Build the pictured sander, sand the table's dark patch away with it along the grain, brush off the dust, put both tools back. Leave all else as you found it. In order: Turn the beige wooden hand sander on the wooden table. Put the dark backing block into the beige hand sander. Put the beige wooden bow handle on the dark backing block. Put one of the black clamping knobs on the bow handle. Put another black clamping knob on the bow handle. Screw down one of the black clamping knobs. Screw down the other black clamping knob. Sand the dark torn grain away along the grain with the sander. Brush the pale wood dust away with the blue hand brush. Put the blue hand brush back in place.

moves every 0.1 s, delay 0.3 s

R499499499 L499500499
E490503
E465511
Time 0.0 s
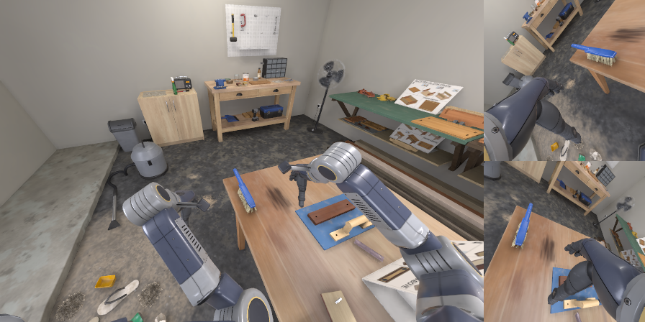C538 R545609345500600500503500600096t515488623i521606624m504606625r487607622l472604602e600599282 L454624330500600500497500400096t515512623i521394624m504394625r487393622l472396602e497616264 E501537

E432522
E402531
E385536
E385536
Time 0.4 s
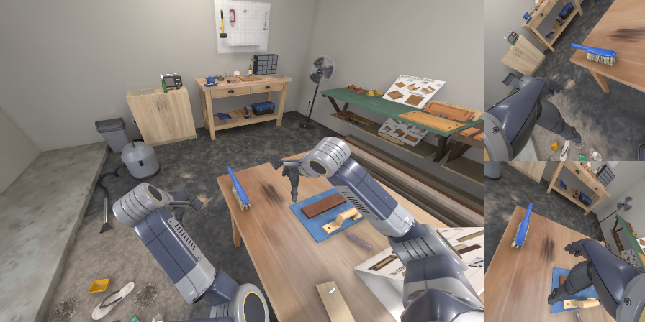C539 R535608349500600500495500600096t515488623i521606624m504606625r487607622l472604602e595599291 L446624327500600500505500400096t515512623i521394624m504394625r487393622l472396602e494616264 E497538

E404530
E437520
hold
hold
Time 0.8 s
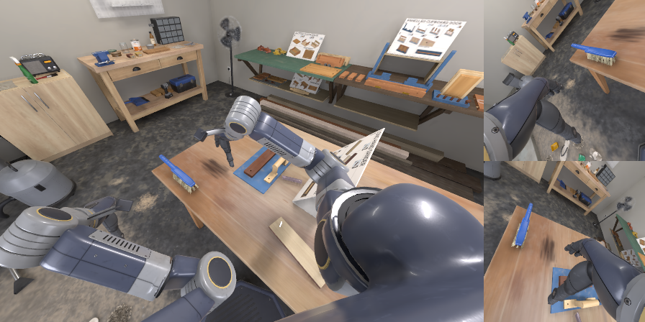C548 R475605354500600500450500586096t515488623i521606624m504606625r487607622l472604602e555595330 L405620293500600500550500414096t515512623i521394624m504394625r487393622l472396602e477612260 E469547

hold
hold
hold
hold
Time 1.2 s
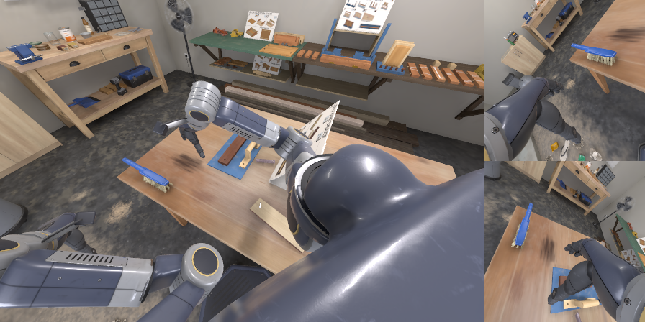C551 R455604349500600500436500577096t515488623i521606624m504606625r487607622l472604602e538594339 L396619278500600500564500423096t515512623i521394624m504394625r487393622l472396602e472611257 E460550

hold
L500498499
L498496500501501501500
L496493503502502503500
L494489505504504505500e491503501
L491484506505505506500e486505501
L489480507505506508500e484504502
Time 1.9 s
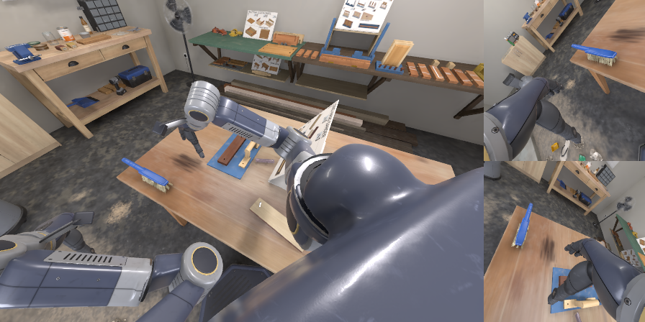C551 R455604349500600500436500577096t515488623i521606624m504606625r487607622l472604602e537594339 L396618278499600500563501423096t515512623i521394624m504394625r487393622l472396602e472611257 E460550

L489477509506508510500e483503503
L489473510506509512500e480505502
L489470510506510514500e476505501
L490468510505512515500e474505500
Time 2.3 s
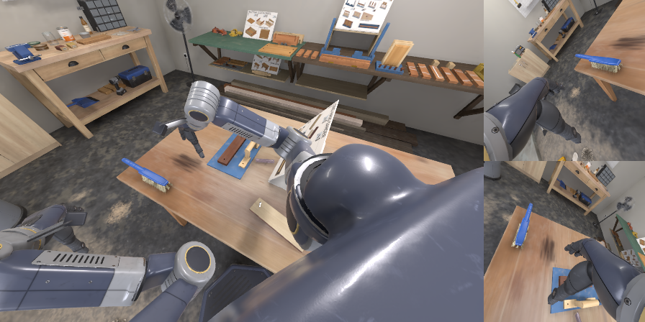C551 R455604349500600500436500577096t515488623i521606624m504606625r487607622l472604602e538594339 L392612282490599507557511418096t515512623i521394624m504394625r487393622l472396602e467612258 E460550

L492466510505514517500e471506498
L494466510504515519500e470506496
L497467510502516520500e469507495
L501469510501517521500e467507491
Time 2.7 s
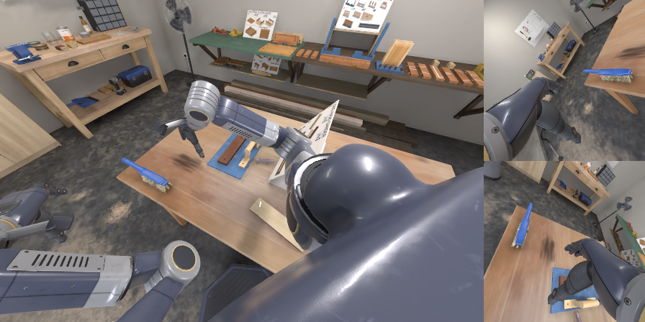C551 R455604349500600500436500577096t515488623i521606624m504606625r487607622l472604602e537594339 L386598287472594518539528412096t515512623i521394624m504394625r487393622l472396602e457614259 E460550

L505473509499519522500e466508488
L508478508498520522500e466507486
L510484507496519521500e466507483
L511490506495518519500e466506480
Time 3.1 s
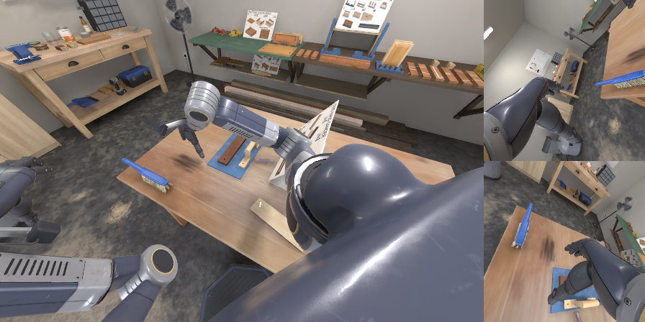C551 R455604349500600500436500577096t515488623i521606624m504606625r487607622l472604602e538594339 L384583293451581531506538408096t515512623i521394624m504394625r487393622l472396602e443617256 E460550

L510495505494516515500e465504478
L506500504494513509500e465502477
L499505502495508502500e466500475
L493508499496502496500e467499473
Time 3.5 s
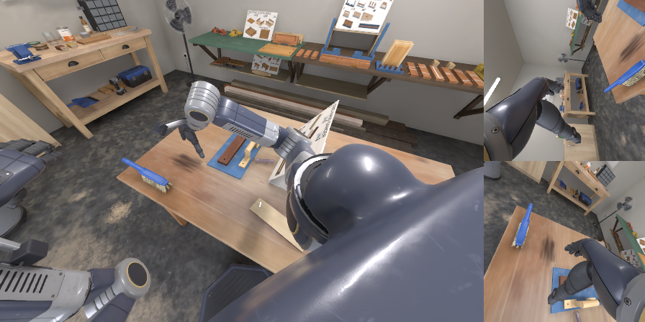C551 R455604349500600500436500577096t515488623i521606624m504606625r487607622l472604602e538594339 L388575297437565543467528410096t515512623i521394624m504394625r487393622l472396602e427619249 E460550

L487510497497497492500e469497472
L483512495497493489500e471495470
L480514492496491486500e473494468
L479517489496489485500e476493466
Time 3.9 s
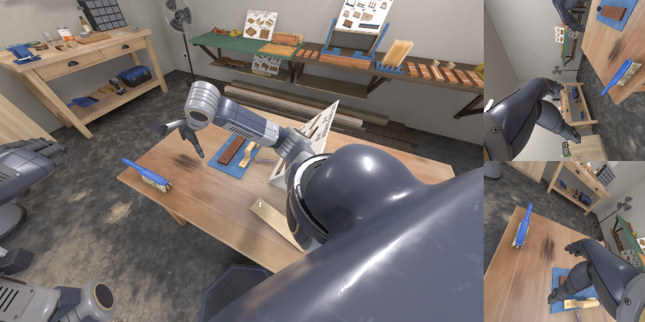C551 R455604349500600500436500577096t515488623i521606624m504606625r487607622l472604602e538594339 L389577299439565545455518413096t515512623i521394624m504394625r487393622l472396602e412619239 E460550

L478520487496488485500e479494465
L479523485496487484500e482494464
L479524483496486484500e486494464
L480524480496486485500e489494465
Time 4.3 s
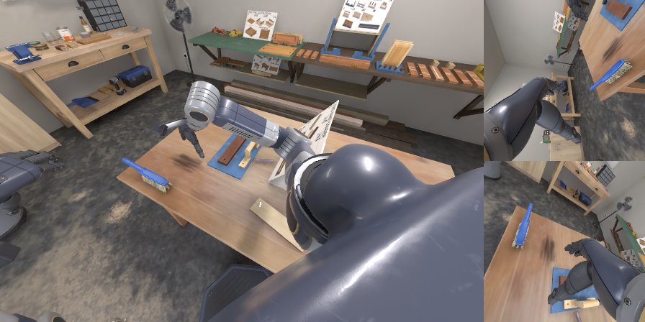C551 R455604349500600500436500577096t515488623i521606624m504606625r487607622l472604602e538594339 L380584296448579533471520406096t515512623i521394624m504394625r487393622l472396602e400617225 E460550

L482525479496486485500e492494466
L483525478496486485500e494494468
L485523478497486486500e496494470
L487522478497486487500e498495472
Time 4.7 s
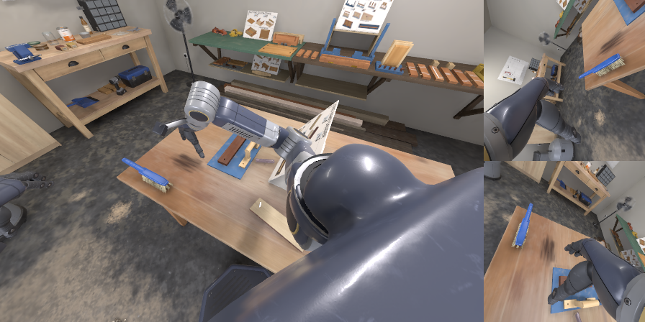C551 R455604349500600500436500577096t515488623i521606624m504606625r487607622l472604602e538594339 L371596288463591517496517402096t515512623i521394624m504394625r487393622l472396602e393614209 E460550

L488521479497487489500e500495475
L490518480498489490500e501496478
L492516482498490491500e502496482
L494513485498491493500e501496485
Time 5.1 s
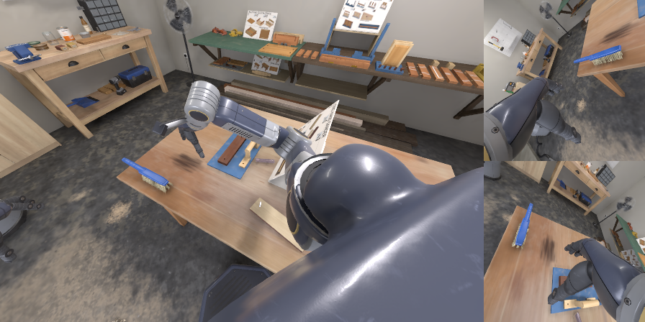C551 R455604349500600500436500577096t515488623i521606624m504606625r487607622l472604602e538594339 L365607278482598506521510403096t515512623i521394624m504394625r487393622l472396602e392611195 E460550

L496510488499493494500e501497488
L498508491499495495500e501498492
L499504494e501499495
L500501497500499499500e500499498
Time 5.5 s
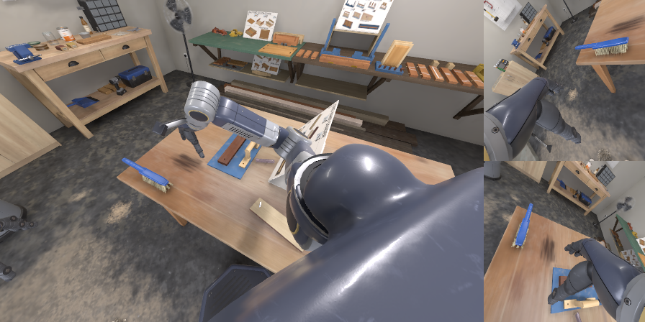C551 R455604349500600500436500577096t515488623i521606624m504606625r487607622l472604602e538594339 L361614271494600501535503407096t515512623i521394624m504394625r487393622l472396602e392610186 E460550

hold
hold
hold
hold
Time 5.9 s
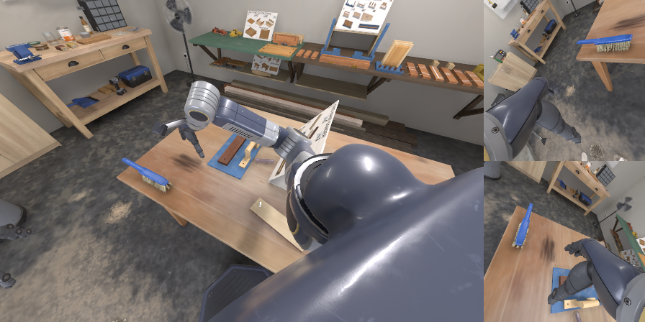C551 R455604349500600500436500577096t515488623i521606624m504606625r487607622l472604602e538594339 L360617268500600500541500409096t515512623i521394624m504394625r487393622l472396602e393609184 E460550

hold
L502499499
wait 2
R500501498 L502500498
R496507489500497500500 L505504489500504500500
R491515478500494500500 L508510478500509500500
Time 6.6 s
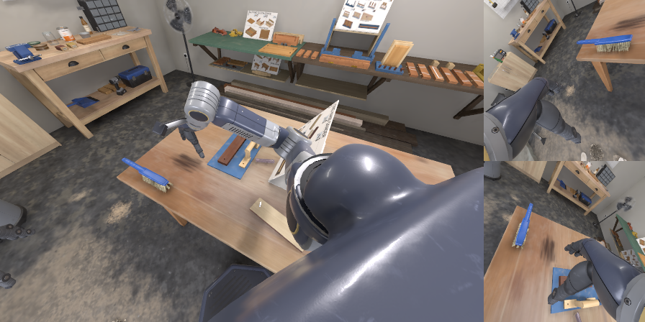C551 R455604349500600500436500577096t515488623i521606624m504606625r487607622l472604602e538594339 L361617267500600500542500409096t515512623i521394624m504394625r487393622l472396602e393609184 E460550

R487522468500491500500 L511515467500512500500
R483527462500489500500 L513518461500515500500
R482530459501488500500e491516492 L514519460500515500500
R482530459500488501500e490514492 L513519464500514500500
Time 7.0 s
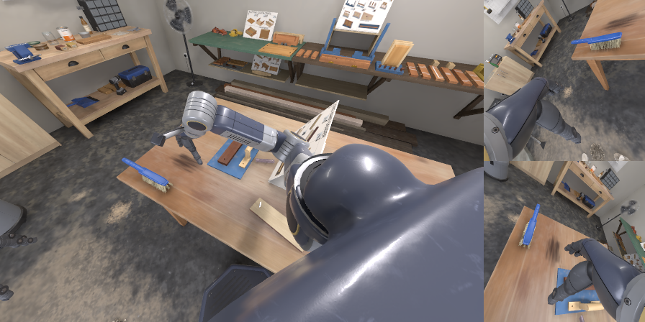C551 R452609343500600500432500573096t515488623i521606624m504606625r487607622l472604602e537597338 L363620261500600500533500406096t515512623i521394624m504394625r487393622l472396602e396612180 E460550

R482530460500488501500e489515491 L510517474500511500500
R482530459500488500500e487514491 L506514484499507500500
R482530460500488500500e486513490 L503508493
R483529463500489501500e487513490
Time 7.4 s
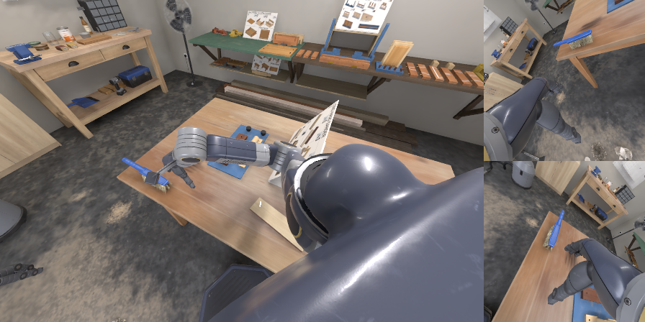C551 R443622325500600500419500559096t515488623i521606624m504606625r487607622l472604602e532603335 L368629245500600501512501401096t515512623i521394624m504394625r487393622l472396602e410619172 E460550

R488525471500492501500e491511491
R493520481500495500500e495508493
R497511491
hold
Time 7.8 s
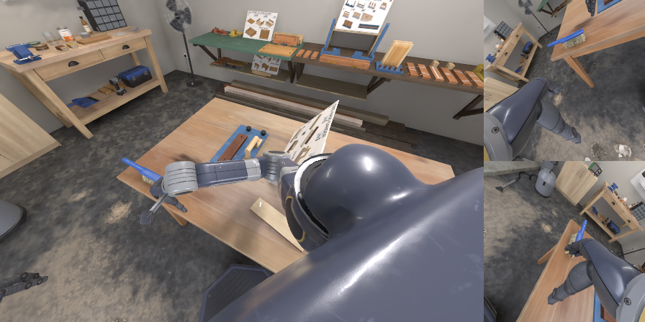C551 R435635308500600501410500544096t515488623i521606624m504606625r487607622l472604602e526609331 L369632242500600500508500400096t515512623i521394624m504394625r487393622l472396602e414621171 E460550

hold
hold
hold
hold
R502499500
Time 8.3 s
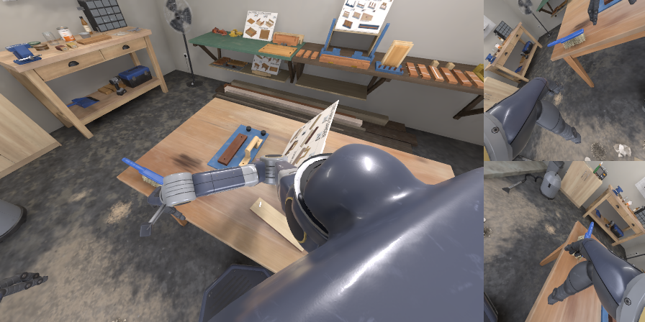C551 R434640305500600501409500542096t515488623i521606624m504606625r487607622l472604602e525612329 L369632242500600500508500400096t515512623i521394624m504394625r487393622l472396602e414621171 E460550

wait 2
R501499499
hold
E502500
E516499
E543498
E577497
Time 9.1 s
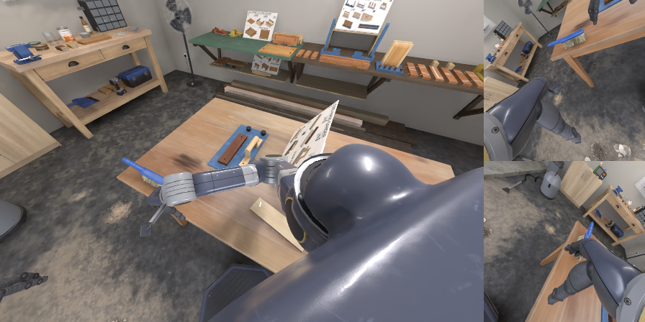C551 R434639305500600500409500542096t515488623i521606624m504606625r487607622l472604602e525612329 L369632242500600500508500400096t515512623i521394624m504394625r487393622l472396602e414621171 E460550

E608497
E630496
E640496
E637496
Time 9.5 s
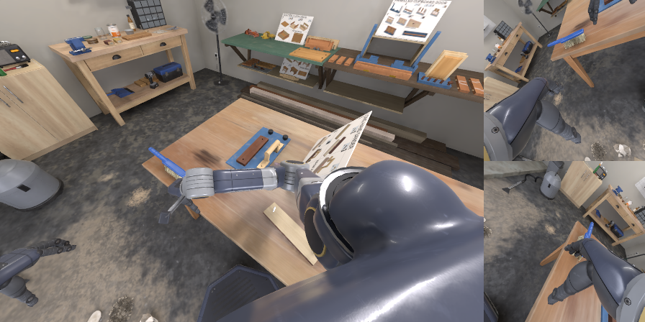C550 R451640317500600500420500560096t515488623i521606624m504606625r487607622l472604602e545612320 L375632269500600500487500401096t515512623i521394624m504394625r487393622l472396602e404622190 E472550

E621496
E594497
E559498
hold
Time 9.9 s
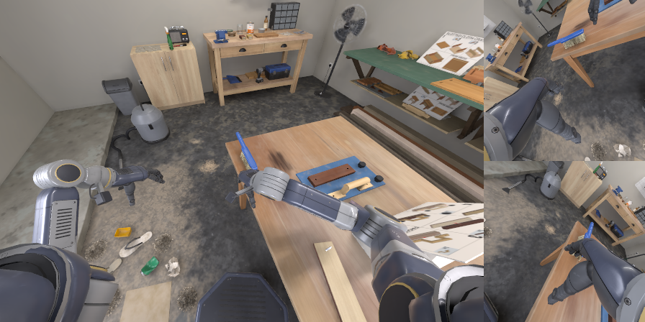C550 R509640327501600500468500595096t515488623i521606624m504606625r487607622l472604602e589612277 L419632330500600500433500426096t515512623i521394624m504394625r487393622l472396602e398622248 E507549

hold
hold
hold
hold
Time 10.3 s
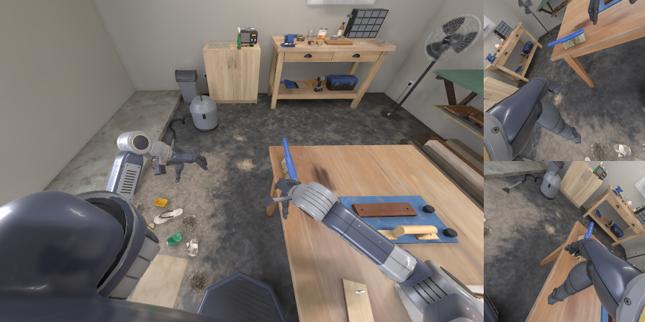C549 R534640320501600500494500600096t515488623i521606624m504606625r487607622l472604602e598612251 L448633347500600500416500446096t515512623i521394624m504394625r487393622l472396602e407622273 E522548

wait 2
B500501498
B500502493
B501504487
B502506482
B502507476
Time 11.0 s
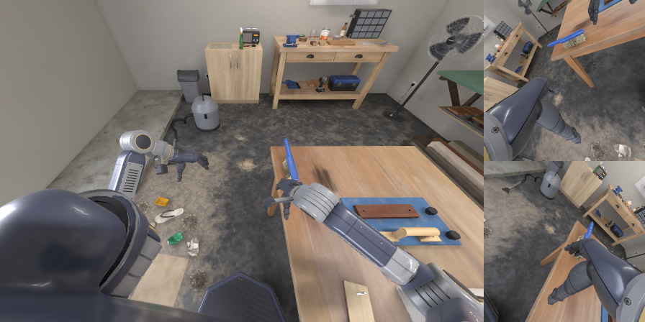C549 R535640320500600500494500600096t515488623i521606624m504606625r487607622l472604602e598612250 L449633347500600500416500446096t515512623i521394624m504394625r487393622l472396602e407622274 E522548

B502509470
B503511465
B503512460
B503514455
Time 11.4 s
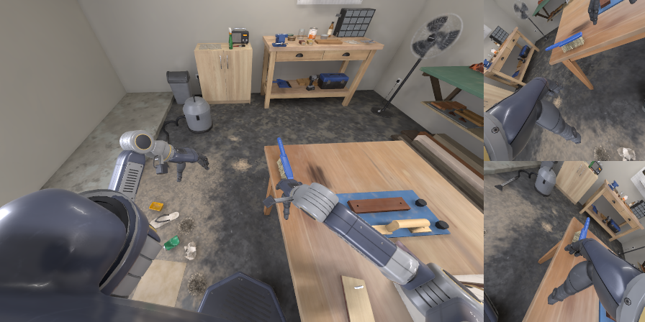C549 R535640320501600500494500600096t515488623i521606624m504606625r487607622l472604602e598612251 L449633347500600500416500446096t515512623i521394624m504394625r487393622l472396602e407622272 E522548

B504515450
B505517446
B505518442
B505519438
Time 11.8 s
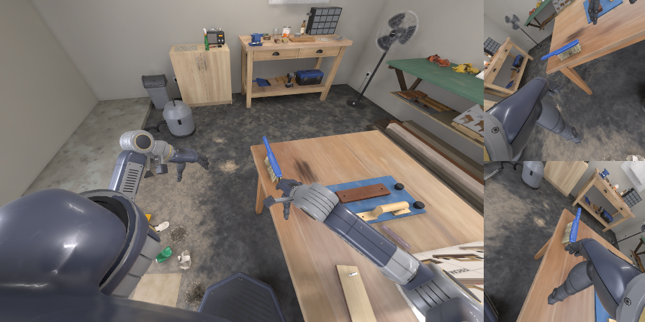C549 R535640320500600500494500600096t515488623i521606624m504606625r487607622l472604602e598612252 L449633347500600500416500446096t515512623i521394624m504394625r487393622l472396602e407622272 E522548

B506520434
B506521430
B506522427
B507523425
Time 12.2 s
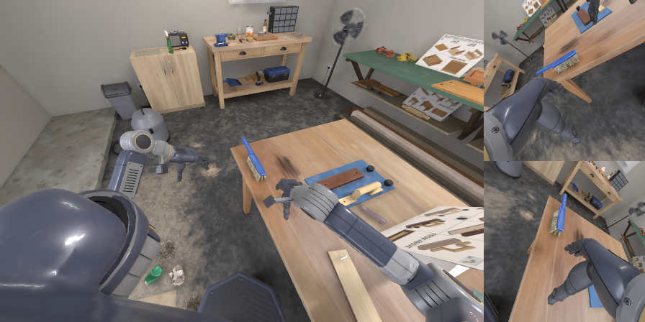C549 R535640320501600500494500600096t515488623i521606624m504606625r487607622l472604602e599612252 L449633347500600500416500446096t515512623i521394624m504394625r487393622l472396602e407622271 E522548

B507524423
B507524420
B507524418
B508525418
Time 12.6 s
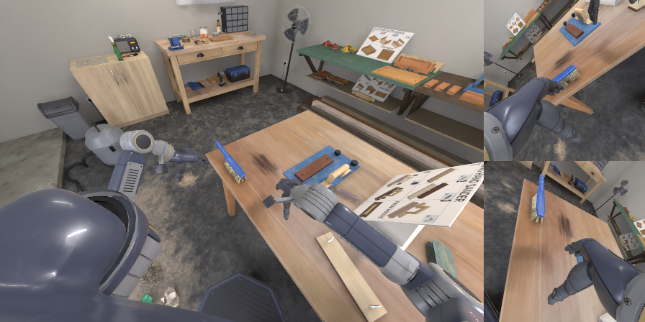C549 R535640320500600500494500600096t515488623i521606624m504606625r487607622l472604602e599612253 L449633347500600500416500446096t515512623i521394624m504394625r487393622l472396602e407622271 E522548

B508525417
B507525416
B507525416
B508525417
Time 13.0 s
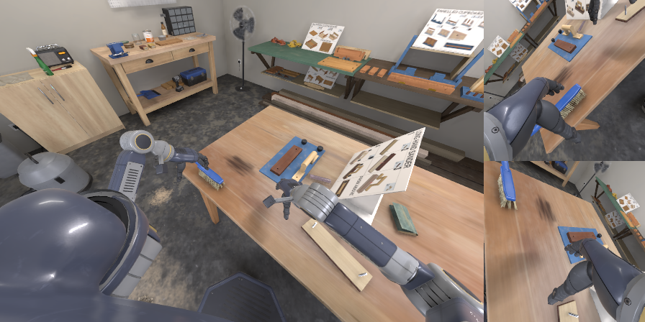C549 R535640320500600500494500600096t515488623i521606624m504606625r487607622l472604602e598612253 L449633347500600500416500446096t515512623i521394624m504394625r487393622l472396602e406622270 E522548

B508525418
B507525419
B507524420
B507524422
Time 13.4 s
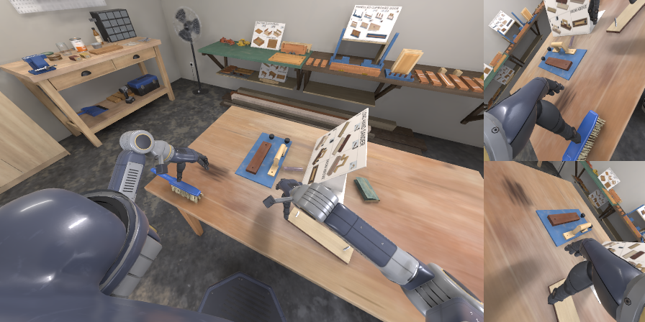C549 R535640320501600500494500600096t515488623i521606624m504606625r487607622l472604602e599612253 L449633347500600500416500446096t515512623i521394624m504394625r487393622l472396602e407622271 E522548

B507523425
B506522428
B506521430
B506520433
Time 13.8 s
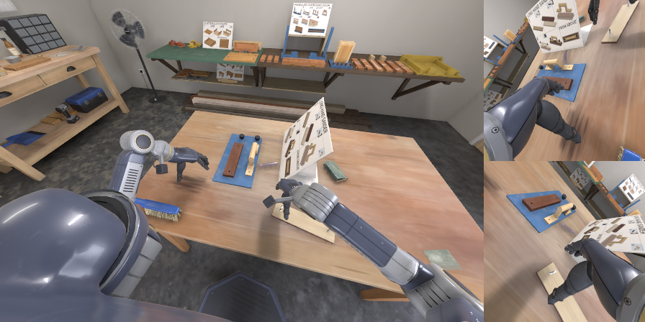C549 R535640320500600500494500600096t515488623i521606624m504606625r487607622l472604602e599612253 L449633347500600500416500446096t515512623i521394624m504394625r487393622l472396602e407622271 E522548

B505519438
B505518442
B505517445
B504515450
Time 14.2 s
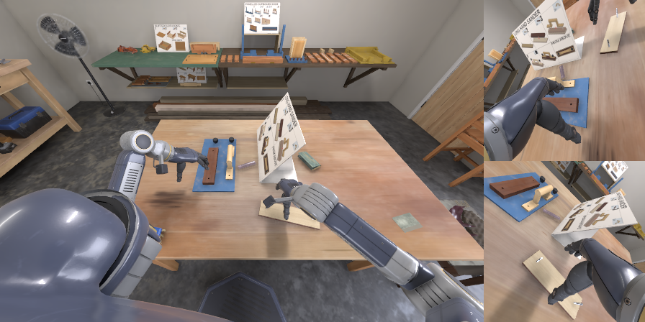C549 R535640320501600500494500600096t515488623i521606624m504606625r487607622l472604602e599612252 L449633347500600500416500446096t515512623i521394624m504394625r487393622l472396602e407622271 E522548

B503514455
B503512460
B503511465
B502509470
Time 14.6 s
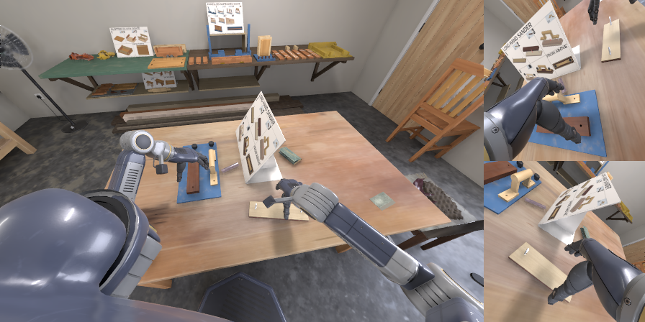C549 R535640319501600500494500600096t515488623i521606624m504606625r487607622l472604602e599612251 L449633347500600500416500446096t515512623i521394624m504394625r487393622l472396602e407622272 E522548

B502507475
B501506481
B501504487
B501502493
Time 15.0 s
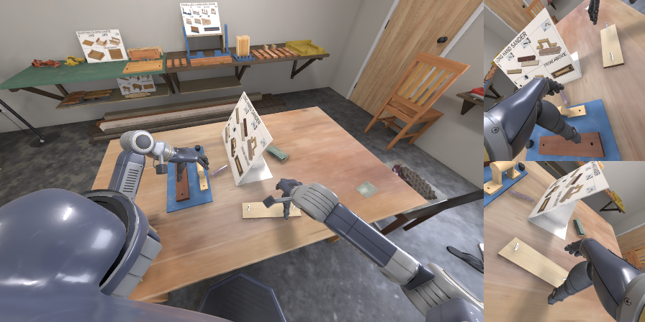C549 R535640319501600500494500600096t515488623i521606624m504606625r487607622l472604602e598612251 L449633347500600500416500446096t515512623i521394624m504394625r487393622l472396602e407622273 E522548

hold
hold
hold
hold
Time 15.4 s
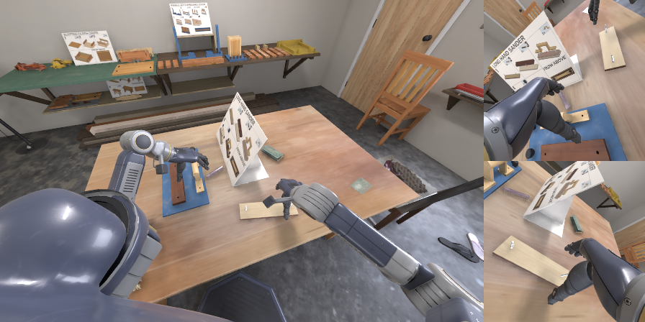C549 R535640319501600500494500600096t515488623i521606624m504606625r487607622l472604602e598612250 L449633347500600500416500446096t515512623i521394624m504394625r487393622l472396602e407622274 E522548

Ri501500500r500495501
Rm501500500r500472499l501485506
Ri502500500m502500500r501440477l505454502
Rr502442452l507437477
Rr505468448l506454454
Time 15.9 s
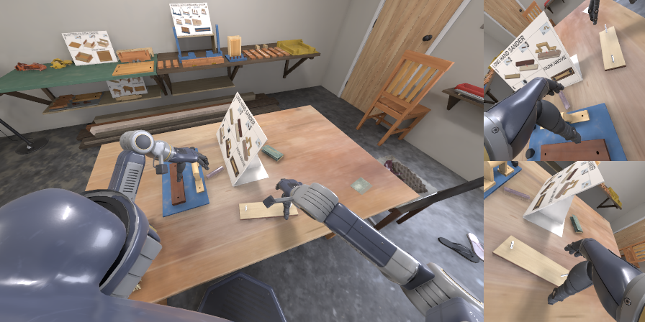C549 R535640320501600500494500600096t515488623i522605624m504606625r487603622l472604603e598612250 L449633347500600500416500446096t515512623i521394624m504394625r487393622l472396602e407622274 E522548

Rr502494469l504483460
Rr500500489l501499482
Rl500501494
R498501500t500501500i500497501m500499500r500500498l501501496
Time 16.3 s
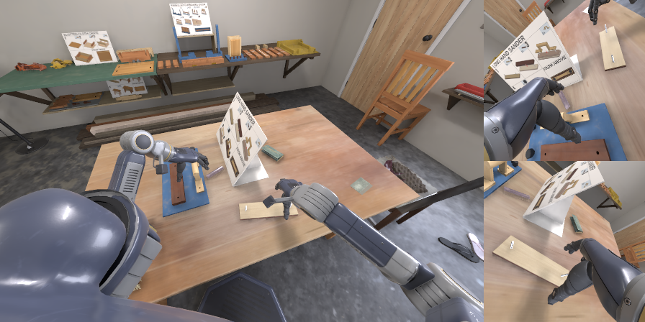C549 R535640320501600500494500600096t515488623i523606624m506606625r490540572l478537572e598612250 L449633347500600500416500446096t515512623i521394624m504394625r487393622l472396602e407622274 E522548

R494506503t500507502i500494502m500496501r500500498
R490509506500499500500t500505501i500495501m500495500r500500499
R489510507t500504501
R489510507500499500500t500504500i501497499m500496499r500500501
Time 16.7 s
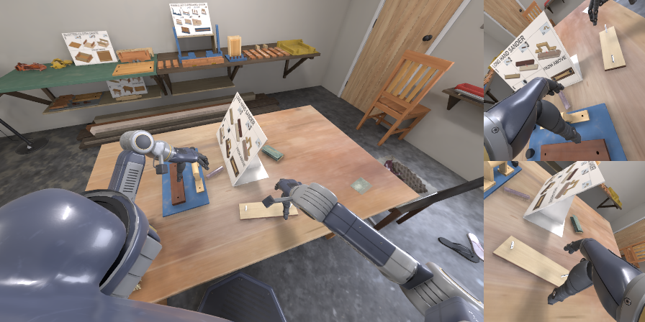C549 R534640320501600500494500600096t515488623i523605624m506606625r490540567l478539561e598613250 L449633347500600500416500446096t515512623i521394624m504394625r487393622l472396602e407622274 E522548

R489510506i501497500m500495500
R490511506501499501500t500504500i500496500m500495500
R492512504t500505501
R496511502t500501500i500499500
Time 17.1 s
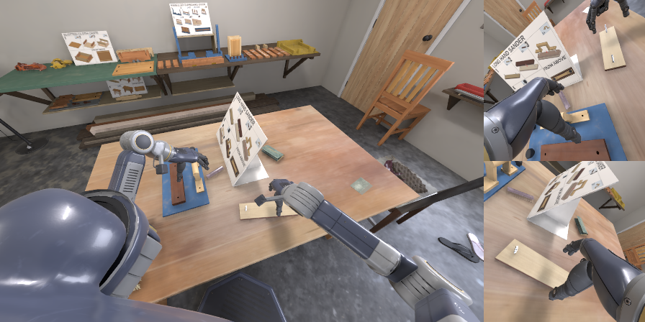C549 R529645323501600500493501600089t515495625i524598625m506600625r490540566l479539560e595614254 L449633347500600500416500446096t515512623i521394624m504394625r487393622l472396602e407622274 E522548

R498505500t500505500i500498500m500497500r500500499l500500499
Rt500499499i500500499m501499500r499500500
Ri500500499
Ri500501500
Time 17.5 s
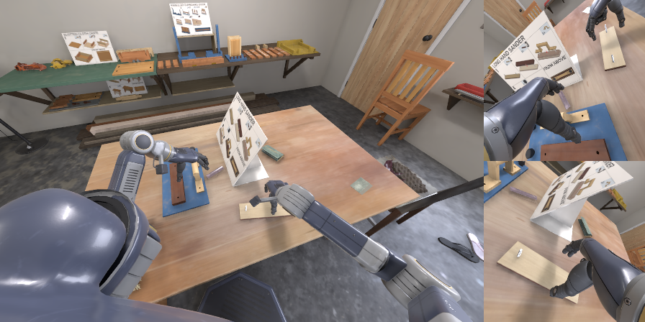C549 R526650326500600500492500600081t515499625i524595626m506596625r490540566l479539560e592615255 L449633347500600500416500446096t515512623i521394624m504394625r487393622l472396602e407622274 E522548

Rt500499500
Rr501500500
hold
Rl500500501
hold
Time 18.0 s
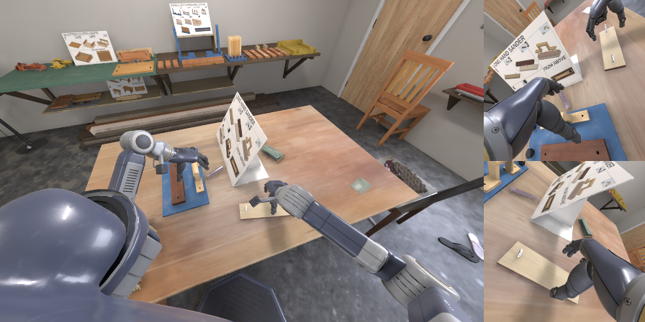C549 R526650326500600500492500600081t515499624i524595625m507595625r490540566l479539559e592616254 L449633347500600500416500446096t515512623i521394624m504394625r487393622l472396602e407622274 E522548

hold
R502514502e501501498
R503529504
R503534503
R502532500
R501526499
R500518499
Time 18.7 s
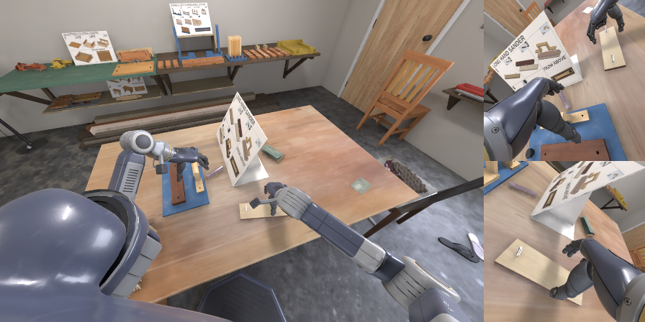C549 R527657327500600500492500600081t515499624i524595625m507595625r491540566l479539560e592617253 L449633347500600500416500446096t515512623i521394624m504394625r487393622l472396602e407622274 E522548

R500509499
hold
hold
Rt500501500i500496500m500495500
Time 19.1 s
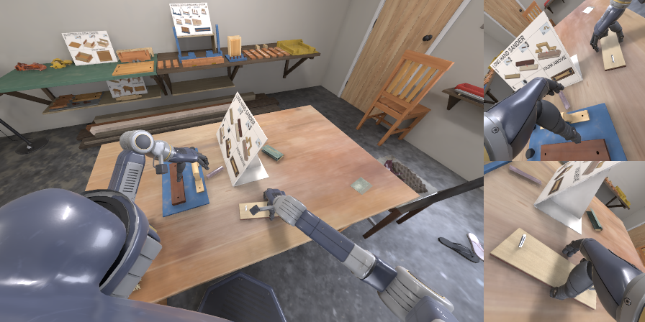C549 R527668327500600500492500600081t515498624i524595625m507595625r491540566l479539560e589621249 L449633347500600500416500446096t515512623i521394624m504394625r487393622l472396602e407622274 E522548

Ri500495500
Ri500495500m500494500
Ri500495500m500494501
Ri500495500
Ri500495500m500494501
Ri500495500
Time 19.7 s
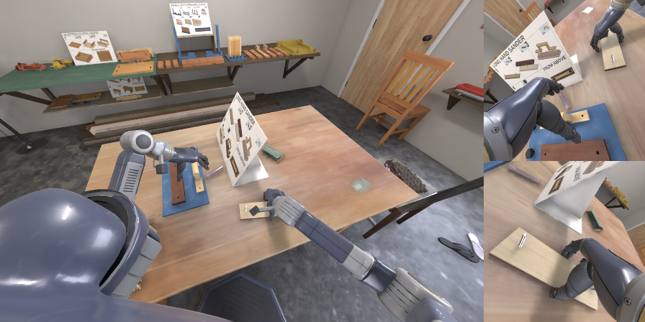C549 R527669328500600501492499600080t515497624i524591625m506592624r491540566l479539560e589621249 L449633347500600500416500446096t515512623i521394624m504394625r487393622l472396602e407622274 E522548

Ri500495500
Ri500495500
Ri500499500m500495500
hold
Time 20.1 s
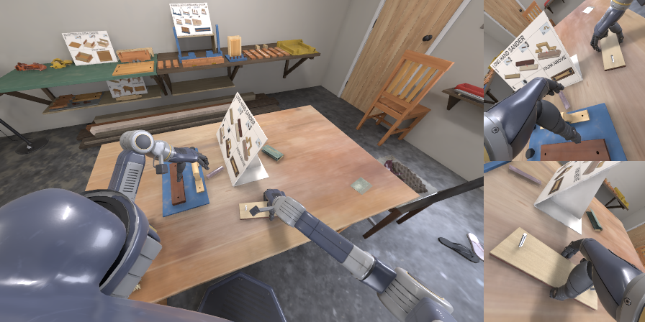C549 R527669328500600502492498600075t515498624i524585625m507590625r491540566l479539560e589621249 L449633347500600500416500446096t515512623i521394624m504394625r487393622l472396602e407622274 E522548

Rt500507501i500498500m500498500l500500499
Rt500514501i500494500m500496500r500500498l500500498
Rt501520501i499490500m500493500r500500497l501500497
Ri499489499
Rt501519500i499487499m500495500r500500497l501500497
Ri499486499r500500497
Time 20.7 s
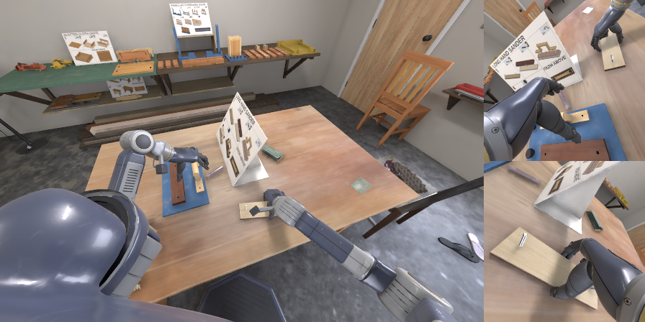C549 R527669328500600501492499600071t515500624i524583625m507588625r491540566l479539559e589621249 L449633347500600500416500446096t515512623i521394624m504394625r487393622l472396602e407622274 E522548

Rl500500498
Rr499500497l500500498
hold
Rr500501497l500501498 Lr500502500
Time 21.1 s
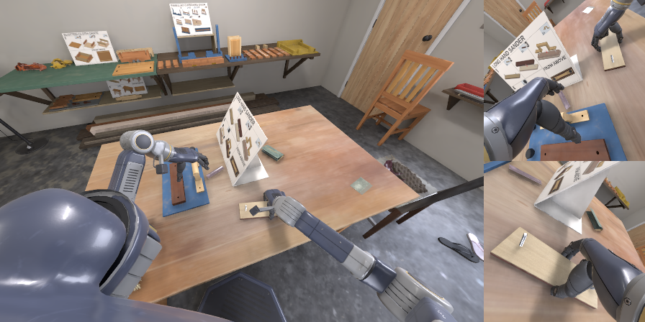C549 R527669328500600501492499600067t515502625i524583626m507584625r491540561l479540555e589621249 L449633347500600500416500446096t515512623i521394624m504394625r487393622l472396602e407622274 E522548

Li501500500m501500500r500520501l501508504
Li502500500r501552487l503537506
Rr499501499l500501498 Li502500500m502500500r502562457l507561486
Lr502541447l506553460
Ll504526456
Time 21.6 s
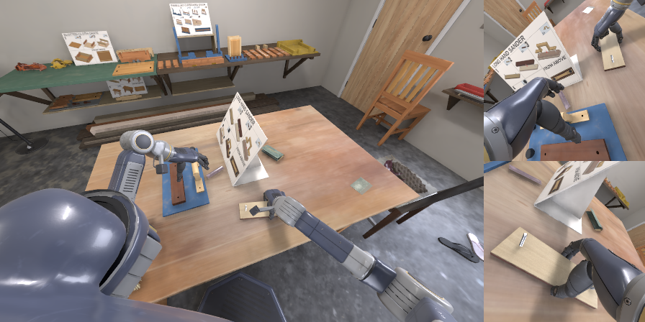C549 R527669328500600501492499600067t515502625i524583626m507584625r491541558l479541553e589621249 L449633347500600500416500446096t515512623i522395624m505394625r487407623l472401605e407622274 E522548

Rr500501499 Lr501501488l500503474
Lr500500498l500500492
R501500498e502496504 L499500500t500498501i501502501m500503500r500500497l501499495
R501488498 L492501503500502500500t500495501i500504501m500502500
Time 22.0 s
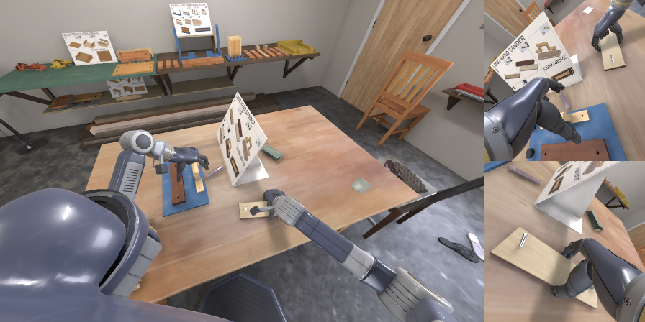C549 R527669328500600501492499600067t515502625i524583626m507584625r490541557l478541551e589621249 L449633347500600500416500446096t515512623i523394624m506394625r490460569l479462567e407622274 E522548

R501476498499501500500 L484502506500504500500t500497501i500505501m500503500
R503478497500507500500t502518500i499486498m499496499r500501499 L480503507500505500500t500494501i500502500l500500499
R504488495500514500500 L478504507500505500500t500488502i500504501m500506500r500499498l500500498
R504495495500517500500 L479504507500505500500t500496500i500503500r500499500l500501500
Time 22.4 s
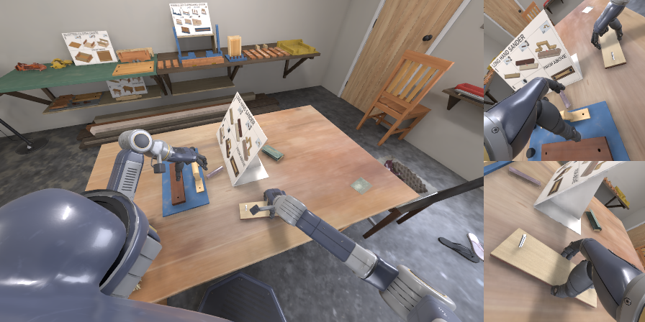C549 R527665327500600500493500600066t514503625i524583626m507584625r490542556l478541551e590620250 L446633348500600500415500448096t515509624i524398625m506396625r490460567l479461560e406622274 E522548

R505498496501518500500 L479503508501504500500t500498499i500505500m500505500
R505499495501518500500e490505502 L479504509501504500500m500505500r500500501l500500501
R506500495500517500500 L480504508500505500500t500498500i500501500m500502500
R505503496500513500500 L480504508500505500500t500486501i500506501m500508500r500500498l500499498
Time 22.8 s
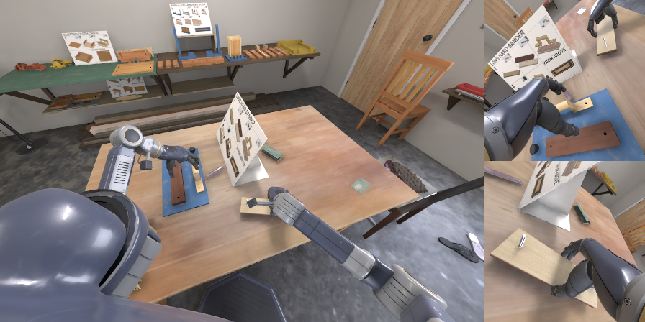C549 R529661326500600500514500599065t515503625i524582625m506583625r490543556l478541551e588621251 L437635352500600500411500454084t515501625i523403626m506402625r490459566l479461559e404619276 E522548

R504506496500509499500 L479503508500505500500t500494500i500504500m500505500r500501500l501500500
R502510497500505499500 L479503507500505501500m500505500e492487508
R501514499 L480504507501504501500t499501499i500501499m500504500r500500501e492488508
R501513499 L484507506501503500500i500503500
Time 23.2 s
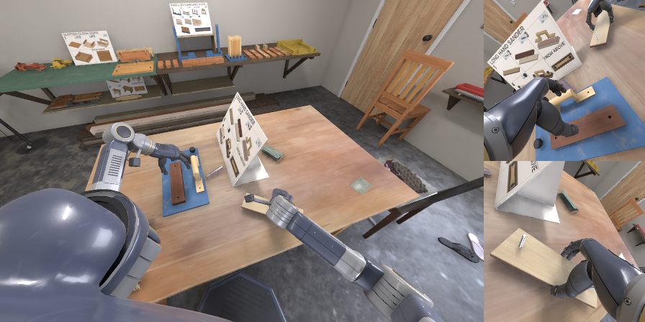C549 R531662324500600501536499593065t515503625i524582625m506583625r490543556l478541551e584624250 L427637357501600500408500461071t515494625i523408626m506408625r490459565l478461559e401615279 E522548

R501510498 L489508504500502500500t500498500i500501500m500501500
R500505499 L494505501t500492500i500503500m500503500r500500498l500500498
Lt500500501m501500500r500500499l499500500
L501500499t500502500r500500501l500500501
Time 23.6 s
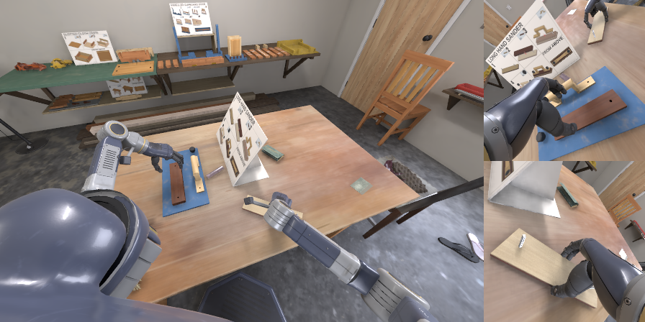C549 R531667324501600501538499592065t515503625i524582625m506583625r490543556l478541551e582625249 L419640360500600500406500467067t515494624i523411626m506413625r490460566l479461560e399611282 E522548

Lm500499500r500500501l500500501
L501499499500501500500
hold
R500499499
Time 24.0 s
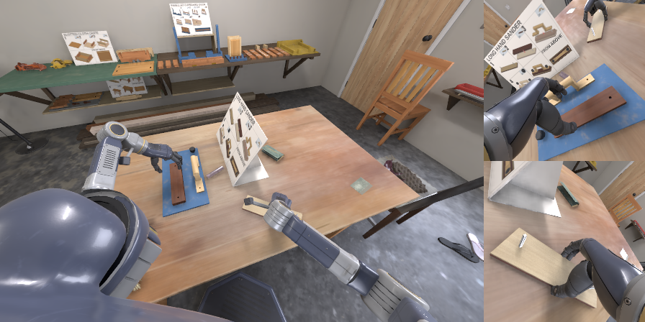C549 R531668324501600501538499592065t515502625i524582625m506583625r490543556l478541551e582625249 L418641361500600500406500467064t515492625i523413625m507413625r490460566l478461559e399611283 E522548

hold
hold
hold
hold
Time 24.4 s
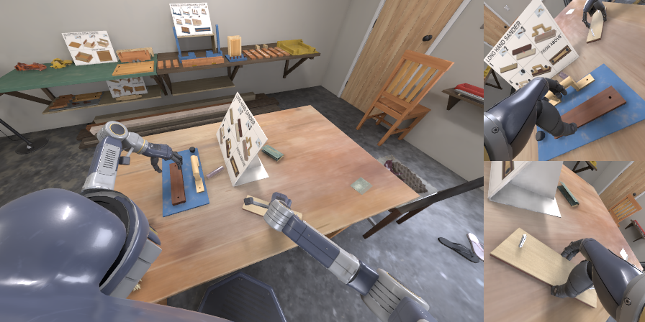C549 R531668324501600501538499592065t515502625i524582625m506583625r490543556l478541551e582625249 L418641361500600500405500468066t515494624i523413625m506413625r490460566l478461560e399610283 E522548

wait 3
Rt501513500i499491499m500498500
Rt500504500i500497500m500499500
Rt500499500i500501500m500501500
Rt500498500i500502500m500502500
Rt500497500i500503500m500504500
Rt500496500i500505500m500506500r500500501
Ri500509500m500508500r500499502l500499501
Rt501500500r500498506l500498505
Rt501503500r500499504l500499504
Rr500499507l501499506
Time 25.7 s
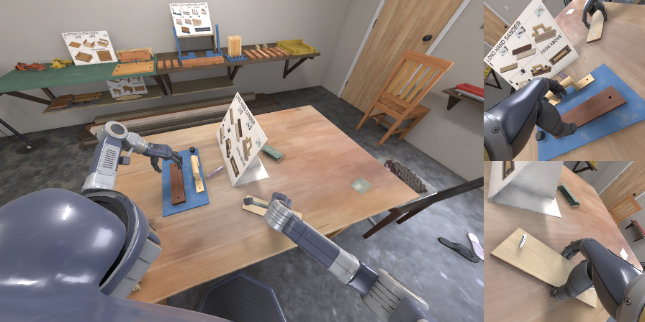C549 R531668324501600501538499592074t514498624i524586625m506588625r490543556l478541551e582625249 L418641360500600500405500468066t515494624i523413625m506413625r490460566l478461560e399610283 E522548

hold
Rr500499504l501499504
Rl500500502
R501497499r500500501 L501502499
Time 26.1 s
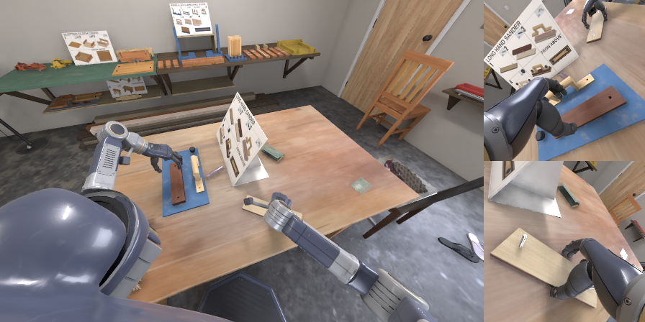C549 R531668324501600501538499592079t515499624i524593625m506594625r490541562l478540556e582625249 L418641360500600500405500468066t515494624i523413625m506413625r490460566l478461560e399610283 E522548

R501489499 L502513500
R501481498 L502525500
R500475498 L502534500
R501472499 L502537500
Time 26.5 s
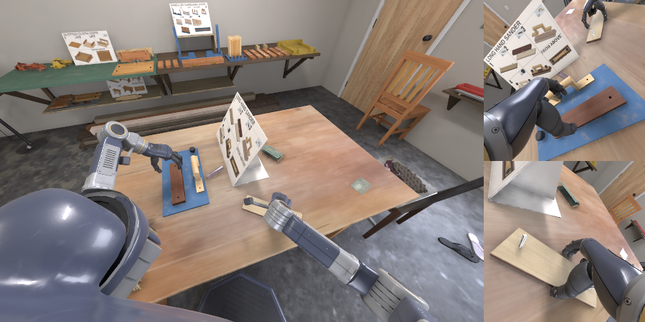C549 R531667324501600501538499592079t515500624i524594625m506594625r490540566l479539560e582625249 L418642361500600500405500468066t515494624i523413625m506413625r490460566l478461560e399611283 E522548

R500471499e503491513 L502532500
R500471499e503490514 L501525499
R500471499e502490514 L500519498
R500472499 L500514499
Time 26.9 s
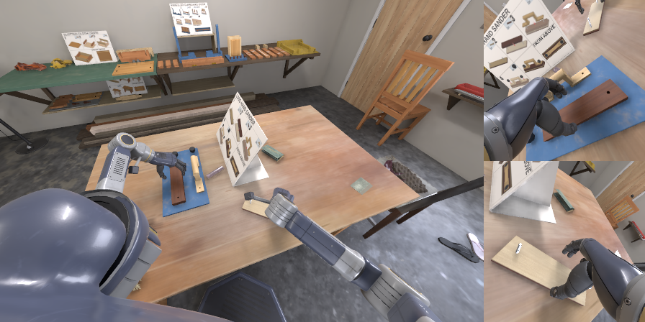C549 R531657324501600501538499592079t515500624i524594625m506594625r490540566l479539560e583624252 L419656361500600500405500468066t515494624i523413625m506413625r490460566l478461560e403615282 E522548

R501476499 L501507499
R500482499
R501490499
R501497499
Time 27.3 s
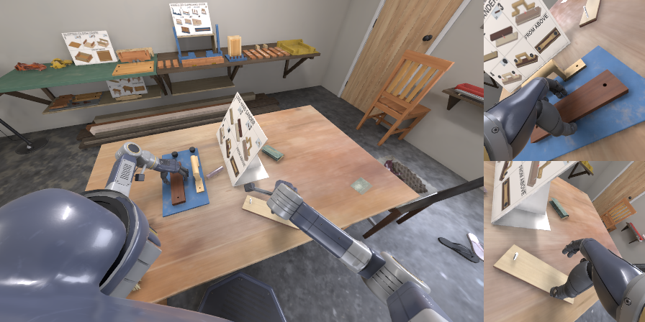C549 R531645324501600501538499592079t515500624i524594625m506594625r490540566l479539560e583619258 L419665361500600500405500468066t515494624i523413625m506413625r490460566l478461560e405618281 E522548

hold
R500499499 Lt500494500i500505500m500505500
hold
Li500505500m500505500
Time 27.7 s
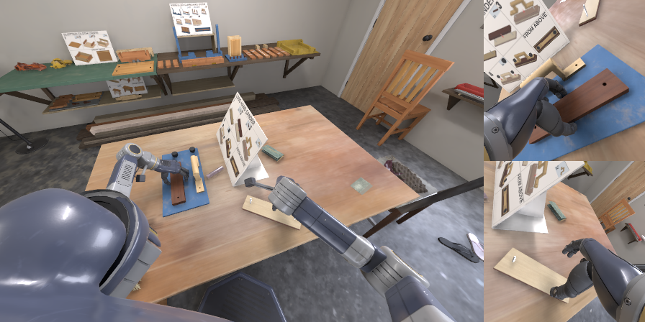C549 R531640324501600501538499592079t515500624i524594625m506594625r490540566l479539560e583618260 L419666361500600500405500468066t515494624i523413625m506413625r490460566l478461560e405618281 E522548

Lt500501500i500505500m500505500
Li500505500m500505500
Li500505500m500505500
Li500505500m500499500
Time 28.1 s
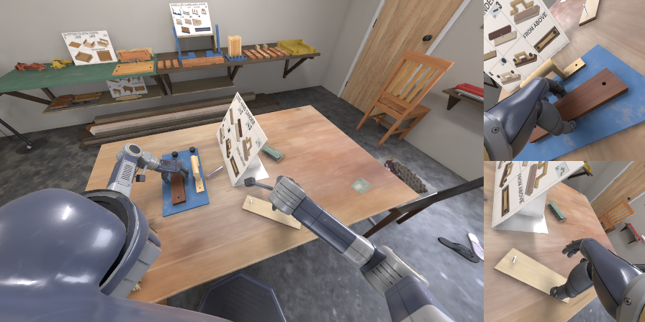C549 R531640324501600501538499592079t515500624i524594625m506594625r490540566l479539560e583618260 L419666361500600500405500468056t515489624i523418625m506418625r490460566l478461560e405618281 E522548

Lt500495500i500501500m500501500
Lt501488500i500503500m500504499r500500498l501500498
Lt501481498i500506499m500508498r500500497
Lt501481498i499508499m500508498r500500497l501500497
Lt501481498i499510499m500510498r500500497
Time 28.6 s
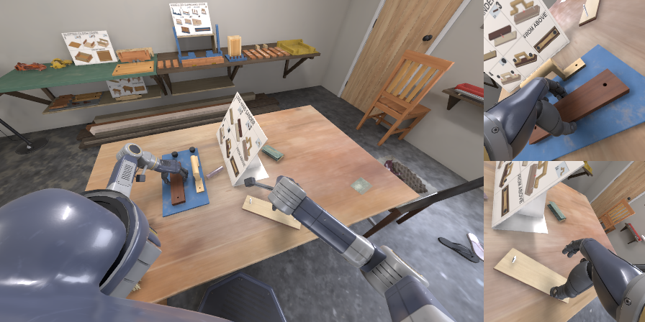C549 R531640324501600501538499592079t515500624i524594625m506594625r490540566l479539560e583618260 L419666361500600500405500468054t515491624i523423626m506421625r490460566l478461560e405618281 E522548

Lr500500497l501500497
Lr500500497
Lr500500497l500500498
R503500498 L500496499r500500497l500500498
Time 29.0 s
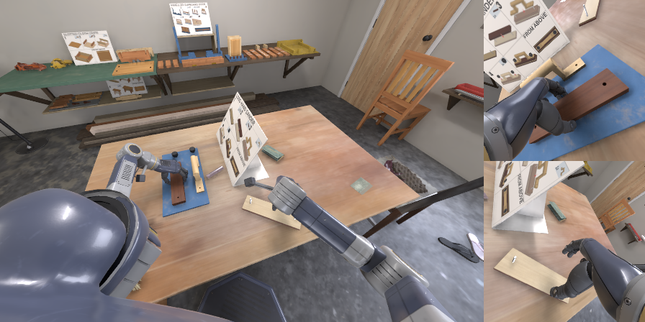C549 R531640324501600501538499592079t515500624i524594625m506594625r490540566l479539560e583618260 L419666361500600500405500468051t515488624i523423626m506422625r490460562l479461556e405618281 E522548

R513499496 L500483499
R525498493 L501467499i499510498r500499498l500499498e491491500
R537498489e522504473 L504454497e488488501
R544498486e524504466 L509450495500499500500e490490501
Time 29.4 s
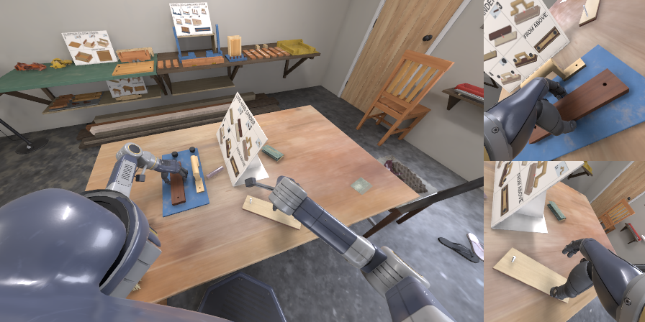C549 R532640324501600501538499592079t515500624i524594625m506594625r490540566l479539560e583618259 L419666361500600500405500468051t515489625i523423626m506423625r490460559l479461554e405618281 E522548

R548498486e522503462 L523459489500495500500r499499499l500499499e498500495
R548498487e519502460 L538473483500493500500e506511488
R548498487e516501461 L546487479500492500500e513518484
R549498486e514500461 L550495478500491500500r500498499l500499499e518521484
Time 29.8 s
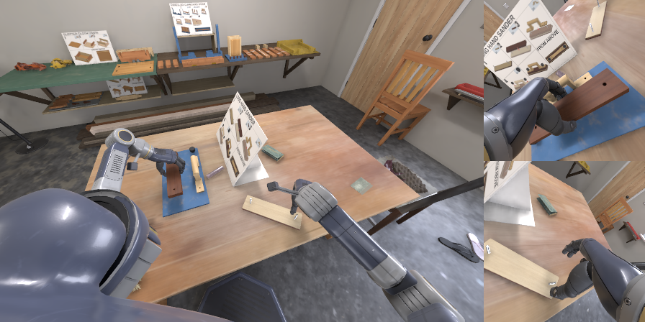C549 R549639319500600501538499592079t515500624i524594625m506594625r490540566l479539560e592620248 L422646360500600500406500466051t515489625i523423625m506423625r490459557l479460552e401614281 E522548

R549498486e511498462 L551498477500491499500e521522485
R549498487e509497465 L551498477500491499500e522520487
R549498487e507495467 L550498477500491500500e523518489
R548498487e506494470 L550498478500491500500e524516492
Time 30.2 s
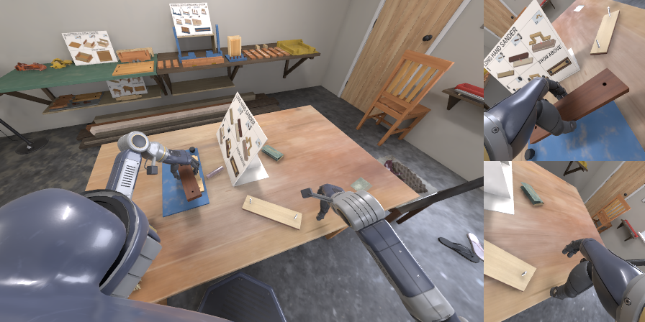C549 R570638313500600501538499592079t515500624i524594625m506594625r490540566l479539560e599620230 L443641351499600500411500454051t515489625i523423625m506423625r490458556l478459551e406621275 E522548

R547498487e505494473 L551498478500491499500e525515494
R543499488e504494477 L551498478500491499500
R532503491 L551498480500491500500
R520505494 L551499482500491500500
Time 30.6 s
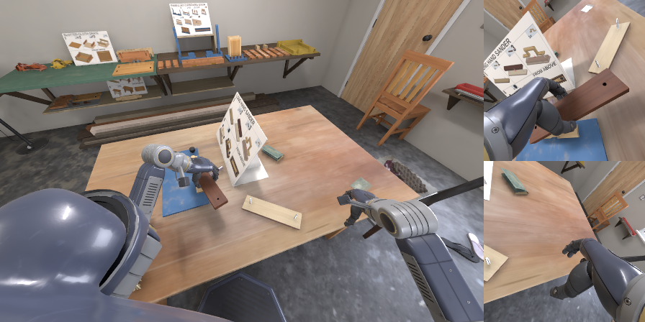C549 R592638308500600501538499592079t515500624i524594625m506594625r490540566l479539560e602618215 L465640341500600500419500442051t515489625i523423625m506423625r490457556l478458551e416629269 E522548

R509503497 L551500484500489500500
L551500485500487500500
R499500499 L549500487500487499500e511497529
L547500490500487499500e511493539
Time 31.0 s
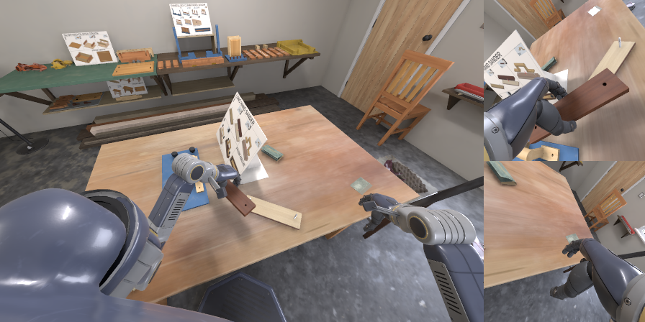C549 R604639305500600501538499592079t515500624i524594625m506594625r490540566l479539560e602617207 L488640333500600500428500431051t515489625i523423625m506423625r490457556l478458551e427634269 E522548

L546501491500486500500e520492543
L548501491500486500500e530490542
L547506491500487499500e533491533
L542515491500488499500e531494520
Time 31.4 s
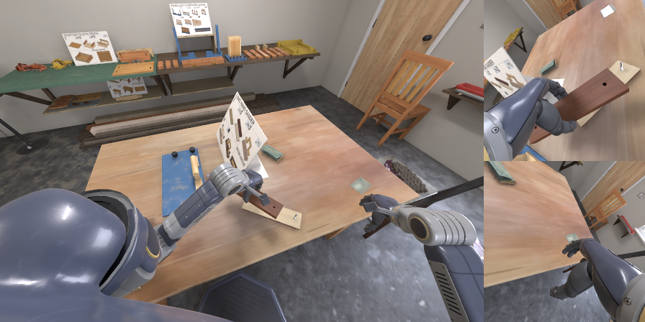C549 R604639305501600501538499592079t515500624i524594625m506594625r490540566l479539560e602617207 L510641328499600500443499418051t515489625i523423625m506423625r490457556l478458551e434634281 E522548

L529522493500492499500e520499506
L513524496501497499500e505504494
L502518498
L499507499500500499500
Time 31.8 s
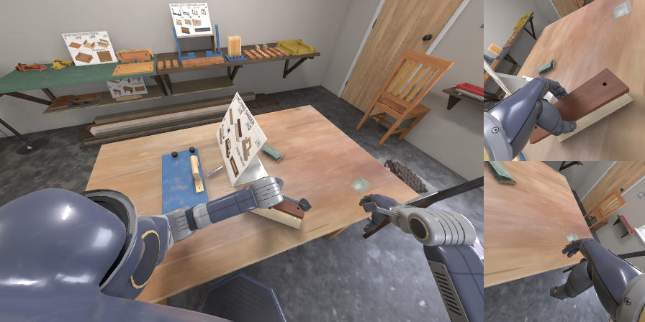C549 R604640304501600501538499592079t515500624i524594625m506594625r490540566l479539560e601617207 L529646324499600499460499408051t515489625i523423625m506423625r490457556l478458551e447630295 E522548

hold
hold
hold
hold
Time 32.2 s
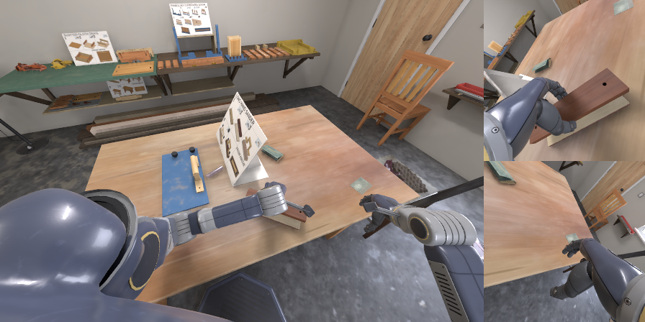C549 R604639304501600501538499592079t515500624i524594625m506594625r490540566l479539560e602617207 L531652324500600500462500408051t515489625i523423625m506423625r490457556l478458551e448632293 E522548

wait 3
R498499500 L498500500
R497499500
hold
hold
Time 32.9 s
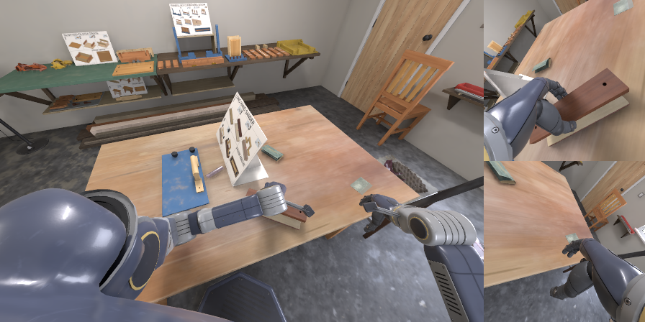C549 R604639304501600501538499592079t515500624i524594625m506594625r490540566l479539560e601617207 L531652324500600500461500408051t515489625i523423625m506423625r490457556l478458551e448632292 E522548

hold
L497502500500499501500
L495504500499498501500
L495503500
hold
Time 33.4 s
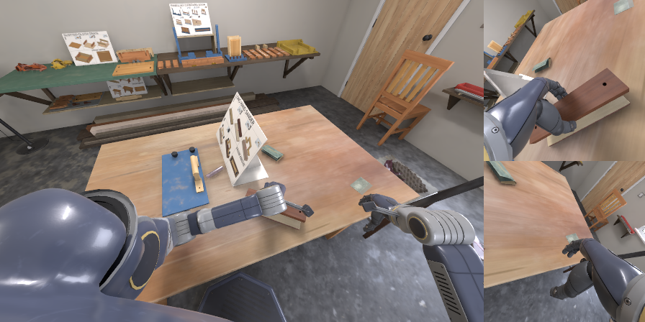C549 R604639305501600501538499592079t515500624i524594625m506594625r490540566l479539560e601617207 L531652324500600500461500408051t515489625i523423625m506423625r490457556l478458551e448632292 E522548

hold
hold
hold
hold
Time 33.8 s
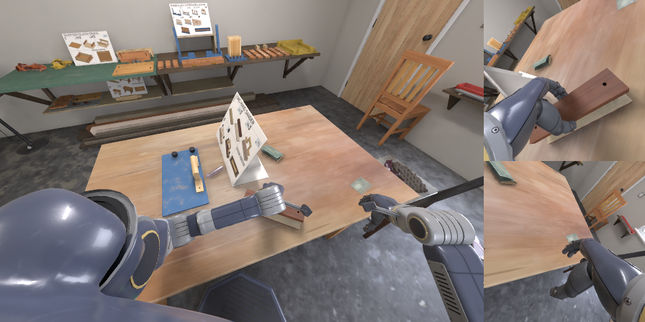C549 R604639305501600501538499592079t515500624i524594625m506594625r490540566l479539560e601617207 L529654324499600499463499407051t515489625i523423625m506423625r490457556l478458551e447632291 E522548

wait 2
L499501499501500500500
L500502499
L499502500
L499502500
L499503499
L499503499
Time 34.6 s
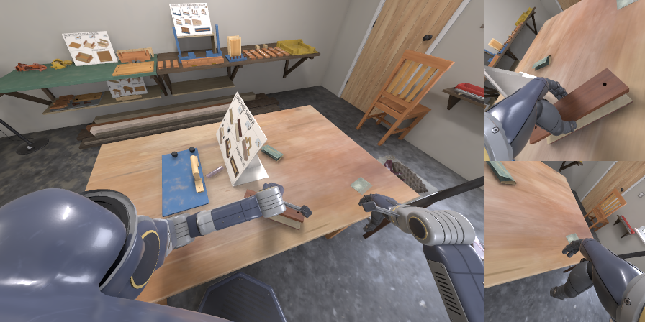C549 R604639305501600501538499592079t515500624i524594625m506594625r490540566l479539560e601617207 L529654324499600500463499407051t515489625i523423625m506423625r490457556l478458551e447632291 E522548

L499504499
L499504499
L499504499
L499504500
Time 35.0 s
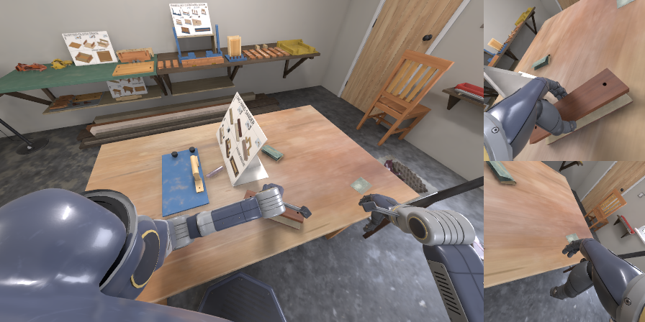C549 R604639305501600501538499592079t515500624i524594625m506594625r490540566l479539560e601617207 L529656324499600500463499407051t515489625i523423625m506423625r490457556l478458551e447633290 E522548

L499504500
L499504499
L499505499
L499505499t501481497i500509499
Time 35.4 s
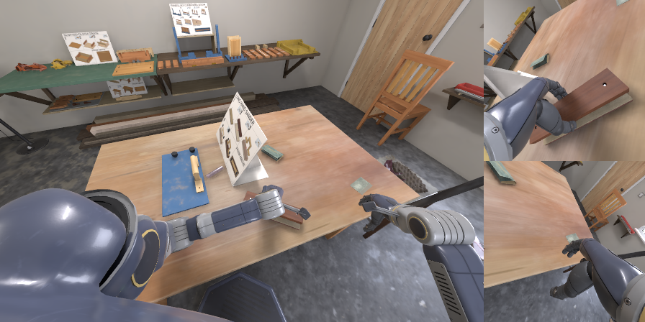C549 R604639305501600501538499592079t515500624i524594625m506594625r490540566l479539560e601617207 L529658324499600500463499407051t515489625i523423625m506423625r490457556l478458551e446633288 E522548

L499504499
L499504500
L499504500
L499504499
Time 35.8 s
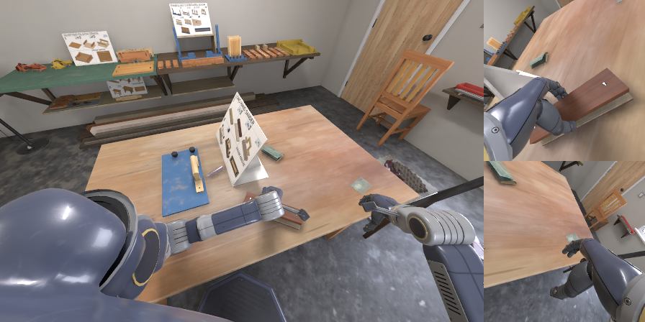C549 R604639305501600501538499592079t515500624i524594625m506594625r490540566l479539560e601617207 L529660324499600500463499407051t515489625i523423625m506423625r490457556l478458551e446634286 E522548

L499505499
L499505499
L499504500
L499503500
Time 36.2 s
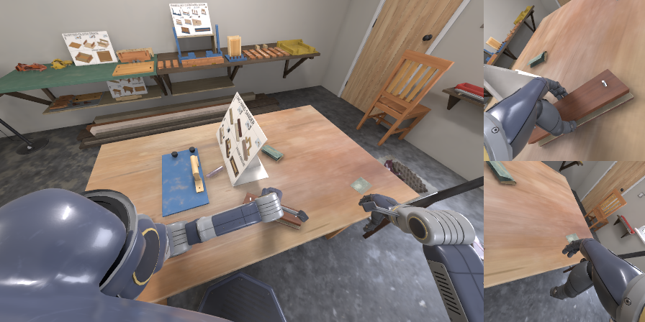C549 R604639305501600501538499592079t515500624i524594625m506594625r490540566l479539560e601617207 L529663324499600500463499407051t515489624i524423626m507423625r490457556l478458551e446635285 E522548

hold
hold
L499500499t501485499i499507499m499507499
Lt500495500i500502500m500502500
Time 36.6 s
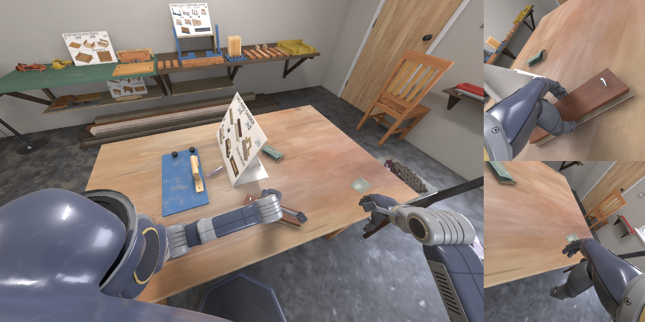C549 R604639305501600501538499592079t515500624i524594625m506594625r490540566l479539560e601617207 L529665324499600500463499407051t515489624i524423626m507423625r490457556l478458551e445635284 E522548

Lt500501500i500499500m500499500
Lt500502500i500498500m500498500
Lt500503500i500497500m500497500
Lt500504500i500496500m500496500
Li500493500m500493500r500502504l500501504
Lt500501500r500501504l500501503
Lt500499500m500497500r500502507l501502505
Ll500501502
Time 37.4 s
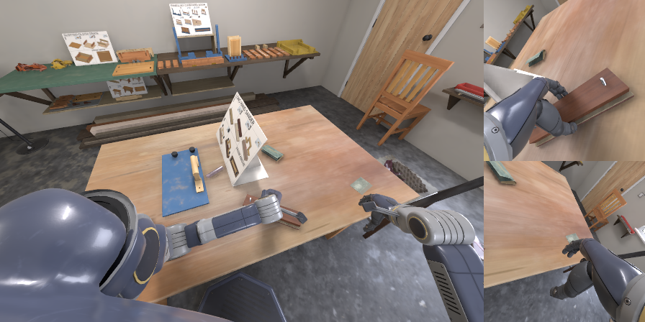C549 R604639305500600501538499592079t515500624i524594625m506594625r490540566l479539560e601617207 L529665324499600500463499407060t515493624i524418626m506418626r490457556l478458551e445635284 E522548

Lr500500503l501502503
Lt500499500r500500502l501501503
Lr500500502
hold
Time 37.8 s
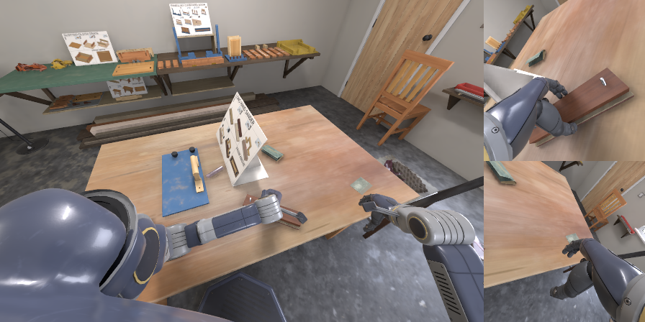C549 R604639305501600501538499592079t515500624i524594625m506594625r490540566l479539560e601617207 L529665324499600500463499407064t515493624i524414626m506414626r490460563l478460556e445635284 E522548

Lr500500501l500500501
L499497500r500500501
L499485500t500495500i499502500m500503499r500501500l500499500e501495512
L499471499t500498500i500502500m500502500r500500501l500499501e504492520
L497459500t500495500i500502500m500503500r500500499e507490525
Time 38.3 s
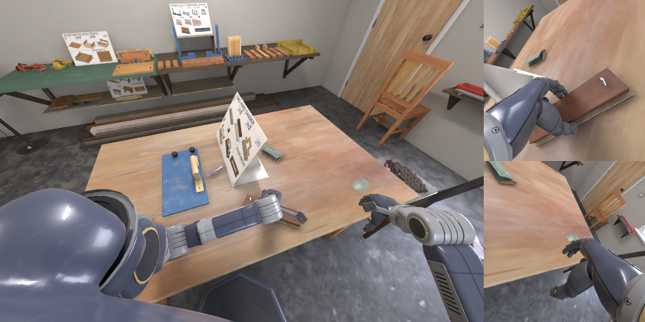C549 R604639305501600501538499592079t515500624i524594625m506594625r490540566l479539560e601617207 L529665324499600500463499407064t515493624i524414626m506414626r490460565l479461559e445635284 E522548

L492453503500501500500t500499500i500502500r500500501l500500501
L479460510500504500500t500495500m500502500r500500499
L465472516499507500500t500499500i500502500m500502500r500500501
L455485521499509500500t500497500m500502500r500500499
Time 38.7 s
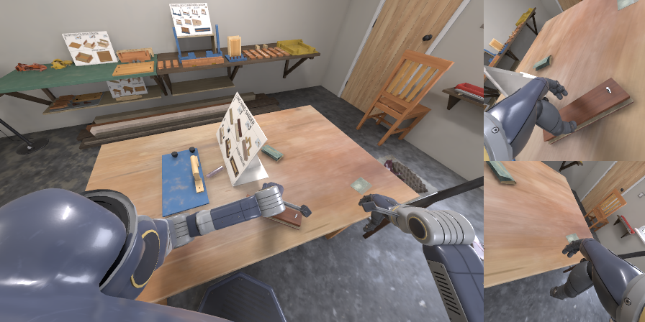C549 R604639305500600501538499592079t515500624i524594625m506594625r490540566l479539560e601617207 L529651325499600500463500407058t515489624i524416626m506417625r490460566l479461560e447632291 E522548

L452494522500509500500t500493499i500504499m500505499r500500498l501500498e469504478
L451497523500509500500t500499500i500501500m500501500r499500500l501500500
L451497523500509500500t500495500i500503500m500504500r500500499l500500499
L452497523500509500500t500502500m500500501r500500501l500500501
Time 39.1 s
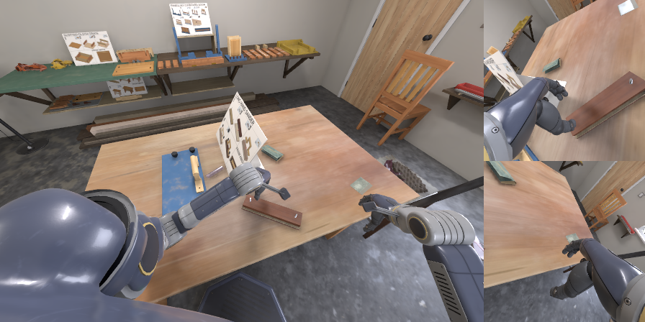C549 R604639305500600501538499592079t515500624i524594625m506594625r490540566l479539560e601617207 L513641333499600499453499412052t515486624i524418626m506419625r490460566l478461560e440632290 E522548

L452497523500509500500t500501500i500503500m500501500e478496491
L451497524501509500500r500500501e477492496
L451498524501509500500i500501500m500501499
L451498523500509500500t500496500i500502500m500503500l500500499
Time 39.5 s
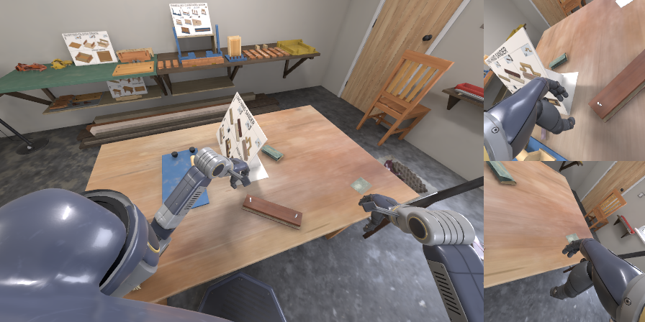C549 R604639305500600501538499592079t515500624i524594625m506594625r490540566l479539560e602617207 L492639343500600499441499419046t515483624i524421625m506422626r490460565l479461559e429632281 E522548

L452497524500509500500t500498500i500503500l501500500
L456497524500512500500t500495500m500502500l500500499
L460498523500515500500t500499500i500502500m500501500l500500501
L462498523500517500500t500497500i500502500m500502500l500500499
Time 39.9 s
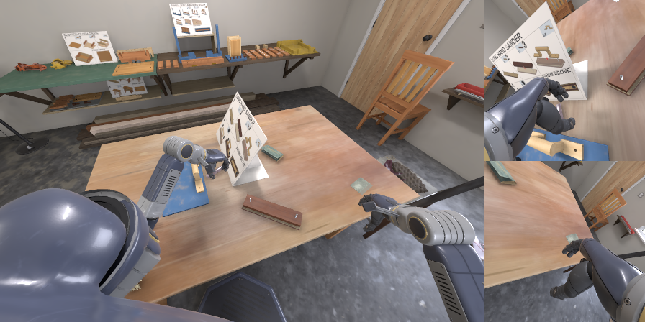C549 R604639305501600501538499592079t515500624i524594625m506594625r490540566l479539560e602617207 L471638354500600500430500428044t515482624i524423625m506424625r490460566l479461559e420629280 E522548

L464498523500518500500t500501500i500501500m500501500l500500501e481475522
L466498523500518501500t500496500i500502500m500502500l500500499e483473523
L468498521501516500500t499500500i500501500m500501500l500500501
L477501515501512500500
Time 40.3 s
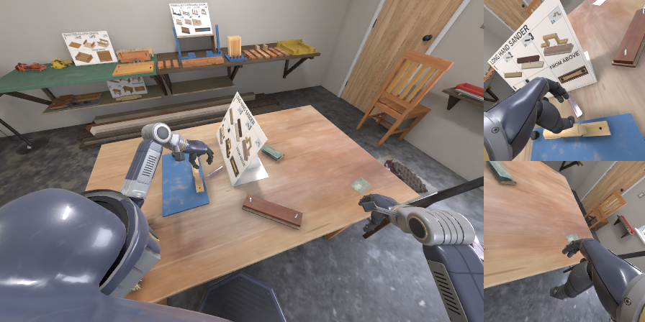C549 R604639305501600501538499592079t515500624i524594625m506594625r490540566l479539560e602617207 L453638365500600500416500447038t515479624i524426625m506426625r490460566l479461559e411621286 E522548

L486505509500508500500t500501500
L493504504500504500500
hold
hold
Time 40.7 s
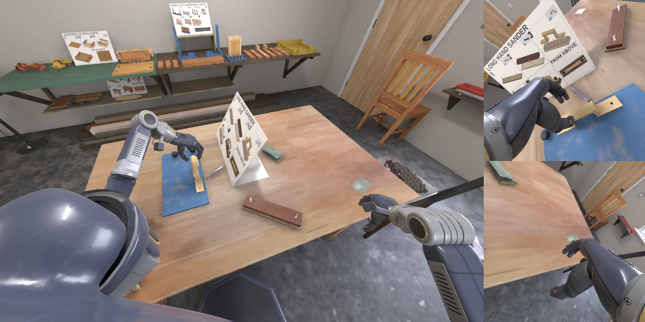C549 R604639305501600501538499592079t515500624i524594625m506594625r490540566l479539560e602617207 L441638374500600500406500466037t515479624i524427625m506427625r490460566l478461560e406611295 E522548

hold
hold
hold
hold
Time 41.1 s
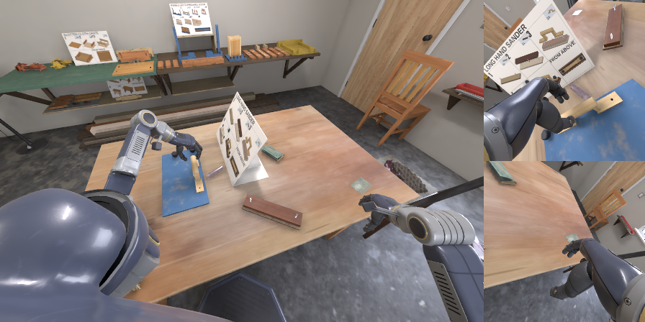C549 R604639305501600501538499592079t515500624i524594625m506594625r490540566l479539560e602617207 L440639375500600500405500468037t515479624i524427625m506427625r490460566l478461560e406609297 E522548

hold
hold
L501499498
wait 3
L502511500
L503522500500501500500
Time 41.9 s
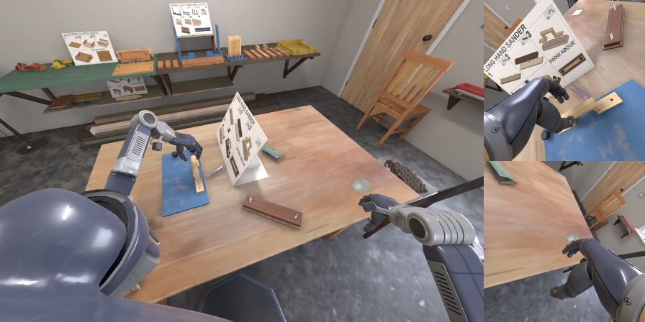C549 R604639305501600501538499592079t515500624i524594625m506594625r490540566l479539560e602617207 L440639374500600500405500468037t515479624i524427625m506427625r490460566l478461560e406610297 E522548

L503525499
L501522500
L500518499
L501513499
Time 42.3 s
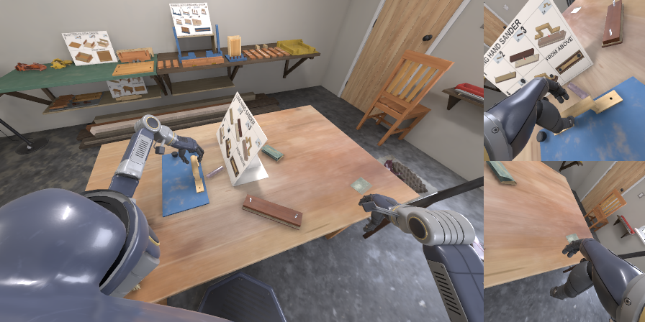C549 R604639305501600501538499592079t515500624i524594625m506594625r490540566l479539560e602617207 L441645375500600500405500469037t515479624i524427625m506427625r490460566l478461560e407611296 E522548

L500507499
hold
hold
Lt500496500i500504500m500504500
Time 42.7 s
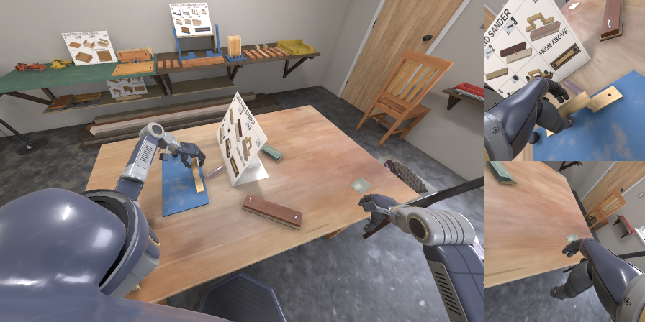C549 R604639305501600501538499592079t515500624i524594625m506594625r490540566l479539560e602617207 L441653375500600500405500469037t515479624i524427625m506427625r490460566l478461560e410614295 E522548

Lt500495500i500505500m500505500
Li500505500m500505500
Lt500496500i500505500m500505500
Lt500496500i500505500m500505500
Lt500501500i500505500m500505500
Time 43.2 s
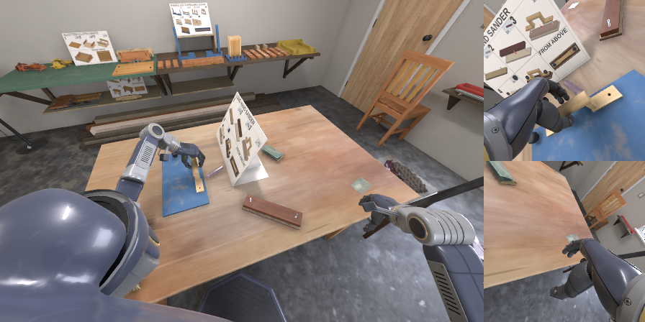C549 R604639305501600501538499592079t515500624i524594625m506594625r490540566l479539560e602617207 L441653375500600500405500469031t515476624i524430625m506430625r490460566l478461560e410614295 E522548

Lt500496499i500502499m500502499l501500499
Lt501486497i499504499m500504498r500500498l501500498
Lt502477494i499507498m500507497r500500497l501500497
Lt502477493i499510497m499509496r500500497
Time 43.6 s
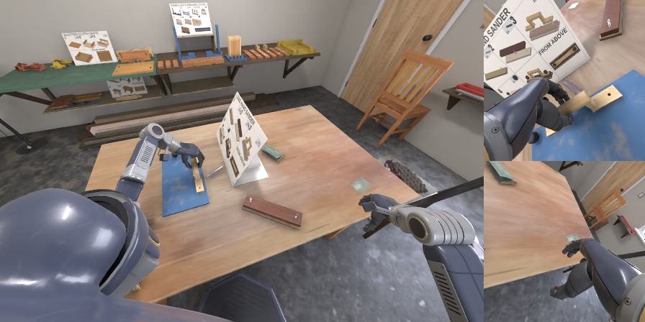C549 R604639305501600501538499592079t515500624i524594625m506594625r490540566l479539560e602617207 L441653375500600500405500469025t515475625i524435626m506435626r490460566l478461560e410614295 E522548

Lt502478493i498512496m499511495r500500497l501500497
Lr500500497
Lm500511496r500500497l500500498
Lr500500497l500500498
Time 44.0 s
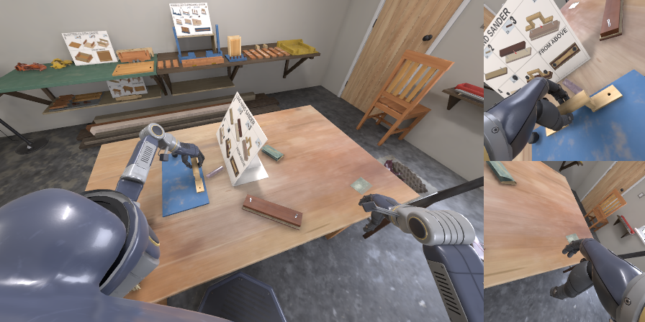C549 R604639305501600501538499592079t515500624i524594625m506594625r490540566l479539560e602617207 L441653375500600500405500469022t515472624i524435626m507435625r490460563l479461557e410614295 E522548

hold
L500496499r500499497l500499498
L501485499e495493502
L502471498e492490504
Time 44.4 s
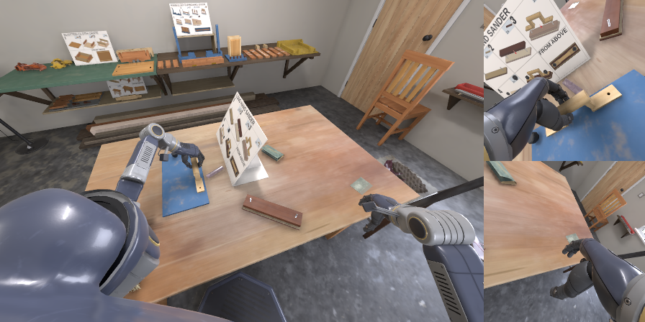C549 R604639305501600501538499592079t515500624i524594625m506594625r490540566l479539560e602617207 L441653375500600500405500469022t515473624i523435625m507435625r490460560l479461554e410614295 E522548

L508461492500498500500r500499499l500499499e493493502
L516458486500496500500e495497498
L526465478500494501500e499503493
L534474472500492500500r499499499l500499499e503510489
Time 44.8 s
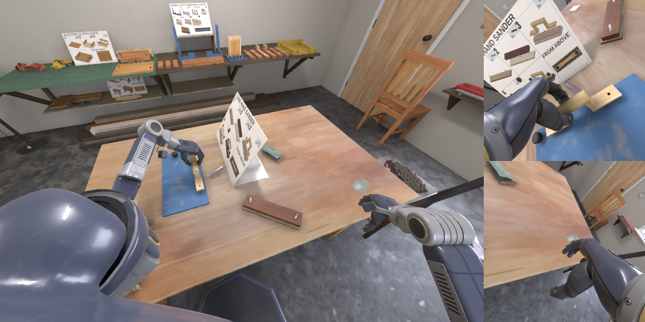C549 R604639305501600501538499592079t515500624i524594625m506594625r490540566l479539560e602617207 L441647374500600500405500469022t515473624i523436625m507435625r490459557l479460552e408612296 E522548

L538480470500490500500e506513489
L539482469500490500500e507511493
L540482469500491500500e508509496
L539482469499491499500e508506501
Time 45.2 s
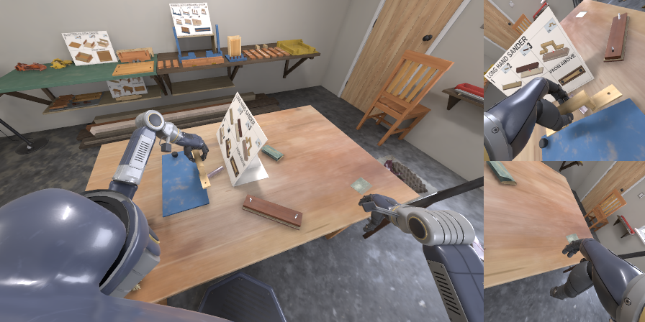C549 R604639305501600501538499592079t515500624i524594625m506594625r490540566l479539560e602617207 L452632366500600500408500460022t515473624i523436625m507435625r490459557l478459552e407614292 E522548

L539482468499491499500
L539483469500490500500
L541487470500490500500
L543492471499490500500
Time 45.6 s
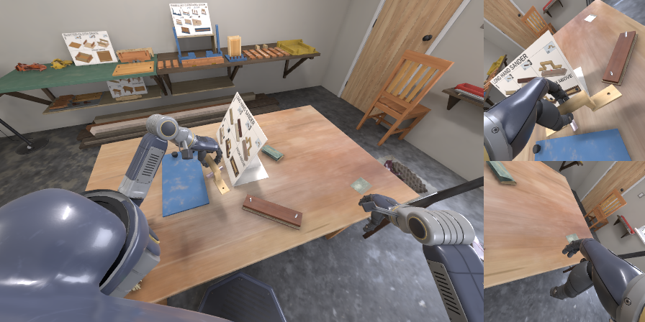C549 R604639305501600501538499592079t515500624i524594625m506594625r490540566l479539560e602617207 L470624352500600500415500447022t515473624i523436625m507435625r490458556l478458551e410618290 E522548

L544498474499488499500
L545505476500486499500e525500521
L545512479500485500500
L545517482500485500500
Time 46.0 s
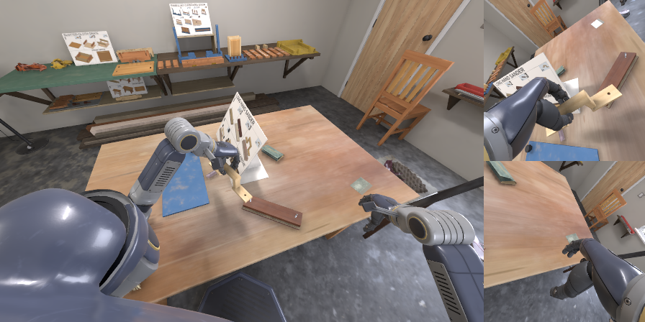C549 R604639305501600501538499592079t515500624i524594625m506594625r490540566l479539560e602617207 L488618339499600500424499435022t515473624i523436625m507435625r490458556l478458551e417619297 E522548

L544522485500485499500
L543524488500485499500
L540524489500486500500e538502508
L536523490501487500500e534501506
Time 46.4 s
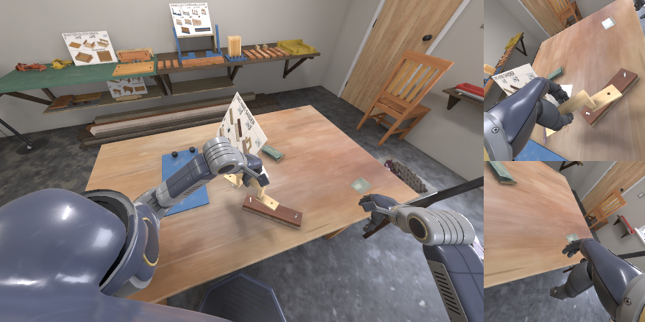C549 R604639305501600501538499592079t515500624i524594625m506594625r490540566l479539560e602617207 L508623330499600500441499420022t515473624i523436625m507435625r490458556l478458551e430619305 E522548

L525521492501491499500e522503500
L513517495500495499500
L504509498
hold
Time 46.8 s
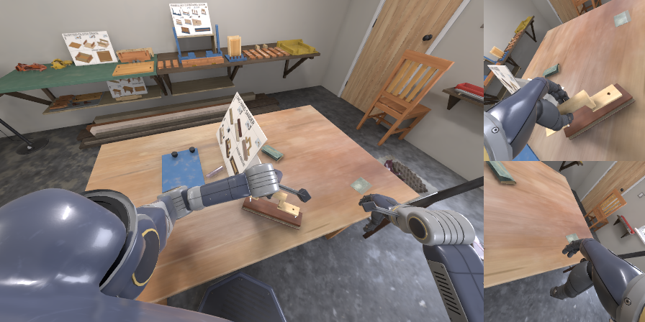C549 R604639305501600501538499592079t515500624i524594625m506594625r490540566l479539560e601617207 L526634325500600500459500409022t515473624i523436625m507435625r490458556l478458551e447621308 E522548

hold
hold
hold
hold
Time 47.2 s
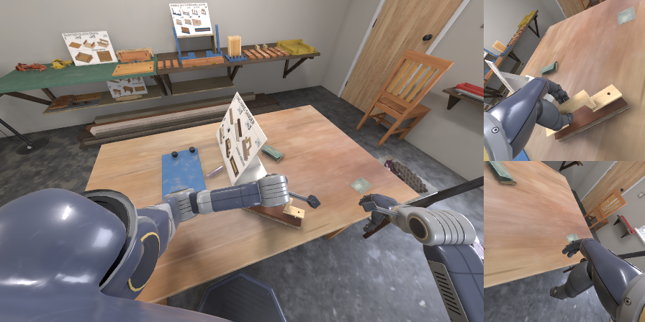C549 R604639305501600501538499592079t515500624i524594625m506594625r490540566l479539560e602617207 L530639324500600500463500407022t515473624i523436625m507435625r490458556l478458551e449622307 E522548

hold
hold
hold
L498499500
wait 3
L499503499501500500500
L498505499502500500500
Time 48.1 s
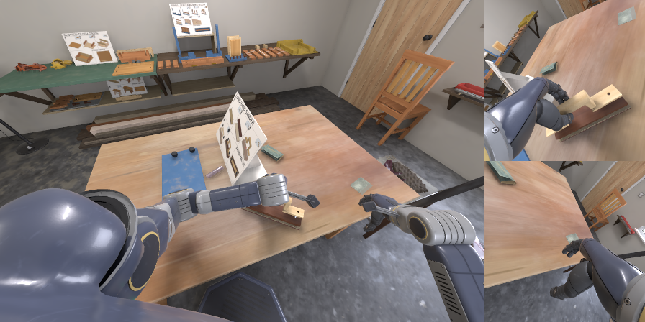C549 R604639305501600501538499592079t515500624i524594625m506594625r490540566l479539560e601617207 L529639324500600500463500407022t515473624i523436625m507435625r490458556l478458551e449622307 E522548

L498504499
Lt501478493i499511497m499511496r500499500
hold
hold
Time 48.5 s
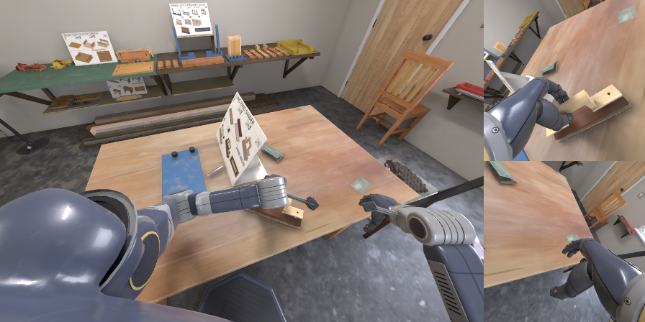C549 R604639305500600501538499592079t515500624i524594625m506594625r490540566l479539560e601617207 L529640324500600501463501407022t515473624i523436625m507435625r490458556l478458551e448623306 E522548

hold
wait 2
L500499498501500500500
hold
hold
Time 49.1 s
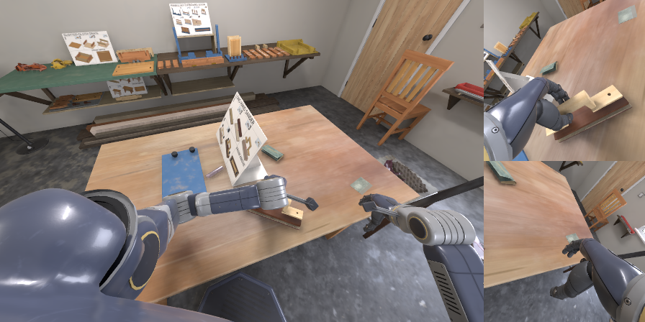C549 R604639305501600501538499592079t515500624i524594625m506594625r490540566l479539560e601617207 L529641324500600501463501407022t515472624i524435625m506435625r490457556l478458551e448623306 E522548

hold
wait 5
L499499499501499499500
hold
hold
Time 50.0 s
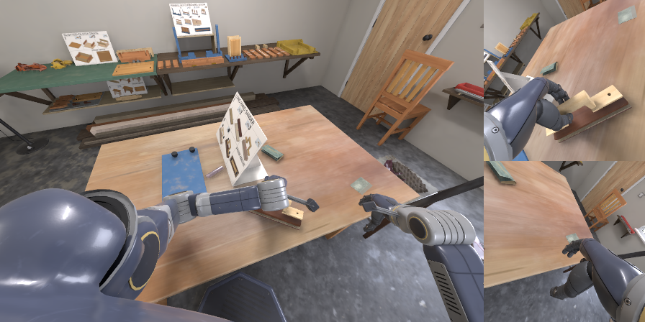C549 R604639305501600501538499592079t515500624i524594625m506594625r490540566l479539560e601617207 L529641323500600502463502407022t515472624i524435626m506435625r490457556l478458551e448623306 E522548

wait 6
L499500500
L499501500499500500500
L499502500
L499502500
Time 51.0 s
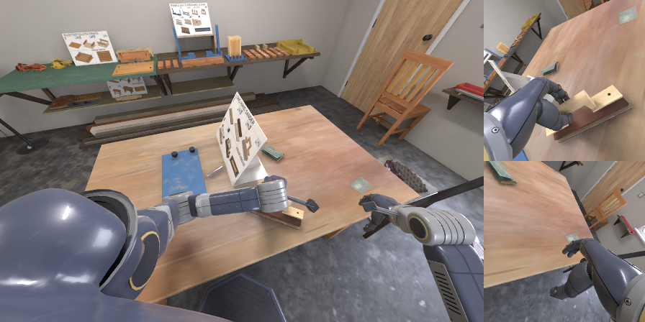C549 R604639305501600501538499592079t515500624i524594625m506594625r490540566l479539560e601617207 L530641323501600503464503407022t515472624i524436626m506435625r490457556l478458551e448623305 E522548

L499502499
L499502499
L499502499
L499503499
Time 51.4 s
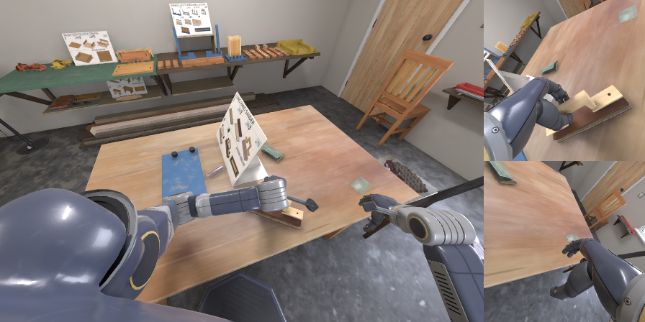C549 R604639305501600501538499592079t515500624i524594625m506594625r490540566l479539560e601617207 L530642324501600502464502407022t515472624i524435626m506435625r490457556l478458551e448624305 E522548

L499503499
L499504499
L499504500
L499504500
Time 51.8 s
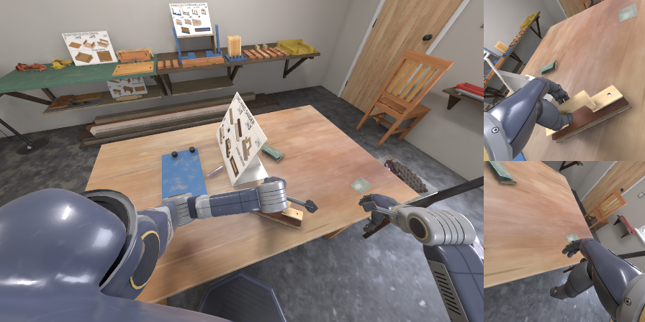C549 R604639305501600501538499592079t515500624i524594625m506594625r490540566l479539560e601617207 L530643324501600502464502407022t515472624i524436626m506435625r490457556l478458551e448624304 E522548

L499504500
L499504499
L499504499
L499504499
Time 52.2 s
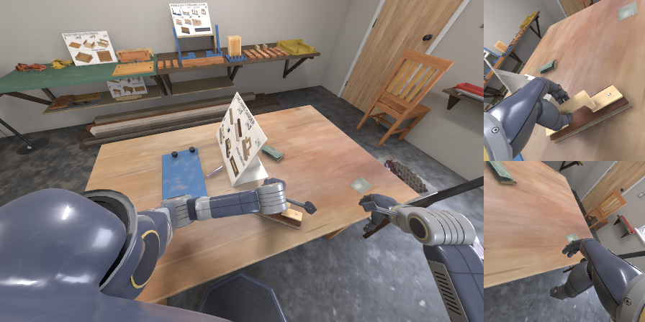C549 R604639305501600501538499592079t515500624i524594625m506594625r490540566l479539560e601617207 L530646324501600502464502407022t515472624i524436626m506435625r490457556l478458551e447625303 E522548

L499503499
hold
hold
Lt501489497i499506498m500506498
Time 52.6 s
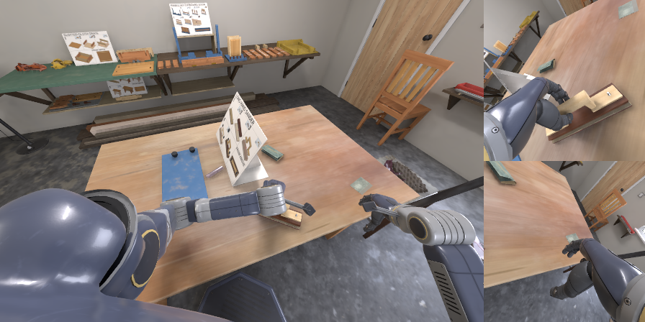C549 R604639305501600501538499592079t515500624i524594625m506594625r490540566l479539560e601617207 L530648324501600502464502407022t515472624i524436625m506435625r490457556l478458551e446626302 E522548

Lt500501500i500501500m500501500
Lt500501500i500498500m500499500
Lt500502500i500497500m500497500
Lt500503500i500496500m500496500
Lt500505500i500494500m500494500r500501502l500501501
Lt500503500r500503503l501502505
Lm500498500r500502506l500501503
Lr500501504l501501505
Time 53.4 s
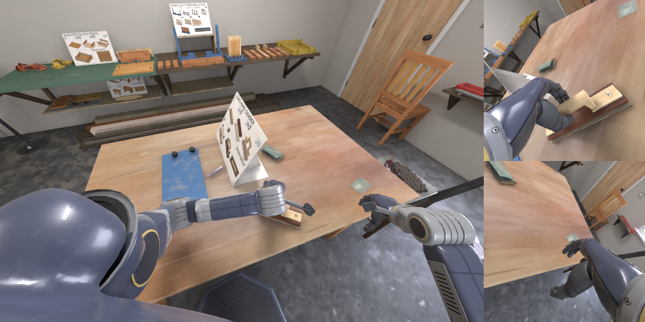C549 R604639305501600501538499592079t515500624i524594625m506594625r490540566l479539560e601617207 L530648324501600502464502407030t515476624i524432626m506431626r490457556l478458551e446626302 E522548

Ll501501504
Lr500500502
Li500501500r500500502l500501502
Lr500500502
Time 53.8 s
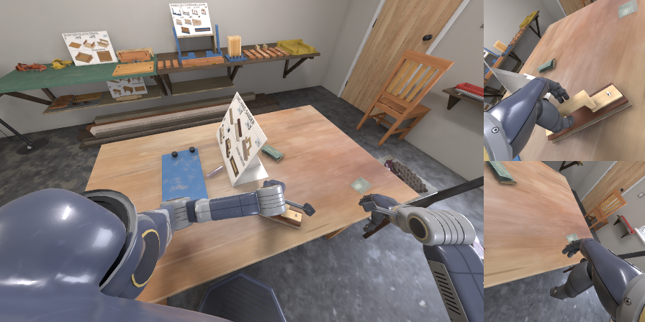C549 R604639305501600501538499592079t515500624i524594625m506594625r490540566l479539560e601617207 L530648324501600502464502407036t514479624i524428626m506428626r490460562l478460556e446626302 E522548

Lr500500502l500500501
Lr500500502
L499492500
L498479500e506492511
L490472504500497500500i500499500m500499500e503490513
L476473512500492500500e495493508
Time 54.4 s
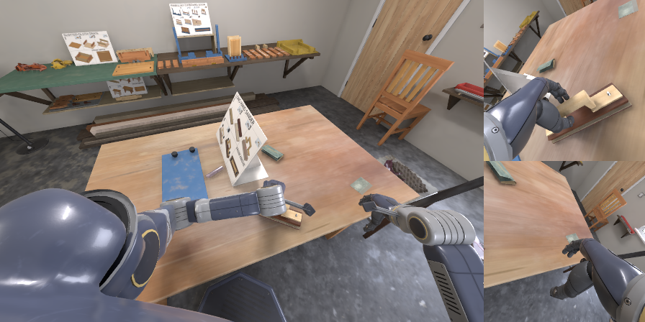C549 R604639305501600501538499592079t515500624i524594625m506594625r490540566l479539560e601617207 L529647324501600502464502407035t514479624i524429626m506428626r490460565l478461559e446626302 E522548

L464481518499488500500e485498500
L457491521499486500500e478503492
L454497523499486500500e475505487
L454498524499486501500e476504487
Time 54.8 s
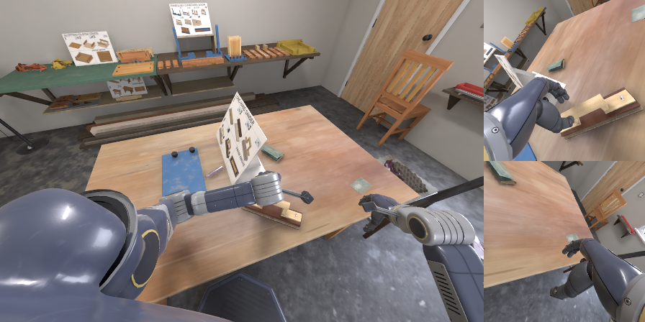C549 R604639305500600501538499592079t515500624i524594625m506594625r490540566l479539560e601617207 L525638326501600502470502405036t515479624i524428626m506428626r490460566l478461559e446623306 E522548

L455499525500485501500e479502488
L455499526500485501500e481501489
L456499527500486500500t500501500i500499500m500499500e483500491
L458499529500487500500e485499494
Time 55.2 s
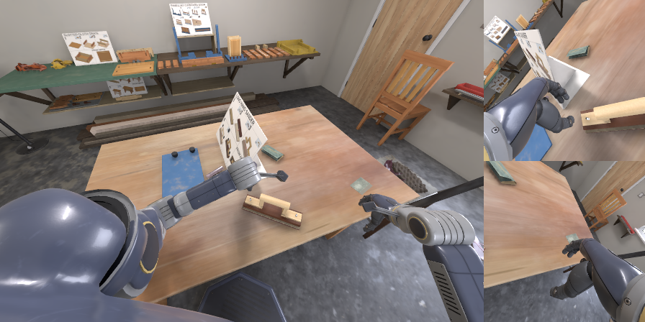C549 R604639305501600501538499592079t515500624i524594625m506594625r490540566l479539560e602617207 L503635338501600500494501400036t515479624i524428626m506427626r490460566l478461559e436625301 E522548

L459499532500488500500e486497495
L460499533501490499500e487496496
L462500534501491498500e487496497
L463500535501491498500e489494501
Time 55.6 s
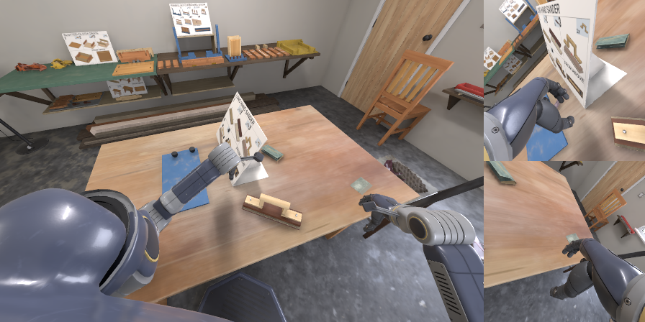C549 R604639305501600501538499592079t515500624i524594625m506594625r490540566l479539560e602617207 L484635351501600500515500401038t514479624i524427626m506427626r490460566l478461559e428625296 E522548

L464499536502491498500e491493504
L465500537502491498500e492492506
L465500538502491498500e493490509
L465500537502492498500e494489510
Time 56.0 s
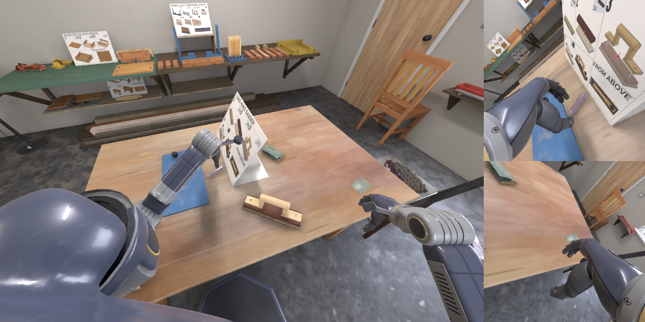C549 R604639305501600501538499592079t515500624i524594625m506594625r490540566l479539560e602617207 L469635365503600501527500404038t514480624i524427626m506426626r490460566l478461559e422623295 E522548

L466500537502492498500t501501500i500499500m500499500e495488512
L466500537502491498500e496486514
L466500537501491498500
L466500537501492498500
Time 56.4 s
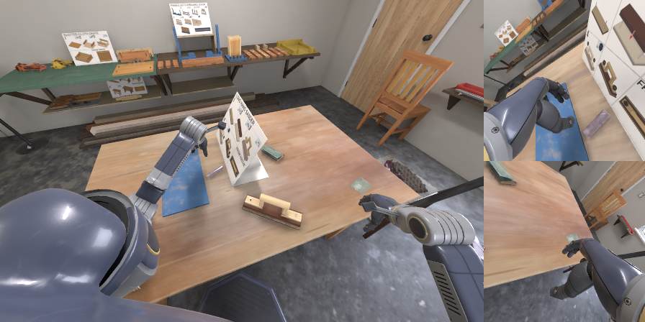C549 R604639305501600501538499592079t515500624i524594625m506594625r490540566l479539560e602617207 L452635385506600503541500409038t514480624i524427626m506426626r490460566l478461559e419618299 E522548

L467501537502492498500t500501500
L467504537502491498500
L472513531502492498500
L481525521502495499500e505494508
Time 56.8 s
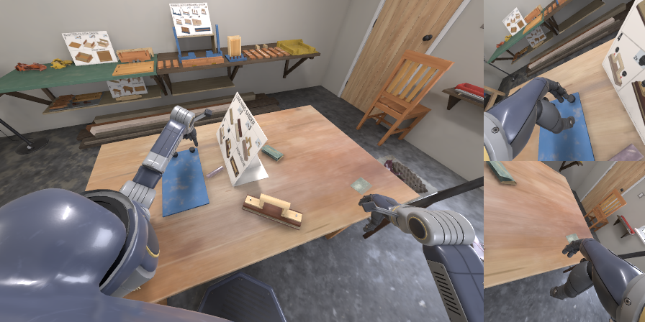C549 R604639305501600501538499592079t515500624i524594625m506594625r490540566l479539560e602617207 L437636402509599505553500415040t515480624i524426626m507425626r490460566l478461559e418612306 E522548

L490530511e504500503
L498527503
L501519499
hold
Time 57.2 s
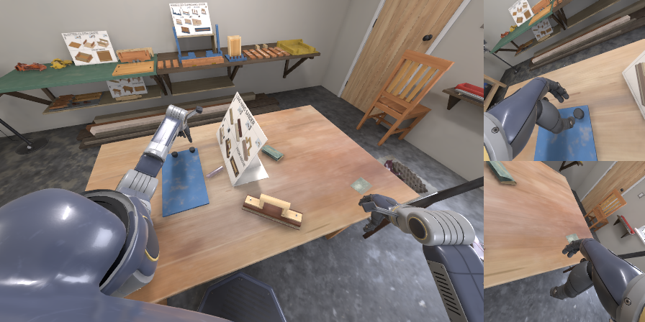C549 R604639304501600501538499592079t515500624i524594625m506594625r490540566l479539560e602617207 L426644414511599507561499420040t515481624i524426626m507425626r490460566l478461559e420606312 E522548

hold
hold
hold
hold
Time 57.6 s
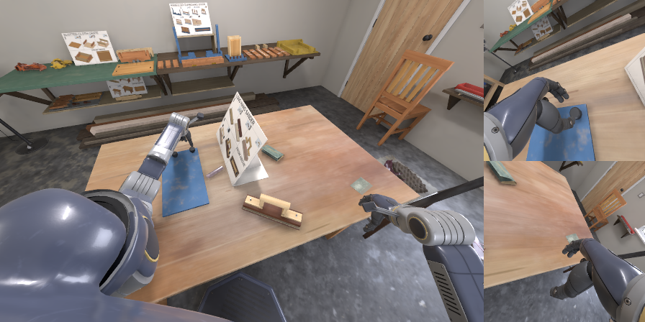C549 R604639304501600501538499592079t515500624i524594625m506594625r490540566l479539560e602617207 L426650415511599508560500420040t515481624i524426626m507425626r490460566l478461559e421608312 E522548

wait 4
L501499499
hold
hold
hold
L501510499
L502521499
L502523499
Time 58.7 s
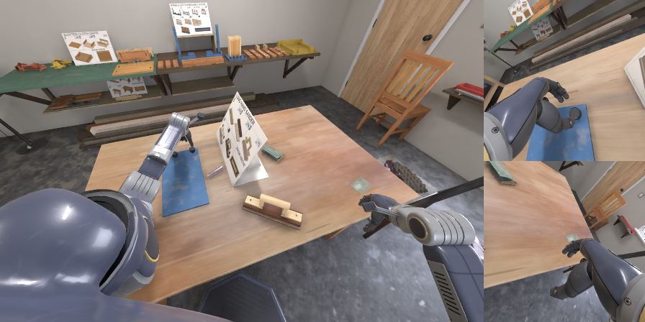C549 R604639304501600501538499592079t515500624i524594625m506594625r490540566l479539560e602617207 L426650415511599508560500420040t515481624i524426626m507425626r490460566l478461559e421608311 E522548

L501521499
L501517499
L500512498
L500507498
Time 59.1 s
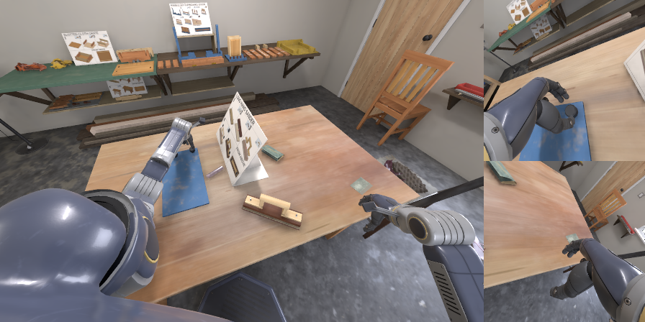C549 R604639304501600501538499592079t515500624i524594625m506594625r490540566l479539560e602617207 L427658415511599508560500420040t515481624i524426626m507425626r490460566l478461559e423610311 E522548

hold
hold
Lt500496500i500505500m500505500
Lt500495500i500506500m500506500
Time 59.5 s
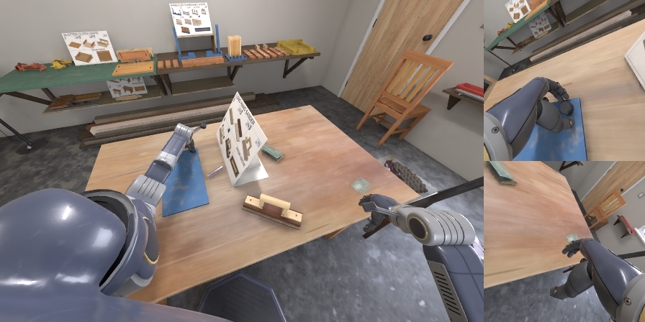C549 R604639304501600501538499592079t515500624i524594625m506594625r490540566l479539560e602617207 L427664415511599508560500420040t515481624i524426626m507425626r490460566l478461559e424611311 E522548

Lt500495500i500506500m500506500
Lt500496500i500506500m500506500
Lt500496500i500506500m500506500
Lt500496500i500506500m500506500
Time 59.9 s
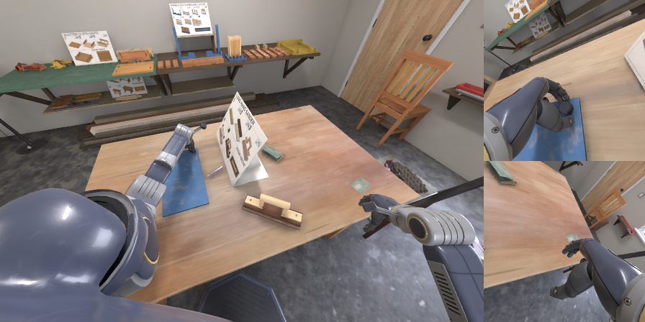C549 R604639304501600501538499592079t515500624i524594625m506594625r490540566l479539560e602617207 L427664415511599508560500420032t515477624i524431626m506430626r490460566l478461559e424611311 E522548

Lt500499500i500502500m500502499
Lt500493498i499503499m500503498
Lt501487497i499505498m499505497r500500497l501500497
Lt501483496i499507498m499507497
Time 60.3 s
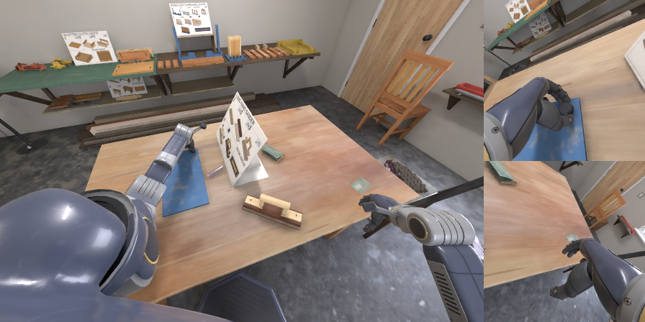C549 R604639304501600501538499592079t515500624i524594625m506594625r490540566l479539560e602617207 L427664415511599508560500420026t515476625i524436626m507435627r490460566l478461559e424611311 E522548

Lt501485496r500500497
Lt501485496i499507498m500508497r500500497l501499498
Ll501499498
Lr500500497l500500498
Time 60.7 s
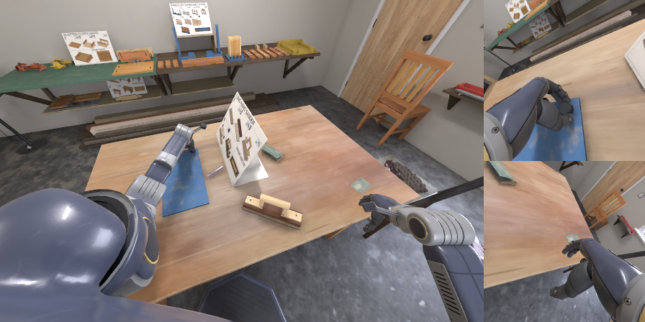C549 R604639304501600501538499592079t515500624i524594625m506594625r490540566l479539560e602617207 L427664415511599508560500420023t515474624i524437626m506435625r490460563l479461557e424611311 E522548

Lr500499497l500500498
L500496499
L500485499r500499498l500499498
L500471499
L500457499e491488505
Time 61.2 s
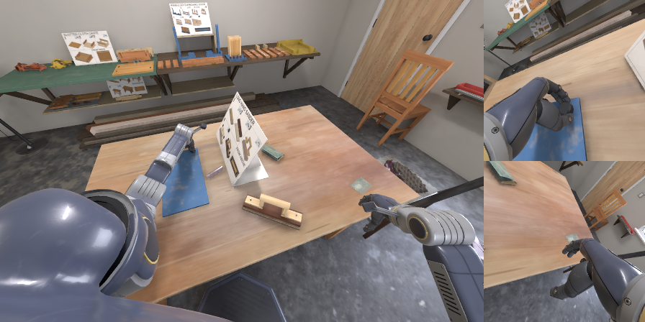C549 R604639304501600501538499592079t515500624i524594625m506594625r490540566l479539560e602617207 L427664415511599508560500420023t516474624i524437626m506435625r490460559l479460554e424611311 E522548

L501450498r500499499l500499499e490485507
L507450491500501500500e491490503
L514457482499504501500e492496498
L524472471499508502500t500486497r499499499e494507490
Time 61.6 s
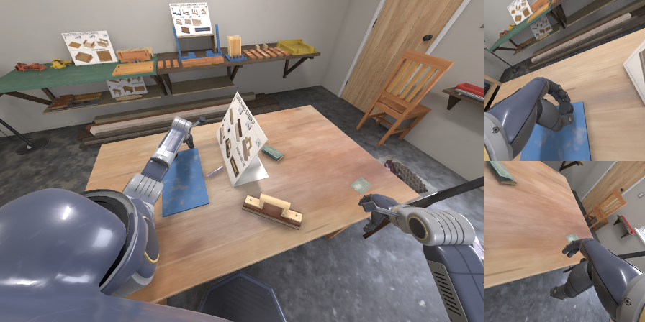C549 R604639304501600501538499592079t515500624i524594625m506594625r490540566l479539560e602617207 L427652415511599508561500420023t516474624i524437626m506435625r490459557l478459552e422609311 E522548

L532488463499511502500e496516483
L535497459499512502500e498518481
L535499458498512502500e500517482
L535500458498511502500e502516483
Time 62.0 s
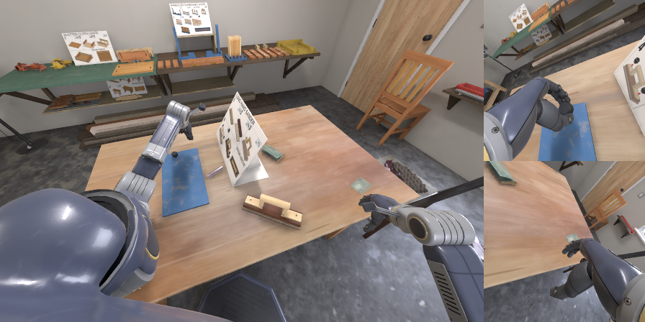C549 R604639304501600501538499592079t515500624i524594625m506594625r490540566l479539560e602617207 L433634407510599508556501417023t515474624i524437625m506435625r490458557l478458551e418608309 E522548

L536501458498511502500e503515485
L536501458498512502500e505514486
L535500458499512502500e506512488
L536500459499511502500e506510490
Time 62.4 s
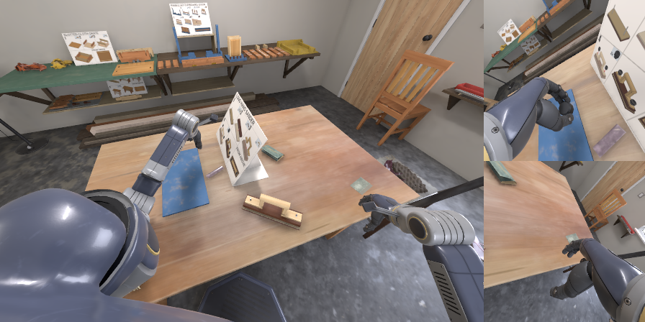C549 R604639305501600501538499592079t515500624i524594625m506594625r490540566l479539560e602617207 L448634389507600505540502409023t515474624i524437625m506435625r490458556l478458551e418616301 E522548

L537500459498511502500
L538500460498512502500
L539500461499512502500
L540500463499512502500e511503504
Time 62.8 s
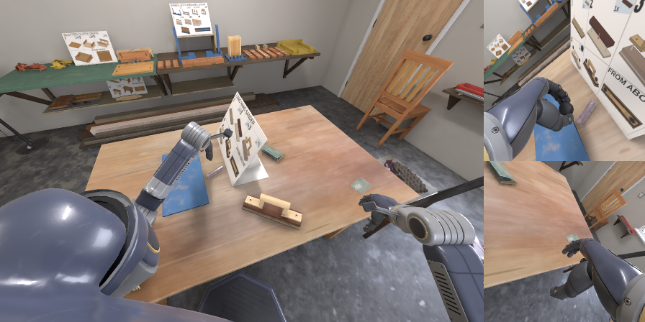C549 R604639305501600501538499592079t515500624i524594625m506594625r490540566l479539560e602617207 L464633371504600503524502403023t515474624i524437625m506435625r490458556l478458551e419622295 E522548

L541500465498512502500e512500509
L542500467498512500500e514500510
L543500469499513498500e516501509
L544500471499514497500e517501510
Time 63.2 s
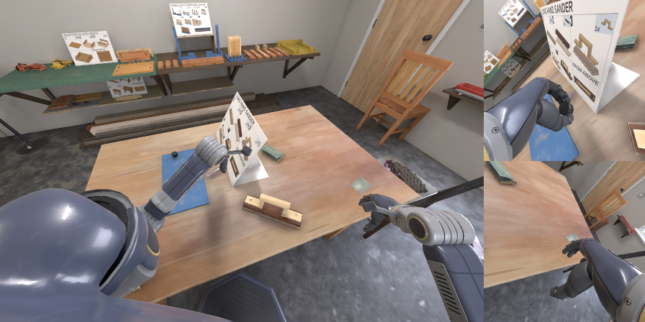C549 R604639305501600501538499592079t515500624i524594625m506594625r490540566l479539560e602617207 L481633354501600501506501400023t515474624i524437625m506435625r490458556l478458551e424625294 E522548

L545500473499514497500e520499513
L546500475499513497500e522497515
L547500477499513497500e524496515
L547500478499513496500e525495514
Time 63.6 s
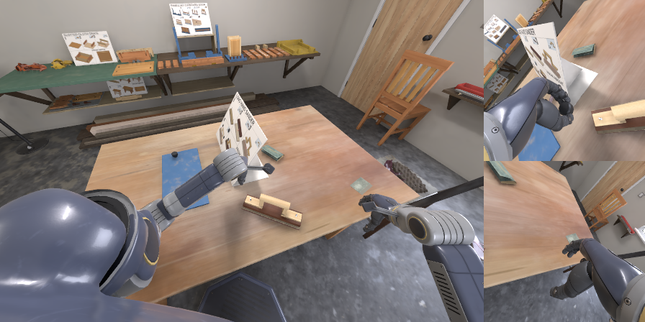C549 R604639305501600501538499592079t515500624i524594625m506594625r490540566l479539560e602617207 L500634340502600499486499401023t515474624i524437625m506435625r490458556l478458551e431625298 E522548

L547500478499513496500e526494514
L547499477499513497500e528493513
L547500477499514497500e529492511
L546504478499514496500e526494507
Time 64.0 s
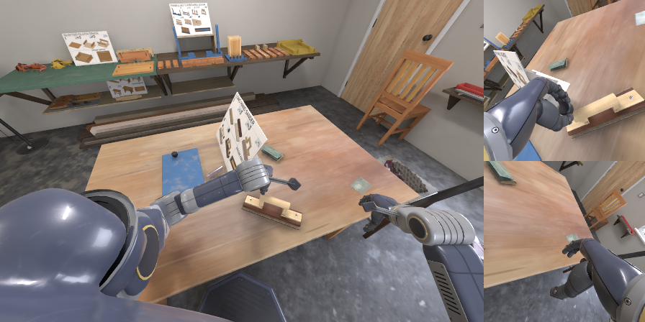C549 R604639305501600501538499592079t515500624i524594625m506594625r490540566l479539560e602617207 L521634329506600497467499406023t515474624i524437625m506435625r490458556l478458551e442623305 E522548

L543509480499513496500e522496503
L530521485499509497500e511503496
L516532492e500510489
L505532496500501499500e494512487
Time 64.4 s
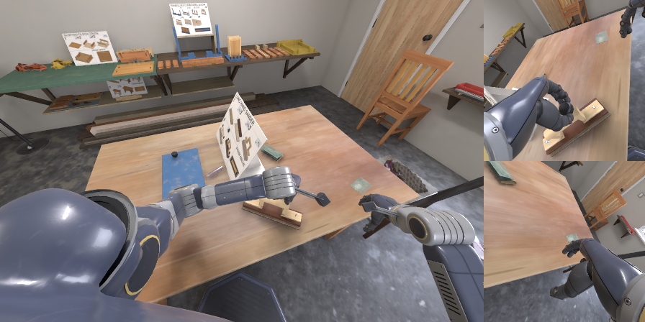C549 R604639305501600501538499592079t515500624i524594625m506594625r490540566l479539560e601617207 L543635319509599493448499415023t515474624i524437625m506435625r490458556l478458551e455620310 E522548

L500525499e492509490
L498514500
hold
hold
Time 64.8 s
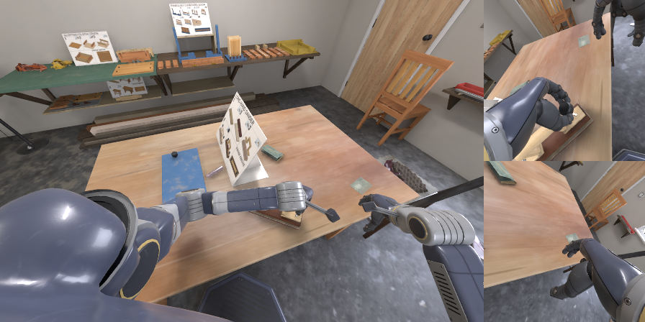C549 R604639305500600501538499592079t515500624i524594625m506594625r490540566l479539560e601617207 L552646315510599491441499420023t515474624i524437625m506435625r490458556l478458551e457622307 E522548

hold
hold
hold
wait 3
L499500500
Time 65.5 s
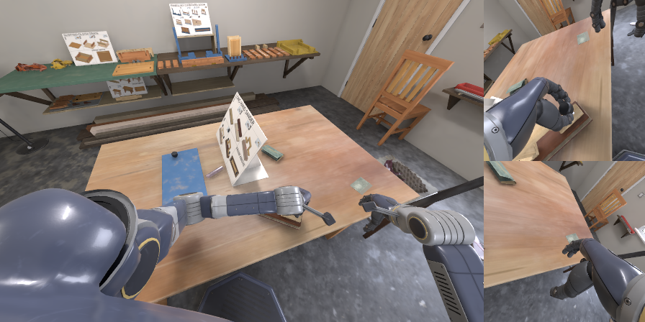C549 R604639305500600501538499592079t515500624i524594625m506594625r490540566l479539560e601617207 L552650315511599492441500420023t515474624i524437625m506435625r490458556l478458551e456624305 E522548

hold
L498499500t501485496i499507498m500507498r500499500l500500499
L498499500
hold
Lt501490497i499505498m500506498r500500499
L499501499502500501500
L499502498503500503500
L499503498503500502500i499505499
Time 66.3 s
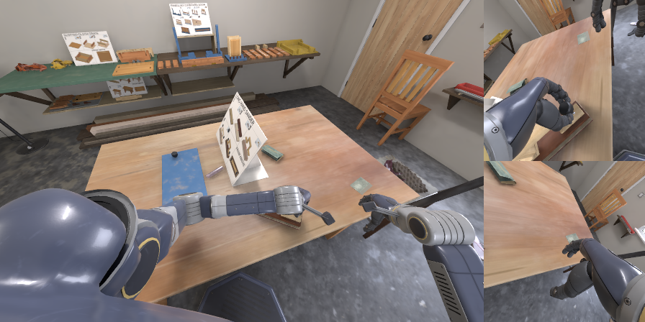C549 R604639305501600501538499592079t515500624i524594625m506594625r490540566l479539560e601617207 L552650315511599492441500420023t515474624i524437625m506435626r490457556l478458551e455624305 E522548

L499503498502500501500
L499502499
hold
hold
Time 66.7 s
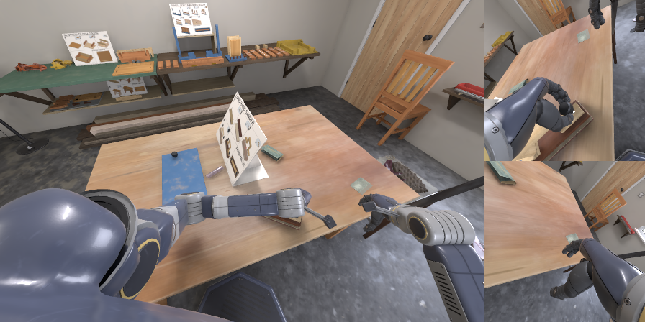C549 R604639305500600501538499592079t515500624i524594625m506594625r490540566l479539560e601617207 L552651315508600495441501420023t515474624i524437625m507435626r490457555l478458550e456624305 E522548

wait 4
L499500499501500500500
L499501498502500500500
L499501498503500501500
L499502499
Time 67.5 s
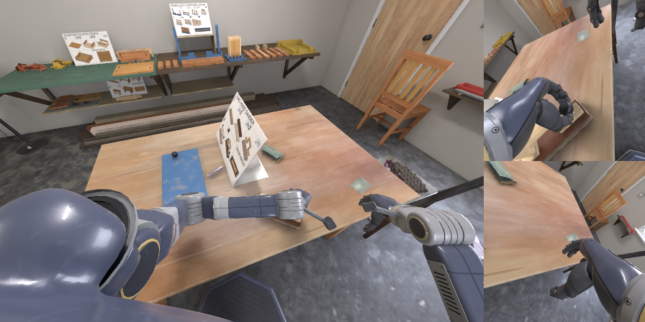C549 R604639305500600501538499592079t515500624i524594625m506594625r490540566l479539560e601617207 L552652315508600496441501420023t515474624i524437625m507435626r490457555l478458550e456624305 E522548

L499502499
L499502500
L499503500
L499503500
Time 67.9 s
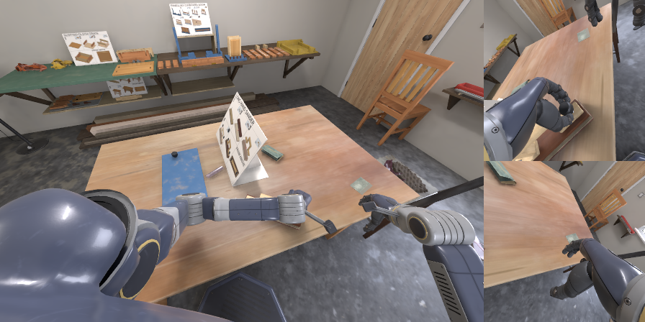C549 R604639305500600501538499592079t515500624i524594625m506594625r490540566l479539560e601617207 L552653314507600499441503420023t515474624i524437625m507435626r490457555l478458550e457624305 E522548

L499503499
L499504499
L499504499
hold
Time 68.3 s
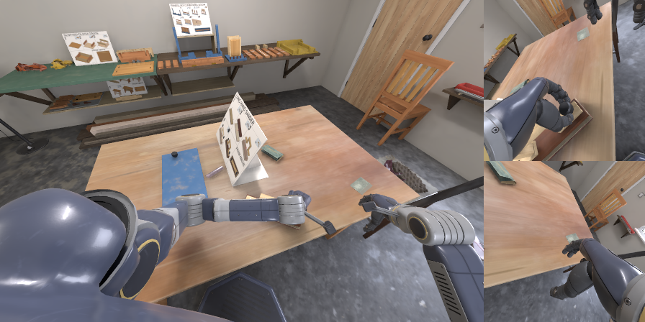C549 R604639305500600501538499592079t515500624i524594625m506594625r490540566l479539560e601617207 L552654314507600499441503420023t515474624i524437625m507435626r490457555l478458550e457624304 E522548

hold
Lt501494499i499503499m500503499
Lt500501500i500501500m500501500
Lt500502500i500498500m500498500
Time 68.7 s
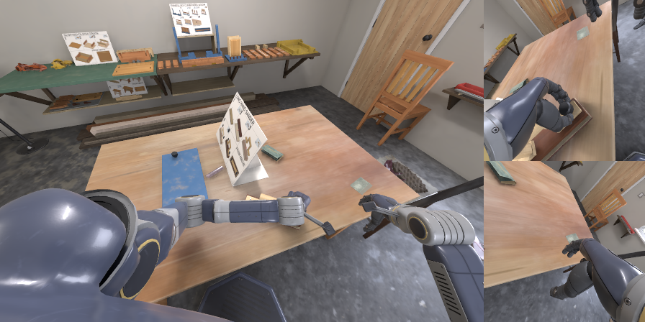C549 R604639305501600501538499592079t515500624i524594625m506594625r490540566l479539560e601617207 L552656314507600499441503420024t515474624i524437625m507434626r490457555l478458550e456625304 E522548

Lt500503500i500497500m500497500
Lt500503500i500496500m500496500
Lt500505500i500491500m500493500r500501502l500501502
Lt500503500r500502506l501501504
L499500500r500501504l501502508
Lr500503504
Lm500500499r500501505
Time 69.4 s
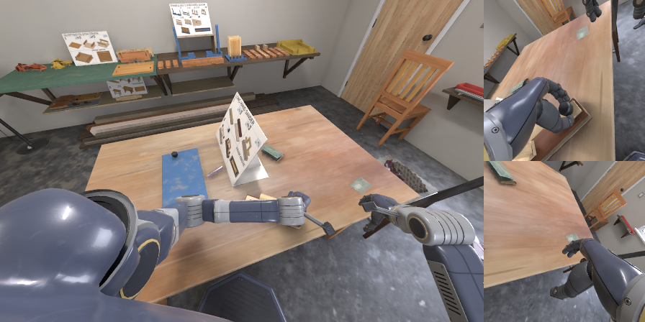C549 R604639305500600501538499592079t515500624i524594625m506594625r490540566l479539560e601617207 L552656314506600499441503420033t515479624i524431626m507429626r490457556l478459550e456625304 E522548

Ll501501508
Lr500499503l501501508
Lr500500502l501500508
Lr500500501l500499507
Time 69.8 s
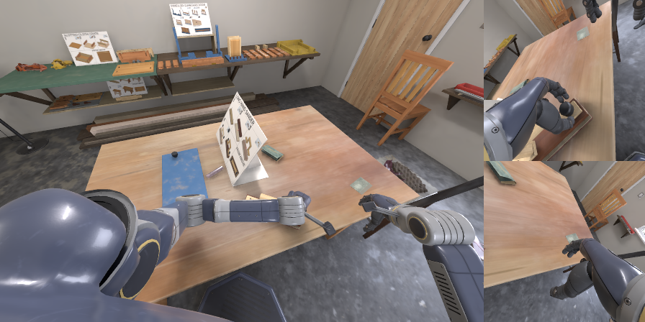C549 R604639305501600501538499592079t515500624i524594625m506594625r490540566l479539560e601617207 L552655315506600499440503420039t515480624i524426625m507426626r490461562l478461556e457624304 E522548

hold
L498498500
L497484499
L494468502l500499503e502491511
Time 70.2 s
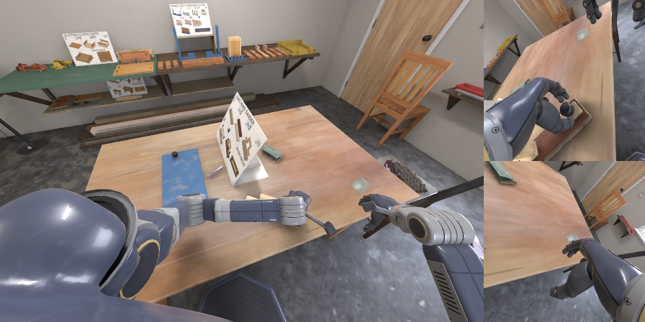C549 R604639305501600501538499592079t515500624i524594625m506594625r490540566l479539560e602617208 L552654315506600500440504420039t515480624i524426625m507426625r490460566l480462561e457624305 E522548

L489456505499499499500l500500499e502486516
L478461511500496500500l500500497e495490511
L464477518500491501500e482499502
L455490522500489501500e472505495
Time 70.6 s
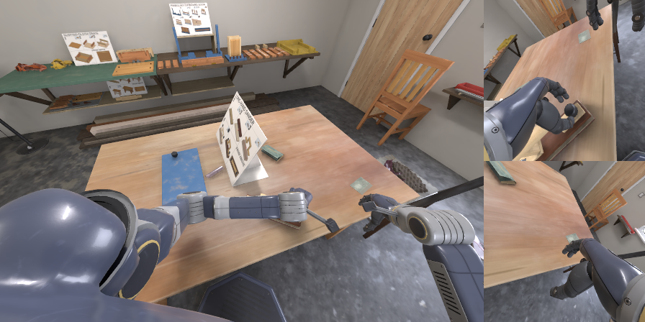C549 R604639305500600501538499592079t515500624i524594625m506594625r490540566l479539560e601617207 L551650314506600499441503420039t515480624i524426625m507426625r490460566l479461565e458622307 E522548

L452496524500489501500l500500498e468508490
L452498524499489501500e469508487
L452499524499489502500l500500498e470506486
L452499524500489502500e472505485
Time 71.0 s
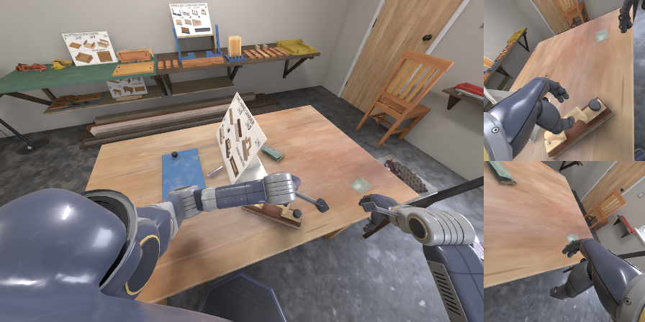C549 R604639305500600501538499592079t515500624i524594625m506594625r490540566l479539560e601617207 L537636322506600500450503413039t515480624i524426625m507426625r490460566l479461563e451621308 E522548

L452499524500489502500l501500499e474504484
L453500523500489502500e476503484
L453499524500489502500e478502485
L453499524500489502500e480501486
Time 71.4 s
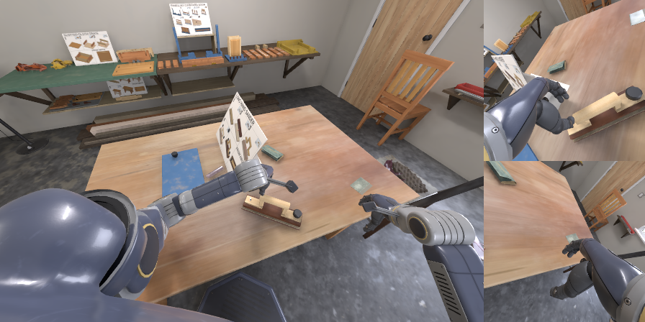C549 R604639305501600501538499592079t515500624i524594625m506594625r490540566l479539560e601617207 L519635332505600499463501407039t515480624i524426625m507426625r490460566l478461561e437624302 E522548

L453499524500489501500e482500487
L453499525500489501500e484499489
L453499526500489502500e486498492
L454499526500489501500e487497493
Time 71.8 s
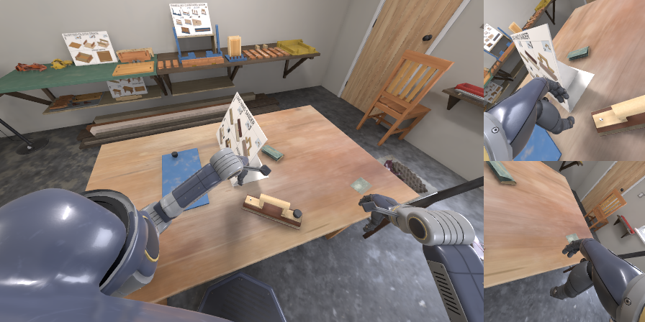C549 R604639305501600501538499592079t515500624i524594625m506594625r490540566l479539560e601617207 L495635345502600500482500402039t515480624i524426625m507426625r490460566l479461560e427626294 E522548

L454500526501489500500e487496494
L454500527501488499500
L455500528501488498500
L455500529501488498500t500501500m500499500
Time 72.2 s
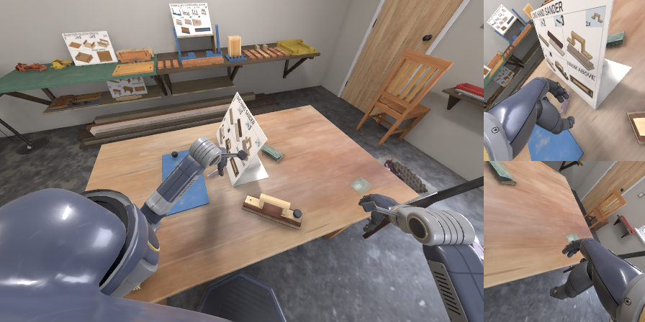C549 R604639305501600501538499592079t515500624i524594625m506594625r490540566l479539560e602617207 L475635356501600500499500400039t515480624i524426625m507426625r490460566l479461560e420625290 E522548

L455500529501488498500e490492503
L456500529502488498500e489490505
L456499529502488498500
L456500529501488498500
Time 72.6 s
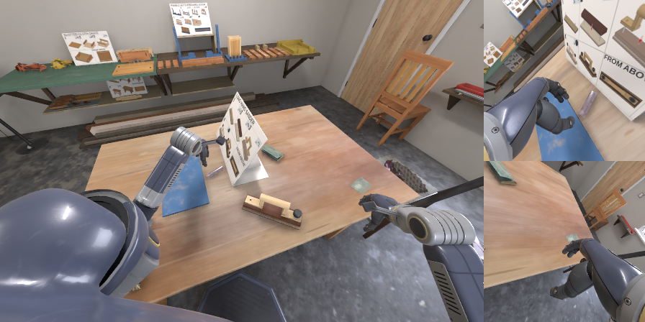C549 R604639305501600501538499592079t515500624i524594625m506594625r490540566l479539560e602617207 L457635368503600501514500401039t515480624i524426625m507426625r490460566l479461560e416623289 E522548

L457500529501488498500
L457500529502488498500e493486512
L456500529502488498500e493484514
L456501529502488498500e495484516
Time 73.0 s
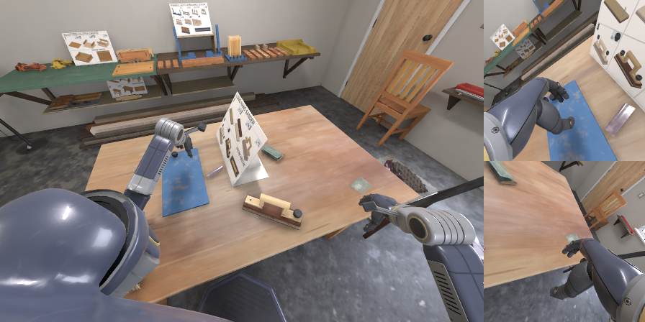C549 R604639305501600501538499592079t515500624i524594625m506594625r490540566l479539560e602617207 L435635383507600503535500406041t515481624i524426625m507425625r490460566l479461560e412619292 E522548

L458503529502488498500e498483518
L464511525502489498500i500499500e501487515
L474525517501493499500
L486531509501496500500
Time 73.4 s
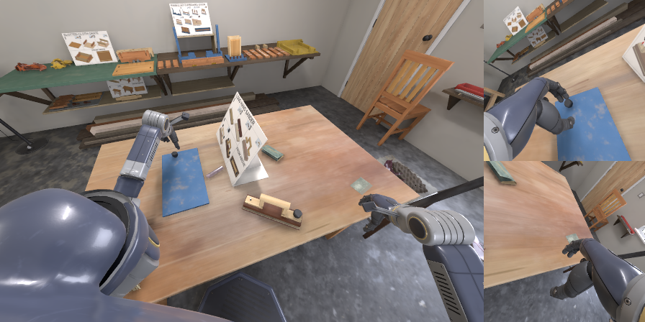C549 R604639305501600501538499592079t515500624i524594625m506594625r490540566l479539560e602617207 L416636397510599506551500414041t515481624i524426625m507425625r490460566l479461560e410612298 E522548

L496528503
L501520499
hold
hold
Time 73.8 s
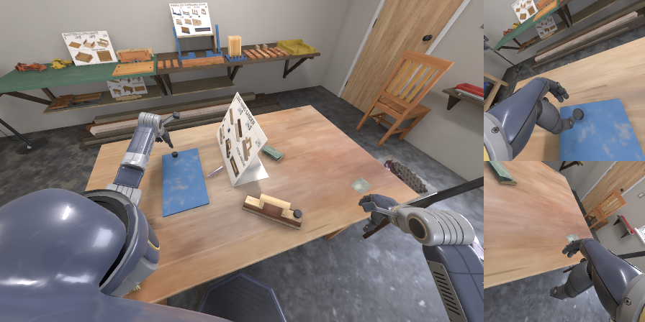C549 R604639305501600501538499592079t515500624i524594625m506594625r490540566l479539560e602617207 L404645405512599508561499421041t515481624i524425625m507425625r490460566l479461560e411609302 E522548

L500499499
hold
hold
hold
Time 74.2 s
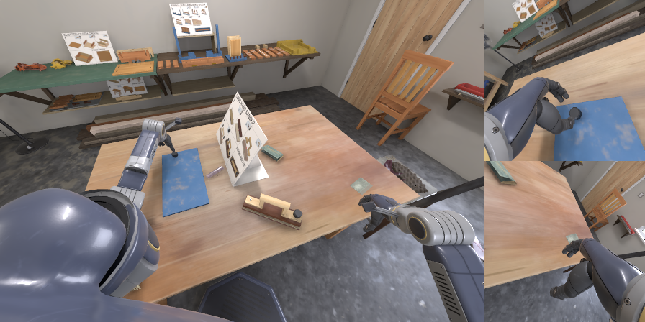C549 R604639305501600501538499592079t515500624i524594625m506594625r490540566l479539560e602617207 L404651406511599509561500421041t515481624i524425625m507425625r490460566l479461560e412611302 E522548

hold
hold
hold
L501499498
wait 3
L502510499
L503521499
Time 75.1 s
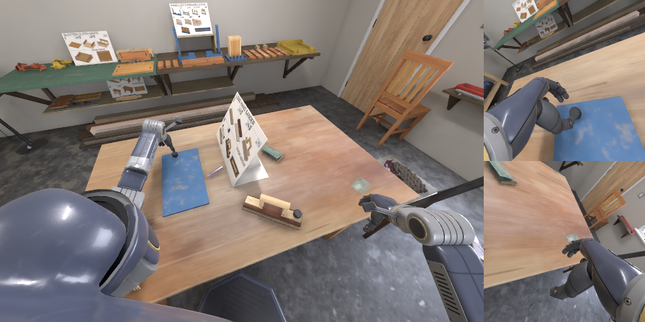C549 R604639305501600501538499592079t515500624i524594625m506594625r490540566l479539560e602617207 L404651405511599509561500421041t515481624i524425625m507425625r490460566l479461560e412611301 E522548

L502523499
L501520499
L501517499
L500513499
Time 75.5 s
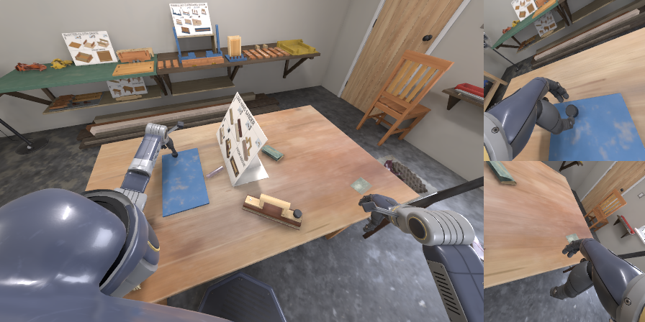C549 R604639305501600501538499592079t515500624i524594625m506594625r490540566l479539560e602617207 L405657405511599508561500421041t515481624i524425625m507425625r490460566l479461560e413613301 E522548

L500506499
L500501499
hold
Lt500497500i500505500m500504500
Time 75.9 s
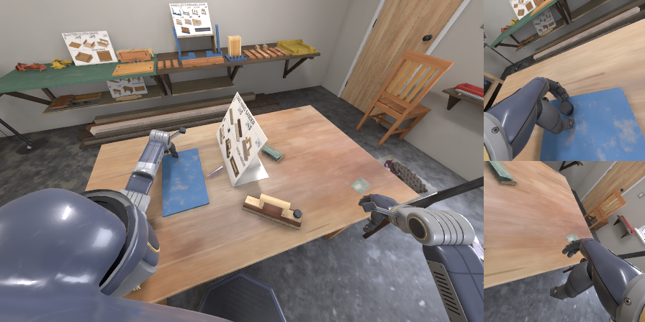C549 R604639305501600501538499592079t515500624i524594625m506594625r490540566l479539560e602617207 L405664405511599508561500421041t515481624i524425625m507425625r490460566l479461560e415614301 E522548

Lt500496500
Li500505500m500504500
Lt500497500i500505500m500504500
Lt500497500i500505500m500504500
Lt500497500i500506500m500505500
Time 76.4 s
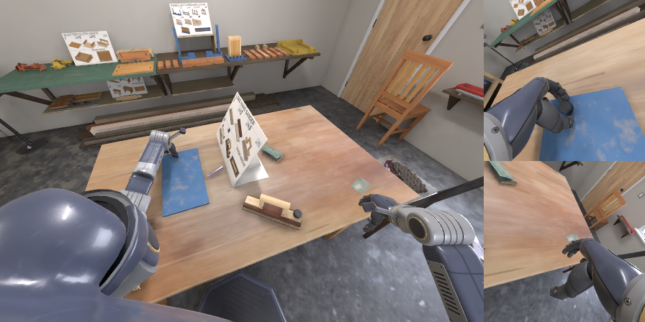C549 R604639305501600501538499592079t515500624i524594625m506594625r490540566l479539560e602617207 L405664405511599509561500421034t515478624i524429625m507429625r490460566l479461560e415615301 E522548

Lt500497500i500506500m500505500
Lt500499500i500501500m499500500
Lt501494499i499502499m500501499r500500499l500500499
Lt501488497i499504498m500503498r500500497l500500497
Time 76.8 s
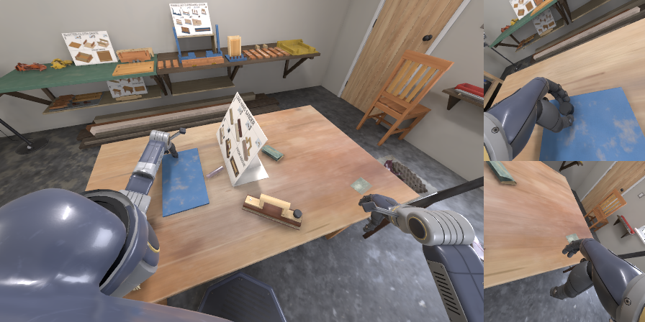C549 R604639305501600501538499592079t515500624i524594625m506594625r490540566l479539560e602617207 L405664405511599509561500421028t515476624i524434626m507432625r490460566l479461560e415615301 E522548

Lt501485497i499507498m500506498
Lt501487497r500500497l501500497
Li499508498m499507498r500500497l501499497
Lt501488497
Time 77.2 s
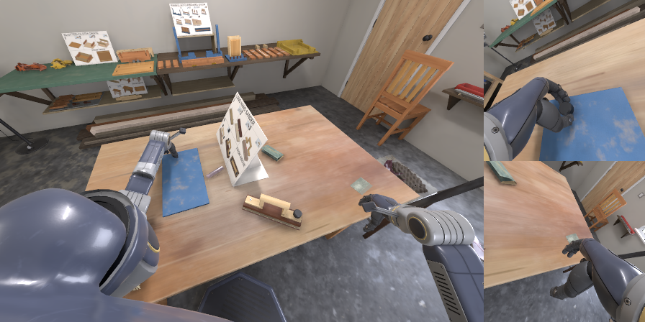C549 R604639305501600501538499592079t515500624i524594625m506594625r490540566l479539560e602617207 L405664405511599509561500421025t515475624i524435625m507433625r490460564l479461558e415615301 E522548

Lm500507498r500500497l500500498
R499499499t500501500m500499500 L500497499r500499497l500500498
R493493500500500501500t500506500i500497500m500497500l500500499 L500485499e494495501
R484488502499500502500t500504500m500496500l501500500 L500471499r500499498l500499498
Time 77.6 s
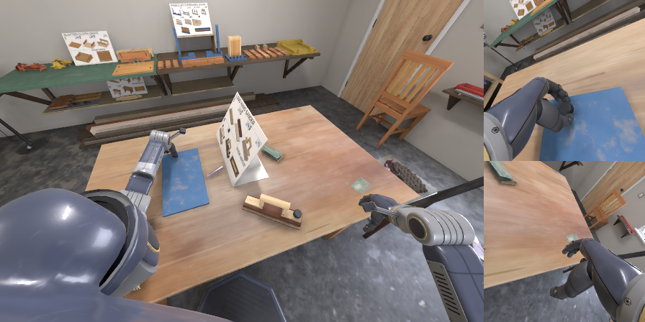C549 R604639305501600501538499592079t515500624i524594625m506594625r490540566l479539560e602617207 L405664405511599509561500421024t515474624i524436625m506434625r490460560l479460555e415615301 E522548

R473491505498499504500t500501500i500499500m500499500 L500458499
R464497507497499505500t500506500i500497500m500496500r500500499l500500499e505498523 L502451498
R460500507496500505500t500503500i500497500r499500500l499500500 L508451493500502500500r499499499l500499499
R460500507496499504500t500505500i500495500m500495500l500500501 L517456487499505500500
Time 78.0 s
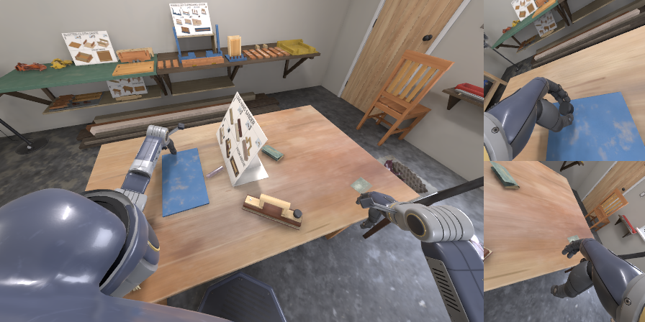C549 R599636306498600500538501592072t515504624i524591625m506591625r490540566l479539559e603616209 L405655405511599509561500421024t515474624i524436625m506434625r490459558l479459553e413613301 E522548

R460499507497499505500t500504500i500495500m500495500r500500501l500500501 L529471479499509500500e495502492
R461500506497499505500t500504500i500495500m500495500 L539487472500512500500r500498499l500500499e498512484
R461500506497499505500t500504500i500495500m500495500 L543497468500513500500e503517482
R461500507497499505500t500504500i500495500m500495500 L544500468499513500500e506517483
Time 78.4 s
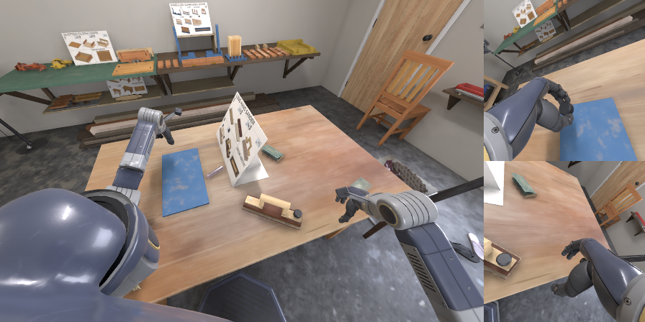C549 R583636309492600495537508593065t515507624i524588625m506587625r490540566l478539559e604616220 L409637403511599508558500419024t515474624i524436625m506434625r490459557l478458552e410609301 E522548

R462501507496499505500t500504500i500495500m500495500 L545501469499513499500e507515485
R465504506496499505500t500504500i500495500m500495500 L545501469499513499500e508514486
R474509505t500504500i500495500m500496500 L544500468499513500500e508513488
R483513502499500502500t500504500 L544500468500513500500e508512489
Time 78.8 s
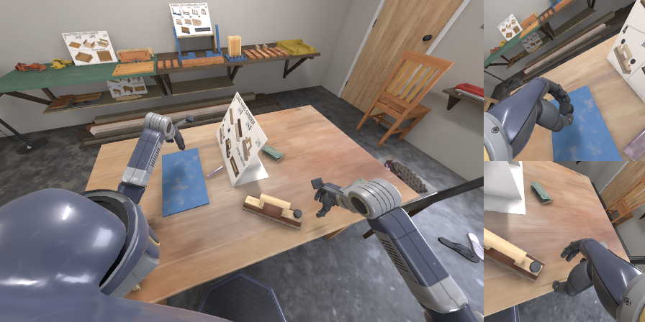C549 R563636313484598489534516593052t515513624i524581625m506580625r490540566l478539560e602616233 L429634388512599506540501409024t515474624i524436625m506434625r490457556l478458551e411616294 E522548

R491516500t500503500r500500499l501500499 L545500468500513499500
R497515500r500500499l501500500 L545500469499513499500
R500509499t500504500i500497500m500498500l500500499 L545500469499513500500
R501503499t499500500i500499500m501500500r500500501l500500501 L544500469499513500500e509506496
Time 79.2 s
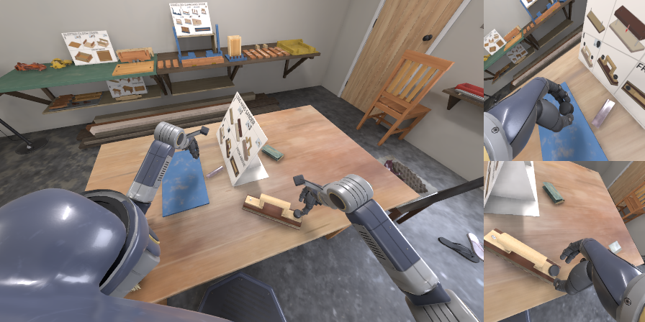C549 R553640314480597485533521592043t515517624i524576625m506575625r490540566l478539560e598617240 L446634376513599504524501403024t515474624i524436625m506434625r490457556l478458551e414622287 E522548

Ri500501500l500500501 L543499469500513500500e508505497
Rm500501500 L543499469500512499500e509505499
Rt500499500i500501500 L544500469499512499500e510505502
Rl500500499 L543500469499513500500e510503505
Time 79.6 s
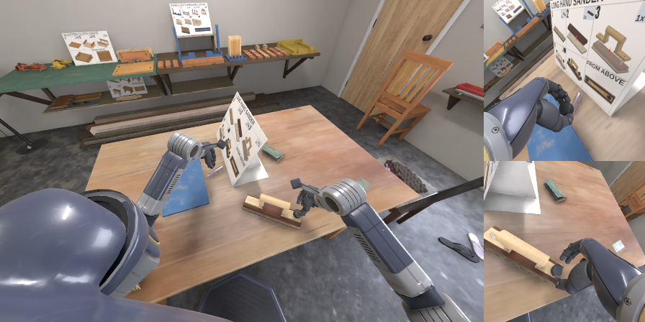C549 R552644315479597485533521592039t515520624i524573625m506574625r490540566l479539559e597619239 L465634362513599501505500400024t515474624i524436625m506434625r490457556l478458551e419627284 E522548

Rr500500499 L543499469500513500500e510502507
L543500469500513500500e511502508
L542504470500513500500e512502507
L539509472500513499500e511503503
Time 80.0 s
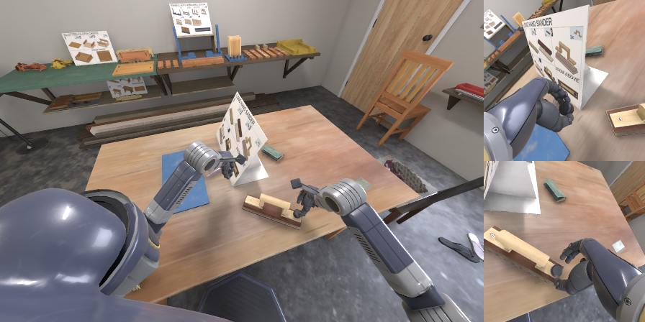C549 R552644315479597485533521592042t515519624i524575625m506575625r490540567l479539560e597619239 L484634349513599498486500401024t515474624i524436625m506434625r490457556l478458551e423629284 E522548

L528521480500508499500e509508488
L515532488500503500500e507512474
L506531494e504510472
L501524498
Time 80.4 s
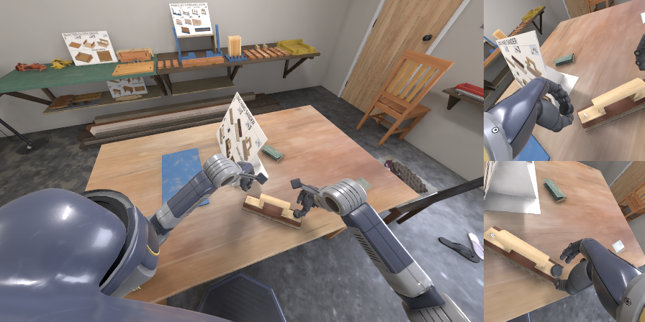C549 R552644315479597485533521592042t515519624i524575625m506575625r490540566l479539559e597619239 L504637334513599495465500406024t515474624i524436625m506434625r490457556l478458551e428630287 E522548

L500513499
Lt500488497
L499500499
hold
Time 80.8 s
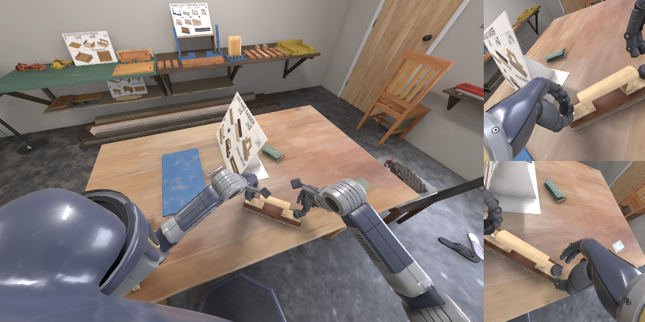C549 R552644315479597486533521592042t515519624i524575625m506575625r490540566l479539559e597619239 L507650332513599495464500407024t515474624i524436625m506434625r490457556l478458551e430634276 E522548

hold
hold
hold
hold
hold
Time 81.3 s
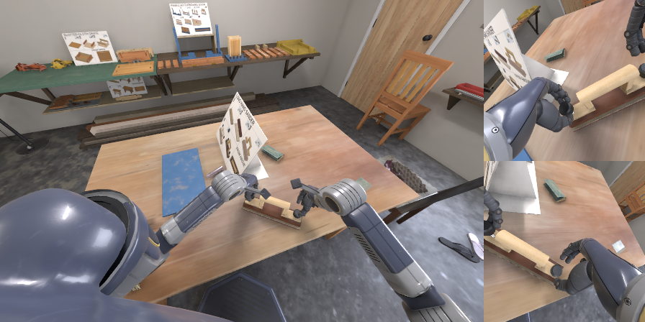C549 R552644315479597486533521592042t515519624i524575625m506575625r490540566l479539559e597619239 L507650332513599495464500407024t515474624i524436625m506434625r490457556l478458551e430634275 E522548

R500500499 L499500500
hold
L499500499
hold
R500499499
hold
L500501499502500502500
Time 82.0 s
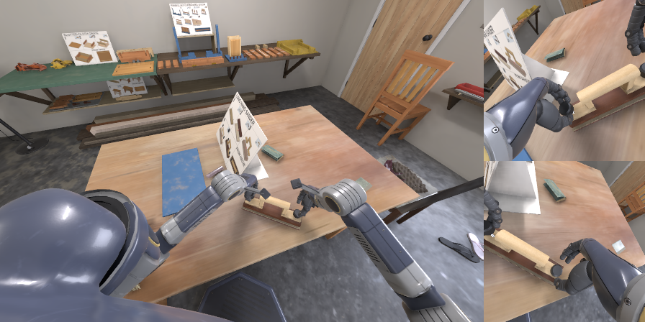C549 R552644315479597486533521592042t515519624i524575625m506575625r490540566l479539559e597619239 L507650332513599495464500407024t515474624i524436625m506434625r490457556l478458551e430634275 E522548

L501502498505501504500
L501503498505501503500
L500503498503500502500
L500502499
L500501499
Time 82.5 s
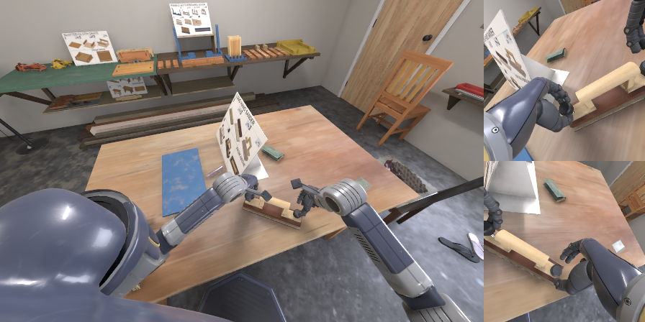C549 R552644315479597485533521592042t515519624i524575625m506575625r490540566l479539559e597619239 L507651332510600498463502407024t515474624i524436625m506434625r490457556l478458551e430634275 E522548

hold
hold
hold
hold
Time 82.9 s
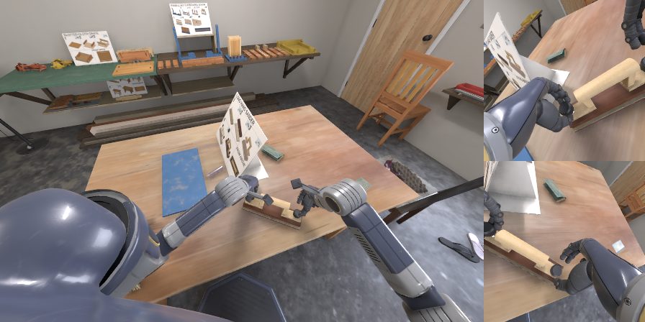C549 R552644315479597486533521592042t515519624i524575625m506575625r490540566l479539559e597619239 L507652332508600501463504407024t515474624i524436625m506434625r490457556l478458551e430634274 E522548

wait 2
L499501499
L499502499500499500500
L499502500
L500502500
L500502499
L500502498
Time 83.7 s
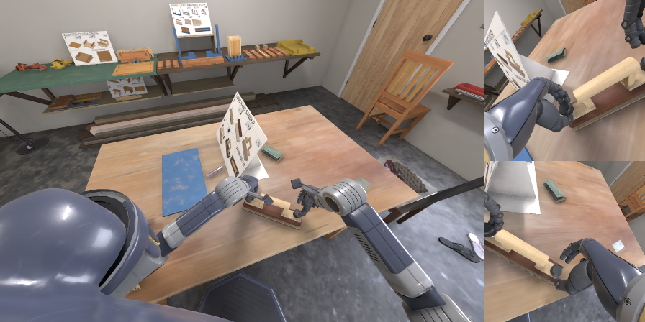C549 R552644315479597486533521592042t515519624i524575625m506575625r490540566l479539559e597619239 L507652332508600501464504407024t515474624i524436625m506434625r490457556l478458551e430634274 E522548

L499503499
L500503499
L500504499
L499503499
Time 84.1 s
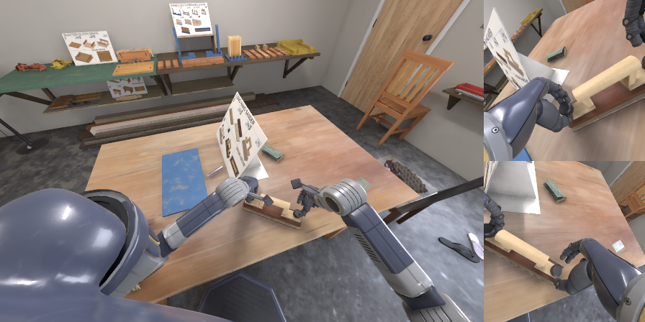C549 R552644315479597486533521592042t515519624i524575625m506575625r490540566l479539559e597619239 L507654332508600501464504407024t515474624i524436625m506434625r490457556l478458551e430634273 E522548

L499501499
hold
Lt502487497m500508497
hold
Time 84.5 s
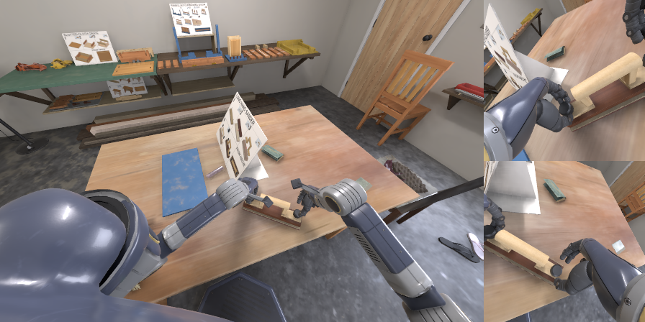C549 R552644315479597486533521592042t515519624i524575625m506575625r490540566l479539559e597619239 L507655332508600501464504407024t514474624i524437625m506434625r490457556l478458551e429634273 E522548

R500505499
R500514499
R500519499
R500517500e498504493
R500514500e499503494
R500513499e498503494
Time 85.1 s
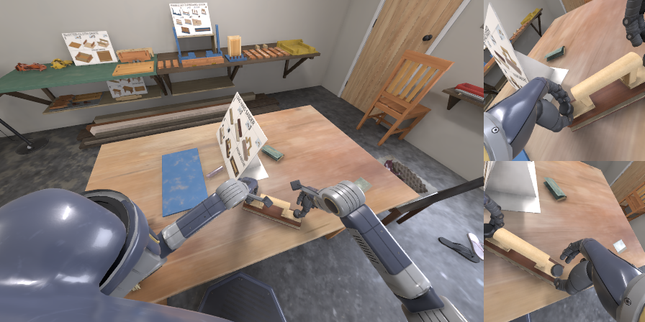C549 R552647315479597485533521592042t515519624i524575625m506575625r490540566l479539559e596621237 L507655332508600501464504407024t515474624i524437625m507434625r490457556l478458551e429634273 E522548

R499510499
R499504499
hold
Rt500504500i500496500m500496500
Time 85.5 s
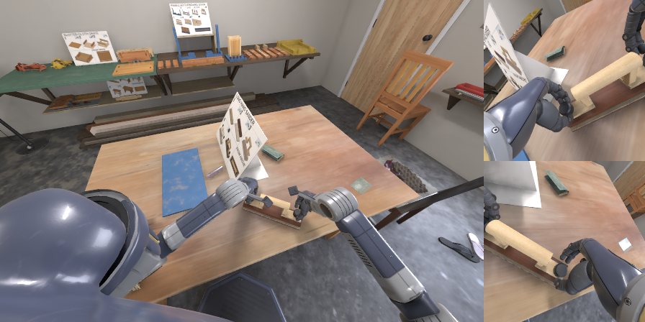C549 R552655315479597485533521592042t515519624i524575625m506575625r490540566l479539559e595622234 L507655332508600501464504407024t515474624i524437625m507434625r490457556l478458551e429634273 E522548

Rt500508500i500492500m500492500
Rt500506500i500498500m500498500
Rt500499500i500497500m500498500
Rt500499500i500495500m500495500
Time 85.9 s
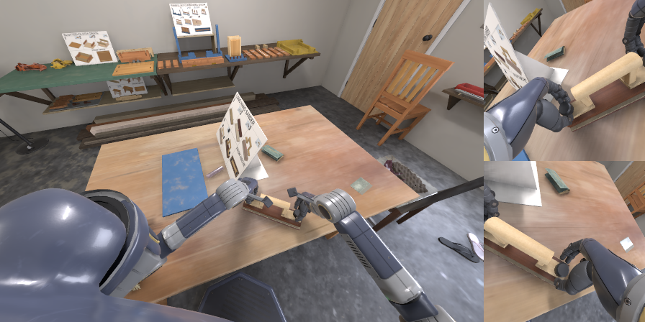C549 R552656315479597485533521592040t515519624i524574625m506574625r490540566l479539559e594623234 L507655332508600501464504407024t515474624i524437625m507434625r490457556l478458551e429634273 E522548

Rm500495500
Rm500496500
Rt501508498i500498499m500499499
Rt501515497i499495498m500496498r500500497l501500498
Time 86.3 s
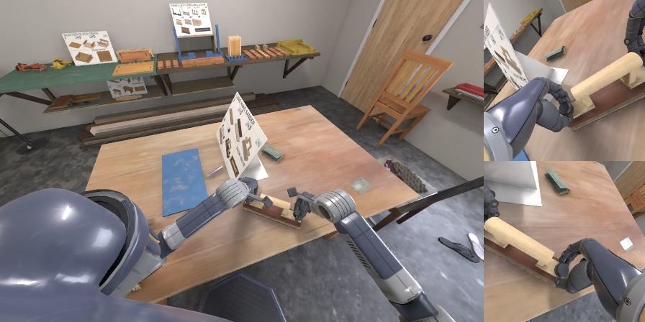C549 R552656315479597486533521592032t515522625i524568626m506569625r490540566l479539559e594623234 L507655332508600501464504407024t515474624i524437625m507434625r490457556l478458551e429634273 E522548

Rt502519495i499493497m500494497
Ri499493498m500493497r500500497l501500497
Rt502517496i499492498m500492497r500500497
Rr500500497l501500498
Rr500500497l500500498
Rr500500497l500500498
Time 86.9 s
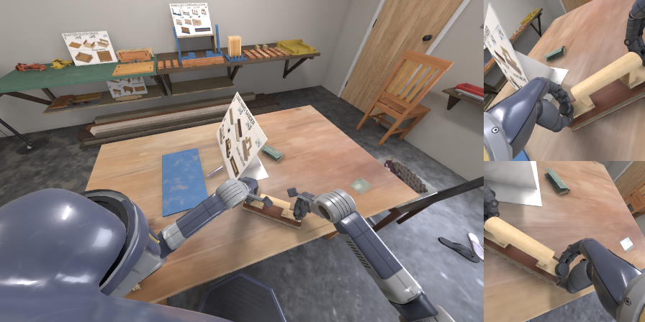C549 R552656315479597486533521592026t515525624i524565625m506566625r490540563l479539557e594623234 L507655332508600501464504407024t515474624i524437625m507434625r490457556l478458551e429634273 E522548

R500499499500503500500 L500500499500502500500t502486497i498507498
R500499499500516500500r500501498l500501498 L500500499500513500500t503485496m499509496
R500499498500531500500 L499500499500524500500
R500499498500538500500e481510510 L499500500500528499500t501485496i499508498
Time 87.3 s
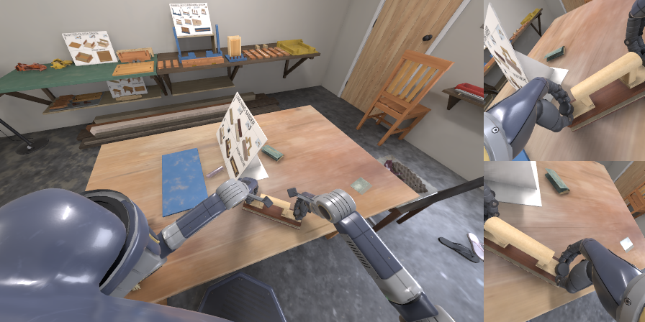C549 R552656315479597486533521592026t515525624i524565625m507566625r490540560l479539554e594623233 L507655332508600501464504407024t515474624i524437625m507434625r490457556l478458551e429634273 E522548

R499499498500539500500r499501499l500501499 L499499500500529499500
R499499498500538500500 L499499500500529500500
R499500498500536500500t502512497i499494498m499494498r500501499e484503519 L500499500500527500500t498489497i499506498m500506498
R500500498500523499500t501504499i500498499m500498499r501500500 L500499499500517499500t499496499i500502499m500502499
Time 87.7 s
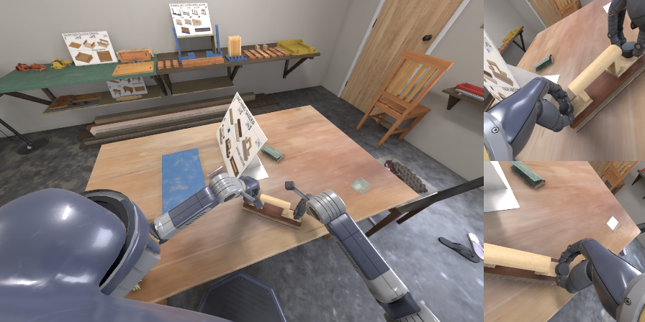C549 R552656315475597495566521572026t514525624i524565625m507566625r490541558l479540552e588627236 L507656332508600498438503422023t518474624i523436625m506435624r490457556l478458551e420629279 E522548

R500499499500505499500t500499500i500501500m500501500l500499501 L500499499500503499500t500501500i500499500m500499500
R501499500499479500500t500498500i500503500m501502500r500499501 L500500498497479502500t500502500i500498500m500498500
R501499501500457501500t500497500i500504500m500503500e521495481 L500500499494457504500t500503500i500497500m500497500
R501500501500448501500t500496500i500505500m500504500 L500500500493448503500t500504500i500496500m500497500
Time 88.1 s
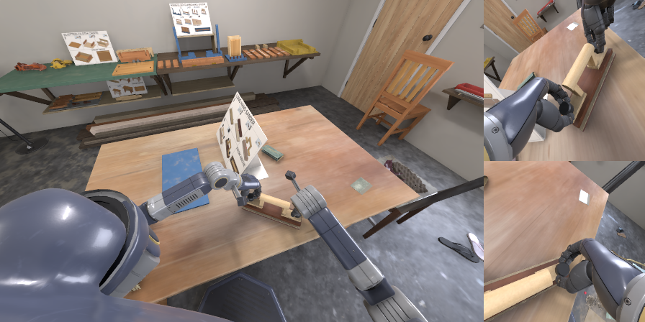C549 R552656315476597507592520534026t514524624i524564625m506567625r490541557l478541552e582628242 L507655332507600496414503450024t517474624i524436625m506435624r490457556l478458551e412620289 E522548

R500500500500446500500i500503500e528486485 L500499501492446502500t499504500i499492500m500496500r500502504l501501504
R498499501500446500500t501499500i500503500m500502500r500500502l501500502 L499499500492446501500i500493500l500501503e544515500
R498499501500446500500i500503500m500502500r500500504 L498501500492447500500t498501501i500496500r500502507l501502506
R498500500500446501500r500499504l501498503 L497501500493447497500r500500504l500500503e531501517
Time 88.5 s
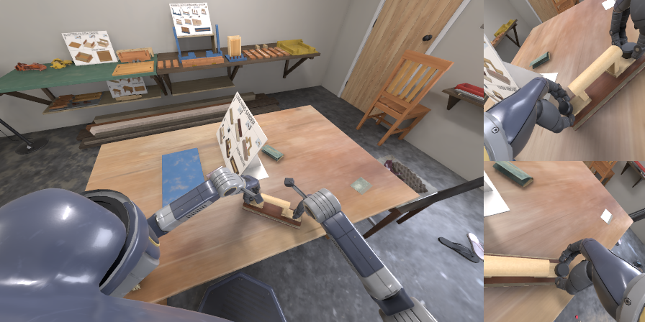C549 R552656315476597493563521575034t514521624i524569625m506570625r490540558l478540553e589626236 L507655333507599491450496413031t517477624i524433625m506431624r490457556l478458551e423630282 E522548

R498499500501450501500t501505501i499497501m500497501r500500506l500499505 L498500498494450496500t499496501i500505500m500503501r500501506l501501505
R499498500501469501500t500505500 L498499499496469498500t499494500m500504501
Rt500505500i500496500m500495500 L499499499t499494500i500506500m500504501
Rt500505500i500494500m500494500l500500501 L499499499500500500500t500494500i500505500m500500499
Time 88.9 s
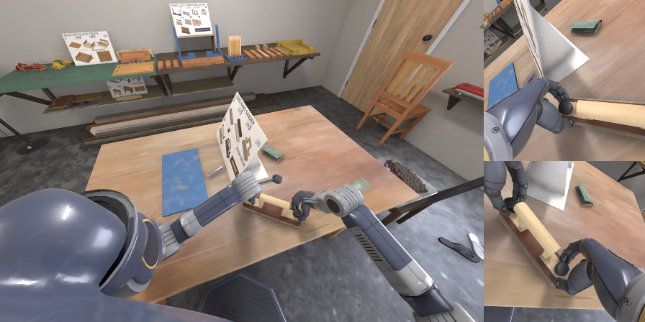C549 R552656315489597477487522597038t515520624i524573625m506573625r491540561l479539555e601617235 L507656333518598488529483406038t516480625i524426625m506427625r490459562l478460556e440634284 E522548

R499499499500501500500i500499500 Lt500497499i500501500m500502499
Rt501503499i500498499m500499499 L500500499500501500500t501491497i499503499m500506498r500500498l500500498
R500500499500505500500t501510497i499495498m500497497r500500498l501501499 L500500499500505500500t501485496i499507498m500509498r500500497
R500500498500524500500t501512496i499494498m500495497r500500497l501500497 L500499500500524500500t501484495m500509497r500500497l501500497
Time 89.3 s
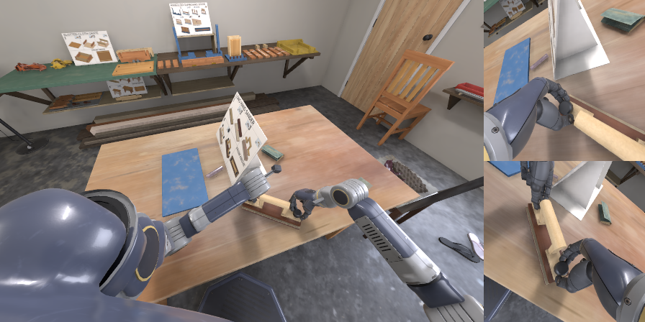C549 R552656315495597476461521590029t515525625i524569626m506568626r491540566l479539559e603613237 L507655333523597490552479417028t515474625i524432626m506430626r490460566l479461560e444634287 E522548

R501500498500544500500i499494499l501500497e486517488 L501499500500545500500t501484496i499508498r500500497e478500490
R500499498500553500500t503512498i499493499r500500497l501500497 L501499500500553499500m500509497r500500497l501499497
R500499498500555500500t504513497i499492498m499496499r499500497 L501499500500555499500i499508498r500500497e475492503
R500499499500555500500t505515497i499492498m499495499l500500498 L502499500500555500500r500500497l500500498
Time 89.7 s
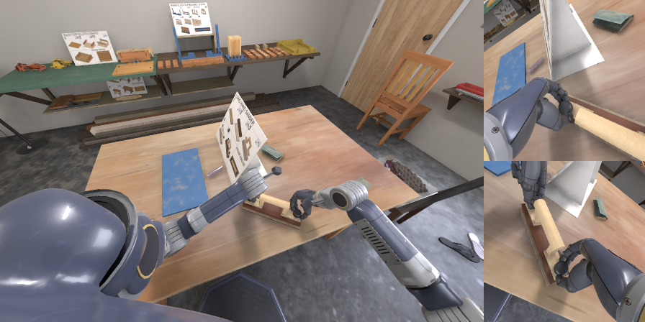C549 R552656315491597477477521595026t514526624i524568625m507566624r491540564l479539558e601616236 L507656333520597486538479410025t515472624i524433625m506431625r490460564l479461557e442634285 E522548

R499500499500555499500t505516496i499492498m500494499r500500497l500500498e472515517 L502500499500555500500r500499497l500500498
R499500498500555499500t506517496i499491498l500500498 L502500498500555499500
R498500497500551499500t506516496r500501497l500501498e475506525 L502499498499551499500
R498500498500531499500 L501499499499531499500t500484495r500499498l500499498
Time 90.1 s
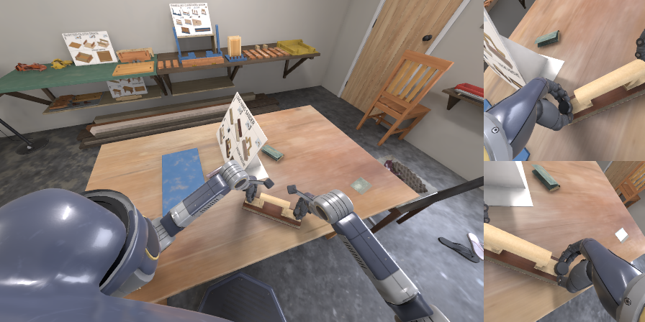C549 R553656315476597491553521582025t512527624i524567625m506565624r490540561l479539555e591625234 L507656333504597476459479411025t516472624i524434625m506431625r490460560l479460554e431631287 E522548

R499499499500511500500 L501499499500511499500
Ri498489497m499493498r500501499l500501499
Lm500508498r499499499l500499499
Rt503510498i498493498m500496499 Lt500487497i499505499m500506499
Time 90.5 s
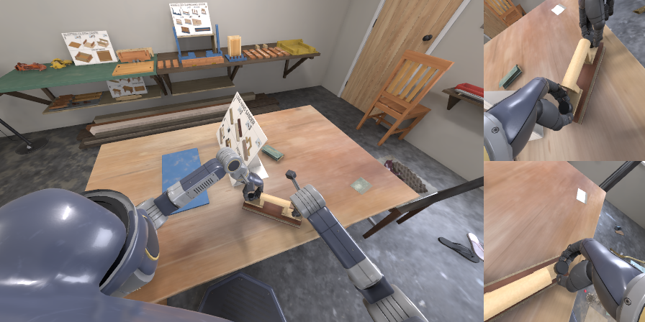C549 R553656315477597508593520530024t513528624i524568626m506566625r490541558l479540552e582628242 L507656333487597478412479457024t515472624i524434625m506432625r490459558l479460552e426623297 E522548

Rt501503500i500498500m501499500 Lt500496499i500501499m500502499r500499500
R499500500500497500500t500499500i500501500m501501500r500499500l500499501 L500499498500497500500t500501500i500499500m500499500r501501501l500501501
R500500502500477500500t500498500i500502500m500503500 L500500499500477500500t500502500i500498500m500498500
R500500503500455500500t500497500i500503500m500504500e523494481 L499500500500455501500t501503500i500496500m500497500
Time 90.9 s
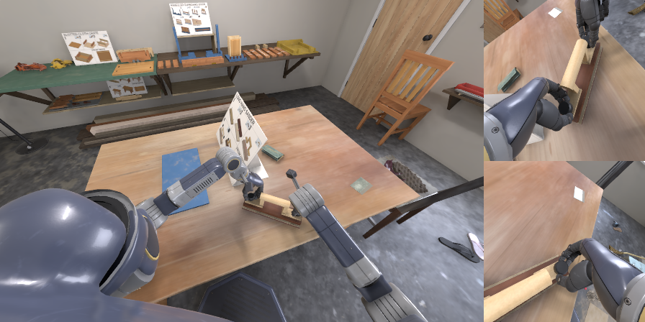C549 R552656315476597508594520528024t514528624i524568626m506565625r490541557l478541552e581628243 L507656333487597479411480459025t515473624i524434625m506432625r490458556l478459551e425623297 E522548

R501500502500446500500t500496500i500504500m500505500 L499499500500445501500t501503500i500495500m500496500
R500500501500445501500t501496500m500506500r500499502l500500503e529486484 L498499500500443500500t500504500i500495500m500495500r500501502l501501503e520517478
R499499501500445501500t501497500m500504500r500501505 L498500499500443500500t500503500m500497500r499501506
R499499501500444500500t501498500i500500499r500500505 L498500498500443501500m500501500
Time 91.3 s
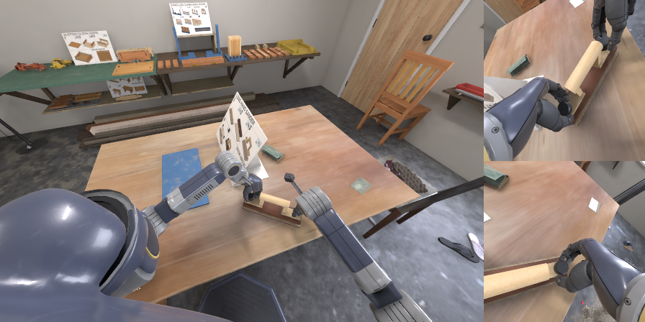C549 R553656316475597499578520559030t514525624i524571626m506568625r490541557l478540552e586627239 L507656333495597475430479431030t515476624i524432625m506429625r491459557l478459552e427627291 E522548

R499499501500444500500r500499504l501500502 L498499498501443501500l500501505e527503507
R499499501500449501500t500505500i500495500m500496500r500500505l501499505 L498500498501447501500t500495500i500503500m501500500r500500504l500500505
R499499500501469501500i500494500l501499504 L498500499500467501500i500504500l500500504
Ri499501500m500501500 Lt500495500
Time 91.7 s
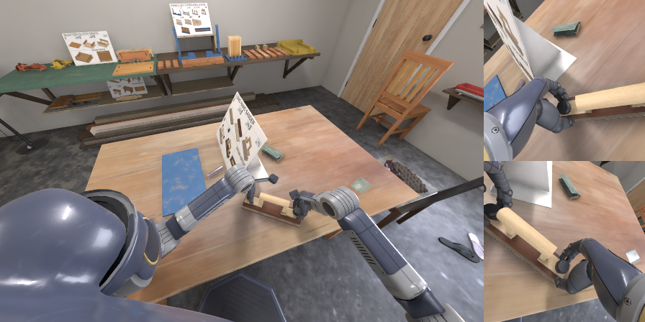C549 R552656316484597480507521597038t515521624i524574626m506574625r490541561l478540555e598619235 L507655333516597480507478403038t515479624i524427625m506425625r490460562l479460555e437634284 E522548

Rt500504500m500503500 Lt500496500i500504500
Rt500501500i499498500m500499500 L499499498501501500500t500496500i500504500
R500499500500501500500t501507498i500493499m500494499r500500498l500500499 Lt500498500i500501500m499502500
R500500500500505500500t502513496i500490498m500491498r500500497l500500497 L500499499500505500500t500494498i499503499m499505499r500499498l501500498
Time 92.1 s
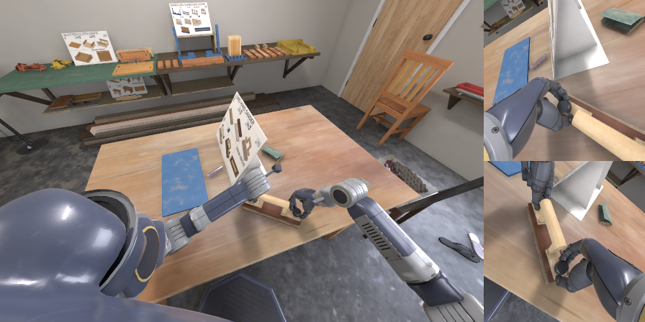C549 R552656316495597476460520590031t515525624i524571625m506571625r490541566l479539559e603613238 L507656333523597490553479418032t515475624i524430625m507425625r490460566l478461559e444633287 E522548

R501500499500524500500t502515496i499491498m500492498l501500497e495507493 L500500500499524500500t501491497i499504499m500506499r500500497e487499496
R501499498500544500500t502515496i499491499r499500497 L500500501500545500500t501493498m500504499r500500497l501500497
R500499498500553500500t502515496r499500497l501501498 L500499501500553500500t500493498m500504499r500500497e475498493
R500499498500555500500i499490498l500500498 L501499500500555500500t499491497i499504499r500500497l501500497
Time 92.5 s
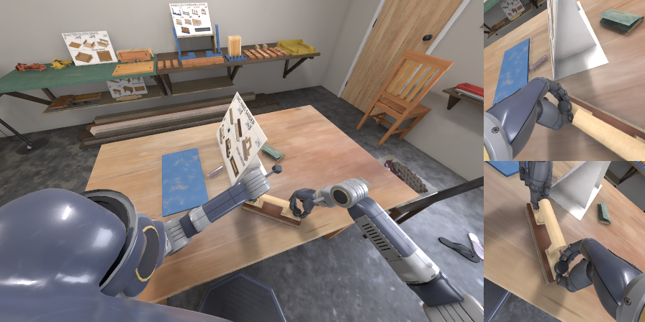C549 R552656316494597476462520590027t515527624i524570625m506569625r491541565l479539559e603614237 L507656333523597490552480417028t515472624i524431625m506426625r490460566l478461560e444634287 E522548

R500500498499555499500t503515496m500495499r500500497l500500498 L501499501500556499500t499489497i499505499m500505498r500500497e474488513
R500500498499555499500t504515496l500500498 L502499500500555499500t499488497m500506498r500500497l500500498
R500500498500555499500e473509523 L502500500500555499500r500499497l500500498
R500500497500551500500t504512497i498493498m500496498r500500498l500500499 L502499499500551499500t500490498i500505499r500500498
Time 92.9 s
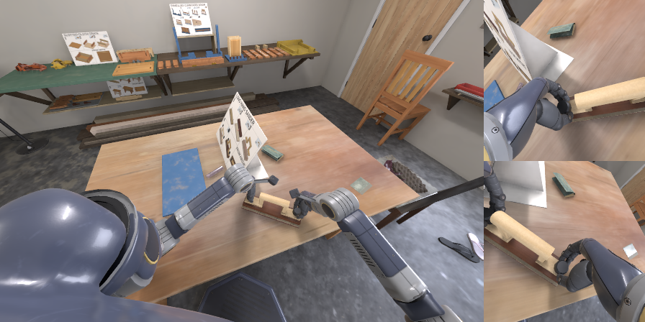C549 R553656316478597487534520592024t513529624i524569626m506567624r490541561l479540555e595623234 L507656333509597477480479404024t516470623i523433625m506428625r490460561l479461556e434632285 E522548

R500500498500532500500t501504499i499498499m500498499r500501500 L501499499500532499500t500497499i500501500m500502500r500500501l501500500
R500500498499508499500t500499500i500501500m500501500r500500501l500500501 L500499499500508499500t500501500i500499500m500499500l500500501
R500499499499479500500t500498500i500502500m500502500e512496493 L499499498500479500500t500502500i500497500m500497500
R500499500499455500500t500497500i500503500m500503500 L499500499500455501500t500503500i500496500m500496500l500500501
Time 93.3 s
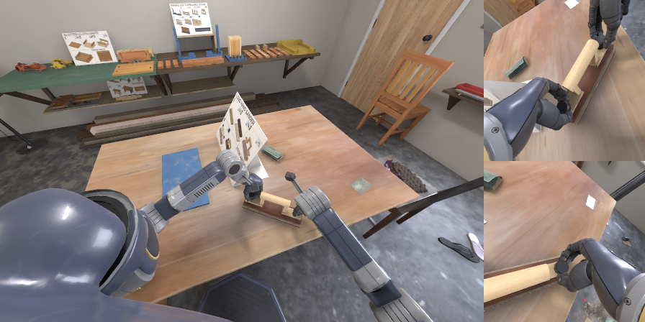C549 R553656316475597506590521538024t513529624i525569626m507567625r490540559l479540553e583628241 L507656333489597477416479450024t516469624i523434625m506428625r490460558l479461553e426624296 E522548

R500500501500446500500t500496500i500504500m500504500e528490479 L499499499500445500500
R499500501500444500500t501495500m500505500r500500502l500500502 L498499499501444500500
R499500501500444500500m500505501r500501504l501499503e530481490 L497500499500444501500e523513486
R498500501500445501500t502497501i499499500m500502501r500500504 L497500499500443501500
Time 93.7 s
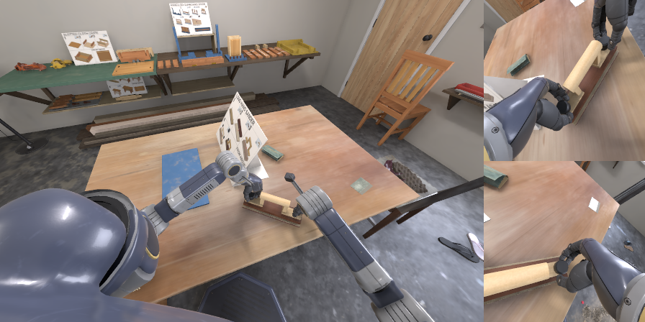C549 R553656316475597499578521558029t513526624i524572626m506569624r490540560l478540554e586627239 L507656333495597475431479431029t516472624i523431625m506425625r491460560l479461554e427627292 E522548

R498499500500445501500r500500503l501499502 L498500498501443501500e526504507
R498499500501448501500t501504500i499495500m500496500r500500503l500500503 L498500497500448501500t499497500i500499500m501504500r500500506l500500505
R499498500501468501500t500506500i500499500m500494500r500500502 L498499498500468501500m501511500
Rt500506500 Lm500511500
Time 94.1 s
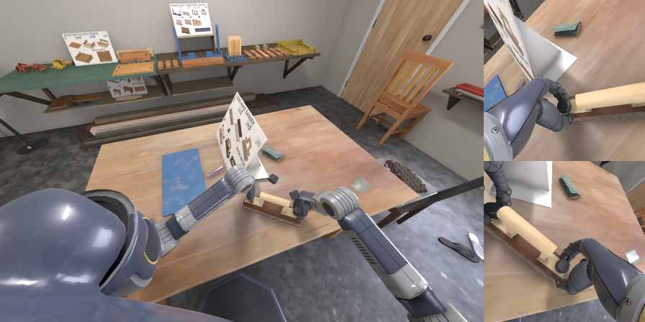C549 R552656316484597480508521597038t514521624i524575626m506575625r490541563l479539557e599619235 L507656333516597480507479403033t516474624i524428625m506423625r491460560l479461555e437634284 E522548

Rt500504500 Lt500498500i500502500m500499500
R498499499500501500500t500501499i500498499 L500500499500501500500t501490497i499506499m500499498r499499498l500500498
R499500499t501505498i500495499m500496498r500500499l500501499 L500500499500502500500t502484495i499508498m500503497r500500497l501500497
R500500499500505500500t501506498r500500497l501500497 L500499500500505500500m500506498r500500497
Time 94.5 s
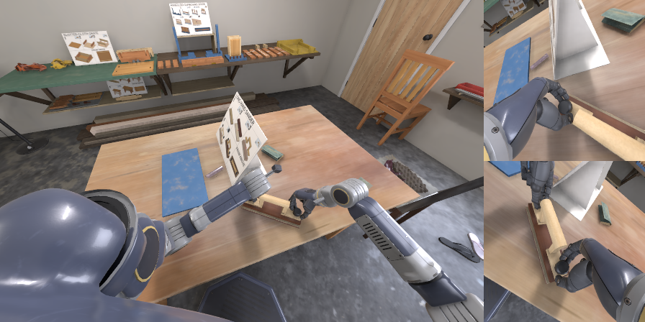C549 R552656316495597476460520589031t515526625i524573626m506570626r490540566l479539560e604612238 L507656333523597490554479418029t515473624i524428625m507429626r491460565l479461559e444633287 E522548

R501500499500524500500l501500497 L500499501500524500500t501489497i500506499r500500497l501499497e487500494
R501500498499544500500t500507499i499496500m500496499r500500497l501500497 L500499501500545499500t501493498i500505499m500505499r500500497e477500490
R500499498500553500500t501508498i499495499r500500497l501500497 L500499500500553499500t500493498r500500497l500500498
R500499498500555499500t502510498m500496499r500500497 L501499500500555500500r500500497l500500498e475493502
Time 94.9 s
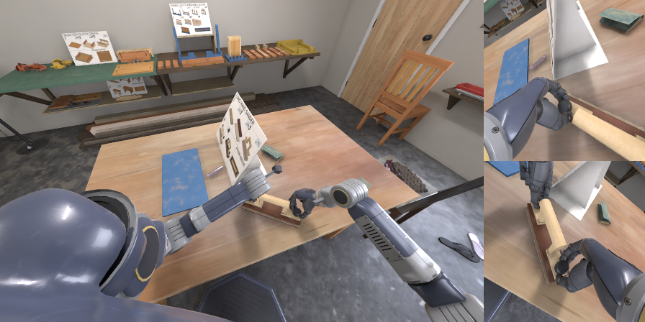C549 R552656316494597476463520591027t515528624i524570625m506569625r490540565l479539559e603613238 L507656333522597489551479416026t515469623i523430625m506427625r490460563l479461557e444633287 E522548

R500499498500555499500t503512497i499494499m500495499r500500497l500500498 L502499500500556500500t500491498l500500498
R500499499500555500500t504513497r500500497l500500498e472515516 L502500499500555499500t500492498i499504500r500499498l500499498e476482522
R500500498500555500500t504514496i499493498m499494498 L502500498500555499500t500491498m500505499r500499498l500499498
R500500498500552499500t504515496i499491498m499492498r500501498l500501498e474506526 L502499498500551499500
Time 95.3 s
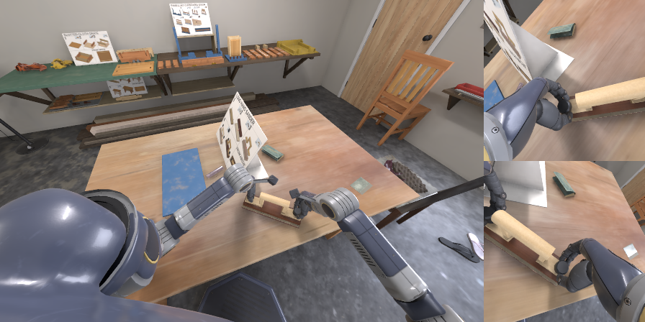C549 R553656316479597486534521592025t513528624i524569625m507568625r490540561l480539555e595622234 L507656333509597477480479404025t516470623i524431624m506427625r490460559l479460554e434632285 E522548

R499499498500532499500 L501499499500531499500t500488497i500504499r499499499l500499499
R500499499500511499500 L501499499500511499500t500490497i500503499m500504499
Rr499501499l500501499 Li500502499r499499499
Rt503513497i499492498m500494498 Lr500498499
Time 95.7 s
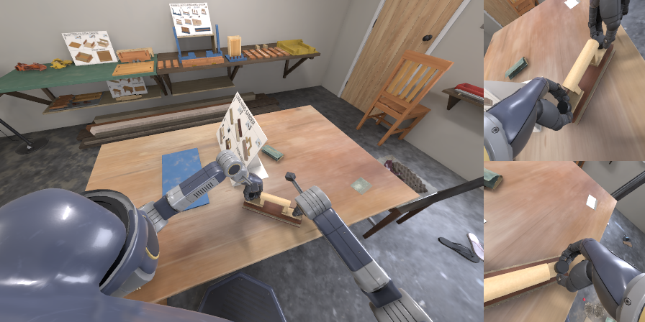C549 R553656316475597506590521538024t514529624i524569625m506567625r491540558l479539553e583628242 L507656333489597478416479450025t516470624i523433625m506428625r491459557l478459552e426623297 E522548

Rt503510498i499493499m500496499r499501499l500501499 Lt499489497i499504499m500505499
Rt502507498i499495499m500497499 Lt500491498i499503500m500504499r500499500
Rt501503500i500498500m500499500 Lt500497500i500501500m500501500r500501500
R500500499500497501500t500499500i500501500m500501500r500500501l500499501 L500499499500497501500t500501500i500499500m500499500
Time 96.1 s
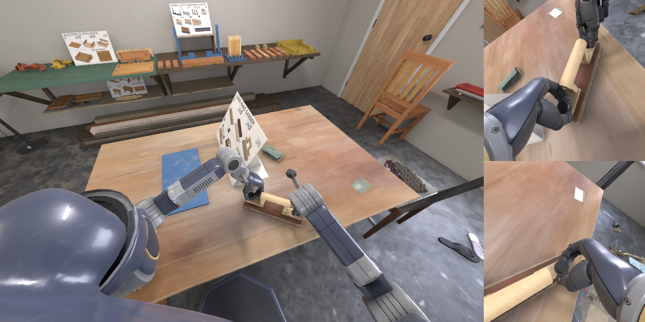C549 R553656316477597508594520529024t514529624i524569625m506567625r490542557l478541551e582628244 L507656333488597479411480458024t515470624i524432625m506428625r490457556l478458551e425622298 E522548

R501500501500477501500t500498500i500502500m500502500 L499500499500477501500t500502500i500497500m500498500
R501500503500456500500t500497500i500503500m500503500e524493482 L498500499500456500500t500503500i500496500m500497500
R501499502500446500500t500497500i500504500m500504500 L498499499500446500500m500497500
R500499501500444500500t500495500m500504500r500498503l500500503 L498499499500444501500i500499500
R499499501500444500500t501496500i499500500r501497504l501499503e529481491 L498500499500444501500i500501500
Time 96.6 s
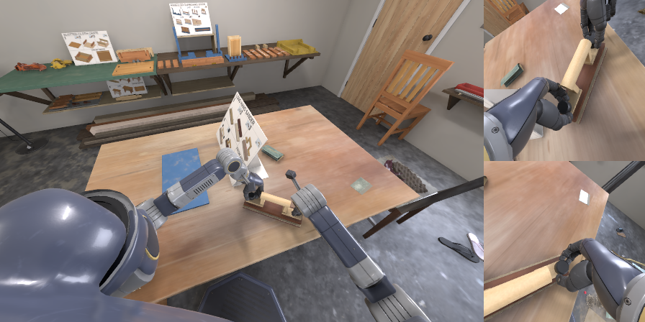C549 R553656316475597504588521542028t514527624i524571626m506569626r490542557l478540552e584627241 L507656333491597477419479445028t515472624i523431625m506426625r490458556l478458551e426624295 E522548

R499500501500444500500t501497500i500499500r500499506 L498500499500444501500
R499500501500444501500l501499504 L497500498500444501500e525503507
R498499501500449501500t500505500i500495500m501495500r500501505l500500505 L498500498501448501500t500497500i500499500m500504500r500502510l501503509
R499498500501469501500t500505500i500494500l500500504 L499500499501468501500m500512500
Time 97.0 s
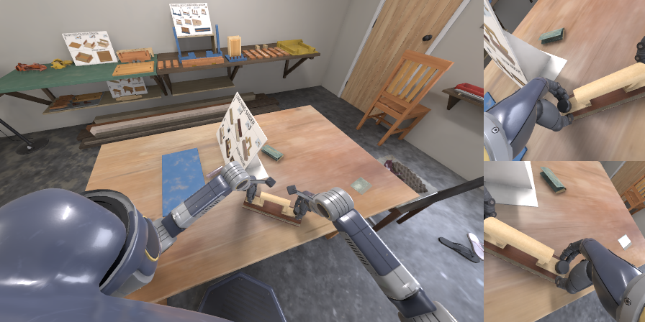C549 R553656316481597484527521594037t514522624i524574626m506573626r490540560l478540554e596621235 L507656333511597477486479403033t515474624i524428625m506423625r490458556l478458551e434633285 E522548

Ri500494500m500494500
Rt500504500i500500499m500494499 Lt500498499i500502500m500499499l500500501
L499499498t501490497i499505499m500498498r500499498l500499498
R499499499500501500500i499495499m500498499r500500499 L500499499500501500500t502483495i499508499m500502498r500500497l501500497
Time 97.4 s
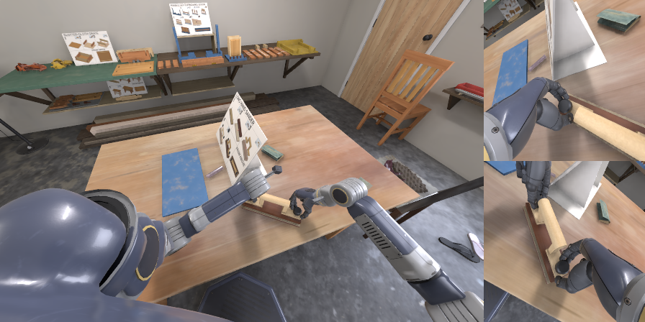C549 R553656316495597475461521590031t515525624i524571626m507570626r490540566l478539559e604612238 L507656333523597490552480417029t515472624i524428625m506427625r490460564l479461558e444633287 E522548

R499499500500505500500t501509498i499492499m500495498r500500497l500500498 L499499500500505500500t501485496m500505499r500500497l501500497
R500500499500524500500l501500497 L499499501500525499500t500492498i500505499m500504499r500500497l501500497e486500494
R501500498500545500500t501510497r500500497 L500499501500545499500r500500497
R501499498500554500500t502511497i499494499r500500497l501501497e481521492 L501499500500553500500t500490498i499506499m500505499r500500497l500500498e475497493
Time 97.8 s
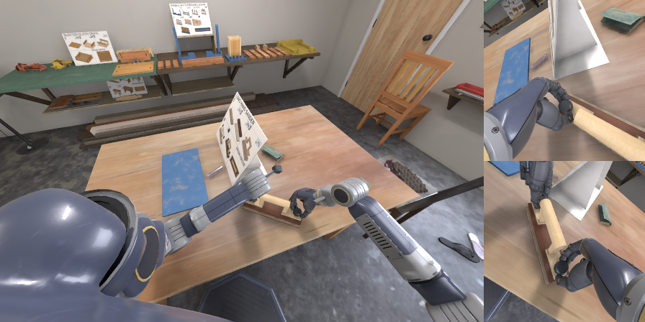C549 R553656316495597476460520589027t515526625i524570625m507567626r490540566l478539559e604612238 L507656333522597490553480418027t515470624i523429625m506427624r490459564l479461558e444633288 E522548

R501499498500555500500t502513497i499493499m499496499r500500497 L502499500500555500500t500488497i499506499r500500497l500500498
R500500499500555499500t503514496m499495498r500500497l500500498 L502499500500555500500t500492498i499505499m500504499l500500498e475487513
R500500498499555499500t504516496i499492498m500494498r500500497l500500498 L502500499500555499500r500499498l500499498
R500500498499555500500m500494498l500500498e473511524 L502500499499555499500r500499498
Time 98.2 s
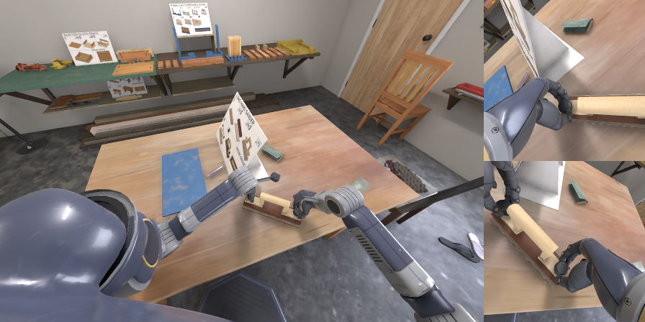C549 R553656316482597482515521597025t514527624i524567625m507566625r490540562l479539556e599619234 L507656333514597479500479402026t515470624i524430625m506428624r490460560l479461555e436633285 E522548

R499500498500552500500t504512497i499494498m500495498 L501500498499551499500t501494498i500503499m500503499
R499499498500533499500t501504499i499498500m500499500r500500501l500500501 L501499498500532499500t500497499i500501500m500501500r500501500
R499499498499508499500t500499500i500501500m500501500 L501499498500508499500t499500500i500498500m500499500r500501501l500501501
R500500500499478500500t500498500i500502500m500502500e513496492 L500499498500479500500t499501500i500497500m500497500
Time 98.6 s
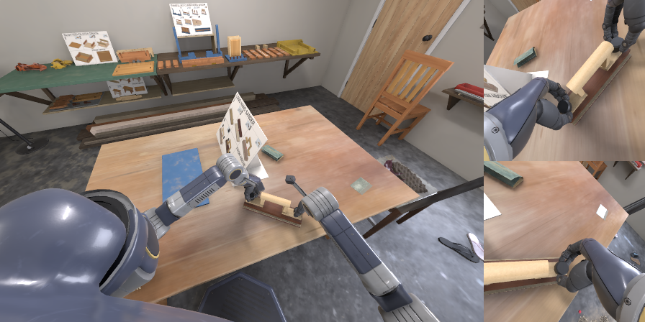C549 R553656316474597501582521553024t513527624i524567626m506566625r491540559l479540553e587626240 L507656333493597476427479435025t515470624i523431625m506428624r490459558l479460552e427626294 E522548

R500500501500454500500t500497500i500503500m500503500 L499500498500455500500t500502500i500496500m500496500
R500499500500445500500t500496500i500504500m500504500e529489478 L499500499500445500500t500502500m500497500
R499499501500444500500t501496500i500504500m500505500r500500502l500500502 L498499499500443501500i500500501m500498500
R498500501500444501500m500504500l500499504e530480491 L497499499500443501500t500501500i500501500e524513486
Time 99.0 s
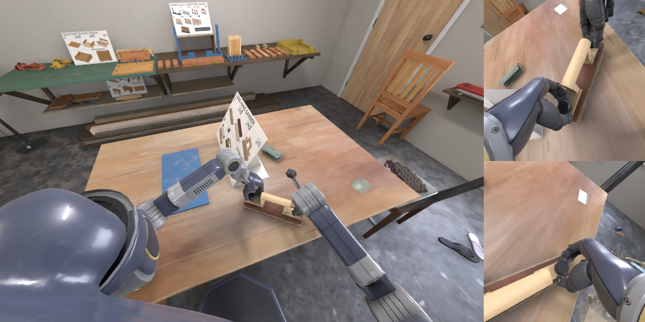C549 R553656316476597505589520541028t513525624i524569626m506567625r491540560l479540554e584627242 L507656333491597477418479446028t514472624i523430625m506427624r491460558l479461553e426624295 E522548

R498500501500444501500i500501499m500502500r500500502 L497500499501444501500t500505500i500501500m500501500r500500503l500500502
R499499501500444500500t501499500r500500502 L498500499501444501500m500504500e526503506
R499499500500448500500t501504500i500495500m500496500r499500504l500500502 L498500497500447501500t500497500i500499500m501503501r499500507l500500506
R499499500501468501500t501505500i500491500m500495500 L498499498500468501500t500496500m501510501
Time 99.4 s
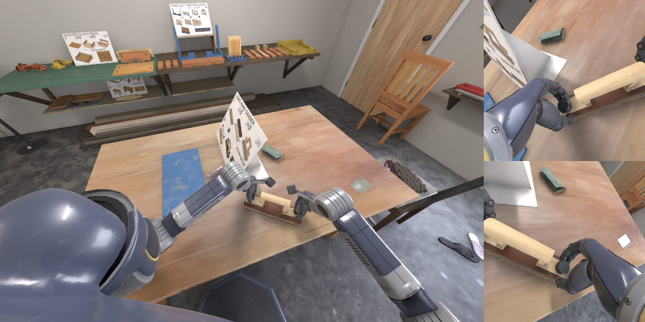C549 R553656317480597484528521594037t514521624i524574626m506573625r491540561l478540556e597620235 L507656333511597477486478403033t515473624i524427625m506423624r491460558l478461553e434633285 E522548

Ri500496500m500498500 L499499499501490500500
Rt500503500i499503500m500502500r500500501 Lm500500499
R499498499500501500500t500501500i499498500m500499500l501500500 L500499498500501500500t501494499i500503500m499500499l501500500
R499499499t501507498i499494499m500495499r500500499l501500499 Lt501488497i499506499m499504497r500500497l501500497
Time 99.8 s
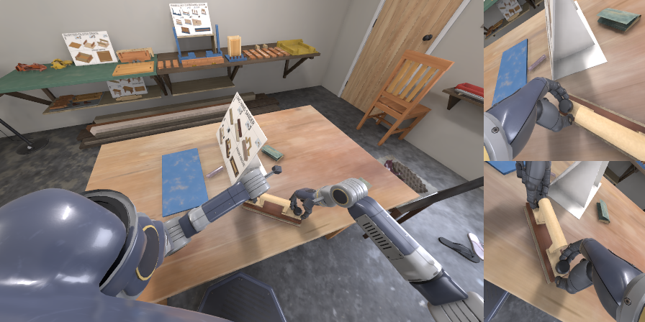C549 R553656316495597476461521590032t515524624i524570626m506571625r490540565l478539559e604611238 L507656333523597490552479417031t515474624i524427625m507428625r490460565l478461558e444633287 E522548

R499500500500505500500t501513497i499490498m500491498r500500497l501500497 L500500500500505500500t502485496i499508499m500508498
R500500499499524500500t501515496i499491498 L500500501500524500500m500508497e487500496
R501500498499545500500t502516496i499491498m500494498r500500497l501500497 L500500501499545500500t501491498i500504500m500506499r500500497l501499498
R501500498500554500500m500494498r500500497 L500500500500553500500i500504499l501499498e475497494
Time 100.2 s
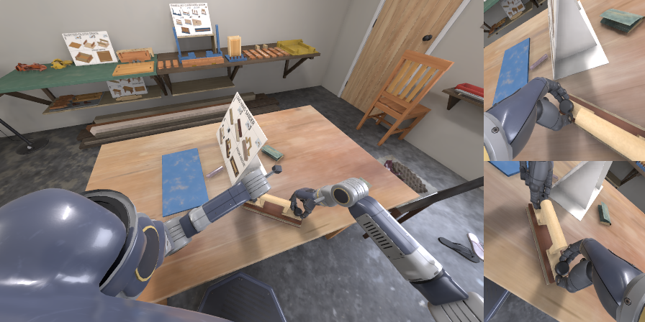C549 R553656316495597476460520589028t515526624i523569625m506569625r490540566l479539559e605612239 L507656333523597490552479417028t515471624i524429625m506429625r490460565l479461559e444634287 E522548

R501499498500555499500i499491498l501501498 L501499499500555500500t499490498r500500497l501499498
R500499498500555499500t504516496r500500497l500500498 L502500499500555500500m500506498r500499497l500500498
R500500498500556500500e471516516 L503500499500555499500t499492497l500500498e477483521
R499500497500556500500t505516496m500493498r500501497l500500498 L502500499500555499500t500491497r500499497l500500498
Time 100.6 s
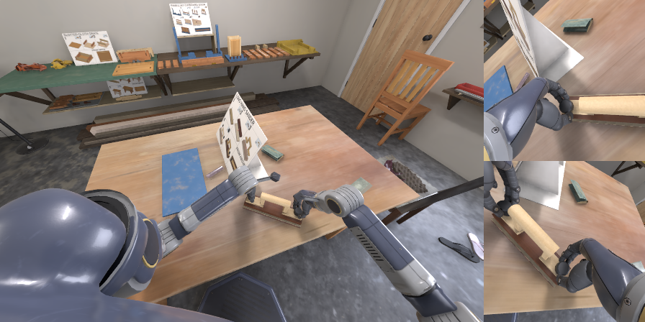C549 R553656316482597482515521597025t513527624i524567625m506567625r490540562l479539556e599618235 L507656333514597479500479402026t516471624i524430625m506430625r490460561l479460555e436633285 E522548

R499499497500552499500e474506526 L502500498499551499500l500499498
R499499498500532499500 L501499498499532499500
Rt505515496r500501499l500501499 L501499498500511499500t500487497i499504500m500506499r500499499l500499499
Li499504499
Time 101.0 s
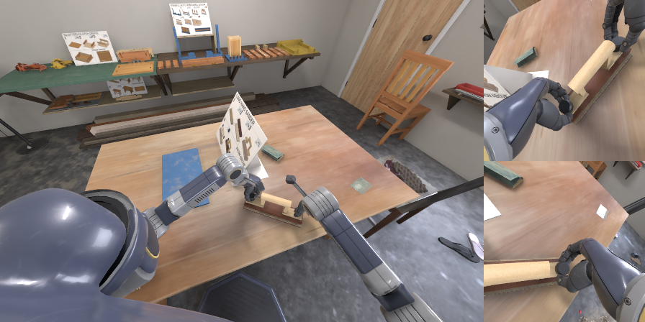C549 R553656316474597502582521553025t513527624i524567625m506567625r490540559l479539553e587626240 L507656333493597476427479435026t515471624i524431625m506430625r490459558l479460553e426626294 E522548

R499499498499500500500 Lt500486496i499505499m500507498r500498499
Rt504510497i499493498m499495498r500501499l500501499 Lt501485496
Rt505512497i499492498 Lt501484495i499506499m501509497
Rt504510498i499494499 Lt501488497i500505499m501506498
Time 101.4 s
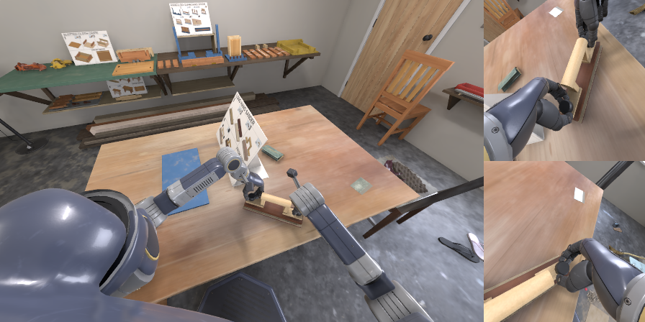C549 R553656316477597509594520528025t514527624i524567626m507567625r490541557l478540552e583627244 L507656333488597479412480458025t515471624i523431625m506430625r490458557l478459551e425622298 E522548

Rt501503500i499498500m501498500 Lt500496499i500501500m500502500
R499500500500497501500t500499500i500501500m501501500r500499501l500499501 L500499498500497500500t500501500i500499500m499499500
R500500501500477501500t500498500i500502500m501502500 L500500498500477500500t500502500i500497500m499498500
R501500502500455500500t500497500i500503500m500504500e524494480 L500500499500455501500t500503500i500496500m500497500
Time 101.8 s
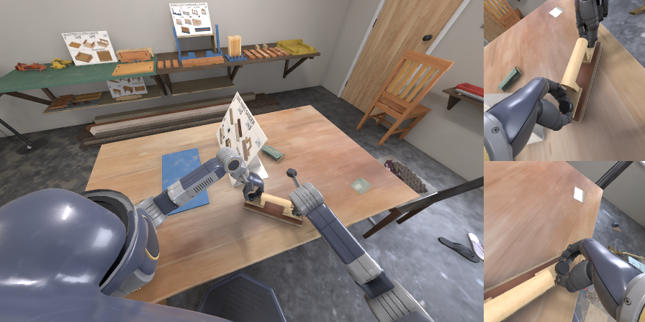C549 R553656316477597508594520528025t514527624i524568626m506567625r490542556l478541551e583627244 L507656333488597479412480458025t514471624i524431625m506431625r490457556l478458551e425622298 E522548

R501500502500445500500t500496500i500504500m500504500 L500499500500446501500m500497500
R500500501500443500500t500496500m500504500r500500502l501499503e530484483 L499499500500444500500i500501500m500498500
R499499501500443501500m500502500r500499506 L498500499500443500500t501504500i500501500m501500500r500501502l500501501
R499499501500444501500t501498500 L497500499501442501500t501504500i500500501r500502506l501502505e526508496
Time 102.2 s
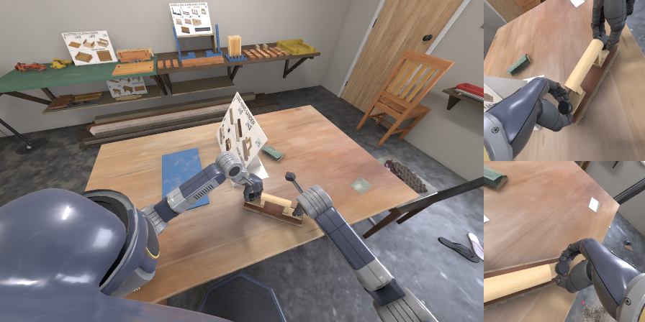C549 R553656317475597499579520558031t514525624i524571626m507570625r490541557l478540552e588625240 L508656333495597475431479431031t514474624i524428625m505428625r490457556l478458551e427627292 E522548

R499499501500444501500l500500502 L497499499501443501500i500499500r500501505l500501504
R499499500501447501500t501504500i500494499m500496500r499500504l500500505 L498499499501447501500t500496500i500503500m500499500r500501508l501501507
R499499500501468501500i500493499m500495500 L499500498500467501500i500506500m500499500
R499499500t500504500m500495500 L499499499i500504500
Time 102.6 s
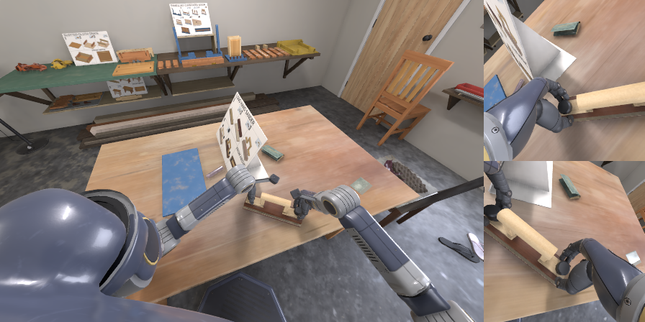C549 R553656317485597480506521598038t514521624i524574626m506574625r491540562l479539555e600617236 L508656333516597480508479403036t515478624i524428625m506426625r490458558l478460553e437633285 E522548

Rt500504500i499500500m500495500 Lt500496500i500499500
Rm500495500 Li500499500
R499499499500501500500t500501500i499499500m500499500 L499500499500501500500t500499500i500503500m500502500
R500499499500505500500t501507498i500495499m500496498r500501498l501500498 L499500500500505500500t501495498i499506499m500504499r500500497l500500498e495499501
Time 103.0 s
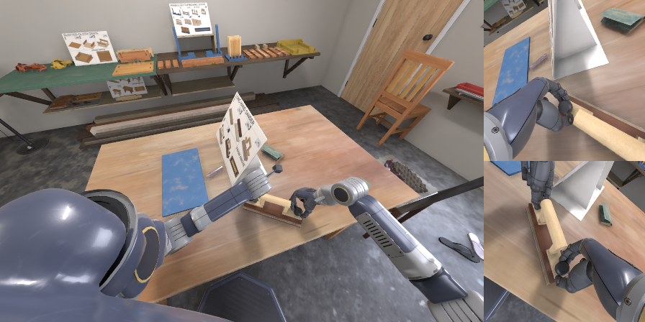C549 R553656317495597475459521589030t515524624i524569625m506570625r490540566l478539559e604611239 L508656333523597490554479418031t515475624i524431626m506426625r490459566l479461559e444633288 E522548

R501500498500524500500t501514496i499492498m500493497r500500497 L500500500500524500500e486500496
R501500498500545500500t501516496i499492498m500492497l501500497 L501499501500544500500t500493498i499505499m500503499r500500497l501500497
R500499498500554499500t501513497m499494498r500500497e482521493 L500499500500553499500t499493499r500500497e474498493
R500499498500555499500t503514496r500500497l501500498 L500499500500556499500t499491498i500505499m500503499r500500497l501500498
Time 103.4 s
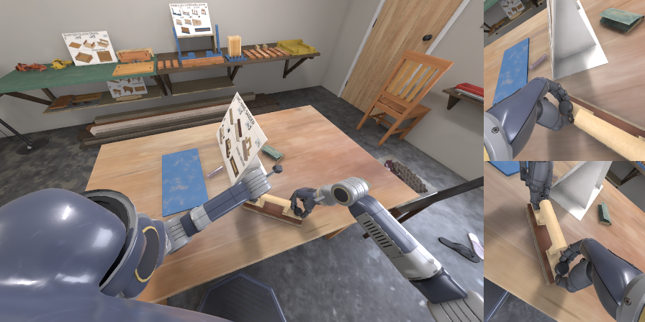C549 R553656317494597476462520590028t515526624i523569625m506568626r490540566l479539559e604612239 L508656333523597489551479417028t515473624i524432626m506428625r490459566l479461559e444633288 E522548

R500499499500555500500r500500497l500500498 L501499501500556499500t500490498i500506499m500504499r500500497l500500498
R501499499500555500500t504516496i499491498m500492498r500500497l500500498e472516516 L502499500500555499500t500489497i499507498m500505499r500500497l500500498e477482521
R500500498499556499500t503515496l500500498 L502499499500555499500t500487496i499507498m500505499l500500498
R500500497499552499500t502511497i499493498m500494498e474507527 L501499499500551499500t500489497i499506499m500504499
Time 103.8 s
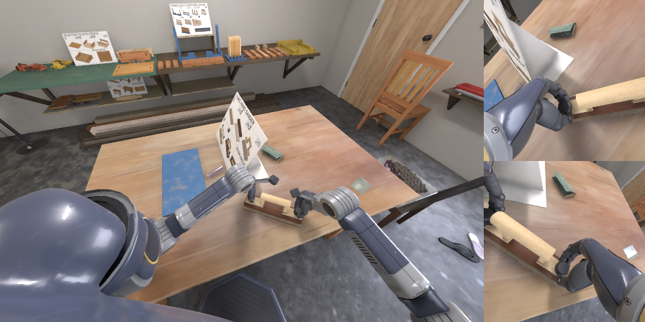C549 R553656317479597486534521592025t514527624i524568625m506567625r490540562l479540556e597621235 L508656333509597476481479404026t516472624i524433625m506429624r490460562l479461556e434632286 E522548

R499499497500532499500t501504499i500498499m500499499r500500501l501500500 L501499499500532499500t500496500i500502500m500501500r500500501l500500501
R500499499500508499500t500499500i500501500m500501500l500500501 L501499499500508499500t500501500i500499500m500499500
R501500500499479500500t500498500i500503500m500503500 L500499498500479500500t500502500i500498500m500498500
R500499500499455500500t500498500i500504500m500504500l500500501e524492480 L499500499500456500500t500503500i500496500m500496500
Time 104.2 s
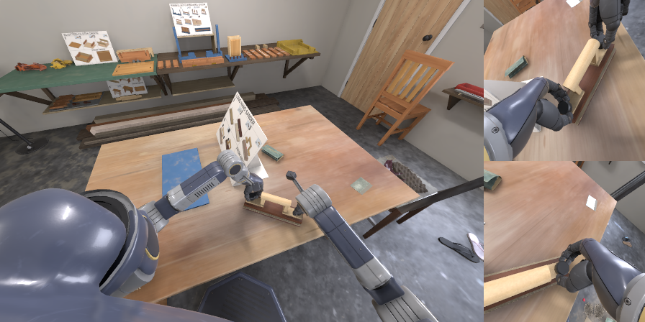C549 R554656317475597506590521538025t514527624i524567625m506566625r490540559l479540554e585626243 L508656333489597477417478449025t516471624i524434625m506430624r491460559l479461554e426623297 E522548

R500499500500445500500t500497500i500504500m500504500 L498500499501446500500t500503500i500496500
R499500501500443501500e530484483 L498499499501444500500m500498500e521518478
R498500501500443501500i500501500m500502500r500500501l500500501 L498499499500444500500
R499500501500444501500t501498500r500500502l500500502 L498500499500444501500t500502500i500498500r500500501
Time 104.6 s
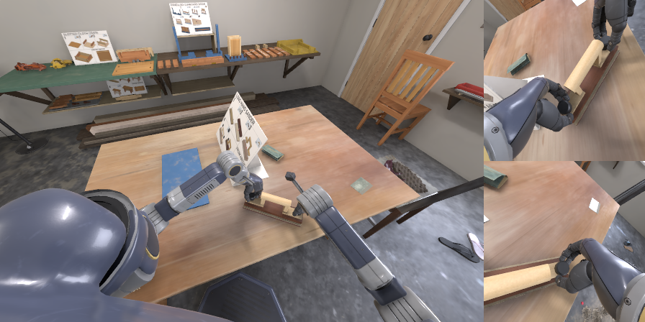C549 R554656317475597499578520559031t514525624i524571625m506570625r490540561l478540555e588625240 L508656333496597475432479430030t515474624i524431626m506427625r491460560l479461555e427627292 E522548

R498499501500444501500r500501503l501499502e524473508 L498500498500444501500t500502500m500502500r500500502l500500502e527503508
R498498501501448501500t501504500i500497500m501496500r500501504l501499504 L498500498500448501500t500497501i500501500m500503501r499500506l500500505
R498498500501468501500i500496500 L499499499501468501500i500501500m500510501
R498499500m500495500r500500502l500500502 Lt500496500m500504500
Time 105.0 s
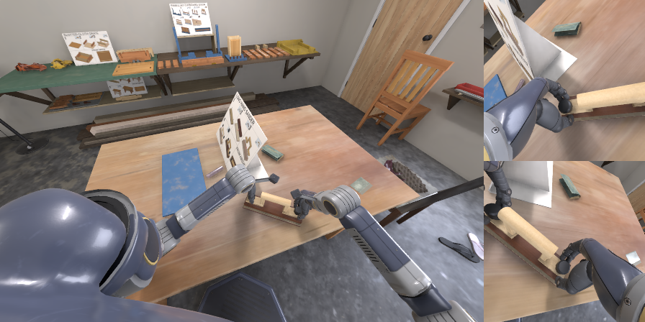C549 R553656317485597480506521598036t514522624i524573625m506573625r490540562l478540556e600617236 L508656333516597480508479403035t515476624i524428625m506425625r491460561l479461555e437633285 E522548

Rt500503500i500496500m500502500 Li499502500m500501499
R499499499500501500500t500498500i500496500 Lt500493498i499504499m500502498r500500499l500500499
Ri500499500 L500500498500501500500t501488497i499507499m500505498r500500497l501500497
R500500499500505500500t500505499i499498499m500495499r500500499l500500499 L500500499500505500500t501487497i499507499m500507498
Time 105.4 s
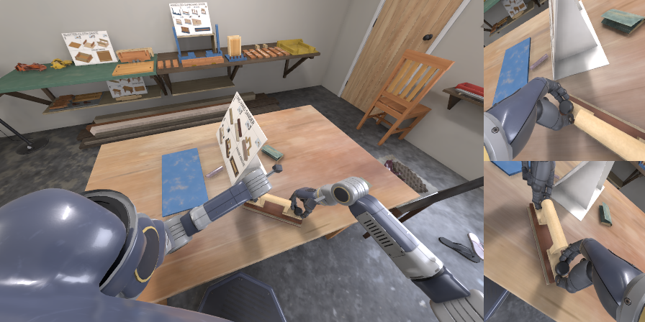C549 R553656317495597475458521589030t515525624i524570625m507569625r490540566l479539560e605610239 L507656333523597491554480418030t515474625i524428626m506430626r490460566l478461560e444633288 E522548

R501500498500525500500t501511498i499496499m500492498r500500497l501500497 L500500500499524500500t500491498i500505499m500505499r500500497l501499497e486500495
R501500498500545500500 L500500501499545500500t500490498i500506499m500506499r500500497
R500499498500553500500i499495499r500500497l501501497 L501499500500554499500l500500498e474497493
R500499498500555499500t502510498i499494499m499495499r500500497l501501497 L502499500500555499500t500490497r500500497l500500498
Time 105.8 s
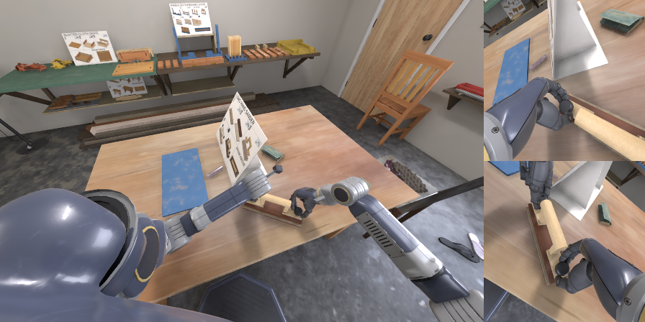C549 R553656317494597475462521590030t515524624i524568625m506571625r490540566l479539560e605611239 L508656333522597490551480417026t516471624i523430625m506430625r490460564l479461557e444633288 E522548

R500499499500555499500t503512497m499494498e474520509 L502500500500555500500m500506498l500500498
R500499498500555500500t504514496i499494498m500493498r500500497l500500498 L502500499500555500500r500499497l500499498
R500499498500556500500t504515496i499493498m500493498l500500498e471512522 L502500498500555499500e481478527
R499499497500552499500t504515496i499492498m500492498r500501497l500500498 L502499498500551499500i499504499m500505499r500499498l500499498
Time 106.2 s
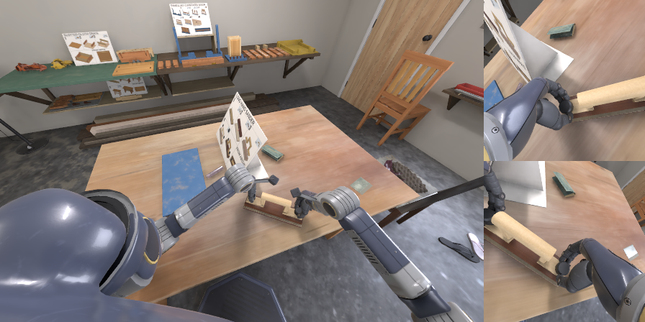C549 R554656317479597486534521592026t514527624i524567625m506568625r490540562l479539556e597620235 L508656333509597477480479404026t515471624i524431625m506430625r490460561l479460555e433632286 E522548

R498499498500532499500l500501498 L501499498500531499500t501487497i499505499r500499498l500499498
Lt501486496m500506498
R500499498499501500500i499491498m500491497r499501498l500501499 Lt501487497m500505499r500499499
L500499498500500500500t501489497i499504499r500498499
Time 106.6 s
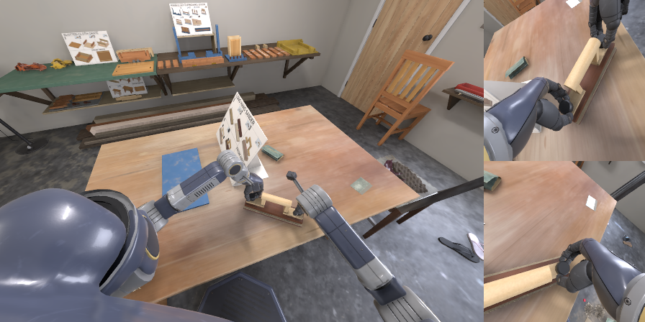C549 R554656317475597504587521545025t514527624i524568625m506568625r490540559l479540553e585626242 L508656333491597477422479442026t515472624i524432625m506431625r490459558l478459553e426623297 E522548

Lt501487496i499505498m500506498
R499499500t502511497i499494498m500494498r500501499l500501499 Lt500492498i499503499m500504499r500499500
R499499500500500500500t501504499i500498499m500498499r501500500l500501500 L500499499500501500500t500497500i500501500m500501500r500501500
R499499499500497500500t500499500i500501500m500501500l500500501 L500499499500498500500t500501500i500499500m500499500
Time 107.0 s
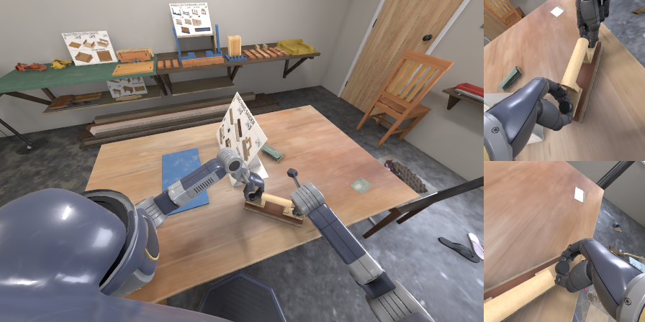C549 R554656316476597508594520528025t514528624i524567625m506568625r490542557l478541552e583627244 L508656333488597479412480456026t515472624i524432625m506431625r490458556l478458551e425622298 E522548

R499499500500477500500t500498500i500502500m500502500r500499501l500499501e514496490 L500500500500477500500t500502500i500498500m500498500r500501500
R500500501500455501500t500497500i500503500m500503500 L500500500500455500500t500503500i500497500m500496500
R500500501500446501500t500496500i500503500m500503500e530489478 L500499499500446500500t500503500i500496500m500496500
R499499500500444500500m500502500 L499499499500444501500m500498500
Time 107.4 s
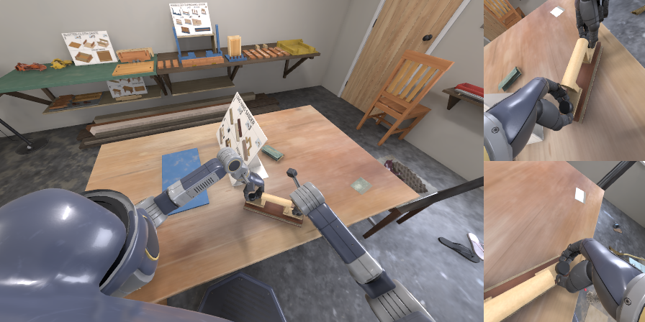C549 R554656316477597508593520530027t514527624i524569625m506569625r491542556l478542551e583626244 L508656333488597479413480456028t515473625i524431625m506430625r490458556l478458551e425622298 E522548

R500499501500444500500r500500501l501500501e530479491 L498500499500443501500t500503500r500501502l500501501e525513487
R499500501500444501500t500498500r500500503l501499502 L497500499500443500500t500503500r500501506l501502505
R499500501500444501500l501499502 L497500498501443500500r500501505l500501504e527504506
R499499500501448501500t501503501i500496500m500496500r500499508l500499507 L498500497501447501500t500495500i500503500m501504500r500501508l501502507
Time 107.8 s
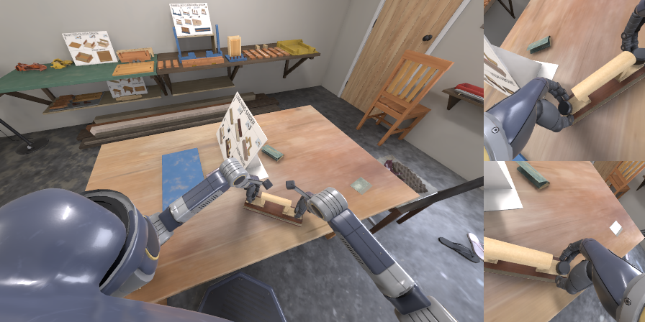C549 R553656317478597489546521586035t514523624i524572625m506573625r490541557l478541552e595621237 L508656333506597476467479408035t515477624i524427625m506426625r490458556l478458551e432631288 E522548

R499498500501468501500m500495500l500499506 L499499499501468501500i500509500m501505500
R499499500t501504500i500495500m500495500 Li500504500m500505500
Rt500505500i500495500m500500499 Lt500496500i500504500m500500499
R499499498500501500500t500501500i499500500m500499500 Lt500497499i500501500m500502499
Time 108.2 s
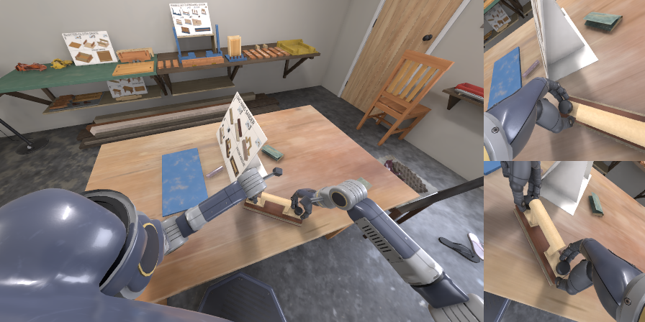C549 R553656317491597476476521595036t514521624i524572625m506573625r490541560l479540554e605611239 L508656333522597486538479410038t515479624i524427625m506426625r490459561l478460555e443633288 E522548

Rt501507498i499498499m500496498r500501499l501500499 L500499498500501500500t501491497i499504499m500505498r500500498l500499498
R500500499500505500500t501512497i499495498m500493498r500500497l501500497 L500499499500505500500t501486496i499507498m500509498r500500497l501500497
R501500499500525499500 L500500500499524500500t501485496i499508498l501500497
R501499499500545499500r500500497l501500497e489516489 L500499501499545500500i499508498r500500497l501499497e477499491
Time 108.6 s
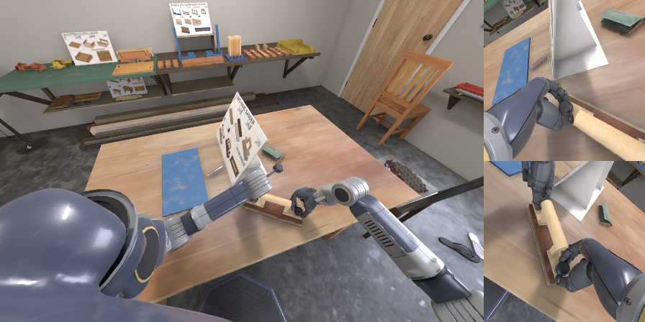C549 R553656317495597476459520589029t515525625i524568626m506570625r490540566l478539560e606610239 L508656333523597491554480418028t515473625i524432625m506429625r490460566l479461560e445633289 E522548

R500499498500553500500t502511497i499495499m500494498r500500497l501500497 L500499501500553500500t500485496r500500497l501500497
R500499498500555500500t503513497i499494499m500493498r500500497 L501499501500555499500r500500497l500500498e473492502
R501499498500555500500t503515496i499493499m500492498r500500497l500500498 L501499500500555499500r500500497l500500498
R500500498500555500500r500500497l500500498e472517516 L501500500500555499500e476482521
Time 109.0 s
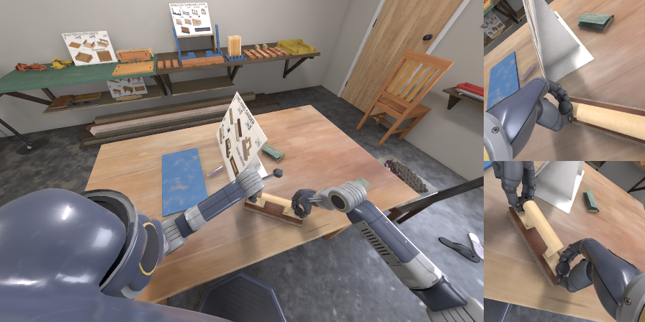C549 R553656317487597479493521598026t514527624i524567625m506568625r490540563l479539557e603614236 L508656333518597482521479405025t516472624i524434625m506431625r490460563l479461556e439633286 E522548

R500500498499555499500t503516496i499492498m499491497 L502500499500555499500r500499497l500499498
R500500498499551499500t502512497i499494498m499493498e473508527 L502499499500551499500t500488497i500505499m500505498
R499500498500533499500t501504499i500498499m500498499r500500501 L501499499500532499500t500496499i500502499m500502499r500500501l500500501
R499499499500508500500t500499500i500501500m501501500l500500501 L500499500500508500500t500501500i500499500m500499500
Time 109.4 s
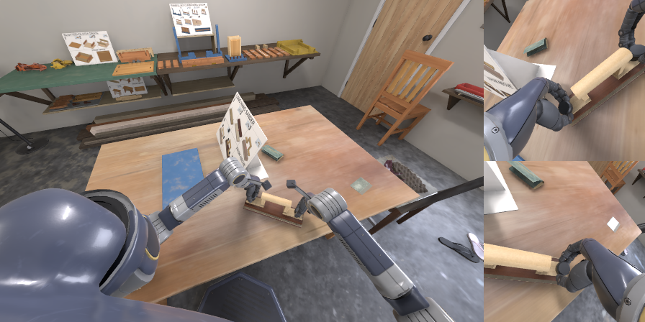C549 R554656317475597496568521570025t514527624i524567625m507568625r491540559l479539554e592624238 L508656333499597475443479421025t516472624i523434625m506431625r491460559l479461553e428628291 E522548

R500499499499478500500t501498500i500503500m501503500 L500499499500479500500t500502500i500498500m500498500
R501500500499455500500t501497500i500504500m500503500e525491481 L499499498500455500500t500503500i500496500m500496500
R500500501500446500500t500497500i500504500m500504500 L498499498500445500500t500503500i500496500m500496500
R499499501500444500500e531483483 L498500499500444501500
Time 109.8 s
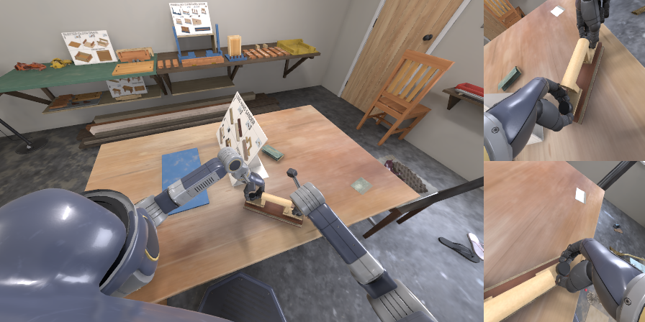C549 R554656316476597508593520531027t513526624i524567625m506569625r491540559l479539553e584626244 L508656333488597478413479456027t516474624i524433625m506431625r491460559l479460553e426622299 E522548

R498499501500443501500t500497500i500502500m500501500r500500502l500500502 L498500499500444501500
R499500501500444501500l500499502 L498500499501443501500t500502500i500499500m500501500r500500502l500500502e526509496
R499500501500444501500t501498500l500500502 L498500498501443501500r500500503
R498499500501448501500t501504500i500497500m500496500r499501505l500500504 L498500498500448501500t500496500i500503500m500503500r499500506l500501505
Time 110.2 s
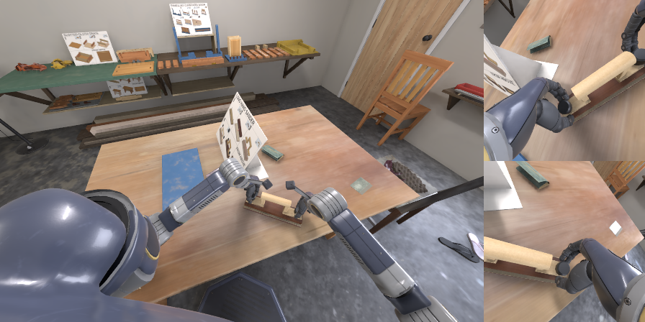C549 R553656317478597489547521586035t514523624i524572625m507573625r491540560l479539554e596621237 L508656333506597475467479408035t515477624i524429625m506426625r491460560l479460554e431631288 E522548

R498498500501468501500i500496500m500495500e509484511 L499500498500468500500m500504500e517498512
Ri500496500m500495500 L499499499m500504500
Rt500504500i500496500m500495500 Lt500496500i500498500m500499500
R499499499i500496500m500501500
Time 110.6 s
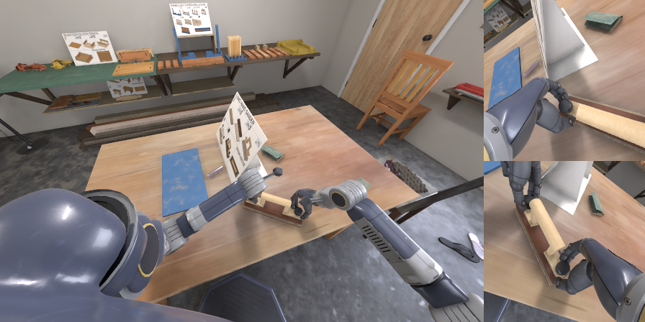C549 R553656317493597476467521592036t515521624i524572625m507572625r491540563l479539557e605611238 L508656333522597488546479414035t515478624i524429625m506427625r491460563l479461557e443633288 E522548

R500499499500501500500t500499500i500496500 L500500498500501501500i500501500m500502499
R500500499500505500500t500505499i499499500m500496499r500500499 L500500499500505501500t500492498i499506500m500507499r500499498l500499498
R500500499500524500500t501511498i499496499m500493498r500500497l501501498 L500500501500525500500t501486496i499509499m499510498r500500497l501500497
R501500498500545500500t501508498i499498499m500495499 L501500501500545499500t501485496l501499497e477500489
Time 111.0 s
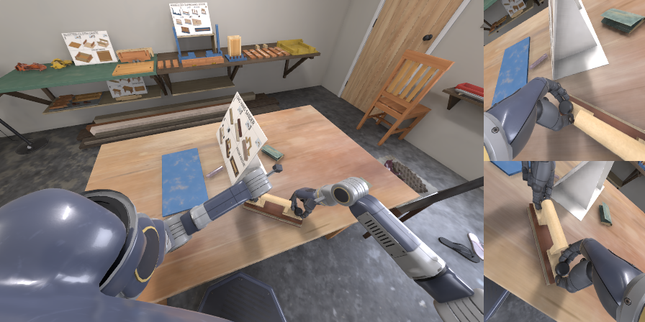C549 R553656317495597475459521589028t515525624i524568625m507569626r490540566l478539559e606609239 L508656333523597490554479418030t516473624i524429625m507427625r490460566l478461559e444633289 E522548

R501499498500554500500t502508498i499497499r500500497l501501497 L501499500500553499500t500484495i499507498m500509498r500500497l501499497
R500499498500555499500t502509498i499496499m499495499r500500497 L501499500500555500500r500500497e474492502
R500499499500555499500t502511498i499494499m499494498l500500498 L501499500500555500500l500500498
R500499499500555500500t503512497i499494498m499493497r500500497l500500498e471518516 L502499500500555499500r500499497l500500498
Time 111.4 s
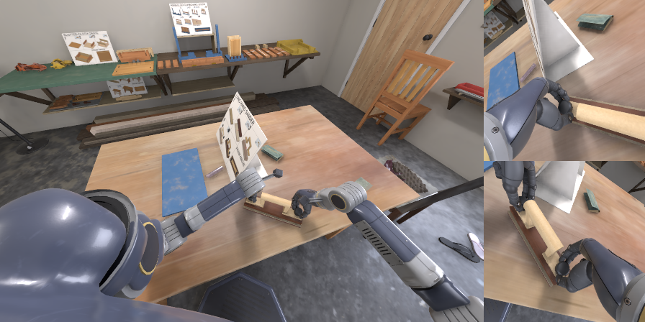C549 R553656317487597479493521598026t514526624i524567625m507568625r490540564l479540558e604613236 L508656333518597483521479405025t516471624i524433625m505430625r490460563l479461557e439633286 E522548

R499499498500556500500t503514496i499493498l500500498 L502500499500555499500
R499499497500552499500t503515496m500493498r500501497l500501498e472509525 L502499498500551499500r500499497l500499498
R499499497500532499500r500501497l500501498 L501499499500532499500
Rl500501498
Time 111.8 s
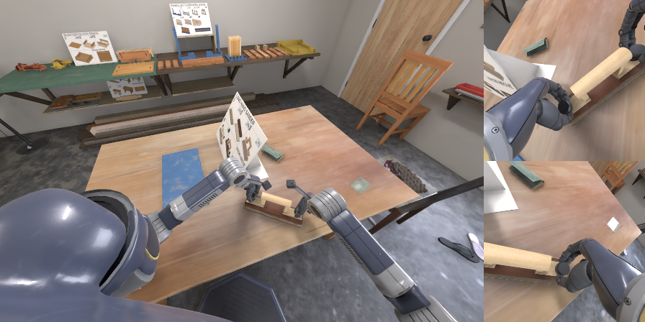C549 R554656317475597496568521570025t514527624i523567625m506567625r490540561l479540555e592623238 L508656333499597475443479421024t516471624i523433625m506431625r490460560l479460554e429628291 E522548

Rt503511497i499494498r500501498l500501498 Lr500499498l500499499
Rt503509498i499495499m500494498 L501499498
Rr500501499
Rt502507498i500496499m500496498 Lt499488497i500504499m500506498r500499500
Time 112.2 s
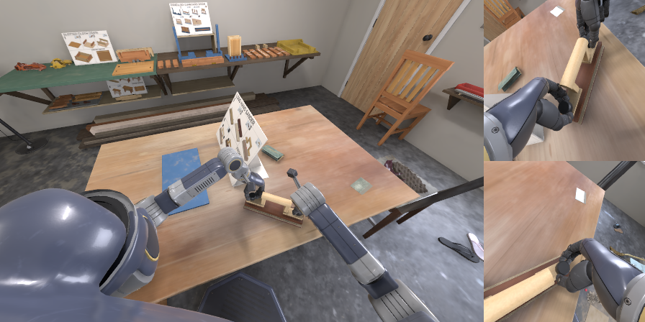C549 R554656316476597508593520529025t514528624i524567625m506568625r490541557l478541552e585626244 L508656333488597479412479457024t516471624i523433625m506431625r490459557l478459552e426622299 E522548

R499500499500501500500t500502500i500498500m500498500 L500499498500501500500t500496499i500501500m500502499r500500501
R500500500500498500500t500499500i500501500m500501500 L500499498500498500500t500501500i500499500m500499500
R501499501500477501500t500498500i500502500m500502500r500499500 L500500499500477500500t500502500i500498500m500498500r500501500
R501499502500455501500t500497500i500503500m500503500e525492480 L500500501500455501500t500503500i500496500m500497500e508516479
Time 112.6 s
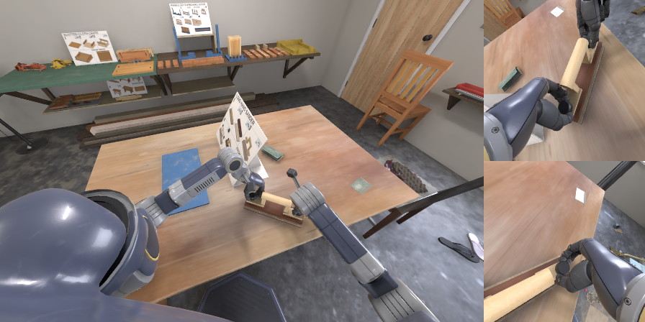C549 R554656316477597508593520529026t515527624i524568625m506568625r490542556l478542551e585626244 L508656333488597479412480457025t516472624i524433625m506431625r490458556l478458551e425622299 E522548

R501499501500446500500t500497500i500504500m500503500 L499499500500446501500t501503500i500496500m500496500
R501500500500445500500i500502500e531483484 L499499499500444500500
R499500501500445500500t500498500i500501500m500502500r500500503l500499501 L498500499500444500500t500503500m500499500r500500502l500501501
R499500501500444500500t501498500i500501500r500499503l500499503 L497500499500443501500i500499500m500501500r500500504l501503503e526509496
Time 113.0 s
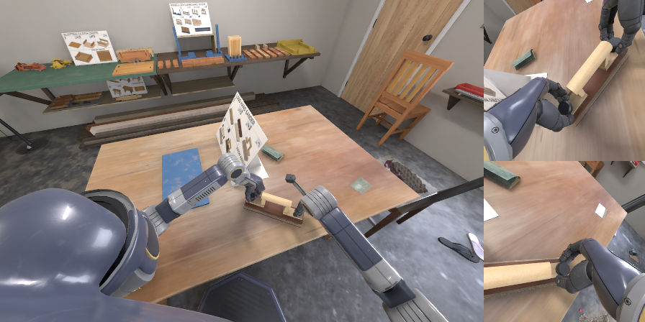C549 R554656317475597496571521567032t514524624i524570625m506571625r490541556l478542551e590624240 L509656334498597475439479423031t516475624i524430625m506428625r490459557l478458551e427626293 E522548

R499499501500444501500r500499507l501497504 L497500499500443501500t499502500r500501503l500501503
R499499500501449501500t501504500i500496500m500495500r500499508l501498507 L498500498501448501500t499496500i500503500m500504500r500501508l501501507
R499499500501469501500i500495500l501499506 L499500498501468501500m500505500
Ri500495500m500495500 Li500503500m500505500
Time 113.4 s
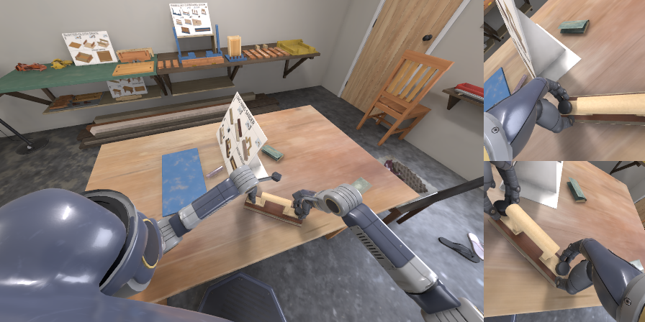C549 R554656317487597478496521598036t515521624i524573625m506573626r490541559l478541553e602615236 L509656334518597482518479404036t516478624i524428625m506426625r490459559l478460553e437633287 E522548

Rt500503500i500495500m501495500 Lt500496500i500503500m500500499
R499499499t500501500i500499500m500498500 Li500503500
R499499499500501500500t500508498i499496499m500496498r500501498l500500499 L499499499500501500500t500501500i500503500e498498504
R500499499500505500500t501515496i499494498m500494497r500500497l500500497 L499499499500505500500t500498499i500499500m500502500
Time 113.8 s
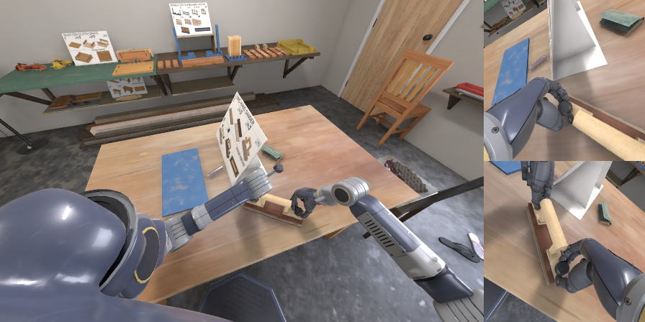C549 R554656317495597475460521589029t515525624i524569626m506568626r490540566l479539559e606609239 L508656333523597491553480418030t515474624i524431625m506429626r490460566l479461559e445633289 E522548

R500499499500524500500t501516496i499492498m500493497l501500497e497507493 L500500500500524500500t500494499i499502500m500504500r500500498l500500499
R501499498500544500500t502517496i499491498m500492497r500500497 L500500500499545500500t500492498r500500497l500500497
R500499498500553500500t503516496r500500497l501501497 L500499501500553500500t500492498i500503499m500504499e473497494
R500499498500555499500 L501499501500555499500t499491498i500504499m500505499r500500497l501500497
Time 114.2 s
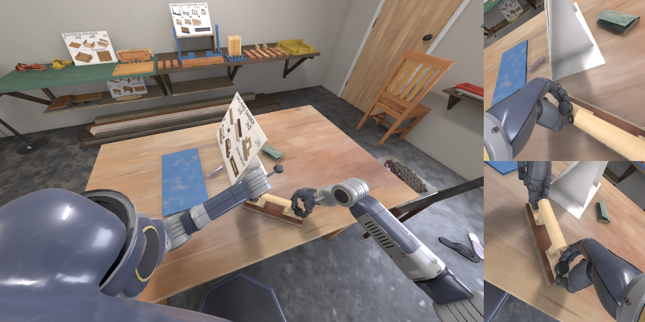C549 R554656317493597476468521592026t515526624i524567625m506567625r490540564l479539558e606610239 L508656333522597489546479414028t515473624i524432625m506429625r490460566l479461559e444633289 E522548

R500499499500556499500r500500497l500500498 L501500501500556499500t499489497m500506498r500500497e474486513
R500499499500556500500r500500497l500500498 L501500500500556499500t499488497i499505499m500507498r500500497l501499498
R500499498500555500500e471513523 L501500499500555500500t500486496i499505499r500500497l500500498
R499500497499551499500t503512497i499494498m500494498 L502499499500551499500t500489497i499504499m500505498
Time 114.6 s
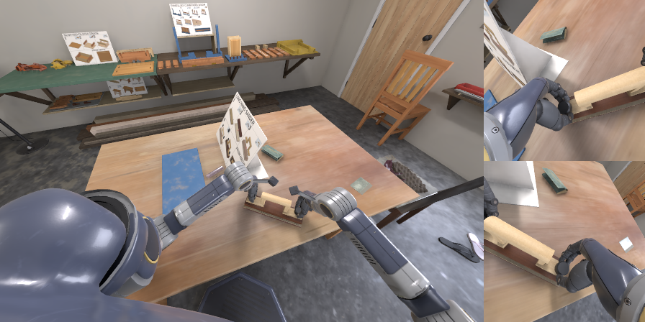C549 R554656317478597488544521588025t514527624i524567625m506567625r491540561l479540554e599618236 L509656334507597476470479407025t516472624i524433625m506430625r490460562l479461556e434631288 E522548

R499499497499533499500t501504499i500498499m500498499r500500501 L501499500500532499500t500496499i500501499m500502499r500500501l500501500
R499499498500508500500t500499500i500501500m500501500l500500501 L501499500500508499500t500501500i500499500m500499500l500500502
R501499500500478500500t500498500i500502500m500502500e513495491 L500499498500479500500t500502500i500497500m500498500
R501499500499455500500t500497500i500503500m500503500 L499499498500455500500t500503500i500496500m500496500
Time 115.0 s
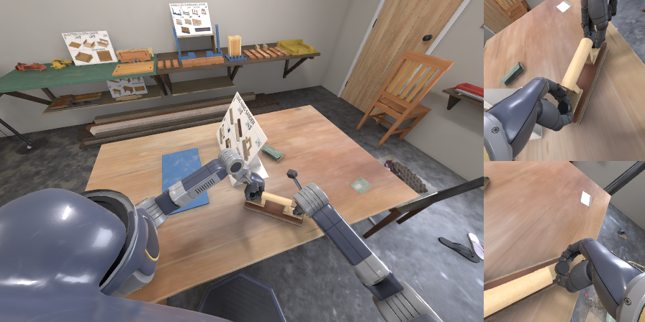C549 R554656317476597507592521532025t514527624i524567625m507567625r491540558l479540553e587625243 L509656334488597478413479455025t516472624i523434625m506430625r491460559l479460554e426622298 E522548

R500500500500446500500t500496500i500504500m500504500e530486480 L498499499500445500500t500503500i500496500
R499500501500444500500t500496500i500504500m500504500r500500502l500500502 L498500499500443500500m500498500
R499500501500444500500l500500503 L498500499500443501500e524514486
R498500501500444501500l500500503 L497500499500444501500
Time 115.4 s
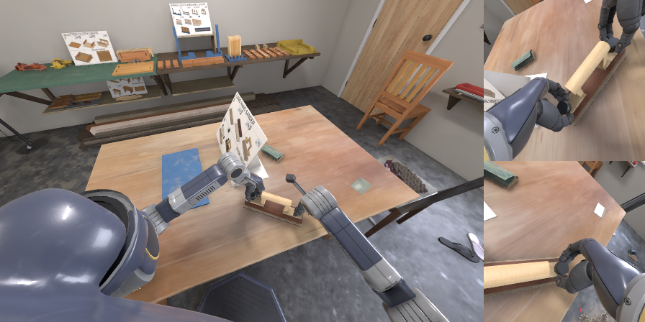C549 R554656317475597497572521566032t514524624i524571625m506570625r491540559l479540554e590624240 L509656334498597475439479424031t516475624i523430625m506426625r491460561l479460556e427626294 E522548

R498499500500445501500t501499500r500500502l500500503 L498500498501445501500e527504505
R498499500501449501500t501503500i500496500m500497500r499500505l500499503 L498500497501448501500t499498500i500498500m501499500r499500505l500501504
R499499501501468501500t501504500i500494500m500495500 L498499498500467501500t499496500
R499498500500489501500m500495500 L499499499500489500500
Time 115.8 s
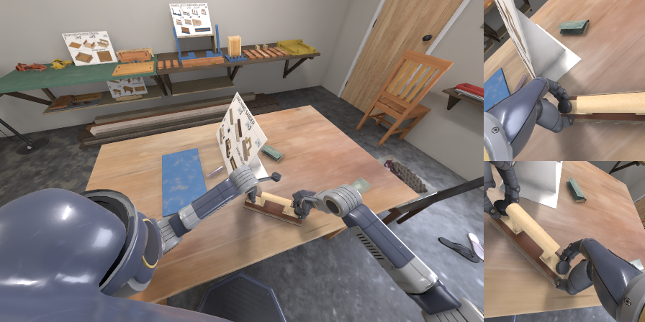C549 R554657317487597478497521598038t514521624i524574626m506573625r491540562l479540557e602615236 L509656334518597482517479404035t516476624i523428625m506425625r491460561l479460556e437633286 E522548

Rt500503501i500499500m500499500 Lt500497500i500499500r500500501
R499499499500501500500t500503501m500501500 Lt500501500m500501500
Rt500504500 Lt500496499i500503500m499504499r500500499l501499499
R500500499500504500500i499497499m500497499 L500500500500504500500t501489497i500506499m499507498r500500497l501500497
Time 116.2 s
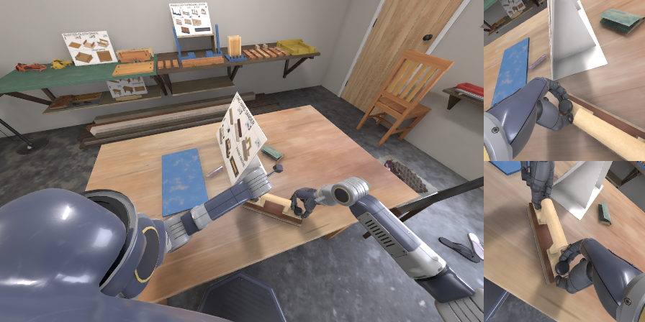C549 R554657317495597475459521589030t515524624i524569626m506569626r490540566l478539559e606609239 L508656333523597491553479418033t515473624i523426625m507424625r490460566l478461560e444633289 E522548

R500500499500522500500t500509498i499493499m500494499r500501498l501501499 L500500500500523500500t501485496i499508499m500508498l501500497e487500498
R501500499500543500500t501515496i499491498m500491498r500500497l501501497 L500500501500543500500r500500497l501500497
R501499498500553499500t502517495i499491498m499492497e484521492 L500499501500553500500i499506499m500506499r500500497l501500497
R500499498500555499500t503518495i499491498m499492497r500500497l501500497 L501500500500555500500t501487496
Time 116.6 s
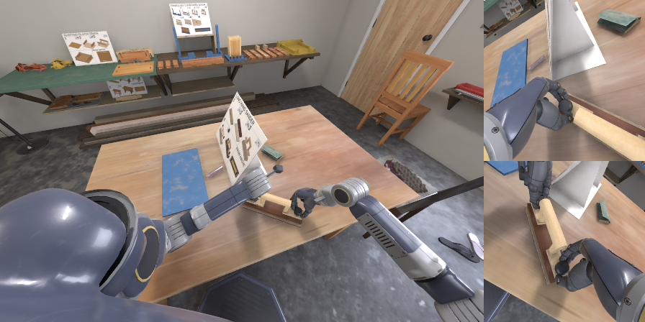C549 R554657317493597476467521592028t515527625i524569625m506569625r490540566l478539559e606609239 L509656334522597489547479414026t515470623i524429625m506428624r490460564l479461558e444633289 E522548

R500500498500555500500r500500497e474521508 L502500500500555500500i499507499r500500497l500500498e474487512
R500499498500555500500t504517495l500500498 L502500499500555500500m500507499r500499497l500500498
R500499498500555499500t505517495i498491498r500500497l500500498e470514523 L503500499500556499500
R499500498500553499500 L503500498499553499500i500506499r500499498l500499498
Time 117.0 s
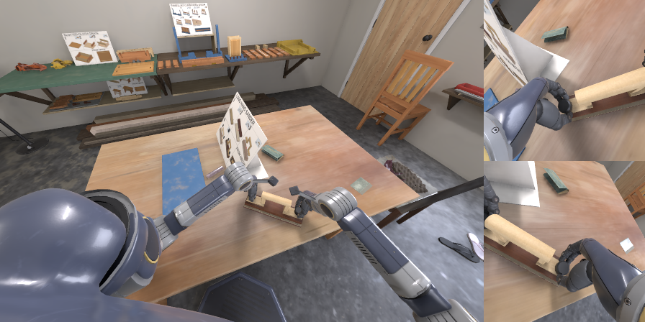C549 R554656317479597486533521592025t513528624i524567625m506567625r490540563l479540556e600618236 L509656334509597477482479404025t516469623i523429625m506428624r490460561l479461555e434632287 E522548

R498499498500534500500r500501497l500501498 L502499498499534499500
R498499498499512500500 L501499498500512499500
Lt501485496i499504499m501505499r500499499l500499499
Ri499489497r500501498l500501498
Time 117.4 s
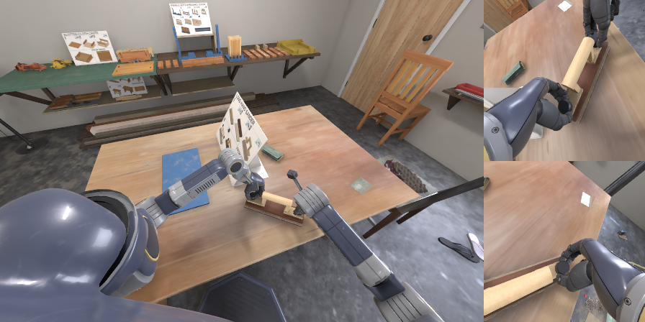C549 R554656317476597508592520532025t514528624i524568626m506568625r490540559l479540554e587625243 L509656334488597478414479454025t515470623i523431625m505429624r490459558l479460552e426622298 E522548

hold
Rt503513497i499491498m500493498r500501499 Lt500488497m500504499r500499499l500499500
Rt501505499i499497499m500497499r500500501l500500501 Lt500496499i500502500m500502500r500499500
Rt500499500i500501500m500501500r500499501 Lt500501500i500499500m500499500r500501500l500501500
Rt500499500i500502500m500502500 Lt500502500i500498500m500498500l500501500
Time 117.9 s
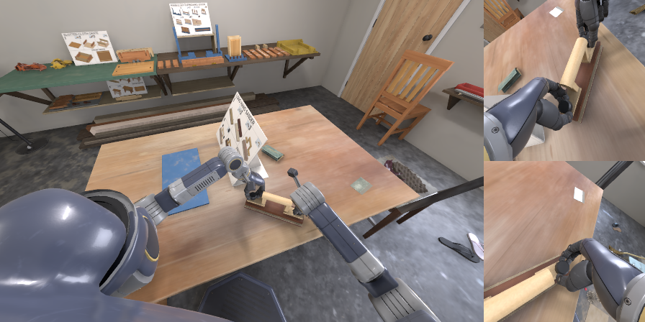C549 R554656317477597508594520528024t514528624i524568626m506568625r490541556l478541551e585625245 L508656334488597479412480458025t515470624i523431625m506429625r490458557l478459551e425621300 E522548

Rt500499500l500499501 Lr500501500
Li500499500
R500498499 L500498499i500502500
R500490499 L500489499
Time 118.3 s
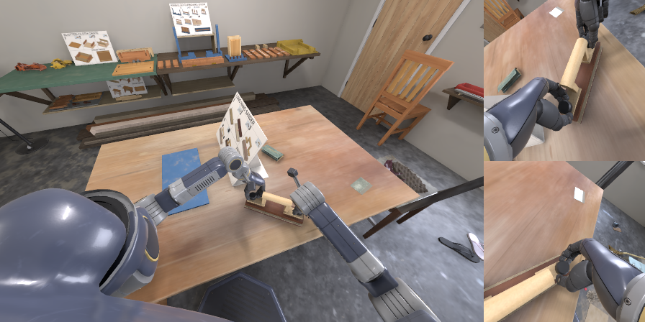C549 R554656317477597508594520528028t514527624i524570626m506570625r490541557l478541552e585625245 L509656334488597479412480458029t515472624i523430625m506428625r490459557l478459551e425621300 E522548

R500479499t500499500e505492510 L499478499t500501500i500501500m500499500
R500476499e505491513 L499473499m500501500
R499478499t500496500i500503500m500502500r500500501e503492512 L500472499t500504500i500498500m500499500r500500501l501500501
R499482499t501496500i500502500m500502500r500500502l501499502 L500476499t500507500i500496500r500501502l500500503
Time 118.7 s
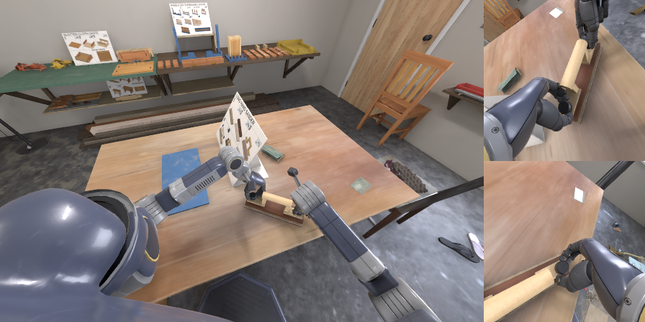C549 R554655317476597508594521528029t514527624i524571626m506570625r490541557l478541553e585625246 L509654334488597479412479458029t515473624i523430625m506427625r490459557l478459551e426621301 E522548

R500485499t501496500r500501504l501498503 L500481499i500496500r500501506l500501503
R500486499t501495500i500502500m501503500r500500504l501499505e510488510 L500488499t500504500l501501505
R500487499e518480513 Lt500502500l501500503
R501492499r500500502l500501503e513484509 Lr500500502l500500503
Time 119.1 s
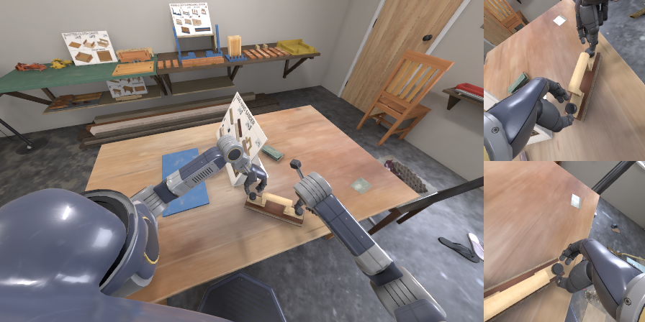C549 R554645317476597508594520528034t514523624i524573626m506572625r490540558l478540553e587621251 L509643334488597479412480458034t515476624i523428625m506426625r490459558l478460552e426617306 E522548

Rm500501500r500500502l500500502 Li500499500r500500502l500500502
Rr500500502 Lr500500502
Rr500500502 Lr500500502l500500501
Rr500500502 Ll500500501
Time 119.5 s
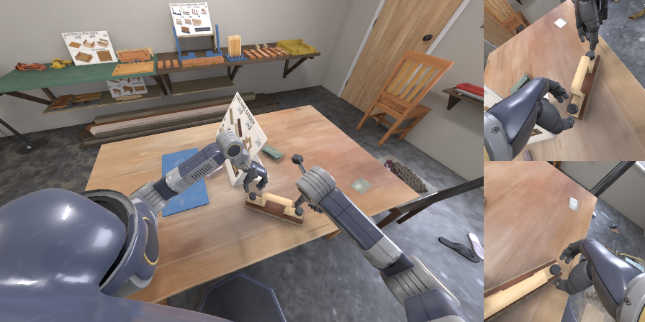C549 R554640317477597508594520528041t515519624i524574626m507574625r490541563l479539558e592615255 L509640333488597479412479458040t515480624i523426625m506426625r490460563l479460557e426615307 E522548

hold
hold
L500492499500498500500
L500485500500494500500e500493508
L500489500500489500500e499496504
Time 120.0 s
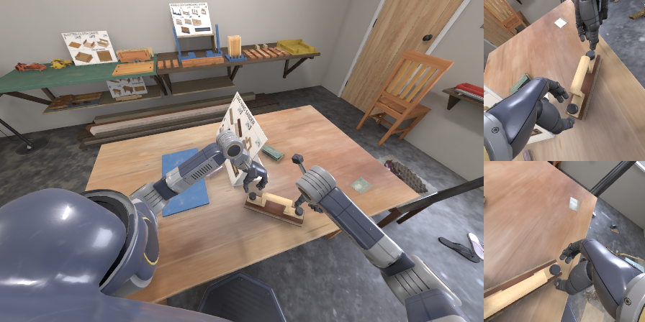C549 R554640317476597508594521528041t515519624i524575626m506575625r490540566l478539559e592615255 L509640334488597479412479458040t515481624i523425625m506426625r491460566l478460559e426616307 E522548

L500496499500485500500
L500499499500482500500
L499499499500482500500
L499500499500482500500
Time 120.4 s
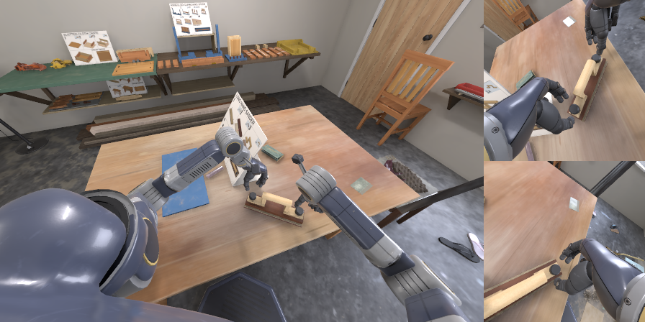C549 R554640317476597508594521528041t515519624i524575626m506575625r490541566l478539559e592615255 L509636334490597477418479447040t515481624i523425625m506426625r491460566l478460559e426614309 E522548

L500500500500482500500
L500499499500482500500
L500499499501482500500e504502500
L500499499500482500500
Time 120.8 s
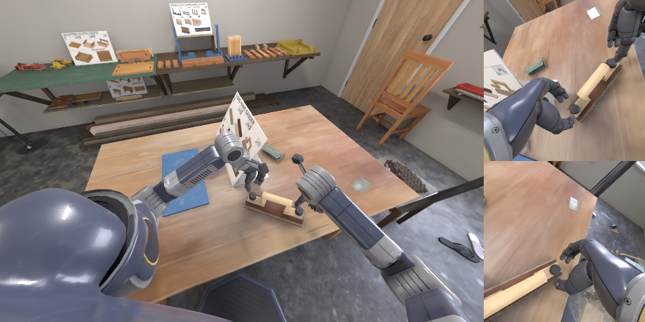C549 R554640317476597508594521528041t515519624i524575626m506575625r490541566l478539559e592615255 L509636334498597475436479426040t515481624i523425625m506426625r491460566l478460559e427617306 E522548

L499499499500483500500
L499500499500483501500
L500500499500482501500
L500499500500482500500
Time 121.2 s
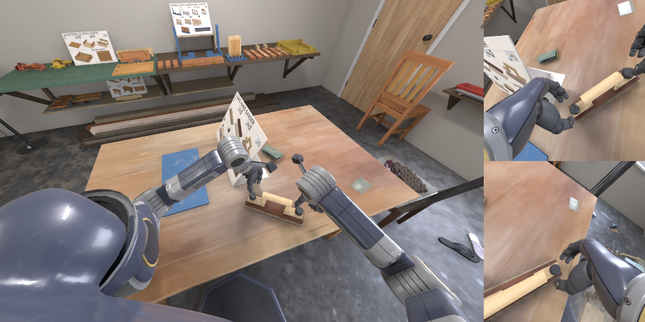C549 R554640317476597508594521528041t515519624i524575626m506575625r490541566l478539559e592615255 L509636334504597475455480413040t515481624i523425625m506426625r491460566l478460559e429618305 E522548

L500499499500482500500
L499500499500482500500
L499500499501482500500e509500503
L500500499501482500500
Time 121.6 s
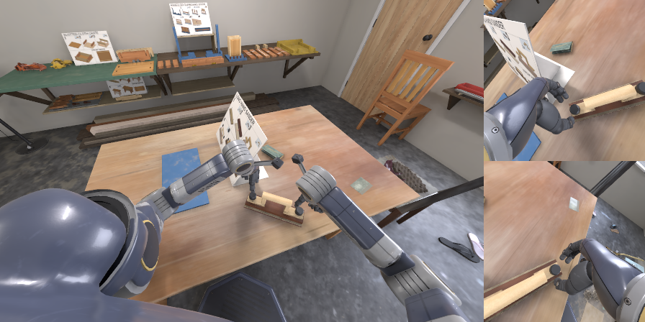C549 R554640317476597508594521528041t515519624i524575626m506575625r490541566l478539559e592615255 L509636334510597477481479404040t515481624i523425625m506426625r491460566l478460559e433620305 E522548

L500499499500483500500
L500500499500483500500
L500500498500482501500
L500499498500482500500e507490512
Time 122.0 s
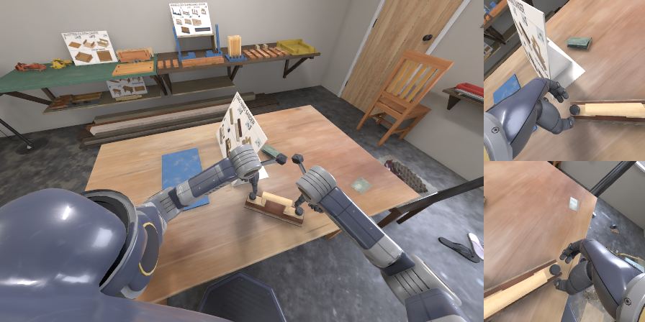C549 R554640317476597508594521528041t515519624i524575626m506575625r490541566l478539559e592615255 L509636334517597482512480403040t515481624i523425625m506426625r491460566l478460559e437621306 E522548

L500499499500483500500e494472528
L499500500500484500500e492464533
L499502499500485500500e496469526
L499508499499491500500e496479515
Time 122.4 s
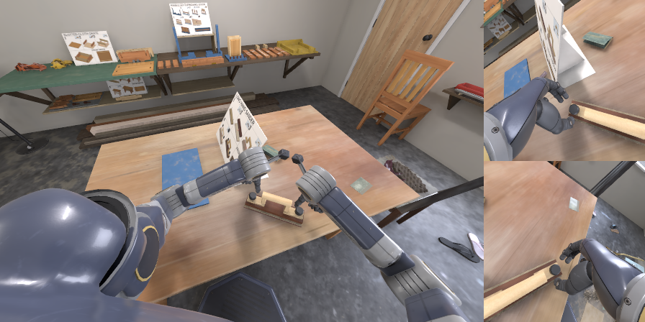C549 R554640317476597508594521528041t515519624i524575626m506575625r490541566l478539559e591615255 L510636334522597487537480410040t515481624i523425625m506426625r491460566l478460559e441620308 E522548

L500515499e493489506
L500519500e494498500
R500498499 L499518500e496503497
R500492499500497500500e505493504 L499510499
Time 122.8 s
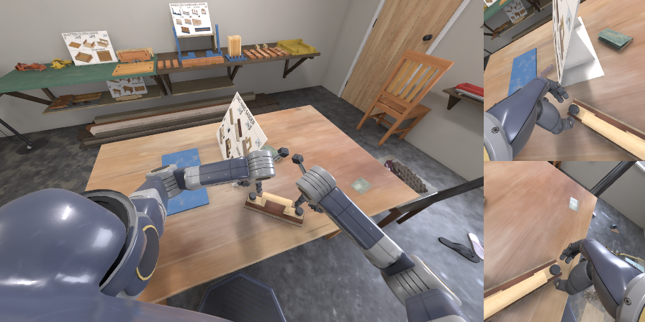C549 R554640317476597508594521528041t515519624i524575626m506575625r490541566l478539559e591615255 L509639335523597490553479417040t515481624i523425625m506426625r491460566l478460559e438608319 E522548

R500486500500495500500e509487506
R500489500e507489505
R500496499
hold
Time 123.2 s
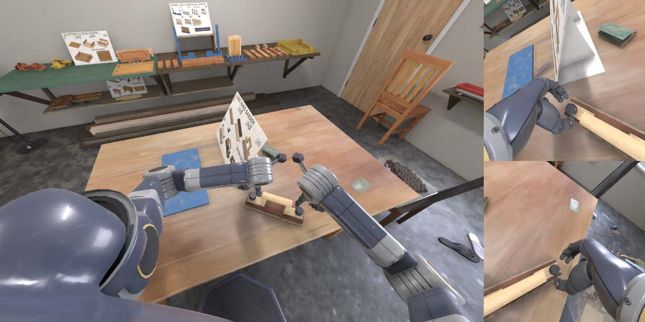C549 R554638317476597507593521531041t515519624i524575626m506575625r490541566l478539559e593614255 L509645335523597490552479417040t515481624i523425625m506426625r491460566l478460559e436608318 E522548

hold
R500499499500492500500
R500499500500484500500
R501499500500482500500
R500499500500482500500
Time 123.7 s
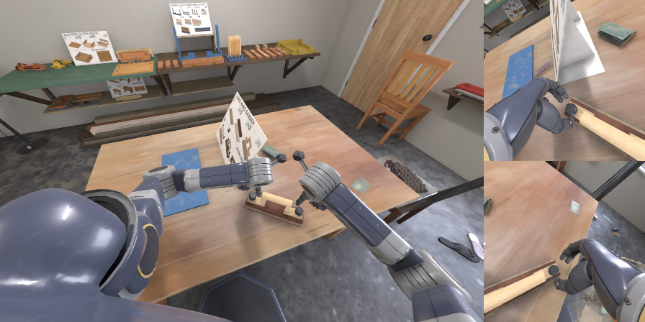C549 R554636317476597507592521532041t515519624i524575626m506575625r490541566l478539559e594611257 L509645335523597490552479417040t515481624i523425625m506426625r491460566l478460559e436608318 E522548

R500499500501482500500e512495491
R500500500500482500500
R500499500500482500500
R500499500500482500500
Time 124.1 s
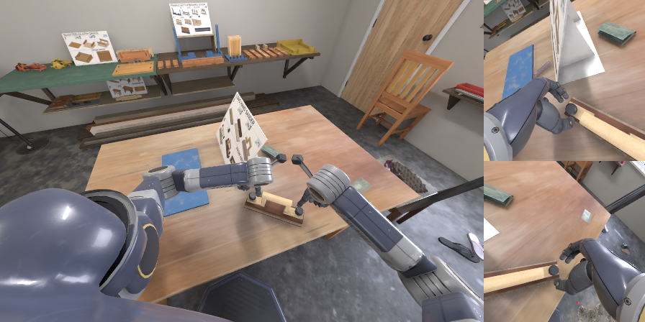C549 R554636317475597500581521555041t515519624i524575626m506575625r490541566l478539559e598610253 L509645335523597490552479417040t515481624i523425625m506426625r491460566l478460559e436608318 E522548

R500499500500482500500
R500500500500482500500e509495491
R500500500500482501500
R500499500500482501500 L500500499
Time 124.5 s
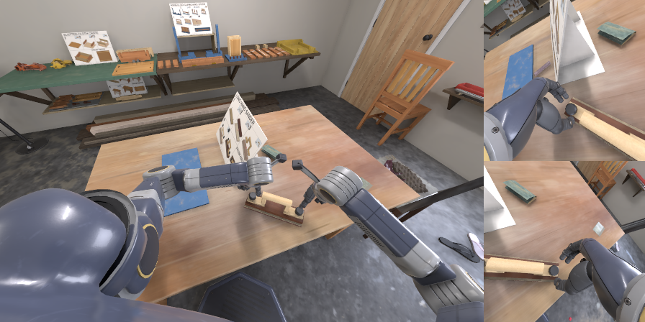C549 R554636317476597493563521575041t515519624i524575626m506575625r490541566l478539559e602608249 L509645335523597490552479417040t515481624i523425625m506426625r491460566l478460559e436608318 E522548

R500499500501482500500
R500499500501482500500
R499500500500482500500e506493497
R499500500500483500500
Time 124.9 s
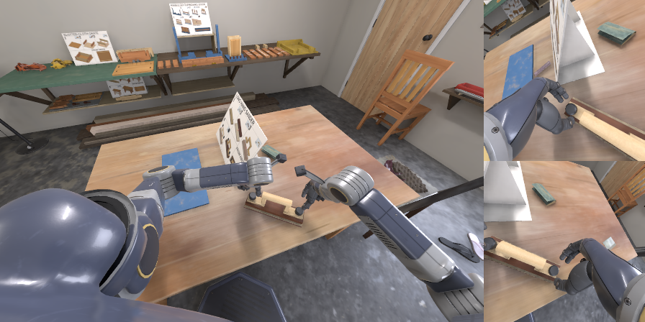C549 R554636317478597487542521588041t515519624i524575626m506575625r490541566l478539559e606606245 L509645335523597490552479417040t515481624i523425625m506426625r491460566l478460559e436608318 E522548

R499500499500482500500
R500499499500482500500
R500499500500482500500
R499499500500482500500
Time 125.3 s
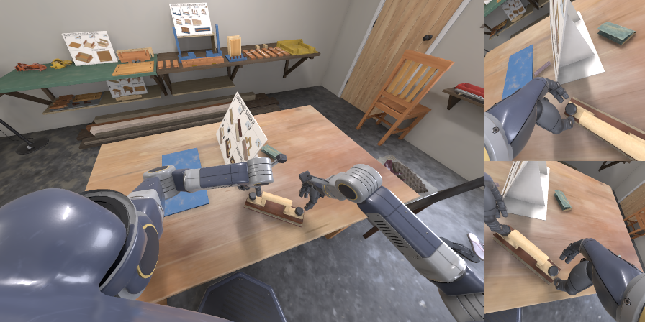C549 R554636318483597482513521597041t515519624i524575626m506575625r490541566l478539559e608604243 L509645335523597490552479417040t515481624i523425625m506426625r491460566l478460559e436608318 E522548

R499500500500482500500
R499500500500483500500e503494503
R499499500500484500500
R499501499500486500500
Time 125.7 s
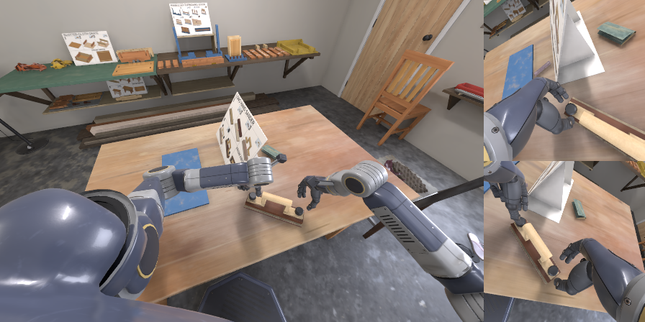C549 R554636318489597477485521597041t515519624i524575626m506575625r490541566l478539559e609602243 L509645335523597490552479417040t515481624i523425625m506426625r491460566l478460559e436608318 E522548

R499508499500491500500
R500516499
R500519499
R500518499
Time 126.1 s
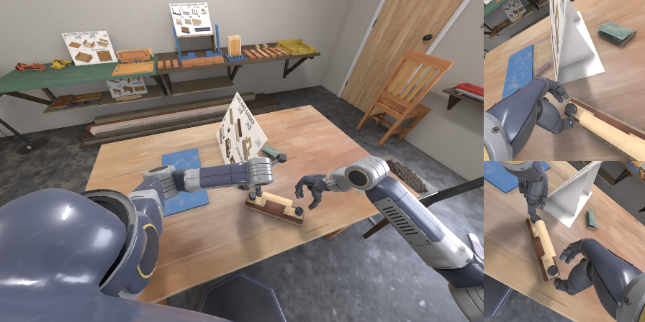C549 R554636318495597475464521591041t515519624i524575626m506575625r490541566l478539559e610600245 L509645335523597490552479417040t515481624i523425625m506426625r491460566l478460559e436608318 E522548

R500510499
R499503499
hold
hold
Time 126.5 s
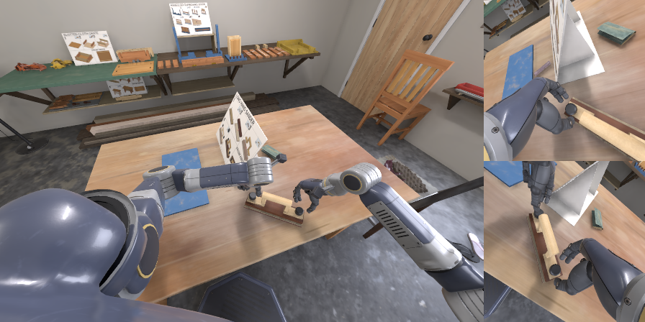C549 R555644318496597475459521589041t515519624i524575626m506575625r490541566l478539559e608604243 L509645335523597490552479417040t515481624i523425625m506426625r491460566l478460559e436608318 E522548

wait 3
R499509498e499502498 L499509499
R498518498e497506496 L498518499
R498519499e496508496 L498519499
R498516499e497507497 L499516498
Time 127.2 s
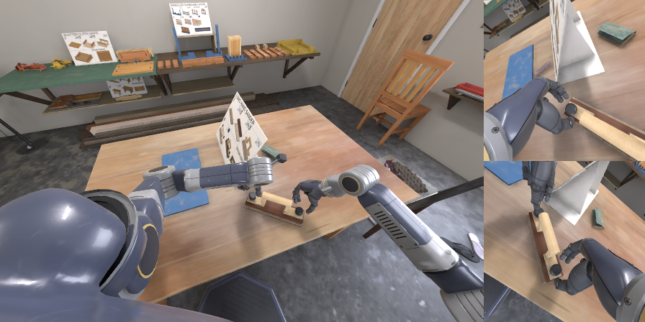C549 R554645318496597475460521589041t515519624i524575626m506575625r490541566l478539559e608604243 L509645335523597490552479417040t515481624i523425625m506426625r491460566l478460559e436608318 E522548

R499514499e497506497 L499514499
R499512499e497505497 L499512499
R499506499e498502499 L499506499
R499502499e500501500
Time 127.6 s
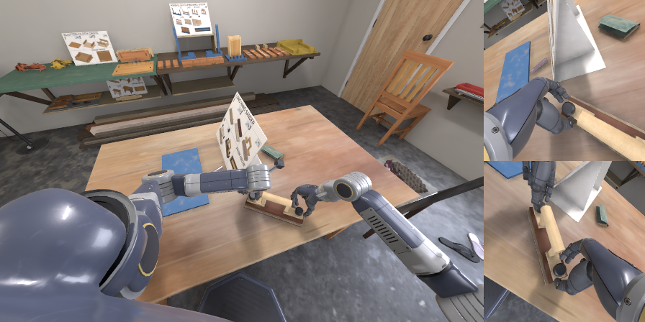C549 R554652318496597475460521589041t515519624i524575626m506575625r490541566l478539559e607607241 L509652335523597490552479417040t515481624i523425625m506426625r491460566l478460559e435610316 E522548

hold
Rt500504500i500494500m500496500 Lt500496500i500503500m500503500
Rt500511500m500490500 Lt500490500i500511500m500510500
R500499499t500510500i500493500m500495500 Lt500496500i500501500m500501500
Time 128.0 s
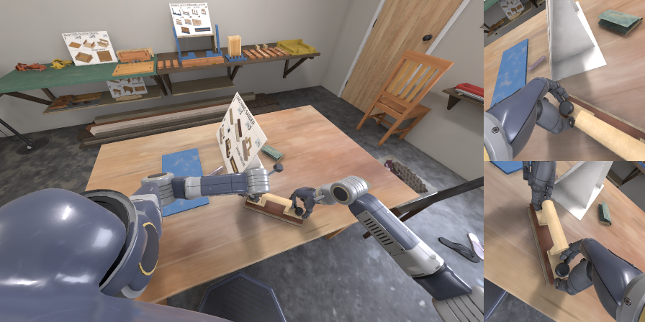C549 R554656317496597475460521589041t515519624i524575626m506575625r490541566l478539559e606609240 L509656334523597490552479417040t515481624i523425625m506426625r491460566l478460559e434611315 E522548

Rt500501500i500494500m500495500 Li500501500m501501500
Rt500503499i499497499m500498499 Lt500499500i500501500m500502500
Rt501509498i499496499m500494498r500500498l501500498 Lt501491498i500506499m500506499r500499498l501500499
Rt501517496i499494498m499492497r500500497 Lt501485497i499508499m500508498r500500497l501500497
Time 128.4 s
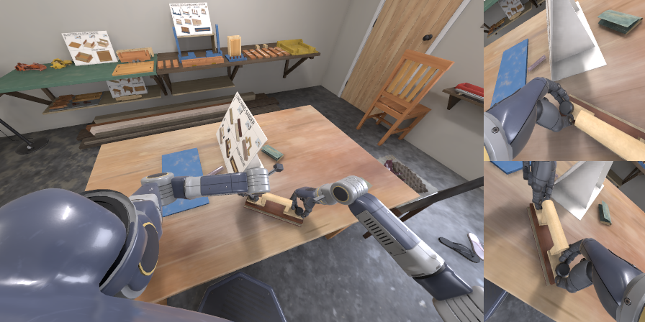C549 R554656317496597475460521589029t515524625i524568626m506569626r490541566l478539559e606609240 L509656334523597490552479417029t515475624i523431625m506431625r491460566l478460559e434611315 E522548

Rt501518495i499493498l501501497 Lt501487497
Rt501518495i499492498m500491497r500500497 Lt501486497i499506499m500508498r500500497l500500498
Rt501514496i499493498r500500497l500500498 Li500507498r500500497l500500498
Rt501511498i499494499m500493498l500500498 Lt501486496m499509497l500500498
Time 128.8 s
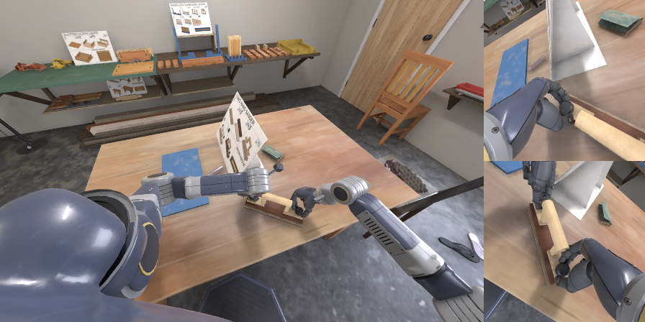C549 R554656317496597475460521589027t515525624i524566625m506568625r490540564l479539558e606609240 L509656334523597490552479417027t515474624i523433625m506432625r491460564l479460558e434611315 E522548

Rr500500497l500500498 Lt501485496r499500497l501499498
Rt501512497l500501498 Ll501499498
R500499499500504500500r500501497l500501498 L500500499500503500500t501484496r500499497l500499498
R500499499500523500500 L500500500500522500500r500499498l500500498
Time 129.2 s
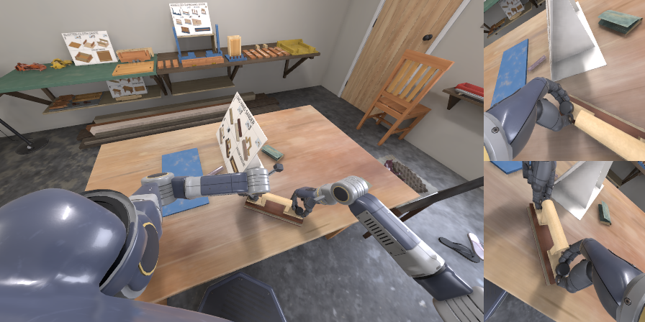C549 R554656317496597475460521589026t515525624i524566625m506568625r491540561l479540555e606609240 L509656334523597490552479417026t515474624i524434625m506432625r491460561l479460555e434611315 E522548

R501500498500543500500 L501500501500543500500l500499498e468479503
R501500498500552500500t502513497i499494498m500493498r499501498l500501498 L501500501500552500500
R501499498500553500500t502515497i499493498m500492498 L501500500500554499500r500499499l500499499e467470503
R501499498500554500500t503516496m500491497r499501499 L501500500499554499500
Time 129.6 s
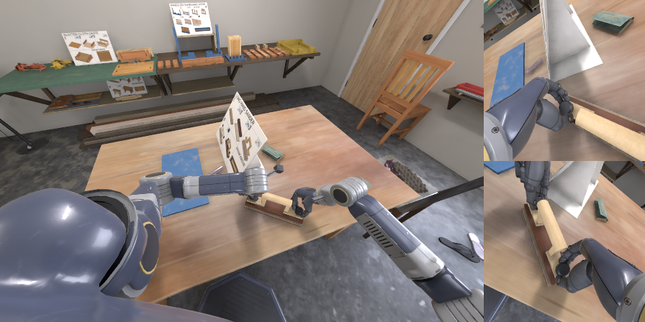C549 R554656317494597476466521592026t514525624i524565626m506567625r491541558l479541553e605610239 L509656334522597489547479414025t515473624i524434625m506433625r490460558l479459553e431610315 E522548

R500500498500553499500t503517496i499492498r500501499e473517515 L501500500499553500500
R500499498499549499500 L502500499500549499500r499498499e492464512
R499499498499545500500r500501500 L501500499500545499500
R499500498500534500500t502508498i499496499m500495498 L501499499500534499500t500492498i499503499m500504499r500499500
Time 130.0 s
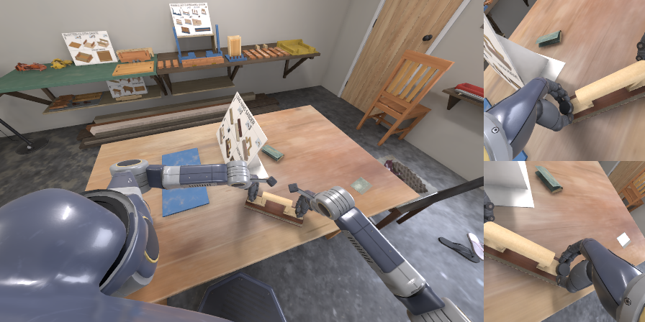C549 R554656317478597487540521589026t513526624i524565625m506568626r490542556l478542551e596621237 L509656335507597476472479406025t516473624i524434625m505433625r490459557l478458551e417597317 E522548

R499499498500517500500t501500500i499500500m500499500r500499500 L501499499500516499500t499500500i500500501m500500501r501501500
R500499499499495500500t500498500i500502500m500501500r500499500e505497501 L500500499500495500500t500501500i500498500m500498500
R500500501500473500500t500497500i500503500m500503500 L499500499500473500500t500502500i500497500m500497500r500501500e497514493
R501500501500460500500t500497500i500504500m500504500 L498500499500460500500t500503500i500496500m500496500
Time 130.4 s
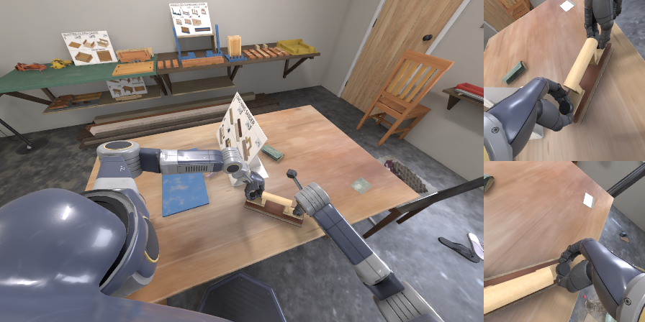C549 R554656317475597506591521537026t513526624i524565626m506568625r490543556l478542551e586625244 L509656335489597478415479451025t516473624i524434625m505433625r490457556l478458551e416585321 E522548

R500500501500453500500t501496500i500506500m500505500r500499502l500499501e525488484 L498500499500454500500t500504500i500496500m500497500
R500499501500450500500m500503500r500499504l500499503 L499499499500450500500t500503500
R500499500500448500500t502499500l501497504e527479492 L499499499500447500500t500502500r500501502l500501503e522530497
R499500500500446500500t501500500r500499506l501499506 L499500499500446501500m501499500r500501506
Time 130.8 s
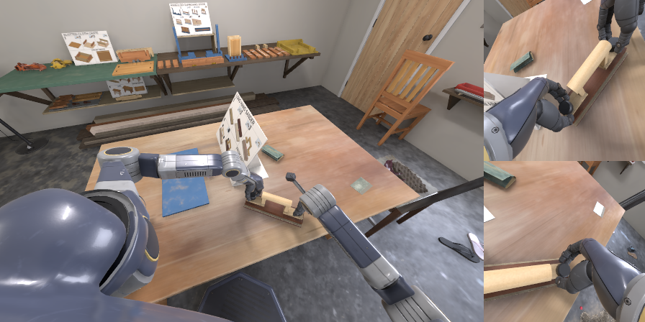C549 R554656318475597497575521563033t513522624i524569626m506571626r490542556l478542551e591623240 L509656335497597475435479427032t516476624i524430625m505429626r490458556l478458551e415590319 E522548

R499500501500446501500l500500504 L499500498500446501500i500499500r500501505l501502506e538528499
R499499501500449501500t500504500i500495500m500496500r500500505l500500505 L499500497501449501500t500496500i500502501m501504500r500500508l501502507
R499498500501467501500t500505500i500494500m500494500r500500503 L499500497501467501500t500495500i500504501m500505500
Rt500505500i500494500m500494500 L499500498t499495500m500505500
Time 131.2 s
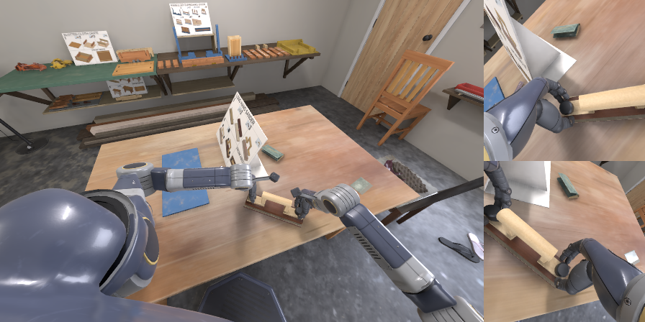C549 R554656318485597480508521597039t515520624i524573626m506574626r490541561l479539555e603614237 L509656335516597480506479402037t515479624i524428625m506427625r490459558l478459553e423603316 E522548

Rt501500500i500495500m500494500 Lt499496500i500506500m500506500
Rt500503499i500498499m500499499l500500499 Lt500499499i499503499m500502499
R499500500500501500500t501510498i499496498m500497498r500500498l500500498 L500500499499501500500t501492498i499505498m500504498r500500498l500500498
R499500499500504500500t501517496i499493498m500495497r500500497l501500497 L500500499499504500500t501485496i499506498m500506497r500500497l500500497
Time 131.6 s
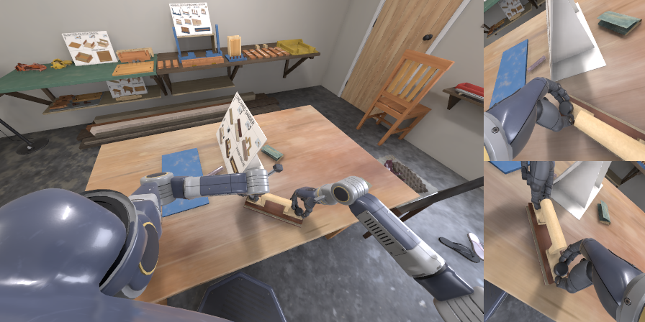C549 R554656318496597475460521589030t515523625i524568626m506569626r490540566l478539560e606608240 L509656335523597491552480417029t515475624i524431626m506431626r491459566l479461560e433611315 E522548

R500499499500522500500t502517496i499493498r500500497 L500499500500522500500t501483496i499507498m499508497l501500497e484487505
R501499498500542500500t503517496i499492498m500494498r500500497l501501497 L501499500500542500500t500489497i499504499m500505498r499500497l501499497
R501499498500552500500i499491498r500500497 L501499500500552500500t500490498i499505499m500506498r499500497e465472503
R500499498500554500500r500500497l501500498 L501499500500554500500t500489497l500500498
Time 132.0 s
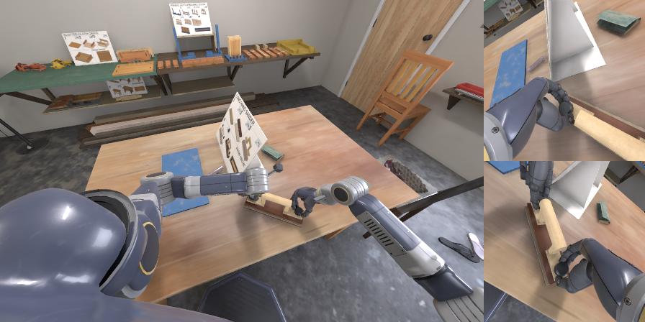C549 R554656318495597476463521590026t514525624i524566625m506565624r490540564l479539558e606609240 L509656335523597489550479416026t516474624i524434625m506432625r491459565l479461558e433611315 E522548

R500499498500554499500r500500497l500500498e476519509 L501499500500553499500t500487497i500507499m500508498r500500497l500500498e474468504
R500499499500553499500t505516496l500500498 L501499499499552499500t500488497i500506499m500507498l500500498
R499499499500549500500r500501497l500500498 L502499499500549499500t500486496i499507498m500508497r500499497l500499498e493464512
R499500498500544500500 L502499499500544499500t500485496r500499497l500499498
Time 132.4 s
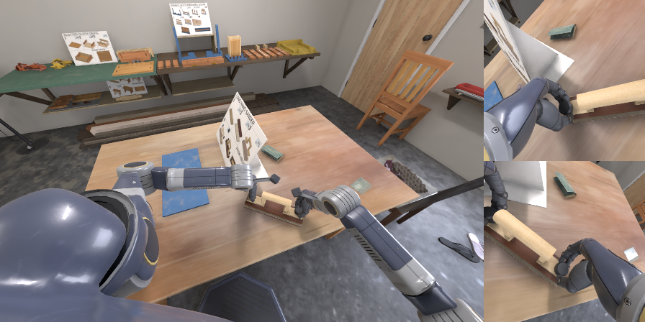C549 R554656317480597485531521593025t513526624i524565625m506565624r490540561l479540555e600618236 L509656335509597477481479404025t516473624i523434625m506432625r490459561l479460555e420599317 E522548

R499500497500537500500m500493498l500501498e481504520 L502499499500536499500t501486496l500499498
R499499498500521499500 L502499499500521499500t500490497i500503499m500505498r500499498
Rt505516496r499501499 Lm500505499l500499499
R500499499499501500500 Lt500488497r500499499
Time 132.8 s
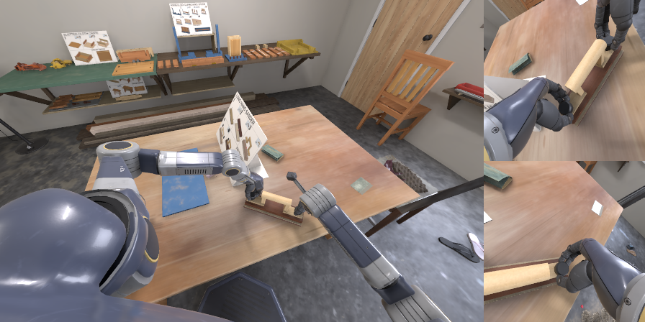C549 R554656318475597503585521547025t513526624i524566625m506565624r491541557l479540553e589624242 L509656335492597476421479442024t515473624i524435625m506432625r490459558l478459552e416584321 E522548

Lt501486496i499504499m500506498r500499499
R499500499t505515496r500502499l500501500 Lt501484496i499505499m500507498
Rt503509498i499495499m500496499r500501500 Lt501489497i499503499m500505498
R499500499500501500500t501502500i500499500m500499500r500499500l501500500 L500499498t500498500i500501500m500501500
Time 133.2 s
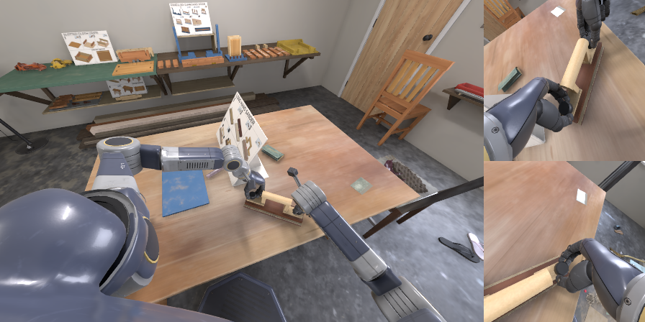C549 R555656317476597507593520531025t514526624i524566626m506565625r490541556l478541551e586624246 L509656335488597478412480457025t515474624i524435625m506432625r490458556l478458551e417583322 E522548

R500500499500496501500t500499500i500501500m500501500l500499500 L500499498500496500500t500501500i500499500m500499500r500501500
R500500500500479501500t500498500i500502500m500502500 L499500499500480501500t500503500i500497500m500497500e498511495
R500500501500464500500t500497500i500503500m500504500 L499500499500464501500t500503500i500496500m500496500
R500499501500456500500t500495500i500506500m500506500r500500501l501500501e524490482 L498499499500456500500t500503500i500496500m500497500
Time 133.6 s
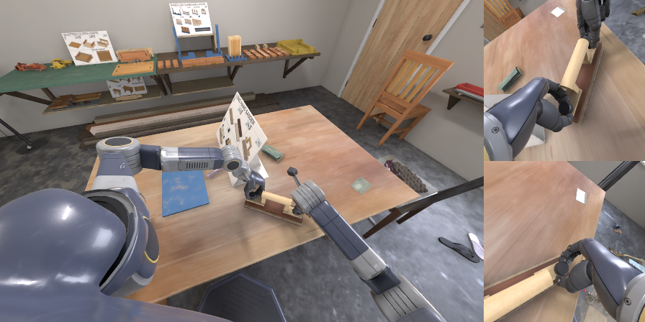C549 R554656317476597507593521531026t514525624i524567626m507566625r490542556l478541551e586624246 L509656335489597478412480456026t515475624i524435625m506432625r490457556l478458551e416583322 E522548

R499499501500452501500m500506500r500498503l501500503 L498499499500452500500m500498500
R499500501500449500500t501498500r500499505l501499503e527482488 L498500499500449501500
R499500500500446500500i499501499m500501500l500499505 L498500499501446501500i500498500r500501502l500501503
R500499500500445501500r500500503 L499500498501445501500t500501500i500498500r500501506e533530499
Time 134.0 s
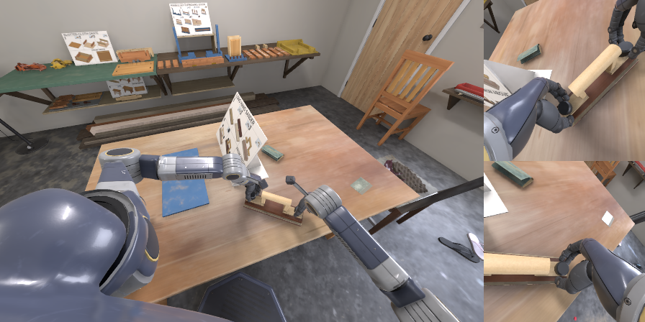C549 R554656318476597492562521575036t514521624i524572626m506571625r490541557l478541552e593622240 L509656335502597474448479417034t515478624i524430625m506428625r490458556l478458551e415590319 E522548

R499499500500445501500r500501504l500500503 L499500497500445501500i500498500r500501505l501502506
R499499501501456501500t500505500i500494500m500496500r500501505l501500503 L498500498500455501500t500495500i500504500m500505500r500500508l501502507e534521499
R499498500501478501500i500491500 L499501498500478501500t500496500i500504500
Rt500505500i500496500m500496500r500500502 Lt500496500m500505500
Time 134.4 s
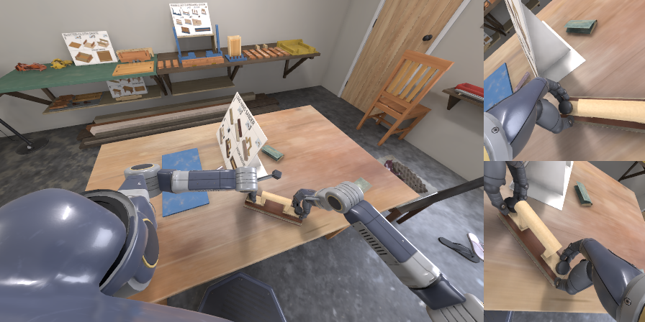C549 R554657318490597477487522597039t515520624i524574625m506573625r490540562l478540557e604613238 L509656335520597484525479406036t515479624i524428625m506427625r490459560l478459554e425603317 E522548

Rt500504500i500501500m500496500 Lt500497500i500504500m500499500
R500500499500501500500t500499500i500503500m500496500 L499499498500501500500t500497500
R500500499500502500500t500501500i500499500m499500500 Lt500501500i500499500m500501499
R500500499500512500500t501506499i500496500m500498499r500500498l500500499 L500500499500511500500t500495499i499502499m500505499r500500499l500500499
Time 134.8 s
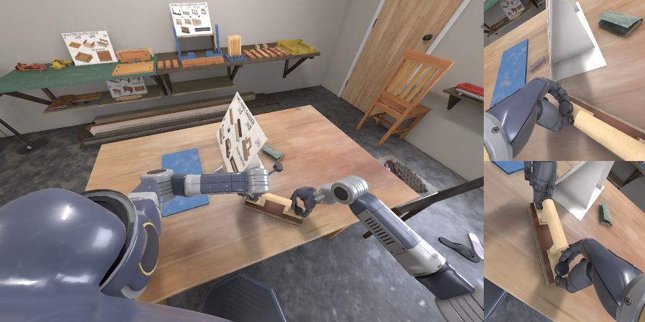C549 R554656318496597475458521588030t515524624i524568625m506570625r490540566l479539559e607608240 L509656335523597490552479417029t515475624i524432625m506431625r490459566l479461560e433609316 E522548

R501500498500532500500t501508498i500495499m500498499r500500497l500500497 L501500500500532500500t501489497i499505498m500508498r500500497l501500497e477484503
R501499498500547500500t501508498m500497499r500500497 L501499501500547500500t501486497i499507499m500508498
R500499498500553500500t501509498i499496499m500496499r500500497l501500497 L501499500500553500500t501489497i499505499m500507498r500500497l501500497e466471503
R500499499500555500500t502510498i499495499r500500497 L501499500500554500500t500490497i499504499m500506498r500500497l501500497
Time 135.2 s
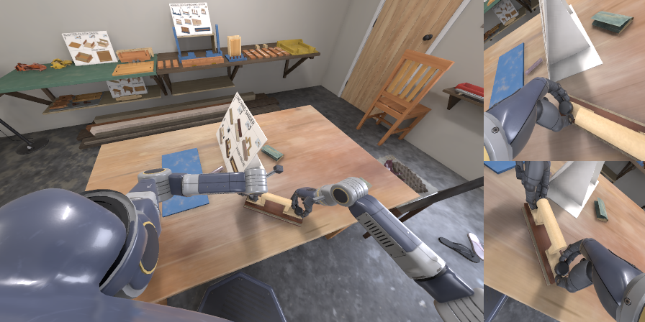C549 R554656318494597476466521592028t515525624i524568625m506568625r490540566l479539559e606609239 L509656335522597489546479414028t515474624i524432625m506430625r490459566l479461560e432608316 E522548

R500499499500555499500t503512497i499494499m500494498r500500497l501501498e475519512 L501499500500553499500e478467505
R500499498500553499500t504514497i499493499r500500497l500500498 L502499499499551499500t500488497i500505499m500507498r500500497l500500498e488461510
R500499498500548499500t504515496i499493498m500493497l500500498 L502499499499547499500t500486497i500506499m500508498l500500498
R500499498500544499500t504514497r500500498l500500498e476508522 L502499499500543499500
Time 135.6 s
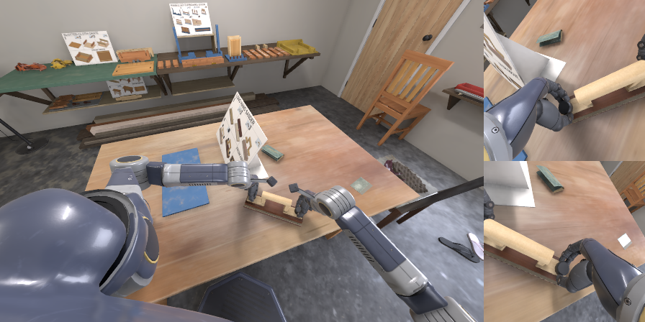C549 R554656318477597489548522585026t513527624i524567625m506568625r490540561l479540555e599618237 L509656335505597476464479409025t516473624i523433625m506431625r491459561l480461555e419596318 E522548

R500499498500532500500t502506498i499497499m500497499r500500499l500501500 L501499499500531499500t500494498i499502499m500503499
R500499498500515500500t499500500i500501500m500501500r500500501l500500501 L501499499500515500500t500500499i499499500m500499500r500500501l500500501e504494504
R500499499500493500500t499498500i500502500m500502500 L500499499500493500500t500501500i500498500m500498500e499504498
R500500500499473500500t500497500i500503500m500503500 L499500498500473500500t500502500i500497500m500497500
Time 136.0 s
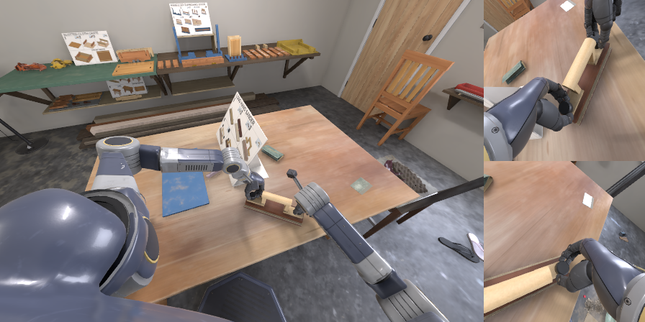C549 R554656318476597506592521535025t514528624i524567625m506567625r490540559l479540553e588624244 L509656335489597477415479452025t516473624i524434625m506432625r491460559l479461553e417582322 E522548

R500499500500461500500t500496500i500504500m500504500e522492485 L498500498500461500500t500503500i500496500m500497500
R500499500500454500500 L498500499500455501500
R500500501500451500500m500502500e527485485 L498499500500451501500m500499499
R499500501500448500500t501498500i500501500r500500502l500500502 L499499499501448500500
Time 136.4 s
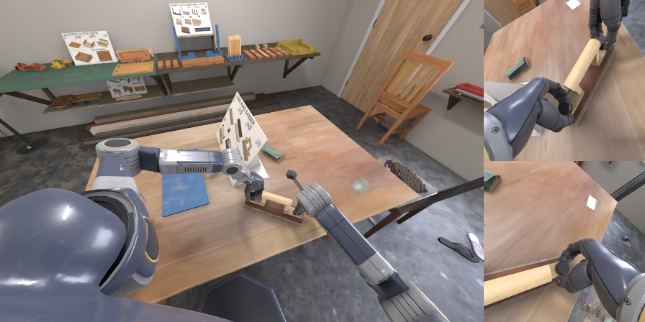C549 R554657318475597500583521552031t513524624i524571625m506570625r490540560l479540554e589624243 L509657335494597475426479436030t516475624i524431625m506428625r491460560l479461554e416584322 E522548

R499500501500445500500r500501503l500499504 L499500498501446500500t500501500m500501500r500500501l500500501
R499499500500445501500r500501503e523474504 L499500498500445501500t500502500i500499500m500500501r500500503l500500502e535532498
R499499500500446501500t501500500i500499500r500500504l500499504 L499500498500446501500t499501501m500499501r499500504l500500505
R499499501501461501500t501504500i500495500m500496500 L499500498500461501500t499497500i500503500m500504500r499500505
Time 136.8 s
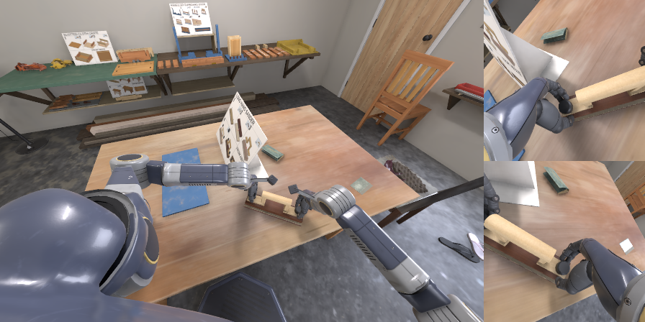C549 R554657318482597482523522595037t514521624i524573625m506573625r491540561l478540555e600617237 L509656335513597478490479403035t516477624i523429625m506427624r491460560l479461554e419595319 E522548

R498498501501483501500 L499500497500484501500t500496500m500505500
Rt500504500i500495500m500496500 Lt500495500m500505500
R499499498500501500500t500503500i500495500m500496500 Li500503500m500499500
Rt500503500m500501500 L500500499500501500500t500497500i500503500
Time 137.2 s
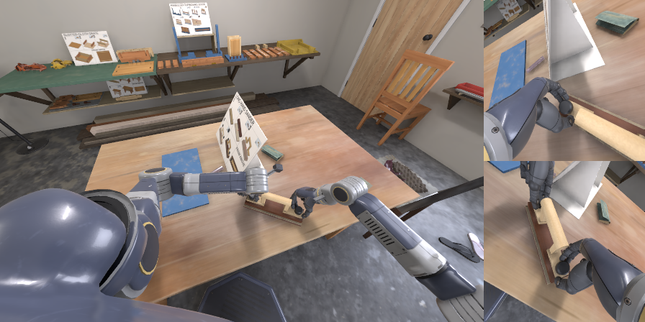C549 R554657318496597475459521589033t515523624i524570625m506571625r491540565l478539560e607607240 L509656335523597490552479417033t515477624i523430625m506429625r490460565l479461559e432608317 E522548

R500500499500501500500t500502500i499498500m500499500 L500500499500502500500t500500499i500499500m500502499
R500500499500515500500t501508498i499496499m500496499r499500498l501501498 L500500500500515500500t500495499i500501500m500505499r500500499l500500499e489489504
R501500498500536500500t501515496i498492498m500493498r500500497 L500499501500535500500t501493499i500502500m500506499r500500497l501500497
R501500498500550500500t501510497i499495498m500496498r500500497l501501497 L500499501500549500500t500493499m500504499e467473503
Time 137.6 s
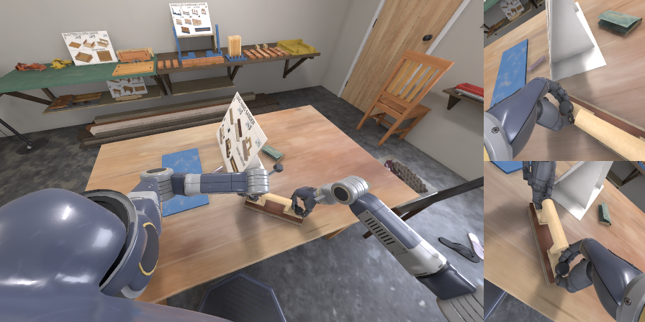C549 R554656318496597475459521589028t515525624i524568626m506570625r491540566l478539560e607607241 L509656335523597490552479417029t515474624i524432625m506429625r490460566l479461560e434608317 E522548

R501500498500554500500t502512497i499492498m499493498r500500497 L501499500500554500500t499492498i500503499m500504499r500500497l501499497
R501500498500555500500t503513497i499491498r500500497l501500498e477521505 L501499500500554500500t499490498i499503499m500505499r500500497l501500497e473468503
R501499498500554500500t503515497m500492498r500500497l500500498 L502499500499553499500t499489497i499504499m500506498l500500498
R501499498500551499500t503516496i499491498r500500497l500500498 L502499499499550499500t499487497i499505499m500508498r500500497l500500498e491461510
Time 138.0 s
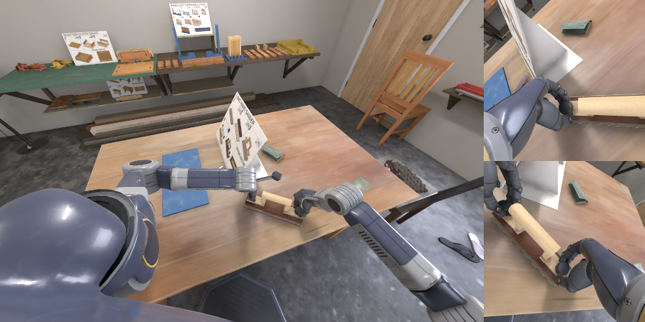C549 R554656318483597481514521597026t514527624i524567625m507568625r490540563l479540557e604613237 L509656335514597479499479402026t516473624i524432625m506431625r490460563l479461557e424601319 E522548

R500499497499546499500m500493498l500500498 L502499499500545499500t499485495i499506498m500508497l500500498
R500500497499542500500r500501497l500501498e478507522 L502499499500541499500r500499497l500499498
R499500498500529500500 L502499499500529499500t499486496l500499498
Ri498491497l500501498 L501498500500512499500i500505499r500499498
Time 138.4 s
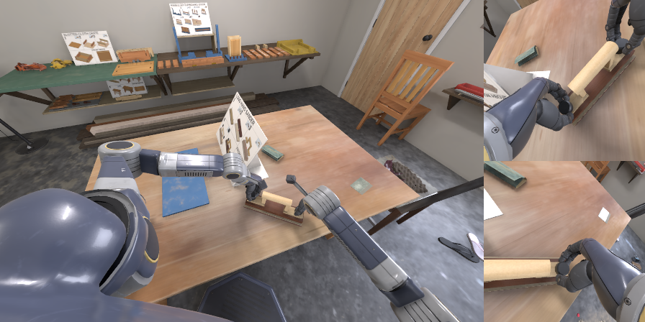C549 R554656318475597499579521558025t514527624i524566626m507567625r490540559l479540554e593622240 L509657335495597475431479431025t516472624i523432625m506431625r490460560l479460554e416586321 E522548

R500499499500502500500
Rr499501499 Lr500499499l500499499
hold
hold
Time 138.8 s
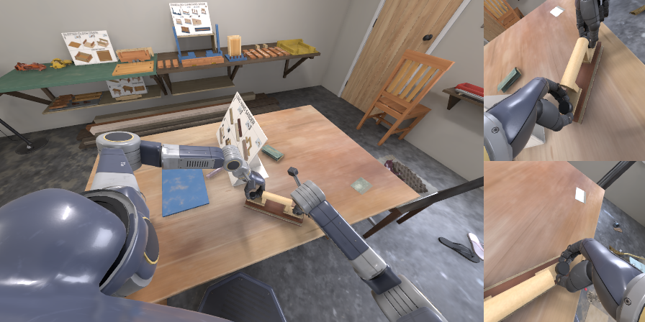C549 R554656317476597508594521528025t514527624i524566625m506567625r490541557l478541552e587624246 L509656335488597478412479458025t516472624i524433625m506432625r490459557l478460552e417580323 E522548

Rr500502499l500501499 Lr500499499
L501498498
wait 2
Rt503514496i498492498 L500499498500501500500t499487496m500507498
R500500499500498500500t502506499i499496499m500497499 L500499498500498500500t500494498i500502499m500503499
R500500500500483500500t500499500i500501500m500501500 L500499499500483500500t500501500i500499500m500499500e498506497
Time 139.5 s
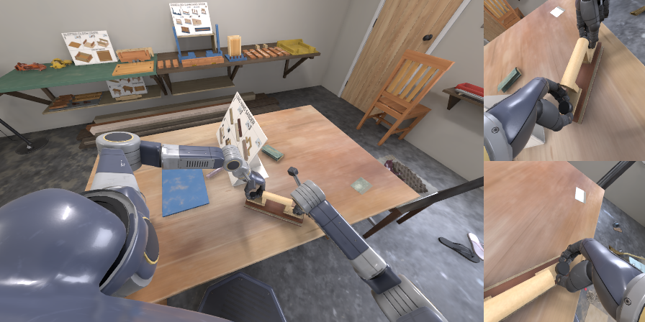C549 R554656317476597508594521528025t514527624i524566625m506567625r490543555l478542551e587624246 L509656335488597478412480458025t516472624i524433625m506432625r490458556l478459551e417580323 E522548

R501499501500467500500t500498500i500502500m500502500 L500499500500467500500t501502500i500498500m500498500
R501499501500459500500t499498500i500503500m500503500e524490483 L500499500500459501500t501502500i500496500m500498500
R501500501500455501500t499497500i500504500m500504500 L499500500500455501500t501503500i500496500m500497500
R500500501500451501500t500496500i500505500m500505500r500499502l500499501e526483486 L499500499500451500500i500498500
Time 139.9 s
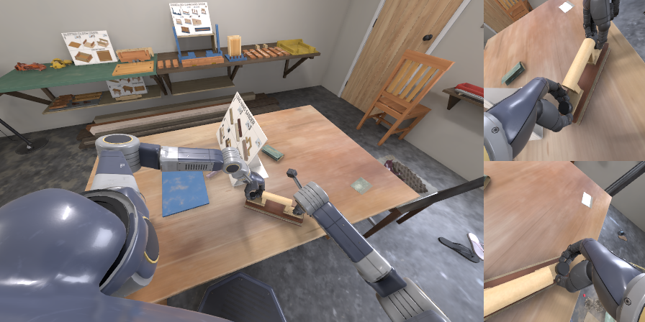C549 R554656318475597503587521545028t515525624i524568626m506568625r490543555l478542551e588623245 L509656334492597476420480443028t514474624i524433624m506430625r490458556l478459551e417581323 E522548

R499500500500448500500i500503500m500503500r500498506l501498505 L498500499501448500500t500503500r500501502l500501501
R499499500500445500500m500501500r500498504l500498504 L498500499501445501500i500499501r500503503l501502503e530533499
R499499500500445501500r500497504l501498504 L498500498500445501500t500502501i500498501r500501506l501502505
R499499501501449501500t501504500i500496500m500497500r500499506l501499505 L498500497500448501500t500497500i500502500m500503500r500501508l501501507e538527499
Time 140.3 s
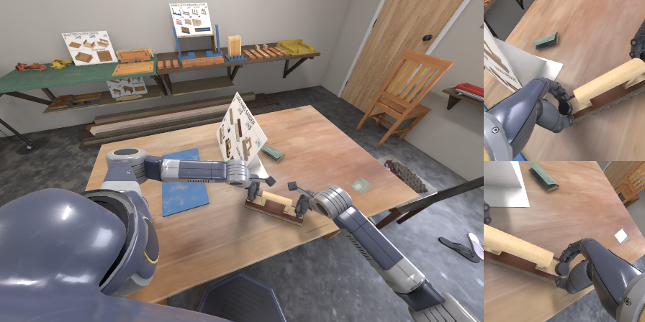C549 R555657318480597485536521591037t514522624i524573626m506573625r490543557l478541551e599618238 L510656335510597476477479405034t516477624i524429625m506427625r490458556l478459551e418591320 E522548

R498499501501467501500t501505500i500494500m500495500 L498501497500467501500t500495500i500505500m500505500
Ri500494500 L499501498
Rt500504500i500494500m500495500 Lt500496500i500504500m500499500l500500501
Rt500499500i500499500m500495500 Lt500497500i500504500
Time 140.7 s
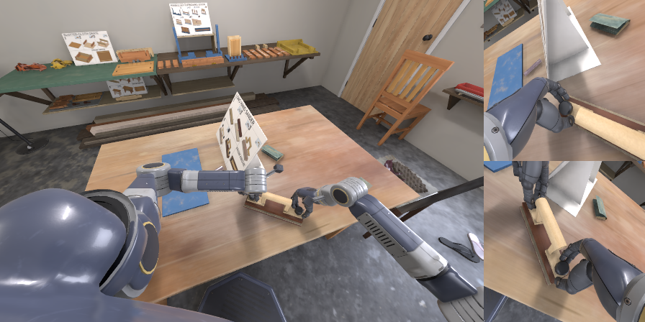C549 R555656318496597476462521590034t515522624i524571626m506572625r490540564l479539558e607607240 L509656335524597490550479416034t515477624i524429625m506428625r490460564l479461558e431604319 E522548

R500499498500501500500t500502499i500497499m500499499 L499500498500501501500t499500500i500501500m500502500
R500499499500504500500t501509498i499495498m500498499r500500498l500500498 L500500499500504501500t500495499i499503499m500505499r500500499l500500499
R501500499500522500500t501513497i499493498m500497498r500500497 L500500500500521500500t500492498i499504499m500506499r500500497l501500497
R501499498500542500500l501500497 L501499500499542500500t501489497i499505498m500505498e470478503
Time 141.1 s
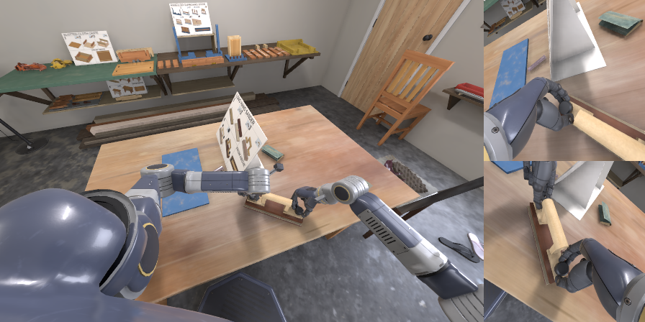C549 R555656318496597475459521589028t515524624i524568626m506567625r490540566l479539559e608606241 L509656335524597491553479418028t516474624i524433626m506428625r490460566l479461559e434606319 E522548

R501499498500552500500t502513497i499493498m500496498r500500497 L501499500499552500500i499505499r500500497l501499497e466469504
R501499498500554500500t503514497i499492498m500494498r500500497l501501497 L501499500500555499500t500489497i499506499m500506498r500500497l500500498
R500499498500554500500t504515496i498491498e476521508 L501499500500554499500t500487496l500500498e474468502
R500499498500552499500t504516496m500494498r500500497l500500498 L501499500500552500500t500486496i499508498m500507498r500500497l500500498e485464507
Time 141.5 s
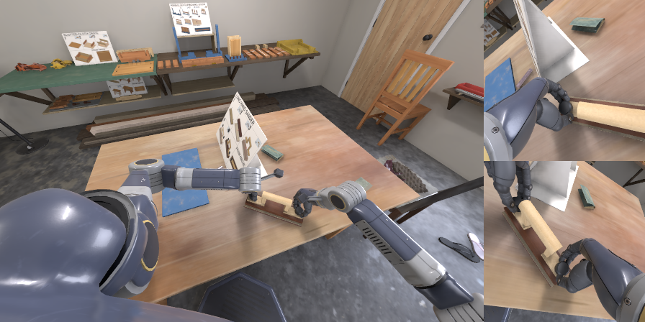C549 R555656318486597479500521598025t514526624i524567625m506567624r490540563l479539557e606610238 L509656335516597481514479403025t516472624i524434625m506431625r490460563l479461557e428601320 E522548

R500499499500548499500l500500498 L501499500500548499500l500499498e495462510
R500499498500544499500t504515496r500501497l500500498 L501499500499543499500r500499497l500499498
R500499498499540500500 L502499499500539499500t500486496i499507498l500499498
R500499498499526500500t504513497m500494499l500501498 L502499499500526499500
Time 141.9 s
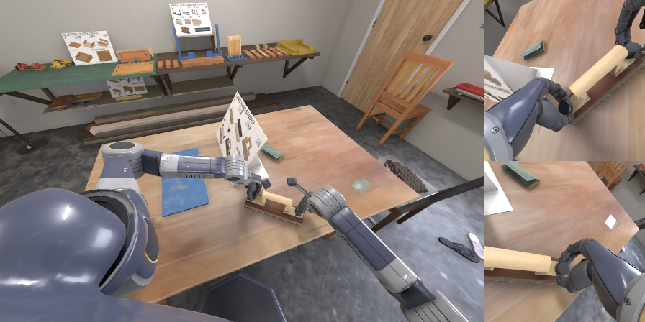C549 R555656318475597496570521568025t514527624i524567626m506567624r490540560l479540554e596619239 L509656335498597475439479423024t516472624i524434625m506431625r491460560l479460554e417586322 E522548

R499500498500510499500r499501499 Lt500487496i499506498m500506498r499499499l500499499
Rt504514496 L501499499500502500500t499491498i499504499m500504499l500499499
Rt504515496i499490497m499494498r500501499l500501499 Lt499490498r499499499
R500499499r500501499 Lt499488497i499505499m500505499r500498499
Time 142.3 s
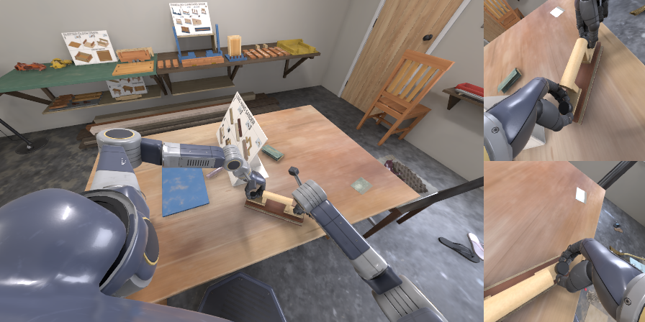C549 R555656318476597508594521528025t514527624i524567626m506567625r490541557l479540552e587624246 L510656335488597478411480459024t516472624i524434625m506432625r491459557l479459552e418578324 E522548

Rt503513497i499492498l500501500 Lt500488497i500505499r500499499
Rt501505499i499497499m500498499 L500499498t500495499i500502500m500502500r500500501
Rt500499500i500501500m501501500r500499501l500499500 Lt500501500i500499500m500499500r500501501
R501499500500485501500t500498500i500502500m501502500e511494495 L500499499500488500500t500502500i500498500m500498500
R501500502500465501500t500497500i500503500m500503500 L500500500500471500500t500503500i500497500m500497500
R501500501500455500500t500496500i500504500m500504500e526489482 L499500500500462501500t500504500i500496500m500496500
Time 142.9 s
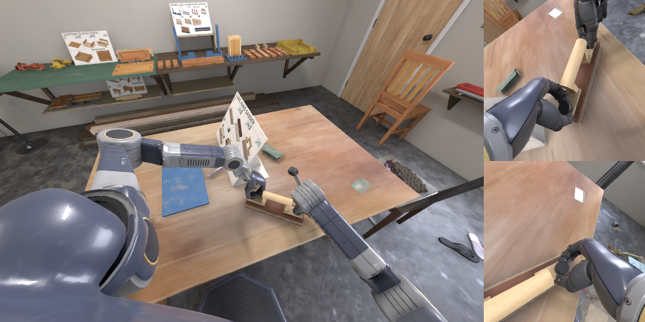C549 R555656318477597508594520527025t514527624i524567626m506567625r490542556l478542551e586624246 L510656335488597479411480460025t515473624i524434625m506431625r490458556l478458551e418578324 E522548

R501499501500453500500t500496500i500505500m500505500r500499502l501500501 L499499499500460500500
R500499501500453500500m500503500r500499506l501499505e525483487 L499499500500459500500m500499500
R499499500500453501500t501499500 L499500500500459500500i500498500m500501500r500500502l500501501
R499500500500454501500l500499503 L499500499500460500500t500501500i500498500m500501500r500503503l501502505e516522500
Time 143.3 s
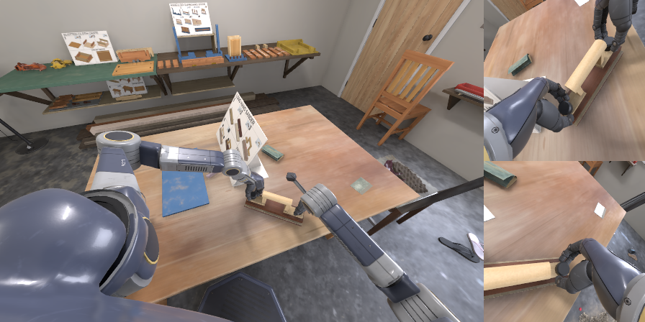C549 R555656318475597497573521565032t514523624i524570626m506570625r490541557l478541551e594621241 L510656335495597475431479431032t515476624i524431625m506428625r490459557l478458551e417580324 E522548

R499500500501455501500t501503500i500497500m500498500r500500504l500499505 L499500498500461501500t500497500i500502500m501502500r500501509l501502509
R499499500501470501500t500505500i500494500m500496500 L499500499500474501500t500495500i500505500m501505500
R500498500500489500500m500496500 L499500499m500505500
R499499500t500503500i500494500m500496500 Lt500496500i500505500m499500500l500500501
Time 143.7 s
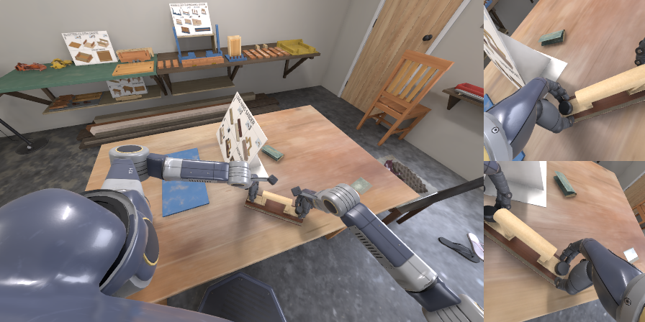C549 R555657318484597481513522597038t515521624i524574626m506573625r490540563l478539555e604613237 L510656335511597477484479404036t515478624i524428625m506427625r490459559l478459553e421590322 E522548

R499499499500501500500t500503500i499498499m500496500 Lt500499500i500501500m500502499
Rt500499500m500496500 Lt500492498i499503499m500505498r500500498l500500498
R499500499500502500500t500504499i499496499m500499499 L500500498500501500500t501488497i499505498m500507498r500500497
R500500499500507500500t501509498i499493499m500497498r500500498l501501498e500500499 L500500499500507500500r500500497l501500497
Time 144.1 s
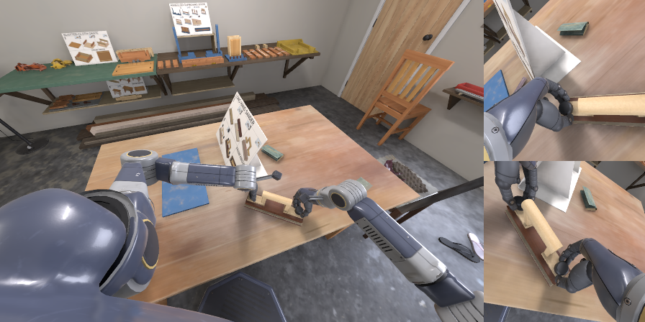C549 R555656318489597477486521597029t515525624i524569626m506569625r490540566l478539560e606609238 L509656335516597480506479402029t515475624i524432626m506429626r490460566l479461560e424594322 E522548

R500499499501513500500t501513497i499493499m500496498r500500497 L500499499500513500500i499506498m500507498r500500497
R500499499501516500500l501501497 L500499499500516500500t500490497i499506499r500500497l501500497
R501499498500517500500t503513497r500500497 L500499499500517500500r500500497e492489501
R501499499500517500500r500500497l500500498 L500499500500517500500t498490497r500500497l500500498
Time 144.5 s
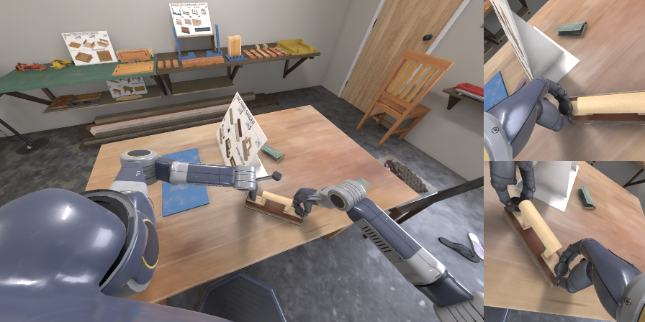C549 R555657318488597478491521597027t514525624i524567625m506568625r490540565l479539559e606610238 L509656335515597480502479402027t516473624i523433625m506430625r490460563l479461558e424594322 E522548

R500499499500517500500t504514497i499492498m500495498r500500497l500500498 L500499500500517499500t498488497i500505499m500507498r500499497l500500498
R501500499500517500500t504515496i499491498m500494498r500500497l500500498 L500499499500517499500t497486497i500506499m500507498l500500498
R500500499500517500500l500501498e495505504 L500499499500517500500t497485496m500508498r500499498l500499498e496488502
R500499499500517499500t504516496r500501497l500501498 L500499500500517500500t497487497l500499498
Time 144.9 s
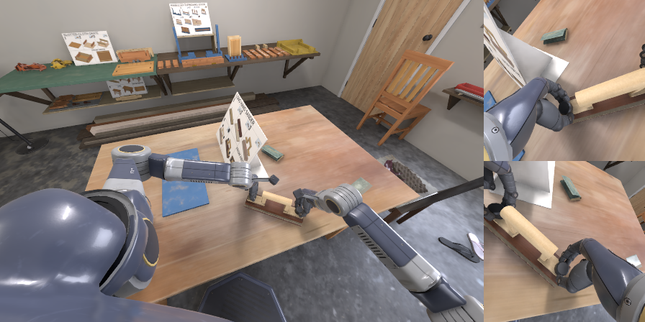C549 R555657318482597482516521597026t513526624i524567625m506567624r490540562l479540556e603613237 L510656335509597477477479405025t517473624i523434625m506431625r490460560l479460555e421589322 E522548

R500499499499516499500l500501498 L500500500500516500500t497486495i499506498r499499498
R500500498499517500500 L500500500500516500500l500499499
R500500498500517500500t505515496r499501499l500501498 L500500499500517500500r499499499e500488503
R500500499500517500500 L500499499500517500500t497485496r500498499
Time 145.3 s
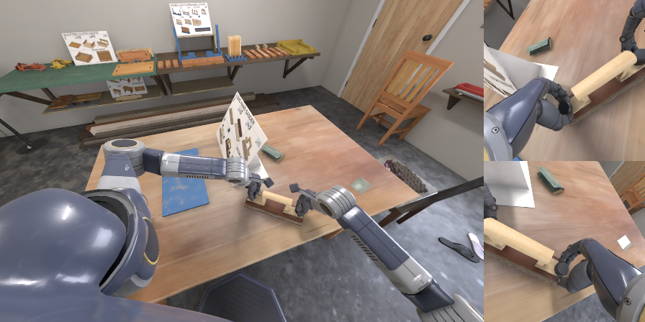C549 R555656318479597488541520589026t513526624i524566626m507567624r490540558l479541553e601616238 L510656335503597475453479414024t517472624i524435625m506431625r490459557l479460552e418584323 E522548

R500500499500516500500 L500499499500516500500
R500500498500511500500t506516496r500501499 L500499499499511499500
hold
L500500499500501500500
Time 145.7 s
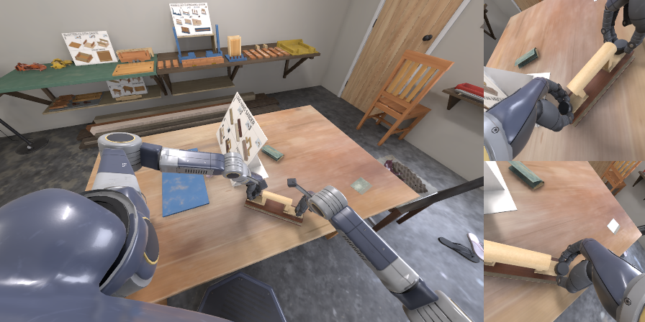C549 R555657318476597493562521576026t513526624i524566626m507567624r490542557l478542551e597619239 L510656335496597476433480428024t517472624i524435625m506431625r490458556l478459551e418580324 E522548

hold
Rt506514497i498493498 Lt496488497i499504499m500507498
R501499500500501500500t502506499i499497499m500498499 Lt498495499i500502500m500503499
R501499500500500500500t500499500i500501500m500501500 Lt500501500i500499500m500499500
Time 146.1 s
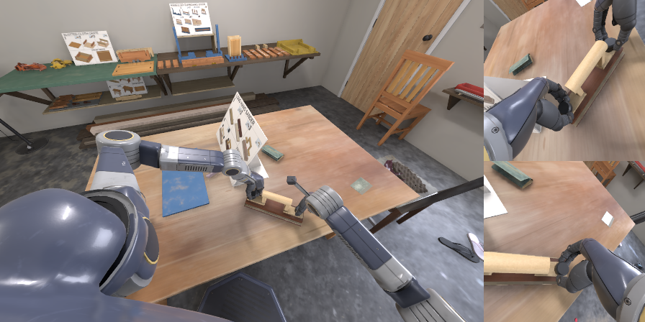C549 R555657318475597496569521570026t513526624i524566626m507567624r490542556l478542551e595620240 L510656335495597476426480435024t517472624i524435625m506431625r490457556l478459551e418579324 E522548

R500500500500484500500t500499500i500502500m500502500e511492498 L500499500500491500500t500502500i500498500m500498500e502501501
R500500501499464500500t501498500i500503500m500503500 L499500501500478500500t500503500i500497500m500497500
R500499501500453500500t500497500i500504500m500504500 L499500500500470500500t500503500i500496500m500496500
R499499501501452500500t502501500i499496500m500499501r500498507l501498506e521478497 L499499499500469500500t498500500i500499500m500503500r500503507l501502506
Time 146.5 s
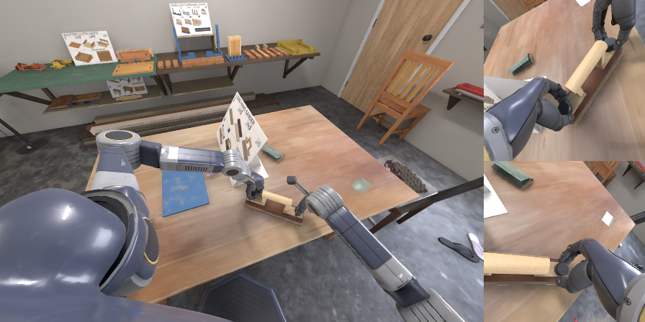C549 R555657318475597495566521572028t513524624i524567626m507568624r490542556l478542551e595620240 L510656335495597476428480434026t517474624i524434625m506430625r490457556l478459551e418579324 E522548

R499499500501468500500t502501500m500497501r500498510l501497509 L499499499500480500500t498500500i500499500m500505500r500503511l501502508
R499499500500488501500 Li500499500r500502509
Ri500498499 Lt500497499i499500500m500500499
Rt500507499i500495499m500498499 Lt500491499i499503500m500502499r500500499l500500499
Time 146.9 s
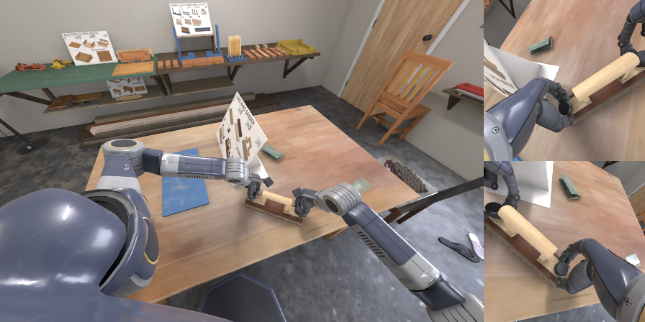C549 R555657319485597481509521597031t514523624i524568626m507570625r490541560l479540554e604612238 L510656336505597475461480410031t516476624i524431625m506429625r490459559l479460554e418585323 E522548

R499499498501501500500t501514497i499493498m499495498r500500497l500500498 L500499499500501501500t500492499r500500497l500500497
Rt501519495i499490497m499493497l501500497 Lt500494499m500503499
R500499499500507500500t502517496i499489497r500500497 L500500500500501500500t500493498i500503499m500505498r500500497l501499498
R500499499500514500500i499488497r500500497l501501497 Lt501491498i500504499m500506498r500500497l501499498
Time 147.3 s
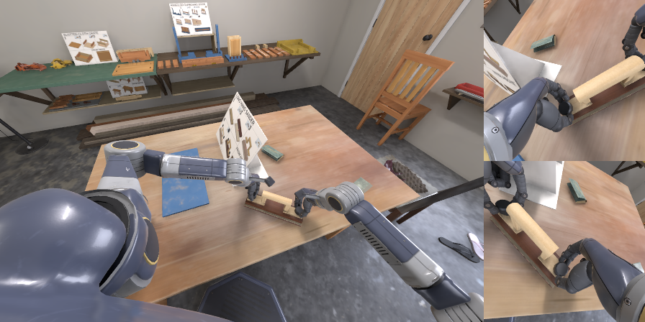C549 R555657318485597480504521598029t515523624i524567626m507567625r490540566l479539560e605611238 L510656336506597476463479410028t515474624i523431625m506430625r490460566l479461559e418586322 E522548

R500499499500517500500i498488497m500497499 Lt501490497i500504499l501499498
R500499499500518500500t504514497i498489497m500498500r500500497l500500498 Li500504499m500506498r500500497l500500498
R500499499500519500500t506516496i498488496m500497499r500501497l500500498e493506504 Ll500500498
R500499499500518500500i498489497l500500498 Lt500490498r500499497l500500498
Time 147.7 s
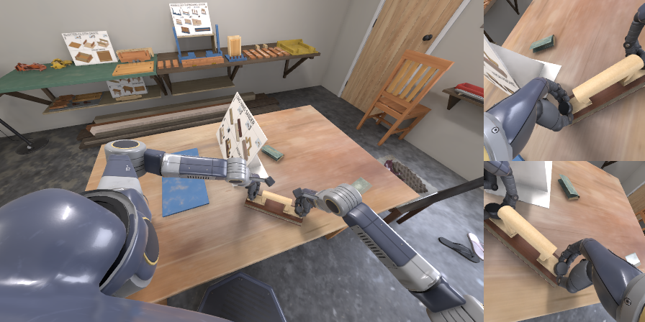C549 R555657318482597483518521596024t512526624i525566626m506564624r490540561l479539556e604613237 L510656336505597475462479410026t516473624i523433625m506431625r490460561l479460555e419586323 E522548

R500500499500518500500t508516496m500496499r500501497l500501498
R500500499500518500500t509516496l500501498
R499499499500512499500 Lm500506499r500499499l500499499
Rt511515496r500501499l500501499
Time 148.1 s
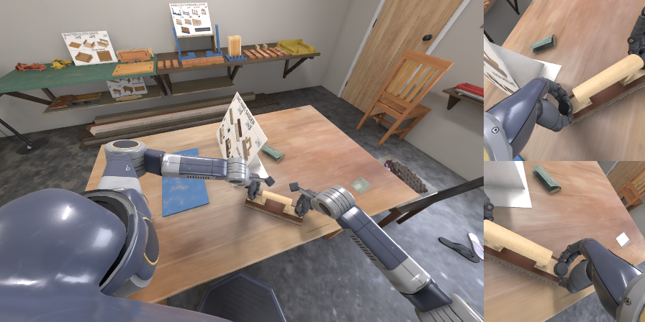C549 R555656318478597488541521589023t510527624i525565625m506564624r490541559l479540553e601616237 L510656336505597476462479410026t516473624i524433625m506431625r490460559l479460553e419586323 E522548

R500500500499501500500
Rt512514497i497490497m500497499r499501499 L500499498r499499499
hold
Rt511512497i498492497 Lt500491498m500505498
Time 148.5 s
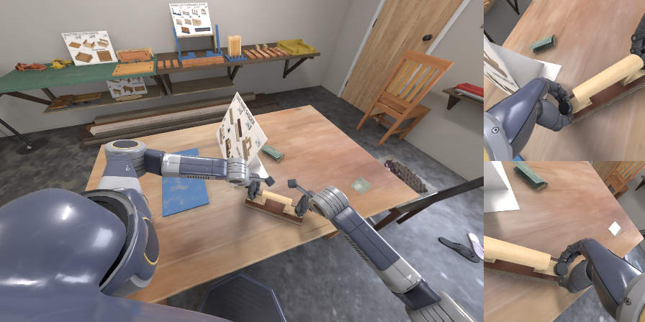C549 R555656318477597492556520580023t510527623i525565626m506564624r490542556l478541551e598618238 L510656336505597476462479410026t516473624i524433625m506431625r490458557l478459551e419586323 E522548

Rt504505499i499496499m500499500r501500500 Lt500497499i500502499m500502499
R499499500500499500500t499500500i501500500m500501500 L500500499500499500500t500501500i500499500m500499500r501501500
Rt499499500i501502500m500502500 Lt500502500i500498500m500498500
R499500499500499500500t500498500i500503500m500503500 L500499499500499500500t500503500i500497500m500497500
Rt501497500i500504500m500504500 Lt500503500i500496500m500497500
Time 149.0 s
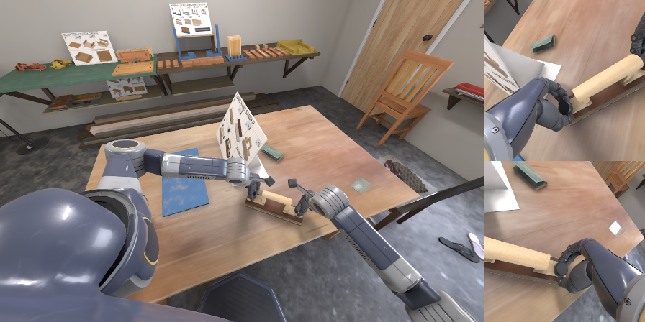C549 R555656318476597491556521580024t510526624i524565625m506564624r490542556l478541551e598618239 L510656336505597476462479410026t516473624i524433625m506430625r490458556l478459551e419586323 E522548

Rt503495500i499507500m500506501r499500503l500499503 Lt500503500i500498500
Rt504497501m500505501r499499503 Lt500503500i500498500r499500503l500502502
Rm500504501r500498507l501498504 Lr500501504l500502505
Rt503500500r500500504l501499504 Lt500502500r499499505l500501504
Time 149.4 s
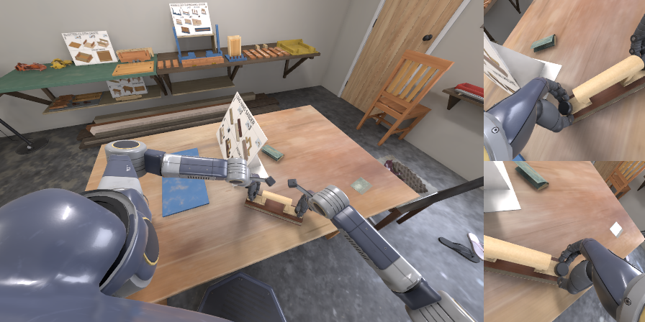C549 R555656318476597491555521581030t509523624i525568626m506567624r491542556l478541551e598618239 L510656336505597476463479409032t515476624i524430625m506427625r491459557l478459551e419586323 E522548

Rr500500504l500500503 Li500499500r500501505
Rr500500502l500500503 Lr500501504l500500502
Rt501500500r500500502 L499500499r500501503
Rr500500502 Lr500500502
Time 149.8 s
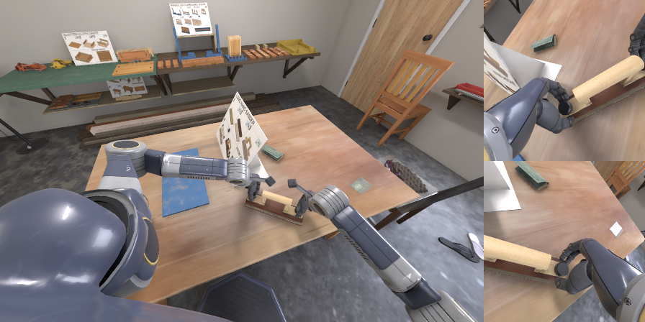C549 R555657318476597491555521581038t513520624i524574625m506573625r490541562l479539556e598618239 L510656336505597476463479409037t515479624i524428625m506426625r490459561l478461555e419586323 E522548

Rl501500501 L500500499l501500502
Rr500499501 Lr500500501
Rl500500501
Ll500500501
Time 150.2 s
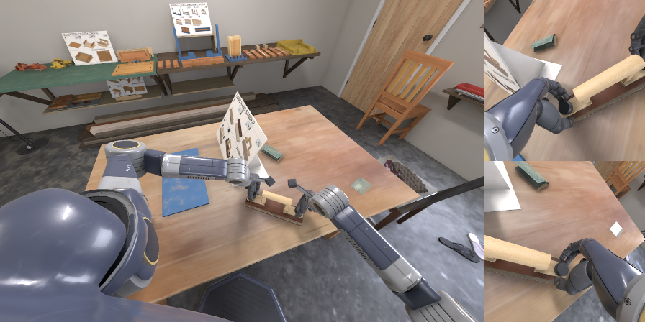C549 R555657318476597491555521581038t515520624i524574625m506573625r490541565l478539559e598618239 L509656336505597476463479409038t515479624i524427625m506426625r490460565l478461557e419586323 E522548

hold
R500499499500498500500 L500499500500498500500
R500499500500490500500e507493500 L499499500500490500500e504503501
R500500501500483500500 L499500500500483500500
R500500500500481500500 L500500500501481500500
R500499499500485500500t500504500i500495500m500495500 L500499499501485500500t500496500i500505500m500505500
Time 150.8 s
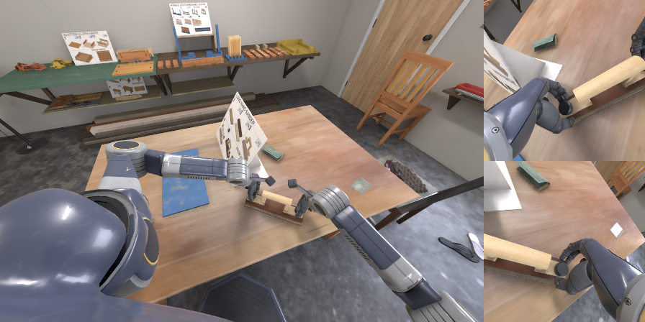C549 R555656318477597490552521583038t515520624i524574625m506573625r490540566l478539560e598618239 L510656336506597476466479408038t515479624i524427625m506426625r490460566l478461559e419586323 E522548

R499499499501492500500 L500499499500492500500i500509500
R499499500501498500500t500504500i500495500m500495500 L499500499500498500500i500503500m500505500
R500499499500501500500t500499500i500495500m500495500 L499500499500501500500t500497500i500503500m500505500
Rt500502500i499499500m500499500 Lt500497500i500502500
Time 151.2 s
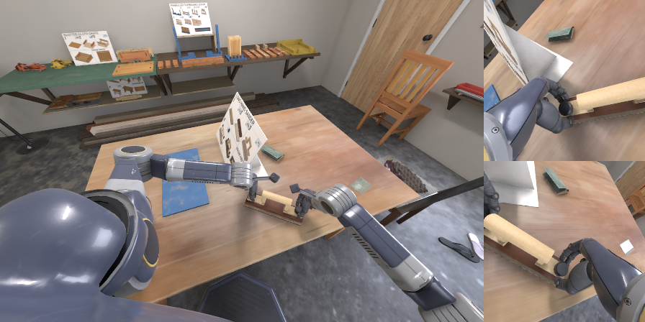C549 R555657319480597484531521593034t515522624i524571625m506571625r490540566l478539560e602615238 L510656336512597478489480403033t515478624i524430625m506429625r490460566l478461559e422591322 E522548

R500500499500501500500t501508499i499497499m500497499r500500498l501500498 L500499499500501500500t500500501i500503501m500500499
R500500499500501500500t501515497i499495498m500495497r500500497 L500499499500504500500t500495499i499500500m500503499
Rr500500497l501500497 L500499499500511500500t501488497i499502499m500506498r500500497l501500498e496491502
Rt501515496i499492498m500494498r500500497 L500500499500516500500t501488497i499503499m500507498
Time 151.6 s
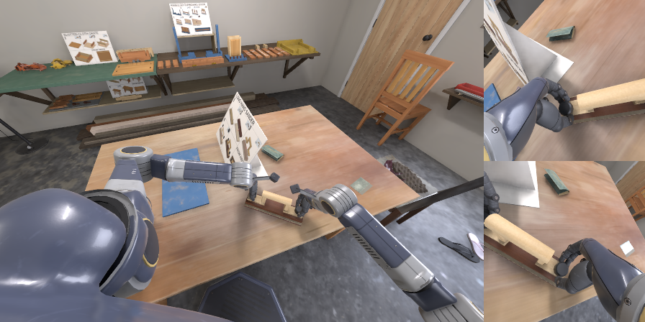C549 R555656319480597485531521593029t515523624i524567626m506566625r490540566l478539560e602615238 L510657336512597478489479403027t515476624i524434625m506432626r490460566l478461559e422591322 E522548

Rr500500497l501500497 L500499500500518500500t500491498i500504499m500506498r500500497l501500497
Rr500500497 L501499500500518500500t498489497i500506499m500508498r500500497
Rt501515496m500494498r500500497l500500498 L501499499500518500500t497487497r500500497l500500498e496487502
Ri499491498r500500497l500500498 L501499499500518499500t496485496i499507498m500508498r500500497l500500498
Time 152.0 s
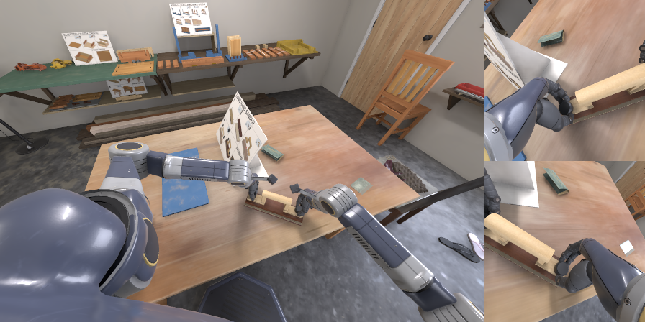C549 R555656319480597485532521593025t515526624i524567625m506565624r490540562l479539556e602615238 L509656336508597476472479406025t518474624i523434625m506433625r490460563l479461557e420588323 E522548

Rl500500498 L501499499500518499500t496484495m500508497r500500497l500500498
Rt501516496r500501498l500501498 L500499499500516500500l500499498
L500499499r500499498l500499498
hold
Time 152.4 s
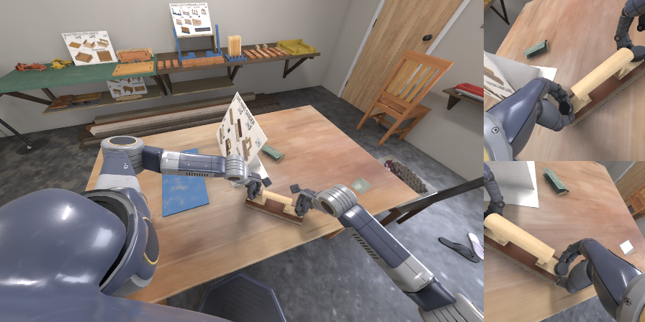C549 R555657319480597485532521593025t515526624i524566625m506565624r491540559l479539553e602615238 L510657336501597475447480418024t518474624i524435625m506434625r490460560l479460555e418583323 E522548

Rr499501499l500501499
Lt494484495r499499499l500499498
hold
Rr500502499l500501499
L500499498r500499499
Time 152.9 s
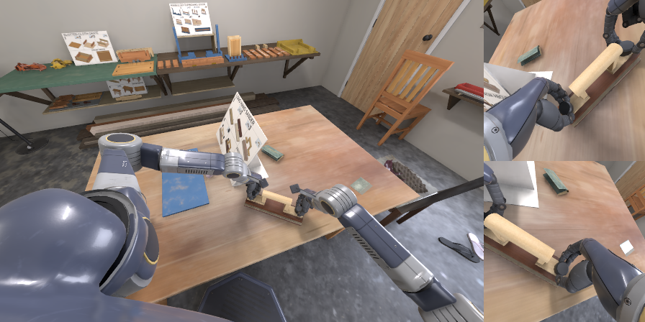C549 R555657319480597485532521593025t515526624i524566625m506565624r490541557l478541551e602615238 L510656336498597476439480423024t518473624i524435625m506434625r490459558l479459552e418581323 E522548

hold
hold
R500499499500501500500t501514497i499492498m500495499 L500500498499502500500t495487497i499506499m500507498r500499499
Rt500506499i500497499m500498499 L500499498499500500500t498495499i500502499m500503499
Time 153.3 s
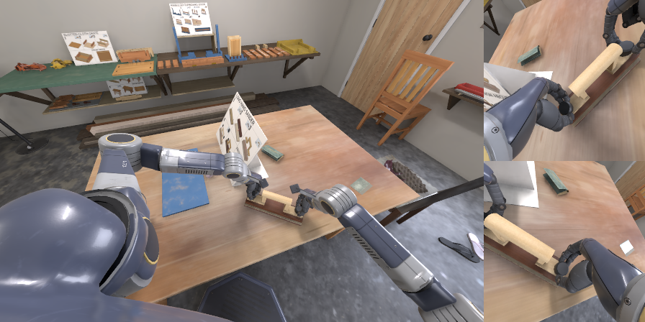C549 R555657319480597485532521593025t515526624i524566625m506565624r490543556l478542550e602615238 L510656336498597476439480423024t517473624i524435625m506433625r490458557l478459551e418581323 E522548

Rt500499500i500501500m500501500 L499499498500485500500t500501500i500499500m500499500r500501500e502505500
R499500499500499500500t500498500i500502500m500502500 L499500498500470500500t500501500i500498500m500498500r500501501
R499499499500498500500t500497500i500503500m500503500 L498500499500463500500t500503500i500497500m500497500
R500499499500498500500t500504500i500499500m501500500r500497510l501497509 L498500499500465500500t498497499i500500501m501502499r500501510l501502509e513519500
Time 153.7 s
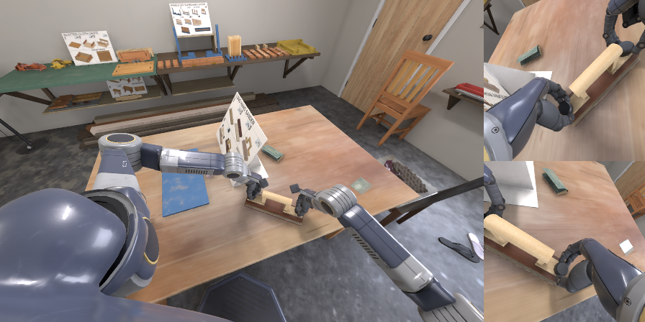C549 R555657319480597485533521592026t515525624i524567625m506565625r490543556l478542550e602615238 L510656336499597475442479421025t517474624i524434625m506433625r490457556l478459551e418581323 E522548

Rt501510498i499496499m500497499r500498509l501497508 L499499499500479500500t499490498i500504499m500506498r500501508l501502508
Rt501515497i499493499m500494499r500499504l501499503 Lt500484496i499508498m500509497r500500503l500501503
R500500499500501500500t501515496i499493498m500494498r500500497l501500498 Lt501488498i499506499m500508498r500500497l500500498
Rt501514497r500500497 Lr500500497
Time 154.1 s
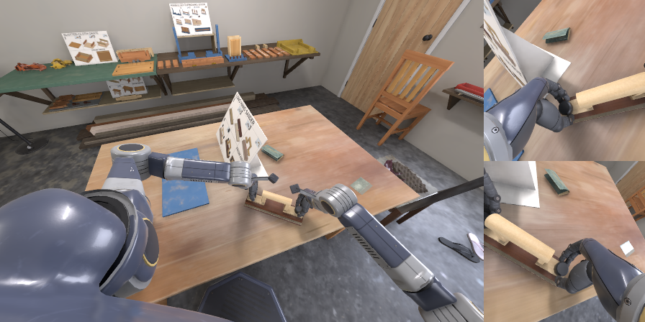C549 R555656319480597485530521593029t515524624i524568625m506567625r490541561l479540555e602615238 L510656336512597478487479403029t516475624i524432626m506430625r490460562l479460555e421589323 E522548

R500500500500501500500m500494498r500500497l500500498 Li499504499r500500497l501499498
Rt501514497r500500497l500500498 L500500499500502500500r500500497l501499498
Rt501515496l500501498 L500500500500509500500l501499498
Rt502516496i499493499r500501498l500501498 L500500500500515500500r500499497l500500498
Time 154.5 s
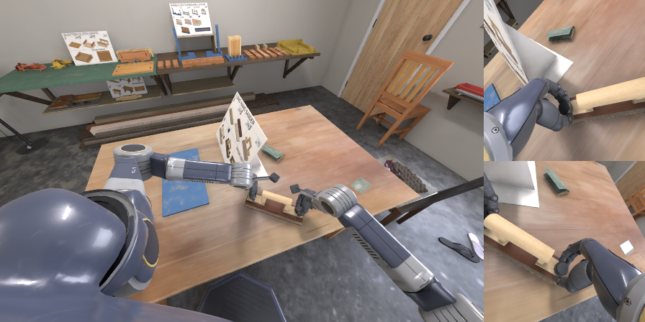C549 R555656319480597485531521593025t515526624i524567625m507566624r490540561l479539555e602615238 L510656336512597478489479403026t516473624i524434626m506430625r490459561l479461555e422589323 E522548

L500500499500517500500
Rr500501498l500501499 L500500499500518500500l500499498
Rt502517496m499494498r499501499l500501499 L500499500500519500500e496487502
Rr499501499 L500499500500518500500t497488497i500504499m500507498r499499499l500499499
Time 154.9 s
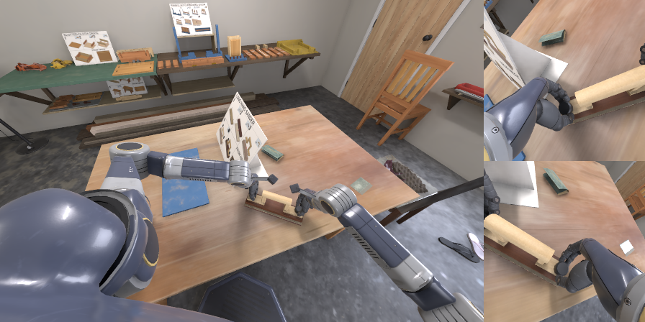C549 R555656319480597485532521592025t515526624i524567625m507565624r490541558l479540552e602615238 L510656336509597476474479406025t518473624i523434625m506431625r490459558l479460553e420588323 E522548

Rr500501499l500501499 L500500500500518500500t495486496i500505499m500508498
Ri499492498r500501499 L500500500500517500500t495485495i499506498m500508497r500499499
R500500499 L500499500500510499500t494485495i499505499e500491502
Lt493485495
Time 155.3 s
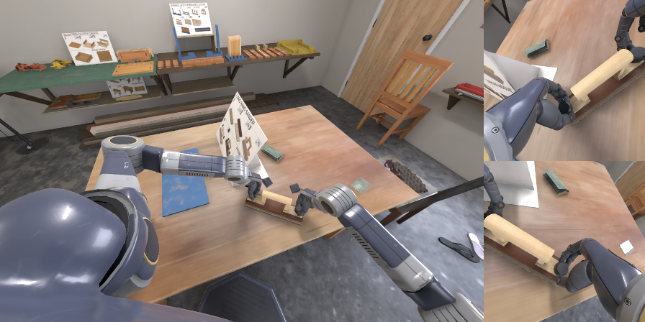C549 R555656319480597485532521592025t515526624i524567625m506565624r490542556l478541551e602615238 L510656336501597475449479417023t520472624i524435625m506432625r490458556l478458551e418583323 E522548

L499499499500501500500t492486496
L499500499
Lt491486495
Rt500513497i499494499m500496499 Lt495490497i500504499m500506498
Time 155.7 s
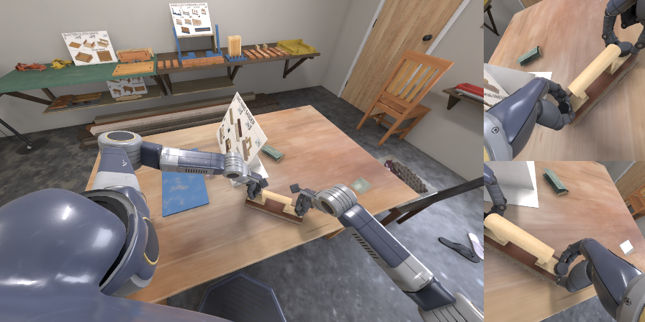C549 R555656319480597485532521592025t515526624i524567625m506565624r490543556l478542551e602615238 L510656336499597475439480424022t521471624i523435625m506432625r490457556l478458551e418580324 E522548

Rt500504499i500498499m500499499 Lt498496499i500501500m500502500
R500500499500499500500t500499500i500501500m500501500 L499500499500499500500t500501500i500499500m500499500
Rt500498500i500502500m500502500 Lt500502500i500497500m500498500
R499500499500499500500t500497500i500503500m500503500 L499500499499499500500t499503500i500496500m500496500
R499499499500499500500t500496500i500504500m500504500 Lt499504500i500496500m500496500
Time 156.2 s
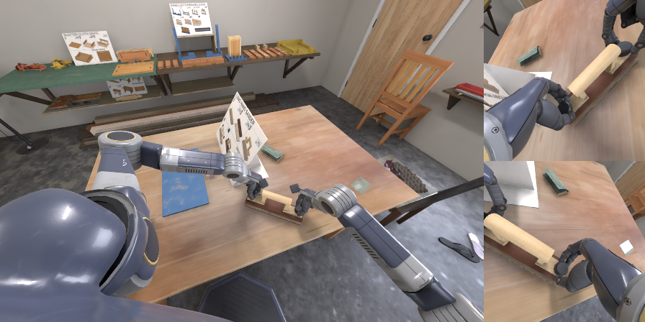C549 R555656319480597485532521592025t515526624i524567625m506565624r490543556l478542551e602615238 L510656336499597475439480424023t521472624i524435625m506432625r490457556l478458551e418580324 E522548

Rt500496500i500504500m500506501r500500503l500498504 L500499499500500500500t497505500i500495500m500495500r500500503l500501504
Rr500499504l500499503 Lt496505500m501499500r500501504l500501503
R500500499t500499500r500498507l501498506 Lt495503500r500502507l501502506
R500497499r500499504l500500503 L501497499t497502500i500498500m501500500r500501504l500501503
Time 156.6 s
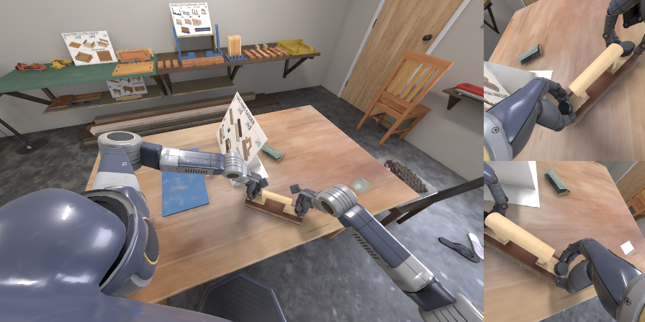C549 R555656319480597485530521593032t515522624i524571625m506568624r490543556l478542551e602615238 L509657336499597475440479423031t521475624i524431625m506428625r490457556l478458551e418580324 E522548

R500485499m501501500r500501503l500500503e505492506 L500485499t498501500i500499500r500500504l500500503
R501471499r500500502l500500502e508487510 L499472498t499502500i500498500r500500502l500500502
R504459495r500500502e510485509 L496463498i500499500r500500502
R510455489e512484503 L492460497t499504500i500496500m500496500r500500502
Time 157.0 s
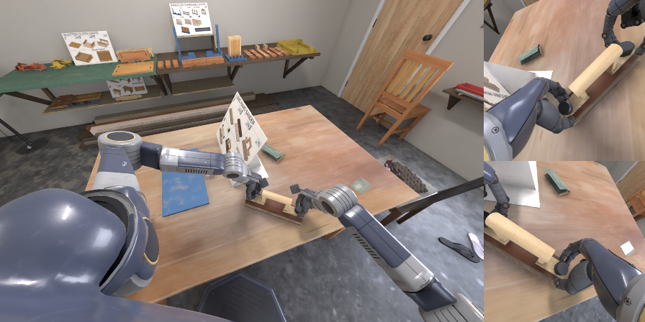C549 R555656319480597485530521593038t515520624i524573625m506573625r490541562l478540556e602615238 L510656336499597475440479423038t516479624i524427625m507427625r490459562l479461557e418580324 E522548

R522465478501501498500r500499501l501500501e514489485 L486469495501503500500r500501502l501500501
R532479468502502496500r500499501e514495465 L480481493502507499500t500504500i500496500m499496500
R537488463502503496500r500499501l501499501e511500453 L475490492503509498500t500504500i500496500m499496500
R538493462502503497500r500500501e506501447 L470495491503509499500t500504500
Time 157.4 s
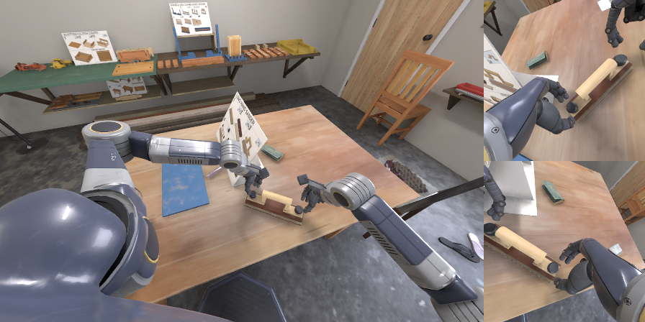C549 R557640316480597485530521593039t515520624i524573625m507573625r490541564l478540558e607608240 L508641336499597475440480423042t515482624i524425625m507425625r490459565l478461558e415571323 E522548

R538495462502502497500r500500501e501501444 L467498491503509499500t500506500i500495500m500495500
R539495463502502496500e496499444 L467500491503510499500t500504500i500497500
R539495463502502496500e491497444 L467500490503510499500t500506500i500494500m500494500
R539494463502502496500e486496445 L467500490503509498500t500503500i500497500m500497500
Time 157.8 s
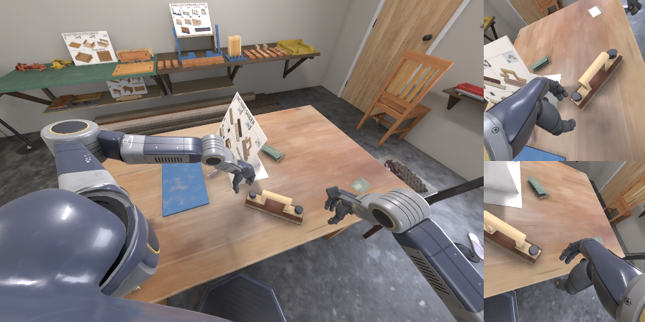C549 R573633302485598489535515592039t515520624i524573625m507573625r490540566l479539559e611608220 L497636333498598480431484430052t515486624i524420625m506420625r490460566l479460559e402566315 E522548

R539494462501503497500e481495447 L466500491503509498500t500507500i500493500m500494500
R536495464501503497500e478495453 L468499492503509499500t500503500i500497500m500497500
R526497474501502497500e483496468 L477500493502507500500t500507500i500493500m500493500
R516498485501501498500 L487500496501504500500
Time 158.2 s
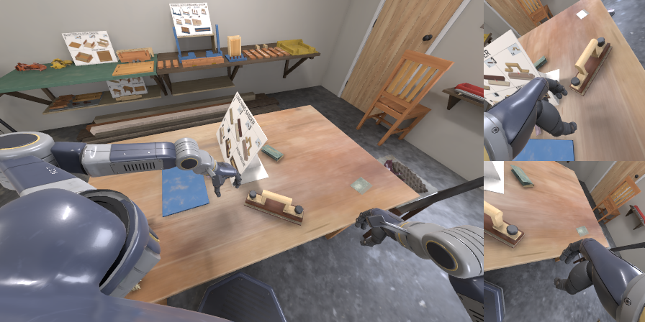C549 R591631286491599494539510592039t515520624i524573625m507573625r490540566l479539560e606607195 L482636330498599485421489440064t515492624i524414625m506414625r490460566l479460559e389563300 E522548

R512498490 L491500498501503500500
R511498490 L491500498501503500500
R510498489501501499500e487508494 L491499496
R511497491501501498500e477531508 L490499496501502499500
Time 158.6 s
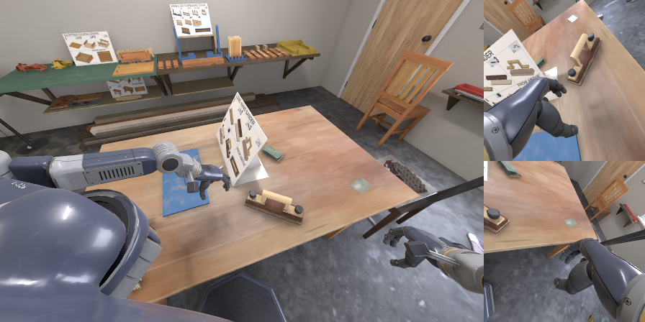C549 R603630274494600496542506591039t515520624i524573625m507573625r490540566l479539560e599606180 L472636328498599489415492448077t515499624i524407625m506407625r490460566l479460559e383562288 E522548

R511496491501500498500e464554531 L490500497501503499500
R517498482501501498500e458553535 L484500496501505500500t500504500i500496500m500496500
R528498471501502498500e463538529 L474500493502507499500t500502500i500499500m500499500
R529499469501502498500e474523523 L468499490503509499500t500506500i500495500m500494500
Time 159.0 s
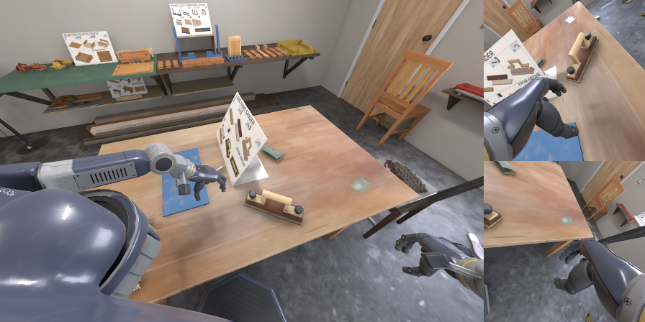C549 R607629270496600497543505590039t515520624i524573625m507573625r490540566l479539560e592611179 L468636327497599490414493450080t515500624i524406625m506406625r490460566l479460559e381562282 E522548

R522503476501502498500e482515517 L466499489503510499500t500503500i500497500m500499500e496502462
R514505486e489508510 L467501490503510499500t500506499i500494500m500492500e499473477
Re496503504 L469503491503510499500t500503499i500499500m500499500e504448493
L472508494503508499500t500505499i500495499m500493500e506456500
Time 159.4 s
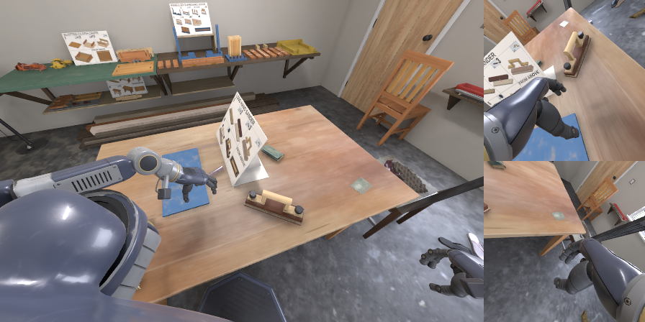C549 R618628260499600499545501589039t515520624i524573625m507573625r490540566l479539560e576629192 L457636324498600494409496460086t515504624i524403625m506403625r490460566l479460559e378565268 E522548

R500500500 L477515495503506499500e505480503
L484525496502504499500e500503505
L492535497e497520509
L497541498e497528512
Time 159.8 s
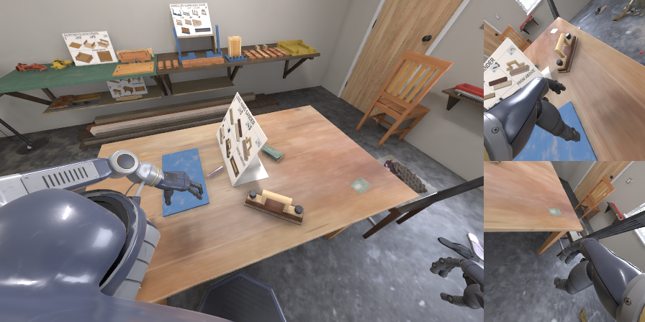C549 R622629257500600500546500589039t515520624i524573625m507573625r490540566l479539560e573631195 L444638321499600498404499473096t515510623i524398625m506398625r490460566l479460559e379550263 E522548

L499542499
L500536499
L501527499
L501520499
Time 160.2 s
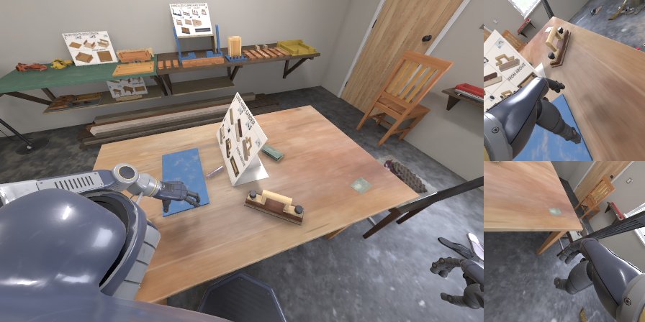C549 R622629257500600500546501589039t515520624i524573625m507573625r490540566l479539560e574631195 L439652320501600500403501476096t515512623i524394624m506394625r490460566l479460559e378556266 E522548

L500515499e501509506
L500509499e501503506
Le500501501
hold
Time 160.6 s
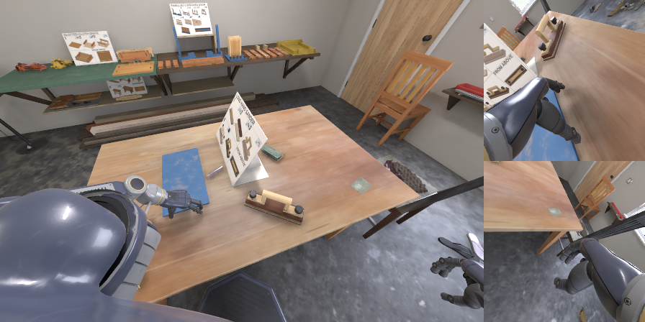C549 R622629257500600499546501589039t515520624i524573625m507573625r490540566l479539560e574631195 L439666320500600500403500476096t515512623i524394624m506394625r490460566l479460559e378567268 E522548

hold
hold
hold
L500499500
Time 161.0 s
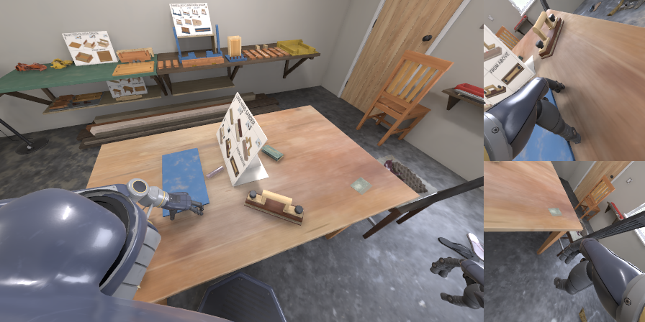C549 R622629257500600499546501589039t515520624i524573625m507573625r490540566l479539560e574631195 L439668320500600500403500476096t515512623i524394624m506394625r490460566l479460559e378568269 E522548

L500499501
hold
L500500500
hold
hold
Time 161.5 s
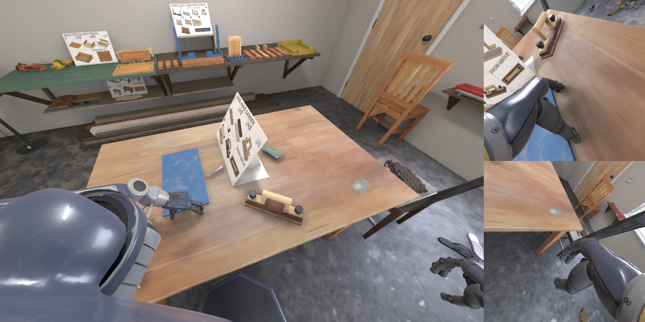C549 R622629257500600499546501589039t515520624i524573625m507573625r490540566l479539560e574631195 L439668320500600500403500476096t515512623i524394624m506394625r490460566l479460559e378568269 E522548

L498500503
L497499508
L497499510
L496500511
L495500513
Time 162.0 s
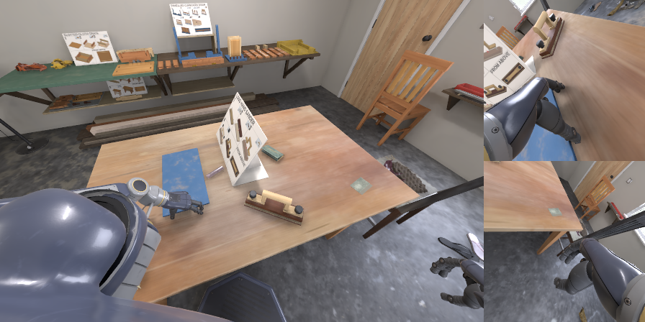C549 R622629257500600499546501589039t515520624i524573625m507573625r490540566l479539560e574631195 L439668321500600500403500476096t515512623i524394624m506394625r490460566l479460559e378568270 E522548

L494500515
L494500515
L495500514
L497500508
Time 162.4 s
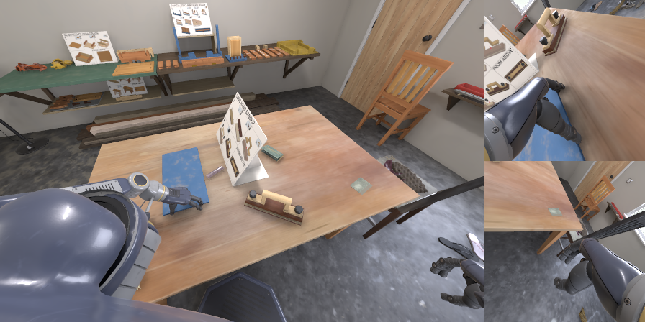C549 R622629257500600500546501589039t515520624i524573625m507573625r490540566l479539560e573631195 L437668326500600500403500476096t516512623i524394624m507394625r490460566l479460559e379570272 E522548

Lt499501500
hold
hold
L501487497t499498500i500501500m499501500
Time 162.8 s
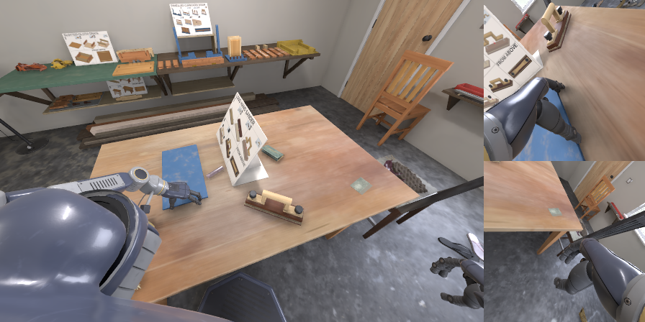C549 R622629257500600499546501589039t515520624i524573625m507573625r490540566l479539560e574631195 L436668332500600500403500476096t516512623i524394624m507393625r490460566l479460559e380572275 E522548

L502475494t499497501i500503501m500503500e498478496
L505470491t500492502i499503501m500504500r500500499
L509470490t500497501i500503501m500504500r499500500
L519472488t500496501i500504501m500501500r500500499
L530475486t500499500i500503500m500503500r500499500e504471508
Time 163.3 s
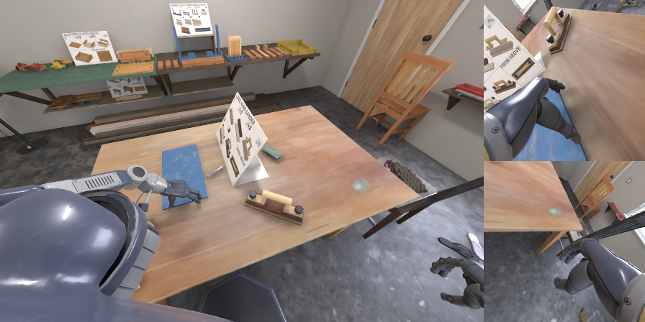C549 R622629257500600499546501589039t515520624i524573625m507573625r490540566l479539560e574631194 L436663331500600500403500476096t515511623i524395625m506395625r490460566l479460559e379567273 E522548

L539478484t500496501i500501500e507469517
L541481484500499500500t500491502i500503501m500505501r500500498l500500498e510475521
L526489489t500499500i500501500m500501500r500501500l500501500e504492509
L509496495t500495500i500504500m500503500r500500499l500500499e496512493
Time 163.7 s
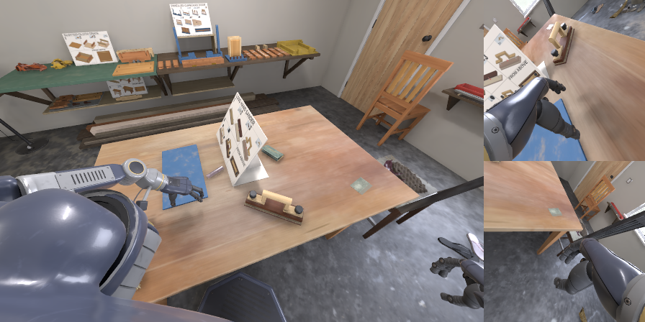C549 R622629257500600499546501589039t515520624i524573625m507573625r490540566l479539560e574631195 L444651326500600500403500476091t515506625i524400626m506398625r490460566l479460559e380555273 E522548

Lt500492501i500505501m500505500r500500497l500500498e493522486
L500499499t500504499i500500499m500501500r500500501l500500501e494521487
L515494494t500504499i500499500m500501500e500503504
L534486487t500508498i500497499m500498500e510482526
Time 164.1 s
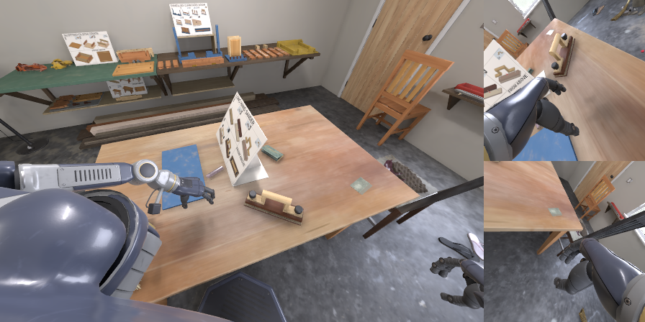C549 R622629257500600499546501589039t515520624i524573625m507573625r490540566l479539560e573631195 L455645321500600500403500475083t515501626i524403626m506402625r490460565l479461559e381551277 E522548

L529488489t500501500i500499500m500501500e509483523
L512495495t500501500m500499500e501503504
L502498498t500498500m500502500e495515492
L512494493500499500500i500503500e503502508
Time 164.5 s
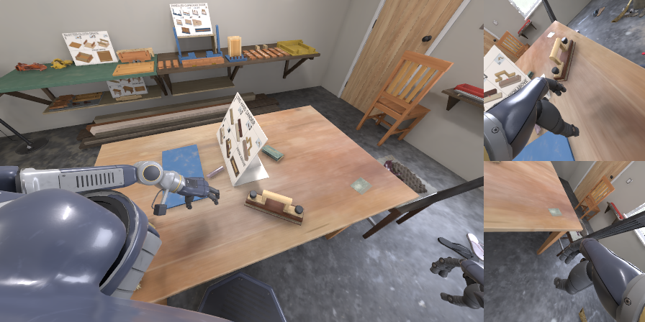C549 R622629257500600499546501589039t515520624i524573625m507573625r490540566l479539560e574631195 L463643319500600500403500475083t515502625i524403626m506404626r490460566l479461559e382552279 E522548

L532487487t500498500i500501500m500502500r500500499
L546484484t500502500i500499500r500499500e520488544
L551484483499499500500t500501500i500498500e517515542
L550486485t500496500i500502500m500502500r500500499l500500499
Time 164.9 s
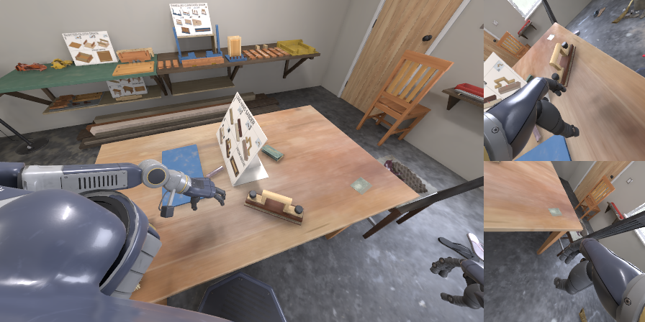C549 R622629257500600500546500589039t515520624i524573625m507573625r490540566l479539560e574631195 L468640317500600500403500475082t515501625i524404626m506405626r490460566l479461559e382552282 E522548

L549488486501498499500t500497500m500505500r499500500l501500500
L550491487t500493500i500509500
L551493488t500497500i500504500m500505500r500500501l500500501
L552496490500499500500i500507500m500505500e560522547
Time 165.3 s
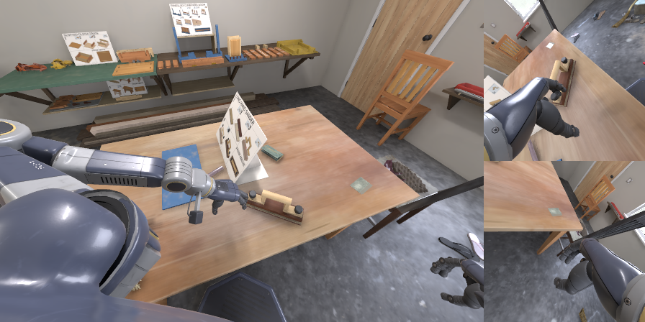C549 R622629257500600499546501589039t515520624i524573625m507573625r490540566l479539560e573631195 L486634310499600499403499475083t515502625i524403626m506406626r490459566l479461559e390555301 E522548

L552498490t500498500i500499500r500500499l500500499
L552498490500499500500t500503499m500501499r500500499l501500500
L552499490t500495499i500504499m500505499r500500501
L552500490500499499500t499500500i500499500m500501500r500500501e564508514
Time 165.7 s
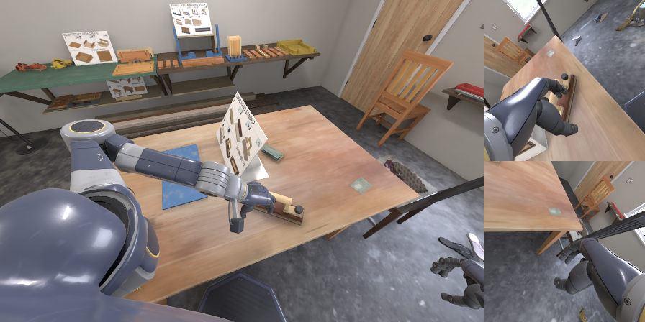C549 R622629257500600499546501589039t515520624i524573625m507573625r490540566l479539560e574631194 L512630304500600500404500473069t515496625i524411626m506413626r490460566l479461560e413569323 E522548

L552499491t500493500i500502500m500505500r500500499l500500499e561502508
L551499491i500504500m500504501r500500499l499500500e558502502
L551499491t500490499i500510499m500505500e555503497
L548500491501499499500t500496500i500510500m500504500r500500501l500500501e550502494
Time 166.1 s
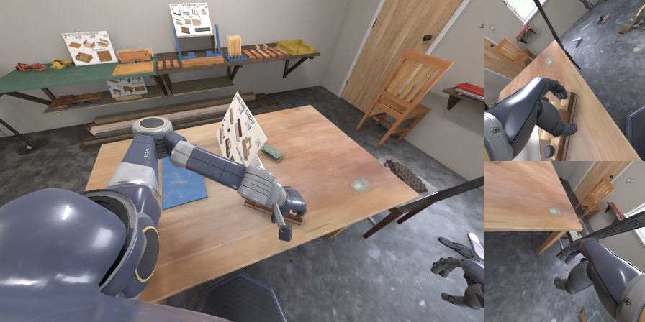C549 R622629257500600499546501589039t515520624i524573625m507573625r490540566l479539560e573631194 L536630300499600499404499471063t515494624i524413626m506417625r490460566l479461560e442575333 E522548

L544500492t500496500i500505500m500504500l501500500e545501491
L534499494t500496500i500504500
L523498496500500499500t500501500i500501500m501500500
L511499498t500496500i500504500m500502500r500500499
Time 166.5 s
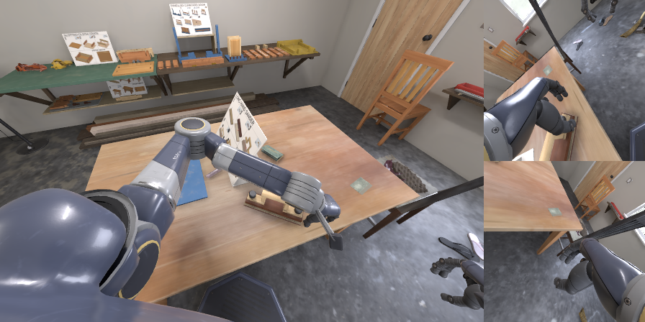C549 R621629257500600499546501589039t515520624i524573625m507573625r490540566l479539560e573631194 L558631296499600500405499470049t515486624i524421625m506422625r490460566l478461560e467576332 E522548

Lt500501500i500501500m500501500r500500499
Lt500494499i500503499m500503499l500500499
Lt500499500i500499500m500499500r500500501l500500501
Lm500499500r500500501l500500501
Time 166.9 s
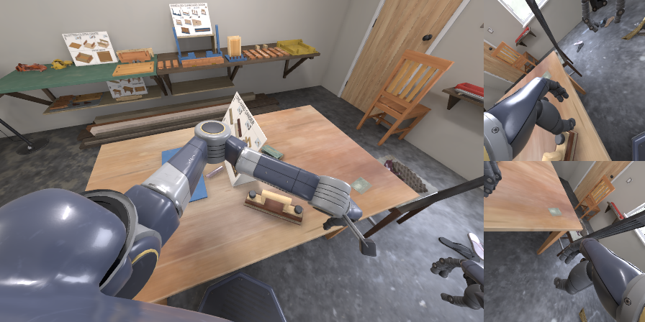C549 R621629257500600500546501589039t515520624i524573625m507573625r490540566l479539560e573631195 L570630295499600500405499470045t515484624i524424625m506424625r490460566l479461560e477576329 E522548

hold
hold
hold
L498499500
hold
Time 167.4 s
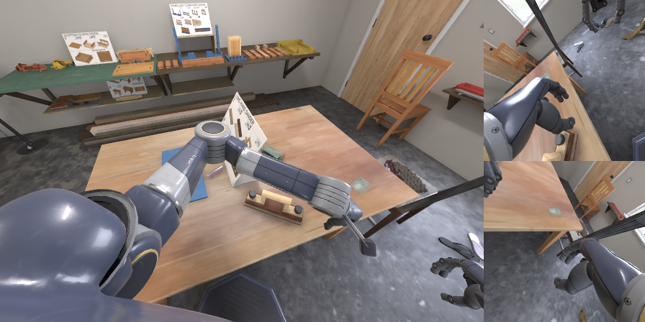C549 R621629257500600500546501589039t515520624i524573625m507573625r490540566l479539560e573631194 L570630295500600500405500470042t515482624i524425625m506425625r490460566l479461560e477576329 E522548

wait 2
B500499503
B500496511
B500493522
B499490532
B499487541
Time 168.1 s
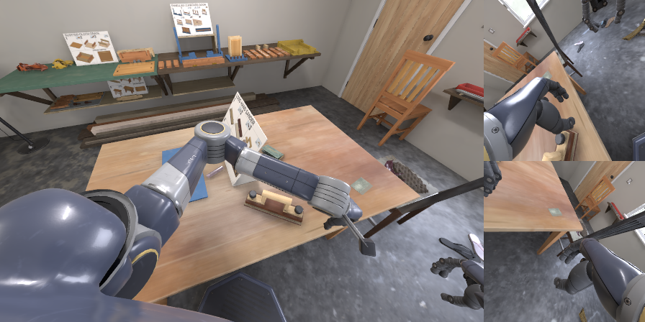C549 R621629257500600500546501589039t515520624i524573625m507573625r490540566l479539560e573631194 L570630295500600500405500470042t515482624i524425625m506425625r490460566l479461560e477576329 E522548

B499484550
L499500499 B500481558
B500479564
B500477569
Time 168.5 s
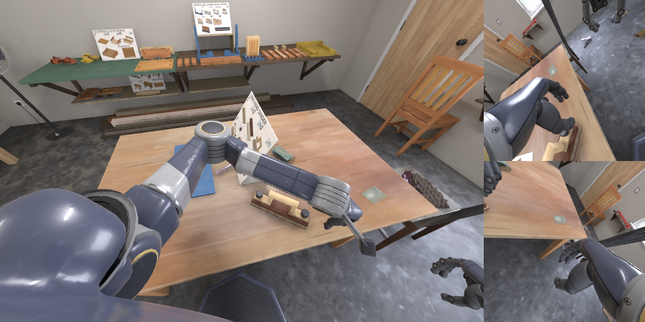C549 R622629257500600500546501589039t515520624i524573625m507573625r490540566l479539560e573631194 L570630295500600500405500470042t515482624i524425625m506425625r490460566l479461560e478576329 E522548

B500476573
B500476576
B500475578
B500475578
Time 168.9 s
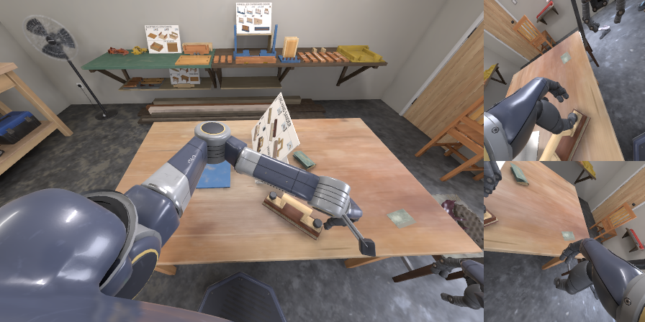C549 R622629257500600499546501589039t515520624i524573625m507573625r490540566l479539560e571631193 L570630295500600500405500470042t515482624i524425625m506425625r490460566l479461560e479576330 E522548

B500476576
B500477573
B499477569
B499479564
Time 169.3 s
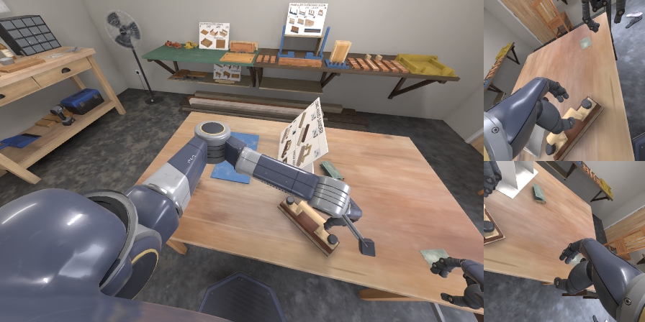C549 R621629257500600499546501589039t515520624i524573625m507573625r490540566l479539560e573631195 L570630295500600500405500470042t515482624i524425625m506425625r490460566l479461560e477576329 E522548

B500482557
B500484549
B500487541
B500490532
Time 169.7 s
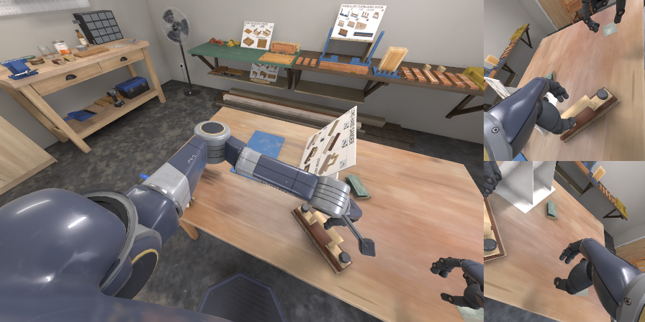C549 R621629257500600499546501589039t515520624i524573625m507573625r490540566l479539560e571631193 L570630295500600500405500470042t515482624i524425625m506425625r490460566l479461560e479576330 E522548

B499493522
B499496511
hold
hold
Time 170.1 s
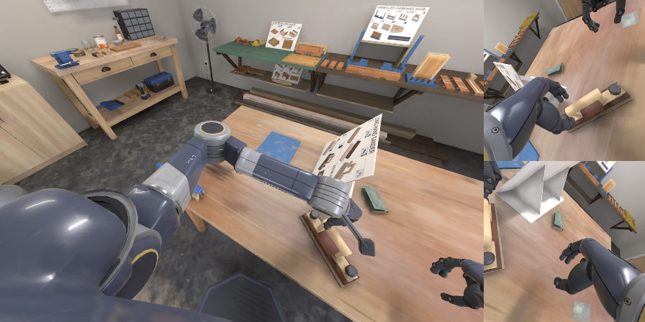C549 R621629257500600499546501589039t515520624i524573625m507573625r490540566l479539560e573631195 L570630295500600500405500470042t515482624i524425625m506425625r490460566l479461560e477576329 E522548

hold
hold
hold
hold
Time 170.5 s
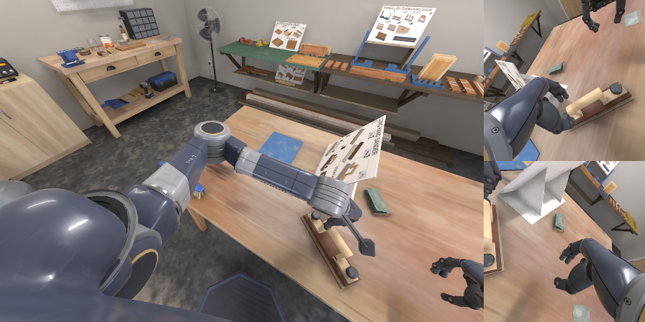C549 R621629257500600499546501589039t515520624i524573625m507573625r490540566l479539560e573631195 L570630295500600500405500470042t515482624i524425625m506425625r490460566l479461560e477576329 E522548

hold
hold
hold
hold
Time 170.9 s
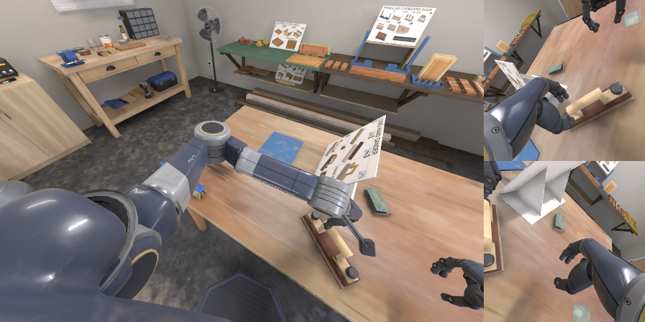C549 R621629257500600500546501589039t515520624i524573625m507573625r490540566l479539560e573631195 L570630295500600500405500470042t515482624i524425625m506425625r490460566l479461560e477576329 E522548

hold
hold
hold
hold
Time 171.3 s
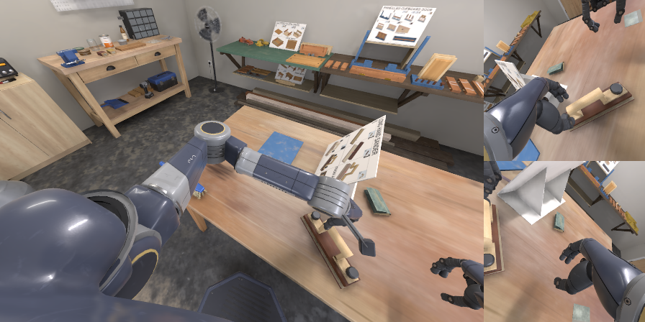C549 R621629257500600500546501589039t515520624i524573625m507573625r490540566l479539560e573631194 L570630295500600500405500470042t515482624i524425625m506425625r490460566l479461560e477576329 E522548

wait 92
L508505493
L516511488
L516514489
L511513493
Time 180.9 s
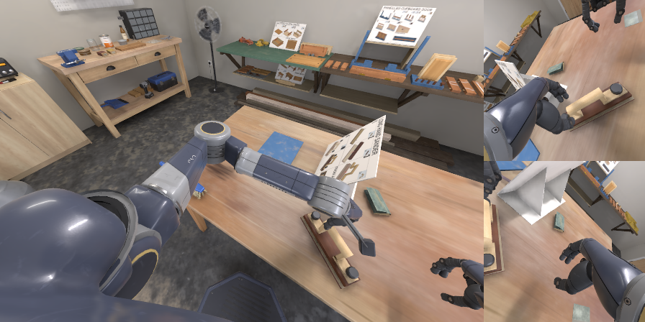C549 R621629257500600500546501589039t515520624i524573625m507573625r490540566l479539560e573631194 L570630295500600500405500470042t515482624i524425625m506425625r490460566l479461560e477576329 E522548

L504508496
hold
hold
L499499500500501500500
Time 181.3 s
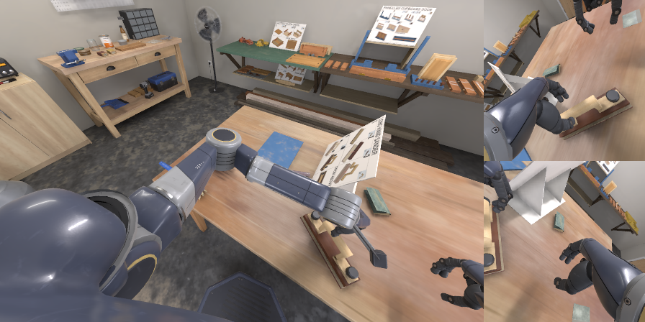C549 R621629257500600500546501589039t515520624i524573625m507573625r490540566l479539560e573631195 L576636291500600500405500470042t515482624i524425625m506425625r490460566l479461560e484580326 E522548

hold
hold
hold
hold
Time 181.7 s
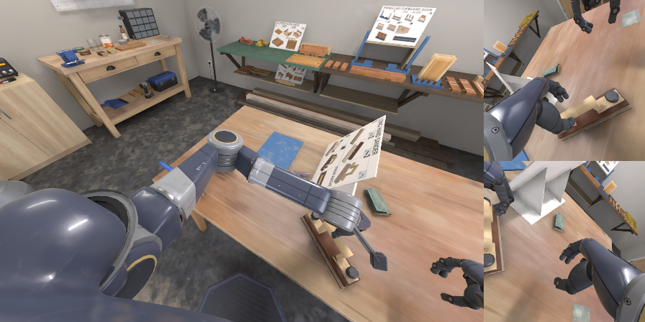C549 R621629257500600499546501589039t515520624i524573625m507573625r490540566l479539560e573631194 L577637290500600500404500471042t515482624i524425625m506425625r490460566l479461560e485580325 E522548

hold
hold
hold
hold
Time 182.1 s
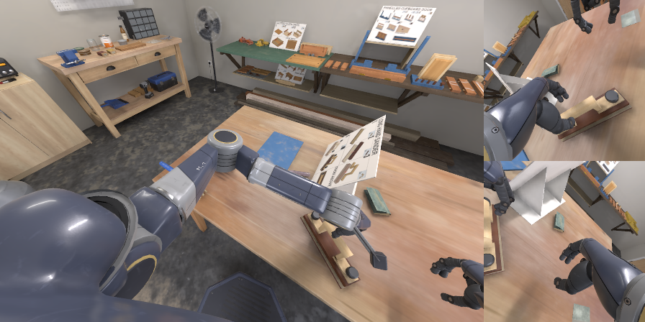C549 R621629257500600500546501589039t515520624i524573625m507573625r490540566l479539560e573631195 L577637290500600500404500471042t515482624i524425625m506425625r490460566l479461560e485580325 E522548

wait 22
L499511498e501503499
L499522497e501509497
L499523498e500511497
L499521499
L499518499
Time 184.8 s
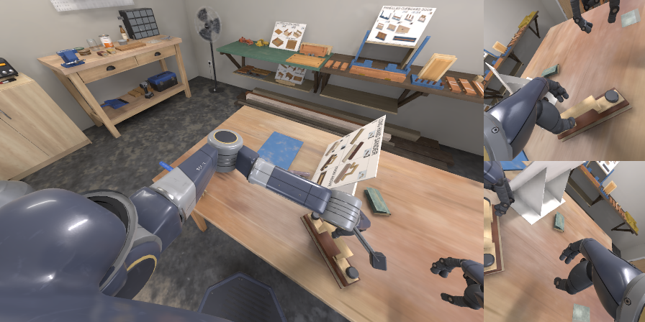C549 R621629257500600500546501589039t515520624i524573625m507573625r490540566l479539560e573631194 L577639290500600500404500471042t515482624i524425625m506425625r490460566l479461560e485580325 E522548

L499513499
L498507500
hold
hold
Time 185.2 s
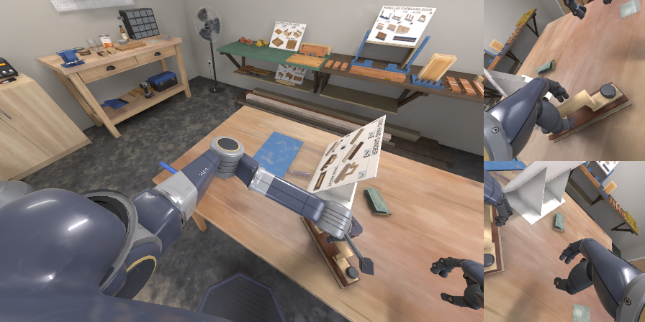C549 R621629257500600500546501589039t515520624i524573625m507573625r490540566l479539560e573631194 L577648289500600500404500471042t515482624i524425625m506425625r490460566l479461560e485586324 E522548

L499499499t500496500i500504500m500504500
Lt500488500i500512500m500512500
Lt500488500i500512500m500512500
Lt500489500i500512500m500512500
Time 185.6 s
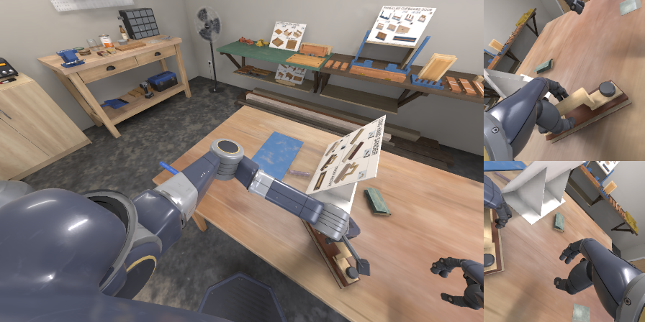C549 R621629257500600500546501589039t515520624i524573625m507573625r490540566l479539560e573631195 L577650290500600500404500471042t515482624i524425625m506425625r490460566l479461560e485587323 E522548

Lt500497500i500506500m500505500
Li500501499m500500499l500500499
Lt501488496i499505498m500504497r500500498l500500498
Lt502478491i498509496m499509495r500500497l501500497
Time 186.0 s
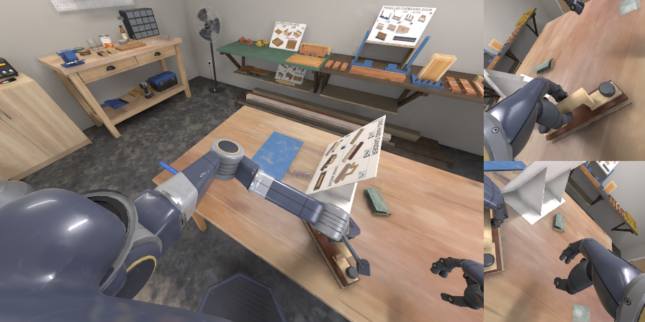C549 R621629257500600500546501589039t515520624i524573625m507573625r490540566l479539560e573631195 L577650289500600500404500471016t515470625i524439626m506439625r490460566l479461560e485587323 E522548

Lt503474489i498512495m499511495r500500497
Li498513495m499512495r500500497l501499497
Lt502482493i498513495m500509496r500500497
Li498513496r500500497l500500498
Lt501483493m500507497r500500497l500500498
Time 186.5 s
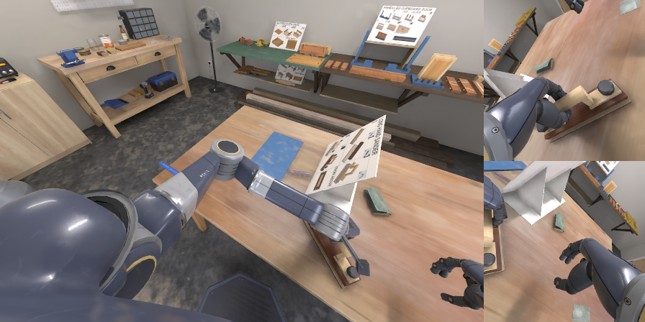C549 R621629257500600499546501589039t515520624i524573625m507573625r490540566l479539560e573631194 L577651289500600500404500471003t516461621i523442624m506443623r490460564l479461557e485587323 E522548

Lt501484494i499510497m500505499l500500498
Lt500486495i499508498m500502500r500499497l500499498
L499497500t500489496i499506498m500501500l500499498
L500496500t500493498i499504499m500499500r500499498l500499498
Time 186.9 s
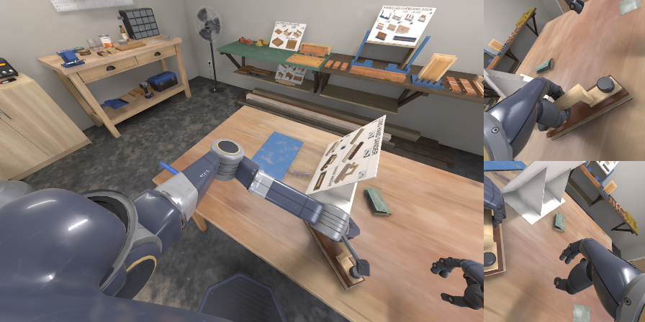C549 R621629257500600499546501589039t515520624i524573625m507573625r490540566l479539560e573631194 L577651289500600500404500471000t516460621i523445623m506447622r490460561l479460555e485587323 E522548

Lt500497499i499503499m500498500r499499498
Lt500499500i499502500m500498501l500499499
Lt501500500m500498501r499499499
Lt501498500i499504499m500500501r500499499
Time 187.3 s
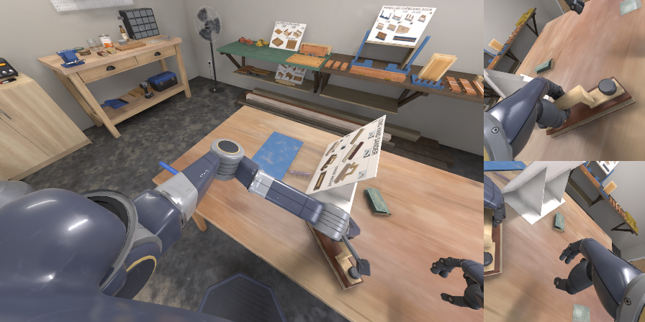C549 R621629257500600500546501589039t515520624i524573625m507573625r490540566l479539560e573631194 L577650290500600500404500471000t515461622i524444624m506447623r490459557l479459552e485587323 E522548

Lt501498500m500501500
Li500504499
L498495499t501497500i500502500r500500501l501500501
L498482499t501498500r500501502l501501502
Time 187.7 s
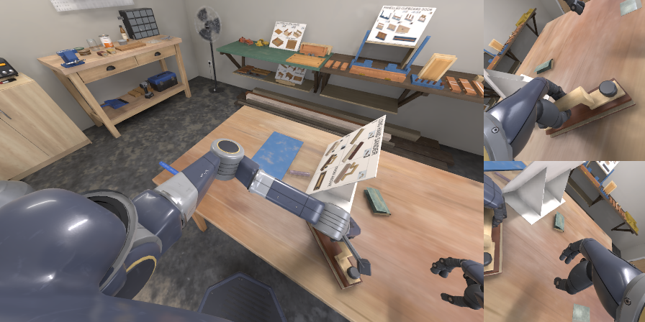C549 R621629257500600500546501589039t515520624i524573625m507573625r490540566l479539560e573631194 L577650290500600500404500471005t514464623i523443625m506444624r490458556l478458551e485587323 E522548

L499467500t500499500i500501500m500499500r500501503e501482505
L498453501r500501503l500501503e502474506
L494448503500499500500t501500499r500501503l500501503e497472508
L483455511500497500500t501499500i500501500r500501503e485478511
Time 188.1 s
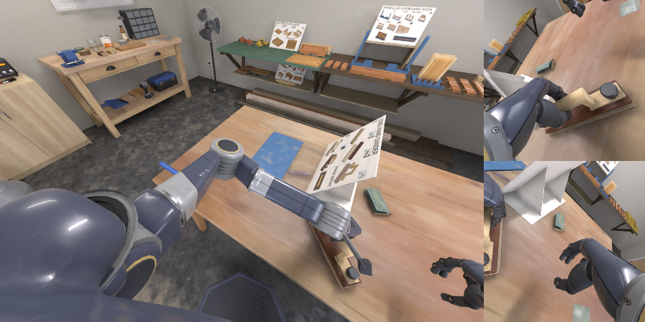C549 R621629257500600499546501589039t515520624i524573625m507573625r490540566l479539560e573631194 L577647289500600500404500471007t514465624i524443625m506444624r490458557l479458552e485586324 E522548

L471467521500494500500t501499500r500500503l501501502e472485514
L462482529500492500500r500500502e461492515
L458493533500492500500l500500502e455497513
L456498534500492500500r500500501l500500501e453499509
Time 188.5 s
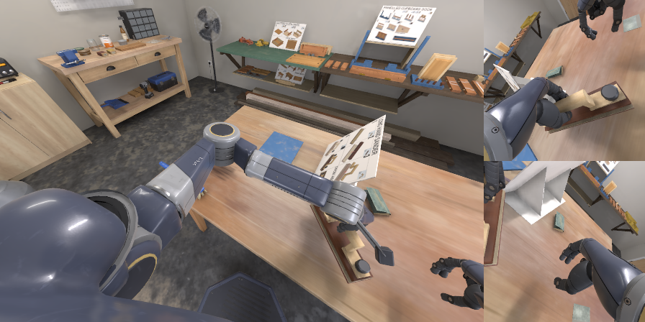C549 R621629257499600500546501589039t515520624i524573625m507573625r490540566l479539560e572631195 L574628292500600500405500469010t515467624i524442626m507442625r490459561l478460555e482575328 E522548

L456499533500492501500l500500501e451501506
L457499532500492501500m500501500r500500501e452501502
L457499532500492500500e452499498
L457498533500491500500e451498495
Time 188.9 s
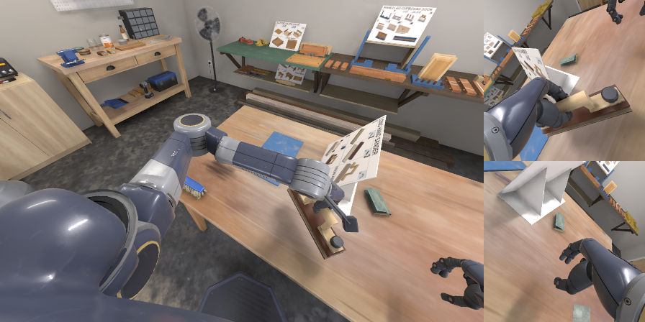C549 R621629257500600499546501589039t515520624i524573625m507573625r490540566l479539560e573631194 L556623306501600500410501457012t515469625i524441626m507442625r490459563l478460557e462573333 E522548

L457498533500491501500t500498499r500500501l500500501e452498492
L457498533500492501500e454498488
L457499533500492500500e454496485
L457499532500492500500e458496483
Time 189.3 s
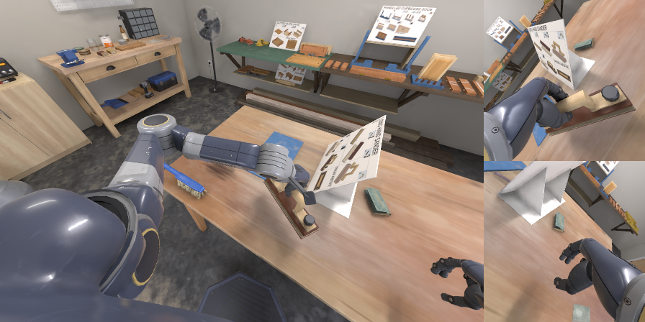C549 R621629256500600500546501589039t515520624i524573625m507573625r490540566l479539560e573631194 L538623321501600500416500446013t515469625i524441626m507441626r490459564l478461558e440573333 E522548

L457498532500492501500t501497500e461498481
L458497533500492500500t501496499e465499479
L457498533500491500500m499503498r500500499l501500499e467499478
L457499533500491500500t501496499m499502498e472498479
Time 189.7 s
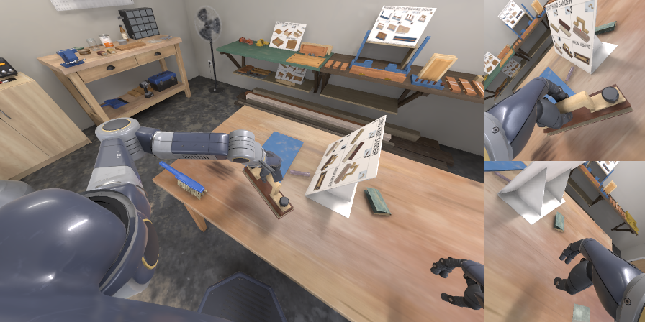C549 R622629256500600499546501589039t515520624i524573625m507573625r490540566l479539560e573631194 L519623336500600499424500436013t515470625i524441626m507441626r490459565l478461559e420572326 E522548

L457498533501492501500m500502499e475496480
L458498533501492501500t501495499m500503499e480498482
L459500532500492500500t501493499i499503499r500500498l500500499e483500483
L462508529500492500500m500504498l500499498e486504485
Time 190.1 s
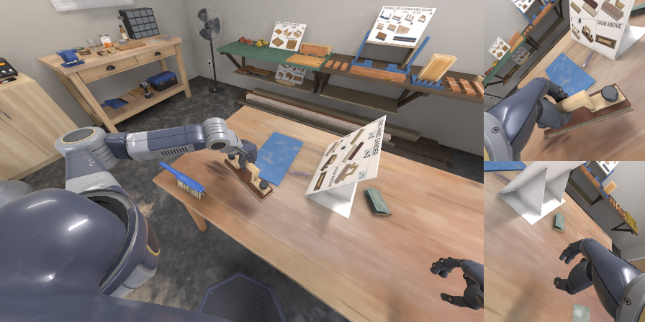C549 R622629256500600499546501589039t515520624i524573625m507573625r490540566l479539560e573631194 L500624352500600499433500426013t515469625i524441626m506441626r490459564l479461558e405572317 E522548

L468518524500493500500t501494499r500500498e491508489
L481529514500496500500t500496499m500503498e497517493
L493537505e501522496
L499537500t500497499m500502499r500500501e503522497
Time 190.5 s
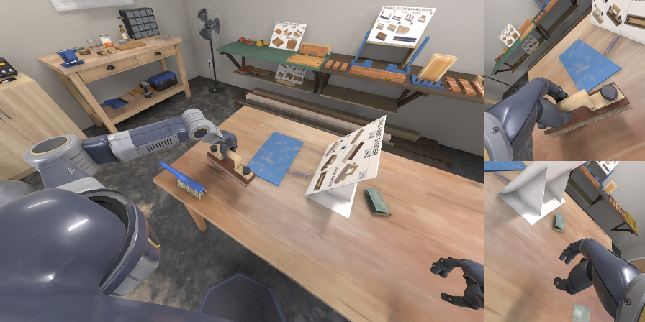C549 R622629256500600499546501589039t515520624i524573625m507573625r490540566l479539560e573631194 L482626366500600499442499418013t515468625i524441626m506441626r490459562l479460557e397573309 E522548

L500532498i500503499l500501501e504518498
L500523498i500502499r500500502e503514498
L500517499e503509500
L500513499t501495499e503507500
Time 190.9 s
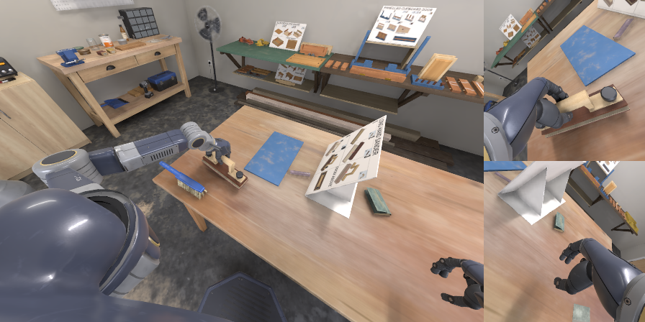C549 R622629256500600499546501589039t515520624i524573625m507573625r490540566l479539560e573631194 L477639371500600499445499416013t515469625i524441626m507441625r490459562l479460556e397581306 E522548

L500511499t501494498i499503499m499504498r500500499e503507500
L500506499t501493498r500500498l500499499e501504500
Li499503499r500500497l500499498e500501500
Lt500494499i499503499m500501500r500500497l501499498
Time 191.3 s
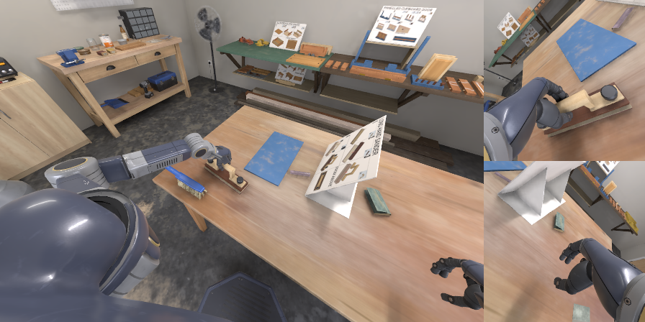C549 R622629256500600499546501589039t515520624i524573625m507573625r490540566l479539560e573631194 L477651371500600499445499416013t515469625i524441626m507441626r490459563l478461557e398586306 E522548

Lt500494499i499504499m500502500r500500497l501499498
Lr500500497l500499498
Lt500496499i500503499m500501500r500499497l500500498
L500499499t500497499i500502499l500500498
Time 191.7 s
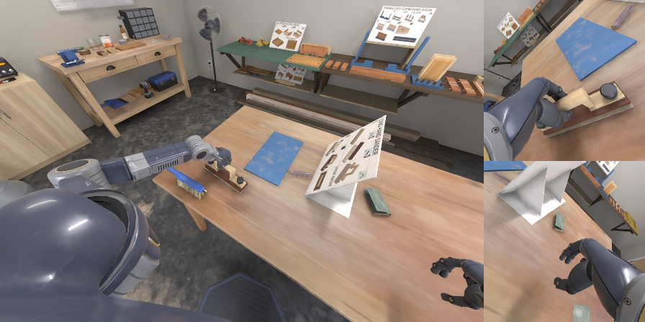C549 R622629257500600499546501589039t515520624i524573625m507573625r490540566l479539560e573631194 L477652371500600499445499416006t516465623i523443625m506444624r490459561l478460555e398587306 E522548

Lt500499500m500499500r499499500l501500500
Li500501500m500498500r499500502l500500501
Lt499500500r500500503l500501503
L491501504t501492498i499504499m500502499r500501503
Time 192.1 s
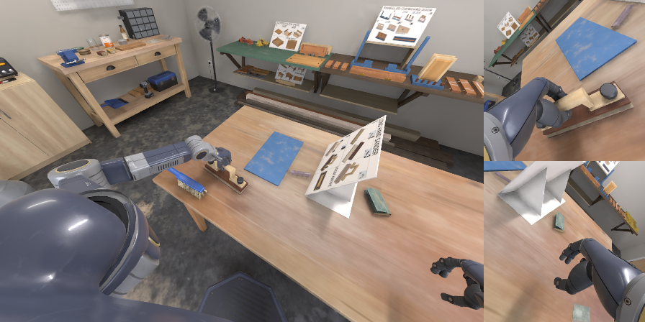C549 R622629257500600499546501589039t515520624i524573625m507573625r490540566l479539560e573631194 L477652371500600499445499416005t515464624i523443625m506445624r490458557l478459552e398587306 E522548

L477503513500499500500t502481493i498510496m500508496r500500501
L464503522500498500500t503472488i497514494m499512494r500500499l501499499
L455504528500497500500i498514494r500499498l501499498
L454504528500497500500r500499498
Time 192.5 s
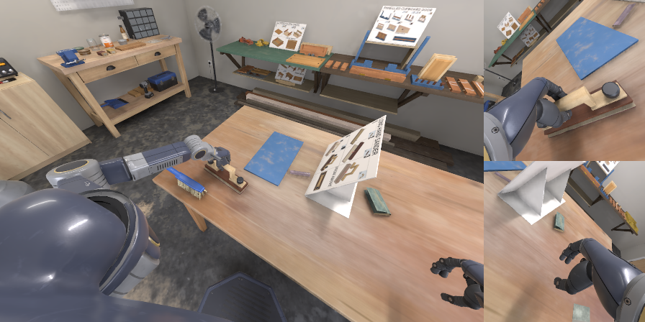C549 R622629257500600499546501589039t515520624i524573625m507573625r490540566l479539560e573631194 L476652371500600499445500417006t515465624i524443625m506444624r490459560l478460555e398587305 E522548

L458505524t501476489i498513495m500507497r500499498l500499498
L479505510499498499500m500506497
L508505492r500500499l500499498
L530505478
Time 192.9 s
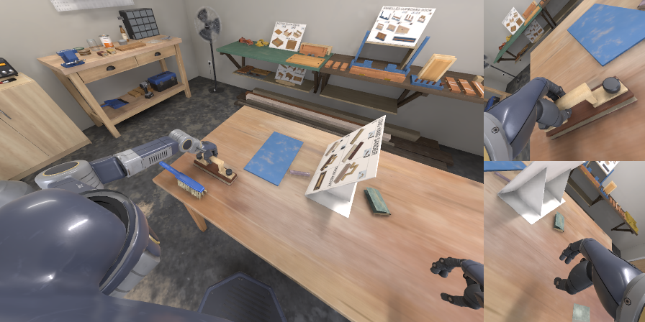C549 R622629257500600500546501589039t515520624i524573625m507573625r490540566l479539560e573631195 L460653383499600500447500415000t517461623i524445624m505450622r490457558l479459553e395586303 E522548

L545506469
L545505469
L540504472
L519504486499500499500
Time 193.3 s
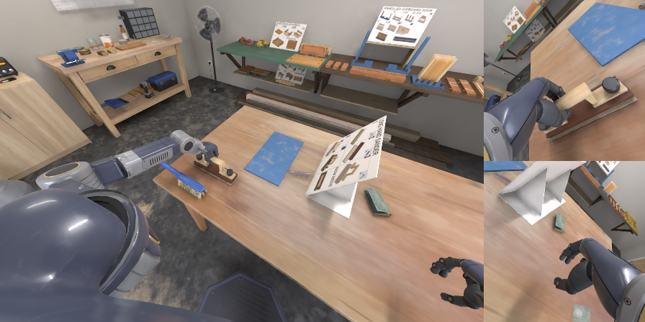C549 R622629257500600499546501589039t515520624i524573625m507573625r490540566l479539560e574631194 L463653380499600500449500414000t517461623i524445624m505451622r490456557l478458551e396587303 E522548

L490505504
L468506519t499477490m500503498
L454506527
L452506528
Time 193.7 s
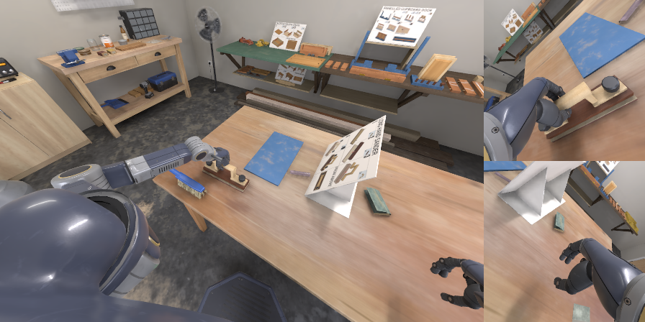C549 R622629257500600500546501589039t515520624i524573625m507573625r490540566l479539560e573631195 L475653373499600501448500414000t517461622i524445624m505451622r490456556l478458551e398591305 E522548

L458506524
L480506510
L509506491
L531506477
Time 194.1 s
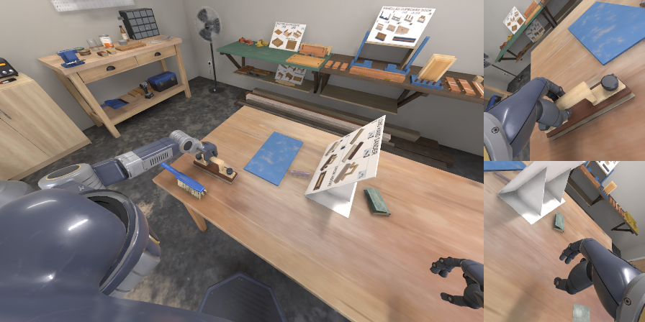C549 R622629257500600500546501589039t515520624i524573625m507573625r490540566l479539560e573631195 L458654384499600501448500414000t517461623i524445624m505451621r490456556l478458550e396588303 E522548

L545506468
L547506468
L542506471
L521506484t498477490
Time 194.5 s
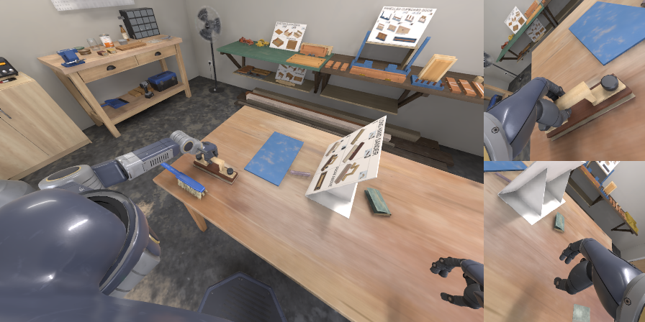C549 R622629257500600499546501589039t515520624i524573625m507573625r490540566l479539560e574631195 L463653381499600502449501414000t516460622i524445624m505451621r490456556l478458550e396589302 E522548

L492506503
L469506518
L453506527
L452506528
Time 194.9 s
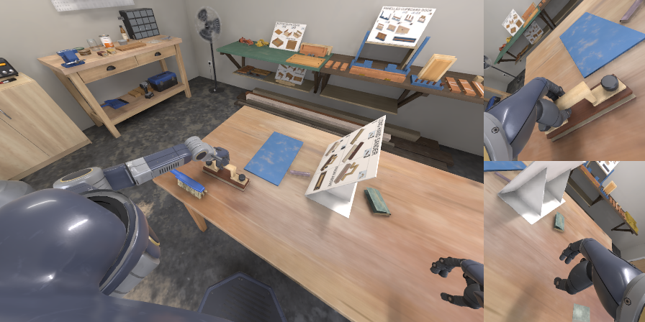C549 R622629257500600500546501589039t515520624i524573625m507573625r490540566l479539560e573631195 L474653373499600501448500414000t516461622i524445624m505451621r490456556l478458550e398593304 E522548

L457506525
L477506511
L506506492
L529506478t497478490i497513495
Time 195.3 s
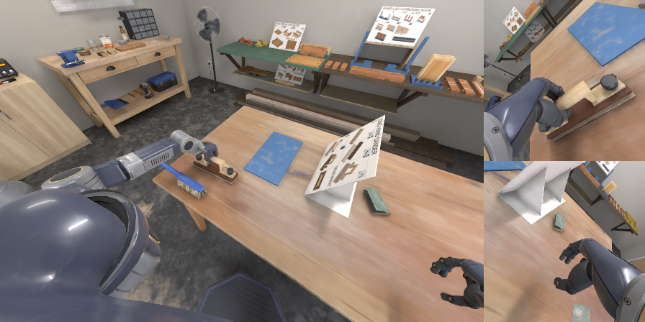C549 R622629257500600500546501589039t515520624i524573625m507573625r490540566l479539560e573631195 L458653384498600501448500414000t516460622i524445624m505452621r490456556l478458550e396590303 E522548

L544506468
L547506467
L542506471
L518505487
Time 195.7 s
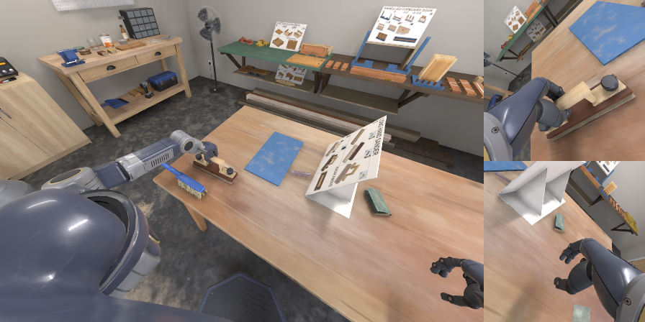C549 R622629257500600499546501589039t515520624i524573625m507573625r490540566l479539560e574631194 L463653381498600501449500414000t516460622i524446624m505451621r490456556l478458550e397591301 E522548

L488504506
L466505519
L453505527
L453506528
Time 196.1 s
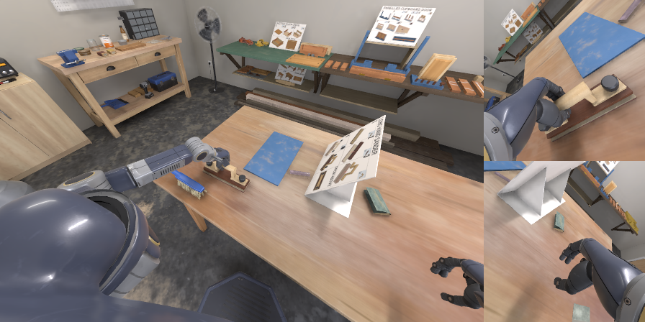C549 R621629257500600500546501589039t515520624i524573625m507573625r490540566l479539560e573631195 L475654373499600501448500414000t516461622i524446624m505451621r490456556l478458550e399595303 E522548

L458507524
L478507511
L506507492t497477490i497514494m501502499
L530508478
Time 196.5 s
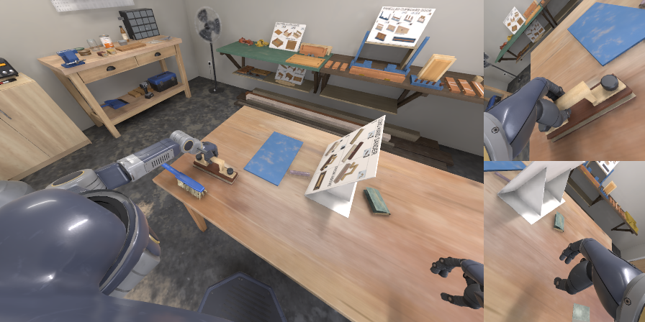C549 R622629257500600500546500589039t515520624i524573625m507573625r490540566l479539560e573631195 L458654384499600501448500414000t516461622i524446624m505452621r490456556l478458550e396592302 E522548

L545507468
L548507466t504475489i496511496m499505497
L543507470
L530506479
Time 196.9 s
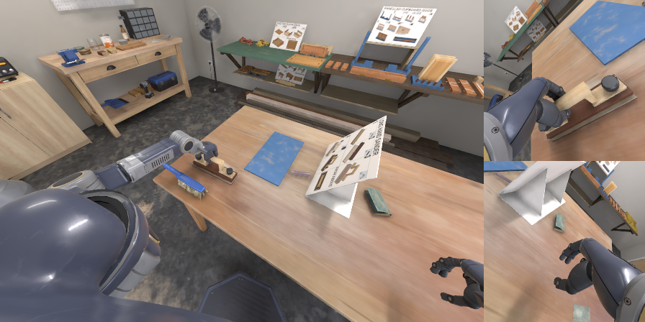C549 R622629257500600499546501589039t515520624i524573625m507573625r490540566l479539560e574631195 L463653381498600502449501414000t515461623i525446624m506452621r490456556l478458550e397593301 E522548

L515506488t503476489i497513495
hold
hold
hold
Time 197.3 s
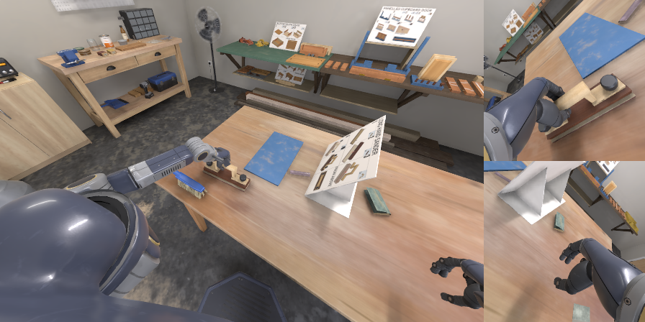C549 R622629257500600500546501589039t515520624i524573625m507573625r490540566l479539560e573631195 L476653372498600501449500414000t516460622i524445625m505452621r490456556l478458550e400597302 E522548

hold
Lt501476489i497514494
hold
hold
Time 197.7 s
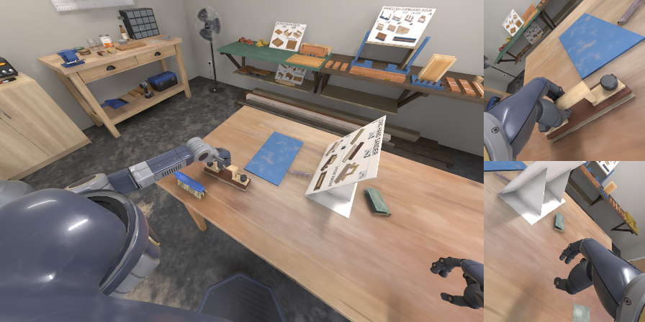C549 R622629257500600499546501589039t515520624i524573625m507573625r490540566l479539560e574631195 L476653372499600501449500414000t516460622i524445625m505452621r490456556l478458550e401598302 E522548

hold
hold
hold
hold
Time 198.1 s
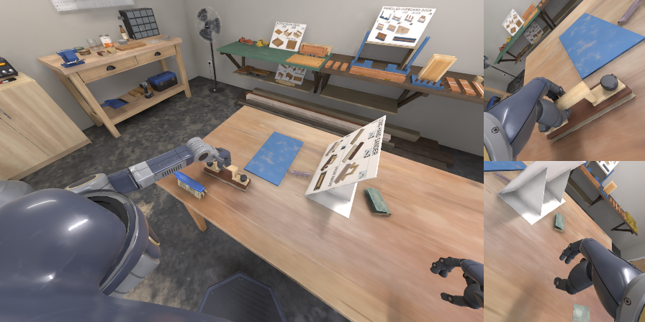C549 R622629257500600499546501589039t515520624i524573625m507573625r490540566l479539560e574631195 L476653372498600501449500414000t516461622i525446624m505452621r490456556l478458550e400598302 E522548

hold
Lt500476489i496512495m500503498
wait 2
L503506496
hold
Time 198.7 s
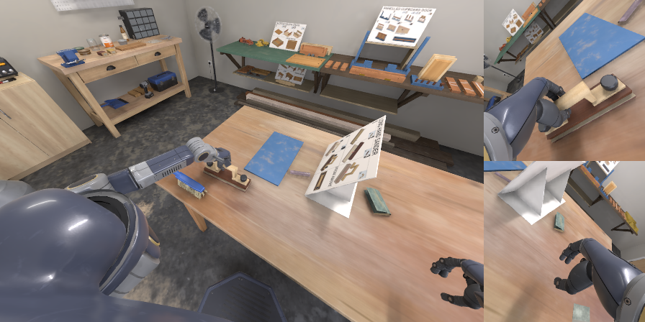C549 R622629257500600500546501589039t515520624i524573625m507573625r490540566l479539560e574631195 L476653372498600501449500414000t516461622i525446624m505452621r490456556l478458550e401598302 E522548

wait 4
Lt499477490i497513495
hold
hold
hold
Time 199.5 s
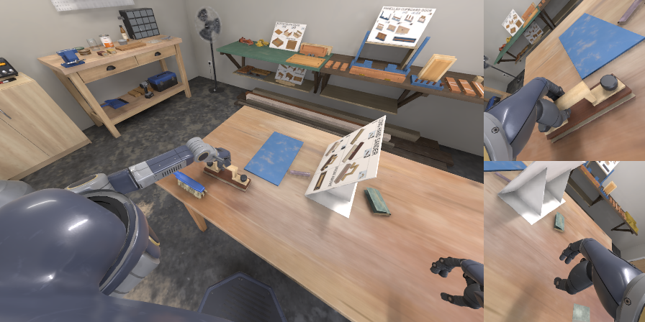C549 R622629257500600500546501589039t515520624i524573625m507573625r490540566l479539560e574631195 L477653372499600501449500414000t515461622i523445624m505452621r490456556l478458550e401598302 E522548

hold
hold
hold
hold
hold
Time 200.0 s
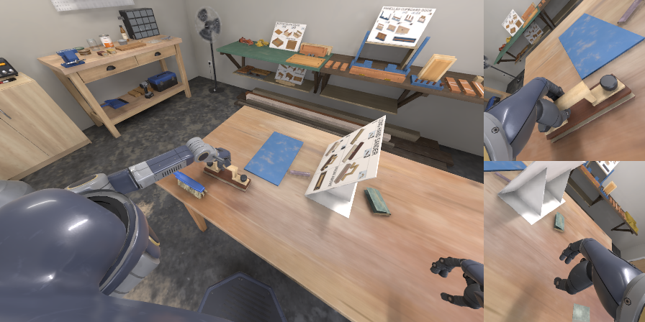C549 R622629257500600500546501589039t515520624i524573625m507573625r490540566l479539560e574631195 L477653372499600501449500414000t515461622i523445624m505452621r490456556l478458550e401598302 E522548

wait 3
Lt498477489i498514494
hold
hold
Lt498477490i496512495
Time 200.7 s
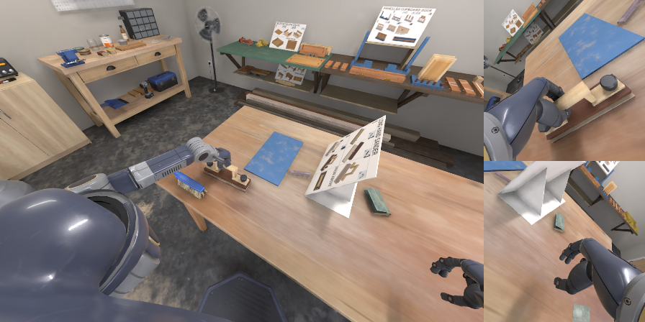C549 R622629257500600500546501589039t515520624i524573625m507573625r490540566l479539560e574631195 L477653372499600501449500414000t515461622i523445624m505452621r490456556l478458550e401598302 E522548

hold
hold
hold
hold
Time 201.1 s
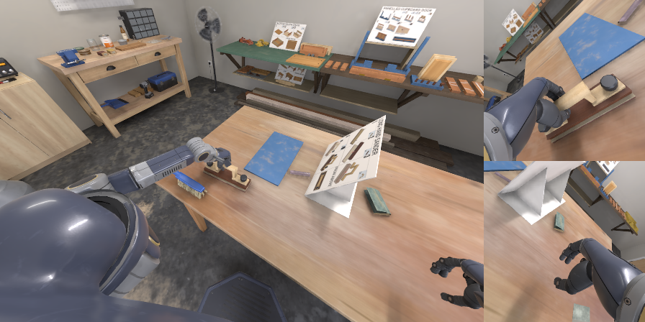C549 R622629257500600500546501589039t515520624i524573625m507573625r490540566l479539560e574631195 L477653372498600501449500414000t514461622i524446624m505452621r490456556l478458550e401598302 E522548

hold
hold
hold
hold
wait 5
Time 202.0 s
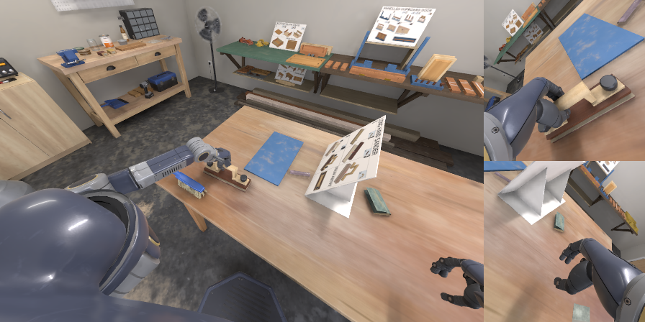C549 R622629257500600500546501589039t515520624i524573625m507573625r490540566l479539560e574631195 L477653372499600501449500414000t514461622i523446624m505452621r490456556l478458550e400598302 E522548

hold
hold
hold
hold
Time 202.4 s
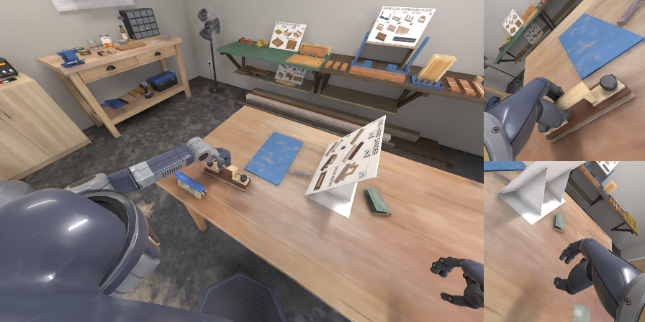C549 R622629257500600500546501589039t515520624i524573625m507573625r490540566l479539560e574631195 L477653372499600501449500414000t514461622i523446624m505452621r490456556l478458550e400598302 E522548

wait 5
Lt497477490m500502499
hold
hold
Lm500504497
L501506497
L494506503498501499500
L485506512498503499500
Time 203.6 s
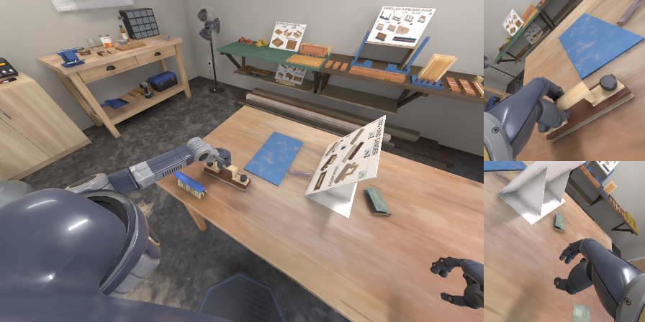C549 R622629257500600500546501589039t515520624i524573625m507573625r490540566l479539560e573631195 L477653372499600501449500414000t513461622i523446624m506452621r490456556l478458550e400598302 E522548

L473506522499503499500
L467505527499503499500
L464506529498503499500
L465506528498503498500
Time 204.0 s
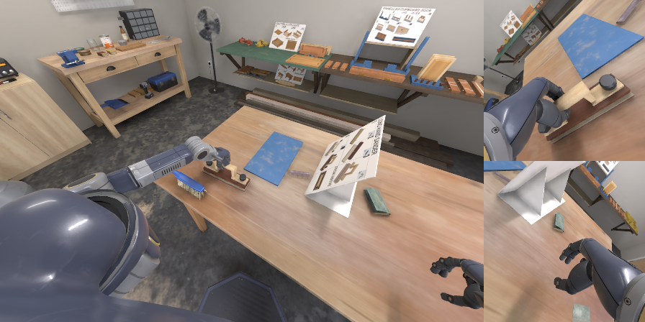C549 R622629257500600500546500589039t515520624i524573625m507573625r490540566l479539560e573631195 L474653374499600501447500415000t514461622i523446624m506452621r490456555l478458550e400597303 E522548

L468506525499502499500
L473506521499501499500
L494506508
L518506493
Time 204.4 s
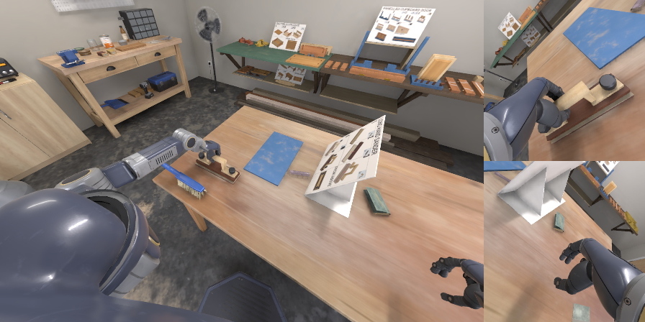C549 R622629257500600500546501589039t515520624i524573625m507573625r490540566l479539560e573631195 L462653386499600501443500418000t514461622i523446624m506452621r490456555l478458550e399594304 E522548

L540506483
L552507477
L553506476
L545506478
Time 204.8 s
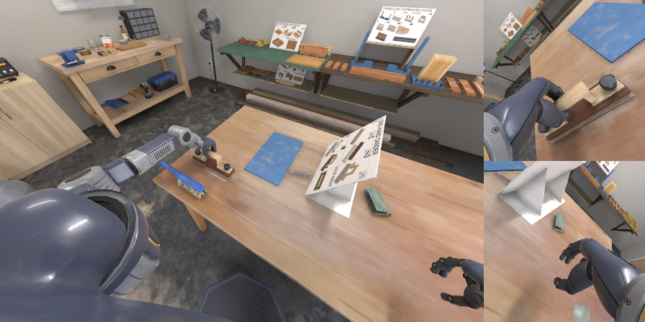C549 R622629257500600500546501589039t515520624i524573625m507573625r490540566l479539560e574631195 L459653390499600502442500418000t513461622i523446624m506452621r490456556l478458550e401594305 E522548

L518506492
L487506508t497478490
L464506521
L452506528
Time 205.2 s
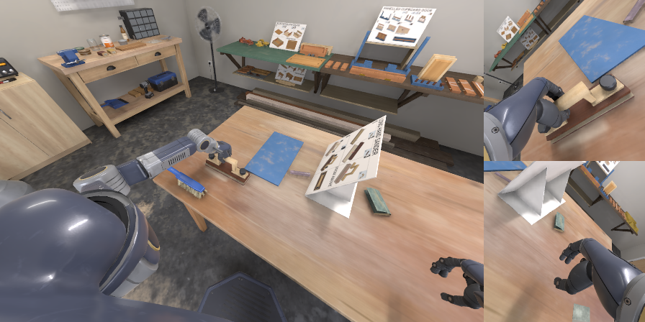C549 R622629257500600499546501589039t515520624i524573625m507573625r490540566l479539560e573631195 L479653382499600501442500418000t513461622i522446624m506452621r490456556l478458550e405596309 E522548

L453506528
L460506523
L484507506
L512507488
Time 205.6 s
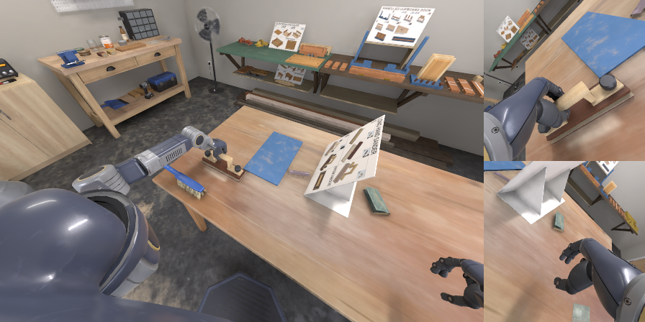C549 R621629257500600500546501589039t515520624i524573625m507573625r490540566l479539560e573631195 L468653390498600501441500419000t513461622i523446624m506452621r490456555l478458550e404596308 E522548

L533507475
L546507467
L547507468
L540506472
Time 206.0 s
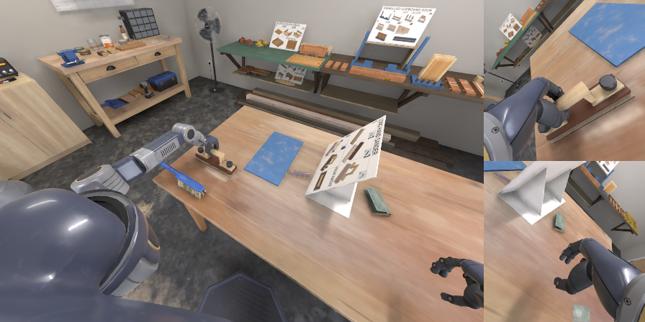C549 R622629257500600499546501589039t515520624i524573625m507573625r490540566l479539560e574631195 L462653394498600502442500418000t513461622i522446624m506452621r490456556l478458550e404596307 E522548

L515506488
L487507506
L465507520
L452506529
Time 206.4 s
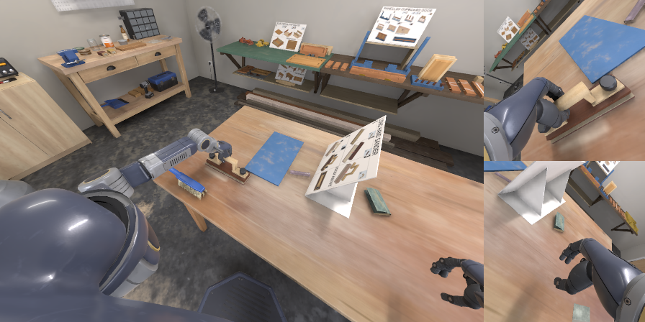C549 R622629257500600500546501589039t515520624i524573625m507573625r490540566l479539560e573631195 L479653383499600502442501418000t513461622i522446624m506452621r490456556l478458550e407599308 E522548

L452506528
L459507523
L483507507
L511507488
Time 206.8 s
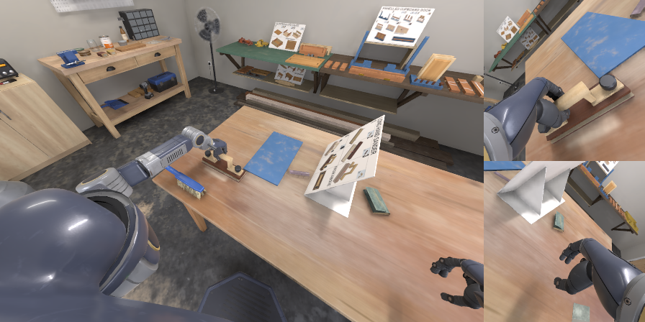C549 R621629257499600500546501589039t515520624i524573625m507573625r490540566l479539560e573631195 L468653390498600501441500419000t513461622i522446624m506452621r490456555l478458550e405598308 E522548

L533507475
L546507467
L547506468
L538506474
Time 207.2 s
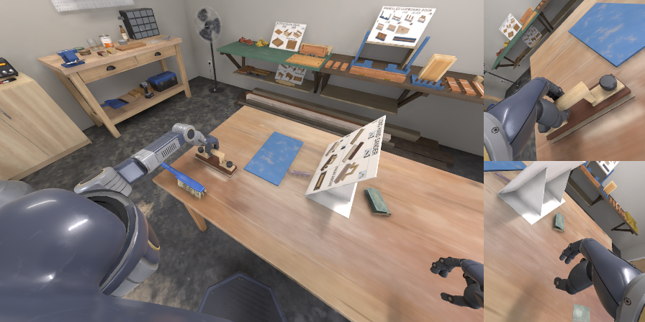C549 R622629257500600499546501589039t515520624i524573625m507573625r490540566l479539560e574631195 L462653394498600502442500418000t513461622i522446624m506452621r490456556l478458550e405598307 E522548

L511504491
L484505508t496478491
L463506521
L453506527
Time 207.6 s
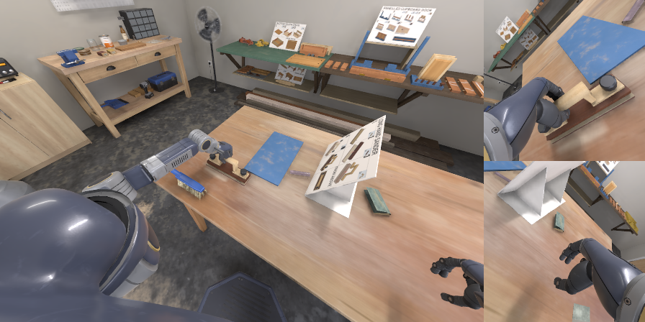C549 R622629257500600500546501589039t515520624i524573625m507573625r490540566l479539560e573631195 L479654382498600501442500419000t513461622i522446624m506452621r490456556l478458550e407602307 E522548

L453507527
L459508523
L473508514
hold
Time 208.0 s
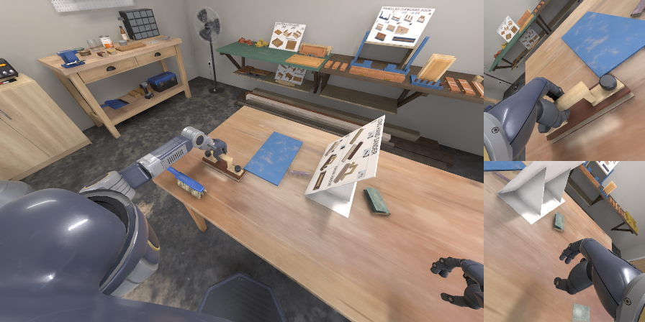C549 R622629257500600500546500589039t515520624i524573625m507573625r490540566l479539560e573631195 L468654390499600501442500419000t512461622i522446624m506452621r490456556l478458550e406601307 E522548

L494507500
hold
hold
hold
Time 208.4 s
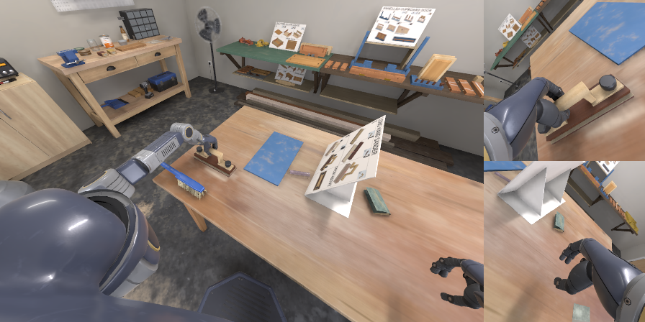C549 R622629257500600500546501589039t515520624i524573625m507573625r490540566l479539560e573631195 L458654396498600502441500419000t512461623i522446624m506452621r490456555l478458550e406600308 E522548

L500508496
L513508488
L529507478
L544507469
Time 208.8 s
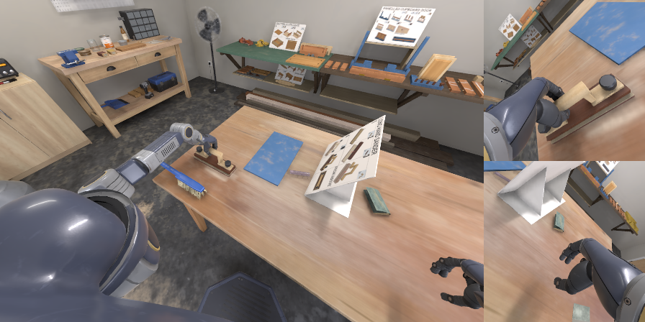C549 R622629257500600500546501589039t515520624i524573625m507573625r490540566l479539560e573631195 L458654397498600502441500419000t512461623i522446624m506452621r490456555l478458550e406600308 E522548

L548507466
L545507469
L534507476
L519506486
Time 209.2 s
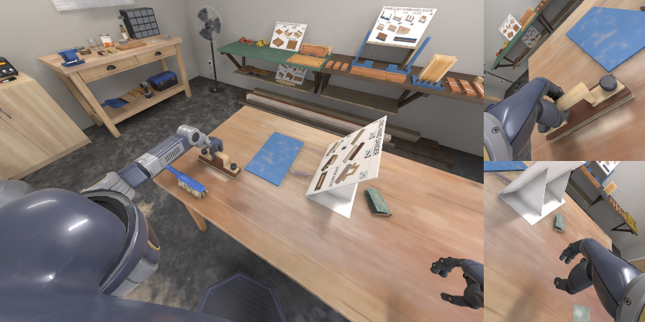C549 R622629257500600499546501589039t515520624i524573625m507573625r490540566l479539560e574631195 L469653389499600502442501418000t512462623i522446624m506452621r490456556l478458550e407602306 E522548

hold
hold
hold
hold
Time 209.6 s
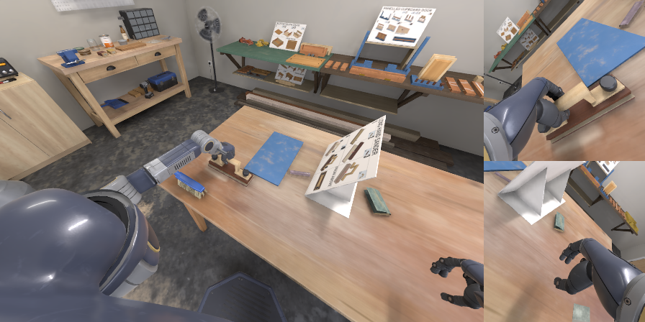C549 R622629257500600500546501589039t515520624i524573625m507573625r490540566l479539560e573631195 L481653381499600502442501418000t512462623i522446624m506452621r490456556l478458550e409605306 E522548

hold
hold
hold
hold
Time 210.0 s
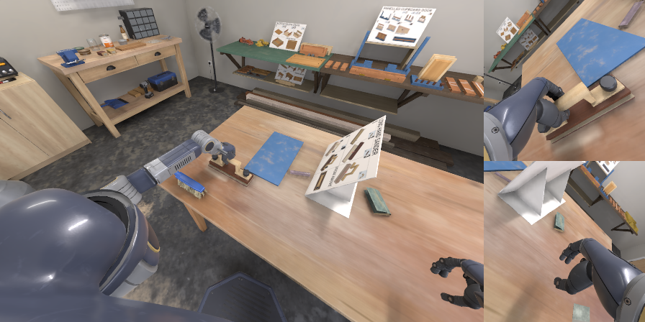C549 R622629257500600500546501589039t515520624i524573625m507573625r490540566l479539560e574631195 L481653381499600501442500418000t512461623i522446624m506452621r490456556l478458550e410605306 E522548

hold
hold
hold
hold
hold
hold
hold
hold
hold
hold
hold
hold
Lt498477490
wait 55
Lt499477490
hold
hold
L503492495t499479491i499511496
L506479493t499490496i500505498m500502499e496490505
L514468487499501498500t500501500i499500500m500499500e497487507
L524468476500502499500i499500500e501491508
L533480467500502500500e507498508
L537492463500503500500m500501499r500499500e512504507
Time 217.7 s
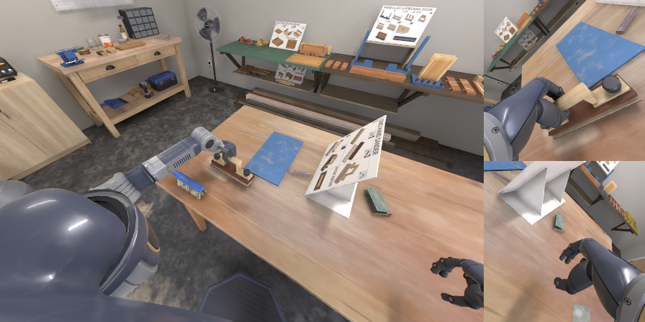C549 R622629256500600499546501589039t515520624i524573625m507573625r490540566l479539560e573631194 L483648378499600500442499419000t511462622i524446624m506451621r490456556l478458551e409603306 E522548

L540498462500503500500m500502499e516506508
L540499463500503500500t500496499i499502499m500503498e519506510
L539499462500503500500e522506511
L538498462500503500500t501495499m499504498e525506512
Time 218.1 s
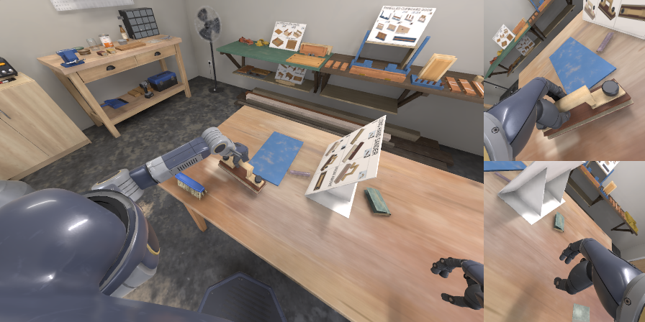C549 R622629256500600499546501589039t515520624i524573625m507573625r490540566l479539560e573631194 L498641364500600500439500421004t511465623i523444625m506449622r490456556l478458551e411602309 E522548

L539498462500503500500t501494499e528506513
L539498462501503500500i500503499m499504497e532505513
L539498463501503500500t501494498m500505497e535504512
L539498463500503500500t501494498e538503511
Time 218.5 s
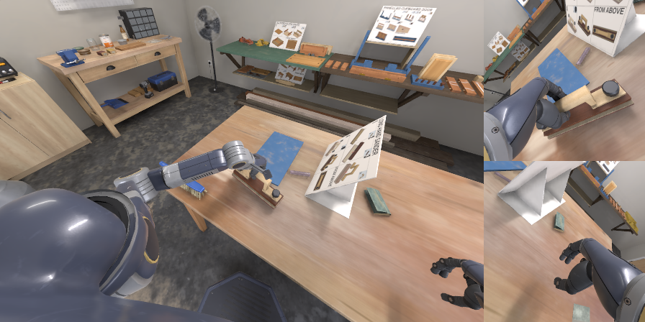C549 R622629256500600499546501589039t515520624i524573625m507573625r490540566l479539560e573631194 L513642350499600500436500424003t511465623i522445624m507449622r490456556l478458551e421605313 E522548

L538498462500503500500t501493498e541502510
L538499462500503500500i499504499m499506497r500501500e543501508
L538499463500503500500t500493498e545500505
L538498463t500492498m499506496e547498502
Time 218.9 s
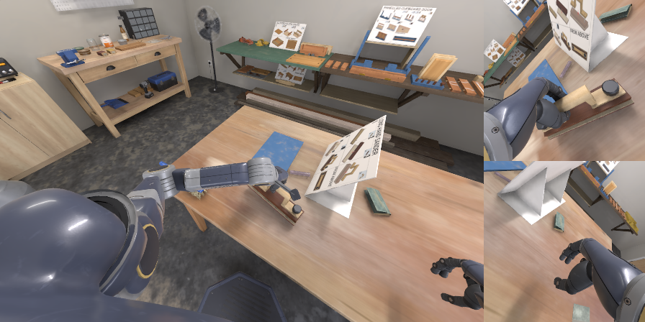C549 R621629256500600499546501589039t515520624i524573625m507573625r490540566l479539560e573631194 L533641331499600501432500427002t512464623i523445624m507450622r490455556l478458551e436607319 E522548

L538498463501502499500i499504498e548497498
L538498462501503499500t500491497e547496496
L538498463500503500500e547494493
L537498464500503500500m498506496r500499500e545494489
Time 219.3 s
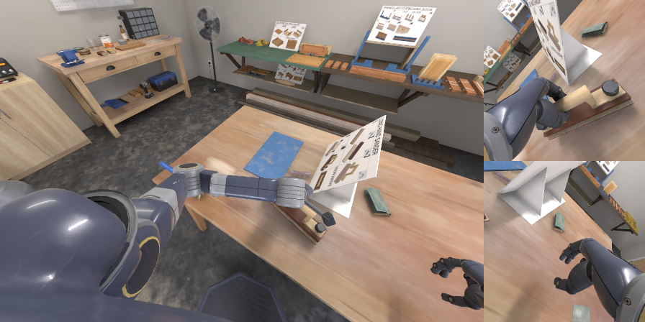C549 R621629256500600499546501589039t515520624i524573625m507573625r490540566l479539560e573631194 L550642314498600501429500429002t512464623i522445624m507450622r490456556l478458551e456607321 E522548

L530502470500503499500t501491497m498507495e535496488
L521507478500502499500t501490497e523499489
L510513489i500504499r499500499e510503492
L502517496e501506495
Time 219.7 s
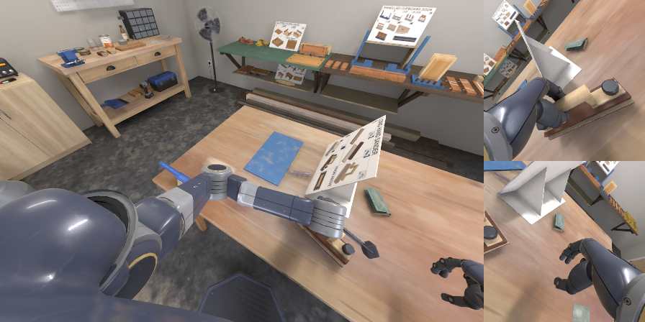C549 R621629257500600499546501589039t515520624i524573625m507573625r490540566l479539560e573631194 L567642298498600502426500433001t511464623i522445624m506450621r490456556l478458551e477605317 E522548

L499517499t501490497
L499513499
L498511500
L498510499t501489497i499505499
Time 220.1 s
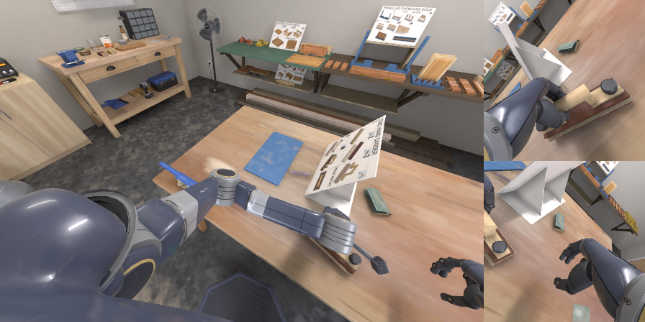C549 R621629257500600499546501589039t515520624i524573625m507573625r490540566l479539560e573631195 L571649294498600502425500434001t512463623i523445624m505451621r489456556l478458550e483606314 E522548

L499505500r501500500
Lm501506496
Li499505498
L498503499r500500501
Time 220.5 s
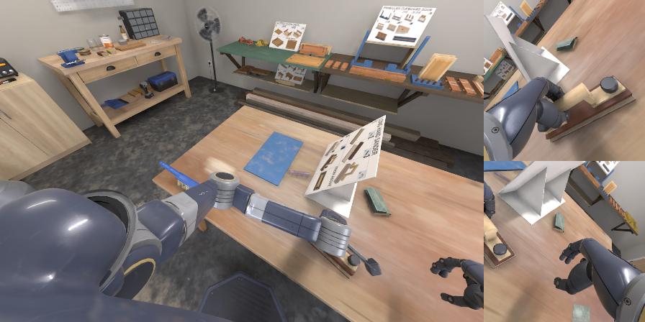C549 R621629257500600500546501589039t515520624i524573625m507573625r490540566l479539560e573631195 L572653294499600502425501434000t512463623i522446624m505452620r489456555l478458550e482609312 E522548

hold
Lt501489496i500504498
Lm498505497r499500501
hold
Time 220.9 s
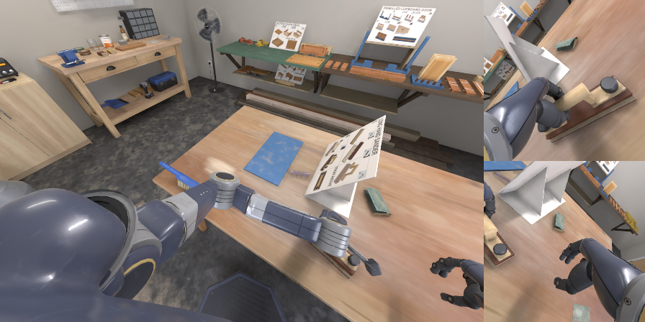C549 R621629257500600500546501589039t515520624i524573625m507573625r490540566l479539560e573631195 L572653294499600502425501434000t512463623i522446624m507452620r490456555l478458550e482609312 E522548

Lt501489496
Li499503499
hold
Lr500500502
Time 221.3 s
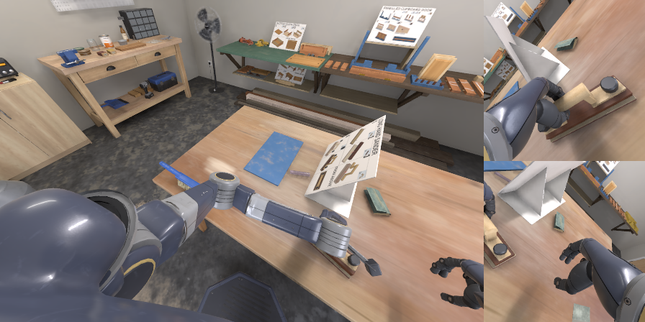C549 R621629257500600500546501589039t515520624i524573625m507573625r490540566l479539560e573631195 L572653294499600503425501434000t512463622i523446623m506452620r490456555l478458550e482609312 E522548

Lt500488497
Lm500505498
Li500503499
Lm500505497
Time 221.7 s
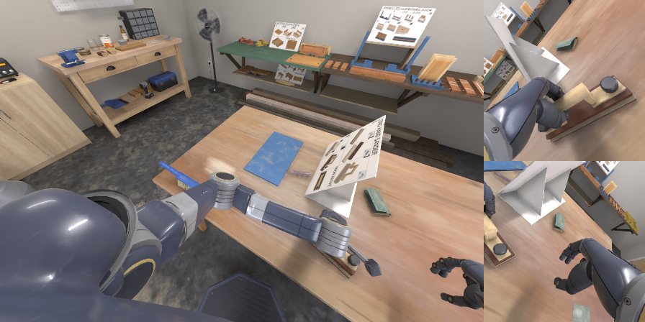C549 R621629257500600500546501589039t515520624i524573625m507573625r490540566l479539560e573631195 L572653294499600503425501434000t512463622i522446624m506452620r490456556l478458550e482609312 E522548

Lt501488496m499504497
hold
hold
hold
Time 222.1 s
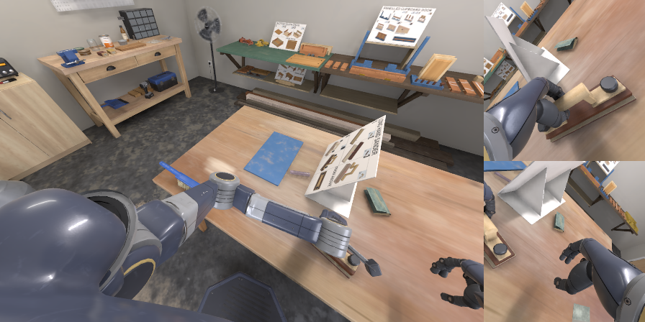C549 R622629257500600500546501589039t515520624i524573625m507573625r490540566l479539560e573631195 L572653294499600503425501434000t511463623i523446624m507452621r490456556l478458551e482609313 E522548

Lr500501501
hold
Lt501488495
hold
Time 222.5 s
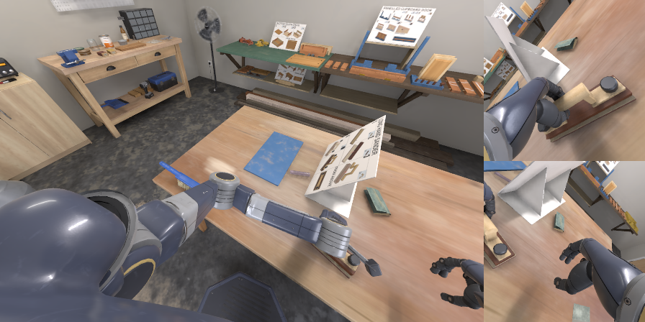C549 R622629257500600500546501589039t515520624i524573625m507573625r490540566l479539560e573631195 L572653294499600503425501434000t512462623i523446624m506452621r490456556l478458551e482609312 E522548

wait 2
Lt501488496r500500501
L499503499499500500500i499503499
hold
Lm499503497
hold
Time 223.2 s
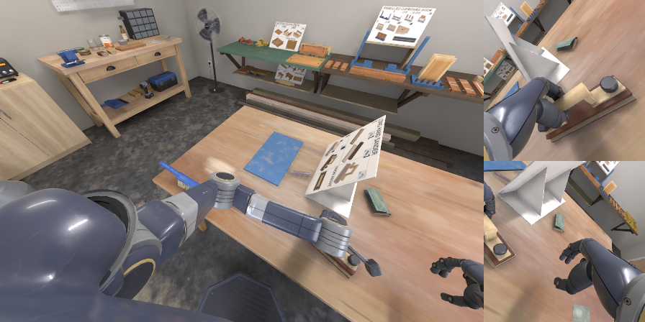C549 R621629257500600500546501589039t515520624i524573625m507573625r490540566l479539560e573631195 L572653294499600503425501434000t512462622i523446624m506452621r490456556l478458551e482609312 E522548

Lm500503498
Lm500503498
Lr501500500
Lm500503498
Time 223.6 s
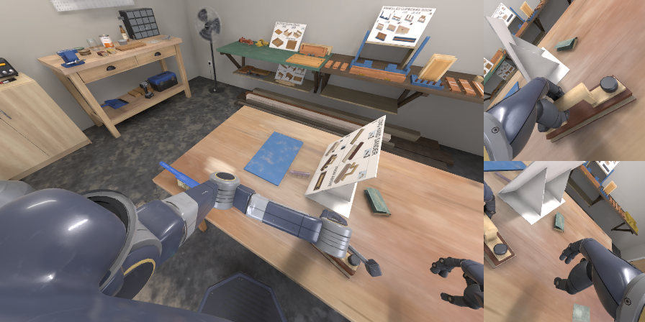C549 R622629257500600500546501589039t515520624i524573625m507573625r490540566l479539560e573631195 L572653294499600503425501434000t512462622i522446624m505451620r490456556l478458551e483608312 E522548

Li500504500
L498503499m500503499r500501500
hold
Lr499501500
Li499505497m499502499
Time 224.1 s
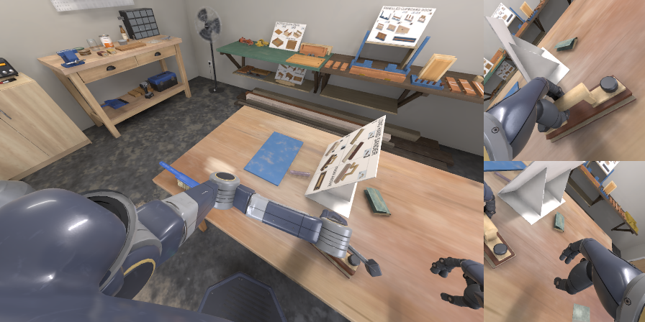C549 R622629257500600500546501589039t515520624i524573625m507573625r490540566l479539560e573631195 L572654294499600503425501434000t512462622i522446624m506451620r491456556l478458551e482608312 E522548

Lm499500500
Lt501487497
Lr500500501
hold
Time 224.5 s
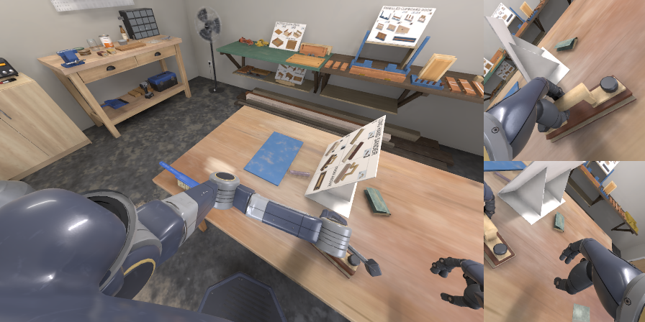C549 R621629257500600500546501589039t515520624i524573625m507573625r490540566l479539560e573631195 L572654294499600503425501434000t512463622i523445625m506451621r490456556l478458550e482608312 E522548

Lt501487496
hold
Lt501487495
L499500500500500500500r500501500
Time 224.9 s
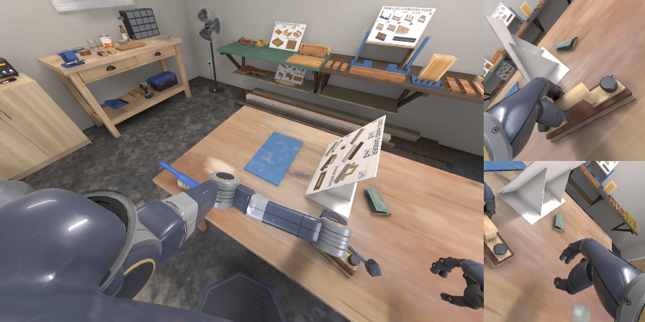C549 R622629257500600500546501589039t515520624i524573625m507573625r490540566l479539560e573631195 L572653294499600503425501434000t512462623i523446624m505450621r490456556l478458551e482608313 E522548

Lm501502499
hold
hold
Lt501490496i499503499m500500499
Lt501501498i499492500m500489501r500502502l500502502
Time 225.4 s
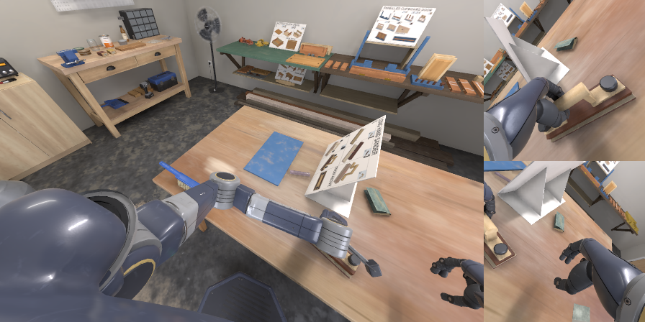C549 R621629257500600500546501589039t515520624i524573625m507573625r490540566l479539560e573631195 L572653294498600503425501434000t512462623i523445624m506450621r490456556l478458551e482608312 E522548

Lt502511499i500483500m500483502r500502504l500501503
Lt503515500i500481500m500480503r500504508l501502506
Lt503516502i501487501m500485503
Li501495502r500502506l500500503
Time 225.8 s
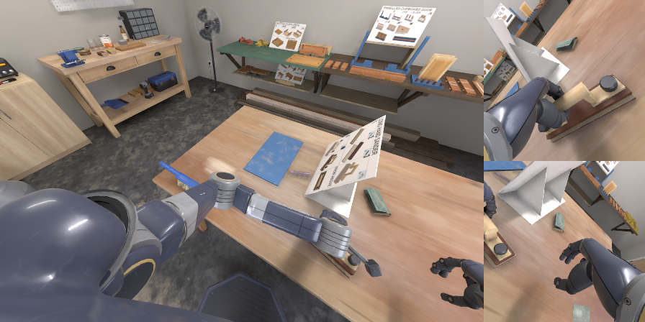C549 R621629257500600500546501589039t515520624i524573625m507573625r490540566l479539560e573631195 L572653294498600503425501434005t512463622i522441624m507444622r490457557l478459552e482608312 E522548

Lt500505502i501499501r500501507l500500502
Lr500501508
Lr500500507
Lr499498507l500501502
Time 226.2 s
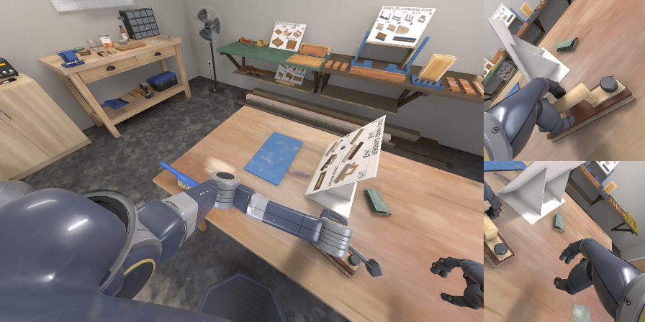C549 R621629257500600500546501589039t515520624i524573625m507573625r490540566l479539560e573631195 L572653294499600503425501434038t516479623i523425625m507427625r490461563l479460557e482608313 E522548

Lr499498507
Lr500497506
hold
Lr500497504
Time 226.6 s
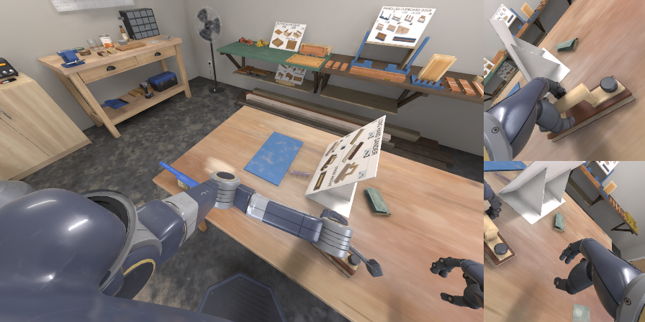C549 R622629257500600500546501589039t515520624i524573625m507573625r490540566l479539560e573631195 L572652295499600503425502434040t515481624i523425625m507426625r490462567l478461559e483608313 E522548

hold
hold
L498492500498500500500r500498504
L496478501t500501500r500498503
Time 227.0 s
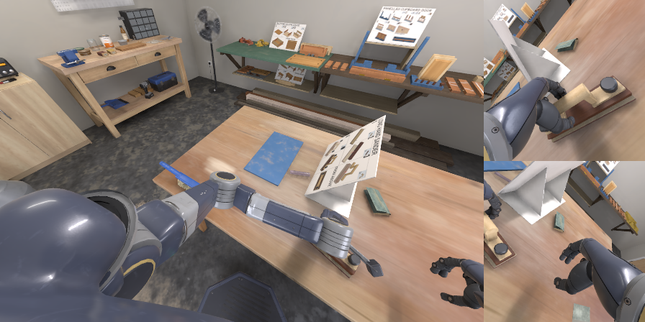C549 R622629257500600500546501589039t515520624i524573625m507573625r490540566l479539560e573631195 L572652295499600504425502434040t515481624i523425625m507426625r490461567l478461560e483608313 E522548

L489465505
L477462508500499500500r500500498e488489514
L464474514500498500500r500500498e474495515
L455489518499497500500m499499500r500500498e460505512
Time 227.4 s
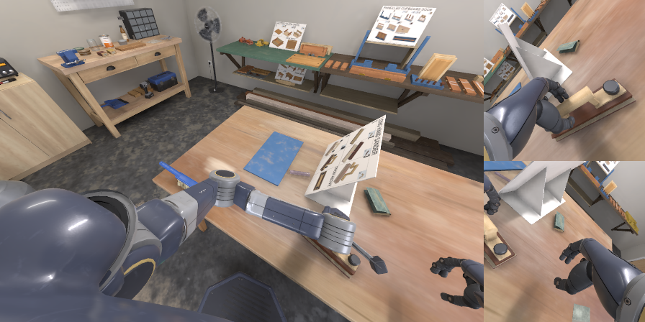C549 R621629257500600499546501589039t515520624i524573625m507573625r490540566l479539560e573631195 L571648295499600502425501434040t515481624i523425625m507426625r490459571l478461560e482607313 E522548

L451497520r500500498e452509508
L450500521500498501500r500501498e449509504
L450501521500497501500e447508500
L450500520500497500500i500499500r500501499e445506496
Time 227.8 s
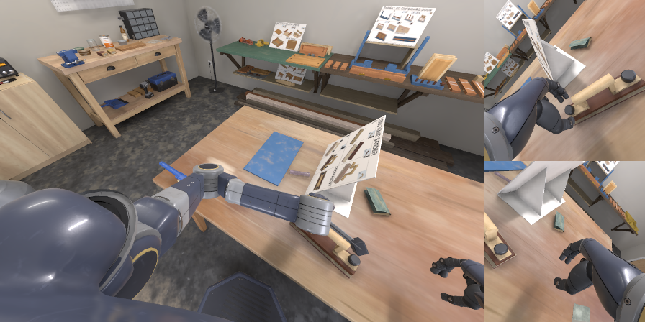C549 R621629257500600500546501589039t515520624i524573625m507573625r490540566l479539560e573631195 L555637302500600501427501431041t515481624i523425625m506425625r490458568l478461560e471606319 E522548

L451500520500498500500e444503492
L451500521500498501500e444500488
L451500521499497501500e444498483
L451500521499497500500t500501500m500499500e444496477
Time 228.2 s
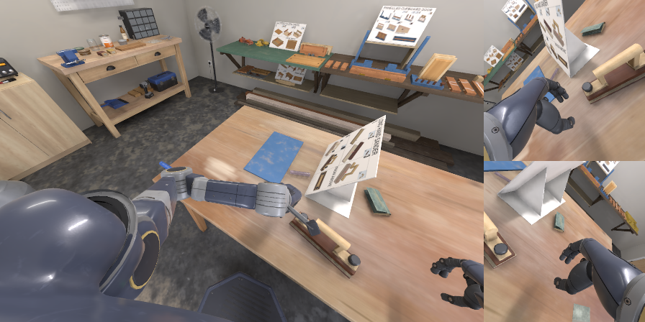C549 R622629257500600500546501589039t515520624i524573625m507573625r490540566l479539560e573631194 L533637311500600502430501429041t515481624i523425625m506425625r490459567l478461560e447609319 E522548

L450500521500497500500e445493473
L450500521500497501500e448489470
L451499521e452487466
L451499521500498500500e457485463
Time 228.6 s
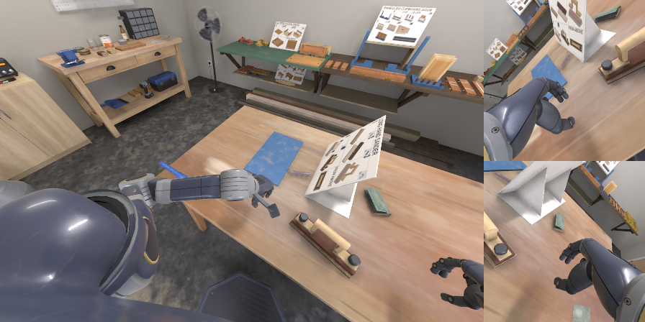C549 R622629257500600500546501589039t515520624i524573625m507573625r490540566l479539560e573631194 L512637321500600501433501426042t515482624i523425625m506424625r490460566l478461560e422609312 E522548

L451500521500497500500e462484462
L451500520499497500500e468483462
L451500521499497500500e473482464
L451500521500497500500t500501500i500499500e478482467
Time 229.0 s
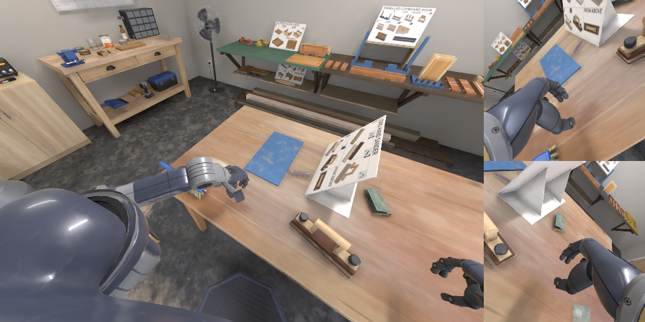C549 R622629257500600500546501589039t515520624i524573625m507573625r490540566l479539560e573631194 L490637331500600501435500424043t515482624i523425625m506424625r490460566l478461560e400603296 E522548

L452500521500497500500
L452499521500497500500
L451499521
L451500520500498500500m500499500
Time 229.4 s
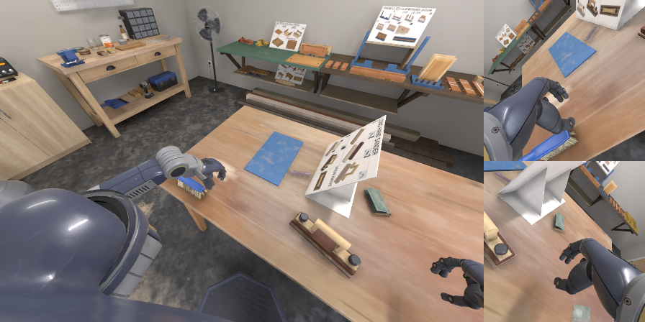C549 R622629257500600500546501589039t515520624i524573625m507573625r490540566l479539560e574631195 L469637341500600500439500421043t515482624i523424625m506424625r490460566l478461560e388595280 E522548

L452500520500497500500e495490487
L455501519500497500500e496492491
L464506515
L476512509500499500500
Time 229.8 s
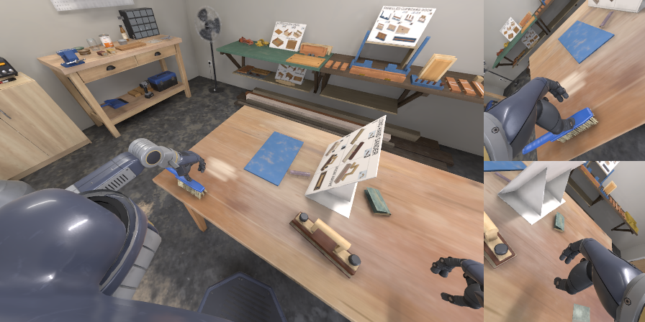C549 R622629257500600499546501589039t515520624i524573625m507573625r490540566l479539560e574631195 L447637350500600500442500419044t515483624i523424625m506424625r490460566l478461560e383590270 E522548

L487516504
L495517501
L499510500
L500503499
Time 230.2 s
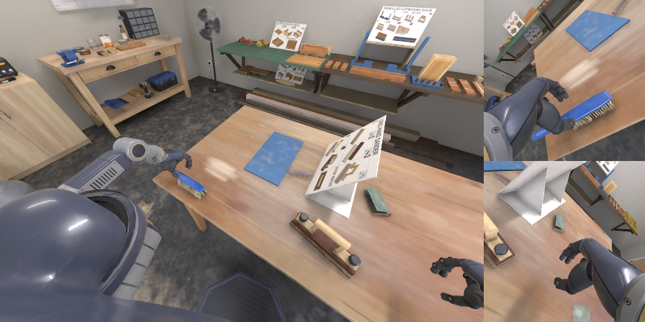C549 R622629257500600499546501589039t515520624i524573625m507573625r490540566l479539560e574631194 L433641357500600499444500417044t515483624i523424625m506423625r490460566l478461560e383590267 E522548

hold
hold
hold
hold
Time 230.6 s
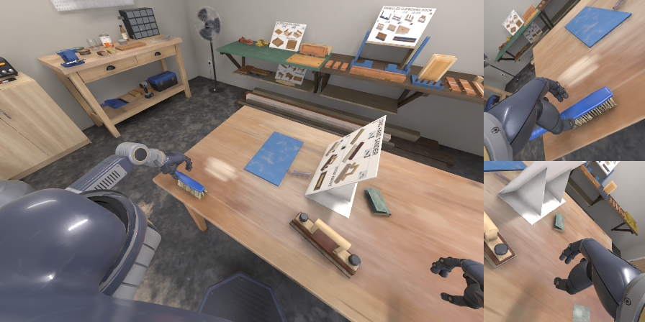C549 R622629257500600499546501589039t515520624i524573625m507573625r490540566l479539560e574631195 L433645357500600499444500417044t515483624i523424625m506423625r490460566l478461560e383592267 E522548

hold
hold
hold
L500500499
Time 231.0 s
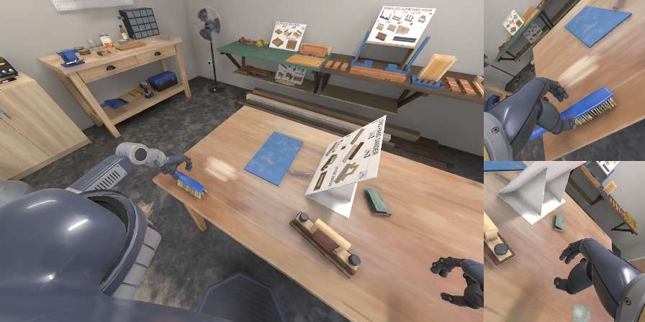C549 R622629257500600499546501589039t515520624i524573625m507573625r490540566l479539560e574631195 L433645357500600499444500417044t515483624i523424625m506423625r490460566l478461560e383592267 E522548

hold
L500500498
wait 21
L505510497501499500500
L508520496e504509498
L507522497501499500500
L503521498
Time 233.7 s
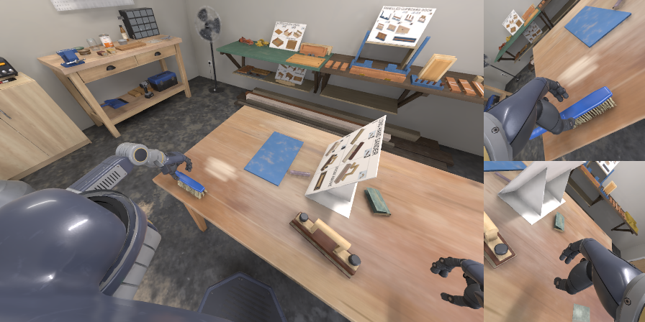C549 R622629257500600499546501589039t515520624i524573625m507573625r490540566l479539560e574631195 L433645357500600499444500417044t515483624i523424625m506423625r490460566l478461560e383593267 E522548

L501518498
L500514498
L500507499
hold
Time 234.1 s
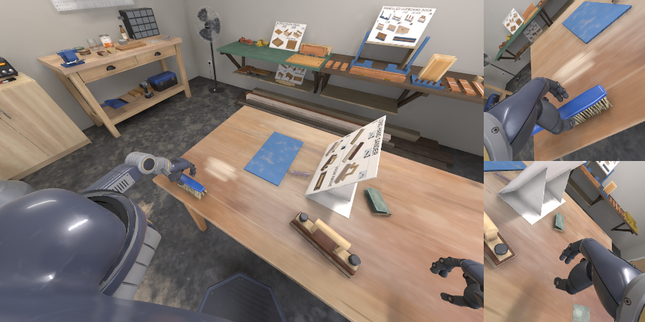C549 R622629257500600499546501589039t515520624i524573625m507573625r490540566l479539560e573631195 L435654356500600500445500416045t515483624i523424625m506423625r490460566l478461560e385597265 E522548

L500500499
Lt500496500i500504500m500504500
Lt500495500m500505500
Lt500495500i500504500m500505500
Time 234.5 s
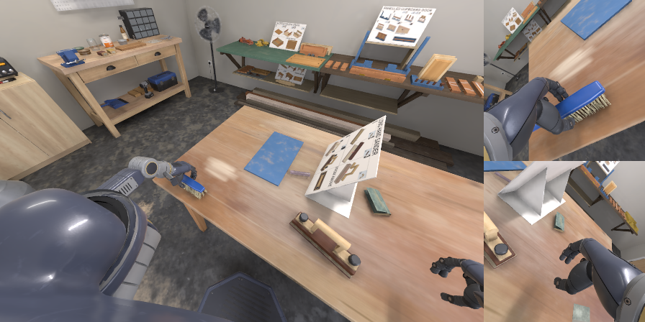C549 R622629257500600499546501589039t515520624i524573625m507573625r490540566l479539560e574631195 L436658356500600501445500416045t515483624i523424625m506423625r490460566l478461560e386599265 E522548

Lt500496500i500504500m500505500
Lt500496500i500504500m500505500
Lt500501500i500504500m501500500
Lt500494499i500501500m500502499r500500499
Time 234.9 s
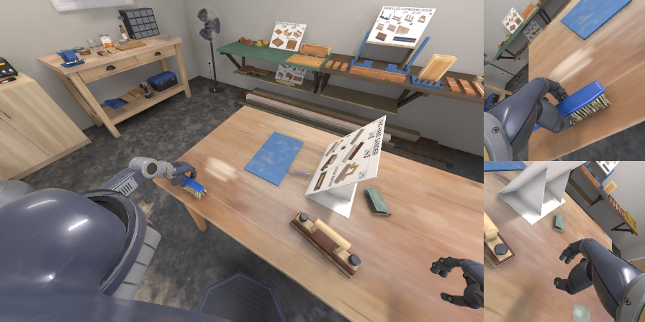C549 R622629257500600499546501589039t515520624i524573625m507573625r490540566l479539560e574631195 L436659356500600501445500416035t515478624i523428625m506428625r490460566l478461560e387599265 E522548

Lt501483496i499506498m500507497r500500497l501499498
Lt503472492i499511497m499512496
Lt503473491i499513496m499514495r500500497l501499497
Lt503473491i499514496m499515495r500500497
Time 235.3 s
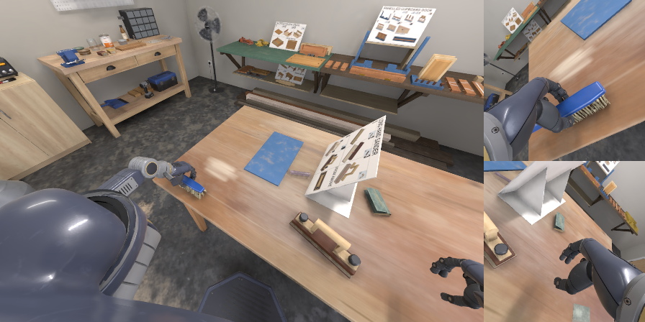C549 R622629257500600499546501589039t515520624i524573625m507573625r490540566l479539560e574631195 L436658356500600501445500416033t515478624i523430625m506429625r490460566l478461560e387599265 E522548

Lm500515495r500500497l500500498
Lr500500497l500500498
Lr500500497l500500498
hold
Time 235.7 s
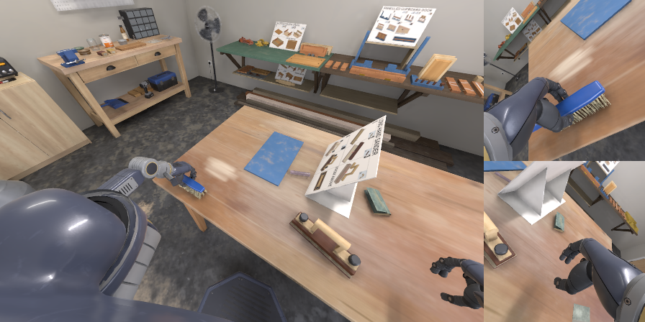C549 R622629257500600499546501589039t515520624i524573625m507573625r490540566l479539560e574631195 L436659356500600501445500416030t515475624i524430625m506430625r490460562l479460556e387599265 E522548

Lt502473491r500499497l500499498
hold
hold
Lr499499499l500499498
hold
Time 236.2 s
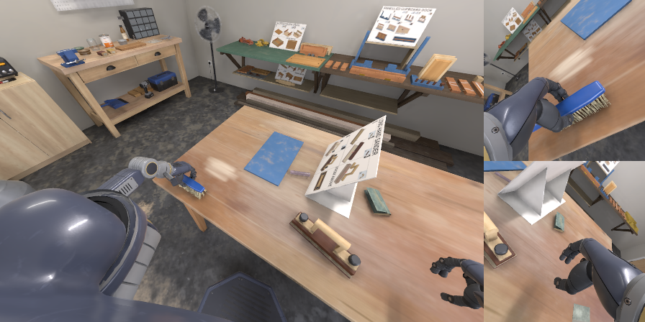C549 R622629257500600499546501589039t515520624i524573625m507573625r490540566l479539560e574631195 L435659356500600501445500416030t515475624i524430625m507430625r490459559l479460554e387599265 E522548

hold
Lr500499499
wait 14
L500485503
L500473509
L502478526e498487529
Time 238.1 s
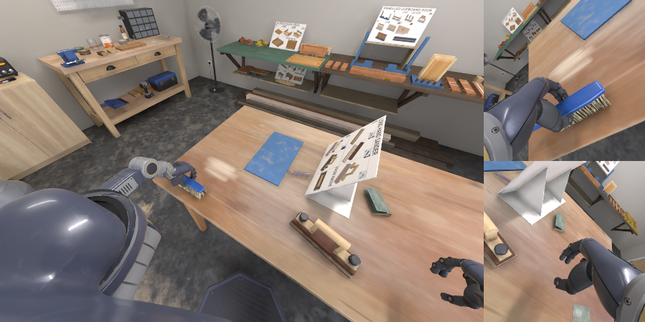C549 R622629257500600499546501589039t515520624i524573625m507573625r490540566l479539560e574631195 L436659356500600501445500416030t515475624i524430625m507430625r490457556l478458551e387599265 E522548

L503489543e504490544
L503495552e510494549
L503498552e514495547
L503499546e516496541
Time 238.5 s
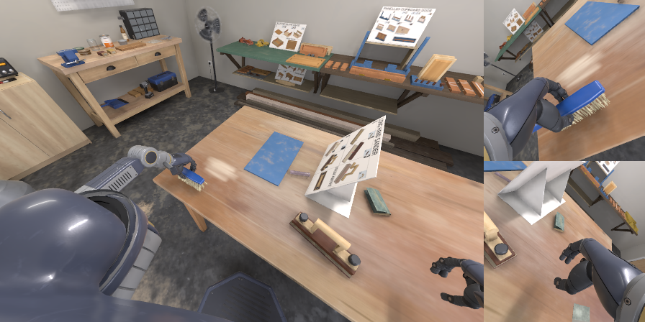C549 R622629257500600500546501589039t515520624i524573625m507573625r490540566l479539560e574631195 L436651362500600500445500416030t515475624i524430625m507430625r490457556l478458551e386596272 E522548

L502500537e516498532
L500506521e511502518
L500513507e507506506
L500516500e505508500
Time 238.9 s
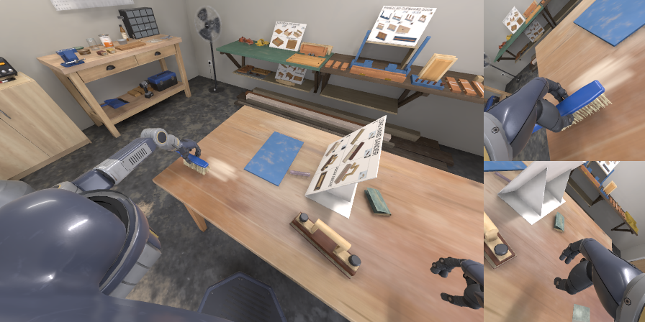C549 R622629256500600499546501589039t515520624i524573625m507573625r490540566l479539560e573631194 L438651385500600500445500416030t515475624i524430625m507430625r490457556l478458551e392593291 E522548

L499513499
L499507499
hold
hold
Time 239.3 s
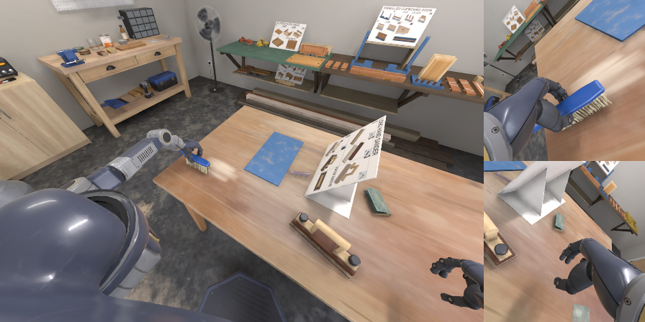C549 R622629256500600499546501589039t515520624i524573625m507573625r490540566l479539560e573631194 L438657390500600500445500416030t515475624i524430625m507430625r490457556l478458551e396596297 E522548

hold
hold
L505499496
L519499488
L532500481
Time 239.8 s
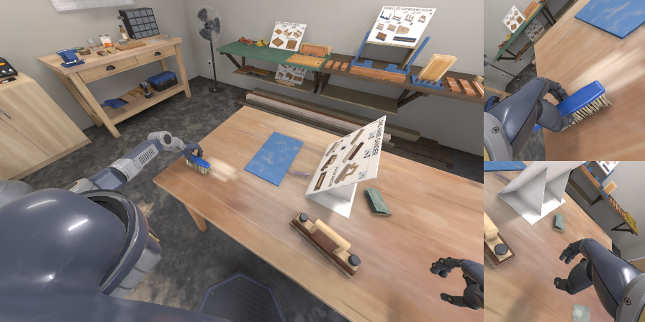C549 R622629257500600499546501589039t515520624i524573625m507573625r490540566l479539560e573631194 L438658390500600501445500416030t515475624i524430625m507430625r490457556l478458551e396597296 E522548

L541500476
L545500473
L546501472
L546501473
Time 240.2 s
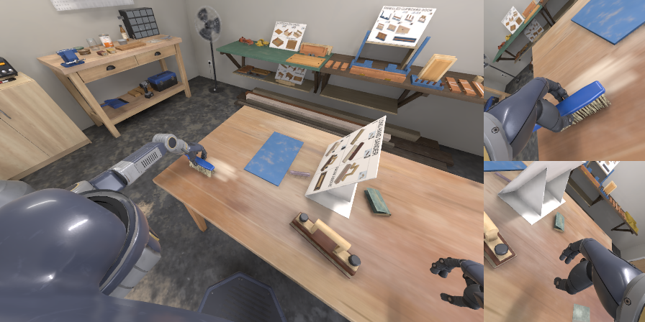C549 R622629257500600499546501589039t515520624i524573625m507573625r490540566l479539560e573631194 L445659385500600501445500416030t515475624i524430625m507430625r490457556l478458551e396598295 E522548

L547501473500500500500
L545502474
L539502476t504473491
L525502485
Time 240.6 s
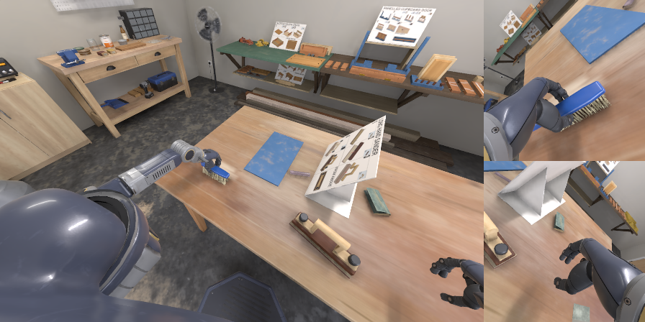C549 R622629257500600499546501589039t515520624i524573625m507573625r490540566l479539560e573631195 L465659374500600501445501416030t515475624i524430625m507430625r490457556l478458551e398602294 E522548

L498502504
L475502520
L460502530
L455502534
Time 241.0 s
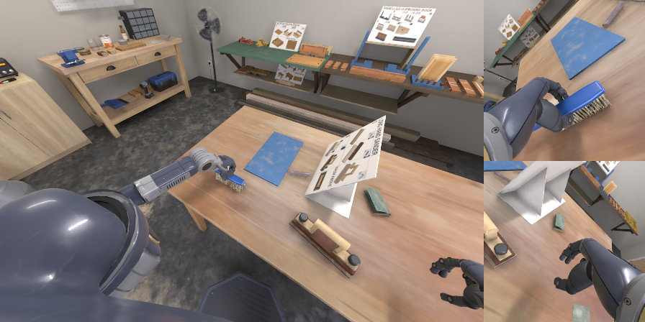C549 R622629257500600499546501589039t515520624i524573625m507573625r490540566l479539560e573631195 L481659365500600502445501416030t515475624i524430625m507430625r490457556l478458551e403608296 E522548

L454501535
L454501535
L454501535
L456501533
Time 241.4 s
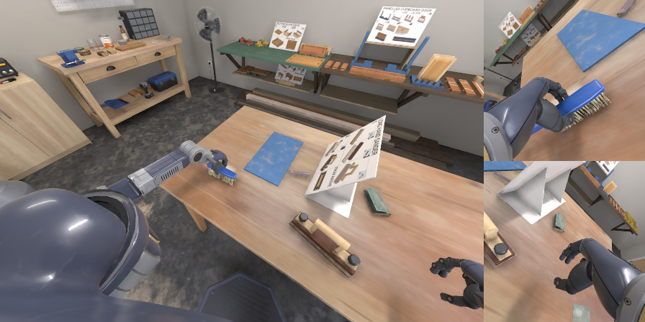C549 R622629257500600500546501589039t515520624i524573625m507573625r490540566l479539560e573631195 L468659376500600501445501416030t517476624i524430625m507431625r490457556l478458551e400604297 E522548

L460501529t500473491
L475500519
L502500502
L526501487
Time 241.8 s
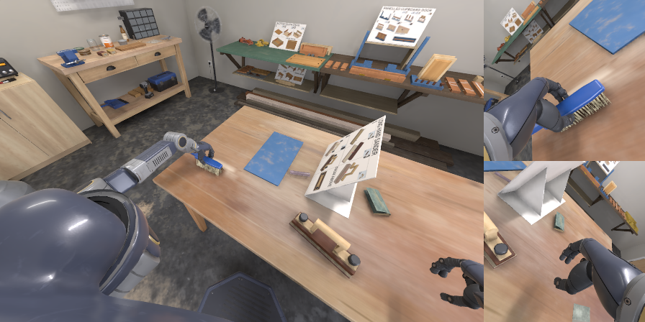C549 R622629257500600500546501589039t515520624i524573625m507573625r490540566l479539560e573631195 L450659391500600501445500416030t517476624i524430625m507431625r490457556l478458551e401600300 E522548

L541501478
L546501475
L548501474
L548501475
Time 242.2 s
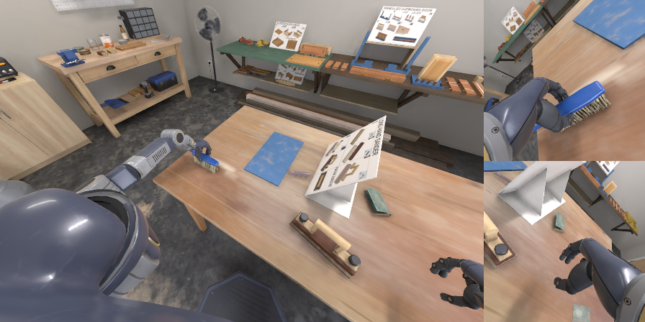C549 R622629257500600499546501589039t515520624i524573625m507573625r490540566l479539560e573631194 L450659393500600501445501416030t515476624i524431625m507430625r490457556l478458551e402600301 E522548

L548501475
L546502475
L540502478
L525502487
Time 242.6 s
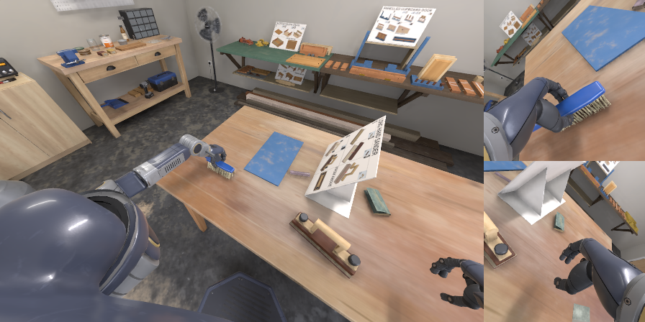C549 R622629257500600499546501589039t515520624i524573625m507573625r490540566l479539560e573631195 L471659382500600501445501416030t515476624i524431625m507430625r490457556l478458551e405605301 E522548

L498502504
L475502519
L460501530
L455501533
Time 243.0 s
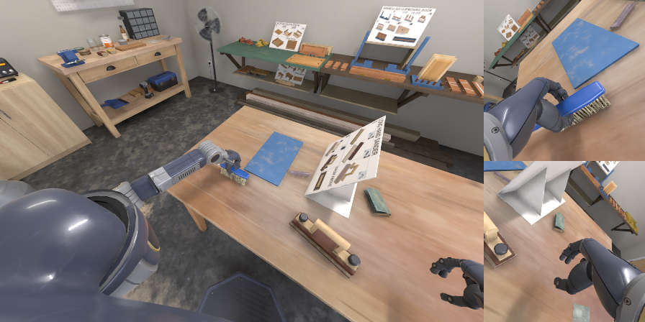C549 R622629257500600499546501589039t515520624i524573625m507573625r490540566l479539560e573631195 L487659374500600502445501416030t515476624i524431625m507430625r490457556l478458551e411609303 E522548

L453501534
L454501534
L455501534
L457501532
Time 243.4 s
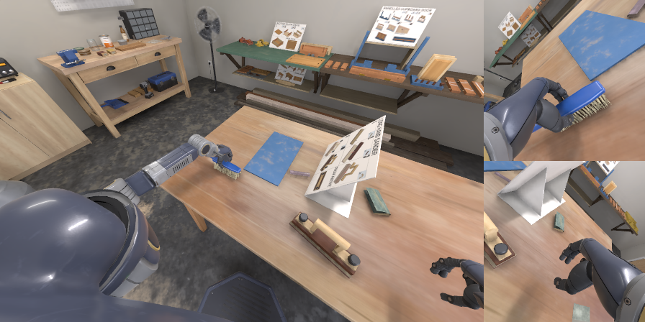C549 R622629257500600500546501589039t515520624i524573625m507573625r490540566l479539560e573631195 L474659385500600501445501416030t515476624i524431625m507431625r490457556l478458551e408605304 E522548

L462500528
L470500521
L484500510
hold
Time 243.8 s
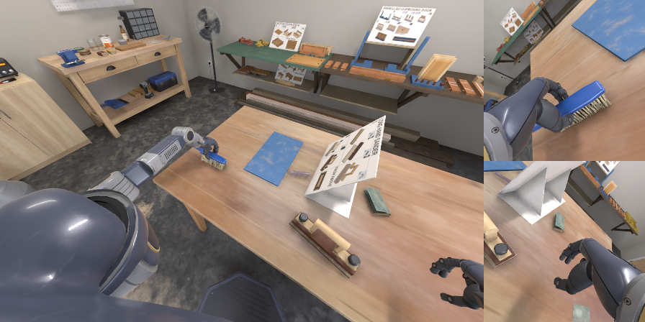C549 R622629257500600500546501589039t515520624i524573625m507573625r490540566l479539560e573631195 L456659399500600501445501416030t515476624i524431625m507431625r490457556l478458551e409602308 E522548

hold
hold
L502501498
L514501491
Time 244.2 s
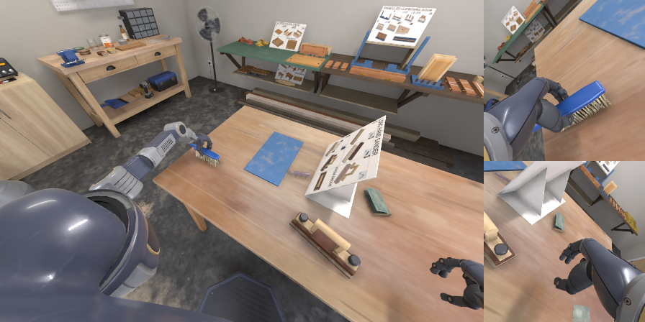C549 R622629257500600499546501589039t515520624i524573625m507573625r490540566l479539560e573631194 L448659405500600501445501416030t515476624i524431625m507431625r490457556l478458551e410600310 E522548

L530501482
L541501476
L546501472
L548502471t504472491i498513497
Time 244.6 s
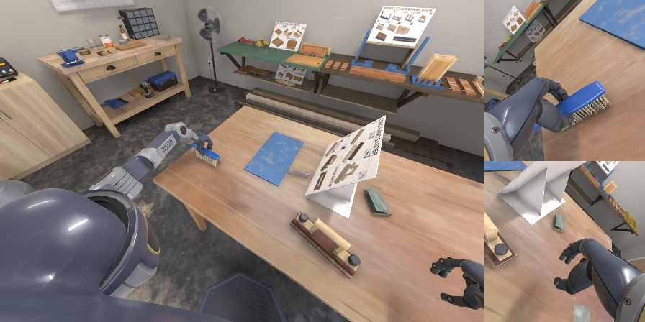C549 R622629257500600499546501589039t515520624i524573625m507573625r490540566l479539560e573631194 L450659404500600501445501416030t515476624i524431625m507430625r490457556l478458551e410601309 E522548

L548502471
L548502471
L547502472499500500500
L542502474
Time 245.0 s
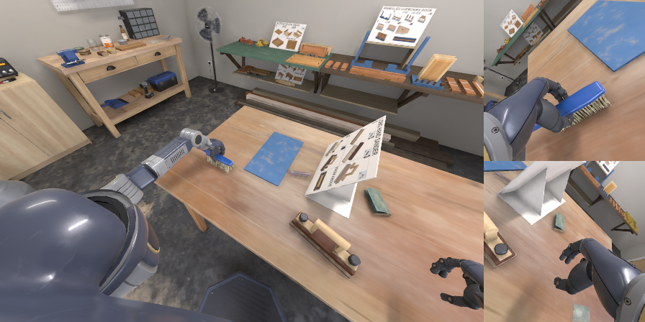C549 R622629257500600499546501589039t515520624i524573625m507573625r490540566l479539560e573631195 L469659393499600502445501416030t515476624i524431625m507430625r490457556l478458551e411605306 E522548

L534502478
L519502487
hold
L501502498
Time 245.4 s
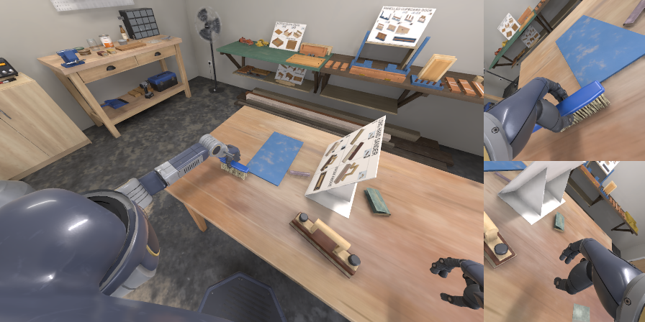C549 R622629257500600499546501589039t515520624i524573625m507573625r490540566l479539560e573631195 L488659382499600501446501416030t515476624i523430625m506431625r490457556l478458551e416610306 E522548

hold
hold
hold
L498487498
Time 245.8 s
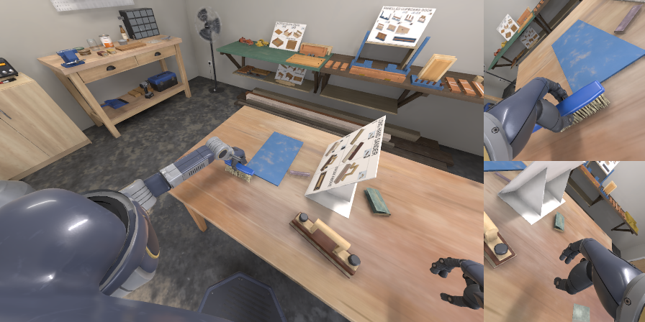C549 R622629257500600499546501589039t515520624i524573625m507573625r490540566l479539560e573631195 L493659379499600501446501416030t515476624i523430625m506431625r490457556l478458551e418611307 E522548

L494477495
L478478490
L462486483
L454492480t501473491e471501468
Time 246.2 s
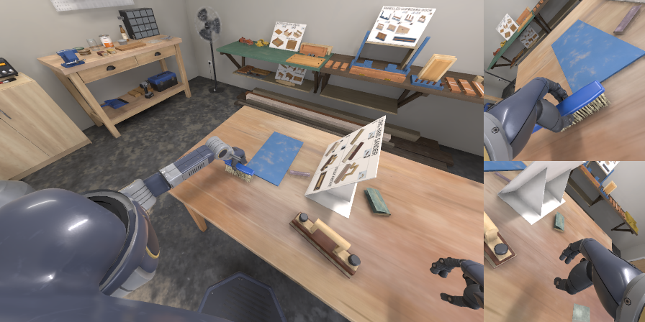C549 R622629257500600499546501589039t515520624i524573625m507573625r490540566l479539560e573631194 L492657378499600501445500416030t516476624i523430625m506431625r490457556l478458551e417611307 E522548

L453497480e472500465
L452499481e476501463
L453499480e479500462
L453499480e481498462
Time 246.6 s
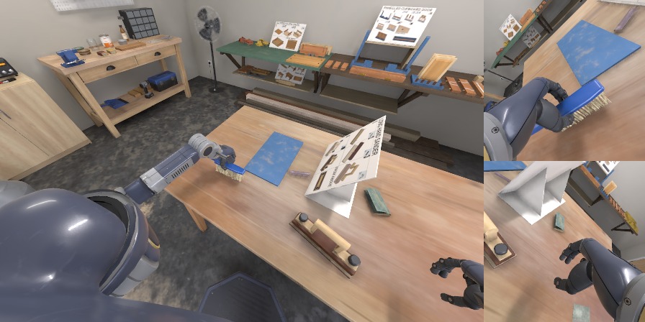C549 R622629256500600500546501589039t515520624i524573625m507573625r490540566l479539560e573631194 L478651372500600501446501416030t516476624i523430625m506431625r490457556l478458551e407611297 E522548

L452499480e484497462
L453499480e487496463
L456499482e490495467
L465503486e494497475
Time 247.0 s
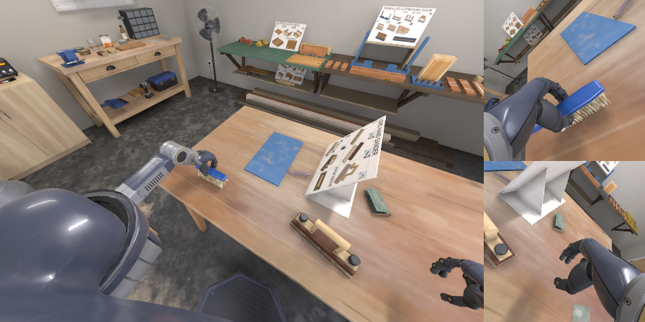C549 R622629257500600499546501589039t515520624i524573625m507573625r490540566l479539560e573631194 L457651364500600501446501416030t515476624i523430625m506430625r490457556l478458551e397611279 E522548

L476508490e498500482
L488511494e501502490
L497513498e503504496
L500513499e503505499
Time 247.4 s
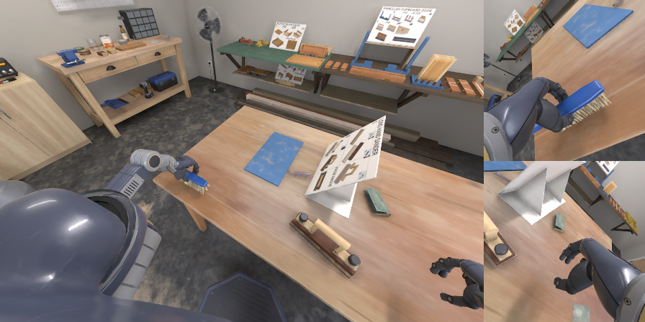C549 R622629257500600499546501589039t515520624i524573625m507573625r490540566l479539560e573631195 L439652357500600501445501416030t515476624i523430625m506430625r490457556l478458551e393610265 E522548

L500509499e503504499
L500504499e502502499
hold
hold
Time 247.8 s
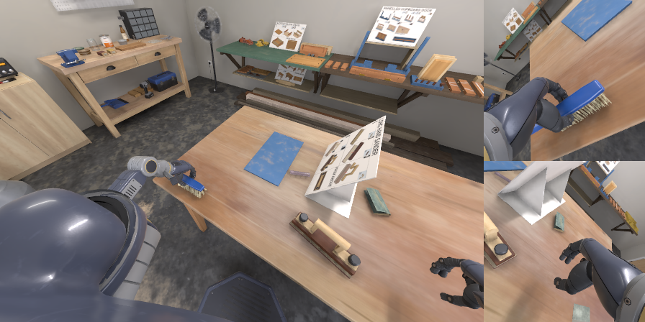C549 R622629257500600499546501589039t515520624i524573625m507573625r490540566l479539560e573631195 L435658356500600501445500416030t515476624i523430625m506430625r490457556l478458551e394611262 E522548

hold
hold
hold
hold
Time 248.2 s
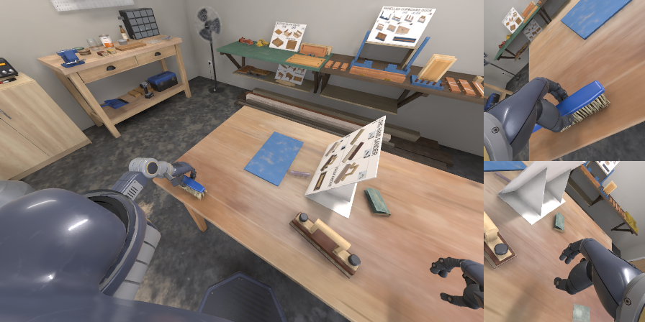C549 R622629257500600499546501589039t515520624i524573625m507573625r490540566l479539560e573631195 L435659356499600501446500416030t515476624i523430625m506430625r490457556l478458551e395612262 E522548

hold
hold
hold
hold
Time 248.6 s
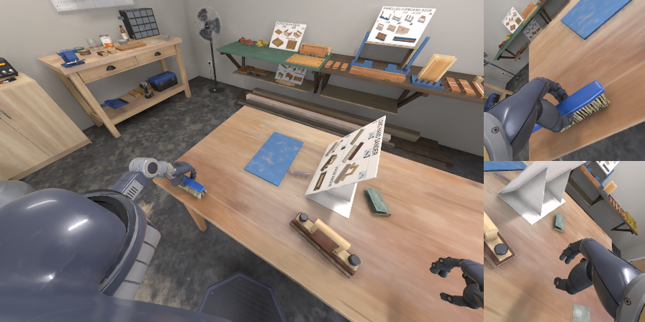C549 R622629257500600499546501589039t515520624i524573625m507573625r490540566l479539560e573631195 L435659356499600501445500416030t515476624i523430625m506430625r490457556l478458551e395612262 E522548

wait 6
Lt500473491
hold
hold
hold
hold
hold
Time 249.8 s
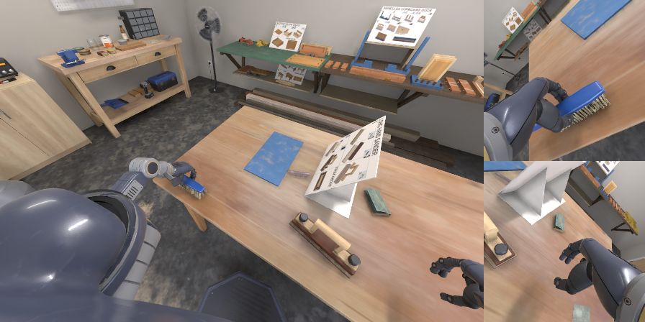C549 R622629257500600499546501589039t515520624i524573625m507573625r490540566l479539560e573631195 L435659356499600501446500416030t514476624i523430625m506430625r490457556l478458551e395612262 E522548

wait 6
L500500499t501479494i499510497m500511496
Lt500493498i500503499m500504499
Lt500501500i500499500m500499500
Lt500502500i500498500m500498500
Lt500503500i500497500m500497500
Lt500503500i500496500m500496500
Lt500505500i500496500m500496500r500500503l501502502
Lt501503500i500498500r500501504l500501503
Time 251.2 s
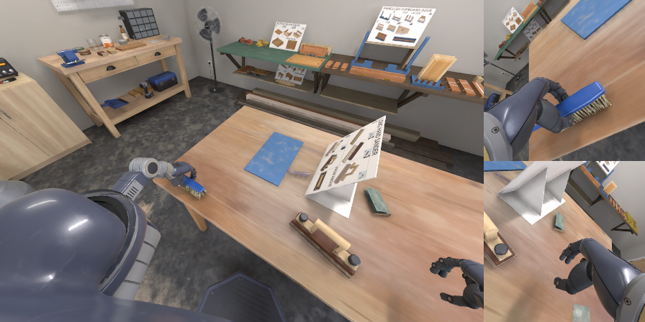C549 R622629257500600499546501589039t515520624i524573625m507573625r490540566l479539560e573631195 L435659356499600501446500416034t514478624i523429625m507429625r490457556l478458551e395612262 E522548

Lr500502507l501502506
Lr500501504l500501504
Lr500499503l500500502
Lr500500502l500500502
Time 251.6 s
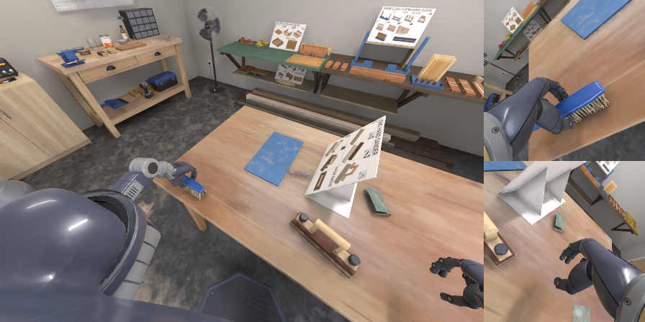C549 R622629257500600499546501589039t515520624i524573625m507573625r490540566l479539560e573631195 L436659356499600501445500416043t514482624i523425625m507424625r490458558l478460553e395612262 E522548

Lr500500502
hold
Lr500500502l501500501
L499490499r500501501
L499476499r500501501l500500501
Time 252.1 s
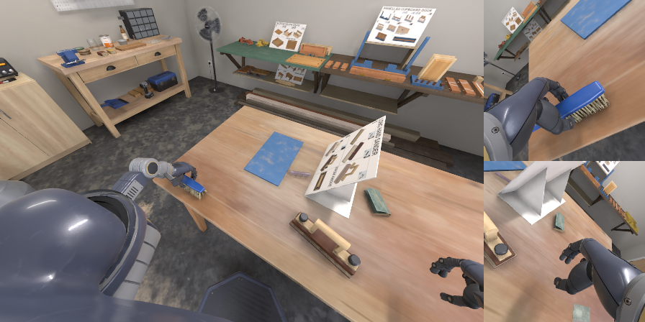C549 R622629257500600499546501589039t515520624i524573625m507573625r490540566l479539560e573631195 L436659356499600501445500416043t515482624i523425625m507424625r490459564l478461558e395612262 E522548

L500463499
L500453499e486480509
L499451494e485477506
L496453488e487479500
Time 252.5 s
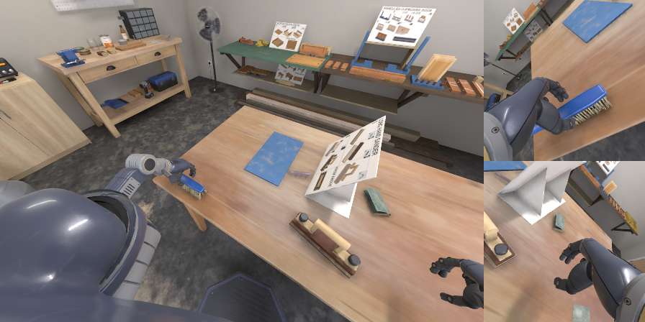C549 R622629257500600499546501589039t515520624i524573625m507573625r490540566l479539560e573631195 L435652356499600501446500416043t515482624i523425625m507424625r490460566l479461559e394611262 E522548

L494464485
L493477483e502504490
L495488487e508514493
hold
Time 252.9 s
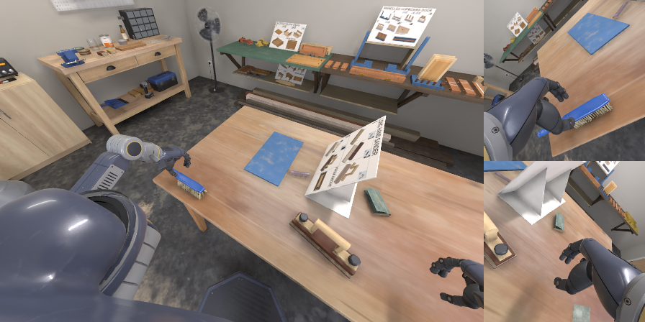C549 R622629257500600499546501589039t515520624i524573625m507573625r490540566l479539560e573631195 L434631353499600501446501416043t515482624i523425625m507424625r490460566l478461559e388602264 E522548

hold
hold
hold
hold
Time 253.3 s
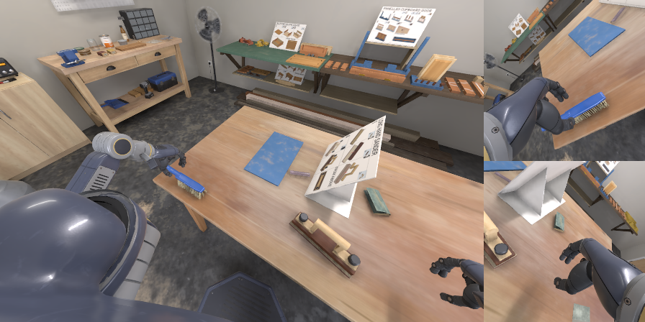C549 R622629257500600499546501589039t515520624i524573625m507573625r490540566l479539560e573631195 L433627349499600501446501416043t515482624i523425625m507424625r490460566l478461559e389604261 E522548

hold
hold
hold
hold
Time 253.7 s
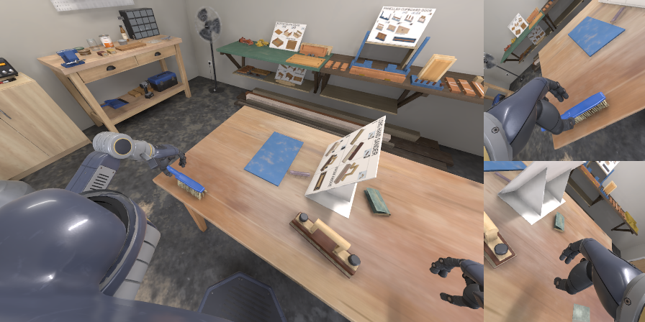C549 R622629257500600499546501589039t515520624i524573625m507573625r490540566l479539560e573631195 L433627349499600501445500416043t515482624i523425625m507424625r490460566l478461559e389604261 E522548

hold
hold
hold
hold
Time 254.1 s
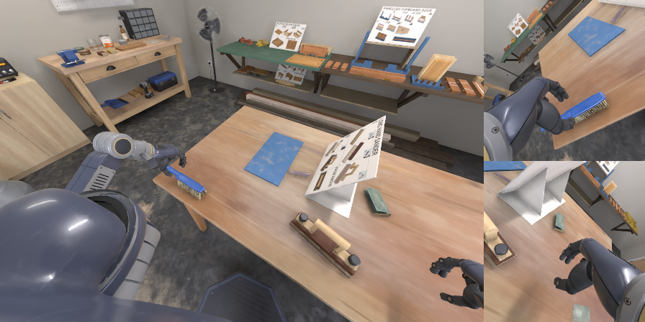C549 R622629257500600499546501589039t515520624i524573625m507573625r490540566l479539560e573631195 L433627349499600501445500416043t515482624i523425625m507424625r490460566l478461559e389604261 E522548

hold
hold
hold
hold
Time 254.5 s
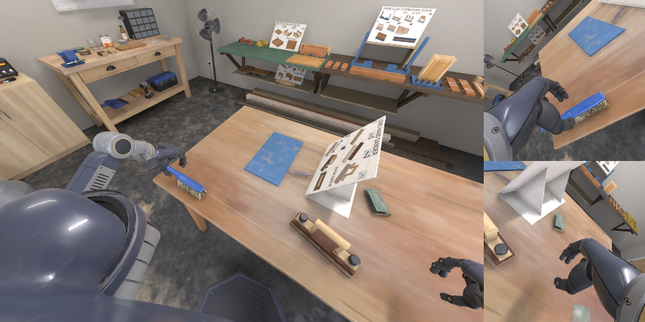C549 R622629257500600499546501589039t515520624i524573625m507573625r490540566l479539560e573631195 L433627349499600501445500416043t515482624i523425625m507424625r490460566l478461559e389604261 E522548

hold
hold
hold
hold
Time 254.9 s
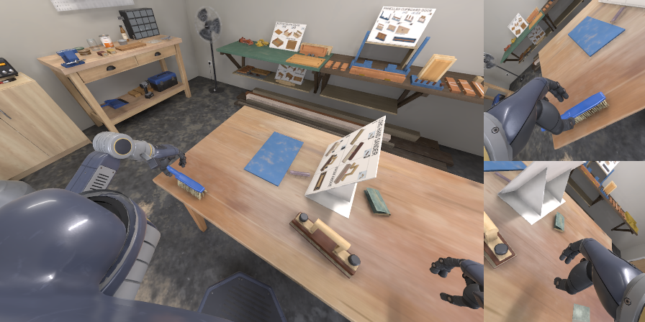C549 R622629257500600499546501589039t515520624i524573625m507573625r490540566l479539560e573631195 L433627349499600501445500416043t515482624i523425625m507424625r490460566l478461559e389604261 E522548

hold
hold
hold
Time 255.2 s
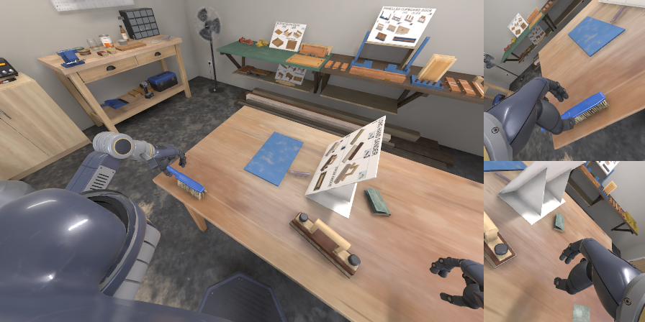C549 R622629257500600499546501589039t515520624i524573625m507573625r490540566l479539560e573631195 L433627349499600501445500416043t515482624i523425625m507424625r490460566l478461559e389604261 E522548

hold
hold
hold
hold
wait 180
done
